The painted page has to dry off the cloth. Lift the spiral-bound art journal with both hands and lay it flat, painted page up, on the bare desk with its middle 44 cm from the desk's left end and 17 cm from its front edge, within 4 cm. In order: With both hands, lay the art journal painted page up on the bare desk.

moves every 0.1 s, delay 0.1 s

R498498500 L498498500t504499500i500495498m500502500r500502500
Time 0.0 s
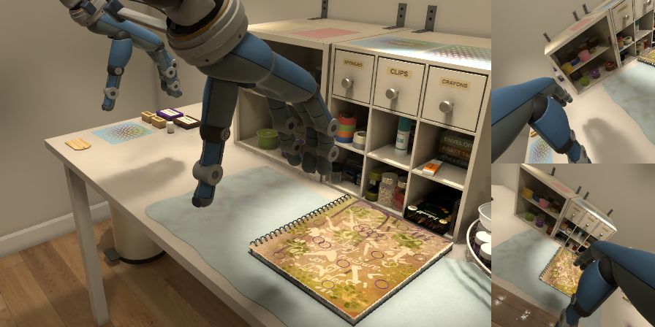C525 R502570396500600500576500565154t526483696i537667699m507668700r478668694e418424327 L434578524500600500424500435153t526517696i537333698m507332700r478331694e323439519

Lt497494501i502494498m500516502r500513503
L498499500t496488502i502493498m499516502r498516503
Lt496483502i502493498m497514502r494516503
Lt500484501i501492497m498516500r494516502
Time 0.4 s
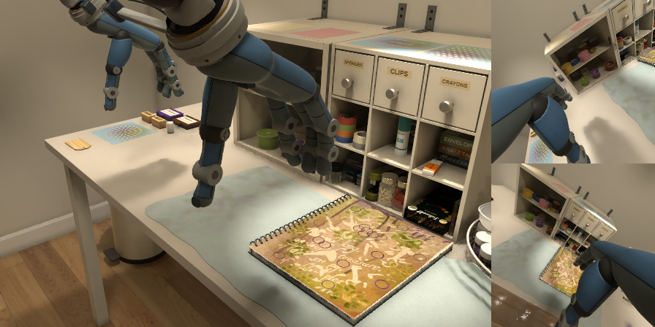C525 R502570396500600500576500565154t526483696i537667699m507668700r478668694e418424327 L434578523500600500424500435142t524505698i539325696m506348702r475348697e323439519

Lt502484500i501493496m501516499r496516501
Lt502484499i500493497m503516499r499516500
Lt501488499i500493497m502515498r501516500
Lm501515498r502515499
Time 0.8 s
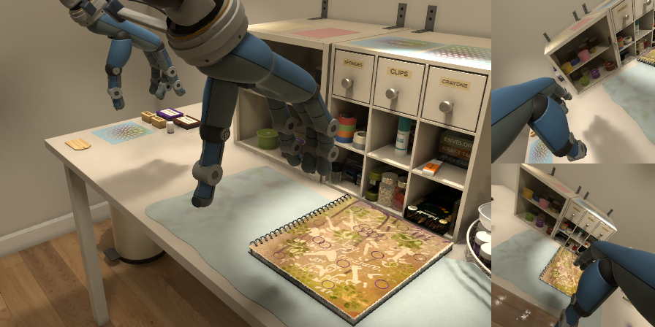C525 R502570396500600500576500565154t526483696i537667699m507668700r478668694e418424327 L434578523500600500424500435114t526485698i539320694m507369700r472369698e323440519

Li501494497m500515497r502515498
Li501494497m500515496r502515498
Li500494497m500514496r502515497
Li500494496m501514495r502515496
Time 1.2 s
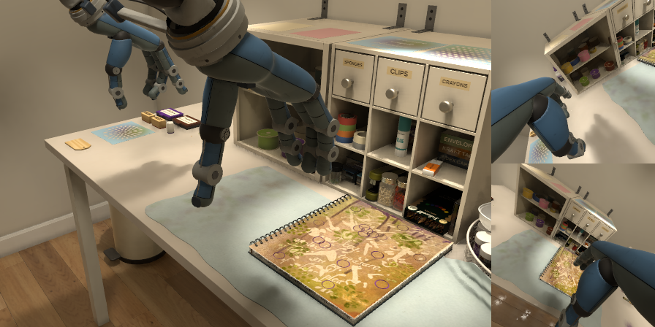C525 R502570396500600500576500565154t526483696i537667699m507668700r478668694e418424327 L434578523500600500424500435105t526482698i540314690m507389696r475389695e323440519

Li500494496m501514494r502514496
Li501494496m501513494r502514495
Li501494496m500513493r502514495
L498498500i501494496m500513493r502513494
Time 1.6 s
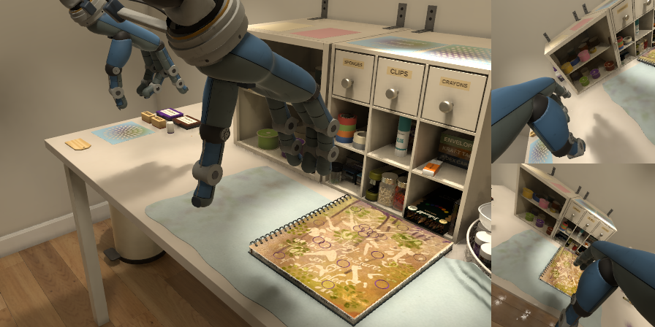C525 R502570396500600500576500565154t526483696i537667699m507668700r478668694e418424327 L434578523500600500424500435096t526482698i540314690m509407688r477408689e323440519

L497497500i500494496m500512492r502513494
Lm500512492r502513493
L497497500m500511491r501512493
Lm500511491r501512492
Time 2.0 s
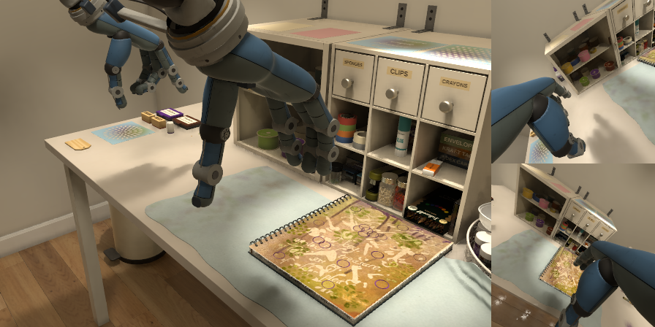C525 R502570396500600500576500565154t526483696i537667699m507668700r478668694e418424327 L433577523500600500424500435087t526482698i540314690m508423677r480425680e322439519

Lm501510491r501511492
Lm500510490r502511491
Rt500508501i501507497m500489500r500494500 Lm500509490r503510491
Rt496510501m500484501r499484503 Lm500509490r503510491
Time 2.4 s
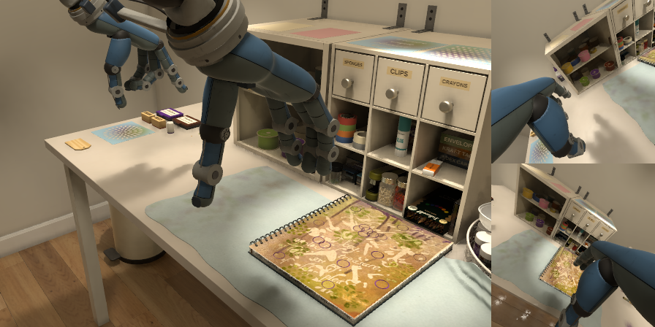C525 R502570396500600500576500565154t526485697i537668698m507665700r478667694e418424327 L433577523500600500424500435081t526482698i540314690m509436664r482439669e322439519

Rt496533504m499484501r497484503 Lm500508489r501510490
Rt494533504i500506498m497488502r494484502 Lm501508489r501509490
Rt498532503m499484500r495484501 Lm501507489r500509490
Rt502532500m501485499r497484501 Lm500506489r501508489
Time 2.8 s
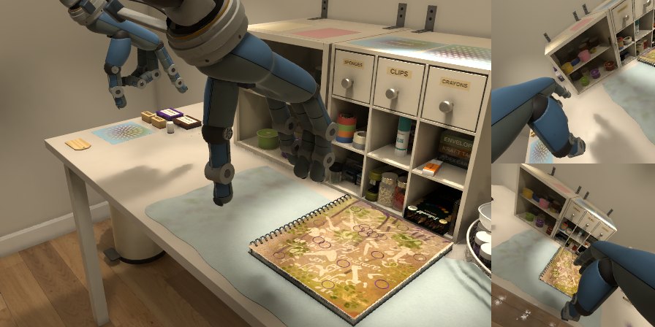C525 R502570396500600500576500565111t520522701i538671697m505644701r472645697e418424327 L433577523500600500424500435075t526482698i540314690m510447650r484452656e322439519

Rt505531498m502485499r500484500 Lm500506489r501508489
Rt504526498m502485498r501485499 Lm500505489r501507489
Rt503517497m501485497r502485499 Lm500503491r500504491
Rt502510497m501485496r502485498 Lm500501493r500502493
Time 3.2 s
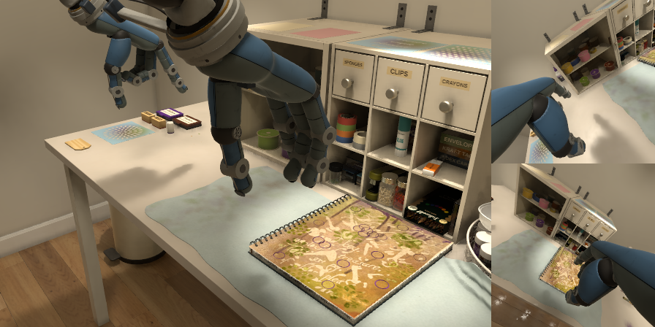C525 R502570396500600500576500565067t526555699i538673696m507623698r473624696e418424327 L433577523500600500424500435072t526482698i540314690m510453635r485461642e322439519

Rt501506498m500486496r502485497 Lm500499495r500500495
Rm500486495r502485497 Lm500499495r500500495
Rm500486495r502486496 Lm500499495r500500495
Rm500487494r502486496 Lm500498495r500499495
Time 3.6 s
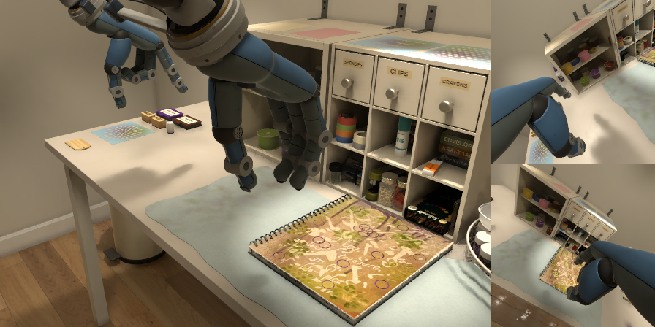C525 R502570396500600500576500565052t527561697i538673696m508605692r476604693e418424327 L433577523500600500424500435073t526482698i540314690m509452628r484461634e322439519

Rm501487494r502486495 Lm500498496r500499496
Rt500499500m501487493r502486494 Lm500498496r500499496
R498497500m500488493r502487494 Lm500498496r500499496
R497496500m500488492r502487493 Lm500498496r500499496
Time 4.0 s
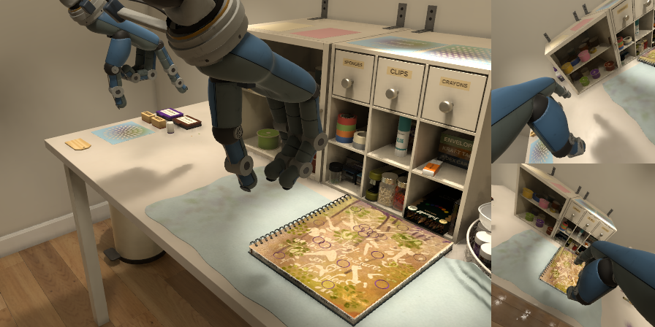C525 R502570396500600500576500565044t527560697i538673696m508588684r478586685e418424327 L433577523500600500424500435074t526482698i540314690m509449623r484460629e322439519

Rt500499501m500489492r501488493 Lm500498496r500499496
R497496500m501489491r501488492 Lm500498496r500499496
Rm501490491r501488492 Lm500498496r500499496
Rm500490491r502489491 Lm500497496r500499496
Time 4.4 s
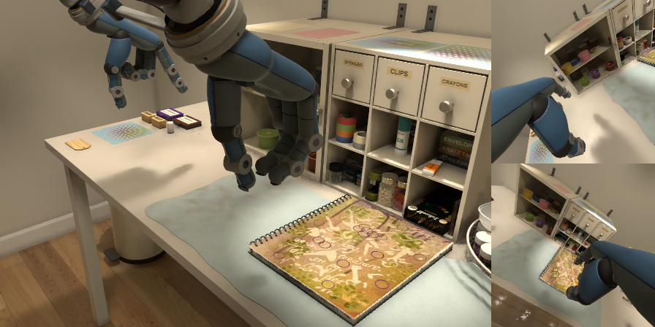C525 R502569396500600500576500565038t526559698i538673696m509573672r479570675e418424326 L433577523500600500424500435076t526482698i540314690m509447617r484458623e322439519

Rm500491490r502490491 Lm500497497r500498496
R499498500m500491490r503490491 L500498498m500497497r500498496
R503497499m500492490r501490490 L506497492499500498500m500497496r499498496
R509496497500501499500m500492490r501491490 L514494483497500497500r499498496
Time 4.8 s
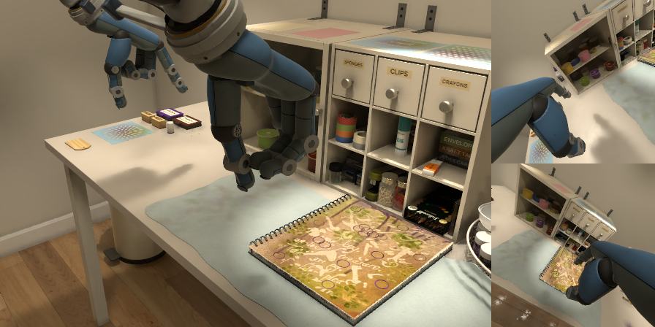C525 R502569396500600500576500565035t527558699i538673696m509565663r483556663e418424326 L434577523500600500424500435078t526482698i540314690m509443612r484456618e323439519

R517494494m500492490r501491490 L526491472495500494500m500497496r499498496
R523492492501502499500m500492490r501492489 L535488463493500493500m500497497r500498496
R526490492501502499500t498503499m501493489r501492489 L541487457493500492500r500498496
R527490491501502499500m501493489r501494490 L542486456492500492500r500498496
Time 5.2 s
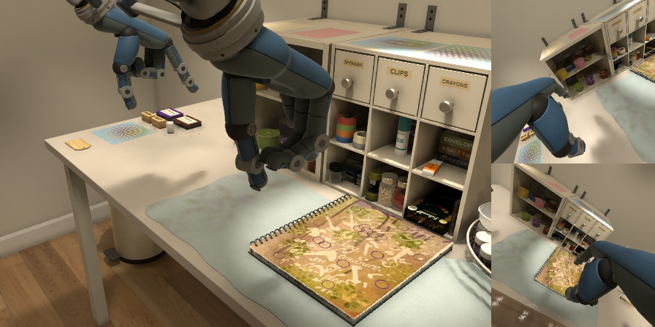C525 R510567394500600500577500563032t529557699i538673696m509558654r484545649e419427324 L445574511507600493424500435079t526482698i540314690m509439608r483453612e326442516

R527490492501502499500m501493489r500496492 L541486456492500491500r500498496
R526490492501502498500t497503499m500494489r500499494 L541486457492499490500r500498497
R526490492501502498500m500494489r500500495 L541486457492500490500r500497497
R526491491500502498500t497503499m500494489r500500495 L542487455492500490500r500497497
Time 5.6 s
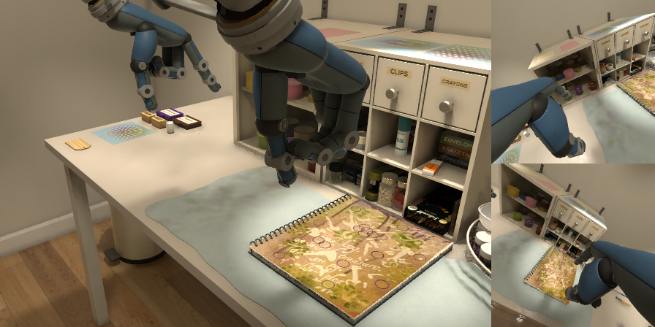C525 R519565391501600501579499562029t529558698i538673696m509553646r484542639e422431321 L461570496515597484424501435079t526482698i540314690m509439608r483450607e332447511

R526491491500503498500m501495490r500500495 L542487456492500490500r499497497
R526491492m501496491r500501496 L542487456492500490500r499497497
R526490492501503498500m501498492r500501496 L542487457492499490500r499497497
R526490492r500501496 L541486456492499490500r500497497
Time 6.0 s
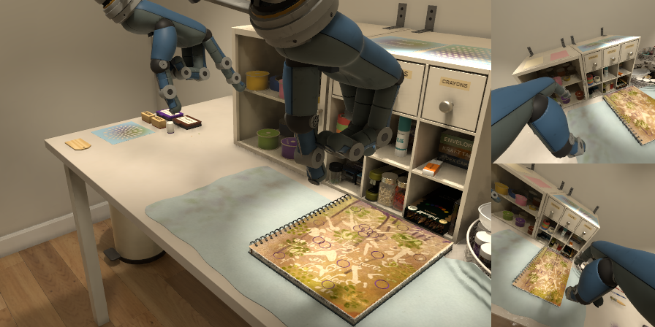C525 R529563388501600501580498560027t529559698i538673696m509551641r484542633e424435320 L476566480524594475425502434079t526482698i540314690m509439608r482446603e339453506

R526490492501502498500m501498492r500501496 L541487455492499490500r500497497e524535480
R527490492501502498500m500498492r500501496 L541487455492500490500e523540483
R527491491501502498500r500501496 L542488456492500490500e522545483
R526491492501502498500m500499493r500501496 L541487458492500489500r500500499e523550484
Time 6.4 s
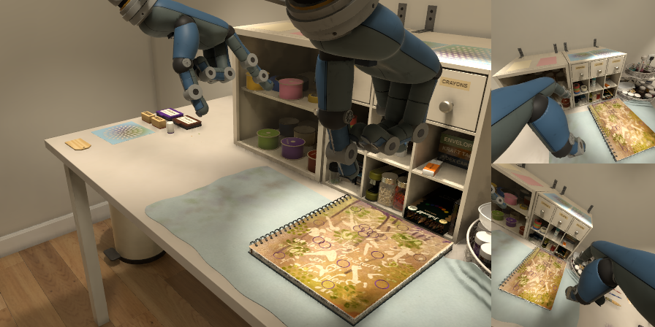C525 R539560385502600502582497558027t529559698i538673696m509551636r484544627e427440318 L491562464532589467425503434079t526482698i540314690m509439608r482443600e346463500

R524491492501502498500m501500493r500501496 L539488461492499490500e521548479
R521491493501502498500r500501496 L534489464493499490500e520548479
R516492495m501500494r500501496 L527491471494499492500e516542479
R511493497500502498500m500500494r500502496 L519493478495499493500e512536483
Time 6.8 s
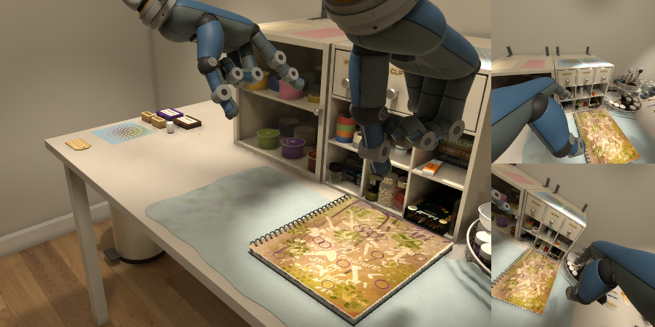C525 R547558383503600503583496556027t528560698i538673696m509552631r484545622e430444318 L505559451539583460426503433079t526482698i540314690m509439608r482443599e351475494

R505496498m500501494r499502496 L510495489
Rm500501495r499502496
R498497500500500499500m500501495r500502496
Rm500502495r500502496
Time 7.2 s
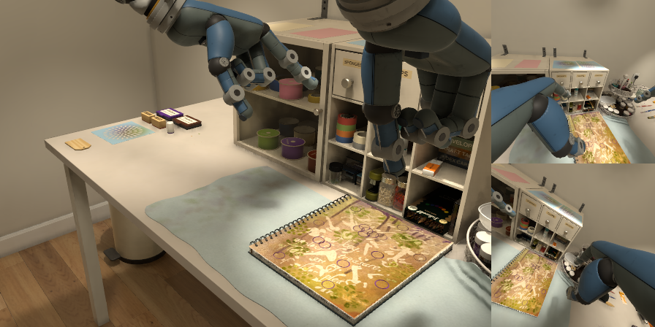C525 R549558382504600503583495555027t527560698i538673696m509553624r483548617e431444319 L508558448543580458426504433079t526482698i540314690m509439608r482443599e352479492

Rr500502496
Rm501502496r500502496
R498501501m501502496r500502496e508515503 L497501500e504516494
R498505501m500502496r500502497e508520503 L497506500e504521494
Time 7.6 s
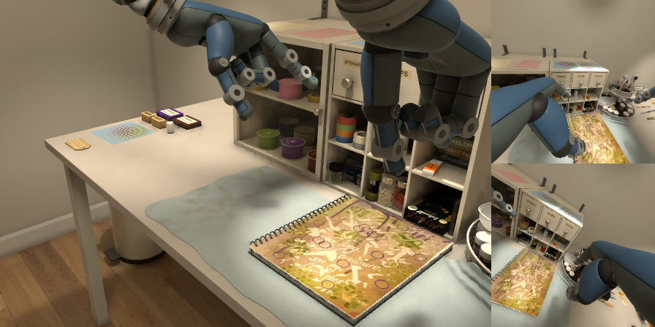C525 R549558382504600503583495555028t527560698i538673696m510556619r483551611e431444318 L508558448543580458426505433079t526482698i540314690m509439608r482443599e352479493

R498512501r499502497e508527503 L497513500e504528493
R498519500e508532504 L497520500e504534493
R498525500e508537504 L497525500e504538493
R497530500e509540504 L497530500e504542493
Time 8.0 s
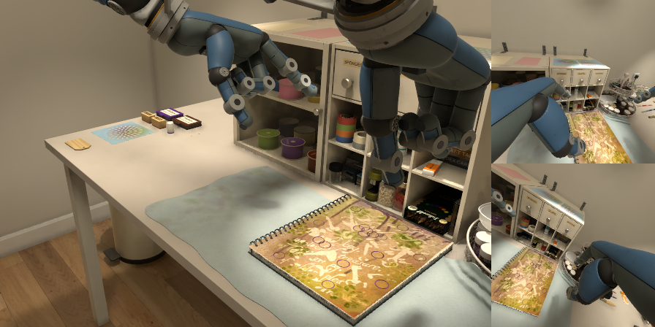C525 R549564382504600503583495555029t527560698i538673696m510557617r482553608e431451319 L508564448543580458426504433079t526482698i540314690m509439608r482443599e352486493

R497530501e509541503 L497530500e504542493
R497527501e508539503 L497528500e504541493
R498524501e508538503 L497525500e504539493
R498523500e508537503 L497524500e504538493
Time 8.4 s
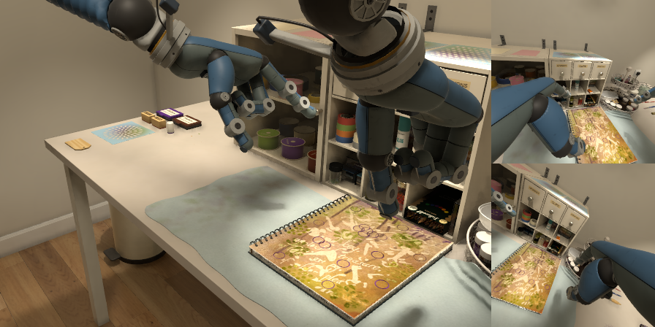C525 R549575382504600503583495555029t527560698i538673696m510557617r482553608e431461318 L508575448543580458426504433079t526482698i540314690m509439608r482443599e353496493

R498523500e508536504 L497523500e504537493
R498522500e507535504 L497522500e504536493
R498523500e507536504 L497523500e504537493
R497524501e507537503 L497525500e504538493
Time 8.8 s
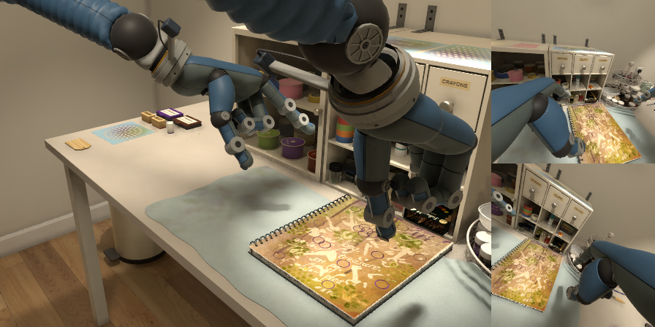C525 R549583382504600503583495555029t527560698i538673696m510557617r482553608e431469319 L508584448543580458426505433079t526482698i540314690m509439608r482443599e353504493

R497524501e507537503 L497524500e504538493
R498524501e507537503 L497524500e504538493
R498524500e507537503 L497525500e504538494
R498524500e507537503 L497525500e504538494
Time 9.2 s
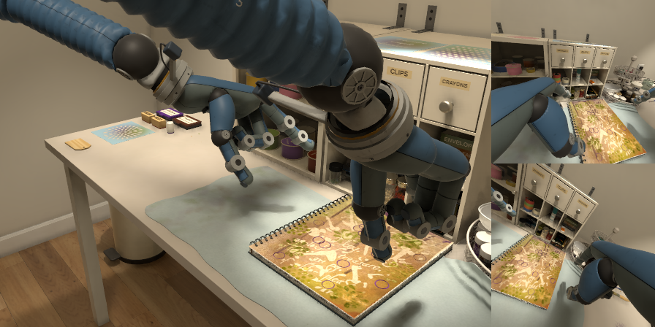C525 R549593382504600503583495555029t527560698i538673696m510557617r482553608e431479319 L508593448543580458426505433079t526482698i540314690m509439608r482443599e353513492

R498523500e507536503 L497524500e504537494
R498523500e507536503 L497523500e504536493
R498523500e507536503 L497523500e504537494
R497523501e507536503 L497524500e504537494
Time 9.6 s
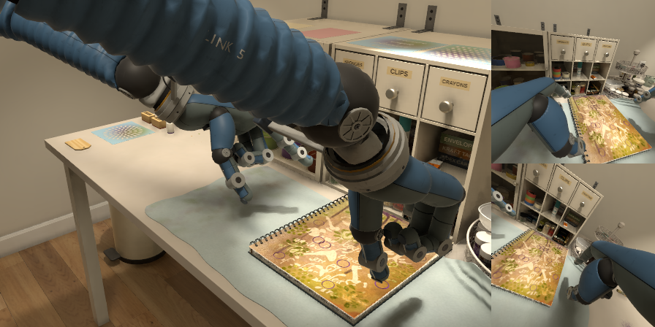C525 R549602382504600503583495555029t527560698i538673696m510557617r482553608e431488318 L508602448543580458426505433079t526482698i540314690m509439608r482443599e353522492

R498522501e507535503 L498523499e504537494
R498519501e506533503 L498520500e503534494
R498513500e505530503 L497514500e503530494
R498506500 L497507500
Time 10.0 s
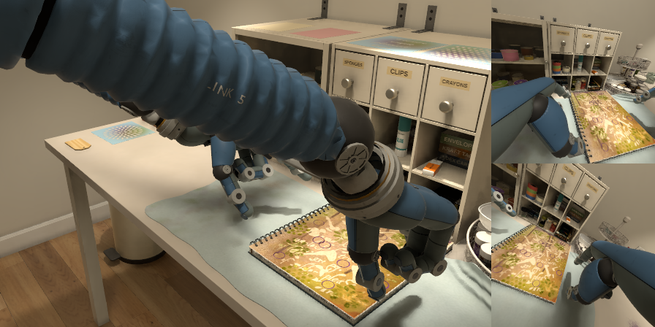C525 R549609382504600503583495555029t527560698i538673696m510557617r482553608e431496318 L508609448543580458426505433079t526482698i540314690m509439608r482443599e353530492

hold
hold
hold
hold
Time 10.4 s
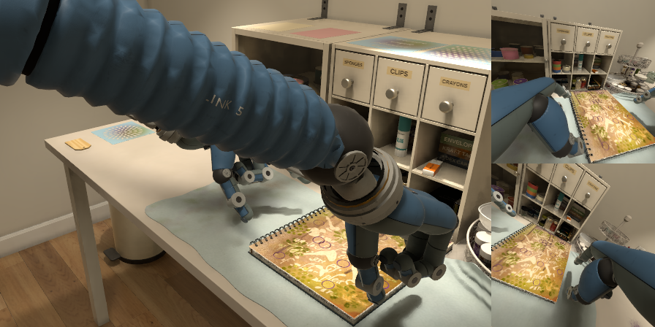C525 R549610382504600503583495555029t527560698i538673696m510557617r482553608e431497318 L508610448543580458426505433079t526482698i540314690m509439608r482443599e352531492

hold
R499511500500500501500 L498510500500500499500
R499522500501501502500 L498522500500499499500
R499532500 L499532499499499499500e506534493
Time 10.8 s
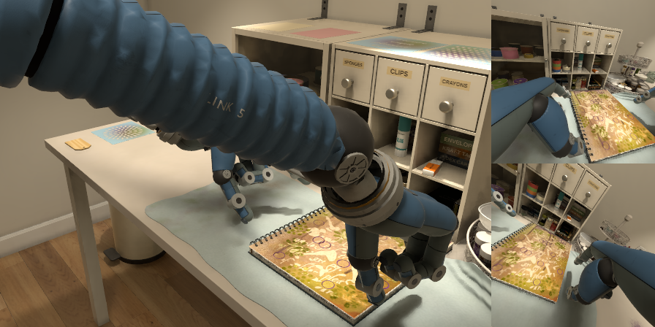C525 R549613382503600503583496555029t527560698i538673696m510557617r482553608e432499319 L508613448544580458426505433079t526482698i540314690m509439608r482443599e353533492

R500533499502501502500 L499532499499498498500e506539497
R500524500502501501500 L498524499
R499515500 L497515500
R498506501 L497507500
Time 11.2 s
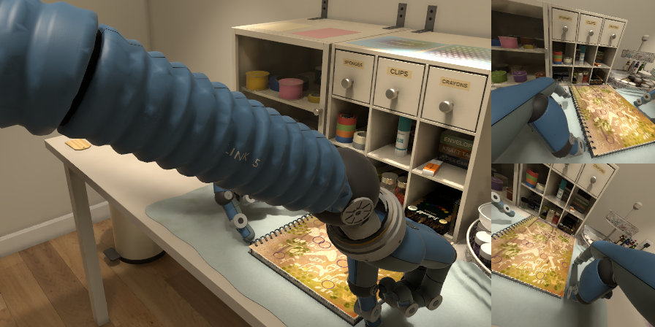C525 R550622382500600505584497554029t526561698i538673696m510557617r482553608e435505319 L509622448546579458428506431079t527482698i540314690m509439608r482443599e354541493

hold
Rt502503498 Lt498502501
Rt503501498 L499503499t496499501
R498504499500500500500t503501499 Lt495498501
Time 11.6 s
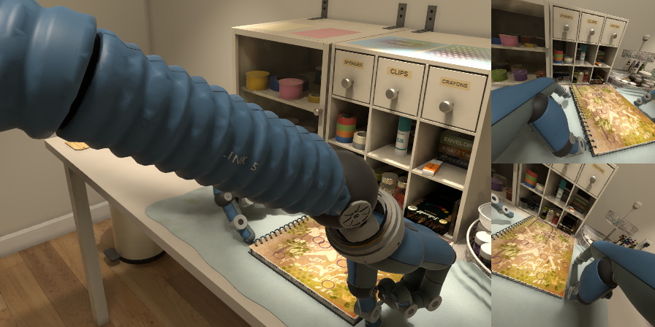C525 R550623382501600505584497554027t526563696i538673696m510557617r482553608e436506319 L508622448545579458428505431079t528481699i540314690m509439608r482443599e354542493

Rt504503498 Lt493500500
Rt505507497 Lt492503500
R497502501t504508497 L499504499501499499500t493507499
R495500504500503500500t499500501 L499504497500498499500t494509499
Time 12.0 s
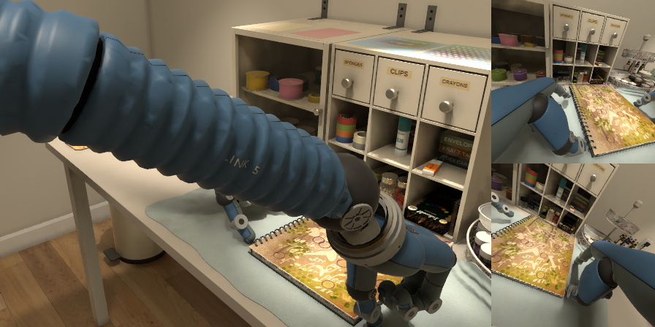C525 R550623382500600505584497554021t531568693i538673696m510557617r482553608e436506319 L509622448545578457428504431079t527482699i540314690m509439608r482443599e354542493

R493499506500505501500t497496503 L500504494499497498500t495510498
R491499508500506501500t497494503 L501503491499496498500t495509498
R491500508501506501500t499494503 L501503490499496497500t495506498e506518485
Rt501493503 L500502492500497498500t496500499e505517487
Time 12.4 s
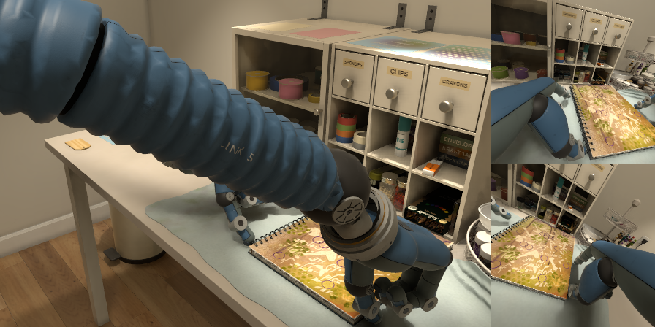C525 R549623385500600506587497549022t524567694i538673696m509557617r482553608e435502323 L510622447547577457430502428085t522488697i540314690m509439608r482443599e354543491

R494501503t505491504 Lt498494501e503516490
Rt510489504 Lt500489502
R494502502499500501500t511488504 Lt502485503
R494502502t512489503 L500505496t504484502
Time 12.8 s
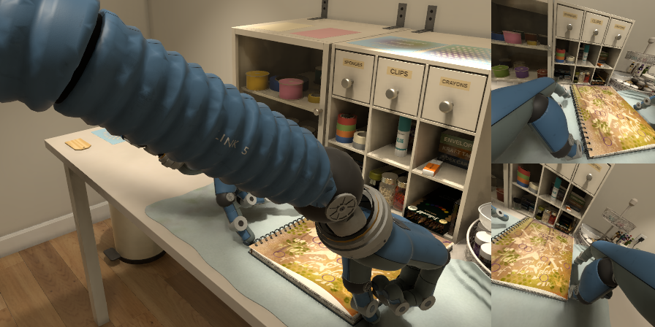C525 R549623384500600506588497547024t525565696i538673696m509558617r482553608e435501324 L509621446547577456431501428080t520483698i540314690m509439608r482443599e354544492

Rt513489502 Lt506484501
Rt514490501 Lt508490501
Rt515492500 Lt509496500
R493501504t515496500 Lt509502500
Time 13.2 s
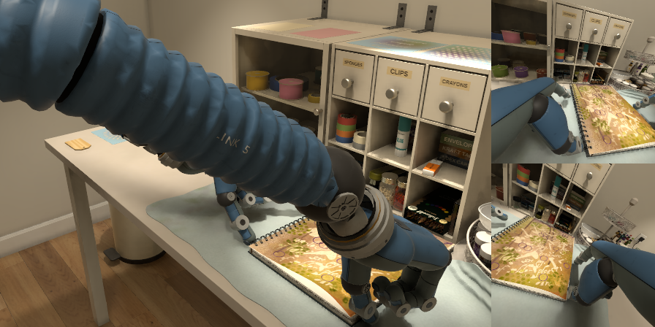C525 R549623384500600505588497547026t527563694i538673696m509558617r482553608e435501324 L509621446546577456430501429077t521480699i540314690m509439608r482443599e354544493

R493501505502500502500t515499500 L502504496501497496500t511506499
R493500504504500503500t515503501 L502502495498497495500t511507498
R495499504508501506500t514505501 L501501494495497492500t512505498
R496498503512501509500t514506501 L501500494490498489500t513502499
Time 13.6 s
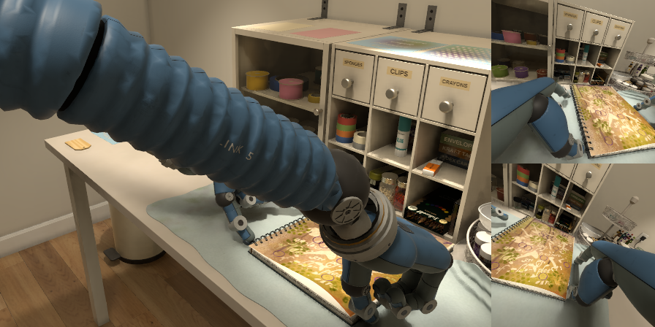C525 R549623384497600508588499547022t529567694i538673696m509558617r482553608e435504321 L509622447548575455430502429083t522486696i540314690m509439608r482443599e354544495

R497497502515501511500t513503501 L500500495487499486500t515497500
R497496501517501512500t512497502 L500500495485499486500t517492502
R496495501516501510500t510489504 L500499495487499488500t519489503
R495495502t507480505 L501498494491498492500t519493504
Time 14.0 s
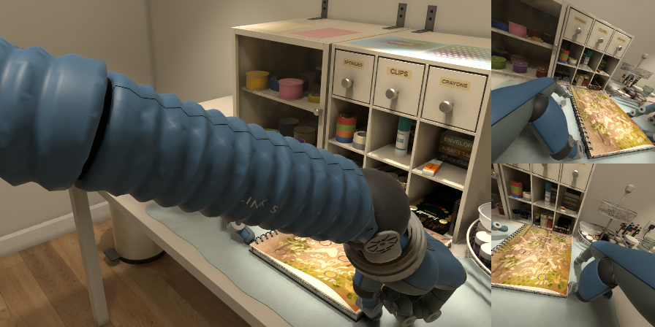C525 R549623384484596524588502547017t529572694i538673696m509558617r482553608e438517312 L509622448557561445429503430081t523484697i540314690m509439608r482443599e350551505

Rt507476505 Lt519490503
Rt508476504 Lt518491502
Rt511478504 L502496492497496499500t516498502
Rt516488503 Lt513508500
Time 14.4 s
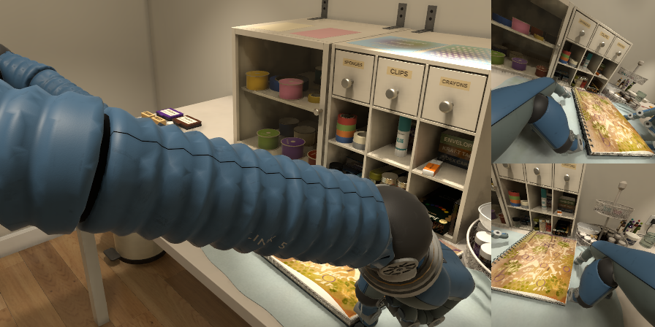C525 R549622383483594529588502547036t522553697i538673696m509558617r482553608e438520310 L509622448558558443428503430075t525477700i540314690m509439608r482443599e349554507

Rt521501501 Lt511515499
R492499506t525516497 L502497491t510516497
Rt526525493 L501497490t511503496
Rt523525492 Lt513494497
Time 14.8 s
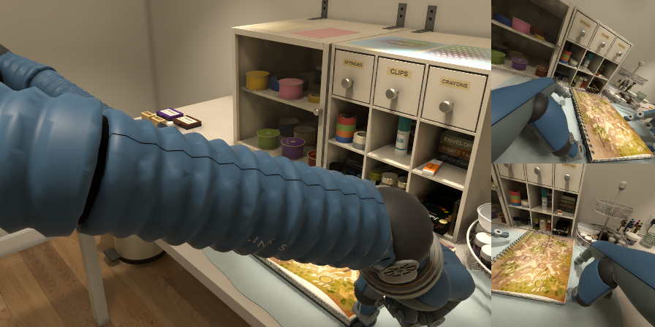C525 R549623382483594528588502547021t531568695i537673696m509558617r482553608e438520310 L510622447558557442428503430090t522493697i540314690m509439608r482443599e350554507

Rt517519492 Lt514489498
Rt509503498
Rt499482505 L502498493t513497500
Rt494476509 Lt511499500
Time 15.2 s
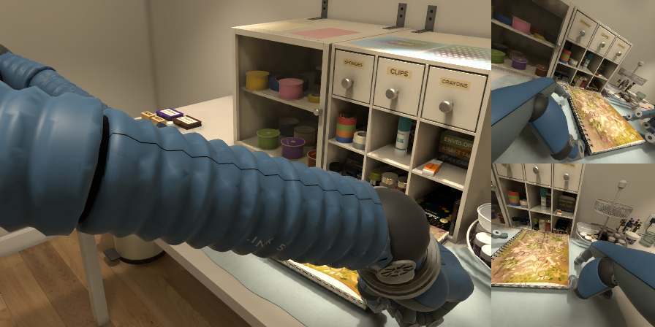C525 R549623383483594529589502546003t534586687i537673696m509558617r482553608e438519310 L509621447558557442428502430080t525483695i540314690m509439608r482443599e349554507

Rt494474510 Lt510500500
Rt494476507 Lt509500500
R493498504t495484503 L501496494t508500501
Rt496487501 Lt507500501
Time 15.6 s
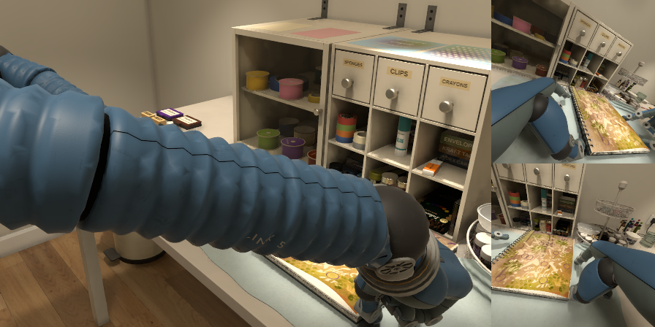C525 R549622384483594529589502546028t518561694i537673696m509558617r482553608e438519310 L510622447559557443429502430079t526482695i540314690m509439608r482443599e350555506

Rt499490501 Lt506500500
Rt513500500 Lt505499500
Rt523508500i502504499 L500497497t504499500
Rt527514499i502505498 Lt505499500
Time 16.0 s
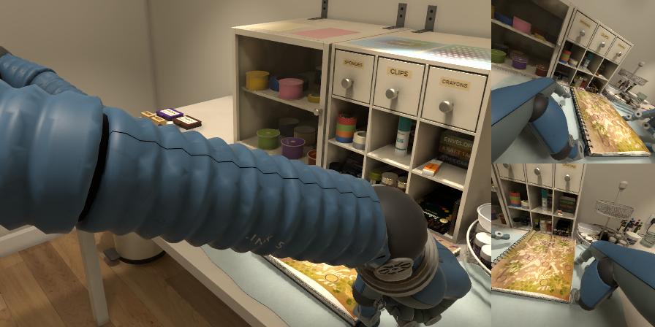C525 R549623384483594529589502546028t521561693i538674696m509558617r482553608e438519310 L510622447560557443430503429079t522481694i540314690m509439608r482443599e350555506

Rt525511499i500502499
R495496505t522505500i499499501 Lt511501501
Rt517500501 Lt513502501
Rt513498501 Lt516503502
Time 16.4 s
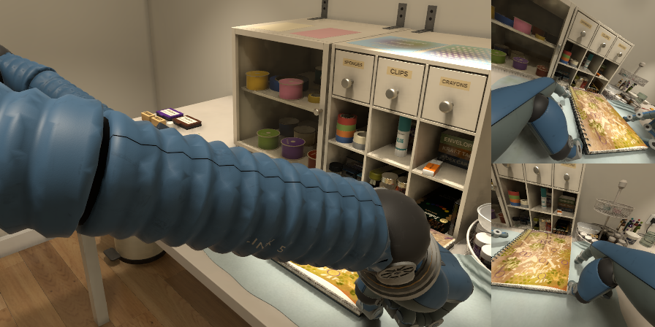C525 R549623383483594529589502546015t534575692i538675696m509558617r482553608e438520310 L510621448559557443429502429077t521479694i540314690m509439608r482443599e350554507

Rt508497500 Lt518503501
Rt505497501 Lt518503501
R493496507t501497501 Lt517502501
Rt503497502
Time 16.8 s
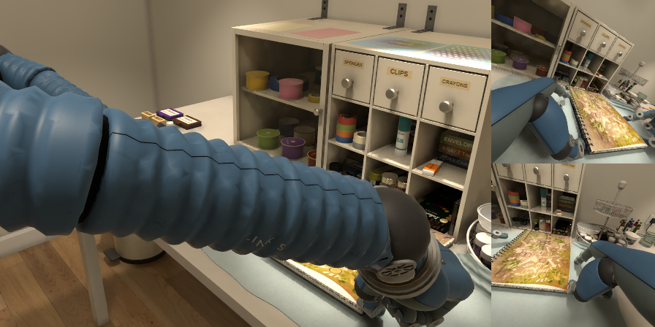C525 R549622383483594529589502546013t530577691i538673696m509558617r482553608e438520310 L510622447559557443429503430079t527482695i540314690m509439608r482443599e350555507

Rt504497502 Lt512501500
Rt505497502 Lt509500500
Rt505496502 Lt505500500
Lt503500500
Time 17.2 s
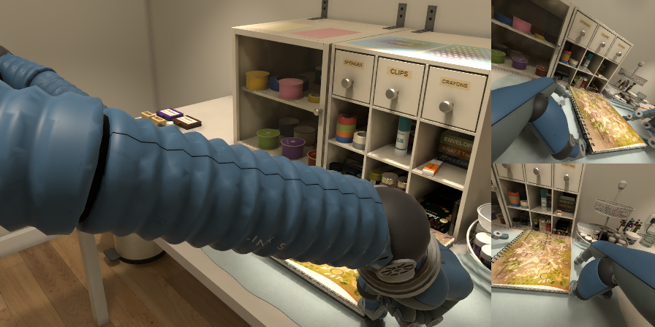C525 R549622384483594529589502546012t526578690i538673696m509558617r482553608e438520310 L510622447559557443429503430079t528482695i540314690m509439608r482443599e350555506

R494497505500500501500t505496502 L501497495498497501500t501499500
R495495504499499503500 L500496495496498503500t501499500
R496493504497498505500t505497501 L500494496493499505500t503500500
R498491504495497507500 L500493497490499508500t506500501e508489482
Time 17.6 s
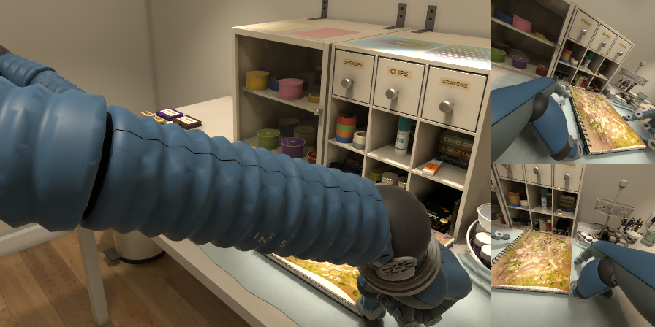C525 R549622384480594528588505547013t525576691i538673696m509558617r482553608e439519312 L510622446558556441429499430078t521480694i540314690m509439608r482443599e350553505

R499490505494497509500 L500493499489499510500t508501501
R499489505493497509500 L499491499488499511500t510501501
R498490505493497509500 L499490498488500510500t512502501e505508488
R498491504493497509500 L500490497489500509500t513502501e502525492
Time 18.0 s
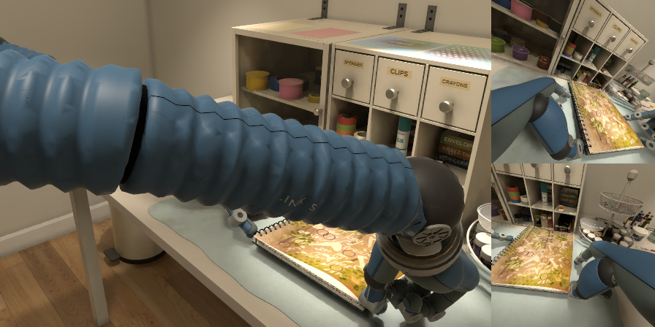C525 R549620384470593521586517549013t526576690i538673696m509558617r482553608e443520323 L510620447550555433430481431078t524481695i540314690m509439608r482443599e351548503

R497491505494498509500 L499491497490500509500t512502500
R496492506495498506500 L499493497492500506500
Lt507501500
R494496504 Lt505501501
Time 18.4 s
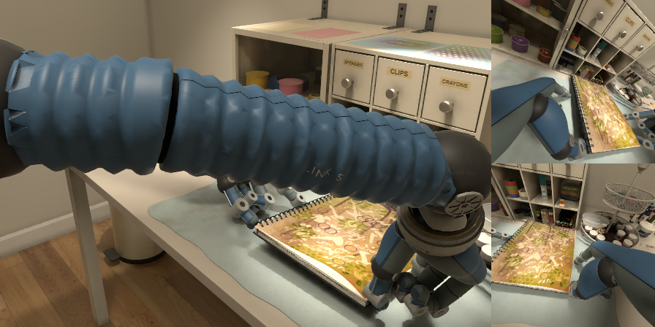C525 R549618384462591515583527549013t526576690i538673696m509558617r482553608e446523333 L510619447545553428431469435078t529481694i540314690m509439608r482443599e351554504

L499495496499498500500t503501501
Lt501501500
Lt500501500
Lt500501500
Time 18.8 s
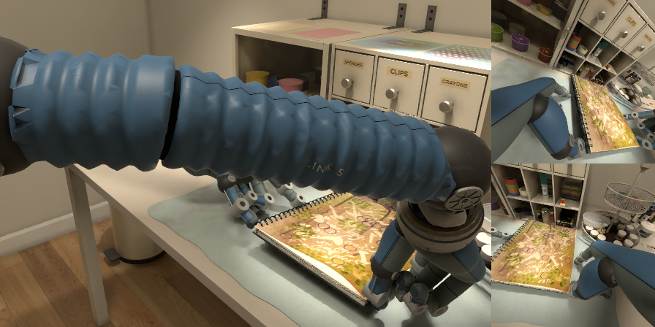C525 R549618384462591514583527549013t526576690i538673696m509558617r482553608e446523333 L510619447545552428431469435077t524479694i540314690m509439608r482443599e351554504

hold
Lt505502500
R496496502500500500500t503499501 Lt507501500
Rt505499501 Lt508501500i501494497
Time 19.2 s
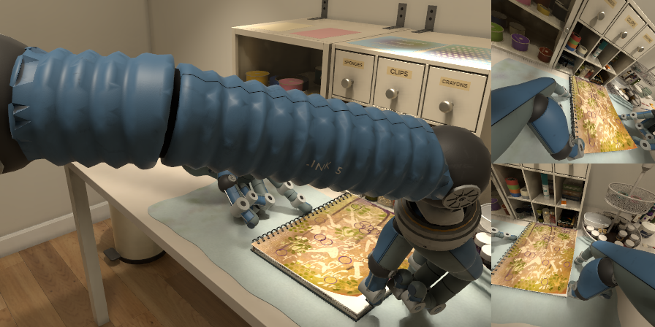C525 R549618385462591514583527549015t530574692i538673696m509558617r482553608e446523333 L510618446546552428432468434078t528481694i539314690m509439608r482443599e351554503

Rt506499501 Li502494497
Rt505499500 Lt504501501i502494497
Lt502501500i501494496
Li500495497
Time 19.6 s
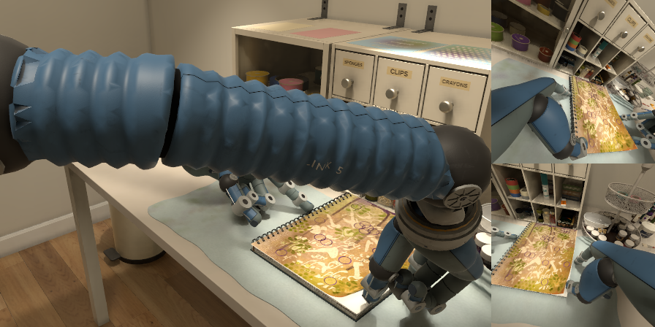C525 R549618385461591514583527549016t537574692i538673696m509558617r482553608e446523334 L510618446546552428432468434082t534482695i541309687m509439608r482443599e351554503

Li499494497
R497498499500499499500 L496498501501500499500
R502498497499497497500 L495498507506501498500i500497498
R506499494498494493500 L494499513511503497500i501494496
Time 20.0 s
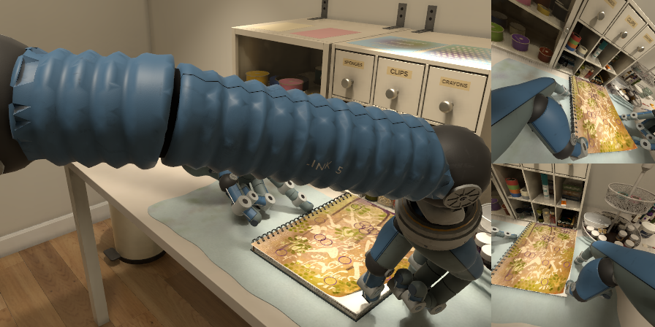C525 R549618384462592514582526550016t537573692i538673696m509558617r482553608e446523333 L510618446546553429431470434083t535482695i540308687m509439608r482443599e351553503

R507500495497493487500 L496499515517505497500i501494496
R504503497497494482500 L497501513520505497500i500496497
R499505500498496479500 L500502507522504497500
R494506502498498479500 L500503502523501497500i500495497
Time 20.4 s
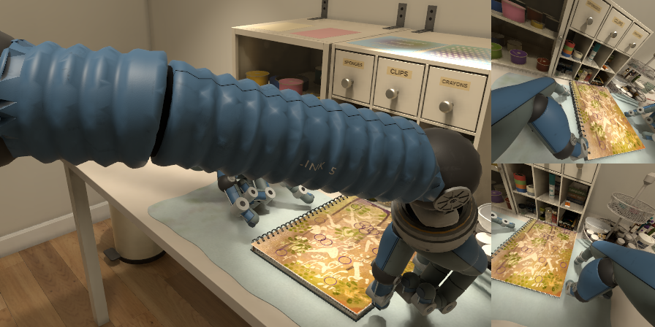C525 R553620383478597508582514556016t537574692i538673696m509558617r482553608e443518327 L510620452544565439427487433083t535482695i540309687m509439608r482443599e351549503

R491506505498500481500 L502503498521499498500
R489505508497502484500 L502503494518497498500i500495497
R488504509498504490500 L502501493511496499500i500501500
R488502510500504495500 L502500492506495498500i500502501
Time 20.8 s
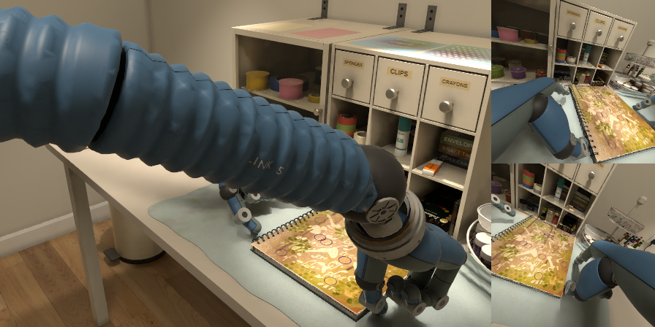C525 R552623385498600506584499554016t536573692i538673696m509558617r482553608e437507321 L512622452547576454427503431085t535482695i540304684m509439608r482443599e354545494

R490501509501503499500t499500500 L501499493e507514480
R491501507t496500500 L501500494501497498500t494500500e506519485
R493501506501501501500t497500500 L500501495500498499500t494499500e505520488
Lt494500500
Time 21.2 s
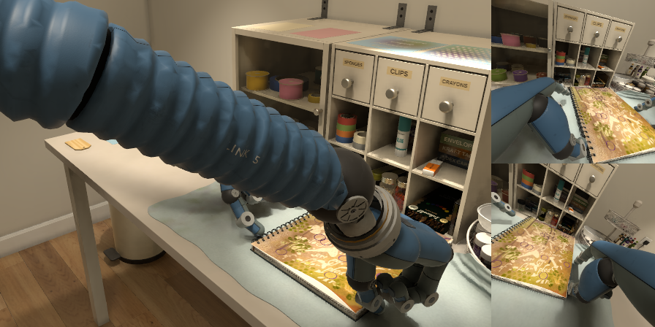C525 R550623387500600507586497551014t528576691i538673696m509558617r482553608e436504322 L513621450549576457430505429083t530481694i540305685m509439608r482443599e354546492

Rt501499501 Lt495500500
Rt501499501 Lt495500500
Rt501499500 Lt496500500
Rt501499500 Lt497500500
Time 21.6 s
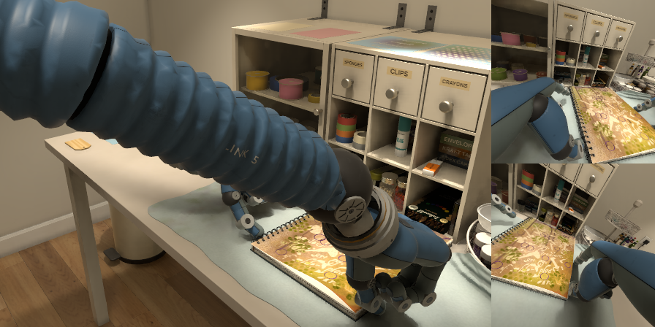C525 R550623387499600507586497551014t527576691i538673696m509558616r482553608e436504323 L513622450549576457430505429082t524480694i540305685m509439608r482443599e354547492

Rt504498500
Rt511498501
Rt513497501
Rt514497501 Lt500501500
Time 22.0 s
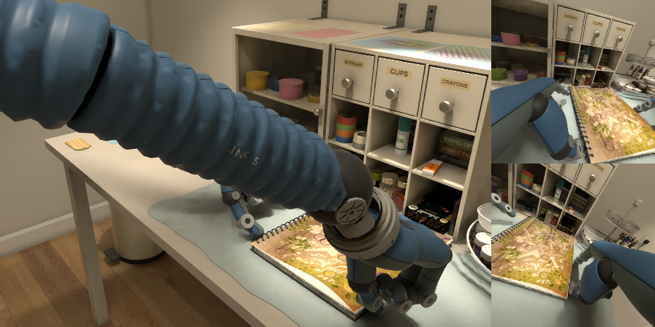C525 R550623386500600507586497550015t531574691i538673696m509558616r482553608e436504322 L513622450549576457430505428082t522480694i540305685m509439608r482443599e354547492

Rt513498501 Lt502501501
Rt513498501 Lt504502501
Rt513499501 L498502496t505502501
R494499505501500501500 Lt506502501
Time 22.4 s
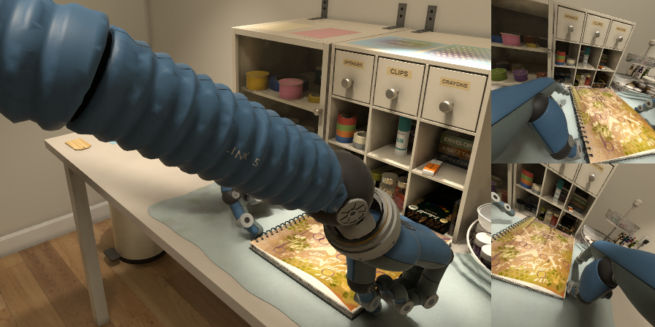C525 R550623386500600507586497551017t536573693i538673696m509558616r482553608e436504322 L513622451549576457430505429081t522479694i540305685m509439608r482443599e354546492

R493499506504502503500t512499500 L499502496498500497500t508502501
R493499507508503507500 L499502497494501495500t509502501
R494499506512502511500t512499500 L499503498490502491500t510503501
R496498504515501513500 L498504498487503489500t511503501
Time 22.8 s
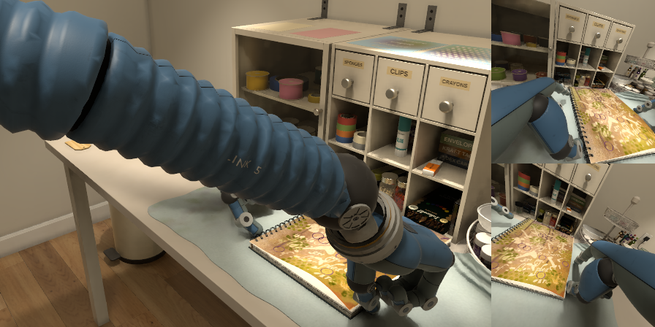C525 R549624387494599514588499548017t535573693i538673696m509558616r482553608e437509319 L513622452551572453429505430082t522480694i540305685m509439608r482443599e353548497

R497496503517500513500 L498504495486503488500t512503501
R497493502514500513500 L498503494485502491500t513502501
R496490504508500512500 L499502493487500498500
R496487506501500511500 L499500493488499504500e505508485
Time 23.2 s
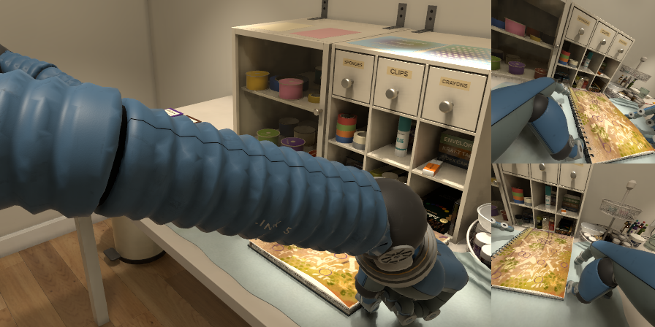C525 R550623387480594527587505549016t536574693i538673696m509558616r482553608e440521315 L513623453555559441426502433082t525480694i540305685m509439608r482443599e350555505

R496486508497500509500 L500497493490499507500e508501478
R496488508495500508500 L500497492491499507500t509503501
R496489509495500508500 L502496492492498507500t507503501
R496489508495499508500t509498500 L503495491492498507500t505502501
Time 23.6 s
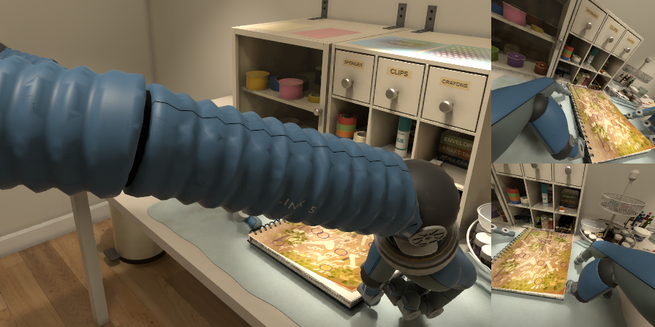C525 R549620387470593523586516548017t542573693i538673696m509558617r482553608e443520323 L513621452549558434425489435083t532481695i540305685m509439608r482443599e351552503

R498489505493498508500t498500500 L503493494491499509500t498501500
R500489503492497508500t498500500 L502491499489501510500t501500500
R499490503492493505500t498500500 L500493499490504508500t503500500i499503502
R497492503494489502500 L497497497493507504500i498505503
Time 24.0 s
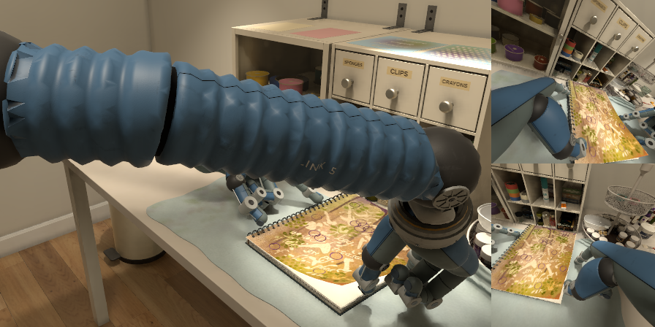C525 R549617389462591515583527549017t543572693i538673696m509558617r482553608e447523336 L515619451543556429427475436085t533482695i542303684m509439608r482443599e353558497

R495495501496489499500 L495500495497508501500t502500500i497506504
R495497500 L494501494i496507504
Rt499501500 Li495507504
Rt498501499i502502499 L493501493498502501500i495508504
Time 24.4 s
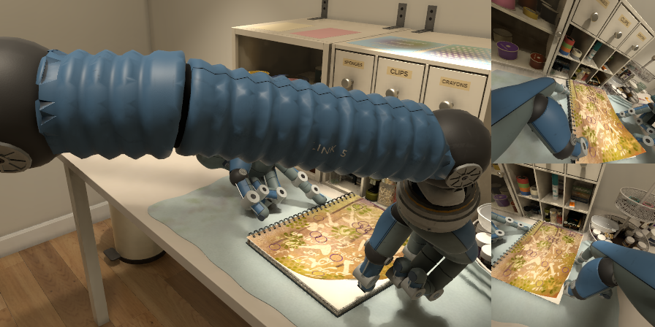C525 R549617388461592508578528556017t542572693i537673696m509558617r482553608e448525340 L516618452540555426424475440084t535482695i540304685m509439608r482443599e353562495

Rt496501499 Li496508505
Li498509505
Ri503507497 Li499509505
Ri504507497 Li500508505
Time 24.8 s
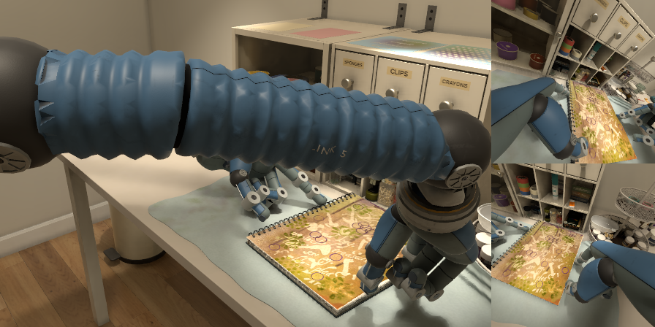C525 R549617388461592508578528555015t538573692i537671697m509558617r482553608e448525340 L516619452541554426424475440083t535482695i540306685m509439608r482443599e353562495

Li500507504
Ri504507497 Li500506504
Li499505503
R499496503500498498500i503507497 L491497495501503502500i499502501
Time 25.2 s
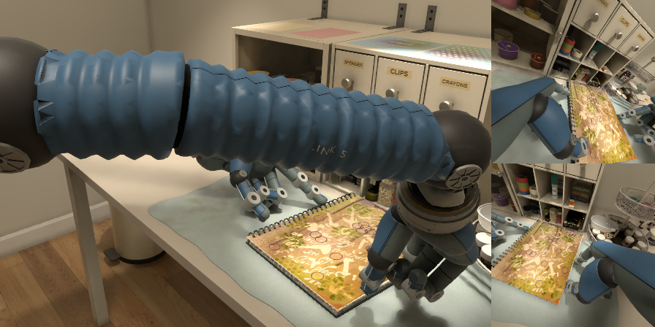C525 R549617388461592508579528555016t538574692i539673696m509558617r482553608e448525340 L516619452541554427424475440083t535482695i541306686m509439608r482443599e353562495

R504495506501497493500i501507497 L490495498505503500500i498494496
R510494509502495487500i500507497 L488491503511503498500i497494496
R514493511503494482500i499507497 L487488509516503496500i497494496
R515492511503494481500t501500501i499501500 L487485513518503494500i499495497
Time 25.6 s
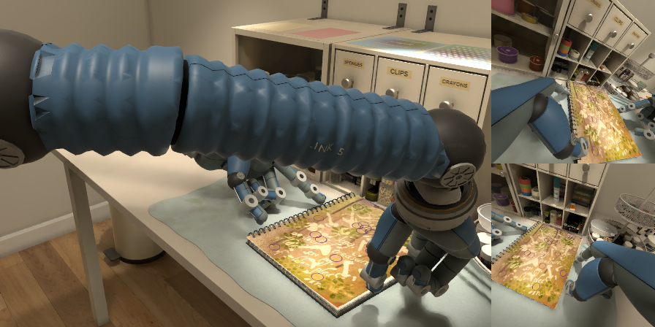C525 R553616390471596507579519559020t538573692i539680693m509558617r482553608e446522337 L514619453541561432423484439086t535482695i539301682m509439608r482443599e352556500

R514493510503495482500t501500500i499496502 L488486513518503495500i501502501
R510494508502496486500i500495502 L490491509513502496500i502504503
R505496504502498491500t501500500 Li502502501
Ri500498501 Li501499499
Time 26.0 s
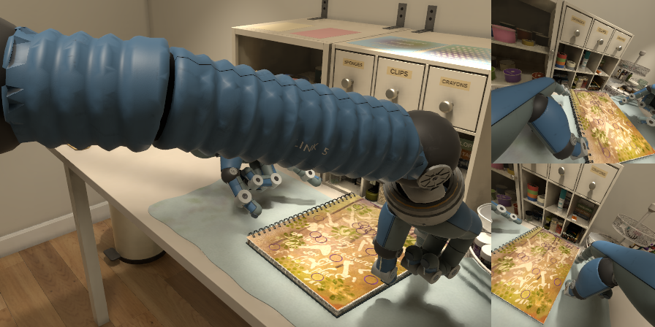C525 R559615393488599508577504563017t539573692i538675695m509558617r482553608e445519332 L512616457544569443421499439084t535482695i540305685m509439608r482443599e351546503

L495498499i500501500
R497497500t501500500 Li500501501
R497497500
hold
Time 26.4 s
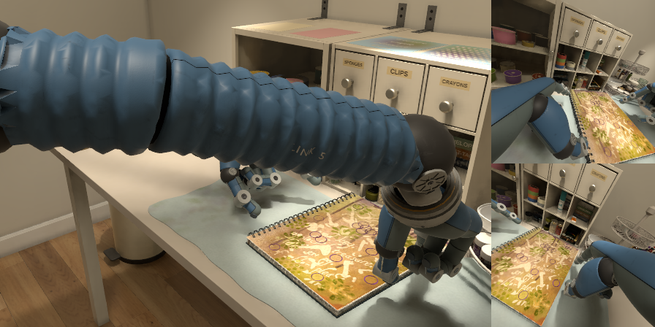C525 R559615394489599509577503563017t540573693i538674696m509558617r482553608e444518331 L512616457543569442421499439084t535482695i540304685m509439608r482443599e351546503

Rt501500500 L496498500501500500500
Lt500504501i498504502m500499501
Lt497514504i493513507m501497504r500499502
Lt494527503i489521510m501496506r500496504
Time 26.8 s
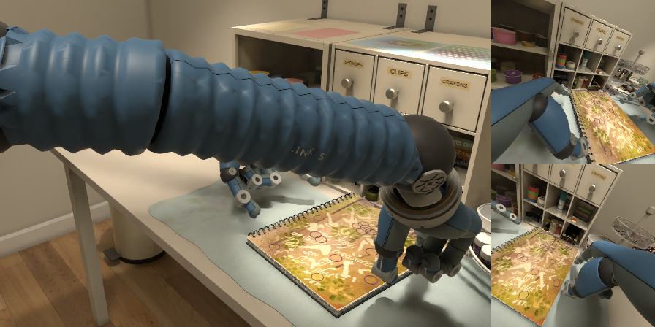C525 R559615394489599509577503563017t541573693i538674696m509558617r482553608e444519330 L512616458543570443421499439088t534488697i537310688m510438610r482443600e351546503

Lt493523501i489522509m501494509r500495504
Li494515506m500494508r500495504
L496498499t497511498r499496504
Lm500498502
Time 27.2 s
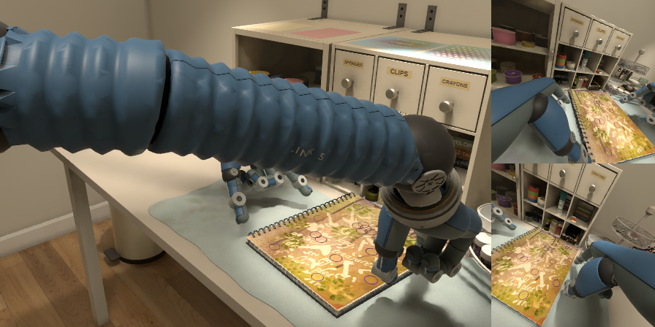C525 R559615393489599509577503563018t541573693i538674696m509558617r482553608e444519330 L512616458543570443421499439104t527512697i527334698m510431619r482437605e351546503

hold
Lt500501500
Rt497499500
Rt495484505i497498500m500501500r500501500
Rt493454510i493496501m501505501r500503500
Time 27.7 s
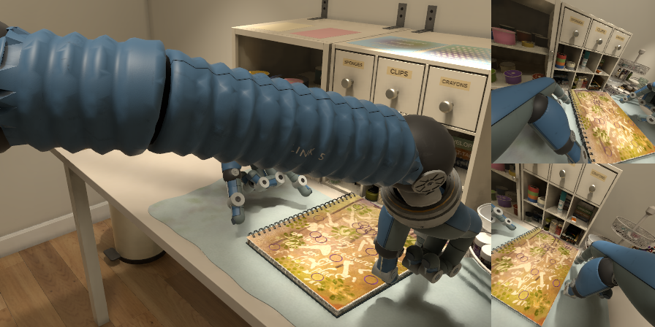C525 R559615393489599509577503563021t538569694i537673696m509558617r482553608e444519330 L512616458543570443421499439110t527518696i527334698m511430620r481436607e351546503

Rt492435507i491495501m501508502r500507500
Rt492436500i492495501m501510503r500508501
Rt494454494m500508502r500507500
Rt496475494r499505499
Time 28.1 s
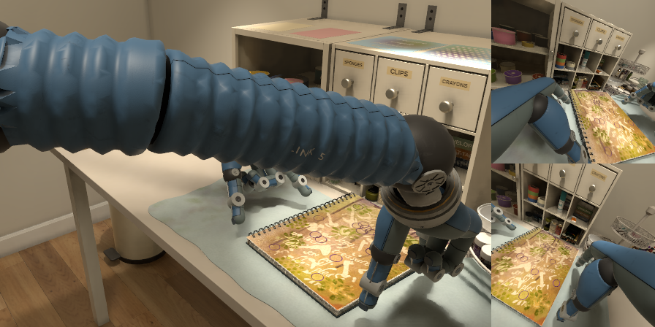C525 R559615393489599509577503563099t528493699i527667697m511569619r482562608e444519331 L512616458543570443421499439110t527518696i527334698m511430620r481436607e351546503

hold
Rt499496499
hold
hold
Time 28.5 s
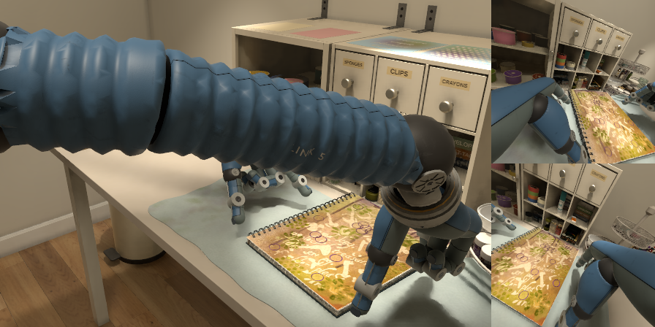C525 R559615394489599509577503563111t526482696i527667697m510570619r481564607e444519331 L512616458543570443421499439110t527518696i527334698m511430620r481436607e351546503

hold
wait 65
R495502499500499499500t500513502i500485503 L495503498499501499500t500494502i499510502
R494508498501498499500t500518502i500480503 L495509496t500497501i499509503
R493513499501497498500t500515501i500483502 L496514496499502499500t500491503i500515504m500500498r500500498
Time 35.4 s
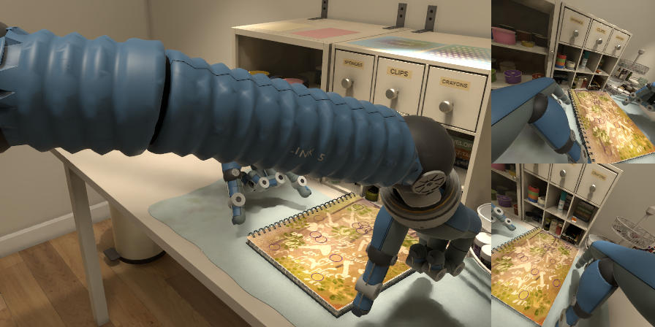C525 R558616393489599509577502564092t527494698i527653700m510570619r481564607e444519330 L512618457543569442420499440102t527514697i526341700m511430620r481436607e351547503

R495513500501497499500t500510500i500489500 L499515496499502498500t500495500i500503500m500500499r501500500
R496509501t500510500i500490500 L500511498t499490502i500506501m500500499r500500499
R497504502500498500500t500501500i500501500 L499507498t500480504i501512502m500500496r500499496
Rt500510500i500493500m500500498r500500497 Lt500467505i501526502m500501495r500500495
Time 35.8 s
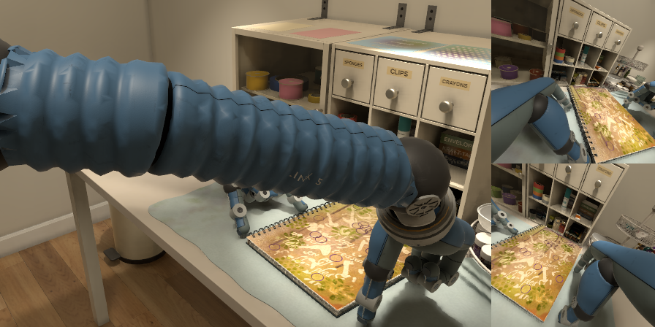C525 R558621394490599510575501566074t527506698i527641700m510570619r481564607e445522328 L513623456542568441419500442082t526502700i527358704m511430617r481435605e351553502

R497498500t500502500i500498500m500500501r500500499 Lt501469503i501524500m500500495r500500495
Rt500503500m500500501 Li501514499m500500495r500500495
Rt500500499i500499500 Lt501466493i504535487m500500495r500499495
Rt500515500i501485500m500500497r500500498 Lt499503494i498483496m500500504r500500507
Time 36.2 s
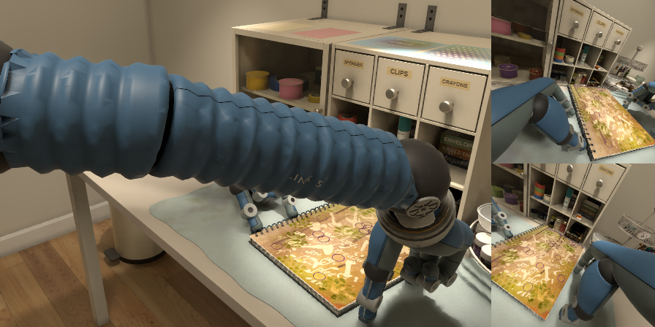C525 R558621394490599510574501567069t527510698i527639700m510570620r481564606e445522329 L512623456542568440419499442038t527475703i529392702m511430610r482435598e351553502

Rt500502500i500499500m500499500r500500501 Lt499515493i497471498m500498506
Rt500510500i500493500m500499499r500500499 Lt499531494i496456502m500498506
Rt500494499i499507499m500500502r500500502 Lt499534497i499470499m500500505r500500502
R497496500 Lt500519501i500481499
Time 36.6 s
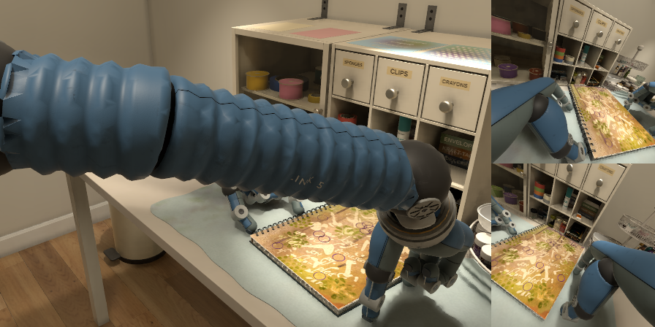C525 R558622394490599510574501567056t527518698i527631700m510570619r481564605e445522329 L513623456543568441419500441085t526502696i526353700m511429618r482435606e351553502

Rt500494500 Lt501505502i501490499
Ri500502500 L496497499500500500500
R496498498t500495500i500506500 L500497503t500503501i500494500
R495497494500501500500t500495500 L507496510t500509499i500490498
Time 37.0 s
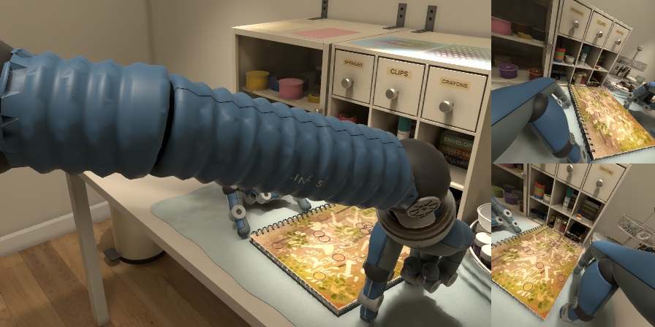C525 R558621393490599510574501567067t527511698i526638700m510570620r481564607e445522329 L513623456542568441419499442098t526510698i527341699m511430620r482435606e352553501

R493497493 L511497514500499500500
R493498496500498501500i500501500 L510500512500497500500t500504499
R493499502499495501500 L505501503500496499500
R495499505499494501500 L500501495500496499500
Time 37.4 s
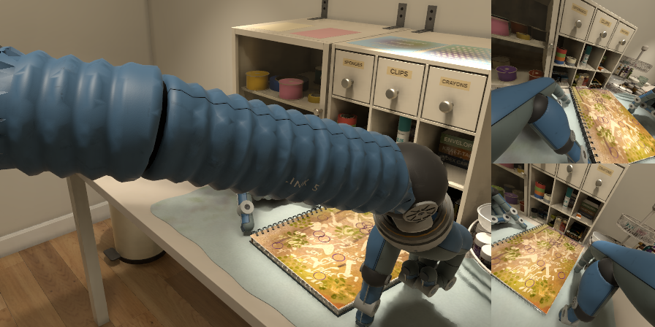C525 R556622392489599510573501568073t526507698i526642700m510570620r481564607e444522327 L518623460542569441420498441110t526518696i527334698m511430620r482435606e353560495

R495499505 L496499490500496499500
R494499504500498501500 L493499486
R493499505500498501500 L493498485
R492499506500496501500 L496498487500500499500t502500500
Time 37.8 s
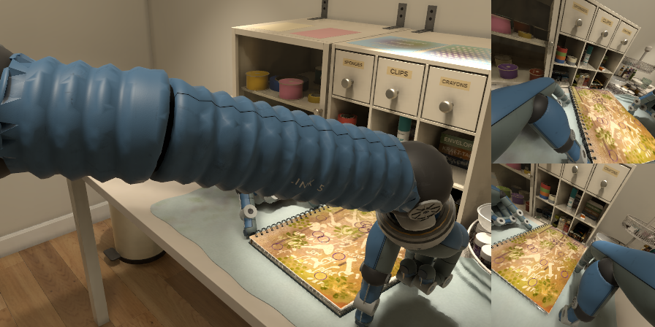C525 R555622393488599509571502570074t526507698i525644699m510570620r481564607e445523328 L518624457544568442421499438110t525518696i527334698m511430620r482435606e354557495

R492499506500495501500i502498501 L498499490500501499500
R492499505i504497501
Ri505497501 Lt504498501
Ri505497501 Li502499500
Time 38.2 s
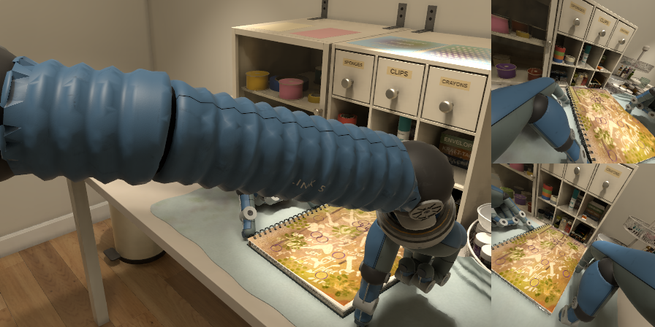C525 R555622394488599509570502571074t526507698i523644699m510570620r481564607e445523328 L518623456544568442421499439112t524520695i525334697m511430620r482435606e354558494

Ri506496501 Lt505496502i503499500
hold
Ri507496501 Lt506496502
Ri507495501 Lt506495502i503499500
Ri508495501 Lt506495502
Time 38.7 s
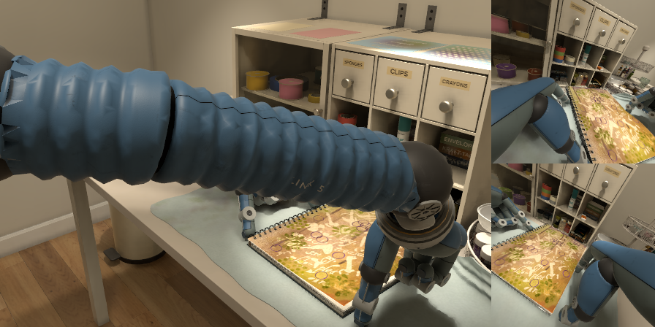C525 R555622394488599509571502571074t526507698i525643699m510570620r481564607e445523328 L518624456544568442421499439112t525519696i526333697m511430620r482435606e354558494

Li503499500
Lt506494502i503500500
Ri507495502 Lt507494502
Li504500500
Ri507494502 L497498492t507494502
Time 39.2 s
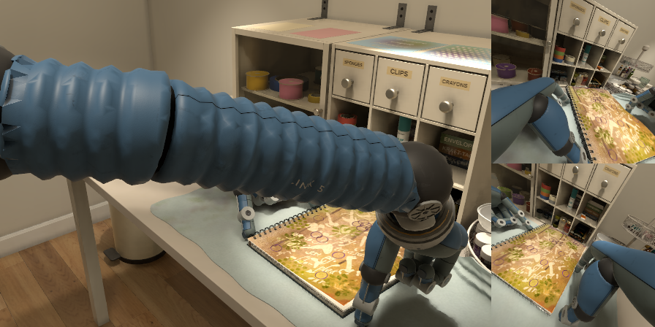C525 R556622393488599509571502570074t526507698i526643700m510570620r481564607e445523328 L518624456544568441421499439112t526519696i527332697m511430620r482435606e354558494

Lt506493502i503503501
Lt507493502i503506502
Li503508503
Ri506494501 Lt507493503i503511504
Li503513504
Li503513504
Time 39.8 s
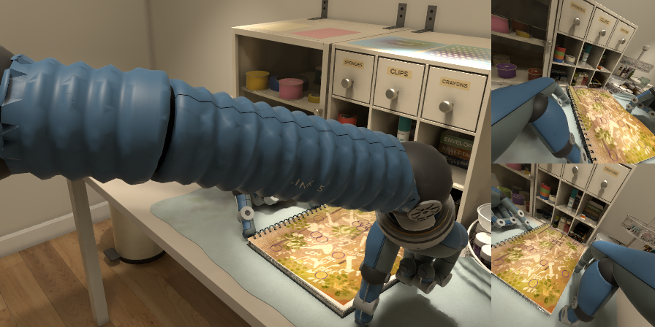C525 R556622393488599509571502570073t526507698i526642700m510570620r481564607e445523328 L518624457544568442421499439109t526519696i527338699m511430620r482435606e354558495

Lt507492503i503509503
Li503510503
Ri507494500 Lt507491503i502510502
Li502509502
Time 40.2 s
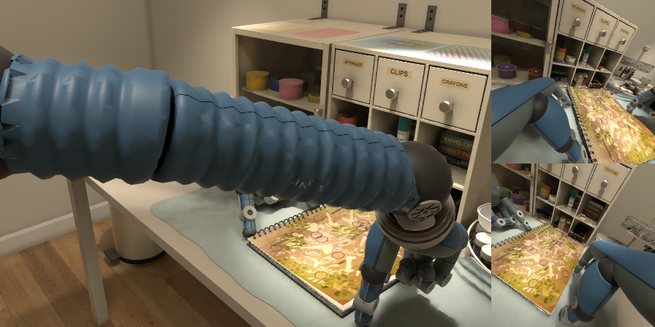C525 R556622394488599509571502570073t526507698i526642700m510570620r481564607e445523328 L518624457544568442421499439107t526519696i528342700m511430620r482435606e354558494

Lt507490503
Ri506496501
Lt507489504i502509502
Ri506496501 L497499490499500500500i502510502
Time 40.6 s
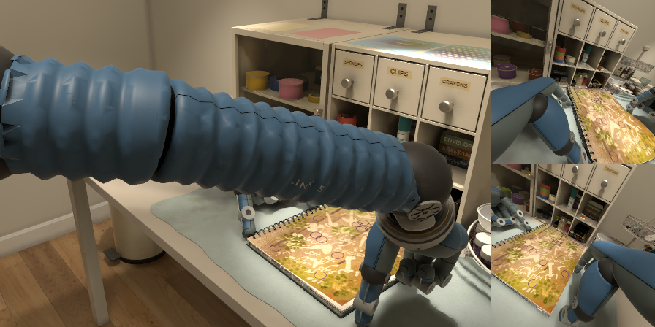C525 R556622393488599509571502570073t526507698i527641699m510570620r481564607e445523328 L518624457544568442421499439108t526520696i527342700m511430620r482435606e354558495

Ri506496501 Lt507488504
hold
Lt507488504i502510503
hold
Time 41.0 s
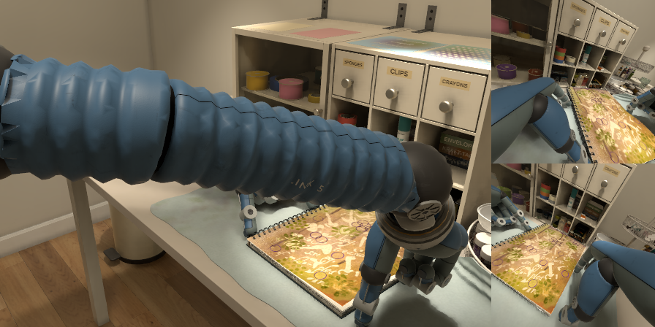C525 R556622393488599509571502570073t526507698i527641699m510570620r481564607e445523328 L518623457544568442421499439104t526517697i527343700m511430620r482435606e354558494

Ri505497502
Lt507494502i501507501
Li501505501
Lt506497501i501504501
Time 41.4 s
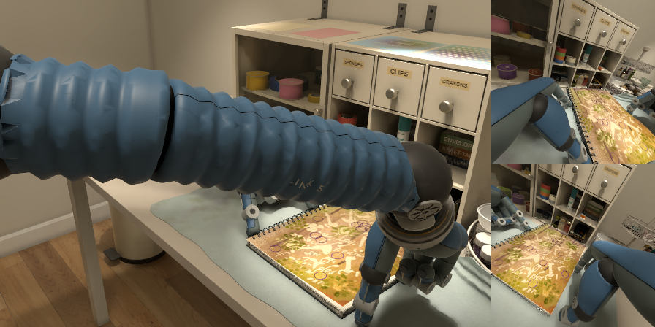C525 R556622393488599509571502570073t526507698i527642700m510570620r481564607e445523328 L518623457544568442421499439099t527513698i527345701m511430620r482435606e354558494

Lt507498501i502504501
Lt507499501i502503501
Lt507500500i502502500
Ri505497500 Lt507501500
Lt506502500i502501500
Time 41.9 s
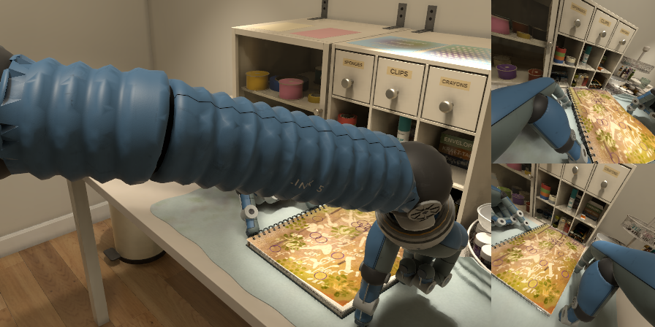C525 R556622393488599509571502570073t526507698i527641700m510570620r481564607e445523328 L518623457544568442421499439100t527514697i527345700m511430620r482435606e354558494

R491499506500495502500 Lt506502500
Lt506502500i502502501
Ri506498500 Lt506503499
R491499506500495501500i506498501
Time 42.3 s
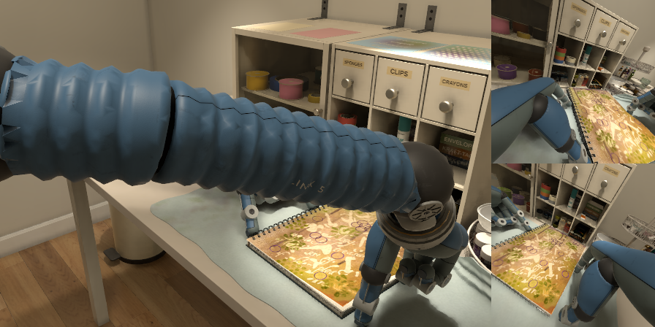C525 R555622393488599509571502570073t526507698i526642699m510570620r481564607e445523328 L518623457545568442421499439101t527515697i527346701m511430620r482435606e354558494

Lt506504499
hold
hold
Lt506503499i502500500
Lt506504499
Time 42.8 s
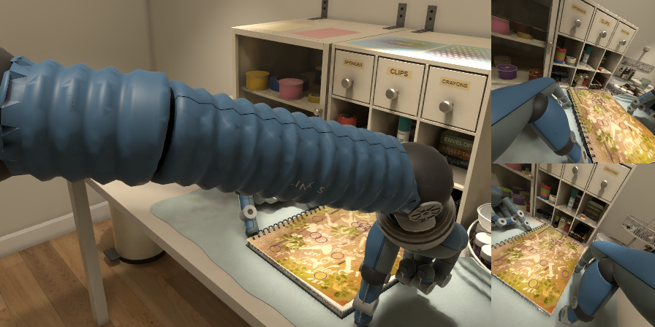C525 R555622393488599509571502571073t526507698i526642700m510570620r481564607e445523328 L518623458545568442421500439102t527516697i527346701m511430620r482435606e354558494

Ri506498501 Li502499500
Lt506504499
Lt506502499i502500500
hold
Lt506501499
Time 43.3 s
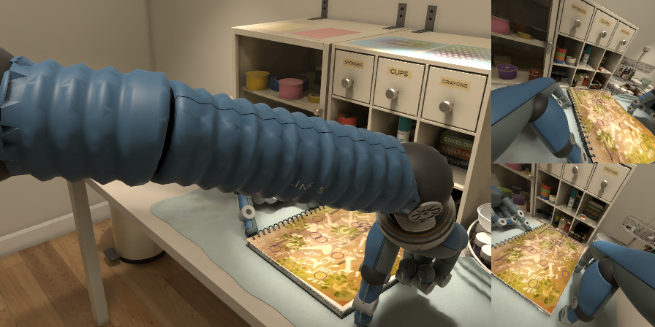C525 R555622393488599509571502571073t526507698i526642700m510570620r481564607e445523328 L518623457545568442421500438104t527518695i527346700m511430620r482435606e354558494

Lt507499500i503502501
Lt508497501i503501501
Lt511495502i503503501
Lt509495502i502501501
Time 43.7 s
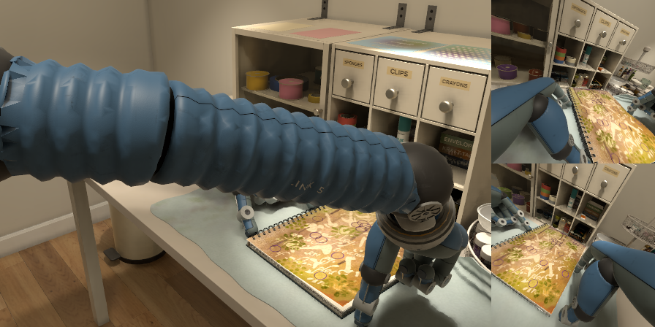C525 R555622393488599509571502570073t526507698i526642700m510570620r481564607e445523328 L518624457545568442421500438103t527517695i527346701m511430620r482435606e354558494

Lt507496502
Lt506495502
Lt506496501
Lt507497501i503501500
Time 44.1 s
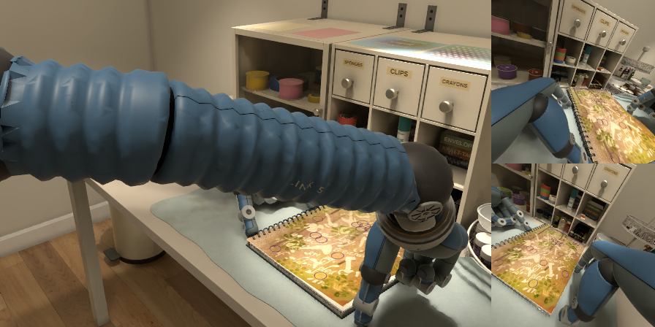C525 R555622393488599509571502570073t526507698i526642700m510570620r481564607e445523328 L518623457545568442421500439101t527515696i527345701m511430620r482435606e354558494

Li503500500
Lt507497501i502499500
hold
hold
Ri506498501
Li502499500
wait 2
Li502498500
Lt506497501
Li502498499
Li502497499
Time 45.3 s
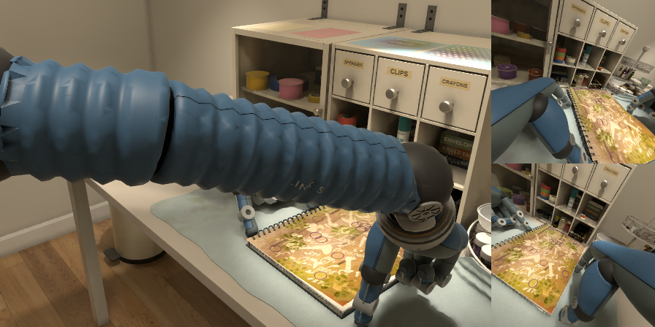C525 R555622393488599509571502570073t526507698i526642700m510570620r481564607e445523328 L518623457544568442421500439101t527515696i527344701m511430620r482435606e354558494

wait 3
Ri507498500 Li502499500
hold
Li503500500
hold
Ri506498501 Li503501501
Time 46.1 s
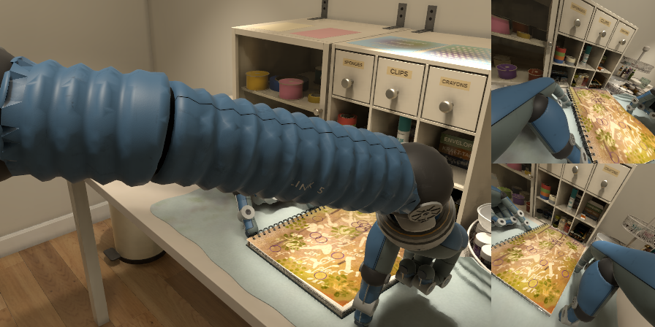C525 R555622393488599509571502570073t526507698i527642699m510570620r481564607e445523328 L518623457544568442421499439102t527515696i527344700m511430620r482435606e354558494

hold
Ri506498502 Li502504502
Li502502501
hold
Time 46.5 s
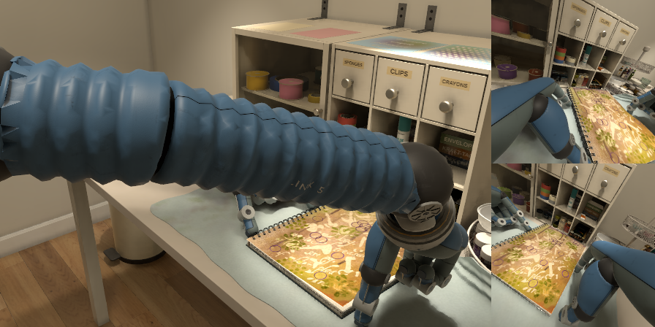C525 R555622393488599509571502570073t526507698i526642700m510570620r481564607e445523328 L518623457545568442421500439102t527515696i527345701m511430620r482435606e354558494

Lt505497501
Li502500500
Li502499500
hold
Li502499500
Li502498500
Li502498499
hold
Ri506499500 Li502497499
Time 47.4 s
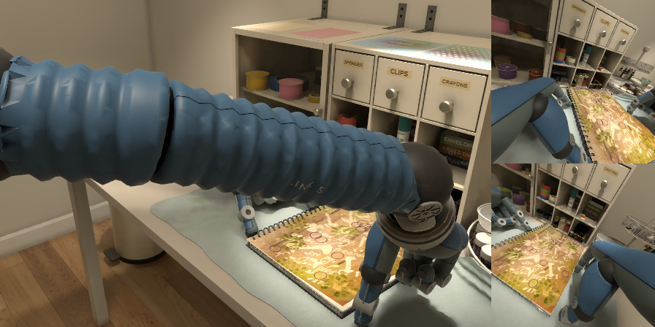C525 R555622393488599509571502570073t526507698i526642700m510570620r481564607e445523328 L518623457545568442421499439102t526515696i527344700m511430620r482435606e354558494

Li502499501
Li502501501
Li503499500
Ri506498501
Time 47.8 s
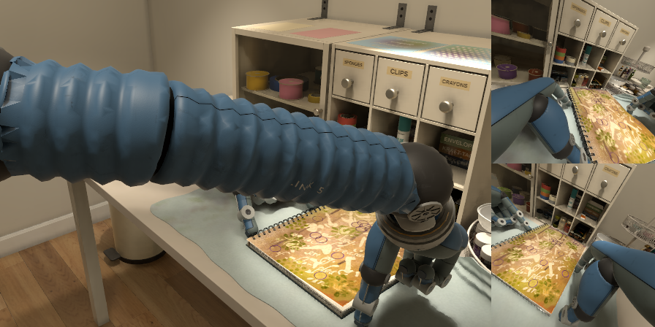C525 R555622393488599509571502570073t526507698i526642699m510570620r481564607e445523328 L518623457545568442421499439101t526515696i527344700m511430620r482435606e354558494

Li503497499
hold
hold
Li502501501
R492498506501495502500 L496499490498501499500i502502502
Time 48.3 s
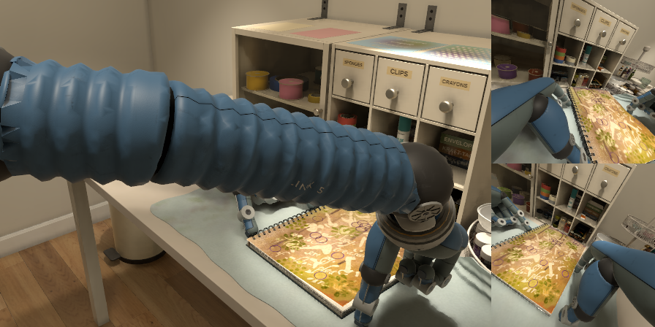C525 R555622393488599509571502570073t526507698i526642699m510570620r481564607e445523328 L518623457544568442421499439102t526515696i527343700m511430620r482435606e354558494

R492497506506495506500 L497498490496501497500i503502501
R493497505510496509500 L496497489494501496500i503500500
R493496503514496512500i506499501 L496496489492501496500i503499499
R492495503515495511500 L495494488491501496500i503493498
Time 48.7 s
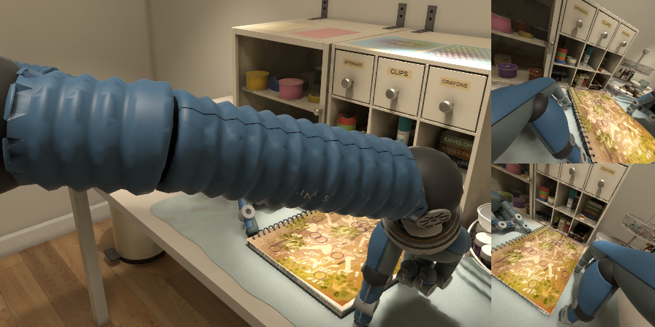C525 R556622393482597515571502570073t526507698i526641700m510570620r481564607e447530329 L519623458547565440421499438100t526515696i527348702m511430620r482435606e353559496

R491493504514495510500 L494493488491501496500i503490497
R489492505512495508500 L494493488492502497500i504487496
Ri506500501 Lt503499500i504486496
L493496489497502498500i504486496
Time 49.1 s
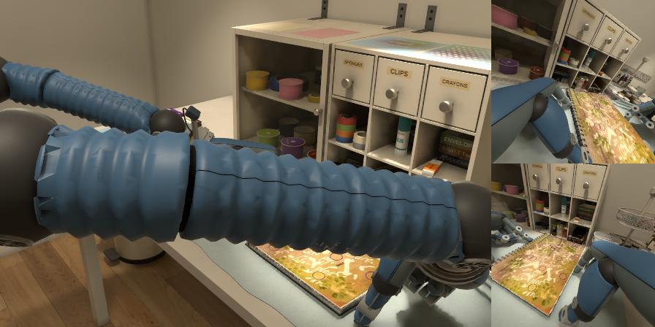C525 R556621393472592529571499571071t526507698i527639700m510570620r481564607e450542334 L519621457549558435422496438100t531512697i527342700m511430620r482435606e352561498

Ri505504500 Lt499500500i503489496
R490494507i503506500 L491498490t497502500
Ri503508500 Lt496504500
R491495506i502509500 Lt496504500i501496499
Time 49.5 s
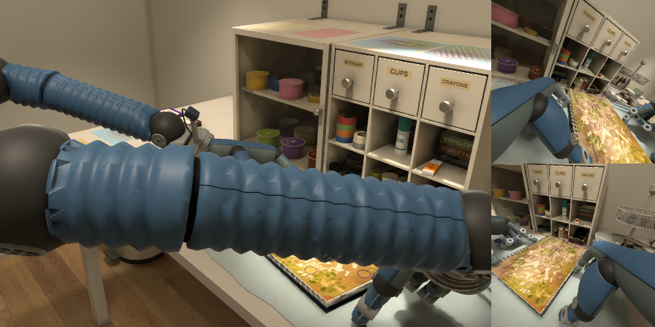C525 R555621393471591529569499572071t526507698i529637700m510570620r481564607e450543336 L520621456550557435422497438107t530514697i530332697m511430620r482435606e353560498

Ri502509500 Lt498503500
Ri501509499 Lt499501500i499497499
Ri501509499 Lt499501500i498499500
Ri501509499 Li498501500
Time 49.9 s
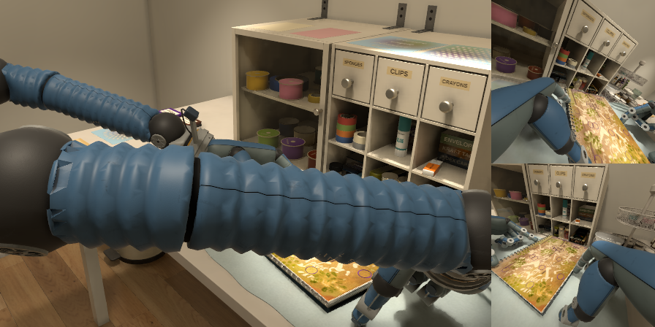C525 R555621393470591529569499572072t526507698i528640700m510570620r481564607e450543336 L519620456550556434422497438112t527518696i529329696m511430620r482435606e353561498

Lt499500500i498502500
Li498502501
Ri502505499 Lt498500500
Li497502500
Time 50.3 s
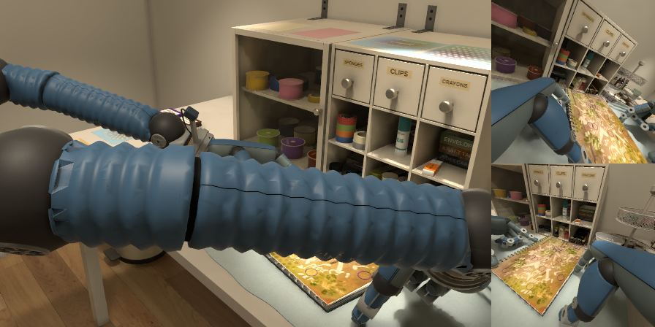C525 R555621393470591529569499572074t526507698i527644700m510570620r481564607e450543336 L520620456550556434421498438112t527518696i528330697m511430620r482435606e352561498

hold
Ri502504500 L491500496i498504502
Li498505502
Ri502503500 Li498506502
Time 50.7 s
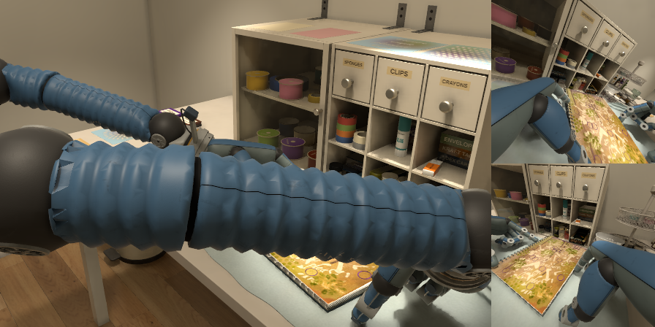C525 R555621393470591529569499572074t526507698i526644699m510570620r481564607e450543336 L520620456550556434421498439112t527518696i527330696m511430620r482435606e352561498

hold
R493495504501501500500 L490497497501501501500i499506502
R494495504501505500500i502502501 L488492499504501501500
R493496503501509500500 L485486503508501500500i499506502
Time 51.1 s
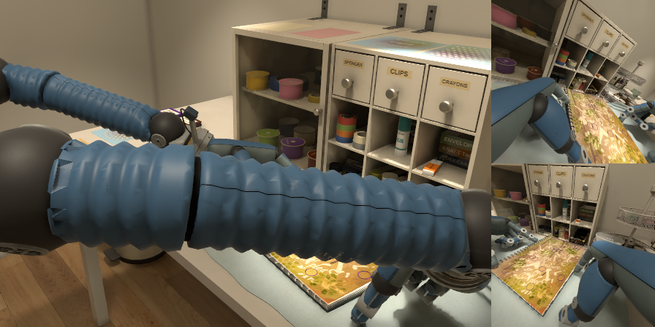C525 R555621394470591530571500571074t526507698i527644699m510570620r481564607e450541334 L519620456550557435421499439111t527518696i526333697m511430620r482435606e352559499

R493497501500512500500i502501500 L482483507511501499500i499505501
R494498499500514500500i501500500 L481482512513501498500i500501500
R495499499499515500500i499498500 L481484513514501498500i501496499e494485516
R496499499500512500500i498497500e494493486 L484489511512501499500t501500500e494496512
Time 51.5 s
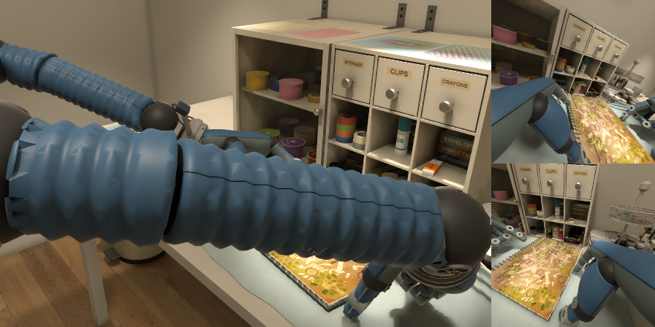C525 R554621395474590534581500559074t526507698i528645700m510570620r481564607e446532323 L516615460551565443421510440109t525518696i526336698m511430620r482435606e351548504

R496499499500507499500e498500494 Le498502505
R497498500500503499500e501507501
L494501498500501500500
hold
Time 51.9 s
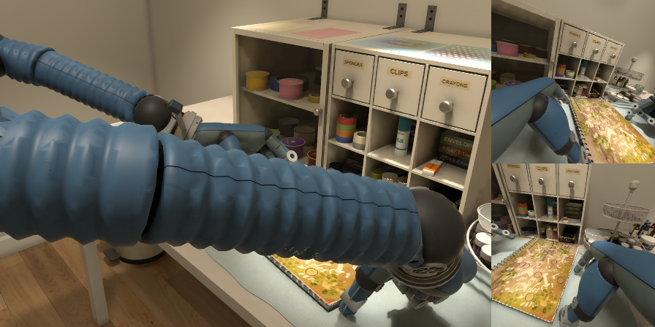C525 R554622395477591536584500554073t526507698i526642700m510570620r481564607e444530319 L514614462551568447421514441110t526518696i527333698m511430620r482435606e349548507

R497496500
hold
hold
hold
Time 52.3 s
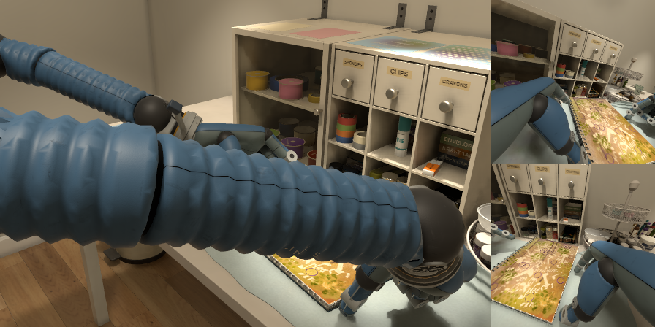C525 R553622394477591536584500554073t526507698i526642700m510570620r481564607e444530319 L514614462551568447420514441110t526518696i527333698m511430620r482435606e349548507

hold
L495498499501500499500t500486502i500507502
L495498498502500499500t500482502i500511502
L495498498504500498500t500484501i500510502
L495498498505500498500t500489500i500513500
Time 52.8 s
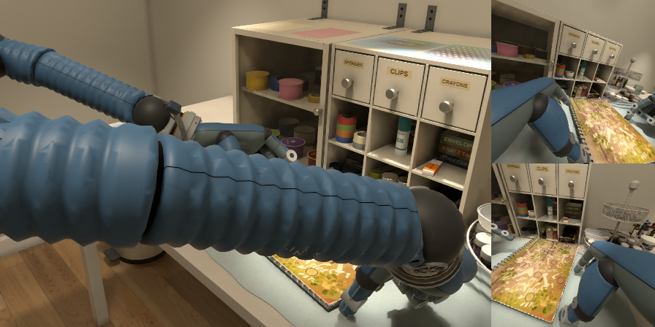C525 R553622395477591536584500554073t526507698i526642700m510570620r481564607e444530319 L514614461552568449421516441087t527500698i527344700m511430620r482435606e349548508

L495498498505499498500t500489500i500511500
L495498498505499498500t500487500i500510500
L495498497505499498500t500488500i500511500
L495497497506500498500t500490500i500511500
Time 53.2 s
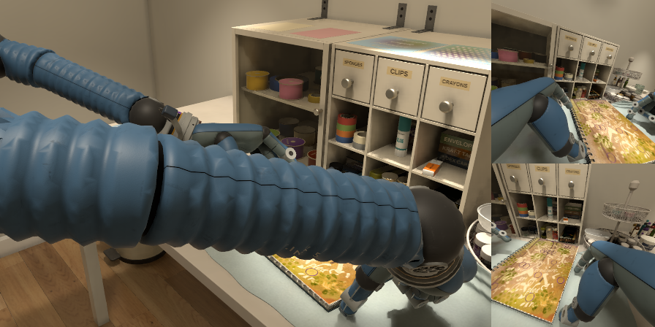C525 R553622395477591536584500554073t526507698i526642700m510570620r481564607e444530319 L514613461554570454422522442065t527486698i527359700m511430620r482435606e349549509

L495497498506500498500t500491500i500510500
L495498498506500498500t500492500i500511500
L495499497505500498500t500492500i500511500
L495500497505499498500t500492500i500511500
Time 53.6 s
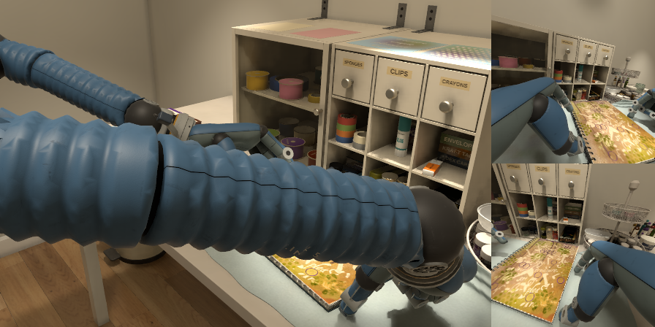C525 R553622395477591536584500554073t526507698i526642700m510570620r481564607e444530319 L513613461556572459423528443047t527475698i527374700m511430620r482435606e348549509

L496500497505499498500t500500499i500502500
L496499497506499498500t500492499i500509499m500500496r500500497
L496499497506500498500t500497500i500504500m499500500r500500501
L496499497506500498500t500500501i500502499m500500501r500500501
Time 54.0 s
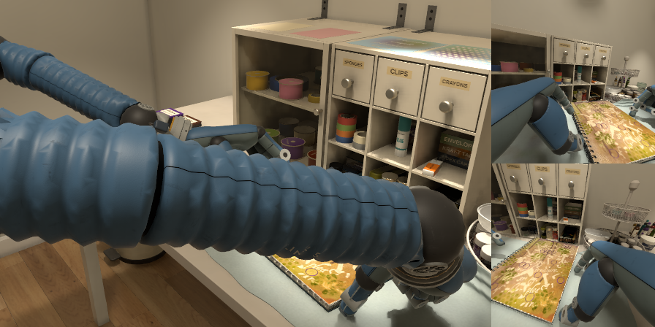C525 R553622395477591536584500554073t526507698i526642700m510570620r481564607e444530319 L512613460558573465424534444036t527468698i527382700m510430617r482435605e349549509

L496500497505499498500t500501500i499499500
L496500498505499498500i499500500
L496500497505499498500
L496500498506499498500t500499500
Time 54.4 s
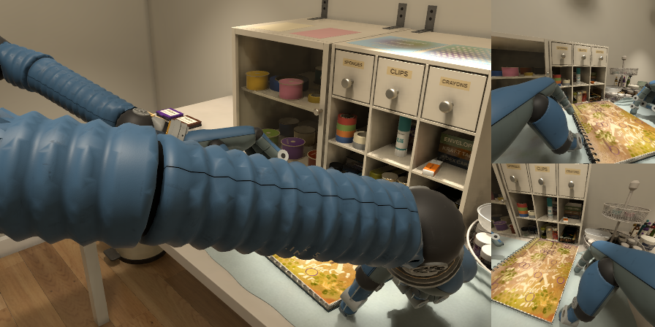C525 R553622395477591536584500554073t526507698i526642700m510570620r481564607e444530319 L512613460561574470426539446038t527469698i526381700m511430619r482435607e349550508

L496500497505499498500
L496500498505499498500
L497500498505499498500
L497501498506499498500
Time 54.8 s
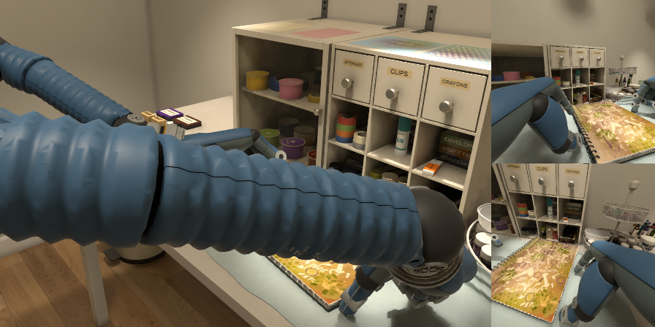C525 R553622395477591536584500554073t526507698i526642700m510570620r481564607e444530319 L511614459563574476427545448037t527468698i526381700m511430619r482435607e349550507

L496501497505499498500
L496501498505499498500
L496501498503499498500
L496501498503499498500
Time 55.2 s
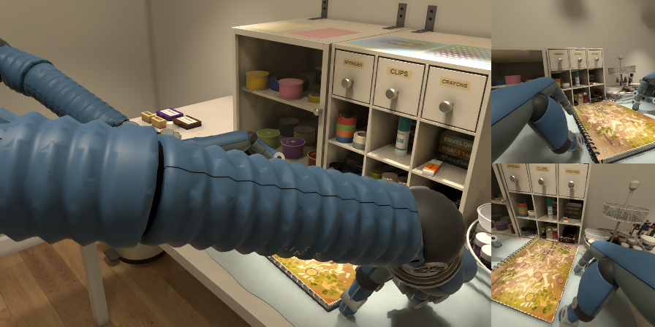C525 R553622395477591536584500554073t526507698i526642700m510570620r481564607e444530319 L511615459565574481429550450037t527468698i526381700m511430619r482435607e350550506

L496501498502499499500
L496501498502499499500
hold
hold
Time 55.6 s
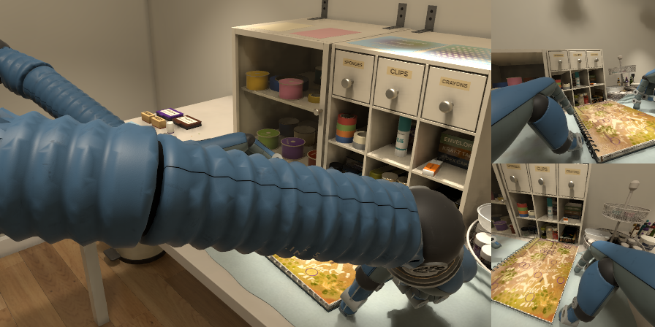C525 R553622395477591536584500554073t526507698i526642700m510570620r481564607e444530319 L510616458566573484431552450037t527468698i526381700m511430619r482435607e350551506

hold
L498498500
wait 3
R497499504497499497500t500497500i500503500 L499500500500498500500t500503500i500498500
R496501507493499495500 L500502499500496499500
R496501509492499495500 L500503498500496499500
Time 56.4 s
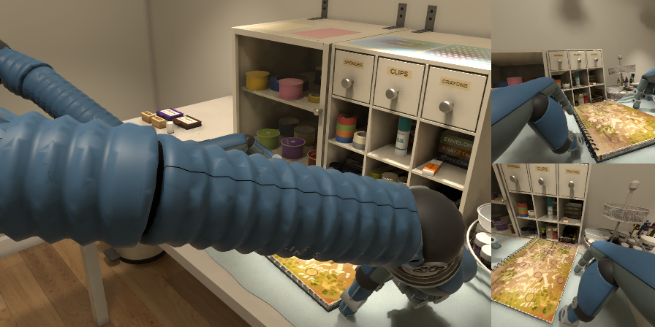C525 R554622395478591534584500554075t526506698i526644700m510570620r481564607e444528320 L510616458566573484431552449039t527470698i527380700m511430619r482435607e350552505

R496500507493499496500 L500503499500496499500
R497499504
hold
Lt499501500
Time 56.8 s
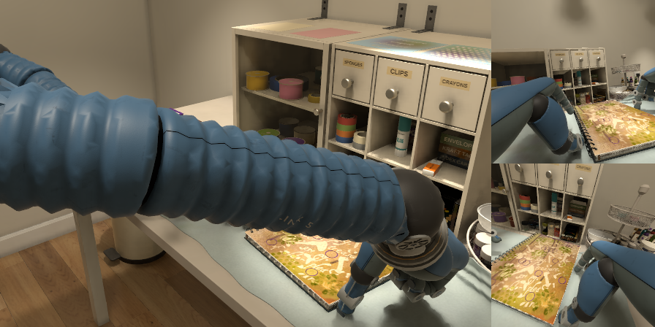C525 R553623397482594527584500555078t526504698i526645700m510570620r481564607e444525322 L511617458567573487433552446040t527471698i527379700m511430620r482435607e351553503

hold
hold
R495498503499501499500 L500499496t499502501
R493498506498502499500 L502499493500499499500
R491498509498503498500 L503499490499499498500
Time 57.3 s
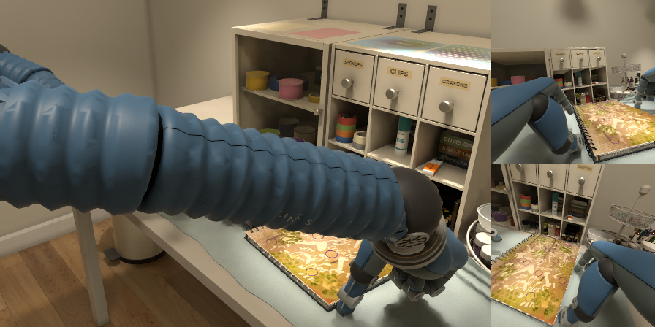C525 R553623397482595527584500555078t526504698i526645700m510570620r481564607e443523322 L511617458567573487433552446040t526471698i527379700m511430620r482435607e351553502

R492498509498504498500t501501501 L503500490496500496500
R493498508t503501501 L503500493491503493500t503503500
Rt506501501 L502501496487506491500t506504500
R493499506t508501501 L499502498483508490500t510504501e491539517
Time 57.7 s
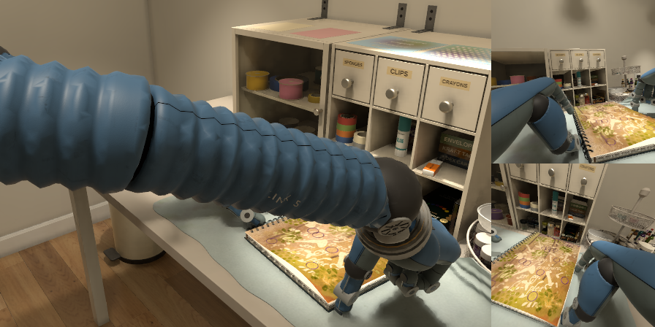C525 R552622399485596525586500552078t520504698i525645700m510570620r481564607e442520323 L512616456569570482434551445040t518471697i527379700m511430620r482435607e351556504

R491499505501499500500t508500501i501499500 L495502497481509491500t513503501
R487499504t507501500i501498500m500500497r500500497 L490500495480507492500t515503502
R484499503501498500500m500500496r500501496 L486497491480505493500t516504502
R481499503501497500500i502497501m500500495r500501496 L483495488482502497500t518504502
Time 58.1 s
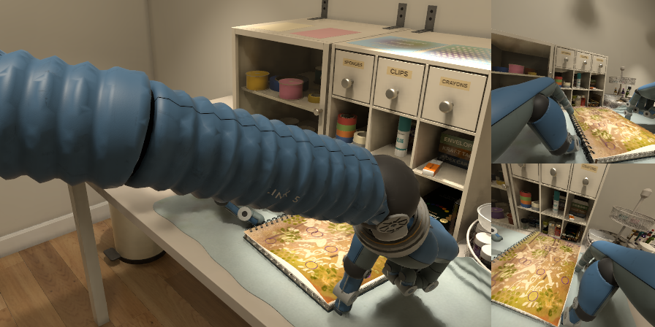C525 R551622399484596524585501553077t519505697i525646699m510570618r481565605e442519321 L510617457572560463433545442041t519472697i527379700m511430620r482435607e345565514

R480499503501497500500t508502501i502496501 L482493486484501500500t519501501
R481499503501497500500 L485492487487500503500t518499500
R484499503 L488497488490500504500
R491498499501499500500t502500500m500500501 L492498497494499503500t495499500
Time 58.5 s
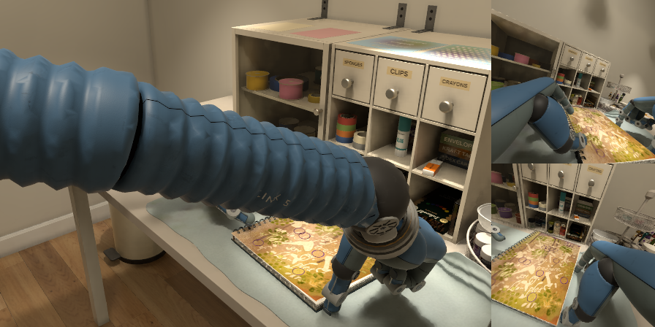C525 R546622399484596524583500556075t525506698i526643700m510570614r481565602e440518318 L504615452570553453431534436043t537473698i527379700m511430620r482435607e343566519

R494499500501499501500r500499501 L495498500497500502500t490499500
Ri500499500m500500502 Lt490499500
Rr500500501
Rr500500501
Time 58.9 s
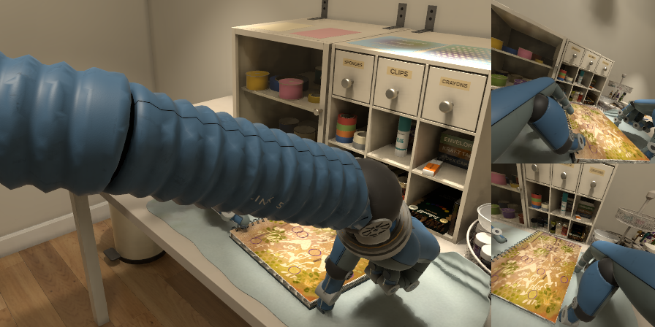C525 R545623399483596524582500557074t526506698i526643700m510570616r481565603e440518317 L503615452569553451431530435042t528472698i527379700m511430620r482435607e342565519

R497498501m500500501
hold
hold
Le501510495
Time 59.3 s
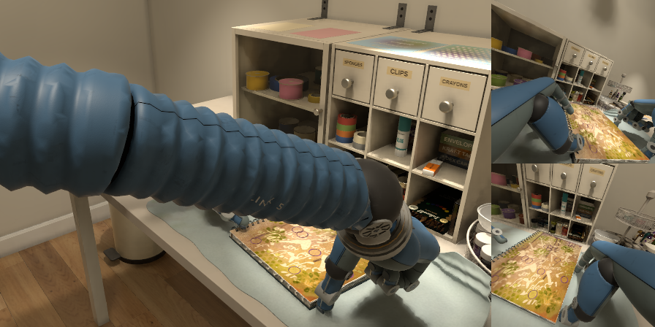C525 R545623399483596524582500557074t526506698i525643700m510570617r481565604e440518317 L503615452569553451430530435042t527472698i527379700m511430620r482435607e342565519

Le500520495
Le497530496
Le496535495
Le496537493
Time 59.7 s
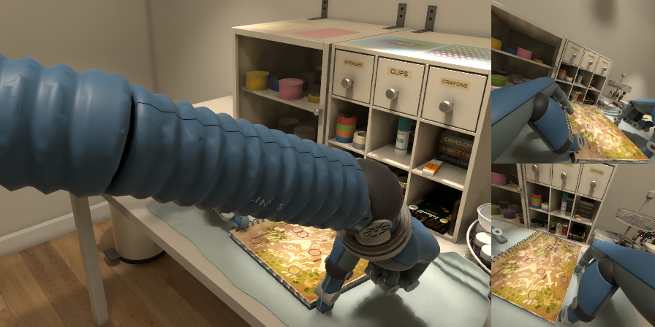C525 R545623399483596524582500557074t526506698i525643700m510570617r481565604e440518317 L503615452569554451430530435042t527472698i527379700m511430620r482435607e341572520

Rt501500500 Le495537492
Le495538490
Le496534489
L498498503500501502500e499516493
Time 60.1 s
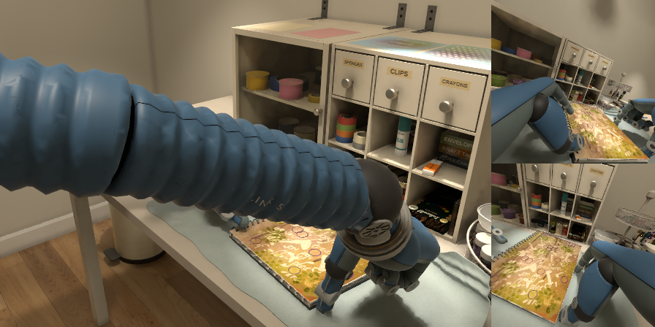C525 R544623399483596524582500557074t526506698i525643700m510570617r481565604e440518317 L503615452568554451430530435042t527472698i527379700m511430620r482435607e339582519

L498497505501502505500
L498497509502504510500
L498498511503506514500
L498499513504507516500
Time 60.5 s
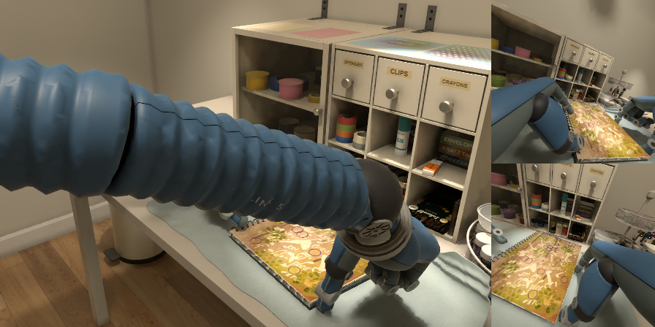C525 R544623399483596524582500557074t526506698i525643700m510570617r481565604e440518317 L503615453563559450426525438042t528472698i527379700m511430620r482435607e340576521

L498500514505507517500t498500500e514441492
Rt500498500i501503500m500500503r500500503 L499502513506506517500e515453483
Ri501504500 L500504512506506517500t494500500e517471476
R498498500t500497500 L501508509506506517500t493501499e517482469
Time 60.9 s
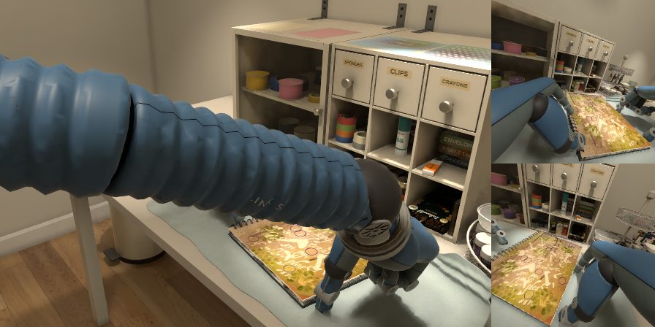C525 R544623399483596524582500557075t526506698i526644700m510570619r481565606e440518317 L502617457546571447418512445040t532470698i527379700m511430620r482435607e343559519

Rt500499500 L502511507506507517500t491502499
L502512505506506515500t489503499
Ri500499500 L501513504506505512500t487503500
L499513503506504508500t486504500
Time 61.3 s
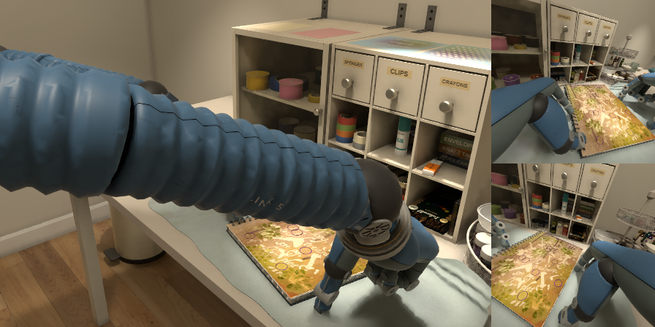C525 R544623399483595524582500557078t526504698i527646700m510570620r481565607e440518317 L503619458527580447412497452039t534470698i527379700m511430620r482435607e349556508

Lt485503500
Lt486502499i499499500
L497507495t502499500
R497498500 Lt507499501i499496501
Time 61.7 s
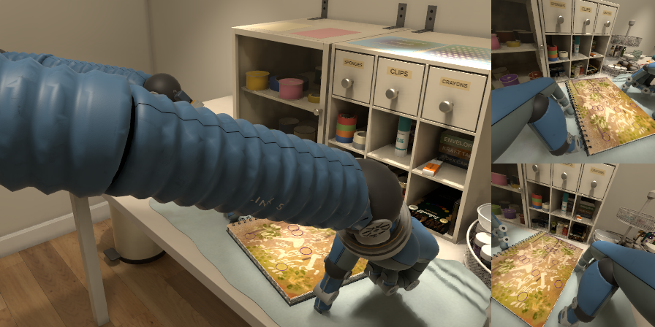C525 R544623399483595524582500557078t526504698i526645700m510570620r481565607e440518317 L503622461522584450412495453042t518473697i526381699m511430620r482435607e350556505

Lt508499501
hold
Lt503499500i500496500
L497501496i500495500
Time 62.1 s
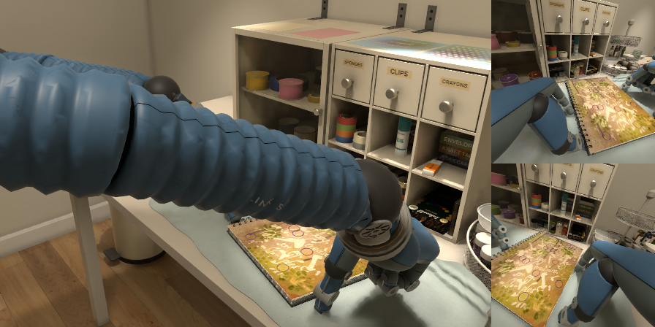C525 R544623399483595524583500556078t526504698i526646700m510570620r481565607e440518317 L503622460522584450412496454041t525472698i526380699m511430620r482435607e350556505

R497498501i501499500 Lt503499500
hold
R496497502500501500500 L498500496499503500500
R495496504499504500500 L499500497498506499500
R493496507499507500500t500500501 L499500498497508499500i500495501
R492497509500508499500i502498500 L498500498496509499500
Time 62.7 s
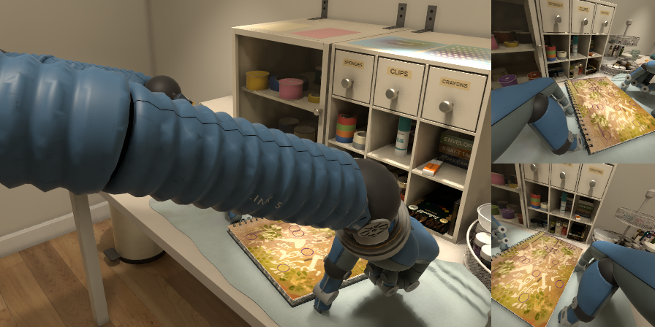C525 R544623399484596525584501554078t526504698i526646699m510570620r481565607e439515318 L503622460520584449410496457041t527472698i526379699m511430620r482435607e350558505

R492497509500506499500 L498499496497508499500t499500500
R492498509t500500499 L499499492498507499500
R492498509501499500500 L500499488499506499500
R492498510i503499501 L500499486499505499500
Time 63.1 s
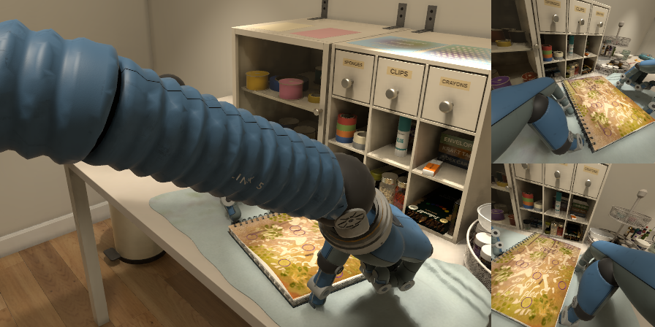C525 R543622401487596526589500546078t524504698i525645699m510570620r481565607e438511319 L503622461517582446407495464041t527472698i526379700m511430620r482435607e351561501

R492498510501497500500t504501500 L499499484
Rt506501501i506498502 Li501494501
Rt507501501 L497499484
Rt508501501 Li501492501
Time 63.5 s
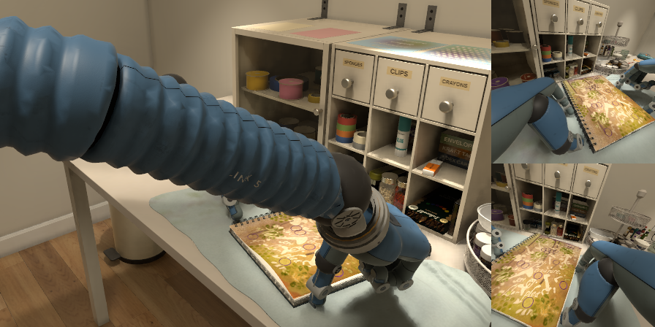C525 R543622401487596526589499546078t522504697i523646699m510570620r481565607e438510319 L504622462517583446407495464040t527472698i526381700m511430619r482435607e352561500

Rt509501501i508498501
Ri508497501 Li501491501
Rt510501501i509497501
Li501490501
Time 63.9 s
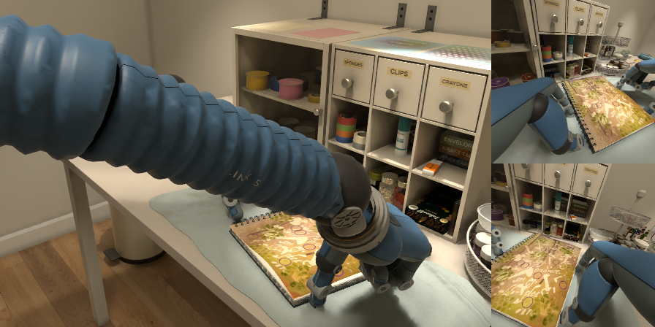C525 R543622401487596526589499546078t524504698i525646699m510570620r481565607e438510319 L504622462517583446407496464040t527472698i526381700m511430619r482435607e352561500

Rt510501500
Rt510501500i508497501 Li501489501
Ri508497502
Rt510501501 L495499484495505499500i501489501
Rt510501501i508496502 L495500484491505497500
Rt510501501i508496501 L494502484486504495500i502489501
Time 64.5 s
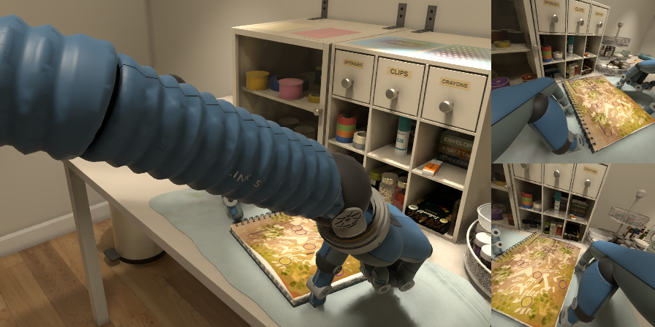C525 R543622400488596526589499546078t525504698i526646700m510570620r481565607e438510319 L504622462518582445407496463041t527472698i526380700m511430620r482435607e351562502

Rt506502501i505499501 L494503484483503494500
Rt502503500i501499500m500500497r500500497 L495504484480503494500i502489501
Rt501503500i501499500m500500495r500500496 L496504484478502495500
Rr500500496 L497503484481502496500
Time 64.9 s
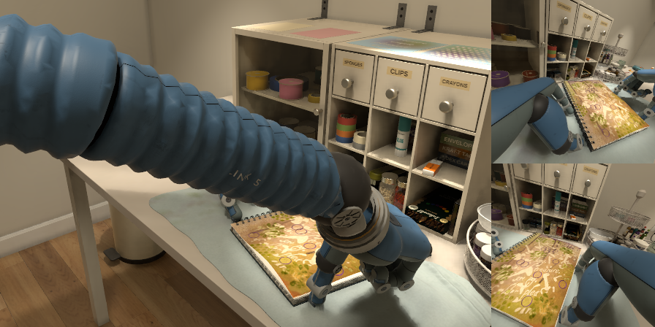C525 R543622401487596526589499546078t524505698i523647699m510570618r481565605e438510319 L503623462525570433407498464042t527472698i526376699m511430620r482435607e346572511

Rt503502500m501500497r500501497 L497501484i503493501
hold
Li503497501
Ri504496501r500500501 Li503498501
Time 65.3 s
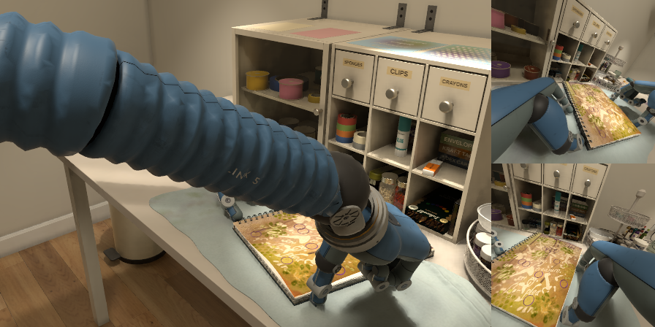C525 R543622401487596526589500545077t523507698i523649699m511570614r481566601e438510320 L504623462528563428407499462044t526472698i525373700m511430620r481436606e344575512

Rm500500501 Li503499501
L497498482494504502500i504500501
Rm499500502r500499501 L496496482493505502500i504501501
L495494482492504500500i504502501
Rr500500501 L495491481491504498500i504502501
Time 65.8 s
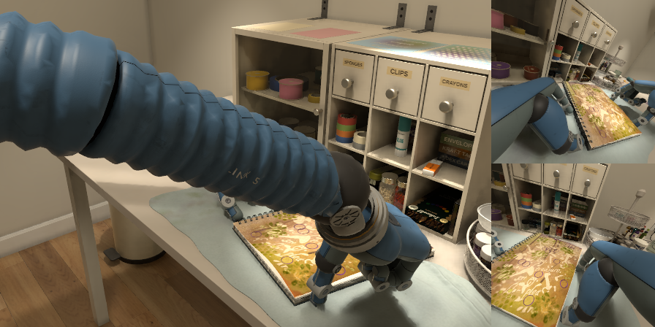C525 R543622401487596526589500545077t523507697i523649699m511570616r481565603e438510320 L503623462528563427407498463043t526472698i525375700m511430620r481436606e344575512

Rm500500501 L495489481491503495500i504502501
L495488481492502491500
Rr500500501 L496487481495501488500i504501501
L496489483499500486500
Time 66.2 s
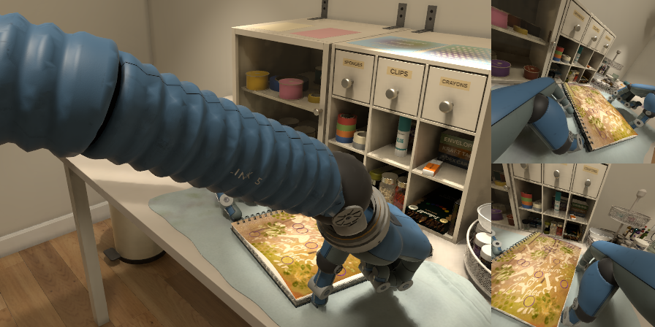C525 R543622402487596526589500546077t522507697i523648699m510570617r481565604e438510319 L503620459533556424408503462042t526472698i528378700m511430620r482435607e341580516

L497495494503499487500i499501500
L497498494503497489500i497501499
R496498503 L496500494503497492500t497500500
L495501494504496494500e500501500
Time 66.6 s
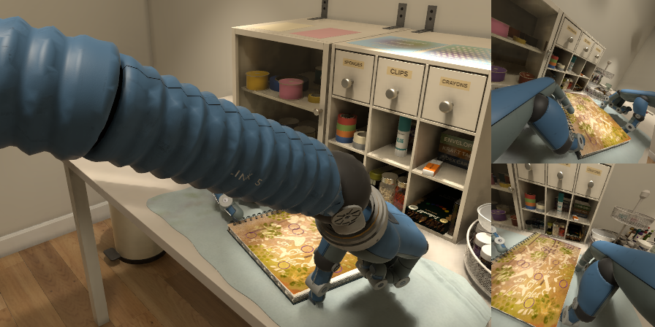C525 R542622403486596526588500548076t524507698i524648699m510570617r481565604e438511319 L504618457542553426410516460041t530472698i527379700m511430620r482435607e339581520

L495502493504496495500t494500500e500506497
L495503491503496496500e498518493
R496498503 L497504491503495496500t493501500e498529487
L498504492502494496500t492502500e497537482
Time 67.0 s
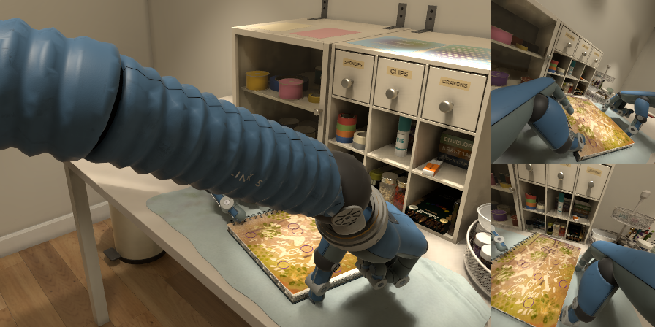C525 R542622403486596526588500548076t525507698i525647699m510570617r481565604e438511319 L504617456548553430413522457039t529470698i527379700m511430620r482435607e337585520

L499503494502493496500t492503499e496540478
L499504495502492497500t492504499
L500505494502491498500t492504499
L501505496502490498500
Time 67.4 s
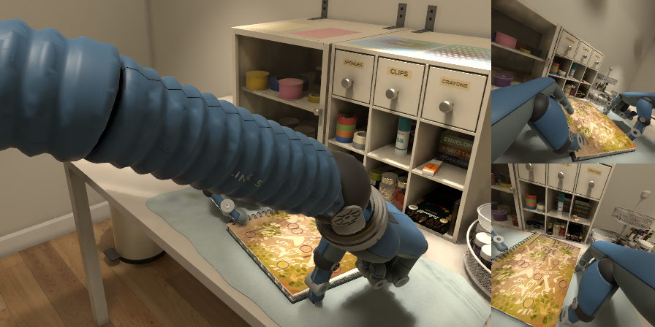C525 R542622403486596526588500548076t525507698i525647699m510570617r481565604e438511319 L504617455555553435417525451039t528470697i527379700m511430620r482435607e335597515

R496498503 Lt492505500
hold
L500506499501498498500
Lt492505501
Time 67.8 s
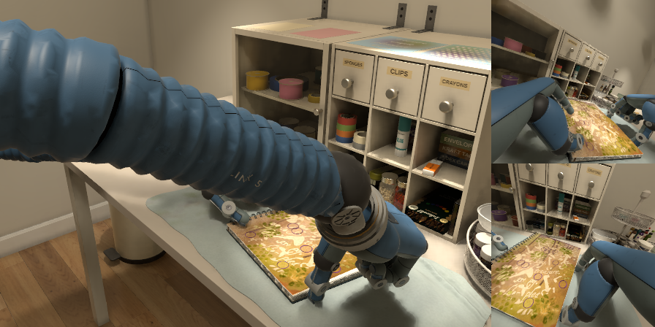C525 R542622403486596526588500548076t524507698i525647699m510570617r481565604e438511319 L505617454559554440420526445040t527470697i527379700m511430620r482435607e334602511

hold
Lt492506501
R496498502 L500504499t491507500
R498497499 L500499499
R499496497 L499493500
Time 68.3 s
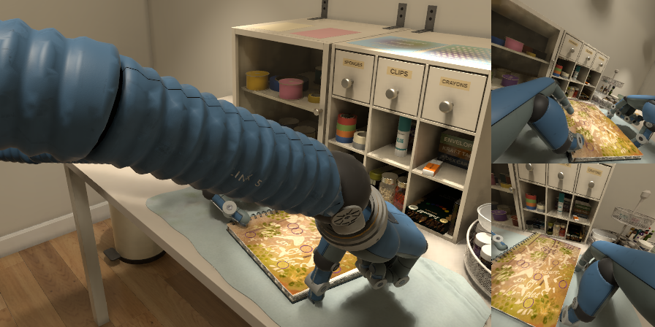C525 R542622403486596526588500548076t524507698i525647699m510570617r481565604e438511319 L505616454559553440421526445040t527470698i527379700m511430620r482435607e334603511

R501493494 L498486502t492507500
R502491492t501501500 L496481504
R503490491t500497500m500500503r500499502 L494480507
R502492492 L493483507t505497500
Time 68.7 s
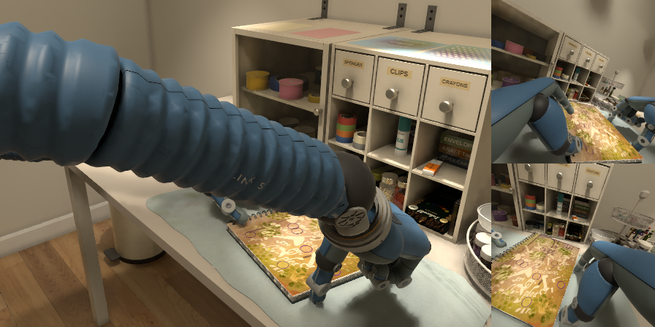C525 R543621401486595526587500548074t526508698i527645700m510570617r481565604e438512318 L504612456560553441421527444047t519477698i527379700m511430620r482435607e334601513

L494491506t507495500
hold
hold
L499498500t501499500
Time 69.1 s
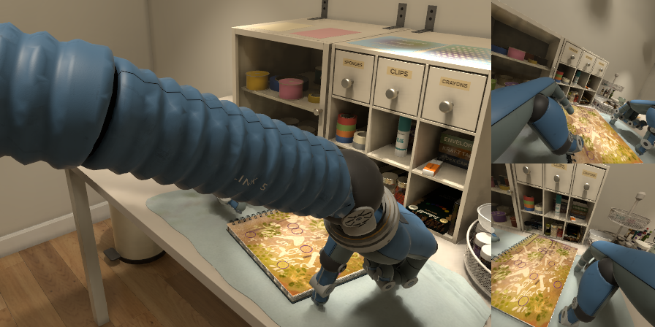C525 R544620399486595526587500549077t526505698i527645700m510570620r481564606e438512317 L503610457560553441421527445042t525473698i527379700m511430620r482435607e333600515

R498497499
hold
hold
R498497500
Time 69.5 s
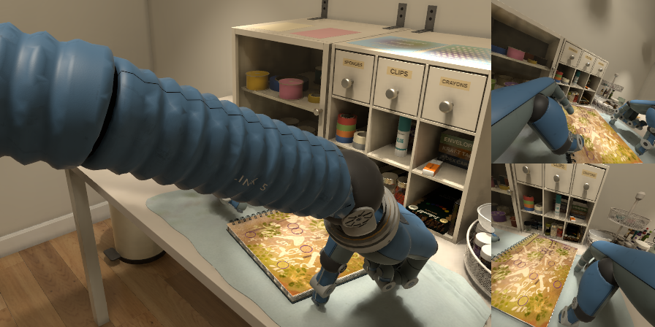C525 R544620399486595526587499549077t526505698i527645700m510570620r481564606e438512317 L503610457560553441421527445042t526472698i527379700m511430620r482435607e333600515

R498496500
hold
hold
hold
R497498498499501500500t501503500i500498500 L496499497500498502500
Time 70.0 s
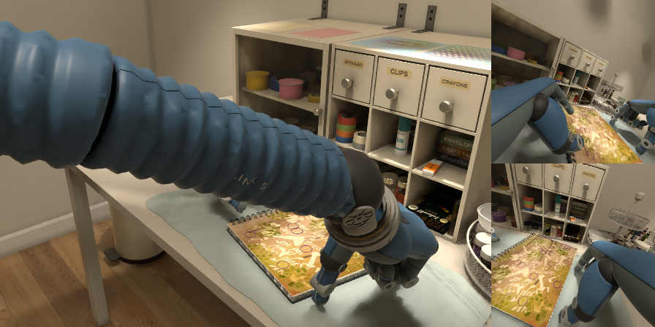C525 R544620399486595526587499549077t526505698i527645700m510570620r481564606e437512317 L503610457560553441421527445042t526472698i527379700m511430620r482435607e333600515

R496498495498501499500t501511500i500490500 L493499495500497503500t500508500i499491500
R495497491497501499500t501513500i500488500 L489500494500496505500t500517500i499483500
R494497489496501498500t500512500i500488500 L486500495501495506500t500524500i500477500e502504493
R492497488495502499500t500511500i500488500 L484501497501495508500t500525500i500475500e502501495
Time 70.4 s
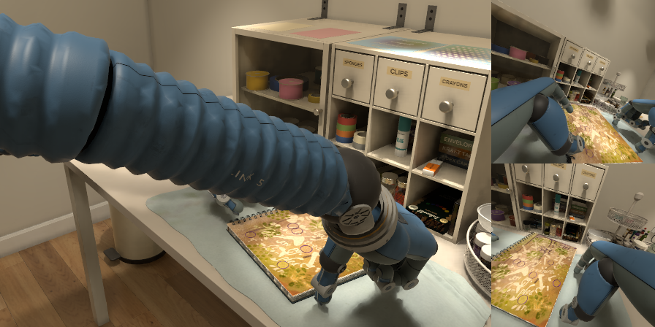C525 R543620397487596524588500548061t527516698i527634700m510570620r481564606e436509316 L501610456560556443422524442060t526484698i526366700m511430620r482435607e333602515

R492497488495502499500t500510500i500488500 L483502497501496508500t500518500
R492497489495502499500t500509500i500488500 L483504498501496508500
R492497489494502499500t500509500i500495500 L484506498501496509500
R491498490494502499500t500507500i500495500 L485508497500496509500
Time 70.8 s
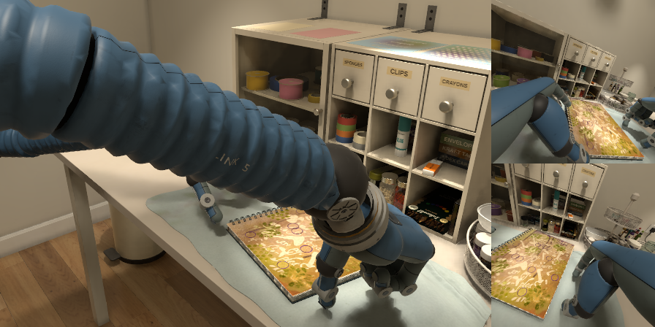C525 R541620392489597520589501545041t527528698i527620700m510570620r481564606e434503318 L496612456559561447425518437093t526506698i526344700m511430620r482435607e332602515

R491497491494502499500t500502500 L485508496500497509500
R490497492494502499500i500499500 L486508495500497509500
R490497493494502499500t500506499i500493499m500500498r500501498 L487508493501497509500e508495491
R489498495494501499500t500502500i500499500m501500500r500501500 L489507491500497509500
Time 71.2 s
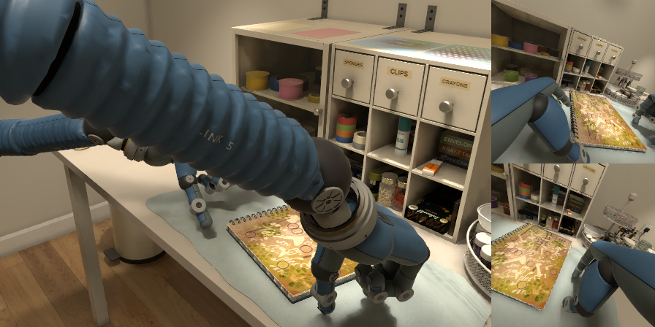C525 R539620389491599514591502542036t527532698i527618700m511570620r481564606e431496322 L491615455555567450426511433093t526506698i526344700m511430620r482435607e333601515

R489497496495501499500t500506500i500495500m500500499r500500499 L490508489500497509500
R488497496495501499500t499498500i499501500m500500501r500500501 L491507488500497509500
R488497496495502499500t500498500 L491507488500497509500
R489497498495502499500 L491506490500498508500
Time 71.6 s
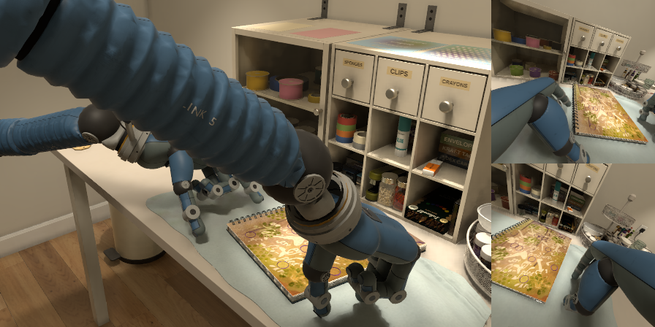C525 R536620387493599509591503541031t526536698i527615700m511570619r481565606e429490327 L488619452550572452429503430093t526506698i526344700m511430620r482435607e335600511

R490497499495502499500i500501500 L491504491500498507500
R492498499 L493503492500499505500
R493498499497500500500 L494501493500499504500
L496501496
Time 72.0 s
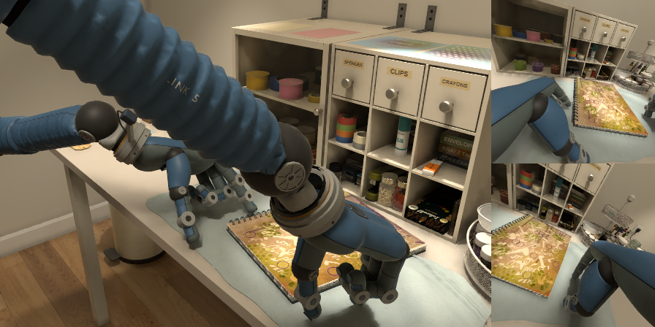C525 R533619386495600505592503538033t527534698i527616700m511570619r481565606e427485333 L485621449546576453430497428093t526506698i526344700m511430620r482435607e337598509

L497499498e504501492
hold
hold
hold
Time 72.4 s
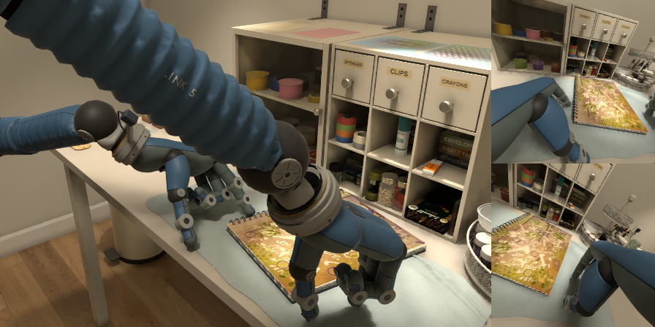C525 R533620386494600503592504539033t527534698i527616700m511570619r481565606e427485333 L484622448544576453431496428093t526506698i526344700m511430620r482435607e338599509

hold
hold
hold
R499499501 L499497500
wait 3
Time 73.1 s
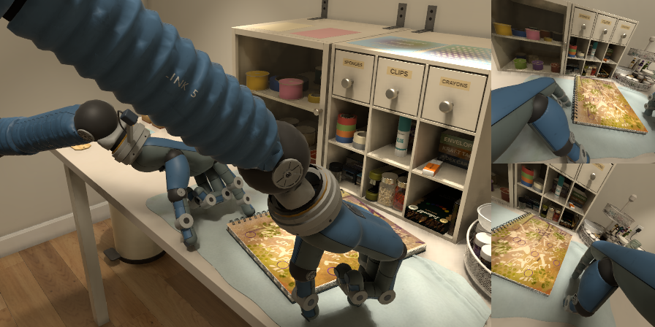C525 R533620386494600503592504539033t527534698i527616700m511570619r481565606e427485333 L485622448544576453431496428093t526506698i526344700m511430620r482435607e338599509

R498497500
hold
L499498499500499500500
L500498497
L501498492500498500500
L502498486500497500500
L502498482500496500500
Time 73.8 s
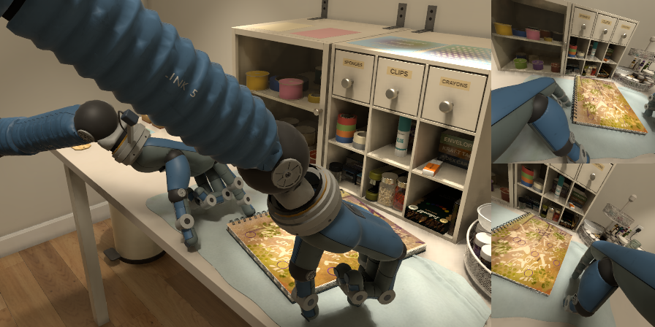C525 R533620386494600503592504539033t527534698i527616700m511570619r481565606e427485333 L485622446545576454432496427093t526506698i526344700m511430620r482435607e339598507

L501498481501496499500i501500500
L500499481501496500500i501501500
L500499482500497500500
L500498482500497500500i501501500e508500479
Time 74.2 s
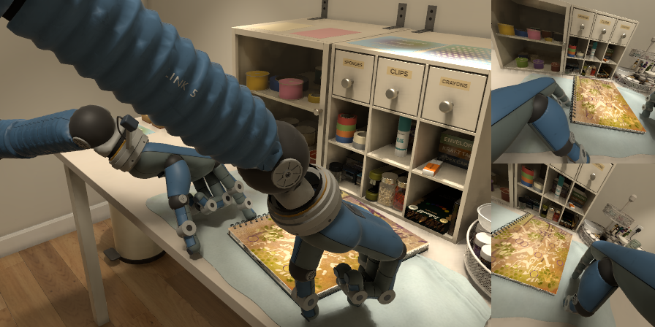C525 R533620386494600503592504539033t527534698i527616700m511570619r481565606e427485333 L486622441547577457436497423094t526506698i526343699m511430620r482435607e341598501

L500498482500497500500
L499498484500497500500i502502501
L499498486500498500500
L499498491
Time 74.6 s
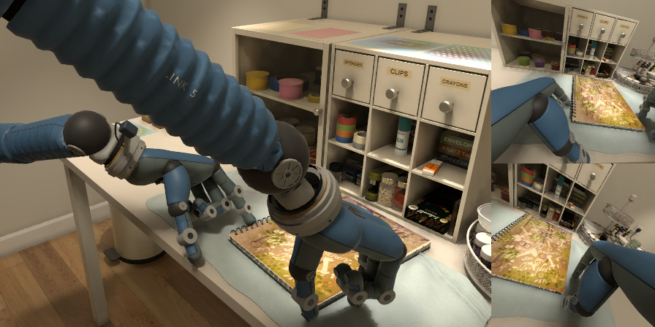C525 R533620386494600503592504539033t527534698i527616700m511570619r481565606e427485333 L486622435549577459439496421094t526506698i527343700m511430620r482435607e343598496

L499498495500499499500
hold
hold
L499498500500501500500i500502500
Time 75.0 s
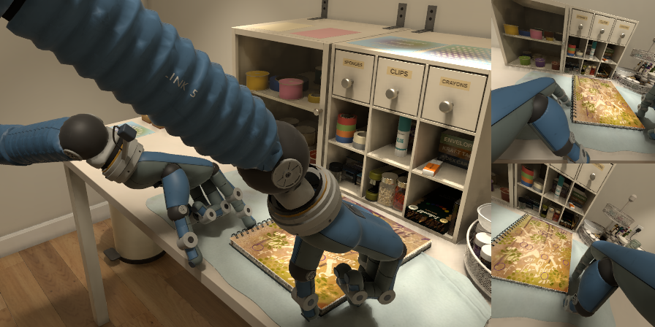C525 R533620386494600503592504539033t527534698i527616700m511570619r481565606e427485333 L487622434550576460440497420093t526506698i527344700m511430620r482435607e344598495

hold
hold
hold
R499500503500501501500 L500497501498500503500
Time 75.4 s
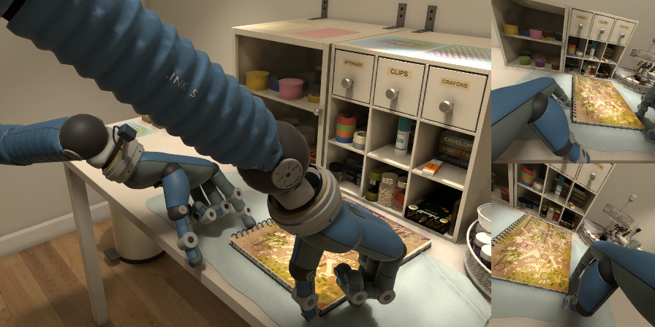C525 R533620386494600503592504539033t527534698i527616700m511570619r481565606e427485333 L487622434550577459440497420093t526506698i527345700m511430620r482435607e344598495

R499503506499502501500 L500495502497500506500
R498505507499502501500 L500496501497500507500
R496505506499501501500 L500500500e507486495
R495503505 L500501497499501502500e505488498
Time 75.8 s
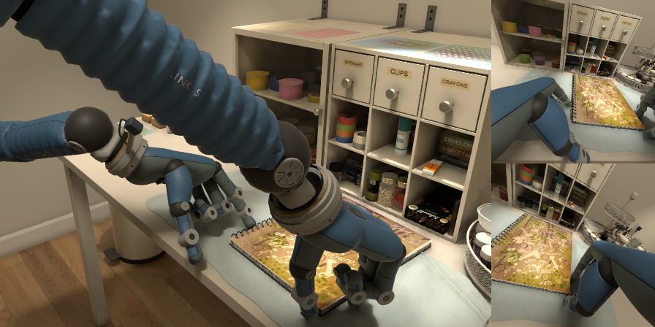C525 R533621388493600503593506537033t527534698i527616700m511570619r481565606e428485337 L487621434545578457441491420093t526506698i527345700m511430620r482435607e346594494

R494500506500499500500 L501499494499502499500i499500500e504489501
R494500506501498501500 L502499492499504499500
R493500507501497501500 L502500491499505499500i501501501
R493500507502497502500 L502500491498506499500
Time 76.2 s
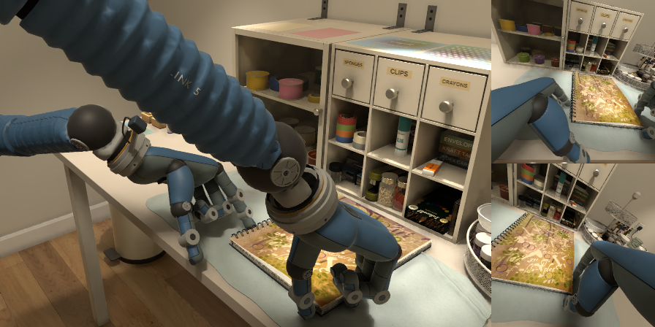C525 R532622389493600503593506537034t527534698i526617700m511570619r481565606e428485337 L487621433545578457440491421094t526506698i523342699m511430620r482435607e346592495

R493500508502497502500 L502500491497506499500i504504502
R494500508505497504500i501497500 L502500492494506497500i506507503
R496500506507497506500i501495500 L501500493492506496500i507509503
R496499505510497509500 L500500494490506494500i509511504
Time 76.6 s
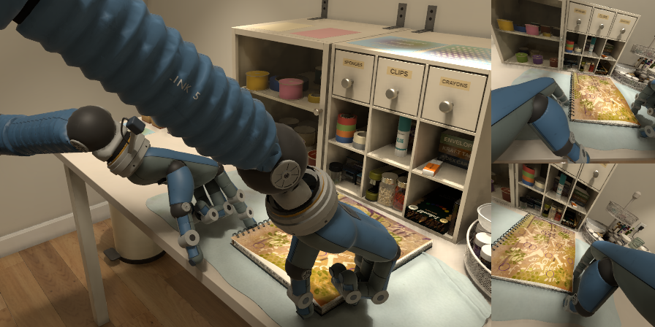C525 R531622389491599506592506538035t527534698i526620700m511570619r481565606e429488333 L487621432546576455439491421097t526506698i521337698m511430620r482435607e345593497

R496499504511497510500i501493500 L500499493489506493500i509512504
R495500504511497510500i501493500 L499499493489506493500i510513504
R495500504511497508500i501492500 L500498492490507494500i509514504
R494500505508497506500i501491499 L500498491492507495500i509515504
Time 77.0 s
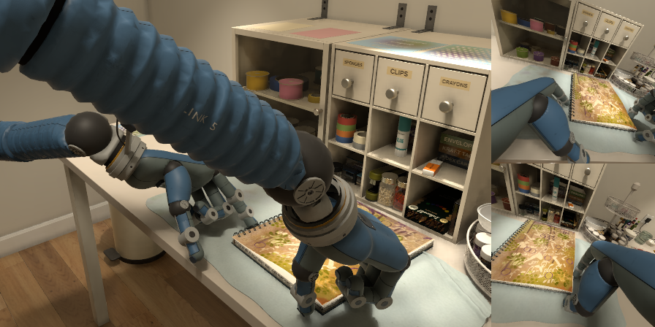C525 R532621389482597516592510538035t527534698i526619700m511570619r481565606e431496321 L487621434552568449439488422095t526506698i524339698m511430620r482435607e341600500

Ri501491499e509527484 L500498489i509515503
Ri501490499 Li509515503
Li508515503
Ri502490499 Li507516504
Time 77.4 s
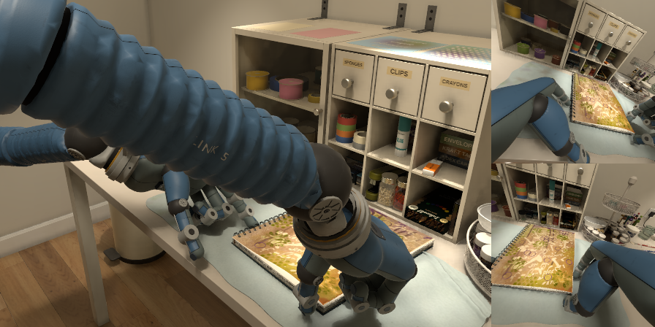C525 R532621389480596521592511538035t527534698i526619700m511570619r481565606e432500317 L487621434554565446439486422095t526506698i526341698m511430620r482435607e339602501

Ri502489499
R491499508 L501495487i507517504
R491498508i502488498 L501494487i507518504
R491496508 L501493487
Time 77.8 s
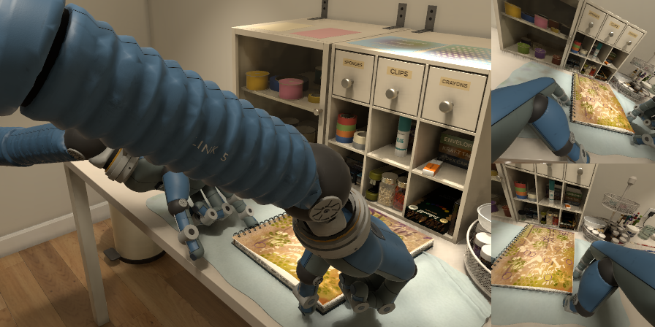C525 R532621389480596521592511538035t527534698i526618700m511570619r481565606e431499317 L487621434554565446439486422094t526506698i526342699m511430620r482435607e339601501

R492495508i502487498 L501492486i507518504
R492493508 L501492486e503498495
R492493508 L501492485e503498495
R492494508 Le503499494
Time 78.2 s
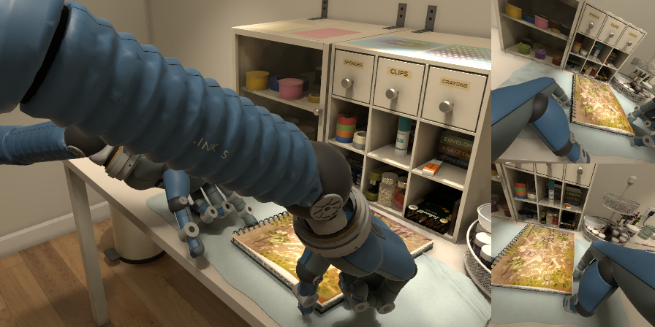C525 R532620388479596521592512538034t527534698i526617700m511570619r481565606e431499317 L487619435554565447440485422093t526506698i526344700m511430620r482435607e340601501

Ri502488498
L501495486i507517504
hold
Ri502488499
Li507516503
R491496509503496499500 L501495485
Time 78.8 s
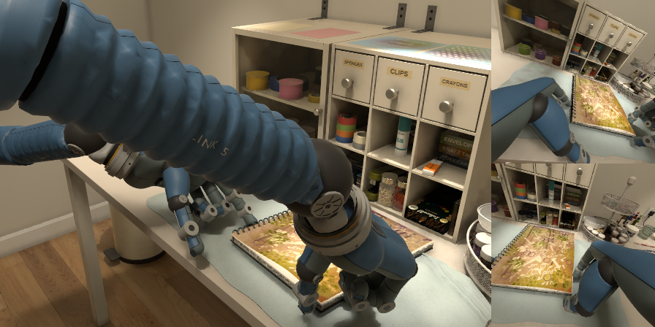C525 R532620388479596521592512538033t527534698i527616700m511570619r481565606e431499317 L487619435554565447440485421093t526506698i526345700m511430620r482435607e340601501

R491496509504496498500 L501494485
R490495508505497496500 L501493485
R490495508506498494500 L501491485i507515503
R489495508507499493500i502490498 L501491485
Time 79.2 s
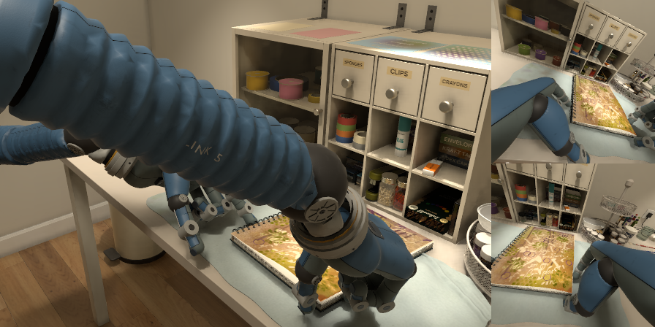C525 R532620388483596523592508538033t527534698i527615700m511570619r481565606e429498313 L487618435554565447440485421093t526506698i526345700m511430620r482435607e340601501

R489496509507499492500 L501491485
R489496509507499492500 L501491485
R489496510507500492500 L501491486i507514503
R489496510507500492500i502492499 L501490486
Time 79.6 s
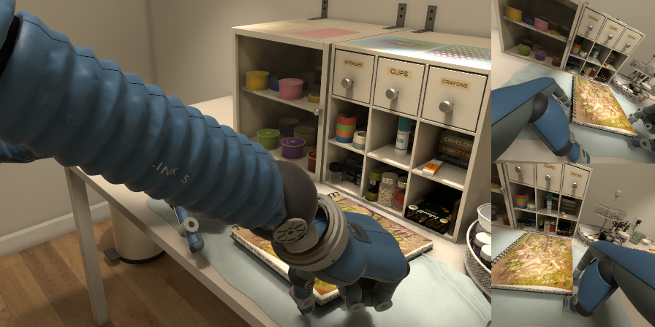C525 R532619388494595530594495534032t527534698i527614699m511570619r481565606e426498307 L487617435554565447440485421093t526506698i526345700m511430620r482435607e340600501

R489496511507501492500 L501490486
R489496511506501492500 L502490486
R489496511506501492500 L502491486
R489497511506501492500i502492499 L502490487
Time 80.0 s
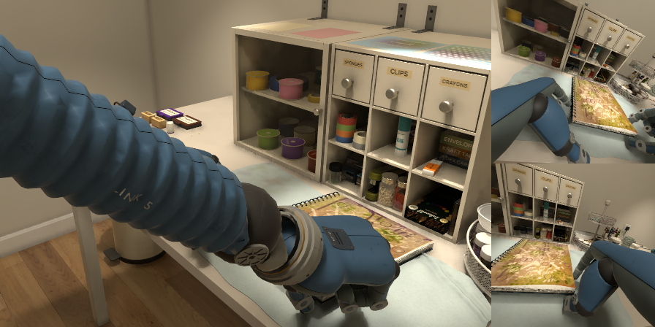C525 R531618389506593536595483528033t527534698i527615700m511570619r481565606e424497304 L488615435554565446440485422093t526506698i526345700m511430620r482435607e341598501

R490497512506501492500 L502490487
R490497512505501493500 Li507514502
R491497512503500495500i502491499 L501492486
L501494486
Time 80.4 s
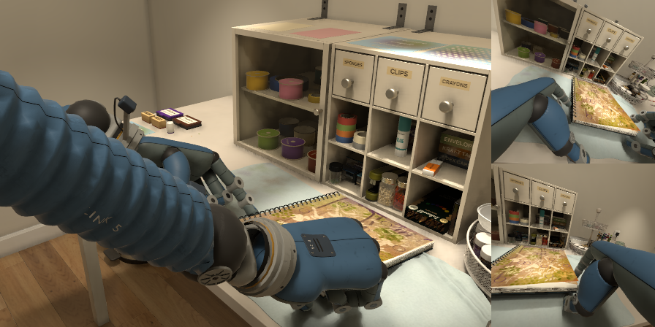C525 R531618390518589541594472520034t527534698i527616700m511570619r481565606e423497303 L488613435554565446440485422093t526506698i526344699m511430620r482435607e341597502

R493498510501496499500 Li507514503
hold
hold
hold
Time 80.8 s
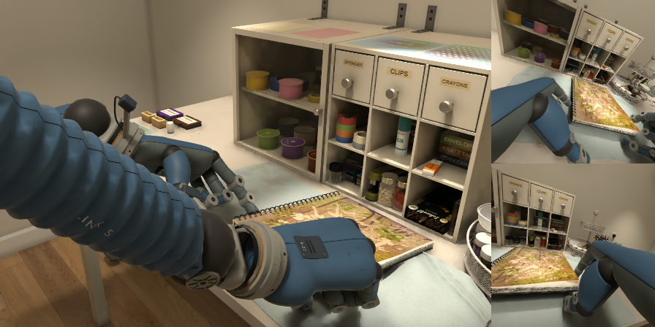C525 R531618390520589542594471519034t527534698i526617700m511570619r481565606e423497302 L488613435554565446440485422094t526506698i526343699m511430620r482435607e342597502

R492497509i502489499 Li507516504
hold
R492498509501497500500
R492498510503499501500
R492498510505502501500i502488498 Li507517504
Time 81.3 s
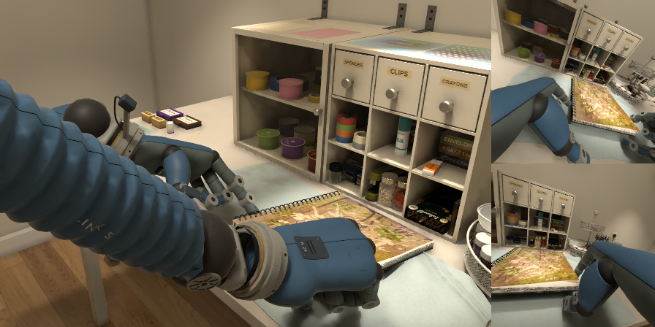C525 R531618390520589542594471518034t527534698i526618700m511570619r481565606e423497302 L488613435554565446440485422094t526506698i526343699m511430620r482435607e341597502

R491499511507503501500i502487498
R491499511508504501500
R490499511509504501500
R491499511509505502500
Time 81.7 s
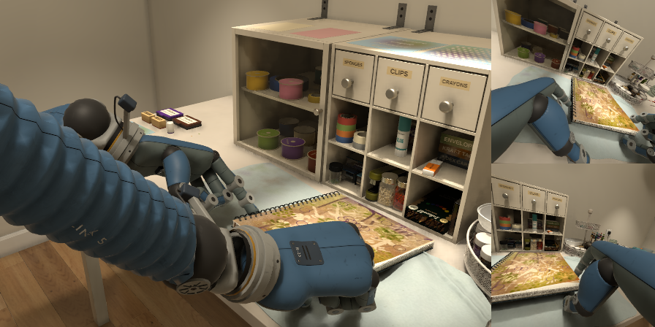C525 R531618391522585547595471507034t527534698i526618700m511570619r481565606e423498302 L488613435554565446440485422093t526506698i526344700m511430620r482435607e341597502

R491498512508505502500i503486498
R491498512508505502500i503485497
R491498512508504501500i503484497
R491498512508504501500
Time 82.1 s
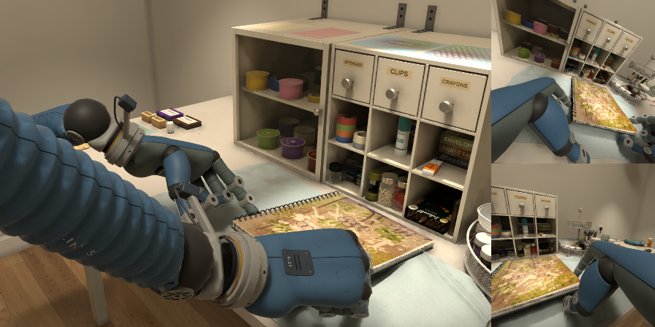C525 R530618392526581553596473494035t527534698i526619700m511570619r481565606e424499302 L488613435554565446440485422093t526506698i526344700m511430620r482435607e341597502

R492498511508504501500i503482497
R492498511507503502500 Li507516503
R492498511506502501500i503481497
Rt500502500i502489499
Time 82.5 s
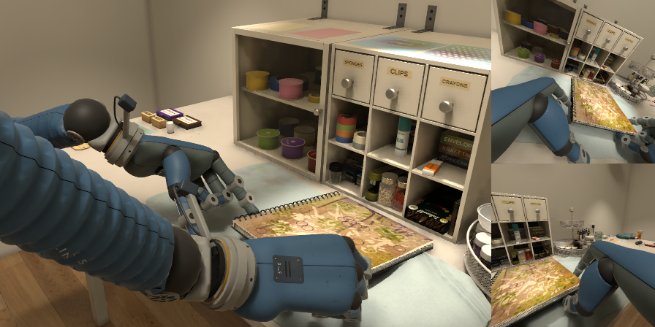C525 R530618393530577557595476483035t527534698i526619700m511570619r481565606e425501301 L488613435554565446440485422093t526506698i526345700m511430620r482435607e341597502

Rt500508499i501490499m500500497r500500498
Rt501513498i502486498m500499495r500500495
Rt502515498i503479497m500499495
Rt502514497i503475496m500500495r500500495 Li507514502
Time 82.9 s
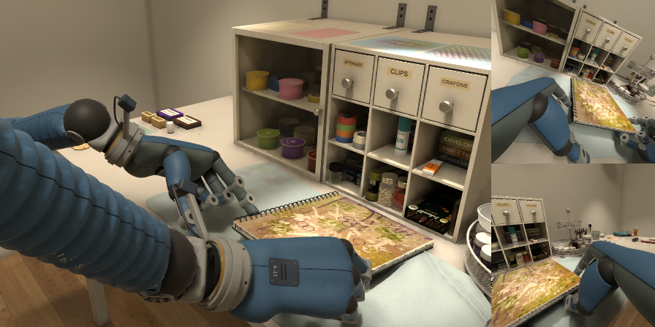C525 R530618393531575558595476480031t525540697i525624700m511569615r481565602e425502301 L488613434553565446439485422093t526506698i527345700m511430620r482435607e342597502

Rt503513497i504474496m500500495r500501495
Rt503510498i504475496m500500495
R494497508500497501500t503503500i503481498m500500495r500501496 Li507514503
R494497508500499501500t503500501i502484499m500500495r500501496 L500497489499507499500
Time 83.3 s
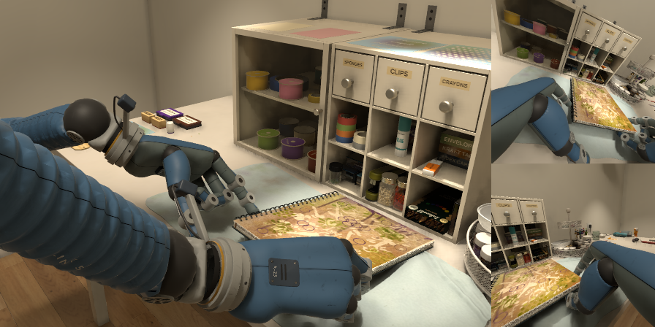C525 R530618393531575558595475480026t524545696i526623700m511569609r481566597e425503300 L488613434554565446439486422093t526506698i527345699m511430620r482435607e341597502

R494496508500501501500t503498501i502487499m500500495r500501496 L499497491499506499500
R495496508500503501500t503497501i502488499m500501496r500501496 L499497493i506514503
R496496508500505500500t503497500i501489499m500502497r500502497 L498497495499505499500e500503497
R497496507500506500500t503497500i501490499m500502500r500501500 L497497497499504499500i505513503
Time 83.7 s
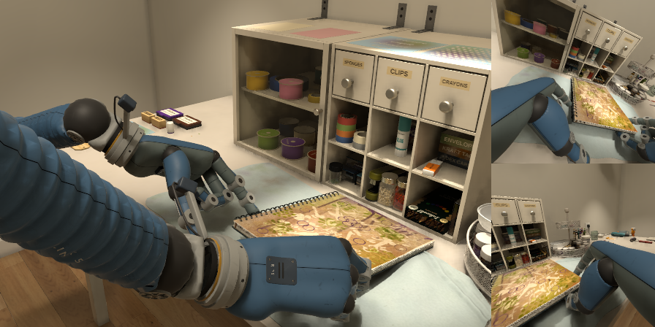C525 R530618393533575557594476476031t524541697i526624700m511570603r481567592e426500305 L488613435553565446439485422092t526506698i528346700m511430620r482435607e341597502

R497496505500506500500m500500503r500500502 L495497500500503499500i504511503
R498495503t503499501i501491500m500499504r500499504 L493497503500502499500i503509502
R499495502500502500500m500499504r500499504 L492498506i501504501
R500495500i501494499m500500504r500499504 L492499508500501500500i500502500
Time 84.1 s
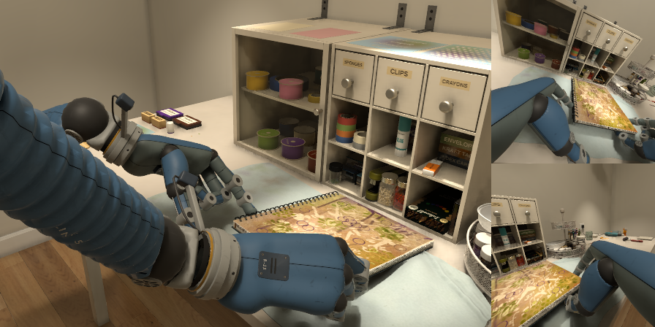C525 R530618394537575554592476470034t523535698i526621700m511570606r481567594e427498309 L487612436554565446439486422089t526506698i531353702m511430620r482435607e340598503

R500495500500501500500i501494499m500500504r500499503 L493499508i500499500
Rm500500503r500499503 L495498506500500500500i497495499
Rm500500503 L498498503i495491498
Rr500499502
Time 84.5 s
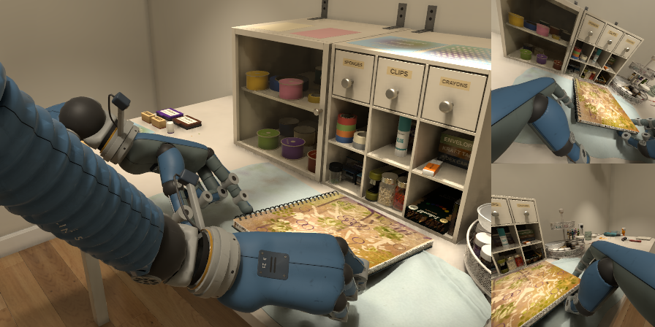C525 R530618394538575554592476469034t524534698i526618700m511570610r481566598e427497310 L485613438554565446439486422090t526506698i530351702m511430620r482435607e339599506

Ri500497500m500500502 L499498500i498495499
Li499498499
R499496500501501500500m500500501r500500501 L499498503
R498496499502503501500m500500501 L500499509499501499500
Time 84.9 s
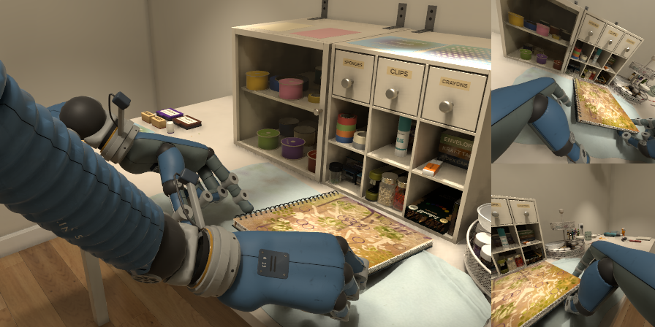C525 R530618394538575554592476469034t524534698i526618700m511570613r481565600e427497310 L485613438553565446439486422093t526506698i526345700m511430620r482435607e339599506

R498496499504505502500t502503500i500498500m500500502r500500502 L503500516497503499500e496503505
R497496498505507504500m500500502 L506501522496505499500e494503508
R498495498506507505500m500500502r500500502 L510501526495506499500
R498495498508506505500i500498500m500500502 L513501525495506499500
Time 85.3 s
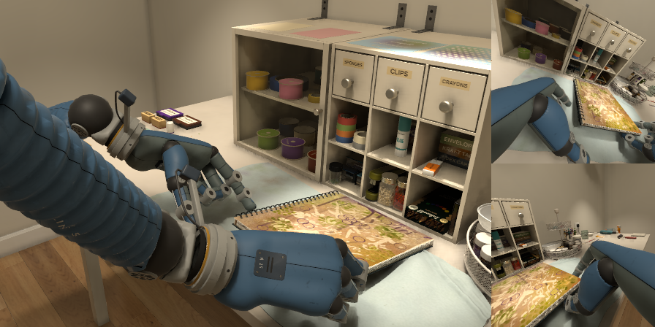C525 R530617393539574555590481461033t524535698i526617700m511570614r481565602e427497310 L487614444551563441435483426093t526506698i526344700m511430620r482435607e337599509

R499495499510504506500t502500500r500500502 L515501524494506498500
R499494498511502506500 L516501522494506498500
R500494498511501506500m500500501 L517502521495505498500e504495498
R500493499511500506500 L518501519495505498500e507494494
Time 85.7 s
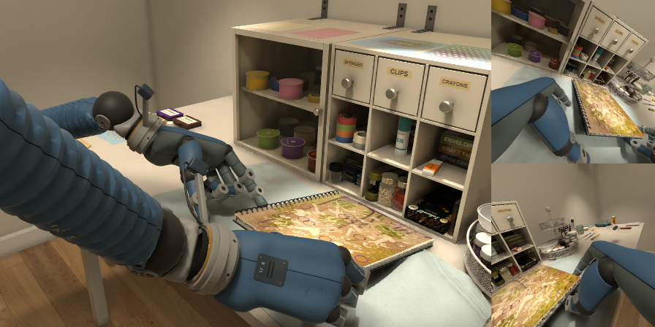C525 R530616393537569562590492456033t524534698i527616700m511570616r481565604e425499304 L493615451546558433429479433093t526506698i526344700m511430620r482435607e337597512

R501494501511498506500 L519501517495504498500e510493489
R501494502511497506500 L521501516495504498500
R501495502511495506500m500501501 L521500514
R502494502511494505500 L521500512e516477487
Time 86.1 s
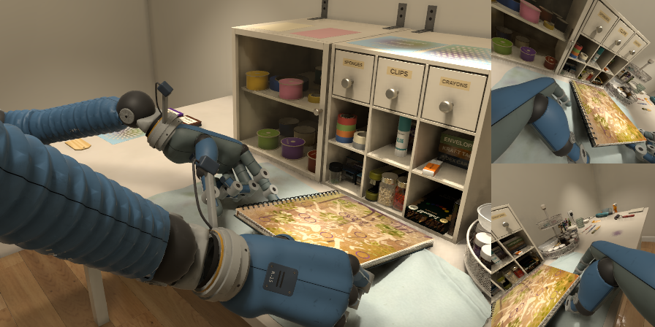C525 R531615394530563572591504459033t524534698i527616700m511570616r481565604e423505296 L500615456542553427424476439093t526506698i526344700m511430620r482435607e340594510

R502495502510493505500 L518500509500499499500e515476487
R502495502509493505500 L516499509
R501495502507494504500 L512499507
R500495502506495503500 L509499505
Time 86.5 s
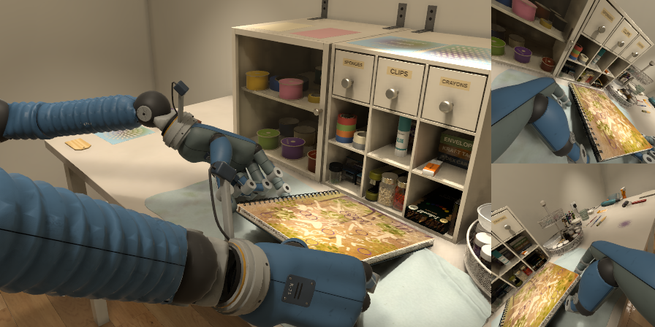C525 R531614396519556581594514469033t524535698i527616700m511570617r481565604e422513288 L506616459541553426424476440093t526506698i526344700m511430620r482435607e343587507

R500495501504497502500 L505499503
L502498502
hold
R498497500500501500500
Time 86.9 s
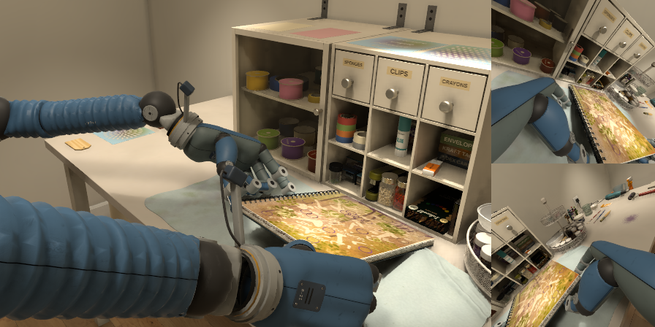C525 R531613396515553583595516472033t524535698i527616700m511570617r481565604e421516286 L508616460542553427424476439093t526506698i526344700m511430620r482435607e345586505

R498497500
hold
L499499498
R499497500500499500500 L502501495500499500500
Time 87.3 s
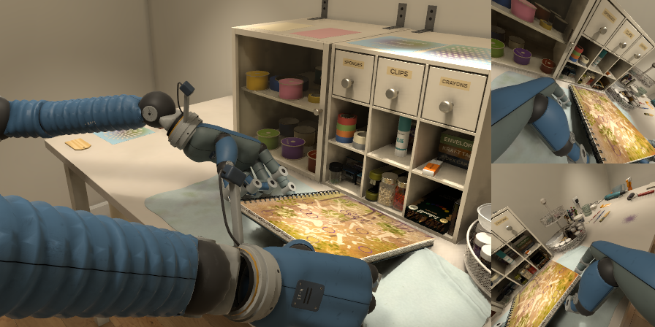C525 R531613396516553583594516471033t524535698i527616700m511570617r481565604e421516286 L509616460543553427425476439093t526506698i526344700m511430620r482435607e345586505

L504502492
R499497500500498499500 L506503490500498499500
L506502491
R499496501501498499500 L505501491500498499500
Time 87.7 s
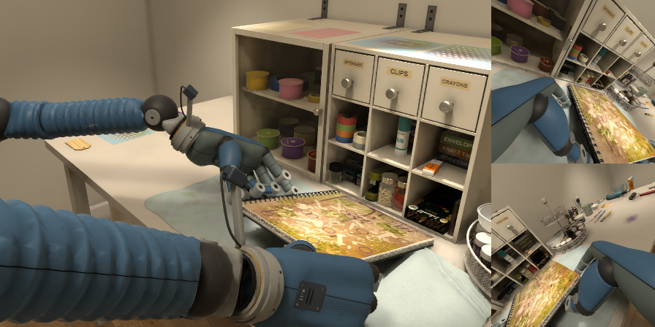C525 R532613396515553583595515473033t524535698i527616700m511570617r481565604e421517285 L511618457544553427425476438093t526506698i526344700m511430620r482435607e346585501

R499496501501498499500 L503499493
L502498495
L501497496
R498496500 L500497497500499500500t501500500
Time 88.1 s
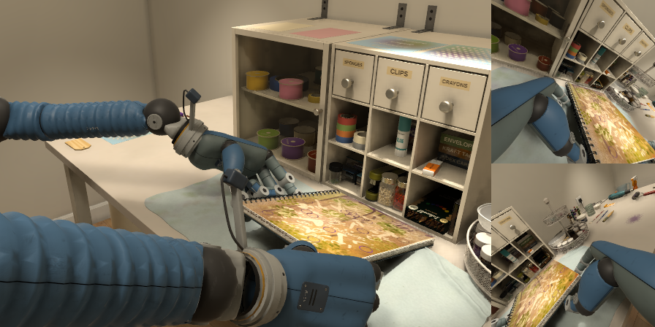C525 R532613397514553584596515475033t525535698i527616700m511570617r481565604e421519284 L513619455544553428426477437093t525506698i526344700m511430620r482435607e348584499

hold
Li501500500
hold
Lt502499500
R498497500501499499500
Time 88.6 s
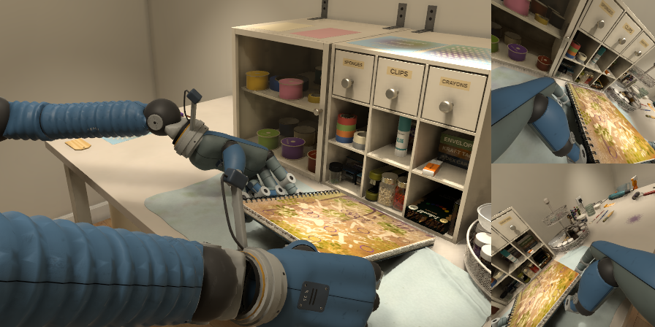C525 R532613397514553584596515475033t525535698i526617700m511570617r481565604e421519284 L513619455545553428426476437093t525506698i526345700m511430620r482435607e348584498

R497498500502499497500 L498497499500499500500
R497499500504501495500 Lt502500500
R496501501507505493500
R495500503509509493500e499551484 Lt503500500
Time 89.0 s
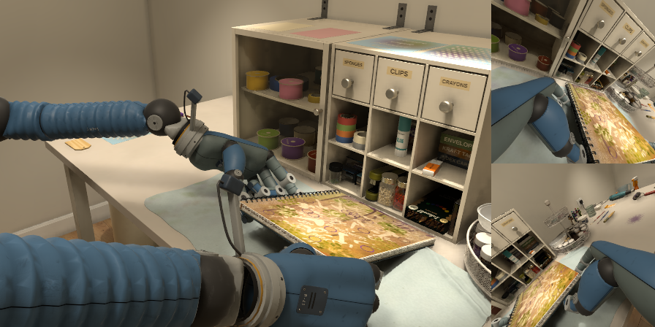C525 R532613397517549586596512474033t526535698i526617700m511570617r481565604e420527279 L513619455545553428427476436093t526506698i526344700m511430620r482435607e348584498

R494500505510510494500t500499500m499500503r500499503e500547488 L498496500
R495498505510509497500e503533496 L498496501499500501500
R495497505510507500500e505523501 L499497502
R497496503510505504500t501500500e505511503 L499498502i501499500
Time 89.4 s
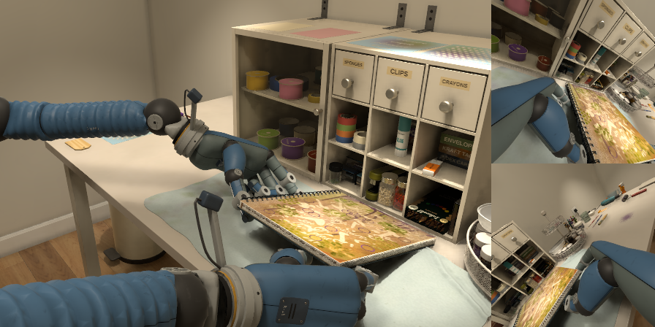C525 R532613399529538588593511464034t526534698i526617700m510570619r481564607e420537277 L513618455545553428427476437093t526506698i526344700m511430620r482435607e348583498

R497496502508503506500i501497499e505500505 L500498503500500500500e507488489
R498495501505501507500 L500497503i499500500e507487490
R497496500503500508500i500499500 L501497504500500501500i499501500
R497497500502499507500 L500496503
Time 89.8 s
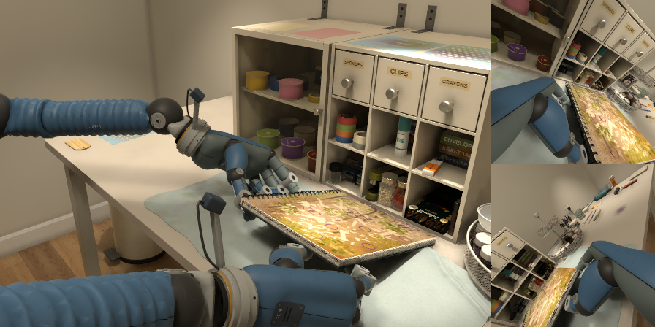C525 R532613400529533590591520463033t525534698i527615699m510570620r481564607e421534278 L514618456544553428426475437093t528506698i526344700m511430620r482435607e349580498

Rt502499500 L499497502499499501500
hold
Rt503499500 Lt500500501
hold
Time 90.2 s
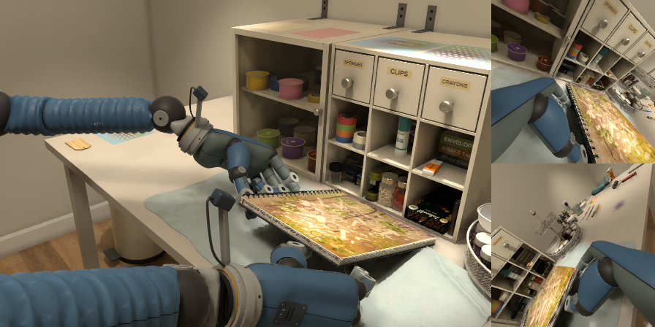C525 R532613400527533590590524464033t525534698i527616700m510570620r481564607e421533279 L515618457544553427427474437093t528507698i526345700m511430620r482435607e350579497

Lt499499500
Rt502499500i501502500
Ri501503500
hold
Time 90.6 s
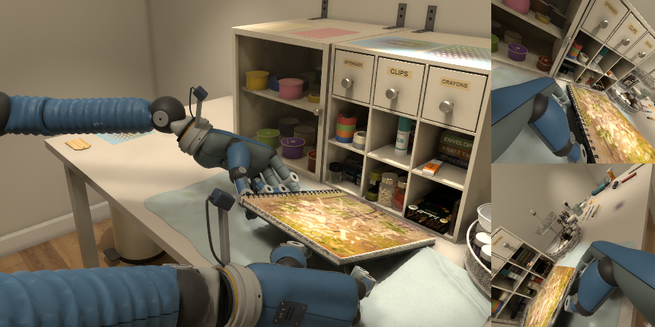C525 R532613400527533590590524464034t526534698i528618700m510570620r481564607e421533279 L515618456544553427427474437092t527506698i526345700m511430620r482435607e350579497

Ri501503500
Ri501503500
hold
Ri501503500
Ri501503500
hold
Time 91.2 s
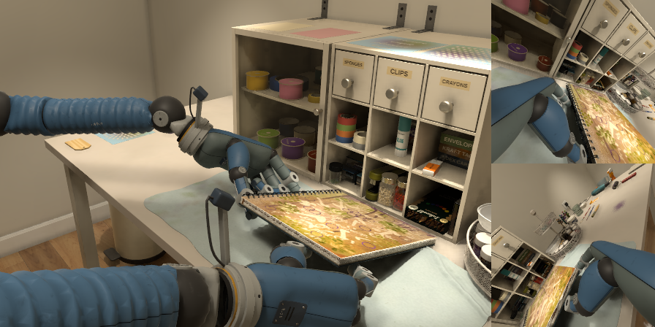C525 R532613400527533590590524464036t526534698i530623700m510570620r481564607e421533279 L515618457544553428427474437092t526506698i526345700m511430620r482435607e350579497

Ri501503500
Ri501503500
Rt501500500i501503500
Ri501503500
Ri501503500
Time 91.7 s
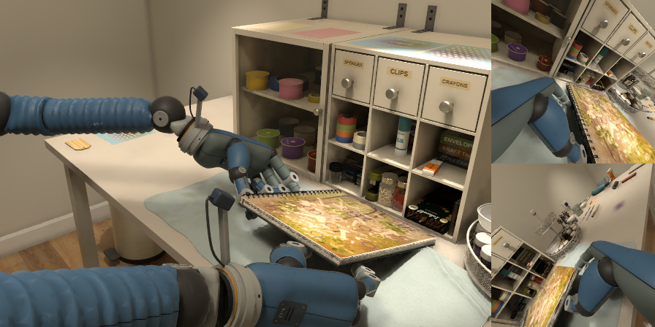C525 R532613400527533590590524464039t525534698i531628700m510570620r481564607e421533279 L515618456544553428427474437092t526506698i526345700m511430620r482435607e350579497

Ri506516500
R498497499501498502500
R498497500501497503500i506516499
Ri503515498 Lt500501500
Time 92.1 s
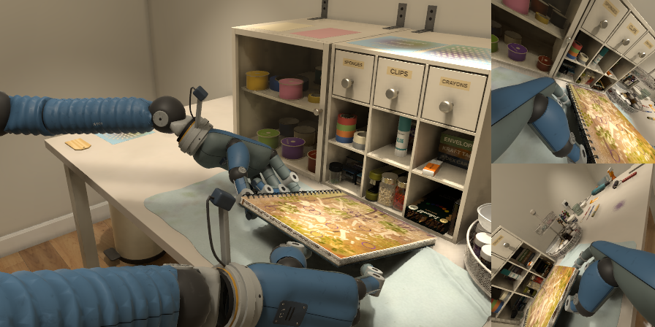C525 R531613400525533591590526466047t525535698i538644700m510570620r481564607e421533279 L515618456544553428427474437092t526506698i526345700m511430620r482435607e350579497

R498497499i502515498
Ri501515497
Ri501515496
Ri501515495
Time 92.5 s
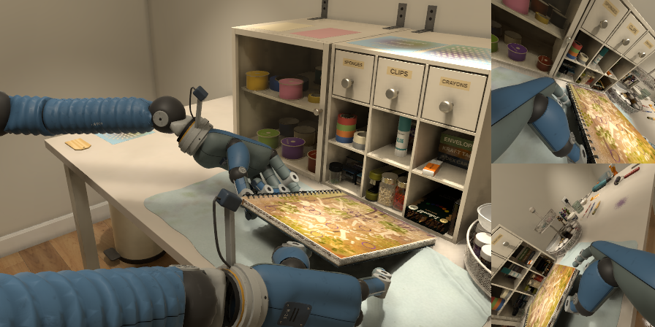C525 R532613400524533591591527467057t525535698i540664696m510570620r481564607e421533279 L515618456544553428427474437093t526507698i526345700m511430620r482435607e350579497

Ri498501500
Ri501515494
Ri501515494 Lt500499500
Ri502515494
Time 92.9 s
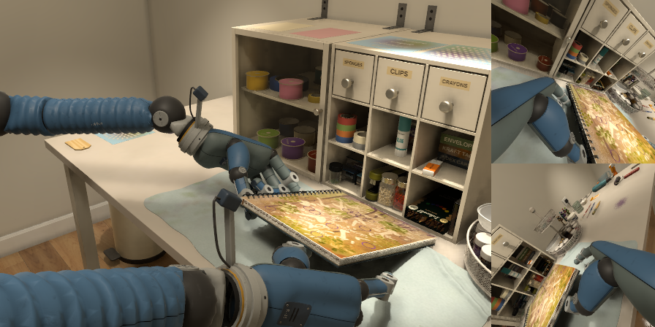C525 R532613400524533591590527467065t525535698i540682690m510570620r481564607e421533279 L515618456544553428427474437093t526507698i526345700m511430620r482435607e350579497

Ri501514493
Ri501514492 Lt501500500
Ri501513493
Ri501507496
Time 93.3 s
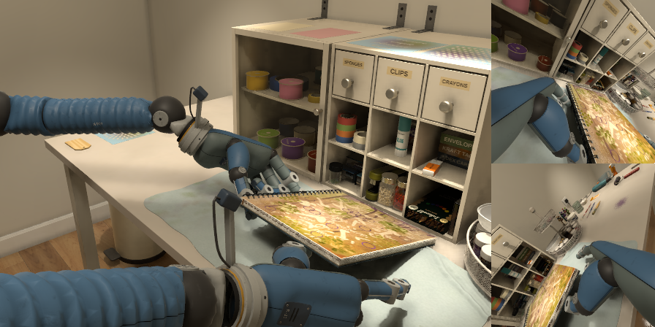C525 R532613400524533591590527467074t525535698i542699681m510570620r481564607e421533279 L515618456544553427427474437092t526506698i526345700m511430620r482435607e350579497

Ri501505497
Ri500505496
Ri500504497
Rt502499500
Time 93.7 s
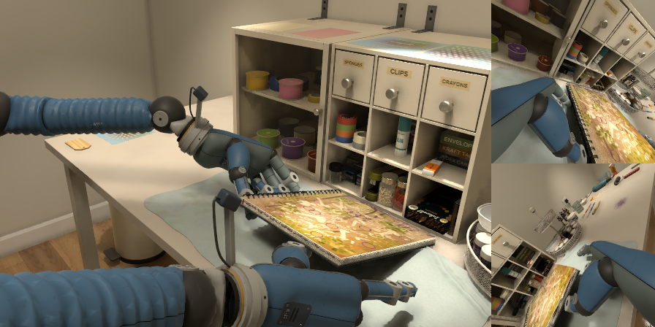C525 R532613400524533591591527467077t525535698i542706677m510570620r481564607e421533279 L515618456544553427427474437092t526506698i526345700m511430620r482435607e350579497

hold
hold
R498497499500498501500
R499497500500496501500 L497496500500501500500
R499497501501494502500
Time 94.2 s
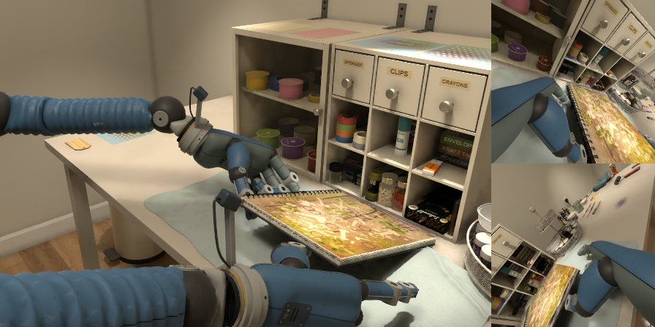C525 R531613401522533592591527468078t524534697i542706677m510570620r481564607e421533278 L515618456544553427427474437092t526506698i526345700m511430620r482435607e350579497

R500497501501492502500 Lt501501500
R500497501501490502500
R500496502500489503500
R499497502500488503500
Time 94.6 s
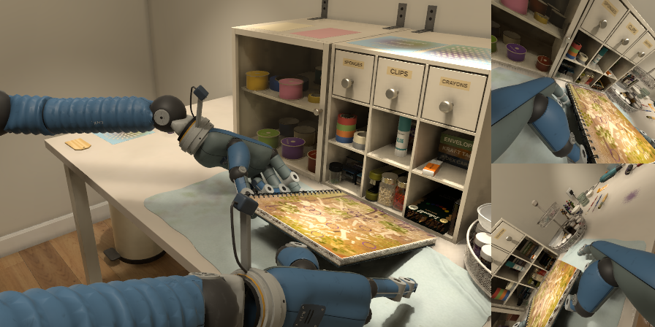C525 R532613402510532594593530480078t525534697i542706677m510570620r481564607e421538278 L515618456544553427427474437093t527507698i526345700m511430620r482435607e350579496

R499497502500488503500 L497496500
R498497502500488503500 L497496500500501500500
R499497501500488503500e511510511 Lt500499500
R499497502500488503500
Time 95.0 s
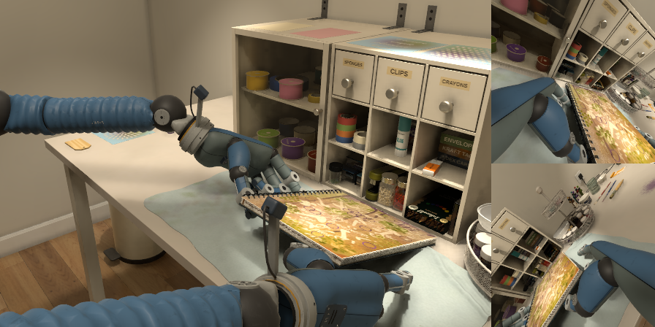C525 R531614403494532594594534495078t525534697i542706677m510570620r481564607e423542279 L515618456543553427426474438093t527507698i526345700m511430620r482435607e350578496

R500497503500489503500
R500497504500489503500 Li501499500
R500497505499489503500
R499498505499489502500
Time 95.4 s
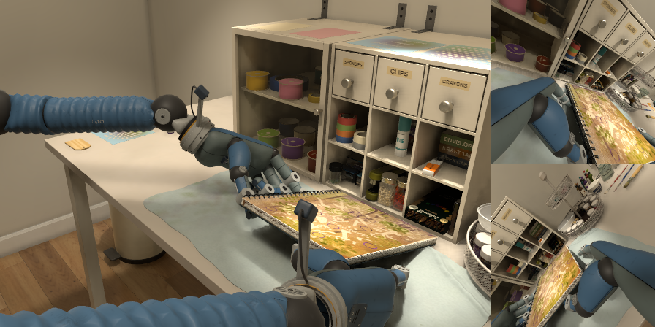C525 R531614404478532592592537509078t525534697i542706677m510570620r481564607e428542285 L515618456543553427426474438093t526506698i526344700m511430620r482435607e350578496

R499498505499490502500 L497497500
R498498504500491501500
R498497503500493501500
R498497503500495500500
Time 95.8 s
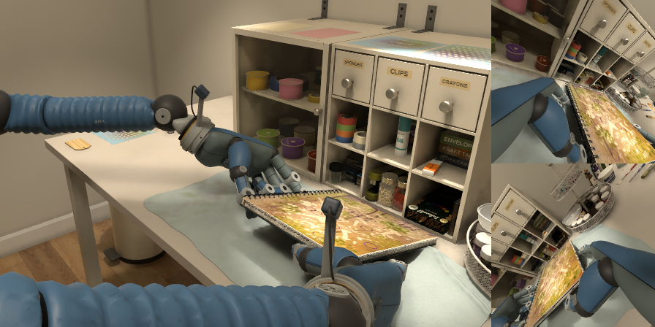C525 R531614406467532589590539520078t525534697i542706677m510570620r481564606e433540292 L515618456543553427426474438093t526506698i526344700m511430620r482435607e350578495

R498497502500496499500 Lt501501500
hold
hold
R498497500i500498502 Li500501500
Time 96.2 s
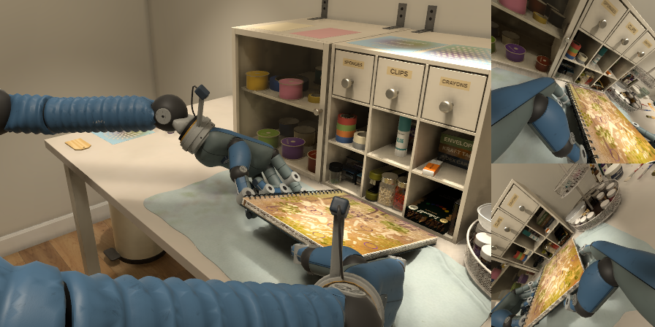C525 R531614406464533587590538523078t525534697i542706676m510570620r481564606e434540294 L516618457543553427426474438093t526506698i526344700m511430620r482435607e350578495

Ri500495504
hold
Ri501495504 Li501501501
Ri502497502 L496497498
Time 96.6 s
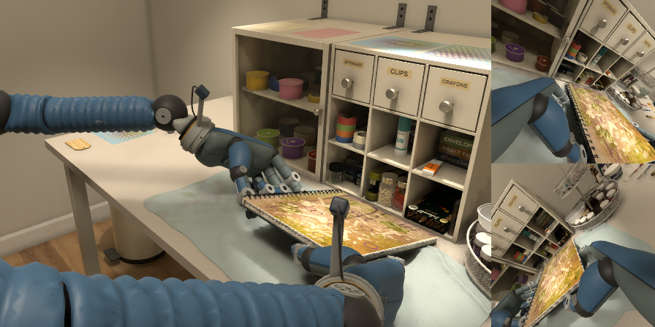C525 R531614406464533588590538522077t525534698i541703679m510570620r481564606e434540294 L515618456543553427426474438093t526506698i526344700m511430620r482435607e350578495

R497497501501499499500i503500500 L497498497
R497497501501498497500 L498497496500501499500
R497496502501497496500 L499494496501502498500
R497495502502497496500i500505497 L498492496
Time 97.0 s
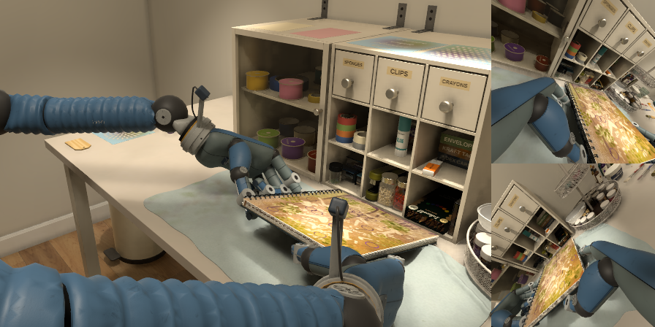C525 R531614406464533587590536523078t526534698i542705678m510570620r481564606e434540294 L516618456543553427426474438093t526506698i526344700m511430620r482435607e351578494

R496494502502498496500i500506496 L497490496501501497500t501500501
R495492501503499496500i501506496 L496489496501501496500i502501500
R494491499503499496500i504500500 L495487496502501495500i502500500
R493489497504499495500i506499501 L493485496502500494500t500498500i501502501m500500498r500500498
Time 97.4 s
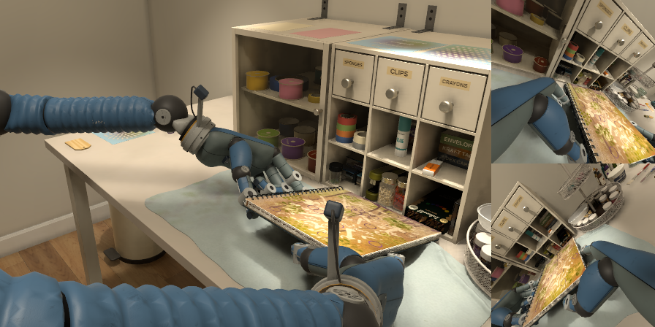C525 R531614406465532588591533524082t527534698i541713672m510570620r481564607e433542292 L516616455544552427425477438094t527507699i526343699m511430620r482435607e350579496

R491488496504499494500i508494505 L491485495503500493500t500498500m500500496r500500496
R488488494504499494500i507492506 L488486493502500493500m500500495r500500496
R485489493504499494500 L485486492502501493500r500499497
R483489492504498494500i501493505 L483486490502502494500m500500498r500499498
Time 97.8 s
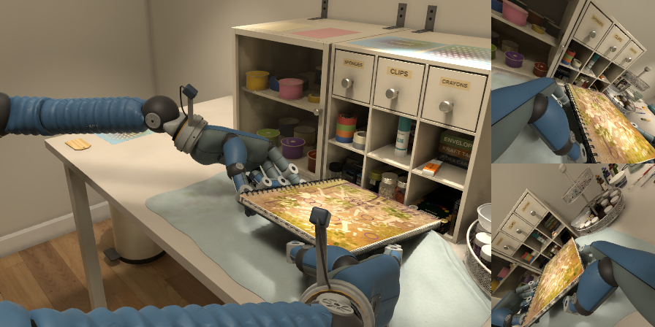C525 R528611405467530589593527525079t527534698i546707676m510570620r481564607e430545287 L514612454549551430425484436092t526505699i525344700m511430615r482435602e346583503

R482489493504498494500i498494505 L482486490502502494500
R483490493i495495504 L484488490501502495500m500500499r500500499
R484492495502498496500i494497502 L486491491501502496500
R488494497502498498500i497506495 L491494493
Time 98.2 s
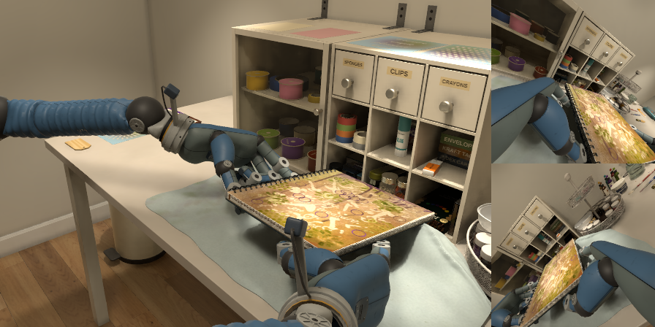C525 R524609402468529590594522526076t527534698i538702680m510570620r481564607e425549280 L509609452552550431424490435092t526505699i525344700m511430614r482434601e343587509

R492495499i502506496 L494496495
Ri508505496
Ri511505496
Ri511505496 L498497499
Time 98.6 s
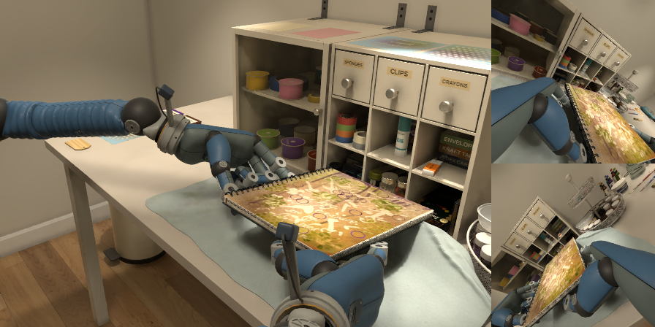C525 R523609402468528591594521527080t527534698i542710674m510570620r481564607e424550280 L508609451552550430423491436092t526505699i525344700m511430613r482434601e342587510

Ri510501498 L498496499500501499500
Ri506500500
Ri500496503
Ri493491507
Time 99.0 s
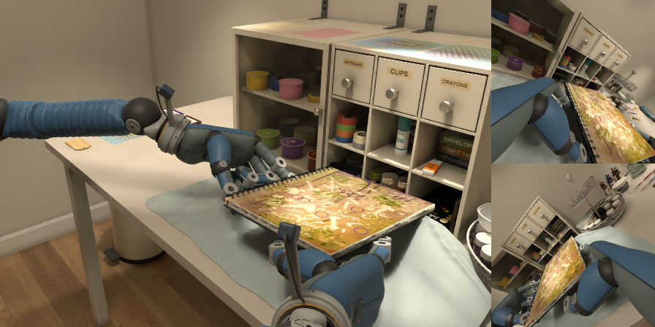C525 R523609402467528590594521528082t526534698i548713672m510570620r481564607e424550280 L508609451551550430423491437092t526505699i525344700m511430613r482434601e342587510

Ri489488509
Ri489489508
Ri495492505
Ri504498502
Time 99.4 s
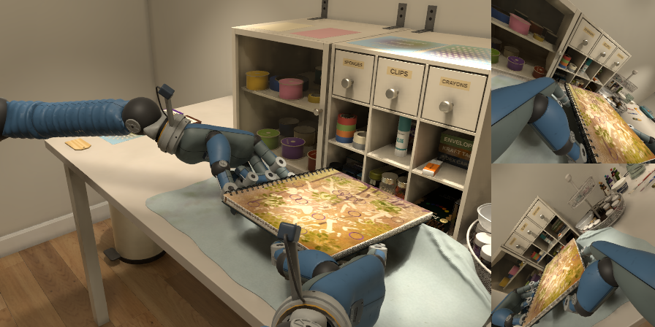C525 R523609402468528591594521527076t527534698i532701681m510570620r481564607e424550280 L508609451552550430423490437092t526505699i525344700m511430613r482434601e342587510

Ri511505496
Ri511506496
Ri511505496
Ri511505496
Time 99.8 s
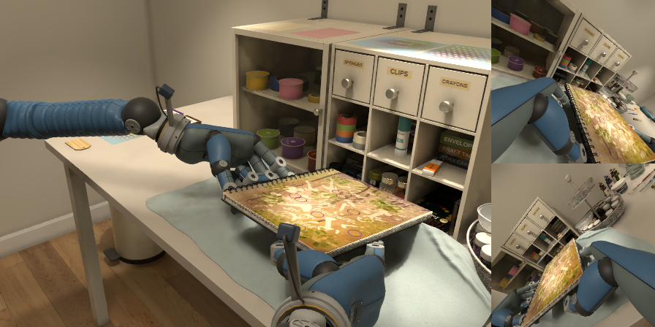C525 R523609402468527591594521527077t527534698i542704679m510570620r481564607e424550280 L508609451552550430423490436092t526505699i525344700m511430613r482434601e342587510

Ri510505496
Ri506505496
Ri500506495
Ri493506495
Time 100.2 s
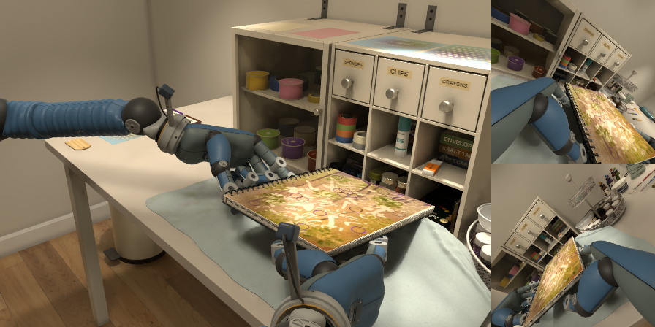C525 R523609402468527591594521527081t526534698i548711673m510570620r481564607e424550280 L508609451552549430423490437092t526505699i525344700m511430613r482434601e342587510

Ri489506495
Ri489505495
Ri495500499
Ri500497503
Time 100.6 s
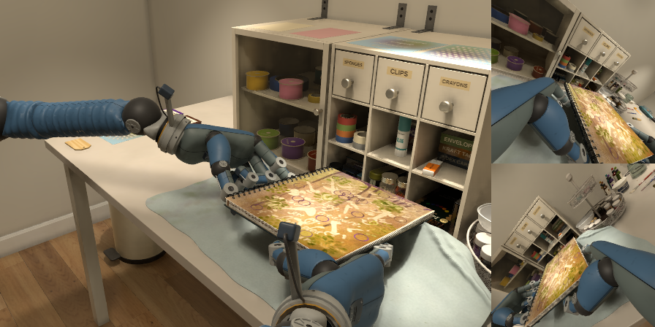C525 R523609402467528590594521528084t526534698i533717667m510570620r481564607e424550280 L508609451551550430423490437092t526505699i525345700m511430613r482434601e342587510

hold
hold
hold
hold
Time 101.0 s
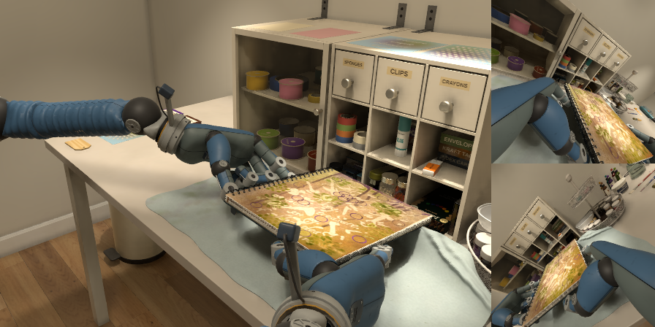C525 R523609402468528591594521527083t526534698i533715669m510570620r481564607e424550280 L508609451552550430423490437092t526505699i525344700m511430613r482434601e342587510

R498497502499500499500t501500500 L500500500500501500500
R500498505498500499500 L503502502499500501500
R503499508496501500500 L507505504497500502500
R506500511495502501500 L510507505496500502500
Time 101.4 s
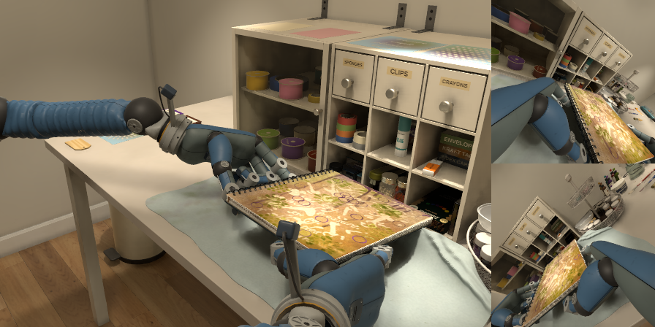C525 R524609403469529590594522526083t527533698i533715670m510570620r481564607e425549281 L510610452551549430424488436092t526505699i525344700m511430613r482434601e343586508

R506501512494503502500 L510508506496500503500
R505502512494503502500 L510509506496499503500
R504501511494503501500 L508508505496499503500
R503501510494502501500 L506508503496499503500
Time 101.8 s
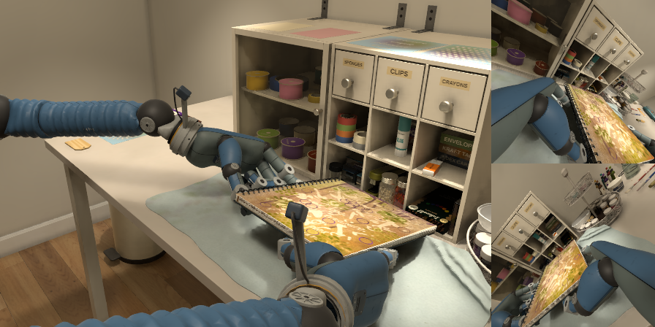C525 R527612407472533590594527520083t527533698i533715669m510570620r481564607e427545284 L514614455549547427425481437092t526505699i525343700m511430613r482434601e346584503

R501501508495502501500 L504507502497500503500
R500500507495501501500 L501506501498500502500
R498499505496501500500 L500503500498500501500
R497498504 L498501499
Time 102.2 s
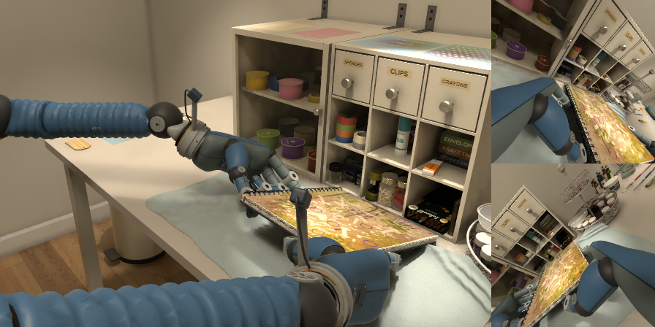C525 R529613409474537589594531515083t527534698i533715669m510570620r481564607e429541287 L515617456547546425426475438092t526505699i525343700m511430613r482434601e348582500

R497497502498501500500 L498499499499500500500
R496497501499501501500t501500500 L497498498500500501500
R497496500499501502500
R497497500499500502500 L496498498500500501500
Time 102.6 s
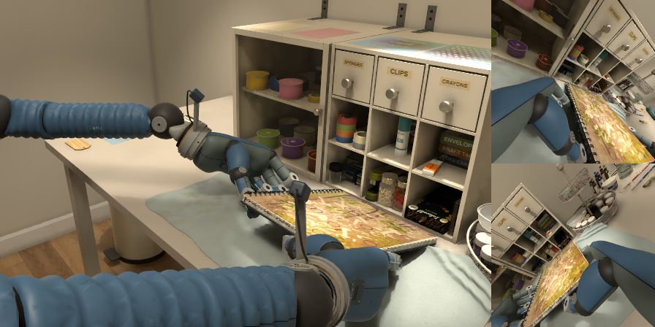C525 R529613410475538589594532513083t527533698i534715669m510570620r481564607e429539287 L516617456547546425426473438092t526505699i525343700m511430613r482435601e348581498

R497497499499500502500
Ri499499501
R497497499i498499500
Ri497499500
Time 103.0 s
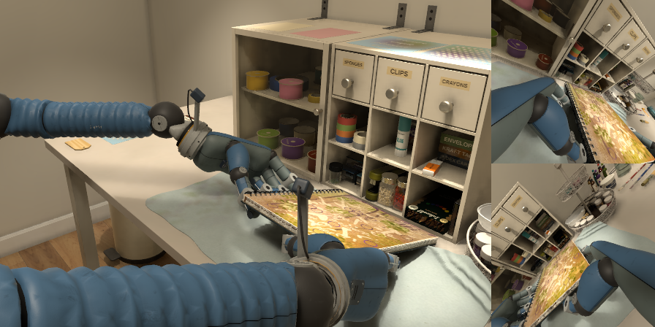C525 R529613410474538589593534512082t527534698i533713671m510570620r481564607e430538288 L516617456547546425426473438092t526505699i526344700m511430613r482435601e349581498

Ri498501499
hold
R497496499500501499500 L495497500500499499500
R497496498501503499500i500501499 L494497501501497498500
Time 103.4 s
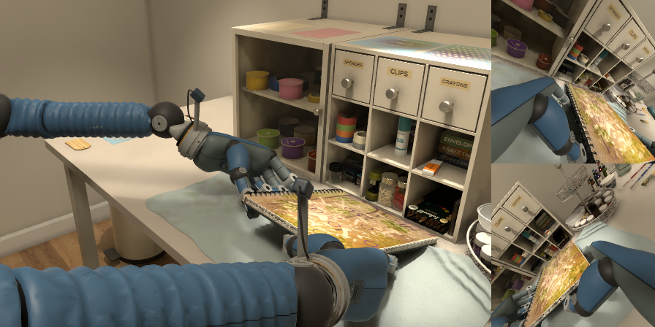C525 R528613410474538589593534512083t527533698i531714670m510570620r481564607e430538288 L516618456547546425426473438092t526505699i526344700m511430613r481435601e348581499

R497496497502506499500 L492496502502495497500
R496495496502509499500 L489495501503494495500
R495494496503510499500 L486494499502491494500
R495494495503510499500 L483494497502488493500
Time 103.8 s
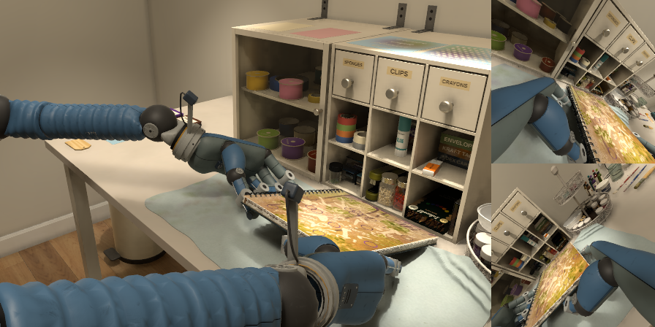C525 R529613409483536592595532505083t526534698i531714670m510570620r481564607e427540284 L514617457555547431430479431091t526505699i526345701m511430613r482435601e345585505

R495494496503509498500 L482496493501485492500e489523506
R495495495502509498500 L482497490500484492500e492521500
R495495496502508499500 L484499487498483491500t500501500i500498500m500500506r500501506e496521490
R494495496502507499500 L488499486497483491500i500499500m500500503r500501503
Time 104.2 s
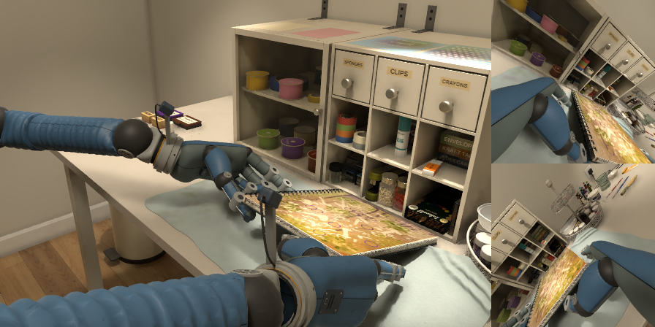C525 R529613408495534594595529495083t526534698i531714670m510570620r481564607e423541280 L509615455572541444444486418092t526505699i526344701m511430615r482435602e340594508

R494495497502506500500 L491499486497483491500m500500501r500500501
R494496497502505500500 L495499485497483491500m500500497r500499497
L497499484498483491500m500500497
L499498484498484491500r500500498
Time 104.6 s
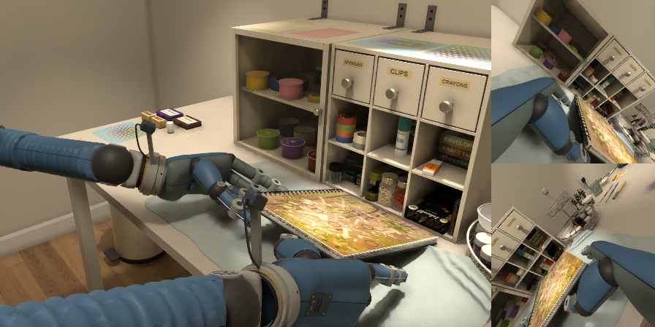C525 R529613408501531595595529489083t526534698i531714670m510570620r481564607e422542278 L508614452586531459460489409093t526506699i526344701m511430615r482435602e340602498

R497496498500500500500 L501498485498486493500
L502497489498488495500m500500499r500500499
L503495492499491497500
L502495496500494498500
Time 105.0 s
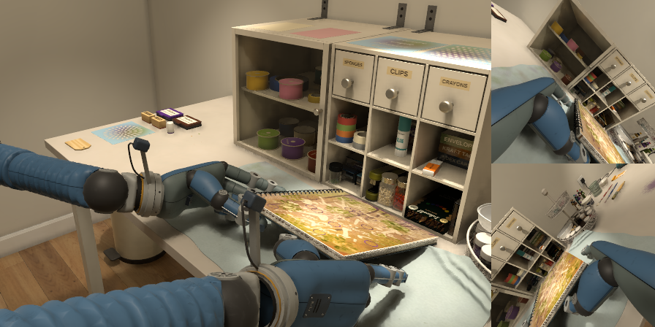C525 R529613408501531595595529489083t526534698i531714670m510570620r481564607e422542278 L509613448593524472473490404093t526506699i526344701m511430613r482435601e343604486

L502495498
L501495499500498500500
L501495500
hold
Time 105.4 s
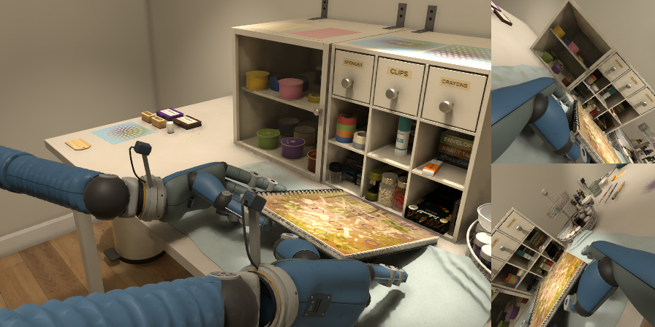C525 R529613408501531595595529489082t527534698i531714670m510570620r481564607e422542278 L510612448594524475476490403093t526506699i526344701m511430613r482435601e344603484

hold
hold
hold
hold
hold
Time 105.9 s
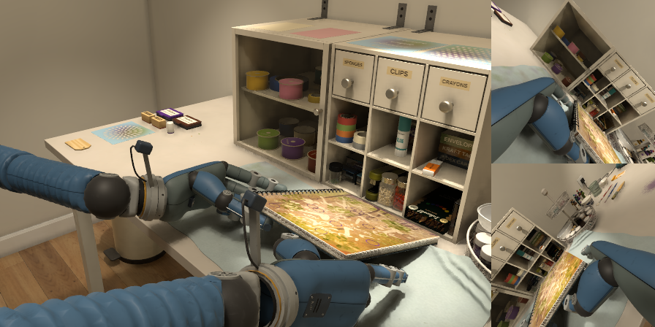C525 R529613408501531595595529489083t527533698i531714670m510570620r481564607e422542278 L510612447594524475476490403093t525506699i526344701m511430613r482435601e344603483

hold
hold
hold
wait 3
Rt501500500
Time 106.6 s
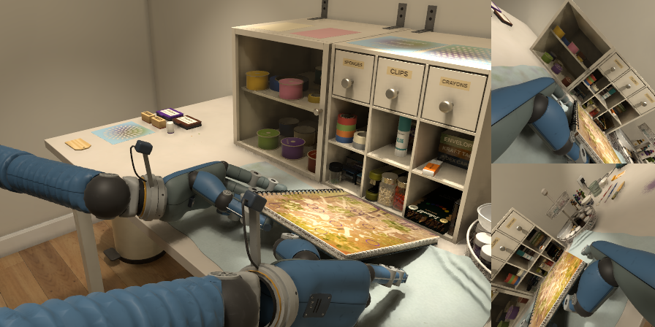C525 R529613408501531595595529489083t528533698i531714670m510570620r481564607e422542278 L510612447594524475476491403093t525506699i526344701m511430613r482435601e344603483

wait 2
R496495499e502503502
Re502503502
Re502503502
Re502503502
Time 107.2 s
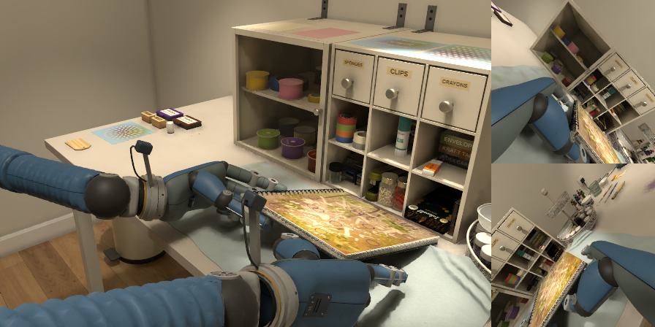C525 R529613408501531595595529489083t528533698i531714670m510570620r481564607e422542278 L510612447594524475476490403093t525506699i526344701m511430613r482435601e344603483

R495495499e502504501
Re501504500
Re501505500
Re501506500
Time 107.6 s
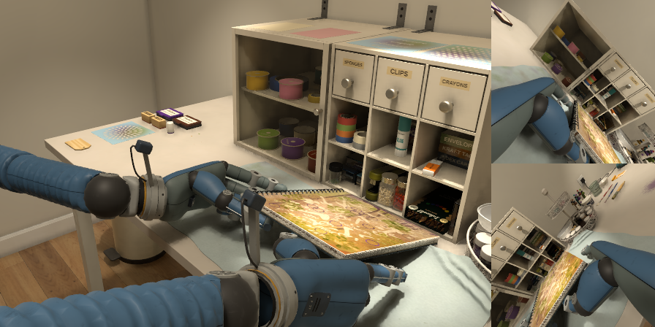C525 R529612408501531595595529489082t527534698i531714670m510570620r481564607e422542278 L510612448594524475476490403093t525506699i526344701m511430613r482435601e344603483

Re501508499
R495496498e500512497
R495496498e496527493 Le501499491
R495496499e497528493
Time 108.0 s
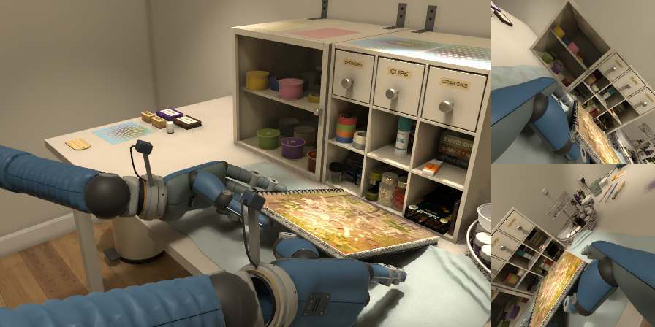C525 R528612408501531595595529490083t527534698i531714670m510570620r481564607e422543278 L510612448594524475476490403093t525506699i526344701m511430613r482435601e344603483

Re497527494
R496495497
R492494493499501499500 L498498500499500499500
R487494490498500499500e488527488 L498498500499500498500
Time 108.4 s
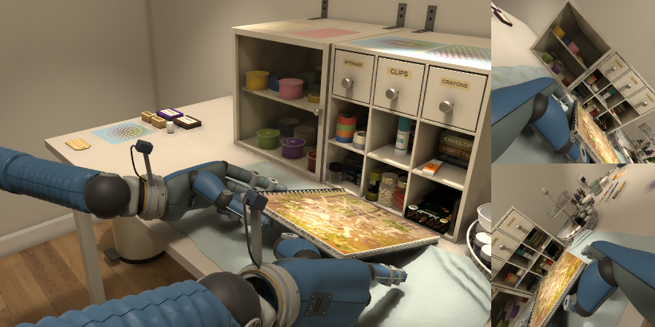C525 R529613408501532595595529489083t527533698i531714670m510570620r481564607e420552275 L510612447594524475477490403093t525506699i526344701m511430613r482435601e344604483

R485493484496500497500e481536483 L498498501499500497500
R486492478495499497500e479536484
R488490475492496496500 L499497500499499498500
R493487474490493497500 L499497500499499498500
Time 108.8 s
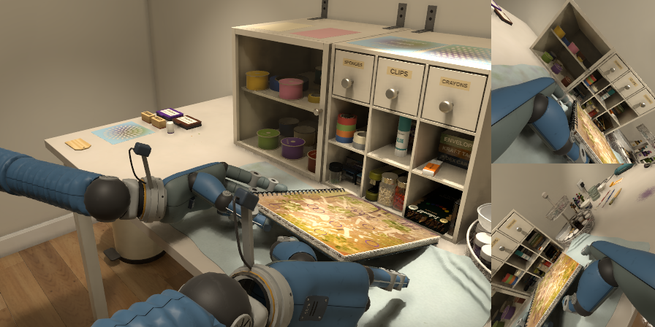C525 R527612400503537593596526487083t528533698i531714670m510570620r481564607e411567268 L510612448594522475476491403093t524506699i526344701m511430613r482435601e343605483

R498483476487488497500
R502481476486486497500 L498498500
R506481478485483497500 L498498501499500500500
R508481480485483497500
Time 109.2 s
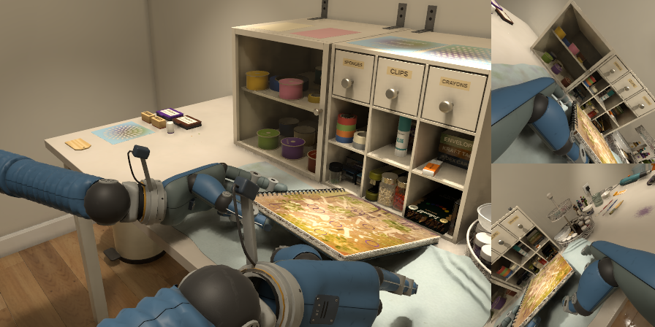C525 R527608391494550586597522494083t528533698i531714670m510570620r481564607e411568268 L510612447595520475477491403093t524506699i526344701m511430613r482435601e343605482

R511482483484482497500
R513484486483483497500
R515486488482484497500
R517488490482485496500 L499497500
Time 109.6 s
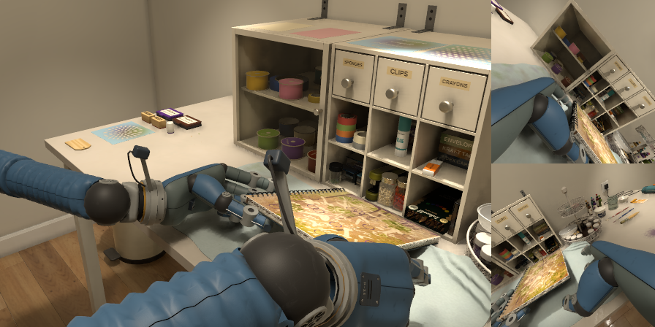C525 R530605383478565573597520511083t529533698i531714670m510570620r481564607e419551274 L510612448595520475476491403093t524506698i526344701m511430613r482435601e343605483

R518489493482485496500
R518491496482485495500e533441553
R518492499483485495500
R518492500483485494500 L498497500
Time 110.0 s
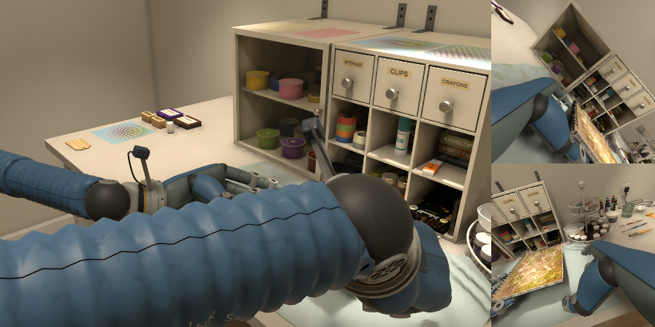C525 R537603380469579553595520526083t528533698i531714670m510570620r481564607e429531289 L510612447595520475476491403093t524506698i526344701m511430613r482435601e343605482

R517493501483485493500
R516494502483485492500
R515494503483485492500
R515495504484485491500
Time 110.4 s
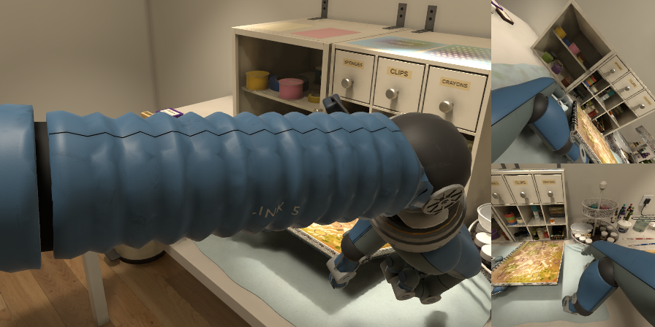C525 R543602379467589531590520540083t528533698i531714670m510570620r481564607e437523306 L510612448595520475477491403093t524506698i526344701m511430613r482435601e343605482

R514495505484485490500
R513496506485484490500
R512495506485485489500
R512496507485485488500
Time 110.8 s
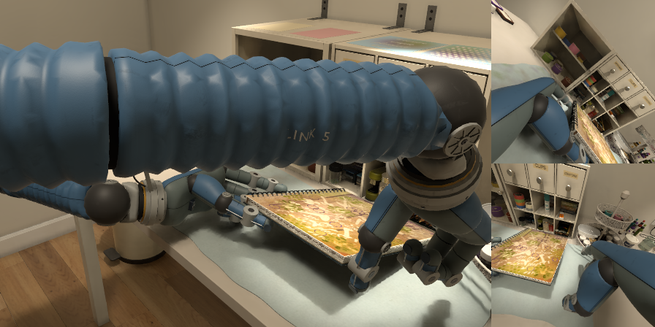C525 R549601379472596508583519553083t529533698i531714670m510570620r481564607e441519319 L510612447595520475477491403093t524506698i526344701m511430613r482435601e343605482

R510497509486485487500
R509498510486485487500
R509498512486486486500
R509499512487486486500 L499497501
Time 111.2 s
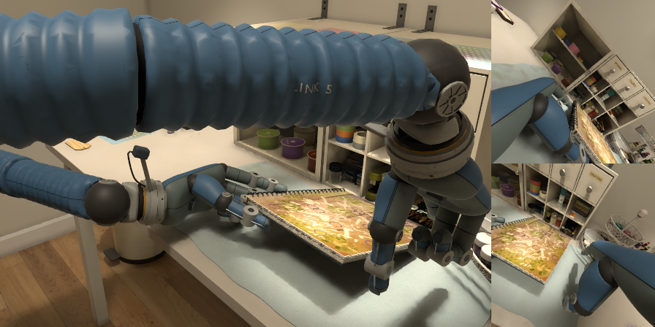C525 R554602381486598488574518564083t528533698i531714670m510570620r481564607e442516326 L510612447595520475477491403093t524506699i526344701m511430613r482435601e343605482

R510500514488486485500
R510503514488486485500
R511505515489487484500e504502512
R513505516490487484500e504504512
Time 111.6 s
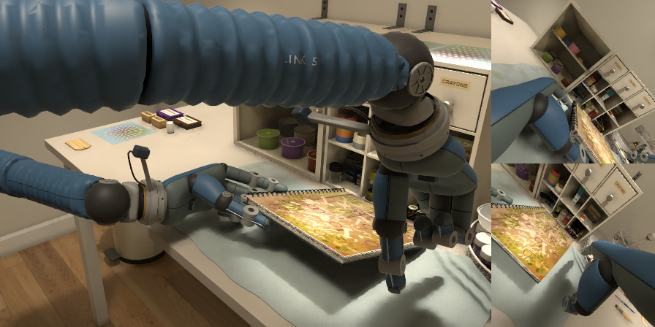C525 R560603384506596472566517573083t528533698i531714670m510570620r481564607e442512330 L510612447595520475476491403093t524506698i526344701m511430613r482435601e343605482

R515506516492486484500 L498497500
R519509517493486485500
R523515519494486486500
R526521519496487487500
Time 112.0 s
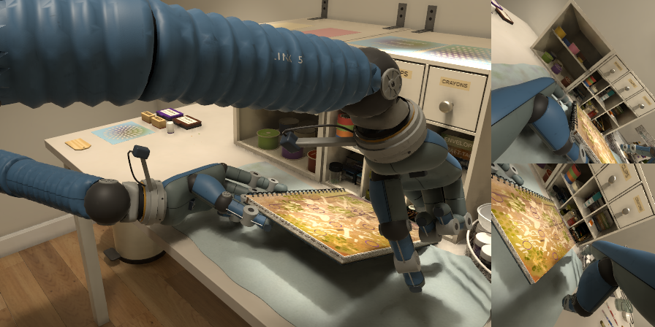C525 R567605390527589465556515581083t529533698i531714670m510570620r481564607e443513333 L510612448595520475476491403093t524506698i526344701m511430613r482435601e343605482

R526527517498490490500
R522528514500492493500
R517525511501495495500
R512518507501496496500
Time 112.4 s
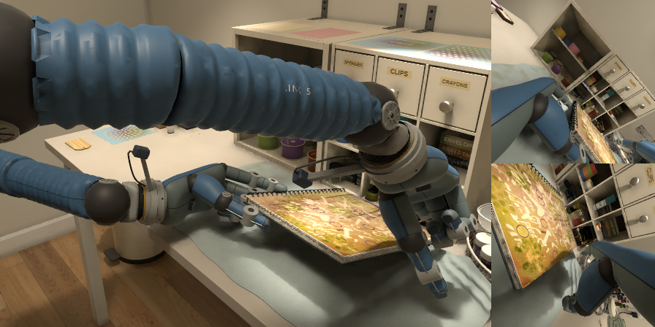C525 R577614396540585465548513587083t528533698i531714670m510570620r481564607e447521340 L510612447595520475477491403093t524506698i526344701m511430613r482435601e343605482

R506509504
hold
hold
hold
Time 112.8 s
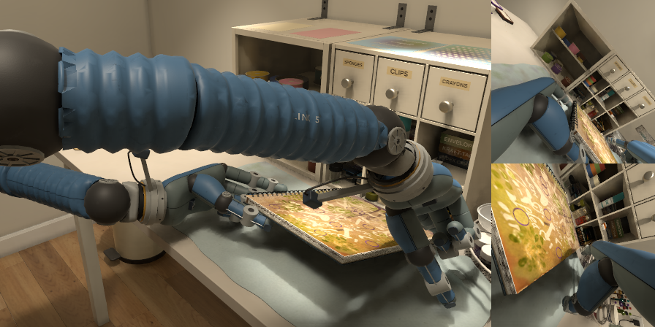C525 R581619397543584467546512588083t528533698i531714670m510570620r481564607e447524341 L510612447595520475476491403093t524506698i526344701m511430613r482435601e343605482

hold
R498502501
R498507503500501501500
R498511504
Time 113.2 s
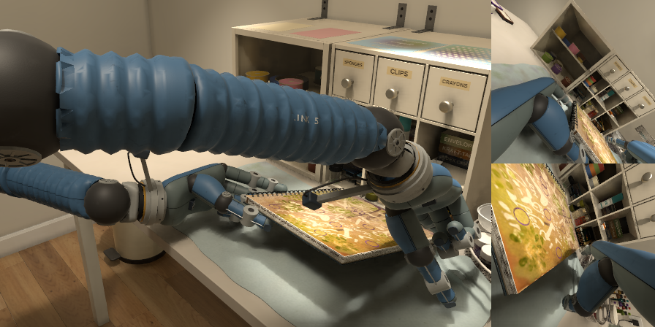C525 R581619397543584467546511588083t529533698i531714670m510570620r481564607e448525341 L510612447595520475476491403093t524506698i526344701m511430613r482435601e343605482

R498512505500501501500
R497512503501500500500
R497509501503500499500
R496506499503499499500
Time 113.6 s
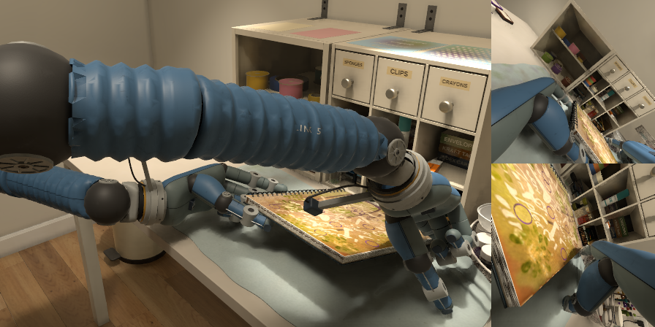C525 R581624399541585467546511588083t527533698i531714670m510570620r481564607e449527343 L510612447595520475476491403093t524506698i526344701m511430613r482435601e343605482

R496505498502498499500 L499497501
R496505498501496500500 L500498501
R496505498501494500500
R495505498501493500500
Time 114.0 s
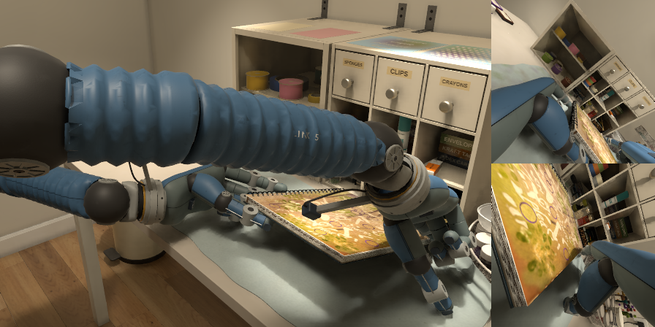C525 R580624399542585469545510589084t525532698i530714670m510570620r481564607e449529342 L510612448595520475476491403093t524506698i526344701m511430613r482435601e343605482

R494504498501492499500 L500498501
R493504498501492499500t503500500i501500500
R493504499501491500500
R493505499501492500500 L500497501
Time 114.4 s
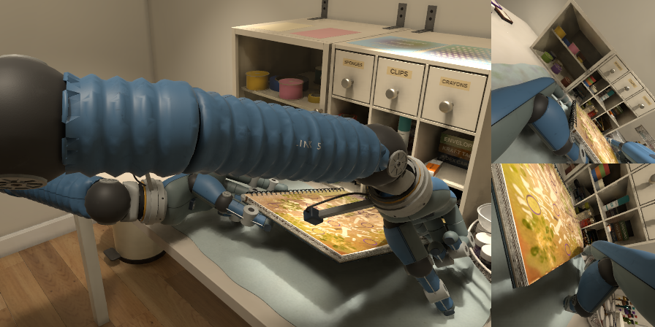C525 R580624399545585472539510591083t526533697i527713670m510570620r481564607e448530339 L510612448595520475476491403093t524506698i526344701m511430613r482435601e344604482

R494505499501493500500i503502499
R494505499501495500500
Rt502500501
Rt502499501
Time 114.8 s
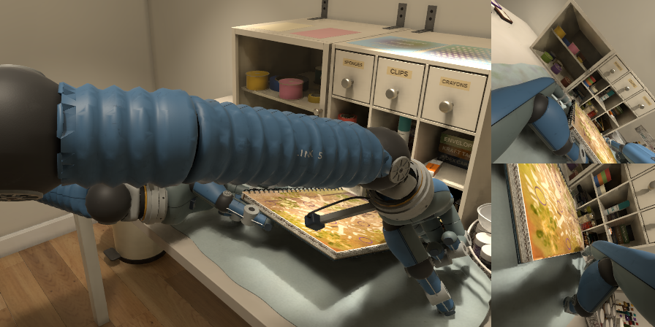C525 R580624399546585474535509593083t525533697i526713670m510570620r481564607e449531337 L511612448595520475476491403093t524506698i526344701m511430613r482435601e344604483

hold
hold
Rt498486499i499500500
Rt497475499i500499500
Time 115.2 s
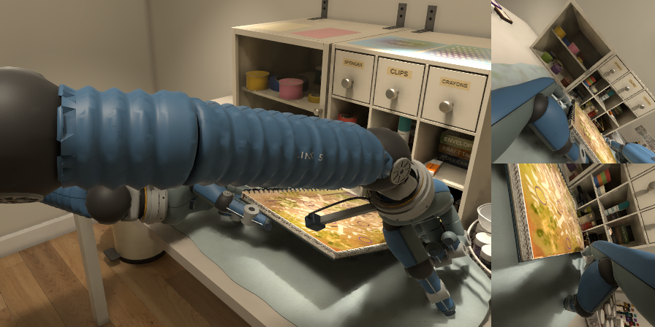C525 R580624399546585475535509593083t525533698i526713670m510570620r481564607e449531337 L511612448595520475476491403093t524506698i526344701m511430613r482435601e344604483

Ri501500500
Rt499479500
Rt500487500
Rt501494501
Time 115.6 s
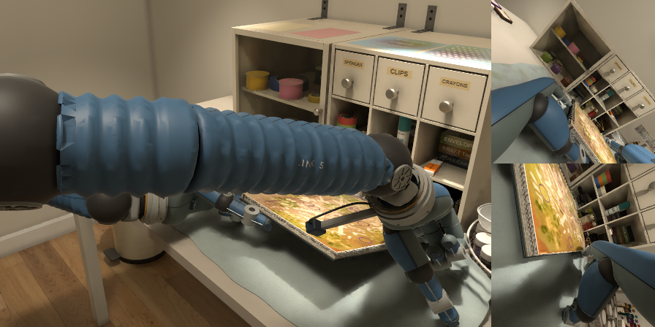C525 R580625399546585476534508594111t520505697i523713669m510570620r481564607e448532335 L511612448595520475476491403093t524506698i526344701m511430613r482435601e344604483

Rt501503500
Rt501507500
Rt502510500
Rt504511500
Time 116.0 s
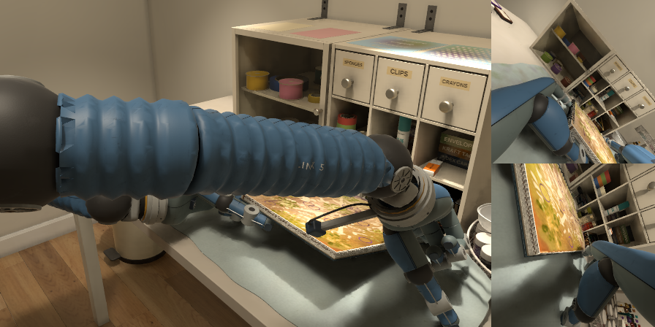C525 R580625399546586476534508594110t520506697i524713669m510570620r481564607e448532335 L511612448595520475476491403093t524506698i526344701m511430613r482435601e344604483

Rt506512499
Rt507511499
Rt507505499
Rt506495500
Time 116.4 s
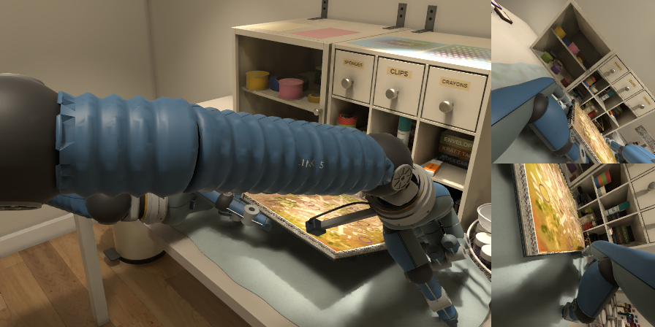C525 R580625399546585476534509594098t523517696i524713669m510570620r481564607e449532336 L511612448595520475476491403093t524506698i526344701m511430613r482435601e344604483

Rt500499500 L499497500500499500500
R495503501501499500500t499498501 L499495501502499500500
R495504500502499499500t499497500 L499493501504499499500
R496505500503498499500t501497500 L499492501506499499500
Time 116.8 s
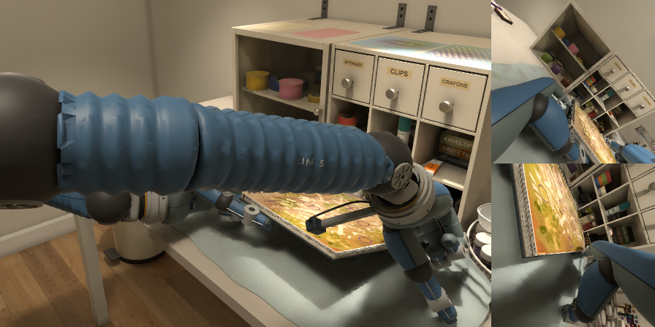C525 R580625399546585476534508594101t522515696i524712670m510570620r481564607e449532336 L511611448595520475476493403093t524506698i526344701m511430613r482435601e344604483

R496505500 L499492501507498498500
R497505502t502500500 L499492501508498498500
L499493500506499498500
R497505503
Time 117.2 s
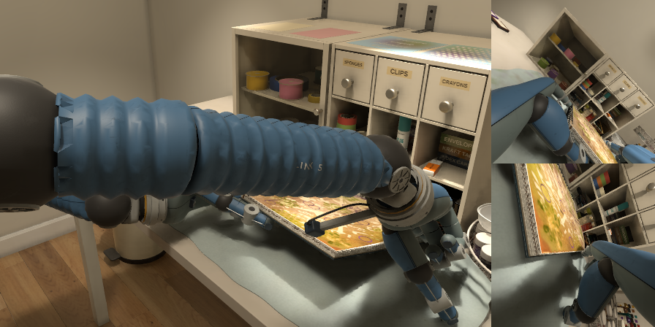C525 R580625399547585477534507594103t520512696i524712671m510570620r481564607e449533336 L511609449596520479478502403093t524506698i526344701m511430613r482435601e344603482

Rt503501500 L499496500
hold
R496505501t503501500
Rt502501500
R496505500t499498500i500501500
Rt499501501
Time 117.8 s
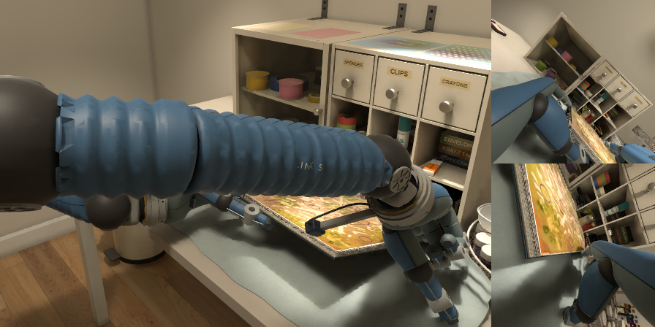C525 R580625400547585477534507594104t519511696i524712671m510570620r481564607e449533336 L511609449596519479478504403093t524506698i526344701m511430613r482435601e344603483

Rt499501500
R496503499t501501501
Rt501501501i502500500
hold
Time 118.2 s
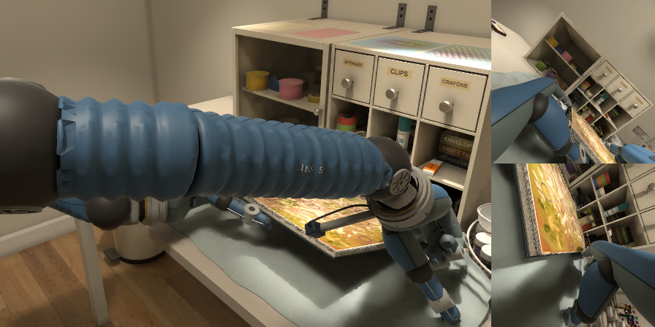C525 R580626400547586478533506594105t515510696i522711671m510570620r481564607e449533335 L511609449596519479478504403093t524506698i526344701m511430613r482435601e344603483

Rt501500501 L499497500
R496502499
hold
Rt501500501
hold
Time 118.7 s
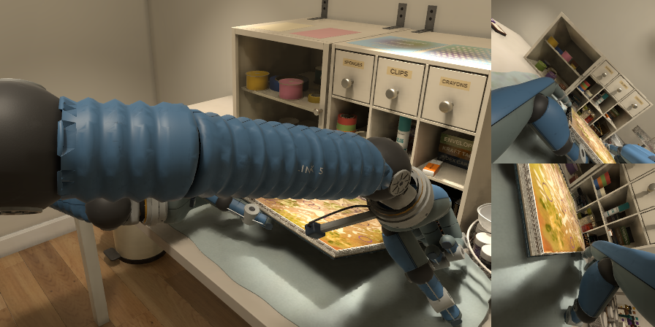C525 R580626400547586478533506594103t514510697i523707674m510570620r481564607e449533335 L511609449596519479477504403093t524506698i526344701m511430613r482435601e344603483

Rt502500501
hold
Rt503500501
R497501500t501490501
R497501503t502490501
R498500505t501488499
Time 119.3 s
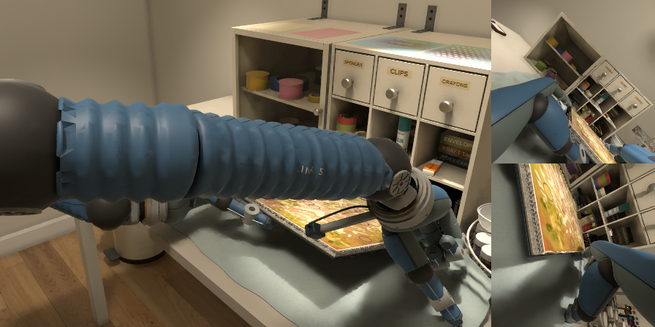C525 R580626400547585478533506594107t513506698i523707674m510570620r481564607e449533335 L511609449596519479477504403093t524506698i526344701m511430613r482435601e344603483

R498500507t500485498
R498500508t499484498
R498500509501500499500t499487497
R498499509t499486496 L498497500
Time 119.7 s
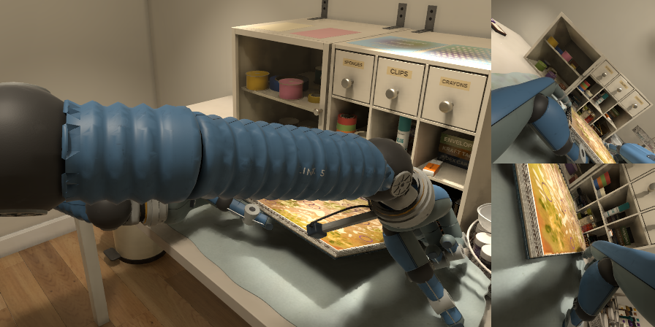C525 R580627402547586479533506594124t511488696i522706675m510570620r481564607e449534337 L511609449596519479478504403093t524506698i526344701m511430613r482435601e344603483

Rt499488496
L498497499
hold
hold
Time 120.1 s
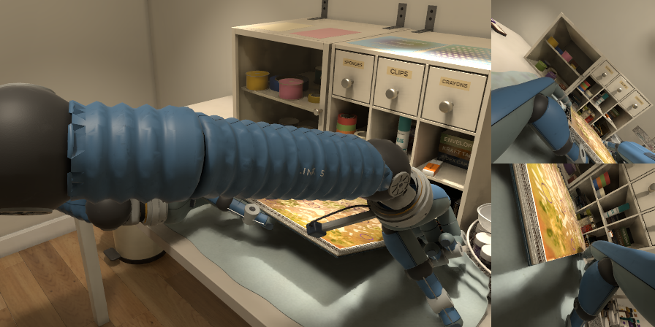C525 R581627404547586479533504594137t510475691i523706675m510570620r481564607e449535338 L511609449596519479478504403093t524506698i526344701m511430613r482435601e344603483

hold
R497494497
R496491493499500500500 L499498501
R494485490499501500500
R491478490498503500500t503501501e499495497
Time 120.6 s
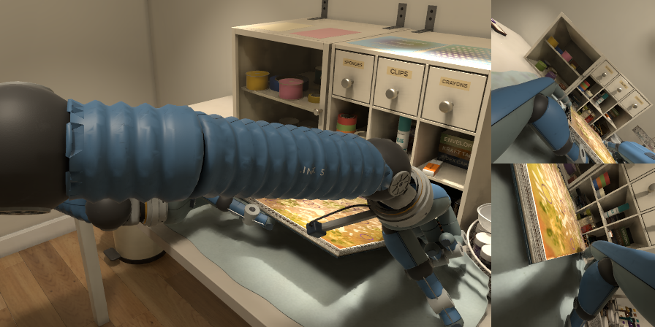C525 R580626402547586479533505594138t510475691i524707675m510570620r481564607e449533336 L511609449596519479478504403093t524506698i526344701m511430613r482435601e344603483

R488471492497506501500t504502502e497486501
R484467494496508502500t505503502e496477507
R482465494496510503500
R480466494496511504500 L499497501
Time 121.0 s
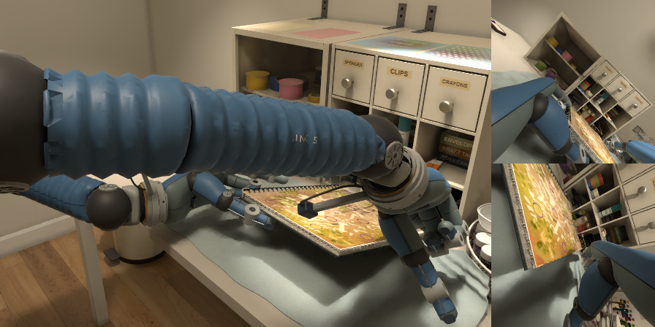C525 R576617399544585473541508591135t515478693i524707675m510570620r481564607e446523334 L511609449596519479478504403093t524506698i526344701m511430613r482435601e344603483

R479468492497512506500 L499497501500499501500
R479471493499513508500t501501500
R482476493500511508500
R485482495501509507500
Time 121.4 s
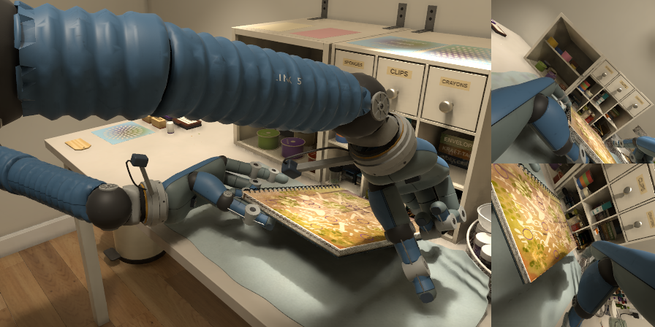C525 R570608396534588467552512584134t516478693i524707675m510570620r481564607e443513335 L511609449596520479478505403094t524507698i526344701m511430613r482435601e345602482

R490489497 L499497501499500500500
R494494499500503502500
hold
hold
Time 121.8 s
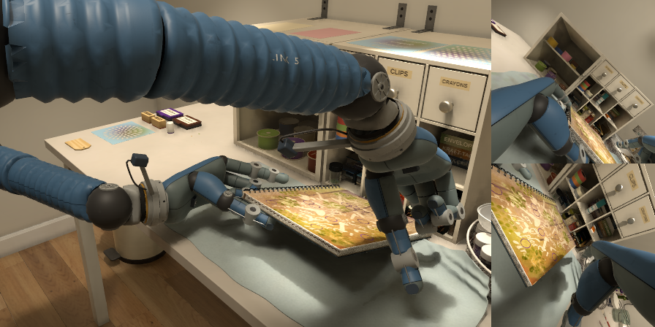C525 R567606395529589466556513582134t516479693i524707675m510570620r481564607e442511335 L511609449596520479478505403094t524507698i526344701m511430613r482435601e345602483

hold
Rt510503503i503460523
hold
hold
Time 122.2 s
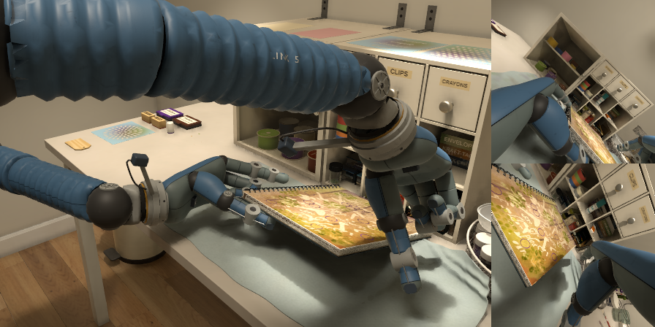C525 R567606395529589465556514582116t524481695i526676694m510570620r481564607e443511336 L511609449596520479478505403094t523507698i526344701m511430613r482435601e345602483

hold
hold
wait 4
R498496500502503501500t500512502i499492502
R499494501504507503500t500516502i499489502
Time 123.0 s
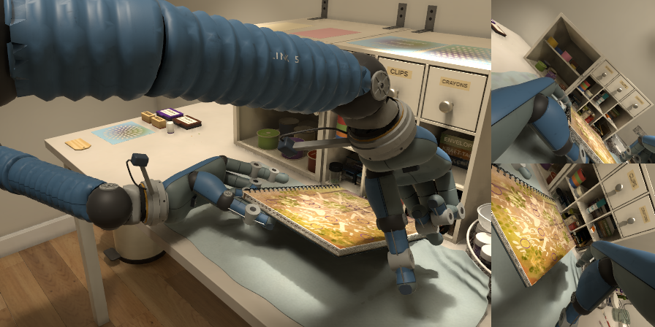C525 R567606395528590466556514582108t526484696i527665698m510570620r481564607e443511336 L511609449596520479478505403094t523507698i526344701m511430613r482435601e345602483

R501492501507512505500i500488502
R502490501508516507500i500487500
R503489500509518507500i500488500
R502489500510519507500t500495499i500489500
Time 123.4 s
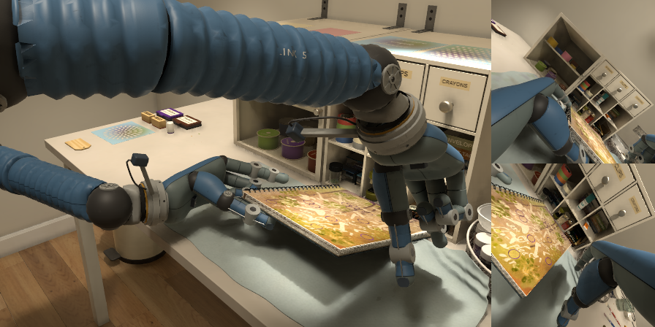C525 R568604396516594470568511572082t526500700i526646700m510570620r481564607e444513340 L511609449596520479478505403094t523507698i526344701m511430613r482435601e345602483

R502490500510519506500t500486498i500488500
R502491499510520506500i500489500
R502492499510520506500i500489500
R502492499510520505500i500488500
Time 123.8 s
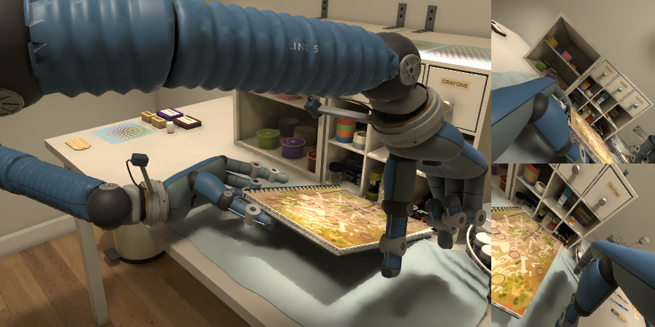C525 R569601396502598480582510556089t526486697i526632700m510570620r481564607e445514343 L511609449596520479478505403094t523507698i526344701m511430613r482435601e345602483

R501493499510520504500i500488500e506515510
R500495498510520504500i500488500e505513508
R500496498510520503500i501488500e505512506 L499498500
R500496497510521503500i501488500
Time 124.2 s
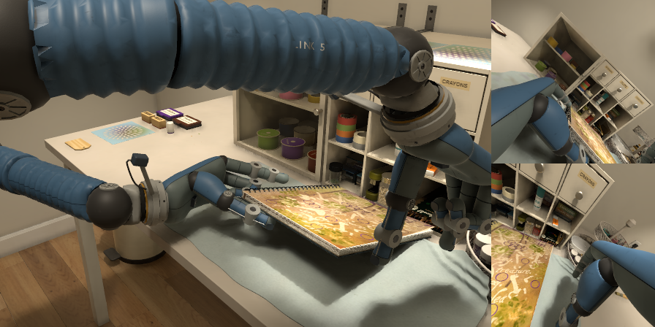C525 R569600397493600494593509535082t526486697i527617700m510570620r481564607e445515344 L511609449596520479478505403094t523507698i526344701m511430613r482435601e345602483

R500496498509521503500t500512502i500493499m500500498r500500498
R499497498509521503500t500505501i500497500m501500500r501500500 L499497501
R499498499509521503500t500511500i500498500
R499499499509521502500t500508499m500500501r500500501
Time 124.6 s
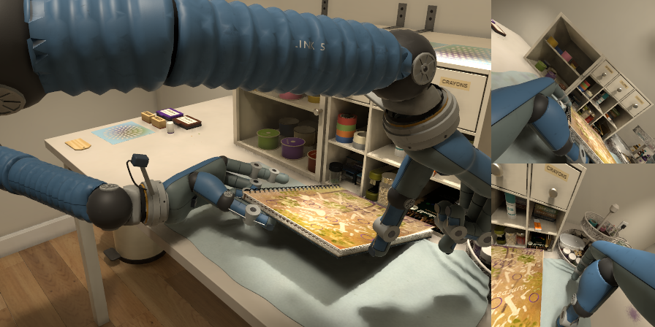C525 R570600397489599508599510512070t526495699i528611700m511570619r482564606e444513343 L511609449596520479478505403094t523507698i526344701m511430613r482435601e345602483

R499499499508521502500t500508499
R499499499508521502500t500509499
R498500500508521503500t500511500
R498500500508521503500t500513500
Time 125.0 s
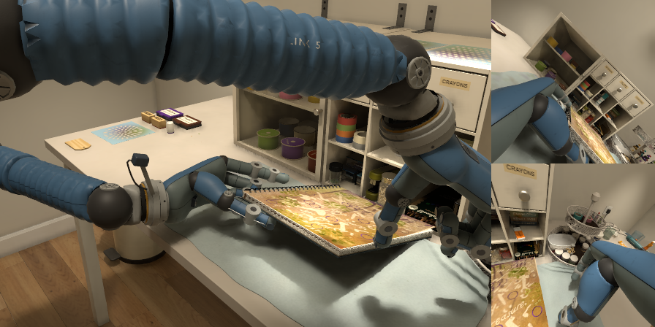C525 R570601397490597521598513487056t527508698i528609700m511570619r482564607e443510344 L511609449596520479478505403094t523507698i526344701m511430613r482435601e345602483

R498500500508521502500t500514500
R498500501508521501500t500514500
R497501501508521501500t500514500
R498501503508521501500t500514500e503505512
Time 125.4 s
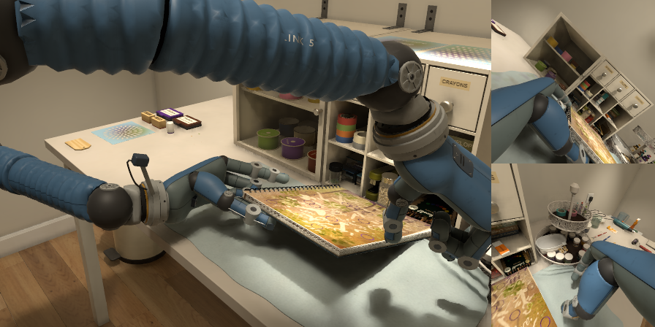C525 R571602398495594534592518465038t527526698i528609700m511570619r482564607e442507345 L511609449596520479478505403094t523507698i526344701m511430613r482435601e345602483

R498502504508521501500t500515500
R498503505507521501500t501510498i501490498m500500499r500500499
R498504505507521501500t501521496i503478495m500500495r500500496
R499504507507520500500t500501500i499500500m500500501r500501500
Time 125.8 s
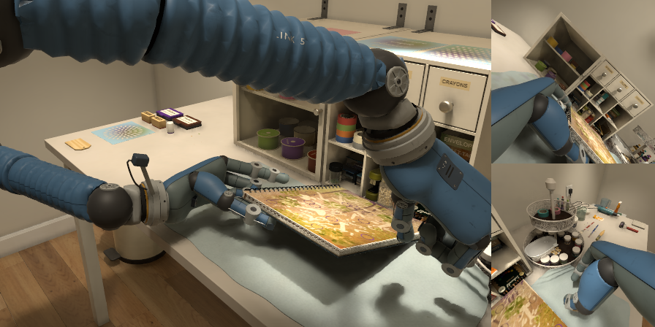C525 R572603400504590543580524444015t527543696i529599698m511570617r482564605e441505348 L511609449596520479478505403094t523507698i526344701m511430613r482435601e345602482

R500506509507520500500t500509499i500497499m500500499r500501498 L499497501
R502508510507519500500t499493502i498514503m500500503r500500502
R504511513506518500500
R505513515506517500500
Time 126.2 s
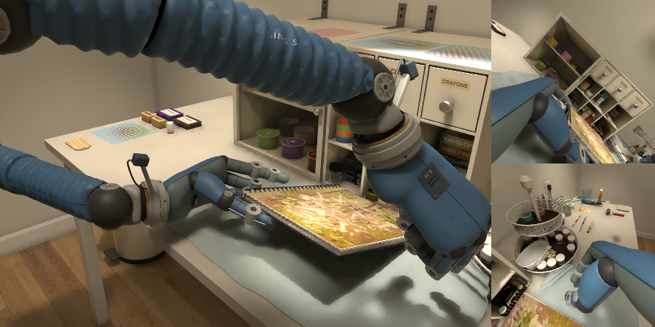C525 R573606404514586549565530430019t527544697i528606700m511570619r482565606e441504355 L511609449596520479478505403094t523507698i526344701m511430613r482435601e345602482

R509514517505514501500r500500501
R511516518504511501500
R512516517503507501500
R511515515502504501500
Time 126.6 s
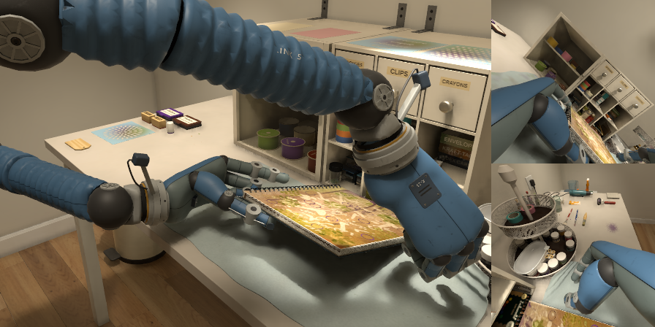C525 R578612410520583551553535423022t526541698i528608700m511570620r482565607e444512365 L511609449596520479478505403094t523507698i526344701m511430613r482435601e345602482

R508511512 L499497500
R505507508501501500500
R502503505
hold
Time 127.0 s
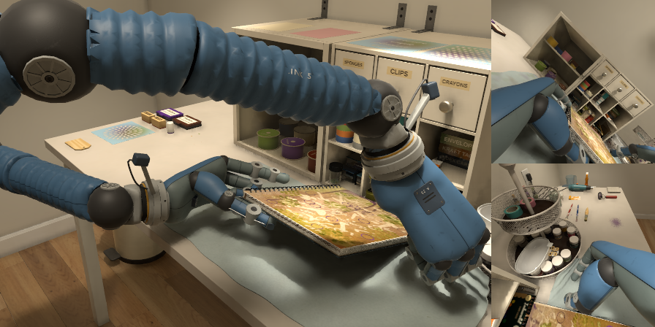C525 R581616413520583552551536422022t526541698i528608700m511570620r482565607e446520369 L511609449596520479478505403094t523507698i526344701m511430613r482435601e345602482

hold
R497497500
hold
R497498500
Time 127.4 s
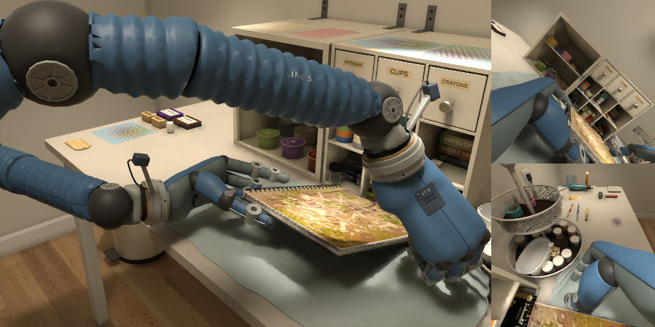C525 R581616413520583552551536422022t526541698i528608700m511570620r482565607e446520369 L512609449596520479478505403094t523507698i526344701m511430613r482435601e345602482

R497501501499501499500
R497505503497502498500 L499498501
R497507504496502498500
R497508505496502498500
R497507503
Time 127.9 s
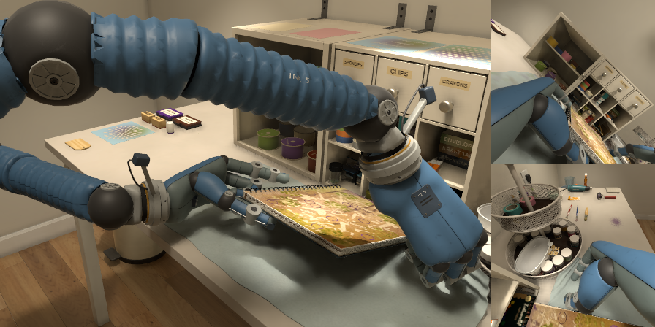C525 R582619414523584550551533420022t526541698i528608700m511570620r482565607e446521372 L512609449596520479478505403094t523507698i526344701m511430613r482435601e345602482

R496507501 L499497500
R496506500500500501500
R496508500
hold
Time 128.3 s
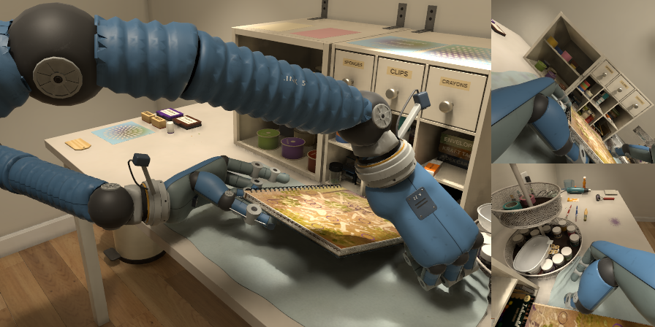C525 R582621414524584548550532420021t526541698i528606699m511570620r482565607e446523374 L512609449596520479478505403094t523507698i526344701m511430613r482435601e345602482

Ri498504500
Ri498505501
Ri498506501 L499497500
Ri498507502
Rt500495500i497513501
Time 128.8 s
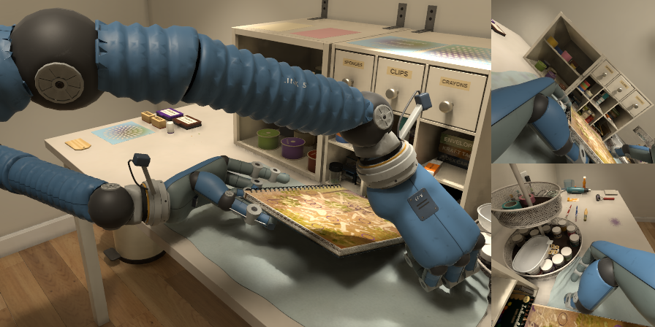C525 R582621414524585548550531419020t526541698i528605699m511570620r482565607e446523374 L512609449596520479478505403094t523507698i526344701m511430613r482435601e345602482

R494507502t500487500i496524501
R494507502t500481500i496534500
R494507501i496536500 L499498501
R494508500500499501500t500487500i497537500 L498498502
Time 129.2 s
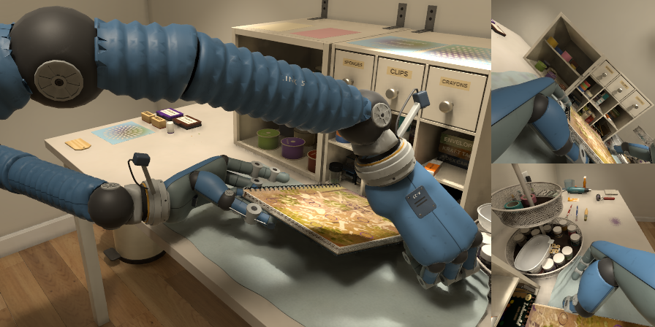C525 R582620416524584548550532420038t528529698i527617698m511570620r482565607e446523374 L511609450596520479478505403093t524507698i526344701m511430613r482435601e345602482

R494510500t498488500i497534499e505519499 L498498502
R494511499t498487500i497533499 L498498502
R494511498t497488500i497532499
R493512497501499502500t497489500i497530499 L499498500
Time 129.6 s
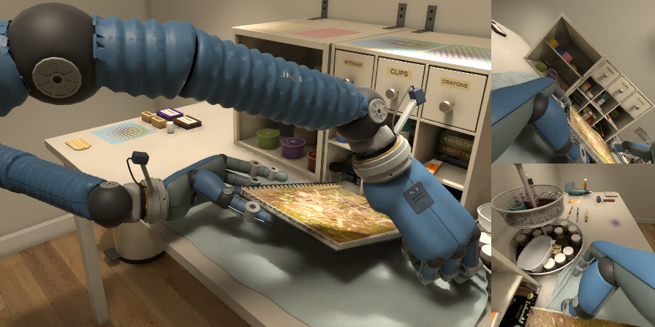C525 R581619416525585547551530419049t528524697i527626698m511570620r482565607e446522374 L511609451596520479478504403093t525506698i526344701m511430612r482435601e345602483

R493512499t496489501i496530499 L498498502
R492513500501499502500t496489500 L498498503
R492513501 L498498503
R492514500501499502500i496526498 L499497502
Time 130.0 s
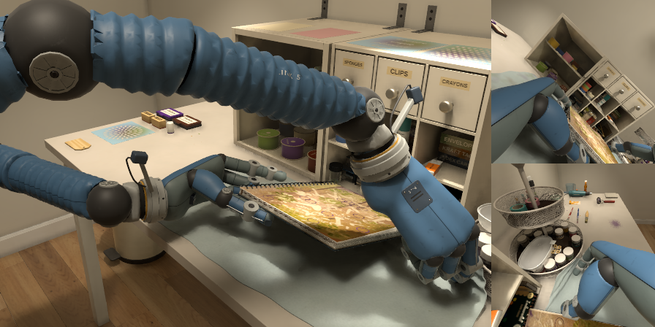C525 R581619417526585547552529420054t527521698i527631700m511570620r482565607e445520374 L510609452596520479478504403093t525506698i526344701m511430612r482435601e344602485

R493514498501499503500 L499497501e501501494
Ri496523498
R494514497t496492500 L500498499
Ri496521497
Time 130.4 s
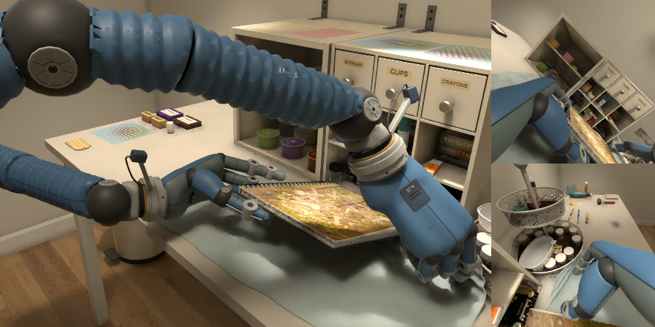C525 R581619417526585546553528420055t527520698i527633700m511570620r482565607e445520375 L510609452596520479478504403093t525506698i526344701m511430612r482435601e344603485

Ri496520498
Rt496493500i496519498
R494512497
R496507496501500502500i496518498
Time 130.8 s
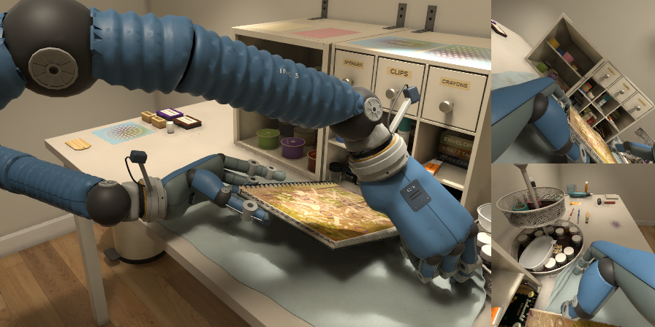C525 R581619417525585546553528420055t527520698i526633700m511570620r482565607e445520374 L510609452596520479478504403093t525506698i526344701m511430612r482435601e343603485

R496500496500500501500i496517499
R494489497500498500500t496494500i496516499
R491478501501495499500t497496500i497512499 L500497500
R487469510502492499500t498497500i498504499
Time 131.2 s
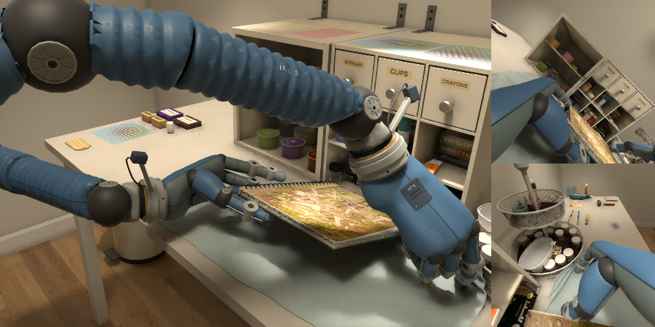C525 R581617416525585546554527420065t525518698i523647699m511570620r482565607e444516373 L510609452596520479478504403093t525506698i526344701m511430612r482435601e344604485

R484463521503490499500t499498500i502488501
R482467531502489501500i503483501 L499496501
R483475537502489501500t499500500i503486501
R484483540502489502500t500499500i502493500
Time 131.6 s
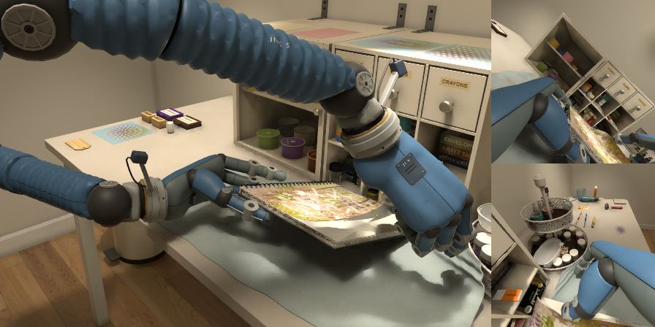C525 R576606425520584551563528428057t524518698i526631700m511570620r482565607e441508371 L510609452596519479478504403093t525506698i526344701m511430612r482435601e343603485

R485487541502489501500t501500500
R485490540503488501500t501501500e506518504 L500497501
R485492540503487500500e507519503
R486494537503487500500t499500500
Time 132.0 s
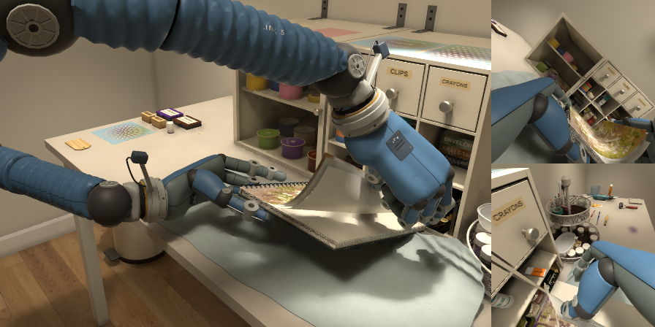C525 R571603439512583555572531438053t527521698i527629700m511570620r482565607e441509373 L510609452596520479478504403094t525507698i526344701m511430612r482435601e344604485

R487495533503488500500
R489496526503490500500
R491497519502493500500
R494498510
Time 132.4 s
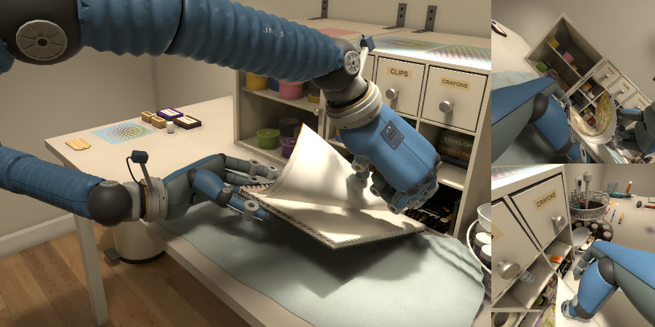C525 R568602449505582557579532448051t526522698i527629700m511570620r482565607e442511373 L510609452596520479478504403094t525507698i526344701m511430612r482435601e344603485

R496498505t499497500
hold
hold
Rt500497499
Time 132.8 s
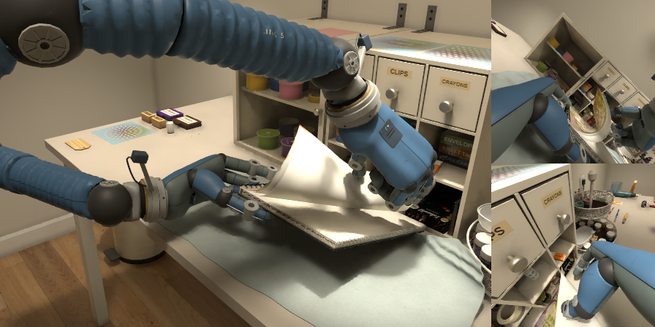C525 R567602450504581558579533449052t526522698i527629700m511570620r482565607e442511373 L510609452596520479478504403094t525507698i526344701m511430612r482435601e344603485

Rt500486500i506491500m499494499r500496501
Rt500480500i506494502m499501507r499501508
Ri506485499m499503509r498501508
Ri505485498m499503509r498502508
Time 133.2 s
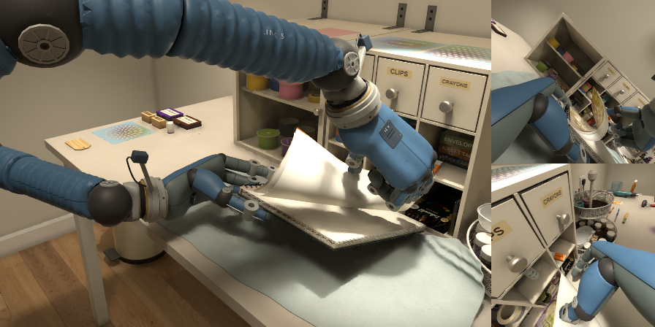C525 R567602450504581558579533449063t527506698i533620701m510570626r480564613e442511373 L510609452596520479478504403094t525507698i526344701m511430612r482435601e344603485

Ri505485498m499504509r498502508
Ri504485497m499504509r499503508
Ri503485496m500504509r500503508
Ri502485496m500505509r500504508
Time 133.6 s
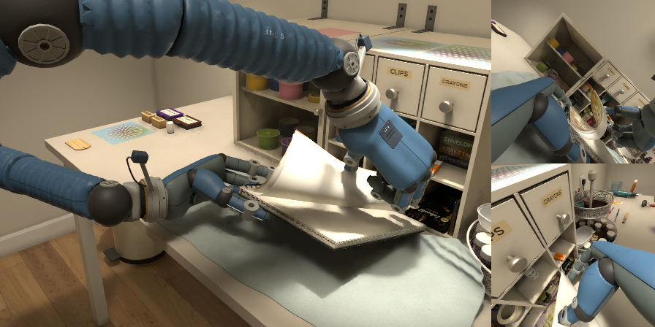C525 R567602450504581558579533449057t527503698i539598696m509574637r479567623e442511373 L510609452596520479478504403094t525507698i526344701m511430612r482435601e344603485

Ri500486495m500505509r500504508
Ri499486494m500506508r500504508
Ri498487494m500506508r500505508
Ri498487493m500507508r500505508
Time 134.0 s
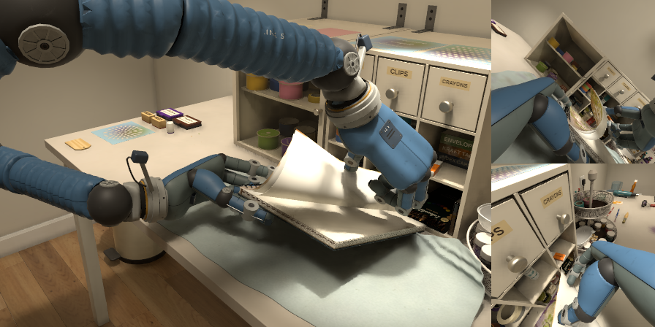C525 R567602450504581558579533449052t527503698i538580689m509581648r479572634e442511373 L510609452596520479478504403094t525507698i526344701m511430612r482435601e344603485

Ri498487493m500507508r500506508
Ri499488492m500508508r500506508
Ri499488492m499508508r500507508
R498497498i498489491m500509507r500507508
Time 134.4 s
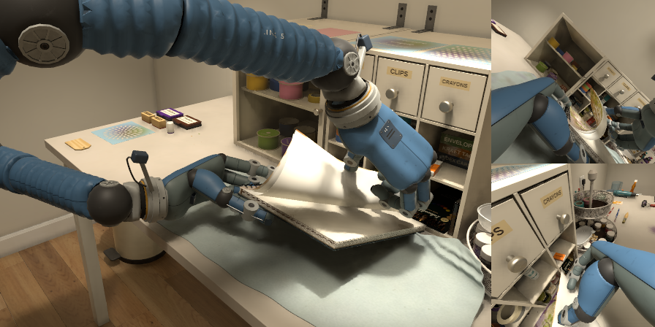C525 R567602450504581558579533449049t527503698i536564679m509591659r479580645e442511373 L510609452596520479478504403094t525507698i526344701m511430612r482435601e344603485

R500496495500501499500i498492493m500509507r500507507
R503495489499503498500i500495494m500509507r500508507
R506493482498505498500i500497496m500510506r500508507
R508493476496506498500i500498496m500510506r500509507
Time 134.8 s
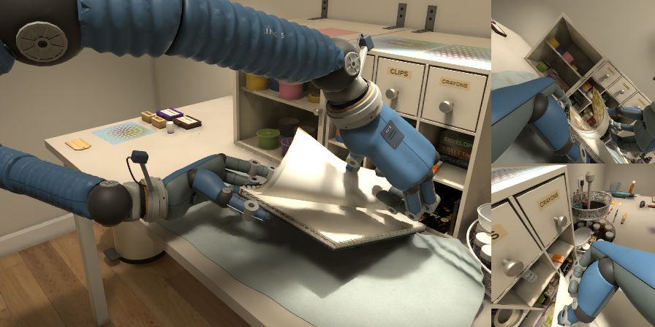C525 R569602447507582557578531446052t527501698i535555671m509603669r479590655e442510372 L510609452596520479478504403094t525507698i526344701m511430612r482435601e344603485

R509492472495507497500i500498496m500511506r500509506
R508494469495509497500t500499500i500498496m499511505r500510506
R506496468494510497500i500499496m499511505r499510506
R504498468494510498500i500499496m500512504r499510505
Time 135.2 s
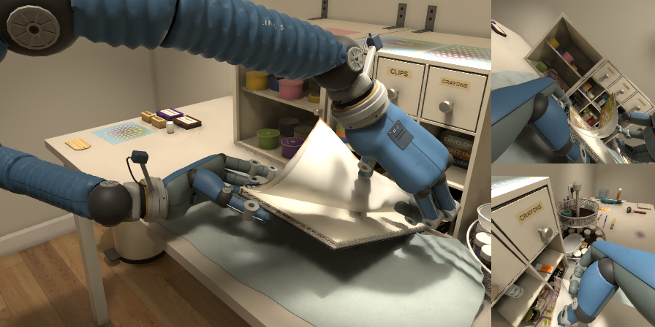C525 R573600436514584552574527438059t527500698i535552665m508617676r479603663e440507373 L510609452596519479478504403094t525507698i526344701m511430612r482435601e344603485

R502501468493510499500t500501500i500499496m500512504r499511505e502509509
R500505468493510499500i500499495m500512504r500511504e503510508
R499508468494511499500m500511503r500511504
R498510468494510499500i500499495m500508503r500512504
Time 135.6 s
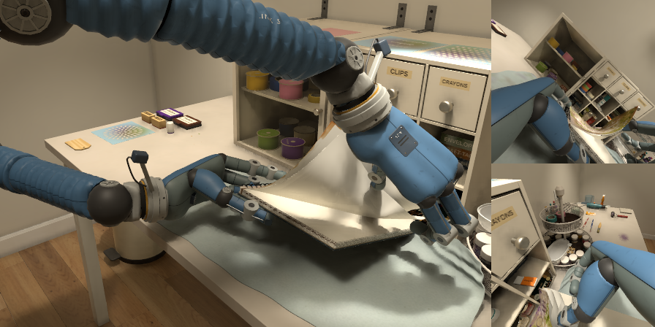C525 R574602425521587545566521428065t527501698i535551659m508633681r478617669e439505374 L510609452596520479478504403094t525507698i526344701m511430612r482435601e344603485

R497512469495509499500i500499495m500506503r499512503
R497512469495508500500i500499495m500504503r499512503
R499513468496508500500i500499495m500504503r499512502
R502509468497507500500i500499495m500504503r500513502
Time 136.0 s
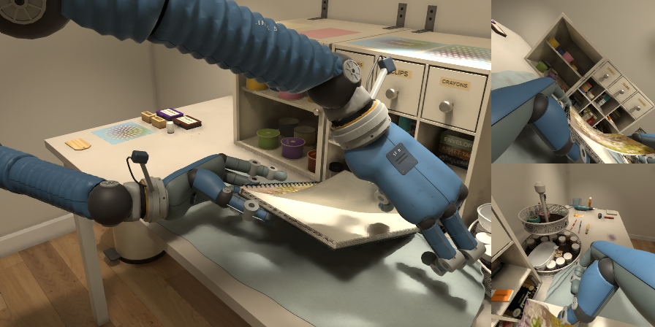C525 R575607414526589538558517421068t527501698i535550653m508640685r477633674e439504375 L510609452596520479478504403094t525507698i526344701m511430612r482435601e344603485

R505506469498505500500i500499495m500504503r500513501
R507501472498504500500t500501500i500500495m500504503r500512501
R507499478499503500500i500500496m500504503r499509501
R505498485i500500496m500504503r499506502
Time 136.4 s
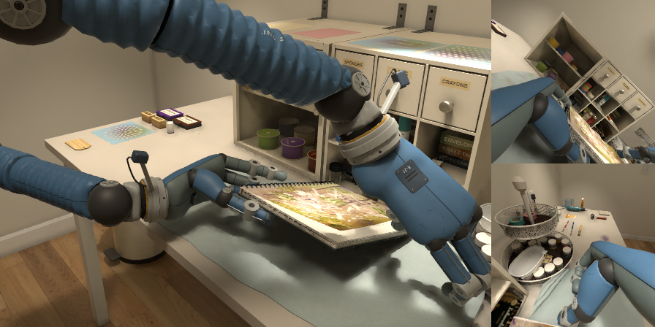C525 R577609404527589535554516417070t527502698i535549646m508646689r477649675e440506373 L510609452596520479478504403094t525507698i526344701m511430612r482435601e344603485

R502498492i500500495m500504502r500505502
Rm500505502r500505502
Ri500500495m500505502r500505502
Ri500500496m500504502r500505502
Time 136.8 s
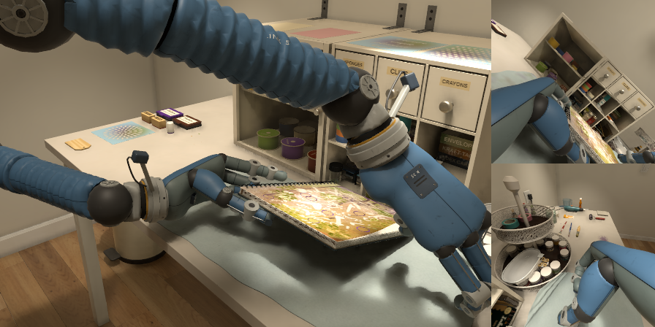C525 R578609402528590535553516417073t527502698i535549640m508652692r476656678e440506372 L510609452596520479478504403094t525507698i526344701m511430612r482435601e344603485

Ri500500496m500504502r500505501
R497496501i500501496m500504502r500505501
R496492504503500500500i500501496m500504502r500505501
R494487510505499501500i500501496m500504502r500504501
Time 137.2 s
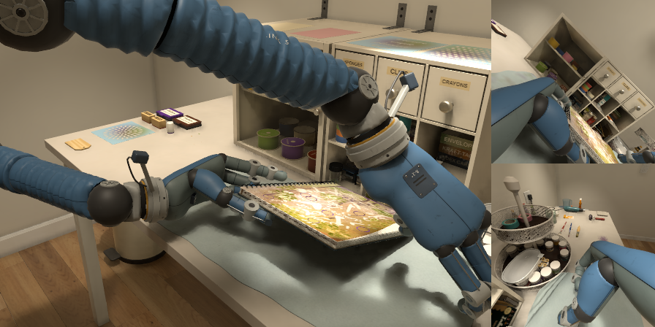C525 R578609402528589535553516417076t527502698i535550635m508657695r476662680e440506372 L510609452596520479478504403094t525507698i526344701m511430612r482435601e344603485

R491482516508498501500i500501496m500504502r499504501
R489481524508495502500i500501496m500505501r499504501
R488482531508493501500i501501496m500505501r500504501e504505490
R488485537506491501500i501501496m500505501r500504501e505509495
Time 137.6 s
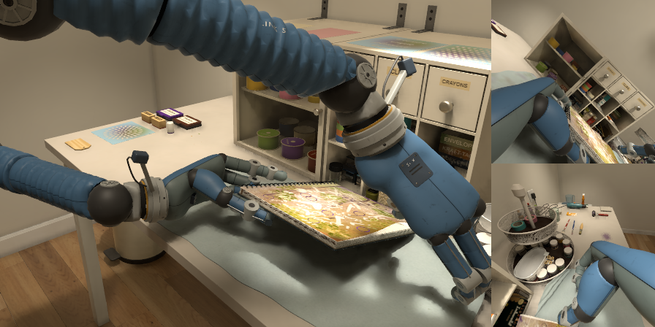C525 R576603410525586544556524421080t527502698i535551629m508664697r475668681e439502368 L510609452596520479478504403094t525507698i526344701m511430613r482435601e344603485

R488488540505489501500i500501496m500504501r500504501e506512498
R489491542504488501500i500501496m500504501r500505501e507516503
R490494543504487500500i500502496m500505501r500505500e509519503
R491498542504487500500m500505501r500505500
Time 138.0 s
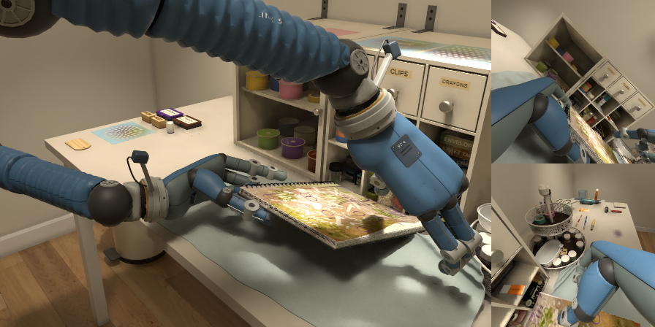C525 R572601424517584551566528430084t527502698i536553624m507670698r475674682e439503368 L510609452596520479478504403094t525507698i526344701m511430613r482435601e344603485

R493499543504487500500r500505500
R494501540504488500500m500502500r500504500
R494503538504488500500r499504500
R495504532503490500500r499504500
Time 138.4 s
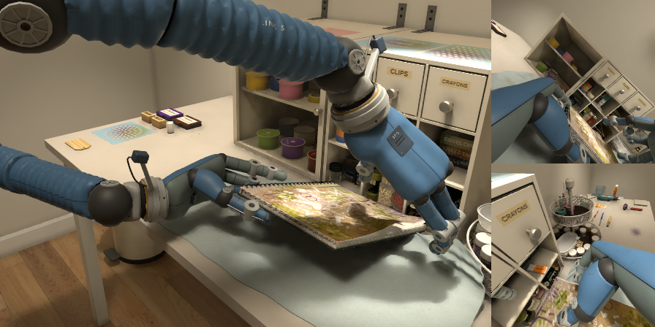C525 R570602439509583555575531442086t527502698i536554622m507673699r475680682e441508370 L510609452596520479478504403094t525507698i526344701m511430613r482435601e344603485

R496503525503492500500r500504500
R496502517502494500500r500505500
R497500509502497499500r500505500
Rr500505499
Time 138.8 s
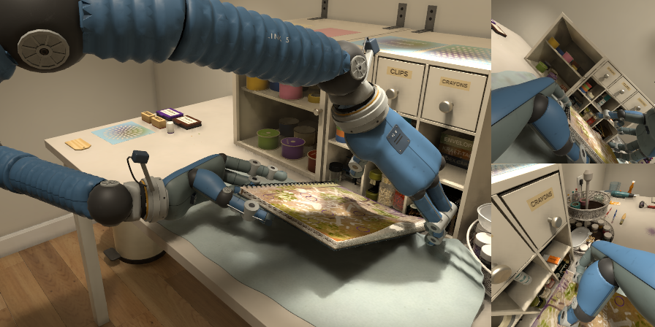C525 R569603446504582558579533449086t527502698i536554622m507673699r475687682e443512371 L511609452596520479478504403094t525507698i526344701m511430613r482435601e344603485

Rr500505499
Rr500505499
Rr499505499
R497500500500499500500r499505499
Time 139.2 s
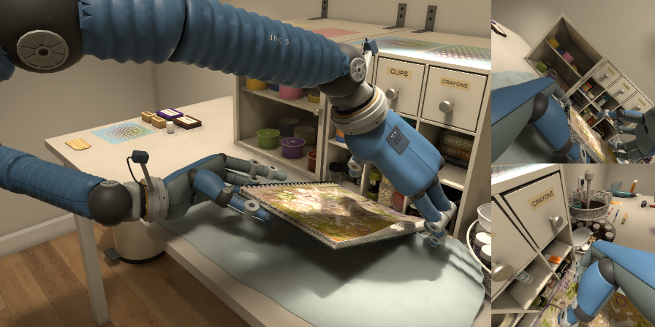C525 R569603446504581558580533449086t527502698i536554622m507673699r474693681e443512371 L510609452596520479478504403094t525507698i526344701m511430613r482435601e344603485

R497504500499496499500r499505499
R496510500499492499500r500505499
R496515501498489498500r500505498
R495516502499489498500r500505498
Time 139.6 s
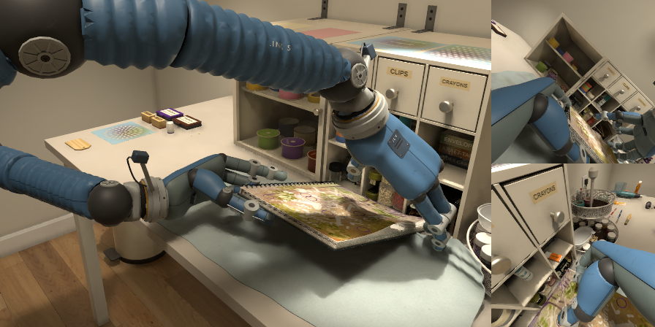C525 R568607446500582557584531455086t527502698i536554622m507674699r474700679e444514369 L510609452596520479478504403094t525507698i526344701m511430613r482435601e344603485

R494514503499490498500r500505498
R493511504499492499500r500505498
R493509504500495500500r500505498
R495506504501498501500r499505498
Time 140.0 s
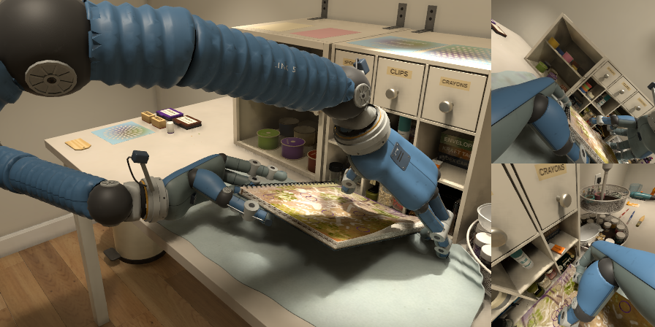C525 R567612447495583556588530464086t527502698i536554622m507674699r473707676e445518368 L510609452596520479478504403094t525507698i526344701m511430613r482435601e344603485

R496504502502499501500r499504498
R496504501502500502500r498504497
Rr497504497
R497504501502500502500r496503497
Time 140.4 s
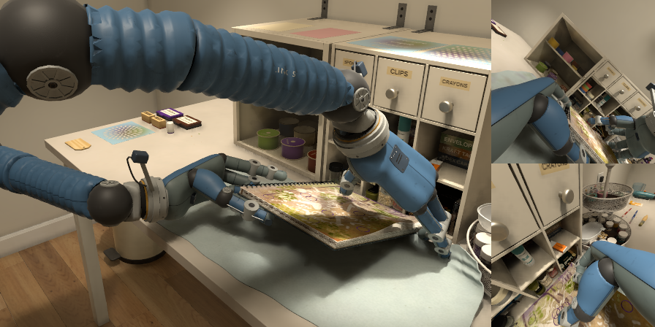C525 R567613448495583556588530464086t527502698i536554622m507674699r474712673e446519368 L510609452596520479478504403094t525507698i526344701m511430613r482435601e344603485

R497503500r494501498
Rr493499500
Rr493498501
Rr493497503
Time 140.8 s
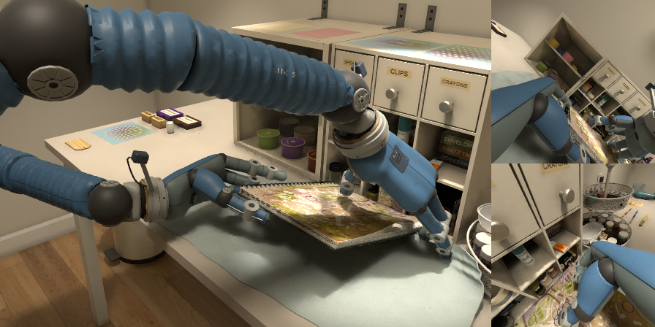C525 R567613448496583556589529464086t527502698i536554622m507674699r472712672e446519368 L510609452596520479478504403094t525507698i526344701m511430613r482435601e344603484

R496503497r494496504
R496504495r495495505
R496504493r497495505
R496505492r498497503
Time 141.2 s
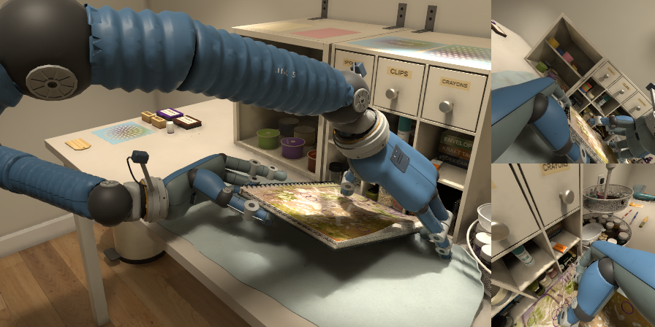C525 R567612447496583556589528465086t527502698i536554622m507674699r472709676e446518367 L510609452596520479478504403094t525507698i526344701m511430613r482435601e344603485

R497505491r498499500
R497505491r496505495
R497505492r494505495
R497504493r491505495
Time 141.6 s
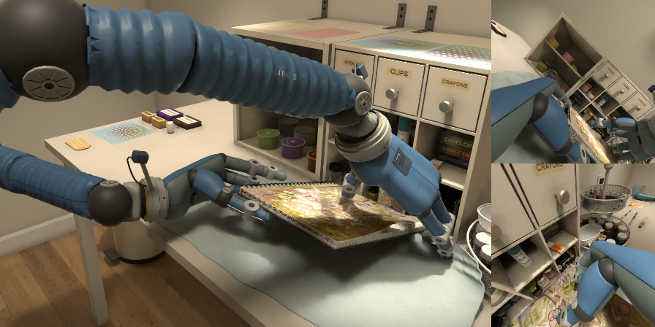C525 R568613445496583556589528465086t527502698i536554622m507674699r475711674e446518365 L510609452596520479478504403094t525507698i526344701m511430613r482435601e344603485

Rr489504495
Rr489504496
Rr490502498
Rr493497503
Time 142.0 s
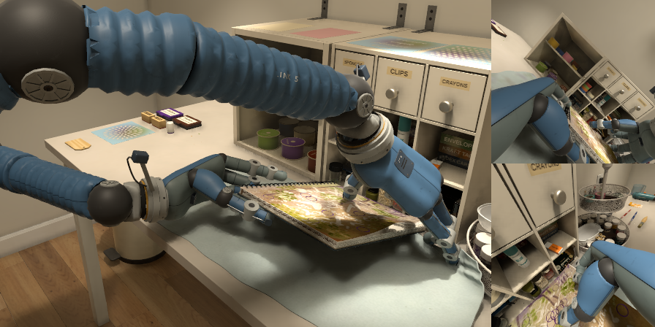C525 R568613444496583556589528465086t527502698i536554622m507674699r470714670e446518365 L510609452596520479478504403094t525507698i526344701m511430613r482435601e344603485

Rr496495505
R496502499501501503500r498495505
R496498501501500501500r500495505
R495495506501503501500r502493506
R495493513501508502500r503493506e501511520
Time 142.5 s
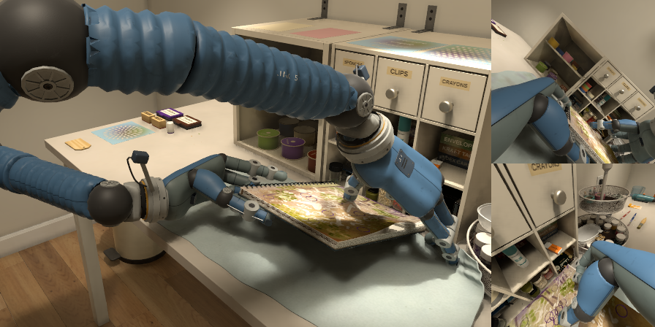C525 R568613444497583555589527465086t527502698i536554622m507674699r472710675e446517365 L511609452596520479478504403094t525507698i526344701m511430613r482435601e344603485

R495493518500512504500r504494504
R495495518500512504500r501501498
R496497514499509503500r499505496
R496497507500505501500r498505496
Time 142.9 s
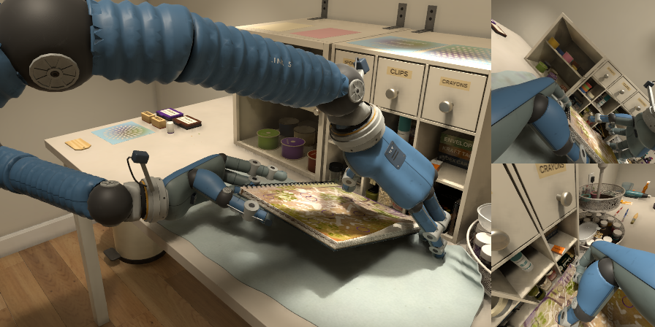C525 R568612450500583556583531453086t527502698i536554622m507674699r474708676e444517373 L511609452596520479478504403094t525508698i526344701m511430613r482435601e344603485

Rr499503498
hold
hold
hold
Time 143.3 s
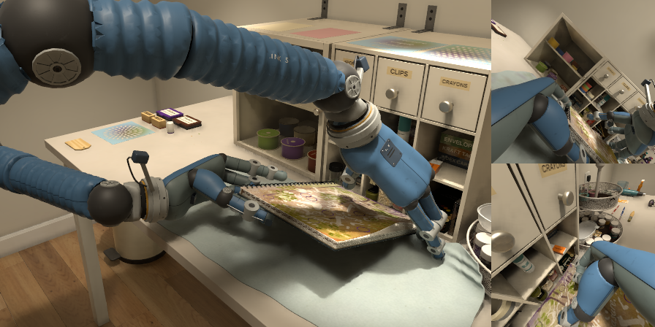C525 R567612450501583556582531452086t527502698i536554622m507674699r473711674e444517374 L511609452596520479478504403094t525508698i526344701m511430613r482435601e344603485

Rr498513489
hold
Rr498511489
Rr499505495
hold
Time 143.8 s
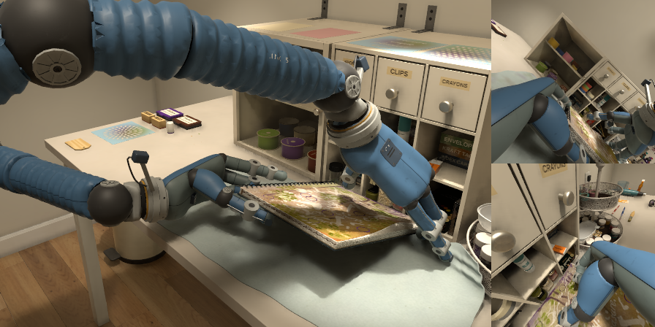C525 R567612450501583556582531452086t527502698i536554622m507674699r471724662e444517374 L511609452596520479478504403094t525508698i526344701m511430613r482435601e344603485

hold
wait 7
R497501499
R497503500
R497506500
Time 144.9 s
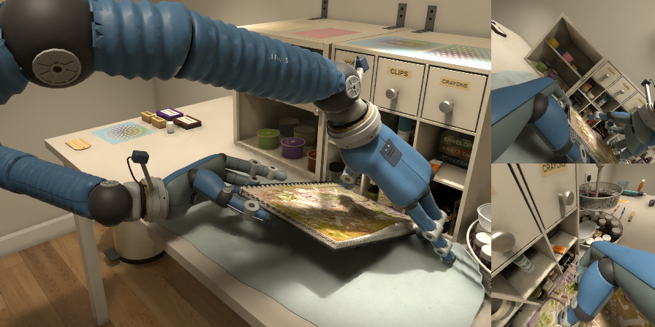C525 R567612450501583556582531452086t527502698i536554622m507674699r471727661e444517374 L510609452596520479478504403094t525508698i526344701m511430613r482435601e344603485

R497506501
R497505501
R496506501m499501501
Rm497502501
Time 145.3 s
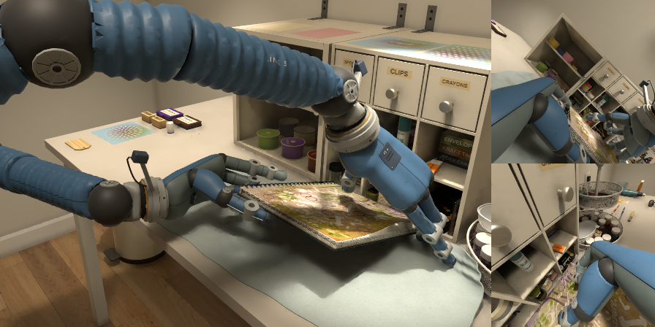C525 R568613450503583555582529451085t527502698i536554622m508672699r471726661e444517375 L510609452596520479478505403094t525507698i526344701m511430613r482435601e344603485

hold
R496505501m496504501
Rm496505500
Rm496507499
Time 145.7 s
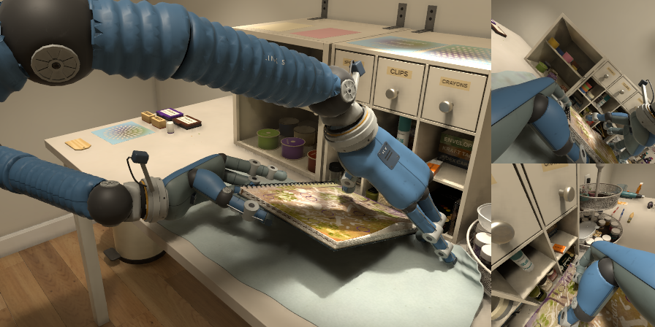C525 R568613450504584554583528451085t527502698i536554622m506672700r471726661e444517376 L510609452596520479478505403094t525508698i526344701m511430613r482435601e344603484

R496506500m497508498
R495508500m498509497
R495510500m499510497
R495511500m500511497
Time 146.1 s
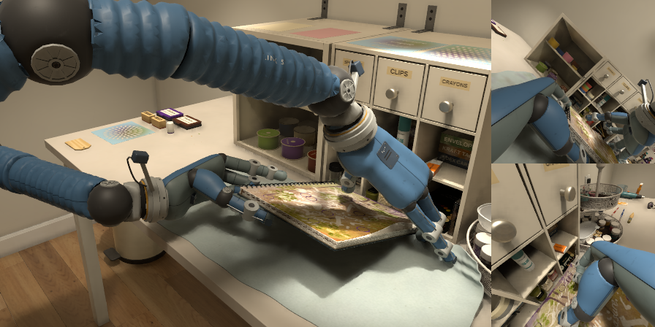C525 R568614451504584554583528451086t527502698i536554622m506673698r471726661e444517376 L510609452596520479478505403094t525508698i526344701m511430613r482435601e344603484

R496512500m500510498
R497512498m500508499
R498511496m499506500
R499509494m497504501
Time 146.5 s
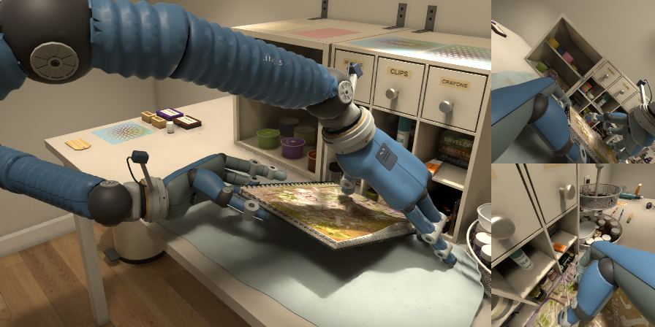C525 R568614450505584554583527451085t527502698i536554622m509672698r471726661e443517377 L510609452596520479478505403094t525507698i526344701m511430613r482435601e344603484

R499507493m495503501
R499503493m493505501
R498498493m491508499
R497494494m491512498
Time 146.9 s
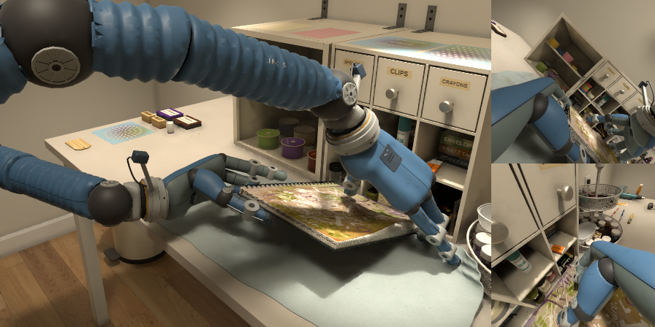C525 R569614449504584554583527452083t527502698i536554622m507668700r471726661e444517375 L511609452596520479478504403094t525508698i526344701m511430613r482435601e344603484

R497491494m492515496
Rm496516496
R497494498m502511497
Rm509501500
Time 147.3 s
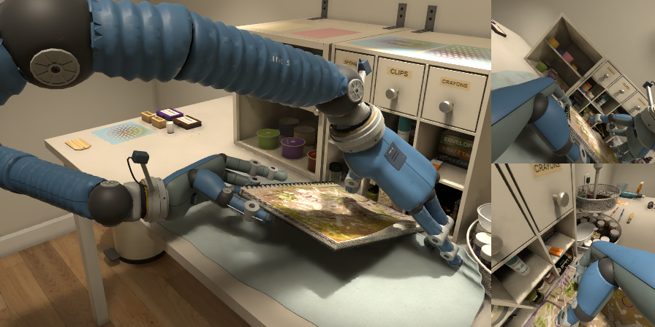C525 R569612447502583555582530452092t527502698i536554622m501685696r471726661e444517373 L511609452596520479478504403094t525507698i526344701m511430613r482435601e344603485

Rm509489503
Rm505489503
Rm499493502
hold
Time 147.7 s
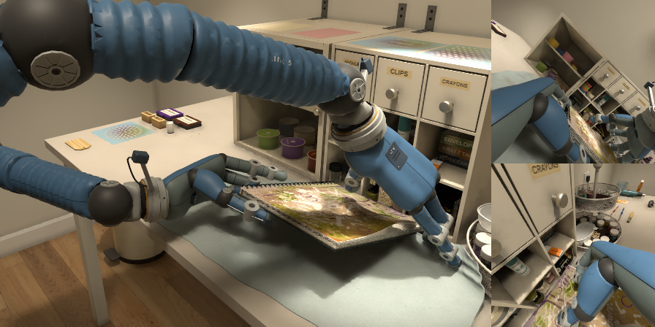C525 R569612447501583556582531452086t527502698i536554622m508674699r471726661e444517373 L511609452596520479478504403094t525507698i526344701m511430613r482435601e344603485

Rm498499500
R497497502
hold
hold
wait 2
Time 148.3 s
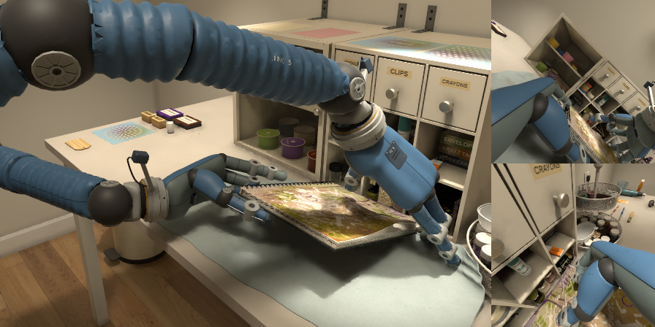C525 R569612448501583556582531452086t527502698i536554622m507673699r471726661e444517373 L511609452596520479478504403094t525508698i526344701m511430613r482435601e344603485

R496497500503499499500
R494496501506499498500 L498498501
R493496501508498497500
R493495501509498497500
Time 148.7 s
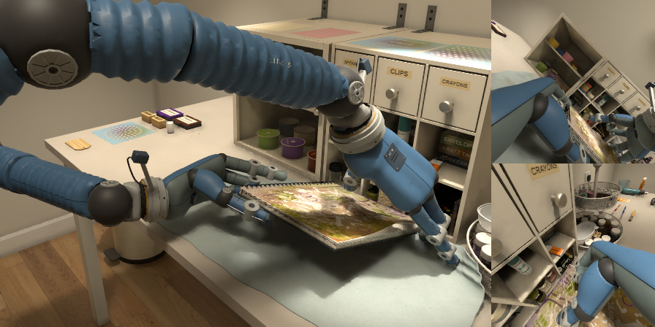C525 R568611448502580560583532454086t527502698i536554622m507673699r471726661e444515369 L510609452596520479478505403094t525508698i526344701m511430613r482435601e344603485

R494499502507498498500 L497497502
R495503501506499501500
R496505501504499503500
R496506501504499504500r499499501 L498498502
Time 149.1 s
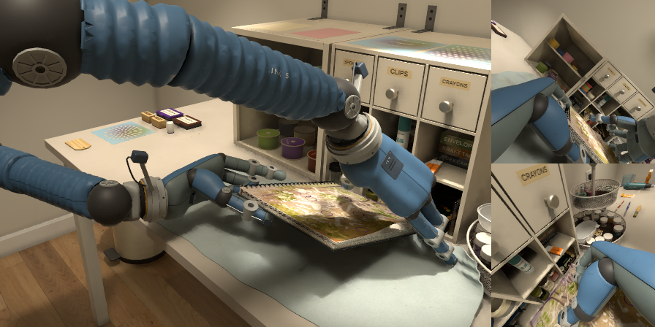C525 R567611449502576565584534458086t527502698i536554622m507674699r472728659e445515365 L510609453596520479478505403094t524507698i526344701m511430613r482435601e343603485

L498498501
R496506501
hold
hold
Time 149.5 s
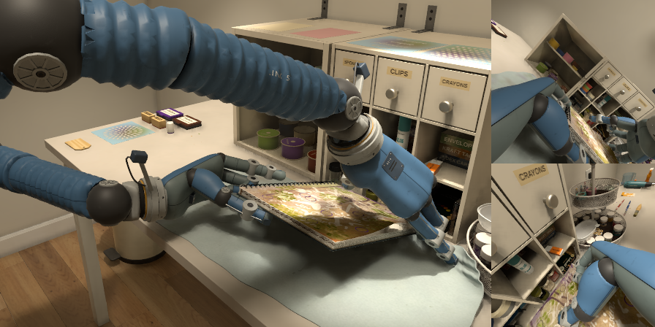C525 R567612449502576565584533458086t527502698i536554622m507674699r474728659e445515365 L510609453596520479478505403094t524508698i526344701m511430613r482435601e343603485

hold
Rm500489501
Rm500485502
Rm500486502
Rm499484501
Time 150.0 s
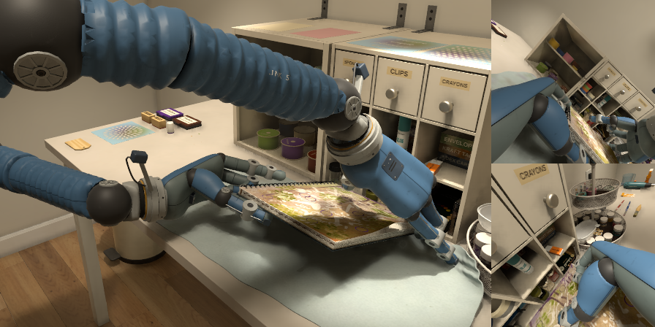C525 R568612449502576565584533458082t527502698i536554622m507665700r474728659e445515365 L510609453596520479478505403094t524507698i526344701m511430613r482435601e343604486

Rm499484501
Rm499484501
Rm500484500 L500497499
hold
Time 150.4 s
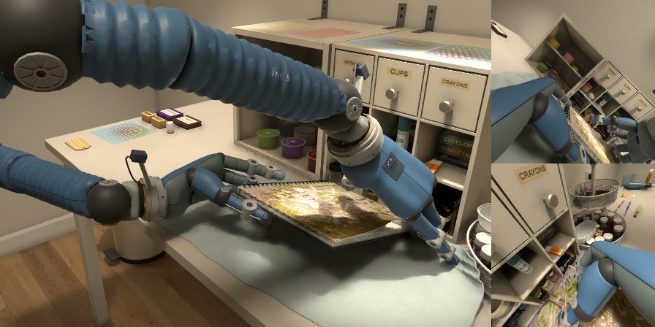C525 R568612448503576565585533458077t527502698i536554622m506656701r474728659e445515365 L510609453596520479478504403094t525508698i526344701m511430612r482435601e343604486

Rm501488499
Rm501491499
Rm502493499
R494504503m502495499
Rm501497499
Rm500499499
R496502500503499503500m499500500
R497500497502500502500m499501501
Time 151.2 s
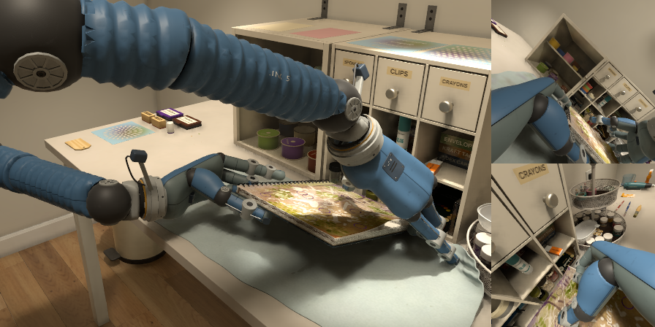C525 R568612448502576565585533458076t527502698i536554622m508653698r475728659e445515365 L510609453596520479478504403094t525508698i526344701m511430612r482435601e343604486

R497498493501500501500m498501502
R497496490501500500500m499500502
R495491486m500500501
R493485483m501500499e502501484
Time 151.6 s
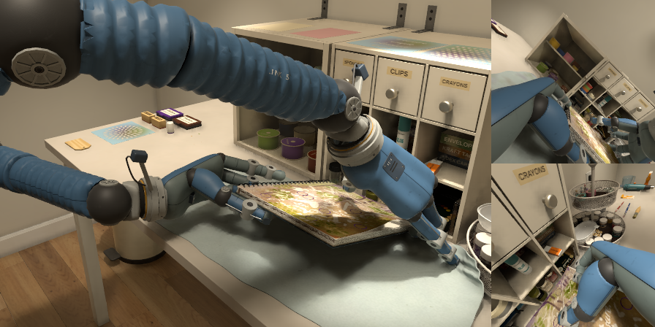C525 R568611447503577564585532458076t527502698i536554622m506654701r472726661e444513363 L510609454596520479478504403094t525508698i526344701m511430613r482435601e343604486

R490475481m501500499e499494481
R487467481500500501500e497489480
R486464482e495487482
R487466484e496490485
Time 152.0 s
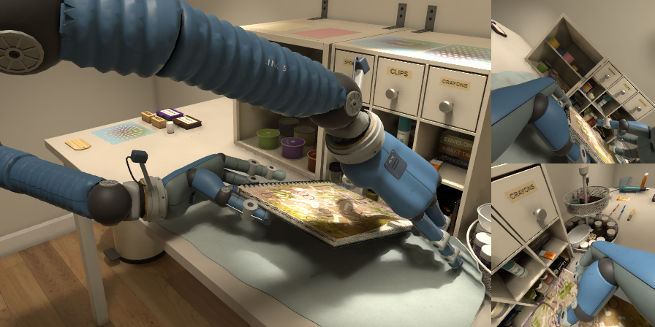C525 R565604440503576565585532458076t527502698i536554622m507654700r470726661e442505355 L510609453596520479478504403094t525507698i526344701m511430613r482435601e343604486

R490474488e498496490
R493482492e501503494
R495490497
hold
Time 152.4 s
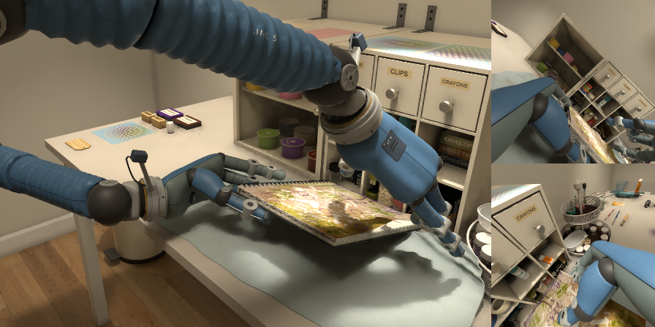C525 R562596436503576565585533458076t527502698i536554622m507654700r470726661e439501351 L510609453596520479478504403094t525507698i526344701m511430613r482435601e343603486

hold
hold
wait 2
R498497499
hold
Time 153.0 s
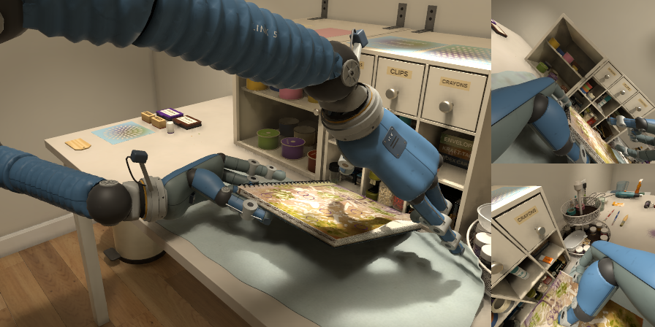C525 R562596435502576565584533458076t527502698i536554622m507654700r470726661e439501350 L510609453596520479478504403094t525507698i526344701m511430613r482435601e343604486

hold
R501502505499502499500 L498497501
R504508511498504499500 L497497502
R509517520497507499500 L495497504
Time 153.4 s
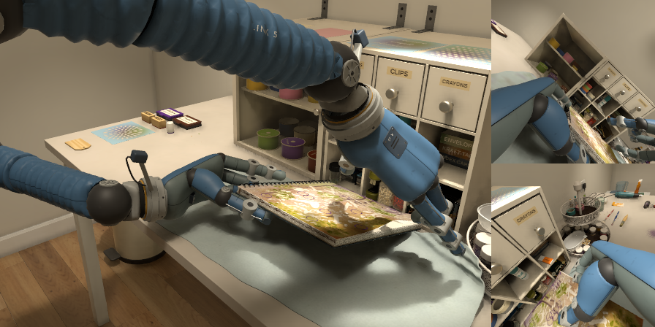C525 R563597436504577564584532456076t527502698i536554622m507654700r470726661e440501353 L510609453596520479478504403094t525507698i526344701m511430613r482435601e343604486

R512524525497509499500 L494498506
R515528529496510498500 L493498506
R516529531496511497500 L493498506
R513526531496510497500 L493497506
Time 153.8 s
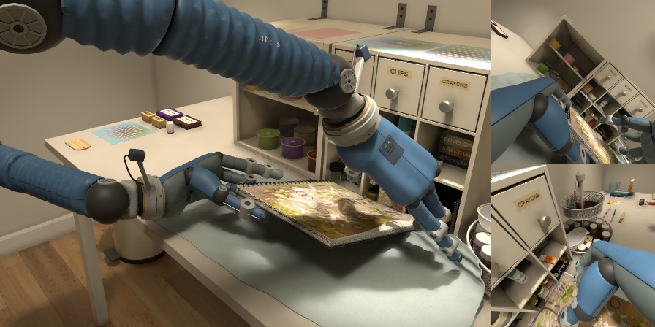C525 R569606445510579560579530447076t527502698i536554622m507654700r470726661e441508370 L508609455596520479478505403094t524507698i526344701m511430613r482435601e342604489

R509522528497509497500 L493497506
R503517518499506498500 L494497505
R498512508501503499500 L495497504
R495508500503501501500
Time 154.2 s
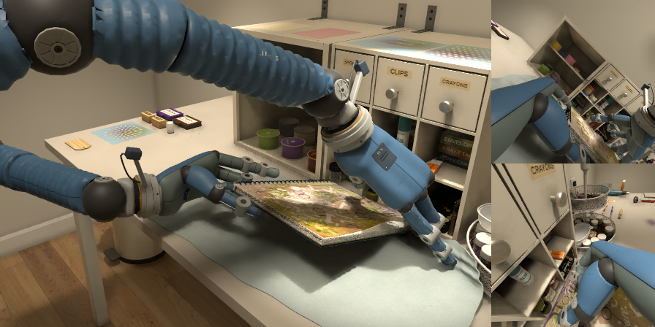C525 R572614452516580557575528440076t527502698i536554622m507654700r471727660e442516383 L506609457596520479478505403094t524507698i526344701m511430613r482435601e341605491

R494506498504500502500
R495506498
hold
R496505500 L499498501
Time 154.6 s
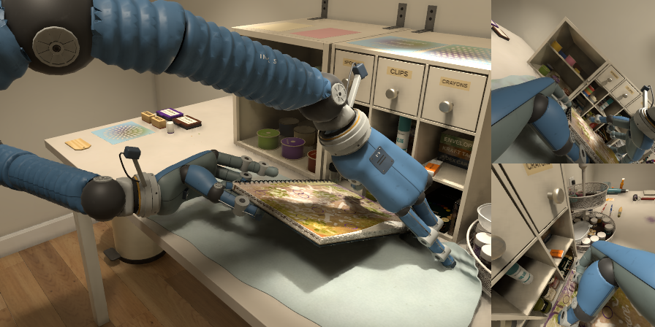C525 R571614452516580558575528440076t527502698i536554622m507654700r474728659e441515382 L506609457596520479478505403094t524508698i526344701m511430613r482435601e341605491

hold
L499498501
Rm500490500
Rm500484500
R496504500m500485500
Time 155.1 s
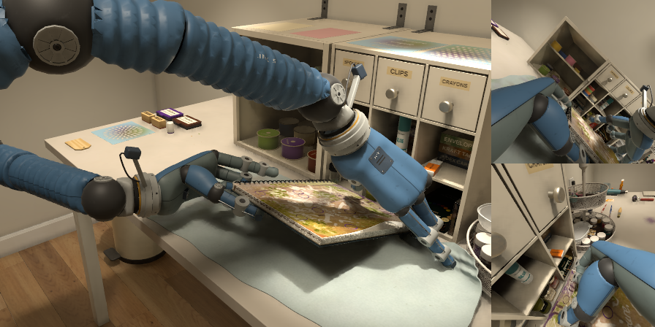C525 R572614452517580557575528440073t527502698i536554622m507649700r474728659e441515383 L506609457596520479478505403095t524508698i526344701m511430613r482435601e341605491

Rm499485499
Rm499485498
Rm499485498
Rm500486498 L499497499
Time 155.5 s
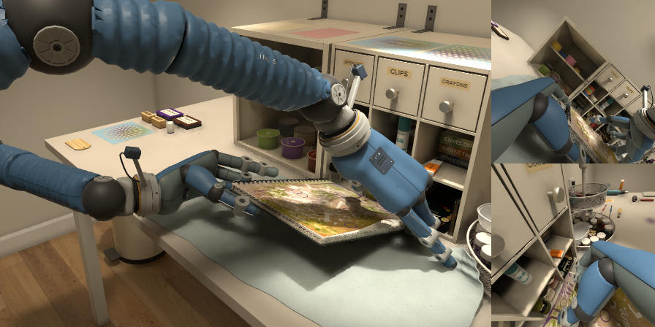C525 R572614452517580557575528439065t527502698i536554622m506633699r474728659e441515383 L506609457596520479478505403094t524507698i526344701m511430613r482435601e341605492

Rm500489499
R495503501
hold
hold
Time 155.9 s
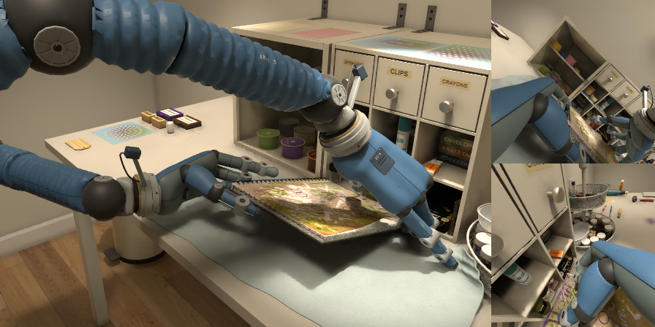C525 R572615451517580557575527440063t527502698i536554622m506628699r474728659e441515383 L506609457596520479478505403094t524507698i526344701m511430613r482435601e341605492

R494503502
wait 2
R495501498503500502500
R495499494502500501500
R494497487501500501500e505506488
R493494481501500500500e505501484
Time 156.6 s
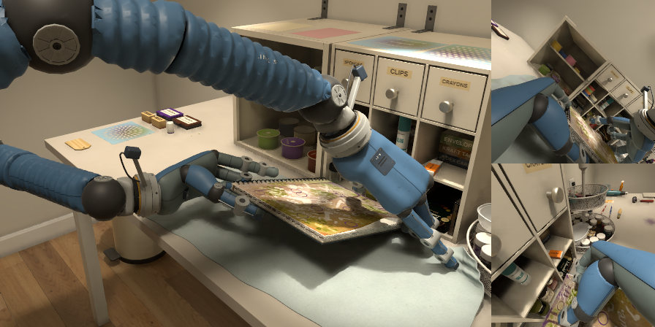C525 R572615450517581557575526440061t527502698i536554622m506625698r474727660e441514382 L506609457596520479478504403094t524507698i526344701m511430613r482435601e341605492

R493490478
R493485478
R492475478
R489467475499499499500
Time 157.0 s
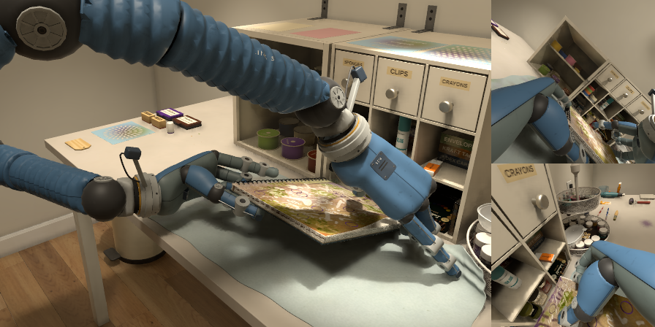C525 R570612443518580557575527440059t527502698i536554622m506621698r470726661e440507375 L506609457596520479478505403093t524507698i526344701m511430613r482435601e341605492

R485461469499497497500
R481459465499496496500
R477461461500496496500
R474466457500496496500e483468463
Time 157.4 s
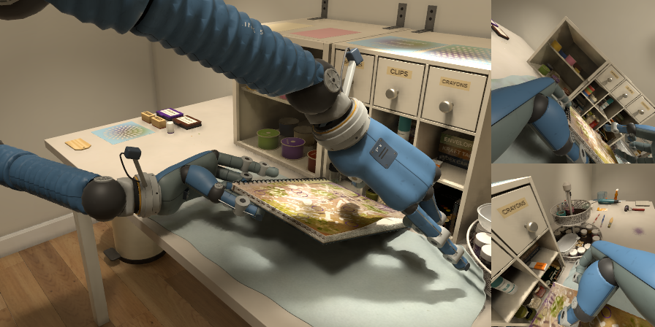C525 R566600432519579558578523442059t527502698i536554622m506620698r470726661e433492365 L506609457596520479478505403094t524507698i526344701m511430613r482435601e341605492

R471472455501497496500e482469463
R468478454502497495500e480471465
R465485454504496495500e480474470
R463492455505494494500e480478477
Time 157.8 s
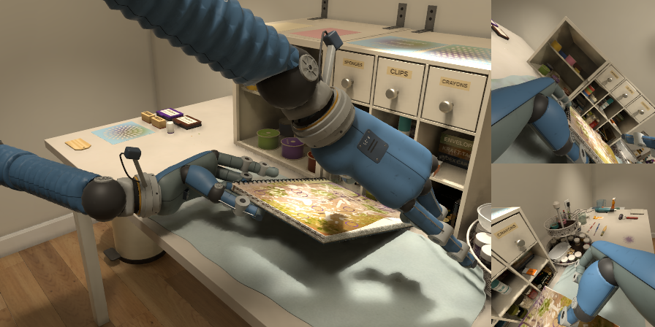C525 R557590417523576561582519445059t527502698i536554622m506620698r470726661e423477355 L506609457596519479478505403093t524507698i526344701m511430613r482435601e341605492

R462500456506492494500e485484481
R462505458507491493500e491491480
R463510463507490494500e499500473
R466513468508491495500e505508463
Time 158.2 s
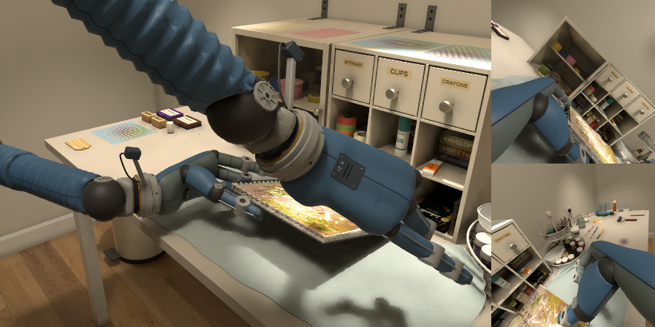C525 R545589402524569569588515455059t527502698i536554622m506620698r470726661e416470353 L506609457596520479478505403094t524507698i526344701m511430613r482435601e341605492

R472513476507492496500
R478511483506493498500
R486506491
hold
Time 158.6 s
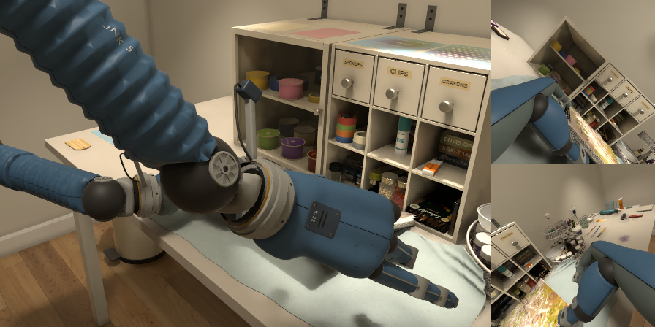C525 R536593394521561576592513464059t527502698i536554622m506620698r470726661e416471342 L506609457596520479478505403094t524507698i526344701m511430613r482435601e341605492

hold
hold
R499497501500500500500
R499498500
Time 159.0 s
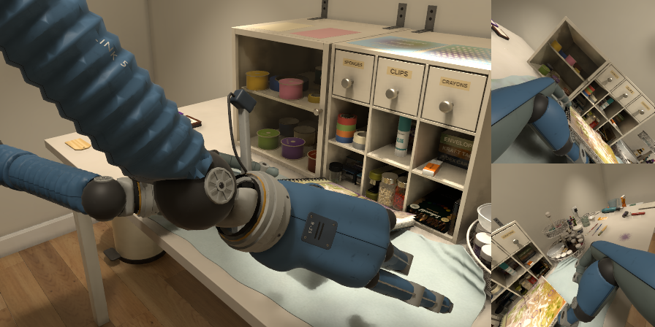C525 R535594394520561577593514465059t527502698i536554622m506620698r470726661e416472341 L506609457596520479478505403094t524507698i526344701m511430613r482435601e341605492

hold
Rt499512500i501504526m501471481r501462525
Rt500504500i498549570m504449429r506382523
Rt500493500i494588572m504458429r510348466
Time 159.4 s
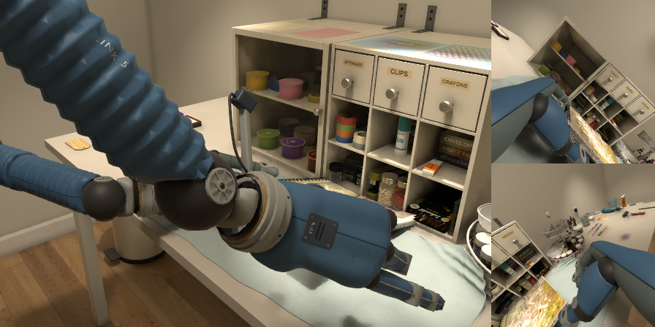C525 R535594393520561577593514465038t526509698i537563659m508584668r472673690e417472340 L506609457596520479478505403094t524507698i526344701m511430613r482435601e341605492

Rt500480500i493584544r510390423
Rt501483500i493562505m501498487r505460434
Rt501490500i496527496m500500496
Rt500492498i497516495r500499491
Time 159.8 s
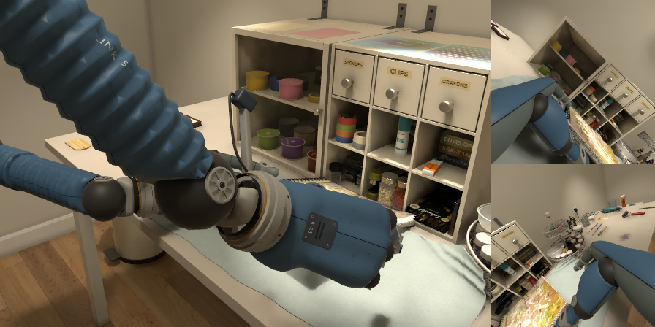C525 R535594394520561577593514465099t527488698i528656701m511569621r482563614e417472341 L506609457596520479478505403094t524507698i526344701m511430613r482435601e341605492

Rr500501493
hold
hold
Rt498510501i508507498
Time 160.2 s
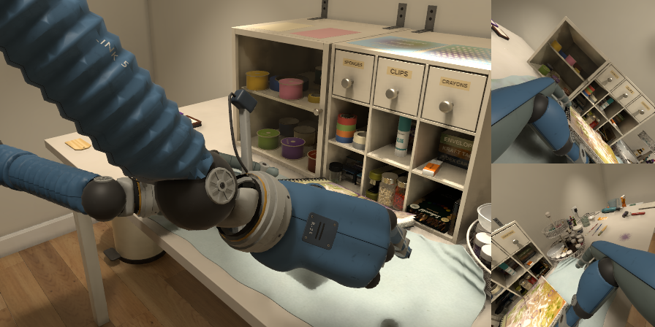C525 R535594394520561577593514465108t527483696i527664699m510570620r482564607e417472341 L506609457596520479478505403094t524507698i526344701m511430613r482435601e341605492

Rt496526504
Rt497530503i508507498
Rt500529502i507507498
Rt502523499
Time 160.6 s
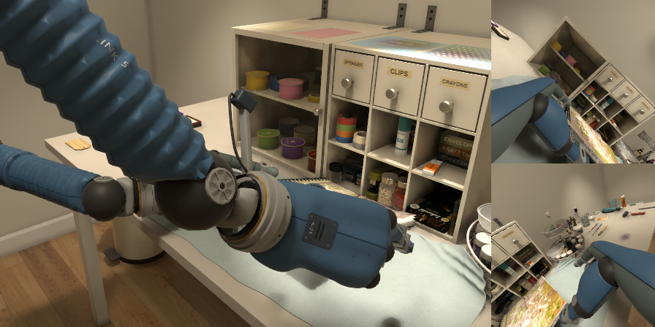C525 R535594394520561577593514465078t523515700i537667699m510570620r482564607e417472341 L506609457596520479478505403094t524507698i526344701m511430613r482435601e341605492

Rt503519498i503507498
Ri501507497
Ri500506497
Ri501509496
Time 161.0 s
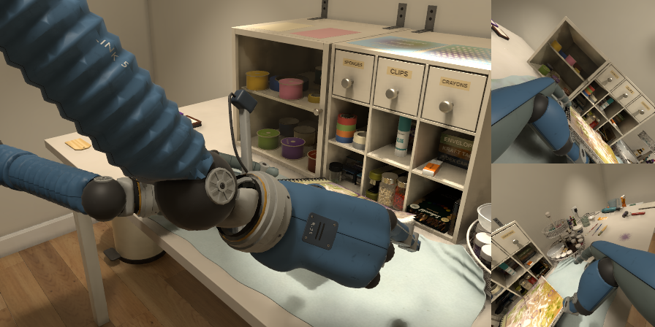C525 R535594394520561577593514465064t526533698i540676695m510570620r482564607e417472341 L506609457596520479478505403094t524507698i526344701m511430613r482435601e341605492

Ri501511495
Ri501511494
Ri501509495
Ri501509495
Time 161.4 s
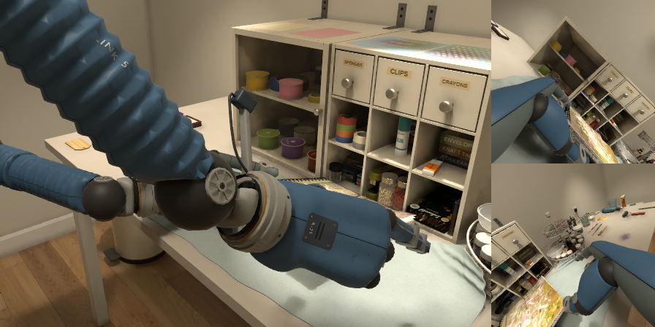C525 R535594394520561577593514465070t527534698i541689689m510570620r482564607e417472341 L506609457596520479478505403094t524507698i526344701m511430613r482435601e341605492

Ri501512493
R496502501502498500500i501510494
R494507502505497501500i500507495
R491514504508495501500i500506496
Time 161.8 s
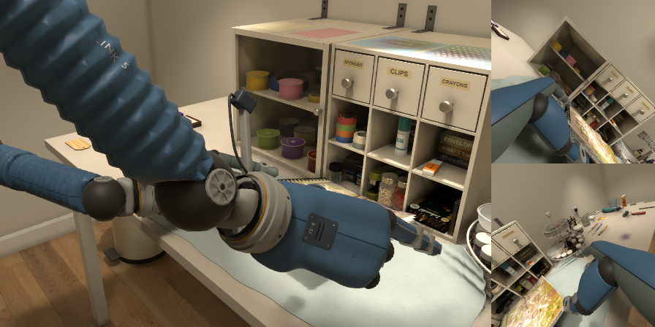C525 R535595394518560578593515467076t526534698i542701681m510570620r482564607e417473338 L506609457596520479478505403094t524507698i526344701m511430613r482435601e341605492

R490519506511494502500i500506496
R488523510512493502500i501506496
R487524513513493502500i501505496
R487524515512494501500i501505496
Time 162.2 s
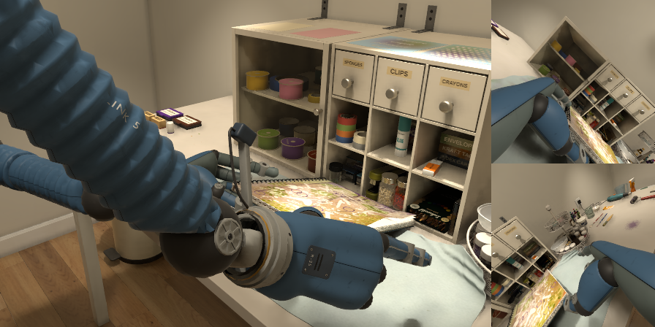C525 R531602397511550586595521476078t526534698i543706678m510570620r482564607e423484325 L506609457596520479478505403093t524507698i526344701m511430613r482435601e341605492

R486523517512496501500
R486523519511497500500i500505495
R486521521510498500500i500502498
R489519524508498500500i500503497
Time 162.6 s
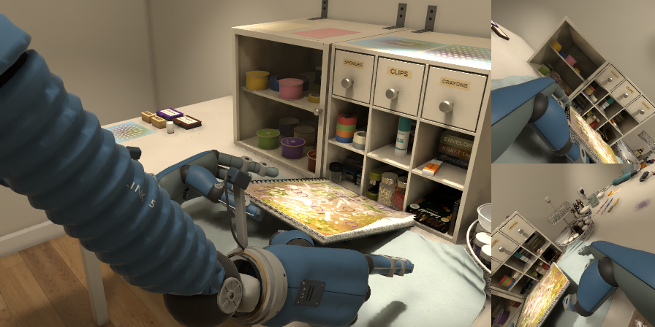C525 R527610404506538592596524484079t526534698i543708676m510570620r482564607e430495319 L506609457596520479478505403094t524507698i526344701m511430613r482435601e341605492

R492514527506499500500
R499508528
R504503526i501506495
R507499520500500501500
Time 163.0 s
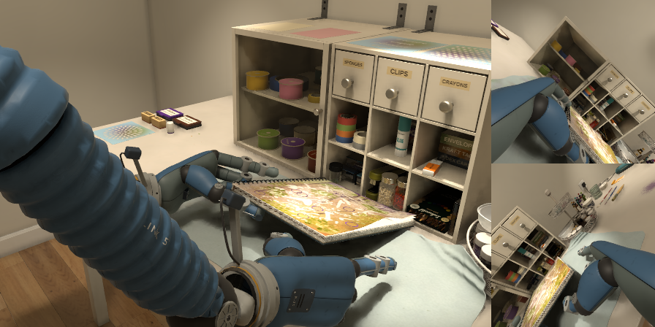C525 R526614413505532595596525487080t526534698i543709675m510570620r482564607e434502321 L506609457596520479478505403094t524507698i526344701m511430613r482435601e341605492

R506497514i500504497
Ri500500499
R500496503i500498501
Ri500497502
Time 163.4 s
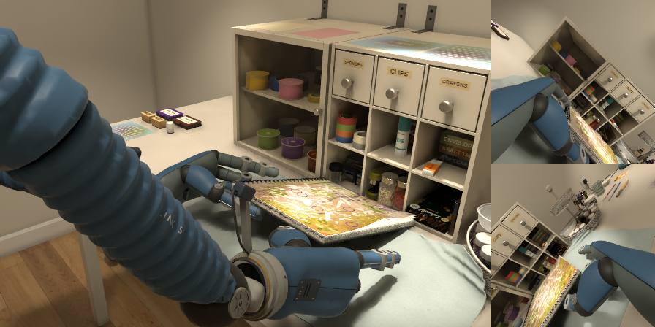C525 R528614417504532595596526487081t526534698i543711672m510570620r482564607e435502323 L506609457596520479478505403093t524507698i526344701m511430613r482435601e341605492

Rt500499500
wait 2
R499497501
R499495501
R499494501501499500500e504506503
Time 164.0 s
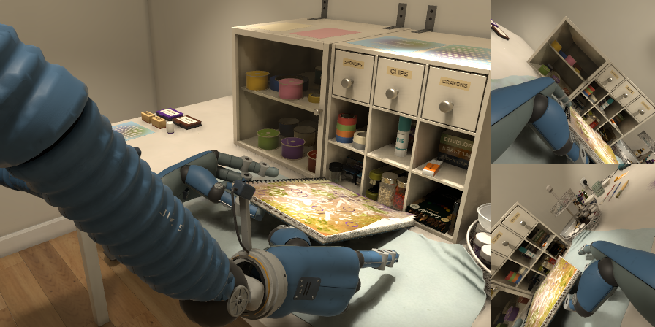C525 R528614417505532594596526486081t526533698i543709674m510570620r482564607e435502324 L506609457596520479478505403094t524507698i526344701m511430613r482435601e341605492

R499494501t500498501e504506503
Re505507502 L497500501
Rt501500501 L494503503499499501500
Rt501500501 L491506506498499502500
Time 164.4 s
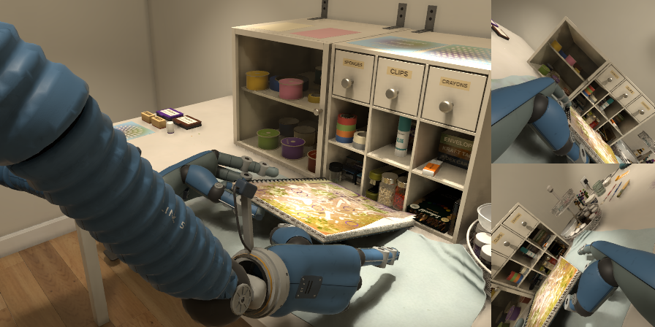C525 R529613417504532595596526488082t525532699i543709674m510570620r482564607e435502323 L506609457596520479478504403093t525506698i526344701m511430613r482435601e340605492

R498496501t499500501 L490507508497500503500e495507503
Rt497499501 L493505507
Rt496496500
Rt497494500
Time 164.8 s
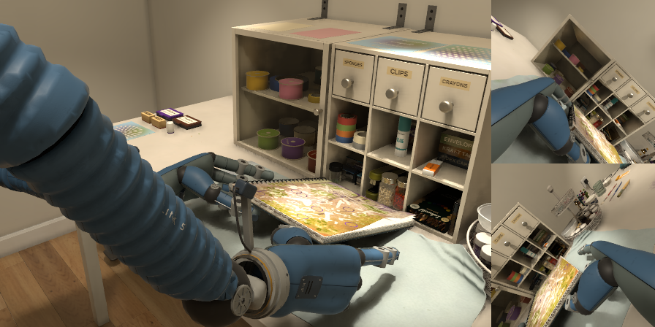C525 R528613417504532595596526488082t521531700i543709674m510570620r482564607e435502323 L504612459595522479478501402093t526506699i526344701m511430613r482435601e339608494

Rt499493499
Rt501494499
Rt505498499
Rt507504500
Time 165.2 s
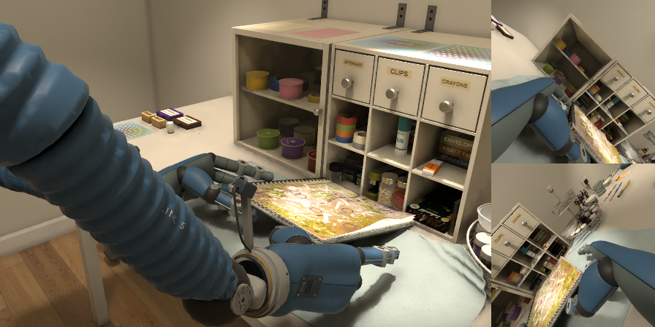C525 R528613417504532595596526488089t517525698i543709674m510570620r482564607e435502323 L504612459595522479478501402093t526506699i526344701m511430613r482435601e339608494

R499496501t510509500
R500495502t511513501 L498498500
R501494503500500501500t511515500
R501493503t510517498
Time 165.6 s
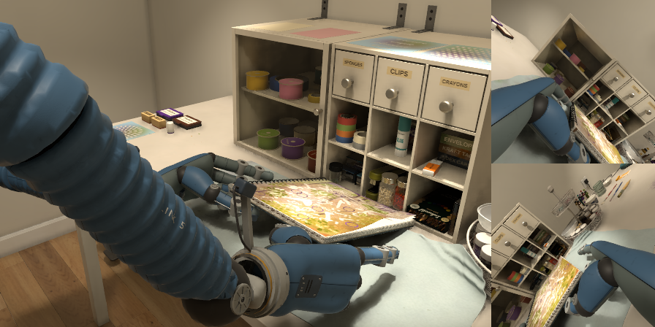C525 R529612417504531595596526488080t525534699i543709674m510570620r482564607e435502323 L504612459595522479478501402093t526506699i526344701m511430613r482435601e339608494

R501494502t506513497
Rt501508498
Rt498504499
Rt498503499
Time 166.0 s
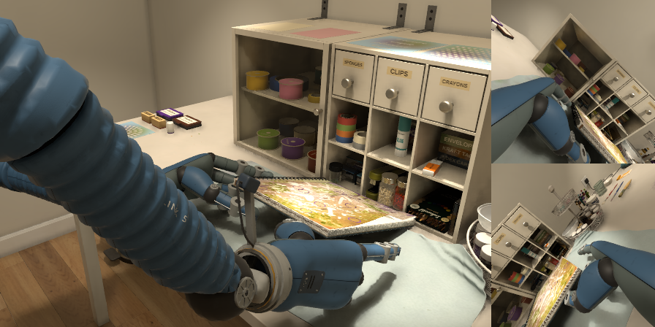C525 R529611418503532595596526488067t529547697i543709674m510570620r482564607e435501324 L503612459595522479478501402093t526506699i526344701m511430613r482435601e338608494

Rt498503499
R499497501t499503499
hold
Rt502502500r500494498
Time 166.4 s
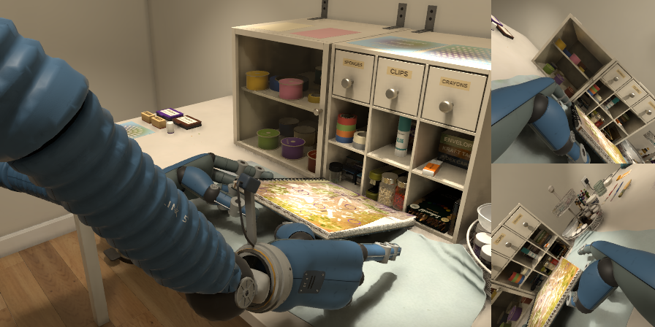C525 R529612418503532595596526488066t524548695i543709674m510570620r482564607e435501324 L504612460595522479478501402093t526506699i526344701m511430613r482435601e338608494

Rt505501500
Rt507501500r500494498
Rt508501500r500495500
Rt507501500r500496501
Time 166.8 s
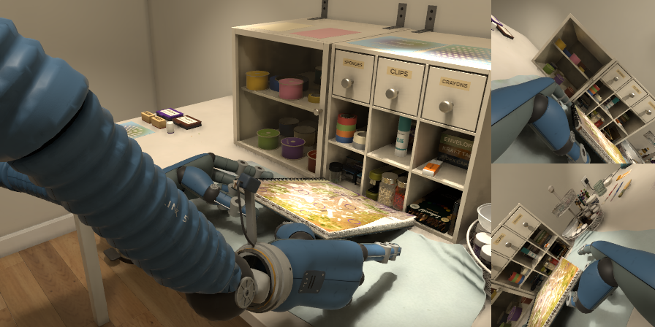C525 R529611418503532595596526488066t527548696i543709674m510570620r482557605e435501324 L504612459595522479478501402093t526506699i526344701m511430613r482435601e339608494

Rr501497502
Rt502501500r501498503
Rt499502500
Rt497502500
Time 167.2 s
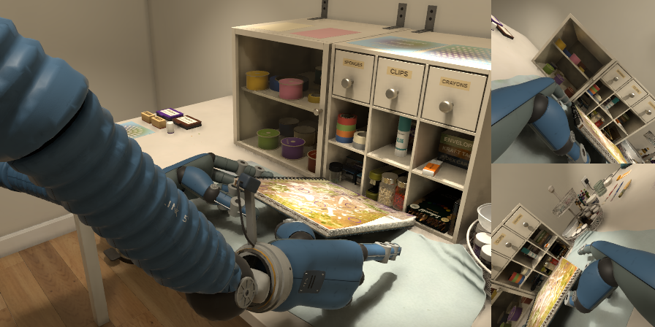C525 R529611418503531595596526488066t529548696i543709674m510570620r483553608e435501324 L504612459595522479478501402093t526506699i526344701m511430613r482435601e339608494

Rt497502499
Rt498502499
Rt500502500
Rt502502500
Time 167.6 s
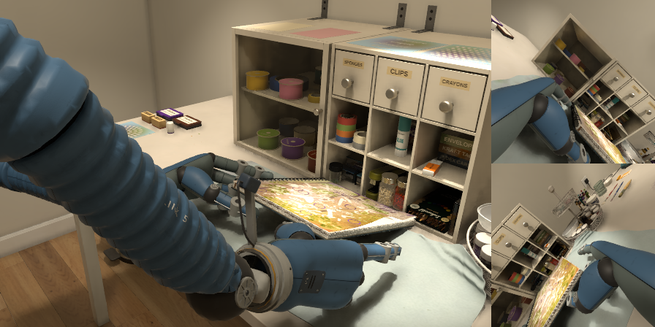C525 R529611418503531595596526488066t523548696i543709674m510570620r483553608e435501324 L504612460595522479478501402093t526506699i526344701m511430613r482435601e338608494

Rt505501500
Rt507501500
Rt508501500 L498498502499501501500
Rt507501500 L497498505499502502500
Rt505501500 L496499509498505504500
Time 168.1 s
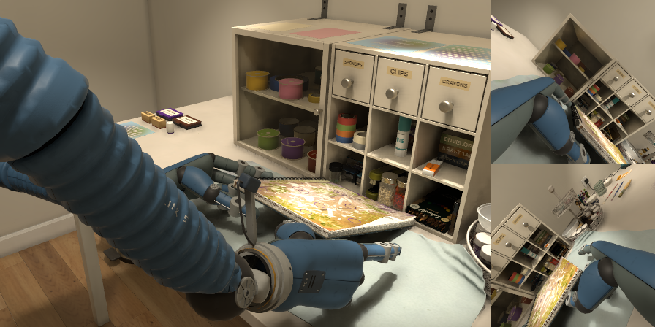C525 R529611418503531595596526488066t529548696i543709674m510570620r483553608e435501324 L503612460595522478478500403093t526506699i526344701m511430613r482435601e338608495

Rt502501500 L495500511497507506500
Rt499502500 L496500513496510508500
Rt497502500 L496500514496512510500
Rt497502500 L498500514497514510500
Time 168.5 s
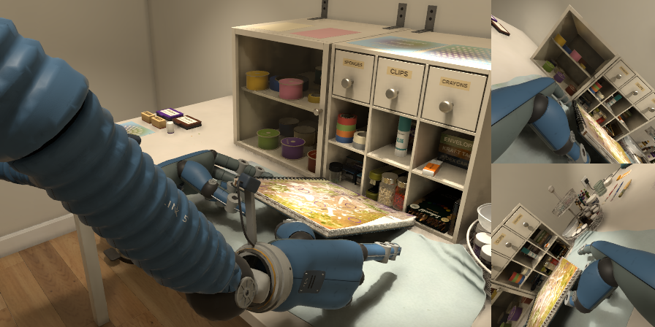C525 R529611418503531595596526488066t528548696i543709674m510570620r483553608e435501324 L502613463591528470470495405093t526506699i526344701m511430613r482435601e336606504

Rt498502499 L499499514498515511500
L501500512499516510500e500475527
Rt503502500 L503499512499516510500e502472523
Rt505501500 L505500512500516509500
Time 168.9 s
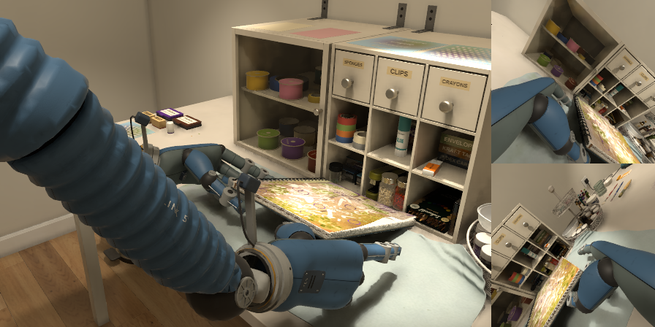C525 R529611418503531595596526488065t523549695i543709674m510570620r483553608e435502323 L502615466581537454455488411093t526506699i526344701m511430613r482435601e334598515

Rt507501501 L507499511500516509500
Rt508501500 L508499511501516509500
L509499511501515510500
Rt505501500 L510499511501514510500
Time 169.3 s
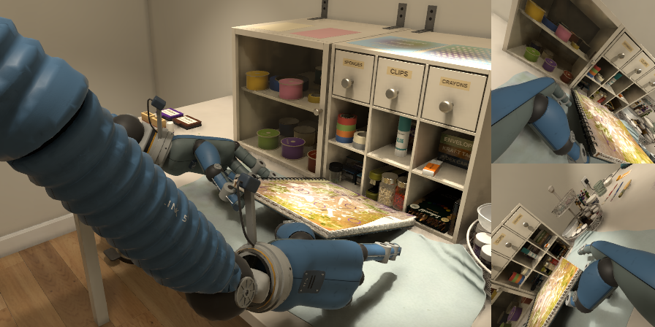C525 R529611418503532595596526488066t529548696i543709674m510570620r483553608e435501323 L505616468566545440441482422093t526506699i526344701m511430613r482435601e337586520

Rt502501500 L511499510501512509500
Rt499502500 L511499508501510508500
Rt497502499 L510499506500507506500
Rt497503499 L508498504499505505500
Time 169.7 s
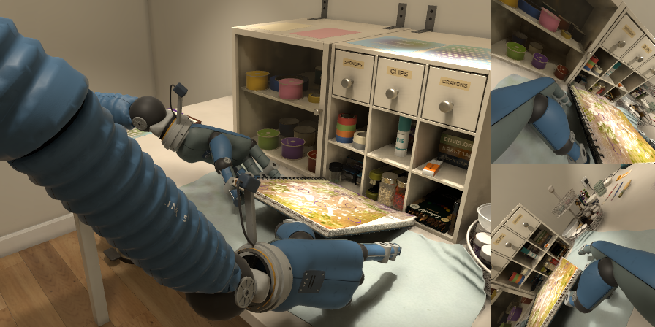C525 R529611418503532595596526488066t528547696i543709674m510570620r483553608e435501323 L508617471551551430431475432093t526506699i526344701m511430613r482435601e342576516

Rt498502499 L506499503499503503500
Rt500502500
Rt503501500 L500498500500500500500
Rt506501501
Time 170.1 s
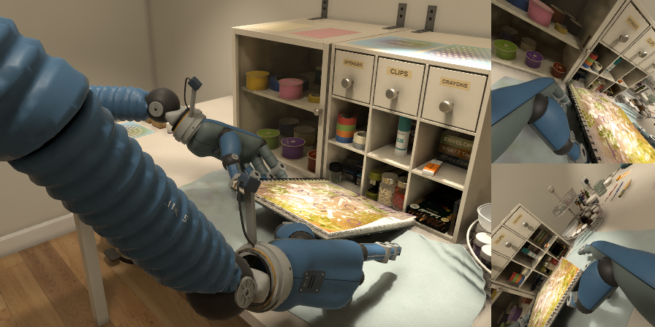C525 R529611418503532595596526488066t523548695i543709674m510570620r483553608e435501323 L510618472545551427429471436093t526506699i526344701m511430613r482435601e345575511

Rt508501500
Rt508501500
hold
Rt504501500
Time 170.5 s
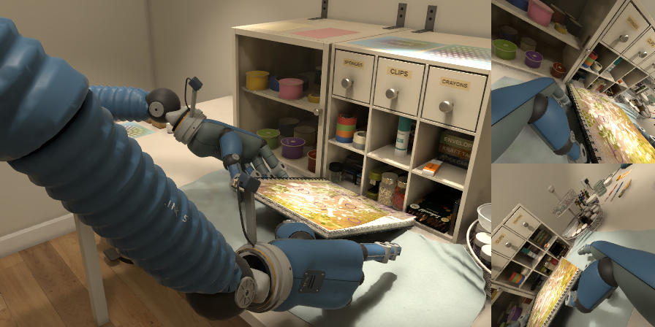C525 R529611418503531595596526488066t529548696i543709674m510570620r483553608e435501323 L510618471546551427429471435093t526506699i526344701m511430613r482435601e345575511

Rt501501500
R499497501500499501500t498502500
R499498501499498502500t496502500
R499498502499495503500t497502499
R499498502499494503500 L498497499
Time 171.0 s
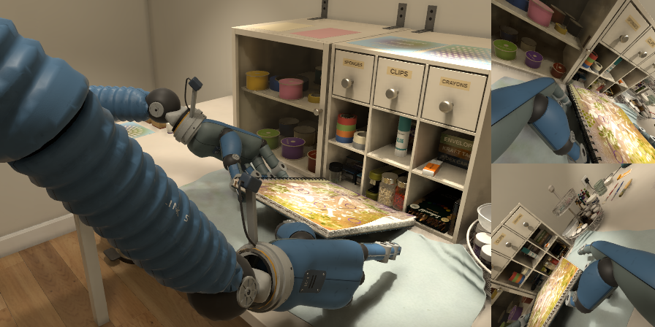C525 R529612418502532595596527489066t525548696i543709674m510570620r483553608e435502323 L511618472546551427430471435093t526506699i526344701m511430613r482435601e345575511

R499498503500493504500t502502500
R499499503499492505500t504501500e508509511
R499498503499492505500t506501501
R499498502498491505500t508501500
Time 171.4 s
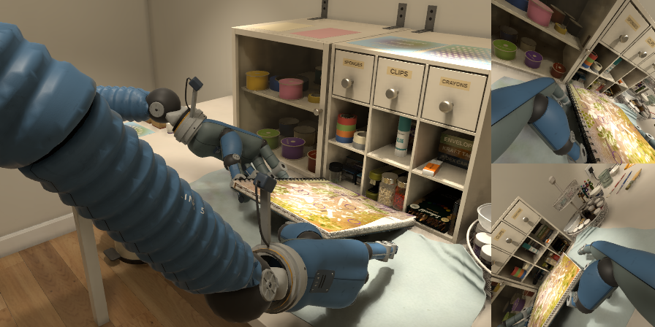C525 R529612419491531595595532498066t524548695i543709674m510570620r483553608e436504324 L511618471546551427430471435093t526506699i526344701m511430613r482435601e345574511

R498499502498491505500 L498497500500500501500
R498499503498491505500t506501500
R498499503499491504500t503501500
R499498503499492504500t501502500
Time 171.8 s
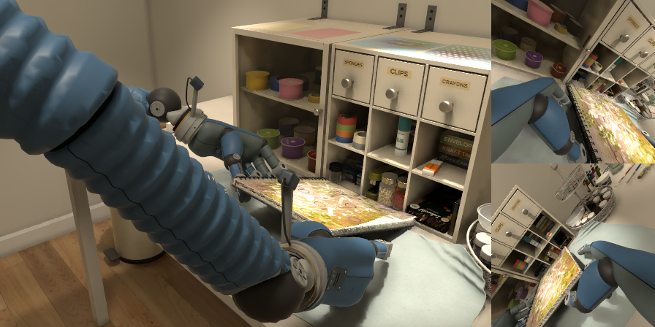C525 R528612420479532592592537508066t530548696i543709674m510570620r483553608e438504332 L511618472545552427430471435093t526506699i526344701m511430613r482435601e346574510

R499498503499491503500t498502500e511516523
R499498503498491502500t497502499 L497497499
R499498503499492501500t497503499
R499497503499493500500
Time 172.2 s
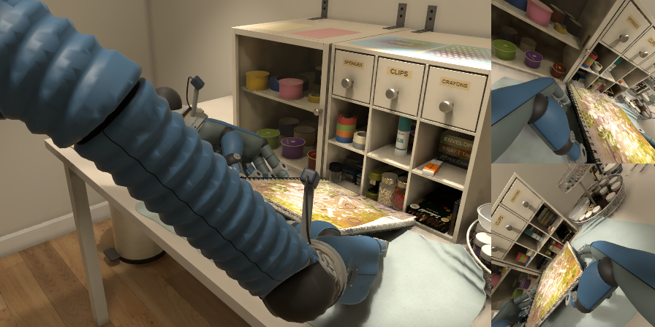C525 R527613420468532589590540517066t525548696i543709674m510570620r483553608e441507337 L511618472545552428430471435093t526506699i526344701m511430613r482435601e346574510

R499497503500494499500t501502500 L498496500499501500500
R499497502500494499500t504501500
R498497502500495499500t506501500
Rt507501500
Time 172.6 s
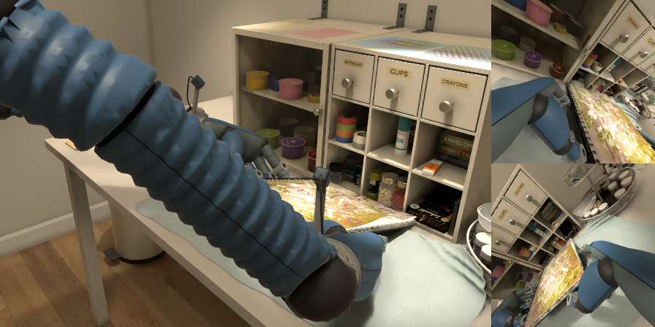C525 R527613421462533586588540524066t525548695i543709674m510570620r483553608e442509340 L511617472544551427429470436093t526506699i526344701m511430613r482435601e346574510

R499497501500498499500t507501500
hold
R499497500500500500500t503501500
Rt500502500
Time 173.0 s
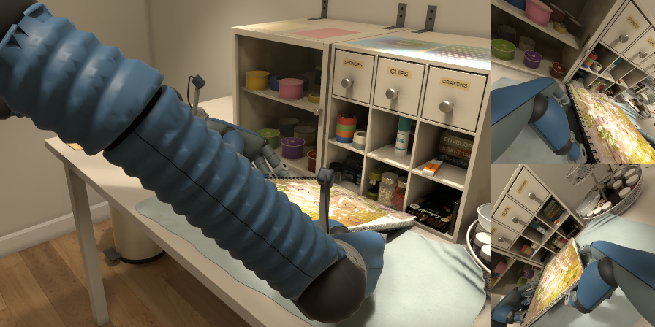C525 R527613421460533585588539527067t530547696i543709674m510570620r483553608e443510340 L511617471545551427429470436093t526506699i526344701m511430613r482435601e346574510

Rt498503500
Rt497503499
Rt497503499
R499497501t499502500 L497496499
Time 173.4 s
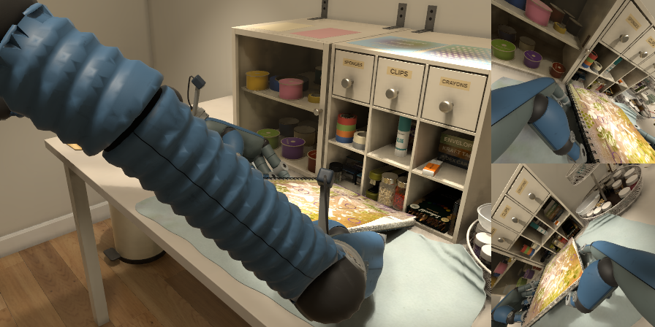C525 R527613421460532586588539526066t526548696i543709674m510570620r483553608e443510340 L511617472545551427429470436093t526506699i526344701m511430613r482435601e346574510

R498497501500499498500i499498502 L497495498501500499500
R498496502501498497500t502501500i499495504 L498494497501501499500
R497496502501498497500t504502500 L498494497
R497495502502498497500t506501500i502495504 L499493496500501498500
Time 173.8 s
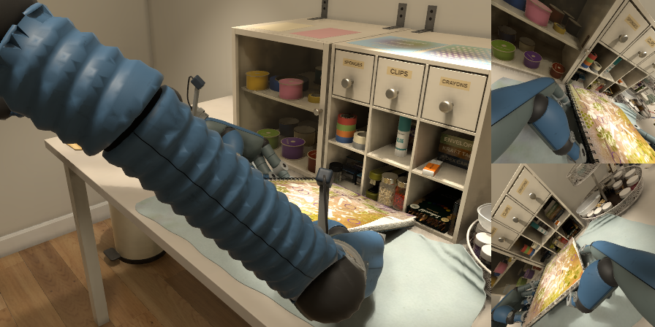C525 R527613421460533586589538527065t525548696i541708675m510570620r483553608e443510339 L511617471544552427429471436093t525506699i526344700m511430613r482435601e346574510

Ri504496504 L497493496500501498500
R495494501502499497500i506496504 L497492496501501497500
R494493500502499497500t500501500i507498502 L495490495502501497500
R492492500503498496500t501501500i508501499 L494488494502501495500
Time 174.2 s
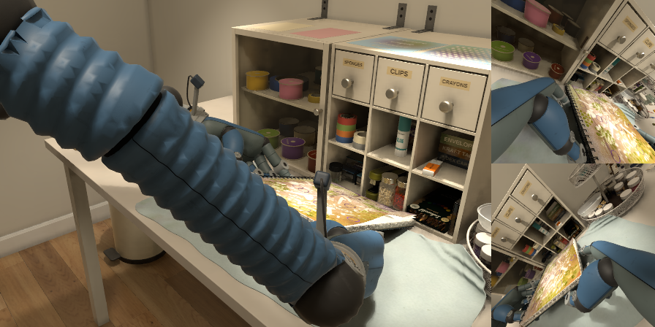C525 R527612421461532586589536527064t530549696i543707677m510570620r483553608e442510337 L512616471545551427428472436094t526506699i524342700m511430613r482435601e345574511

R491492499504498495500t505500500i506505495 L492486492503501494500
R489492498504498494500t506499500i503505495 L491486493503501494500
R488491497505498494500t505499500i499506495e502512485 L489485491503501494500
R486490497505497494500t501500500i496506495e502513484 L487485491503501494500
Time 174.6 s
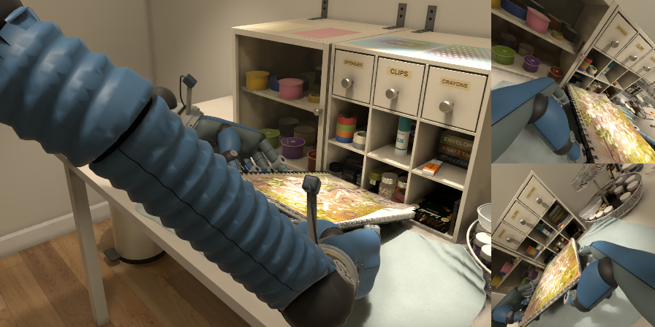C525 R525611420463531588591531528065t535548696i546710675m510570620r483553608e441509332 L510613470549551429428478435094t526506699i525342700m511430613r482435601e342574517

R485490496505497494500t495501500i495506495e501512484 L485485491503501494500
R485491495505498494500i496505495 L484486492503502494500
R483492494505499495500t495501500i501504496 L482486491503502494500
R483492494504499495500t496501500i504504497 L482487491502502494500
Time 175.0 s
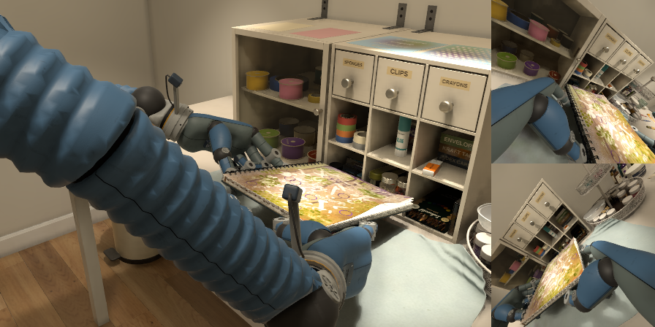C525 R520608418463528589592524531069t530549696i538717668m510570620r483553608e439510324 L506609468552550431427485433093t526506699i525343700m511430613r482435601e338575523

R485492494503499496500t497500500 L484489491502502495500
R489493496502499496500t498500500i503500500 L488491494501502496500
R494495498502499498500
L495496498
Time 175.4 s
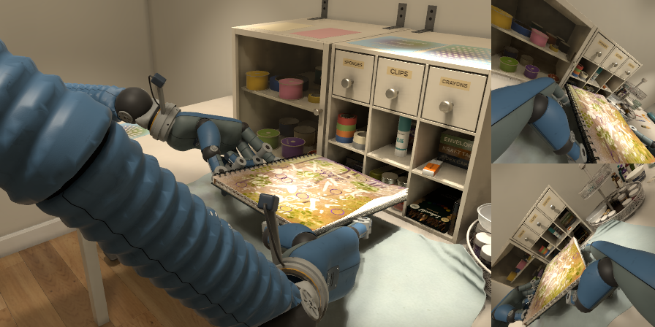C525 R516607416465527590593519531070t526549696i540720665m510570620r483553608e437509320 L502606466555549432426491433093t526506699i525343700m511430613r482435601e335577527

Rt499500500
hold
hold
R495496503t500501500 L495497501
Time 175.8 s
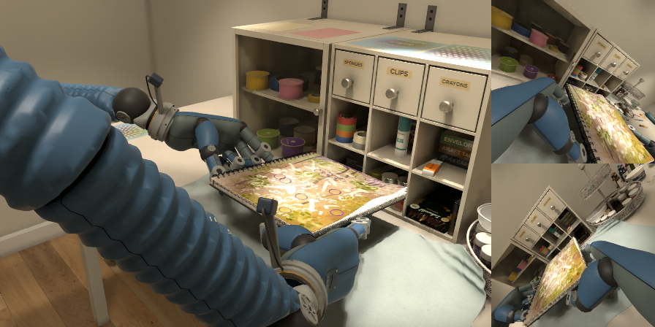C525 R516607416464526590593519532070t525549696i540720665m510570620r483553608e438510320 L501606466554549432425491434093t526506699i525343700m511430613r482435601e335577527

R492496505501499498500 L493498503500500499500
R487497509502499499500t501501500 L489498506499500498500
R483497512503499499500 L485499507498500497500
R479497514503500499500t504502499e503510496 L481499510497500497500e487516510
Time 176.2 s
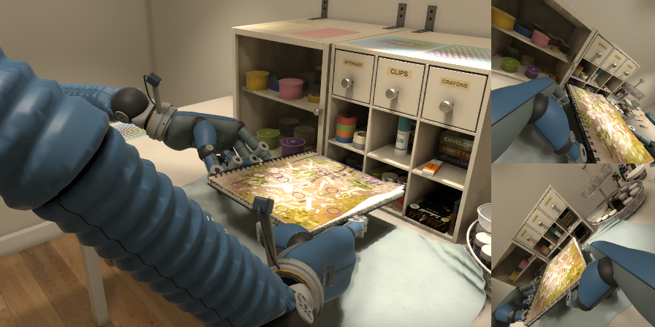C525 R514607418464525590593519532070t525550696i539720665m510570620r483553608e437510319 L500606468555548432426491434093t526506699i525343700m511430613r482435601e332579530

R476497517504500499500e502510494 L478499512497501497500e483517513
R473497519e502509494 L474499515497501497500
R470497520502499499500t500501500e502506498 L471499517
R469496522t499501500e502504500 L469499519
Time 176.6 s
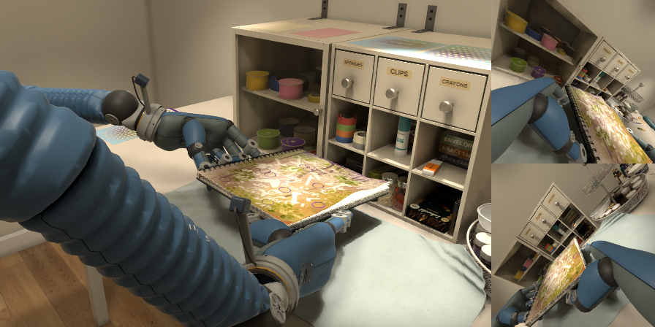C525 R506607424465521591593518531069t528551696i539721664m510570620r483553608e436510315 L493606473557544431426491433093t526506699i525343700m511430613r482435601e324585537

R468497521t497501500e502503502 L469499519
R469497521500498499500e503505502 L469499520
R470498522t499500500 L470500520
R470498522 L470499520
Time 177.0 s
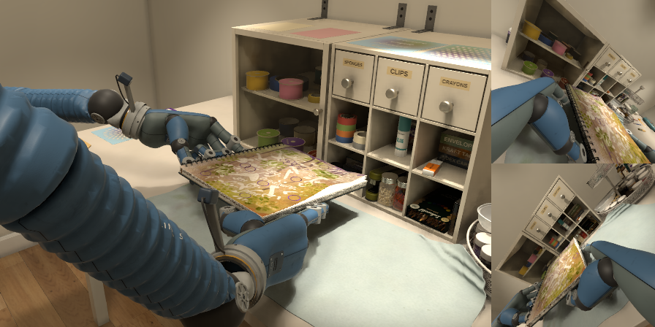C525 R496606431465520591593519531067t525552696i539720664m510570620r483553608e435510312 L482606480558543431427491433093t526506699i525343700m511430613r482435601e315587545

R470497522500498498500 L470499520
R469497522t501500500 L470499520
R470496523 L470499521e475499518
R470498523 L470499521500501500500e475499517
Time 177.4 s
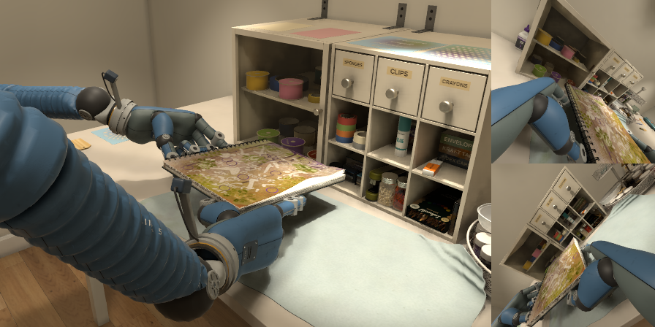C525 R486606439465520591593518532068t526552696i539721664m510570620r483553608e435509312 L473606487558543431427491433093t526506699i525343700m511430613r482435601e305587552

R471498523 L470499521e475499516
R471498523 L471499520
R471497523e507507509 L471499521
R471498523 L472499522
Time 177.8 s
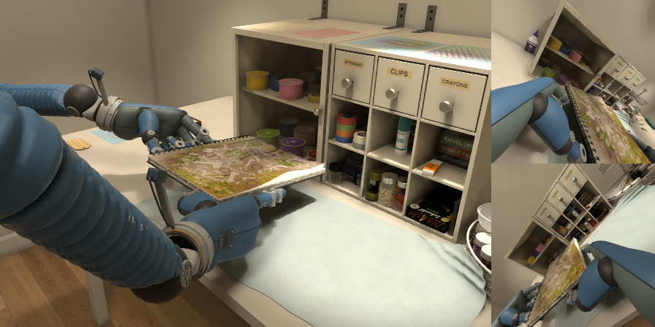C525 R477607447465520591593518532068t526551696i539721664m510570620r483553608e435510313 L463606495559543431427491432093t526506699i525343700m511430613r482435601e295588558

R471498524 L472499522
R471498524 L472499522e474492514
R471498524501498498500 L471500522
R471498524 L471500522
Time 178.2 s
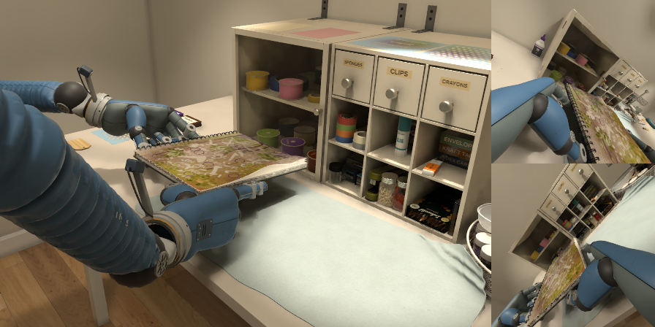C525 R468607455465521591593518532068t526551696i539721664m510570620r483553608e437510317 L454607503558543431427491432093t526506699i525343700m511430613r482435601e285586563

R472499524t501500500 L472500522
R472499525t500501500 L473500523
R472500525 L473499523e474492510
R472499525 L473499524e474490510
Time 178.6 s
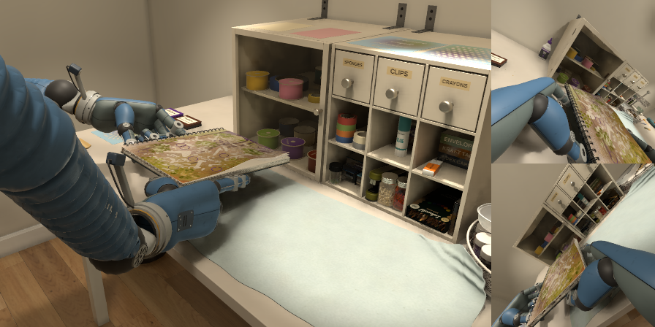C525 R459607463465520591593518532067t526552696i539720664m510570620r483553608e439510325 L445608511558543431427491432093t526506699i525343700m511430613r482435601e274583568

R473499525 L473499523
R473498526500498498500 L473500524
R473499526 L473500523
R473499526 L473501524
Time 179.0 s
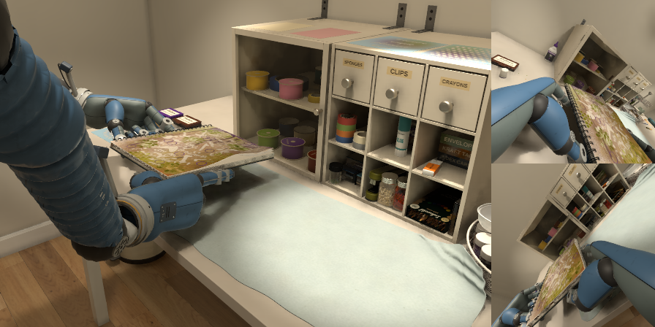C525 R450608471464520591593517532068t526552696i539721664m510570620r483553608e441508336 L436608520558543431427491433093t526506699i525343700m511430613r482435601e264580571

R473500526 L474500524
R473500526 L474501524e477489505
R473501526t500499500 L475500524501501500500e476487505
R474500526499498498500 L474501524
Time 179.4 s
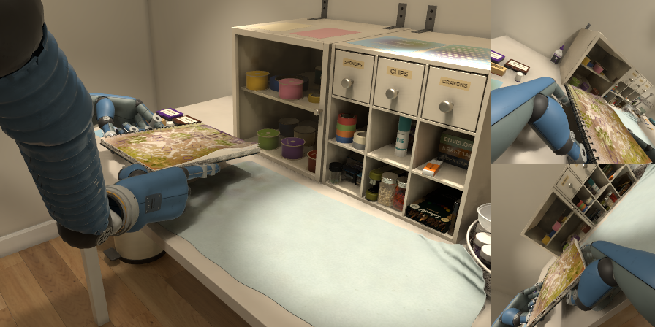C525 R442609480464521591593517532067t526552696i539721664m510570620r483553608e442508348 L427609529558543431427491433093t526506699i525343700m511430613r482435601e254576573

R474500526 L475501524502501501500
R475500526498498498500t501500500 L475500524502501501500
R475500526498498498500t501501500 L475500523503501502500
R477500524498498498500t502500500 L477500522
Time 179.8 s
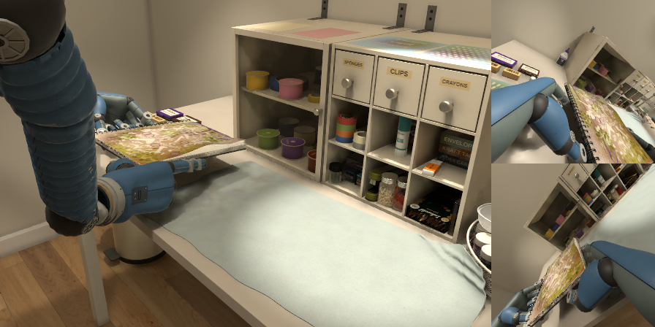C525 R433610489464522591593517532068t526551696i539720664m510570620r483553608e442506360 L419610538558544432427491432093t526506699i525343700m511430613r482435601e246570574

R479500522498498498500 L480500519503501502500e487492501
R483500518498498498500t502500500 L484500516
R486499515t501500500 L487499513503501502500
R489499511499498498500t500501500 L490498509
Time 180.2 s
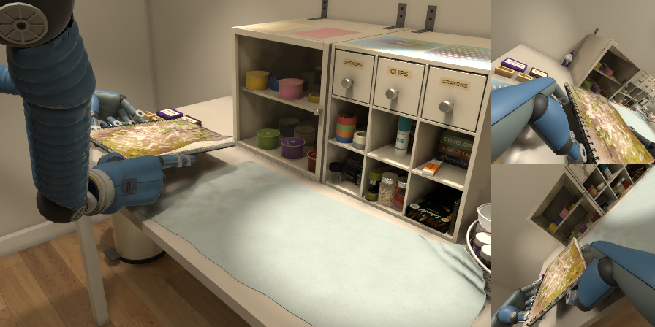C525 R427611496464525590593518533068t527551696i539721664m510570620r483553608e440505370 L412612545557547432427491432093t526506699i525343700m511430613r482435601e240567574

R492499507499498498500t498501499 L493498505
R495498504t499500500 L496498502
R497498502t499500500
hold
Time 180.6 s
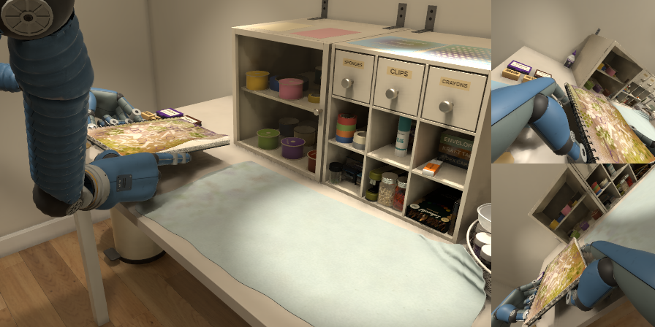C525 R424611499463526589593518533068t526552696i539721664m510570620r483553608e439504373 L410612548556549433427491432093t526506699i525343700m511430613r482435601e238566575

hold
R500498499
hold
R501498498500497498500 L500498497
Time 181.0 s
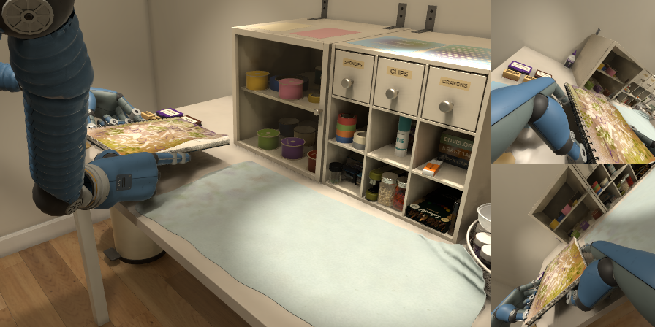C525 R424611499463526589593518533068t526552696i539721664m510570620r483553608e439504373 L410612548556549433427491432093t526506699i525343700m511430613r482435601e238566575

R501498496500496498500e501501497 L500499497
R503498494500493498500 L500500496
R504499492499491498500 L501501496
R506499490498489498500 L501502496
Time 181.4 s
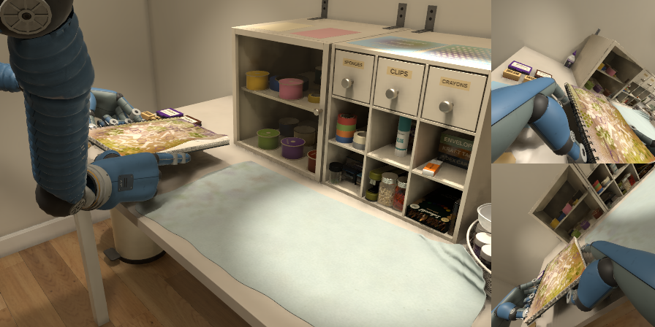C525 R424612498460527588591518536068t526552696i539721664m510570620r483553608e440504370 L410612548556549433427491432093t526506699i525343700m511430613r482435601e238567574

R506500488497488498500 L501502496
R507500487497487497500 L501503496
R507500487497487497500 L501502496
R507499488497488497500 L501503496501500501500
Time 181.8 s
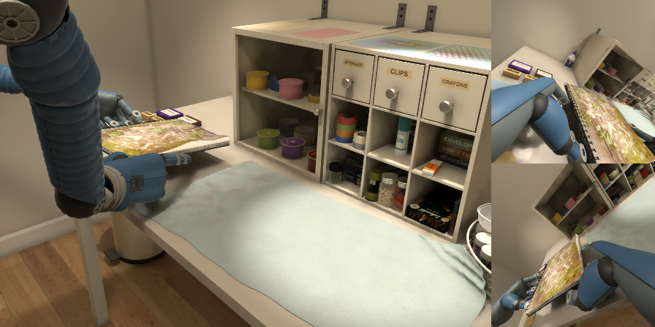C525 R426613494449530581586519547068t526552696i539721664m510570620r483553608e441505359 L410614548556549433427491432093t526506699i525343700m511430613r482435601e238567574

R507499490496489497500 L501502496
R506499491497490497500 L500501496
R506499492497491497500 L500501497500501501500
R505499493498491497500 L500501497
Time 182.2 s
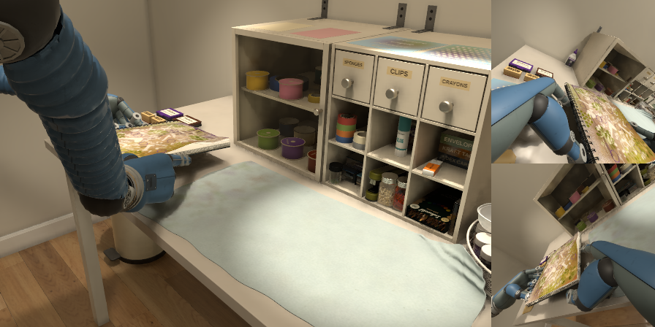C525 R428613490440534573580520556067t526552696i539721664m510570620r483553608e442508350 L410615548556550434428490432093t526506699i525343700m511430613r482435601e239567574

R505499494498492497500
R505499494498493497500 L501499497501501501500
R505499494498493497500 L501499497
R505498495498493498500 L500500497501500501500
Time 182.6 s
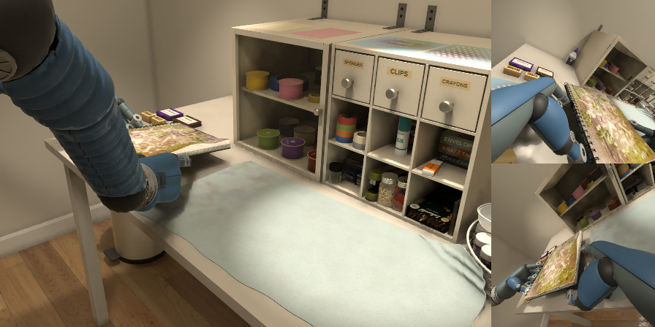C525 R430614488435537566576521562067t526552696i539720665m510570620r483553608e443509346 L410616548555550433427489432093t526506699i525343700m511430613r482435601e240567575

R506498495498492498500e498493514 L500500497500500501500
R505498495498492498500e496489521 L500500498500500502500
R506498494497491498500e494485527 L500500498
R507498493496490498500e491480536 L500500498501501502500
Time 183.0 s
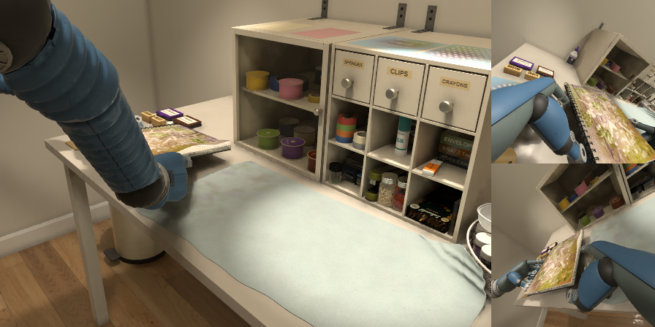C525 R432614486431540560571523567067t526552696i539720665m510570620r483553608e441506349 L410617548554551434428488432093t526506699i525343700m511430613r482435601e240567575

R508497493496489498500e489478544 L500500498501501503500
R510498493495487498500e487478550 L501500498501501504500
R511497493494486498500 L501500498501501505500
R511497493493486498500 L501500498501501505500
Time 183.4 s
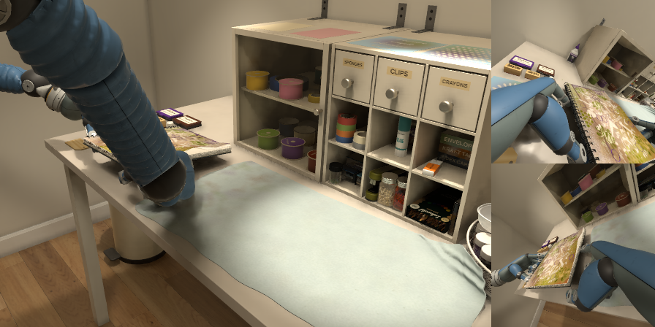C525 R435615482424543549563527573067t526552696i539719666m510570620r483553608e437498362 L410618548552554433428485432093t526506699i525343700m511430613r482435601e242565575

R510496494493487498500 L501499498501501505500
R508496496494489498500 L500498498502501505500
R507495497495490499500 L500498498502501504500
R505495498495492499500 L500498498501501504500
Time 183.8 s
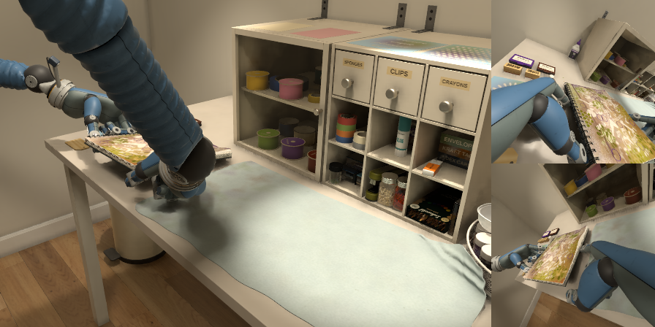C525 R439615480419548535553533578067t526552696i539719666m510570620r483553608e433493375 L410619548548557434429481432093t526506699i525343700m511430613r482435601e244563575

R503495498496494499500 L501498498501501504500
R501496500497496499500
R500496501498497499500 L501498498501501503500
R500496501498498500500
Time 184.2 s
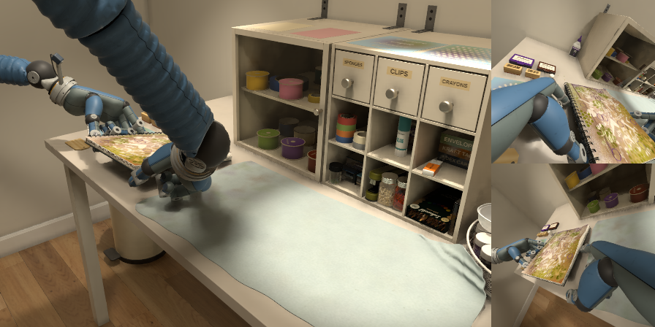C525 R441614479418550527549538578067t526552696i539719666m510570620r483553608e430492381 L410619548545560434430479432093t526506699i525343700m511430613r482435601e246562575

L500499498501501502500
hold
R498497500501498499500 L500500498500501501500
hold
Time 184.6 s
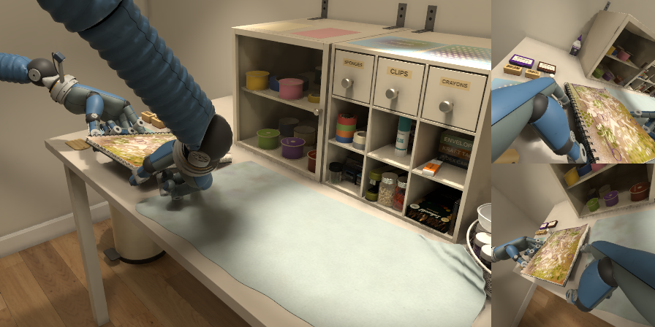C525 R441614479417550525548541577067t526552696i539719666m510570620r483553608e429491383 L410619548544561434430478432093t526506699i526343700m511430613r482435601e247561575

R498497500502498499500
hold
hold
hold
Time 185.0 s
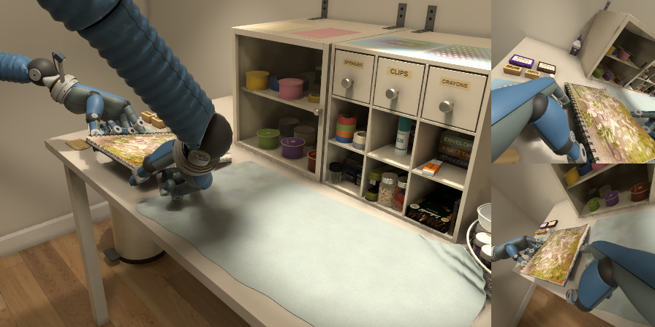C525 R441614479417550525548541578067t526552696i538719666m510570620r483553608e429491383 L410619548544561434430478432093t526506699i526344700m511430613r482435601e247561575

R496498498 L499500497501500500500
R494499496 L498500497502500500500
R491500492501498499500e503504497 L498501497503499499500
R488500490 L498501498504499499500
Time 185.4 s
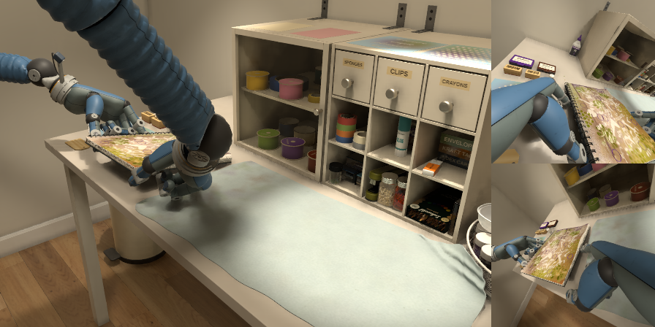C525 R440614478417550525548541578067t526552696i538719665m510570620r483553608e429491382 L410619548544562435430479432093t525506699i526344700m511430613r482435601e246561575

R485499487501498498500 L497502499505498498500
R482499485 L497501499506497498500
R481499483501498497500 L496501498506497498500
R481500482e501497490 L497501498506497498500
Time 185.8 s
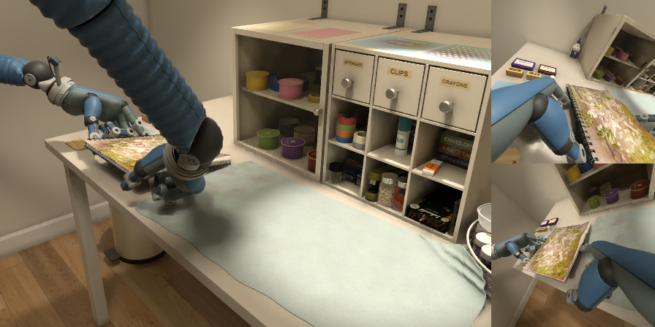C525 R436615474418552525549540577067t526552696i539720665m510570620r483553608e428487378 L410620548547564440431485429093t524506699i526344701m511430613r482435601e244562575

R482500483501498498500 L497501498505497498500
R482500483 L497501499505497498500
R482500483501498499500 L497501499504498498500
R482499483501498498500 L498501499504498498500
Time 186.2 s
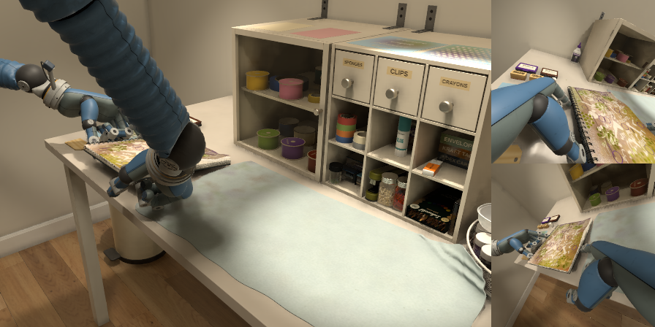C525 R430616468419553524549539578067t526552696i539720665m510570620r483553608e427485372 L409621548551567446433492426093t524506699i526344701m511430613r482435601e243563575

R482500483e501498490 L498501499503498499500
R482499483i502500500e501499489 L498500499503498499500
R484500484e502500491 L498500499503498499500
R486500487e501501495 L499501499
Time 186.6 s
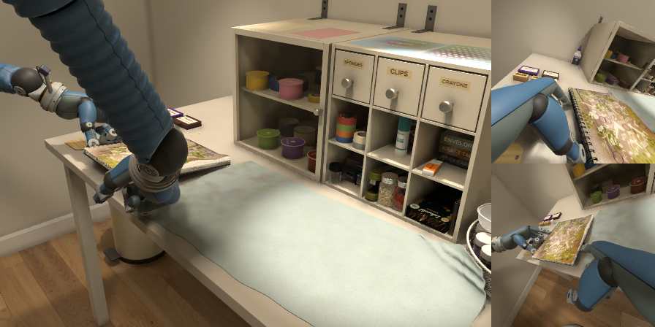C525 R424616462420554524550538578067t526552696i540720665m510570620r483553608e426482367 L408622548553568450434497425093t524506698i526344701m511430613r482435601e242565575

R490499490500498499500i502501499e502501498 L499501498501499500500
R492499493i502502498e502502500
Ri502501499e502502503
R497499497 L500498499500499500500
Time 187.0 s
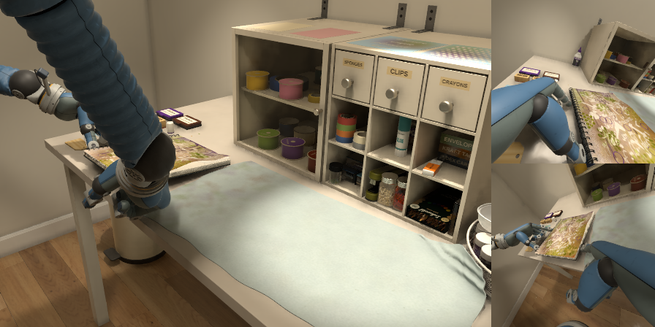C525 R420616459420555524550538578068t526552696i540722663m510570620r483553608e426481364 L408623548554569451434498425093t524506698i526344701m511430613r482435601e241566575

hold
Ri502500500
Ri502501499
Ri502502498
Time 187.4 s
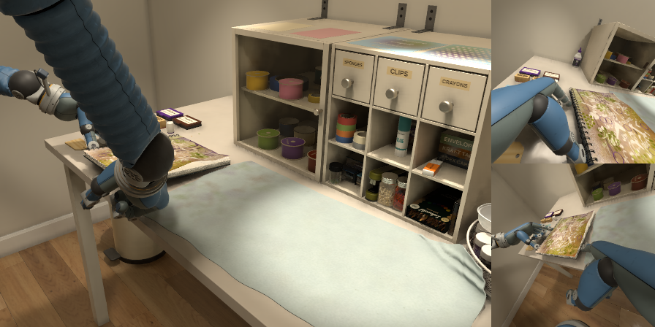C525 R420617459420555523549539578069t526552696i540723662m510570620r483553608e426481365 L408623549554569452435499424093t524506698i526344701m511430613r482435601e241566575

Ri502502498 L499498500
R500498499i502502498 L498498501
R501498498i502501498 L497499502
Ri502501498 L496499502
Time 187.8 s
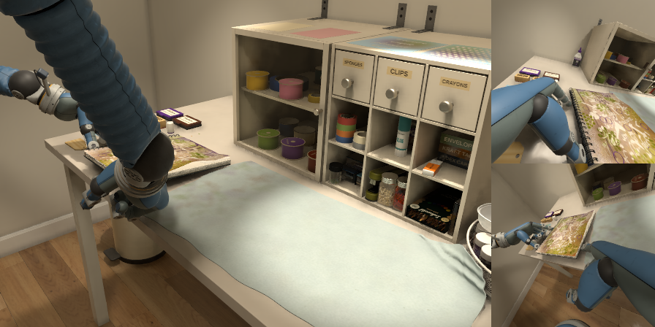C525 R420617458420555523549539578069t526552696i540725660m510570620r483553608e426481365 L408623549554569452435499424093t524506698i526344701m511430613r482435601e241566575

R502499497 L496499503
L496499503
R502499497 L496499503
R501498497 L496499503
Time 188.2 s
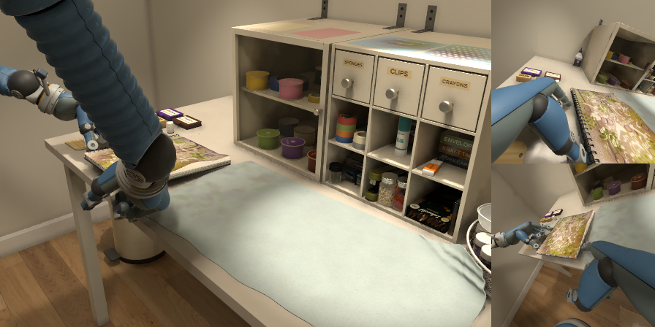C525 R421617458419555523549539578070t526552696i540725659m510570620r483553608e426482365 L407623550555569452435499424093t525506699i526344701m511430613r482435601e240565575

R501498497 L496499503
R501498498i502501499 L497498502
R501499498i502502498 L497498501
L498499501
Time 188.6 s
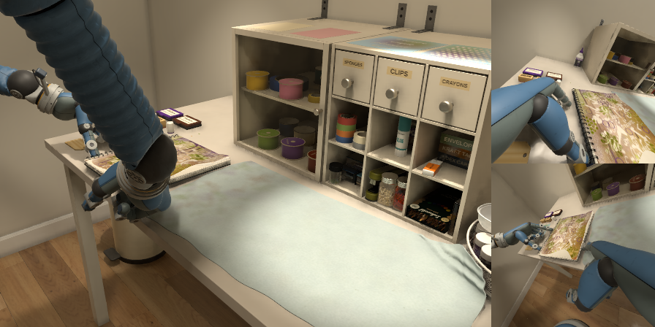C525 R421617457420555523549538578070t526552696i541726658m510570620r483553608e426482364 L406623551555569452435499424093t525506699i526344701m511430613r482435601e239565575

R500499498i501501498 L497499501e501502500
R501499498i501501498 L497499501e501503500
R501498497i501502498 L497498501e501502500
R502498496 L497498502e502501500
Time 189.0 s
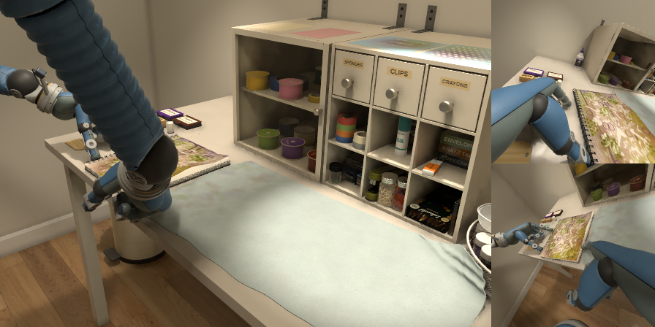C525 R422617457420555523549538579071t526552696i542728655m510570620r483553608e426482364 L405623552554569452435498424093t526506699i526344701m511430613r482435601e238565575

R503498495 L497498503e501500500
R504498494 L496498504e500499500
R503498495 L496498503e501500500
hold
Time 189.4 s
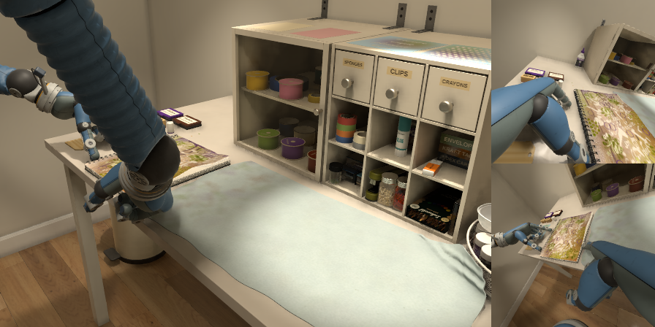C525 R423617455420555523549538579072t526552696i543729654m510570620r483553608e426482363 L404623553554569452435498424093t526506699i526344701m511430613r482435601e237565575

hold
hold
hold
R500499499
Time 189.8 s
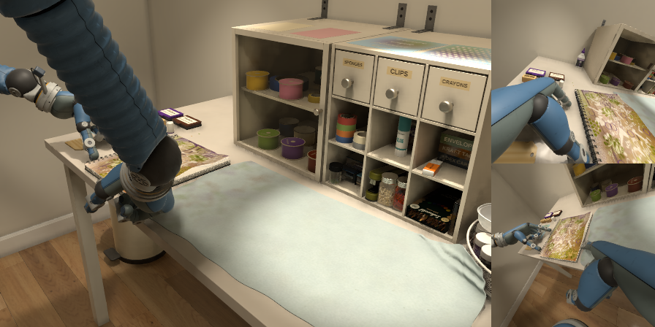C525 R423616455420555523549538579072t526552696i543729654m510570620r483553608e426482363 L404623554554569452435498424093t526506699i526344701m511430613r482435601e236565575

hold
L500499498
R501500499
R501500498
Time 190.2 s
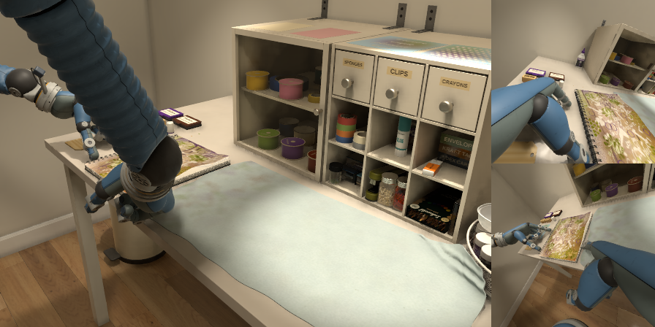C525 R423617455420555523549538579072t526552696i543729654m510570620r483553608e426482363 L404623554554569452435498424093t526506699i526344701m511430613r482435601e236565575

hold
hold
hold
hold
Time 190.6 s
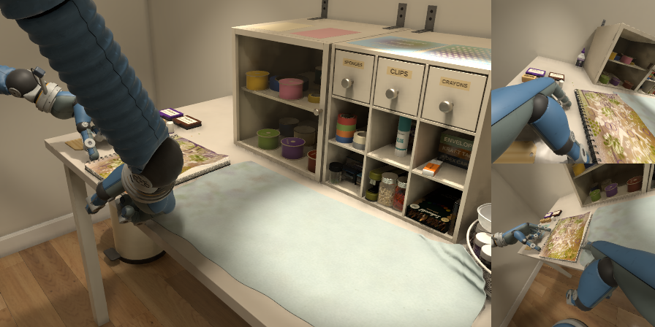C525 R424617455420555523549538579072t526552696i543729654m510570620r483553608e427482363 L404623553554569452435498424093t526506699i526344701m511430613r482435601e236565575

R503497496 L498494500
R506495491500501499500 L496488502
R511491485499502498500 L492479504
R514487480498502497500e493490495 L488473505
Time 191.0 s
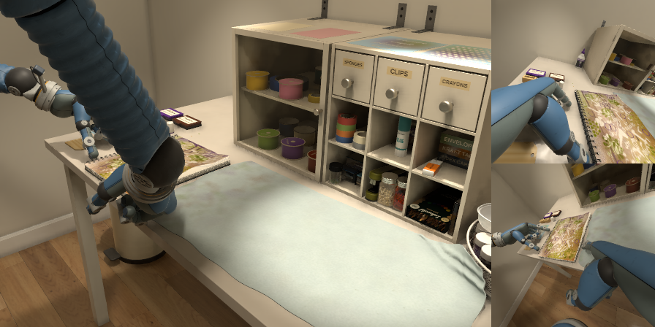C525 R426616453420556524550538578072t526552696i543729654m510570620r483553608e426481362 L403620554555569452435498424093t526506699i526344701m511430613r482435601e235563575

R519482475497502497500e489486495 L483466505
R523478471497501496500e486484495 L479461504
R526476469497502496500e484483496 L476458501
R526475468496502496500e483483498 L474458498
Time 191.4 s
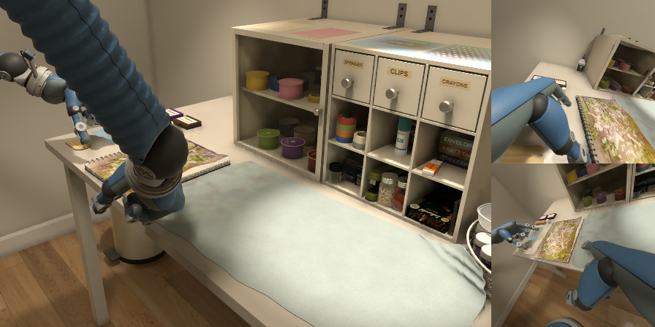C525 R433610444424560524554537575072t526552696i543729654m510570620r483553608e420474357 L397608556555569452436499424093t526506699i526344701m511430613r482435601e228557574

R526476468496502496500e485485499 L472458496
R527478468496501496500e486487501 L471460495
R528480467496501496500e490490502 L470461492
R528483468496501496500e493493502 L471462489
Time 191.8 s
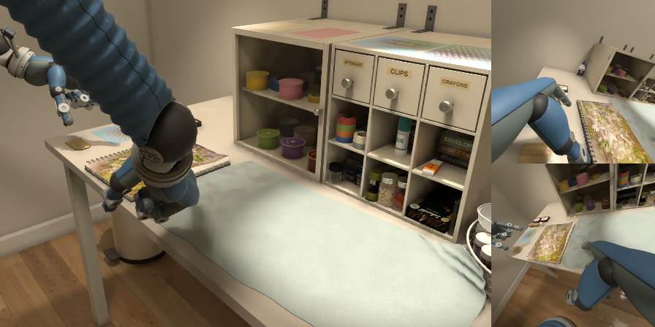C525 R443603433428565524558537572072t526552696i543729654m510570620r483553608e414468354 L387595555555569453436499423093t526506699i526344701m511430613r482435601e218552572

R525487472496501497500 L474468490
R519491478497501498500e498499511 L479476491
R511496487e500501514 L488486494
R505498494
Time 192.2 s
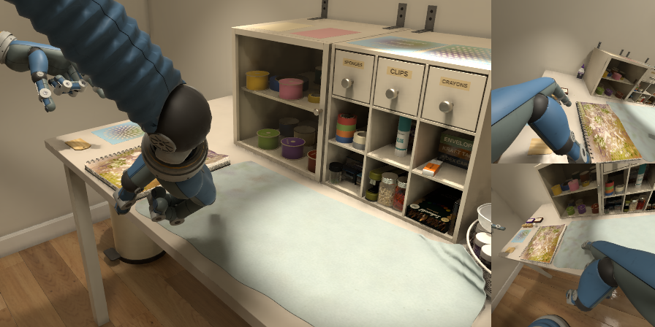C525 R450600425431568524561538570072t526552696i543729654m510570620r483553608e412466354 L379586552555569453436499423093t526506699i526344701m511430613r482435601e211550570

L499497498
R500499499
hold
hold
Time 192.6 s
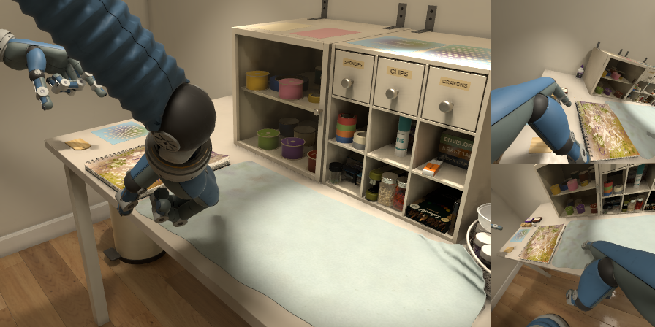C525 R451600424430568523561538570072t526552696i543729654m510570620r483553608e412466356 L379586552554569452435498424093t526506699i526344701m511430613r482435601e211549570

hold
R504499495
R509499491499501499500
R516499484
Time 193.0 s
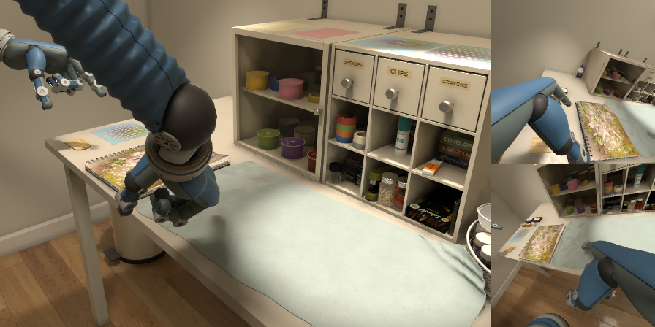C525 R452600423431568523561538569072t526552696i543729654m510570620r483553608e412467356 L379586552554569452435498424093t526506699i526344701m511430613r482435601e211549570

R521499479499502498500e508507498
R527499473498502498500e510509500
R534500469498503498500e510510509
R537500466498504498500
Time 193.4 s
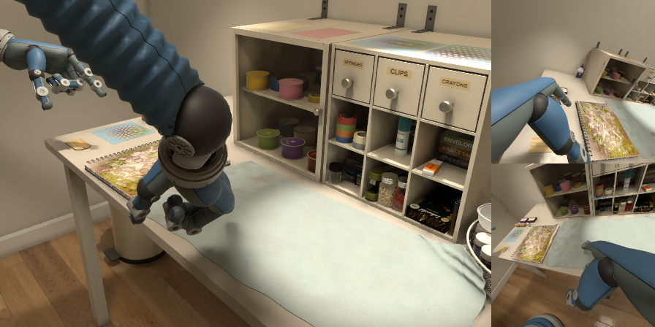C525 R461600415433570524563538567072t526552696i543729654m510570620r483553608e414468355 L379586552554569452435498424093t526506699i526344701m511430613r482435601e211550570

R538501466498504497500
R538501465497503497500
R538502465497503497500e517515498
R538502466497503498500e518517496
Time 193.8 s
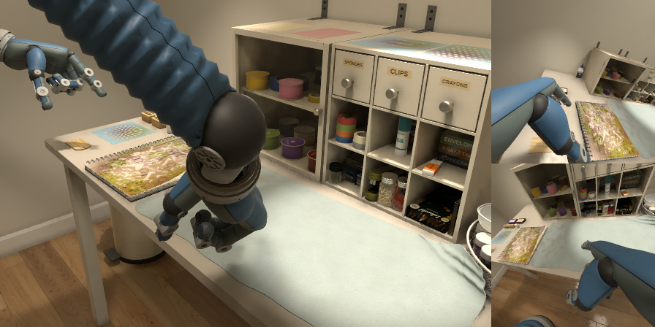C525 R474601404436573525567538563072t526552696i543729654m510570620r483553608e418472355 L379586552554569452435498424093t526506699i526344701m511430613r482435601e211550570

R538503466497504498500e519518494
R538503466497504497500e518520495
R538504466497504497500e518520495
R537505466497503497500e519522494
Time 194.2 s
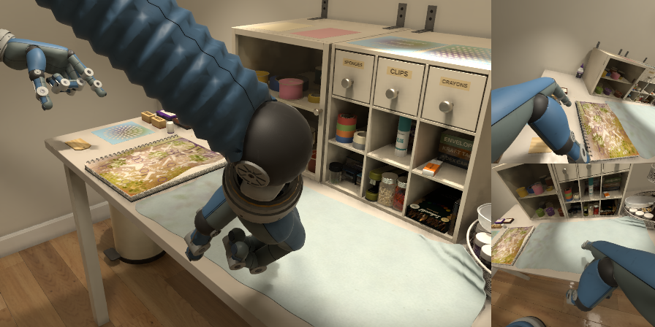C525 R488603392439575525571538559072t526552696i543729654m510570620r483553608e423477352 L379586552554569452435498424093t526506699i526344701m511430613r482435601e211550570

R537505467497503497500e520523494
R537506466497504497500e519525494
R538507467497504497500e519527494
R537508467497504497500e520529493
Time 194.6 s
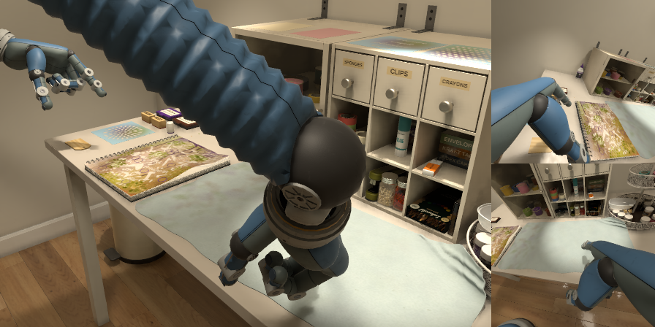C525 R501605380441577525574539555072t526552696i543729654m510570620r483553608e429485349 L379586551554569452435498424093t526506699i526344701m511430613r482435601e211550570

R537509468497504497500e521530493
R537511468497504497500e520532493
R536513468497504497500
R532514471497504497500e520536502
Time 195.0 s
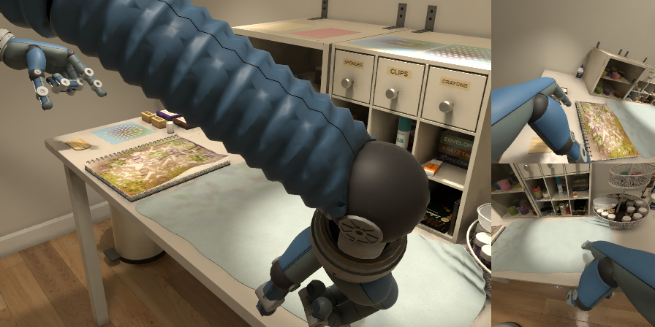C525 R515609369444579525577539551072t526552696i543729654m510570620r483553608e436495345 L379586551554569452435498424093t526506699i526344701m511430613r482435601e210549570

R528515475497503497500e518534506
R522515481497503497500
R517515485
R511514489498502498500
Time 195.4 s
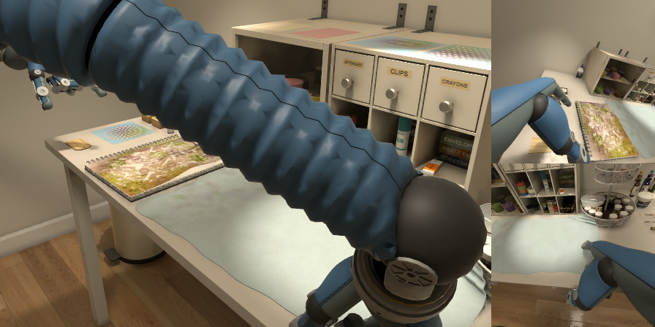C525 R524615361446581524579539547072t526552696i543729654m510570620r483553608e441505345 L379586551554569452435498424093t526506699i526344701m511430613r482435601e210549570

R506513493499502498500
R502509498
R500507500
R499505500
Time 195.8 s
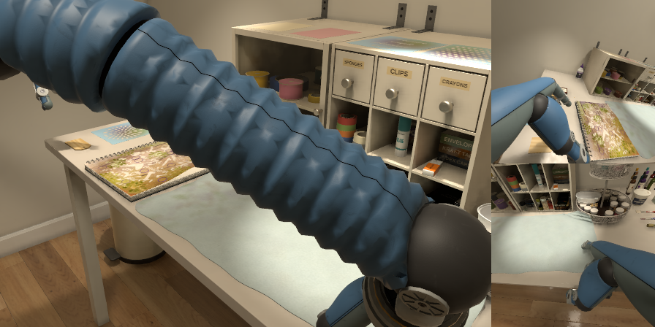C525 R526620359448582524580538546072t526552696i543729654m510570620r483553608e443509345 L379586551554569452435498424093t526506699i526344701m511430613r482435601e210549570

R498504499
R498503497
R497502495i499499500
R497501491
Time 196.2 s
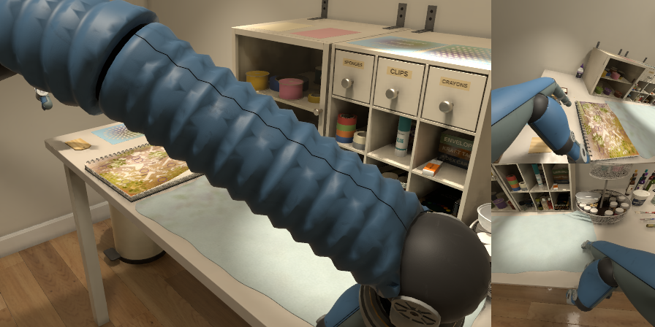C525 R526621359449582525581536546072t526552696i545730653m510570620r483553608e443509344 L379586551554569452435498424093t526506699i526344701m511430613r482435601e210549570

R497500487
R496500484
R496500483
R496500483
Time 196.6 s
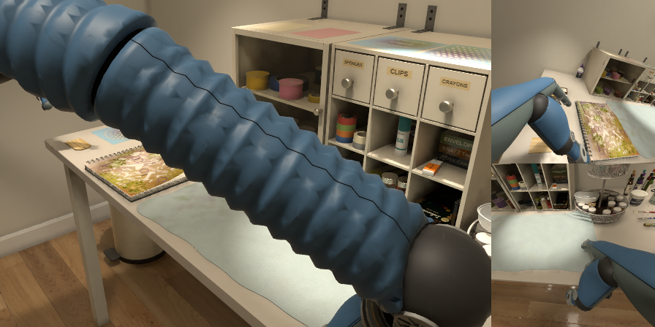C525 R526621355449583525581536546072t526552696i545730653m510570620r483553608e443509342 L379586551554569452435498424093t526506699i526344701m511430613r482435601e210549570

R496500483
R496500485e504511494
R496500488e503510495
hold
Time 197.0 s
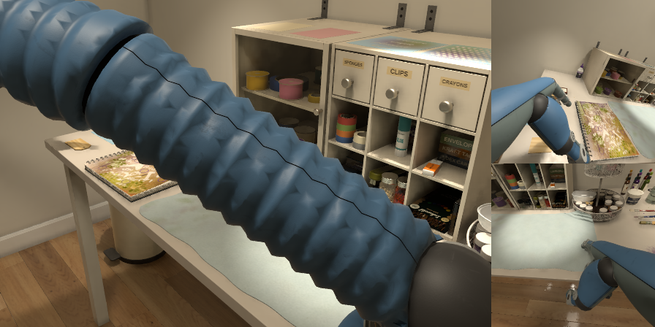C525 R525621350449583525581536546072t526552696i545730652m510570620r483553608e442510338 L379586551554569452435498424093t526506699i526344701m511430613r482435601e210549570

hold
hold
R498499499
hold
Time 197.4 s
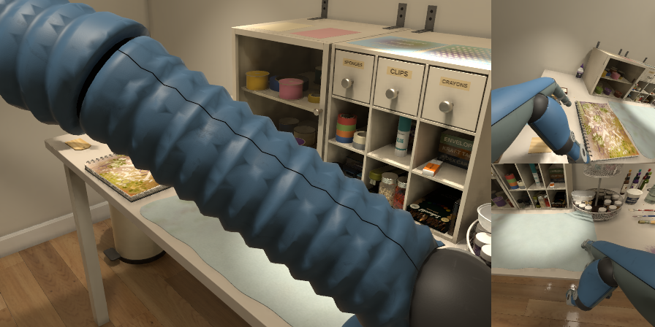C525 R525622349449583525581536546072t526552696i545730652m510570620r483553608e442510338 L379586551554569452435498424093t526506699i526344701m511430613r482435601e211550570

R498498498
R497492499
R496483498
R494470499
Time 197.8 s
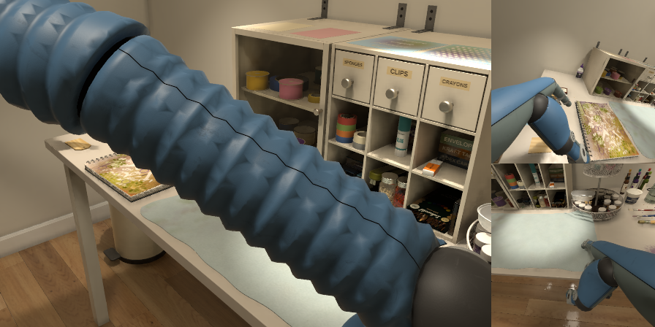C525 R525620349449582524581537546072t526552696i543729653m510570620r483553608e442509338 L379586551554569452435498424093t526506699i526344701m511430613r482435601e211550570

R492458499
R487449498e488473504
R481446495e484469501
R476445493e481465500
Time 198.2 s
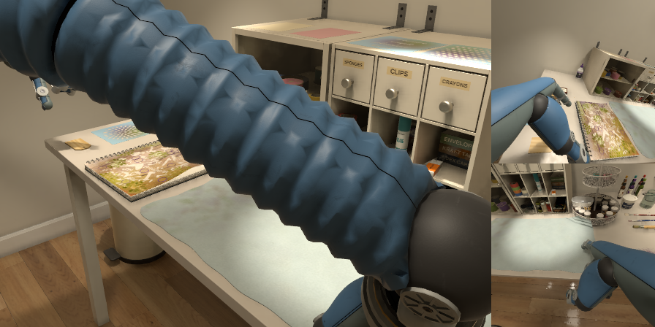C525 R522605348449582524581537545071t526552696i543729654m510570620r483553608e437498339 L379586551554569452435498424093t526506699i526344701m511430613r482435601e210549570

R471448490e479466501
R467450489e477465501
R464454487e478469507
R467463488e484477513
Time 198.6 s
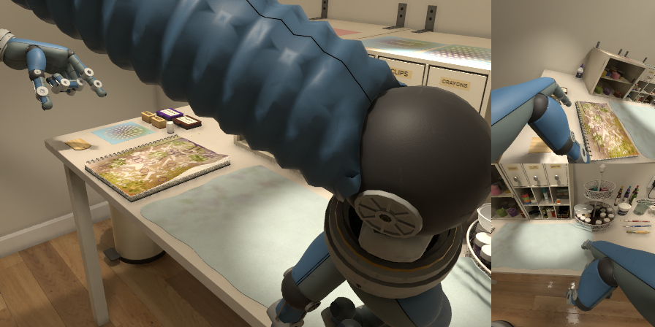C525 R512589344450583525582536545071t526552696i543729654m510570620r483553608e427483339 L379586551554569452435498424093t526506699i526344701m511430613r482435601e210549570

R473472490
R483484495
R491492498 L499499500
hold
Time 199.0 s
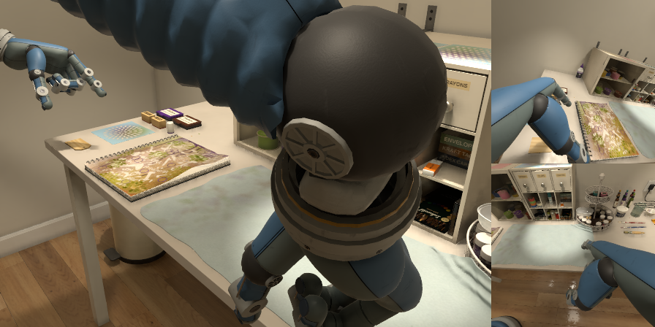C525 R505582342449583525582537545072t526552696i543729654m510570620r483553608e422477342 L379586551554569452435498424093t526506699i526344701m511430613r482435601e211549570

R499498500
hold
hold
hold
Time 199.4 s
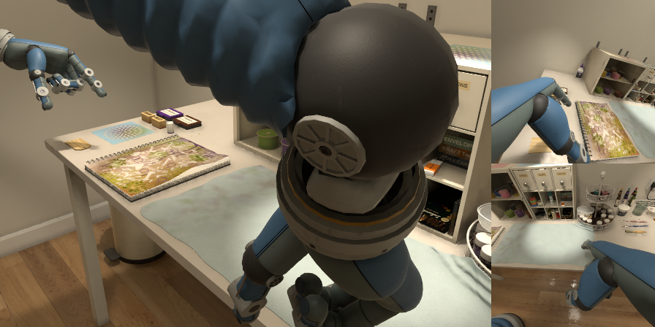C525 R505582341448582524581538545072t526552696i543729654m510570620r483553608e423478342 L379586551554569452435498424093t526506699i526344701m511430613r482435601e211549570

R498498500
hold
hold
hold
hold
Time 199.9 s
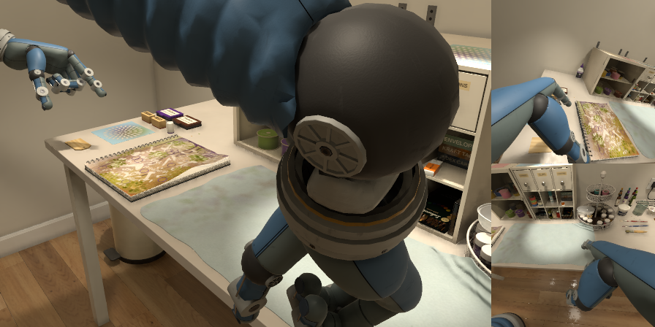C525 R505582341448582524581538545072t526552696i543729654m510570620r483553608e423478342 L379586551554569452435498424093t526506699i526344701m511430613r482435601e210549570

hold
hold
hold
hold
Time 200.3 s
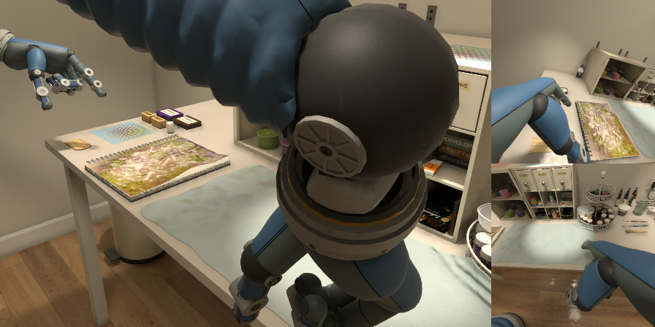C525 R505582341448582524581538545072t526552696i543729654m510570620r483553608e423478342 L379586552554569452435498424093t526506699i526344701m511430613r482435601e210549570

hold
hold
hold
hold
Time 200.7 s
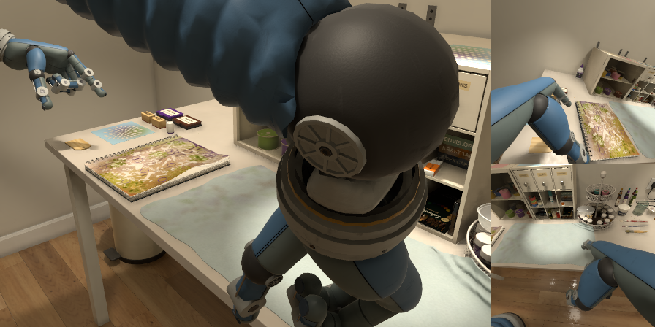C525 R505582341448582524581538545072t526552696i543729654m510570620r483553608e423478342 L379586552554569452435498424093t526506699i526344701m511430613r482435601e210549570

done
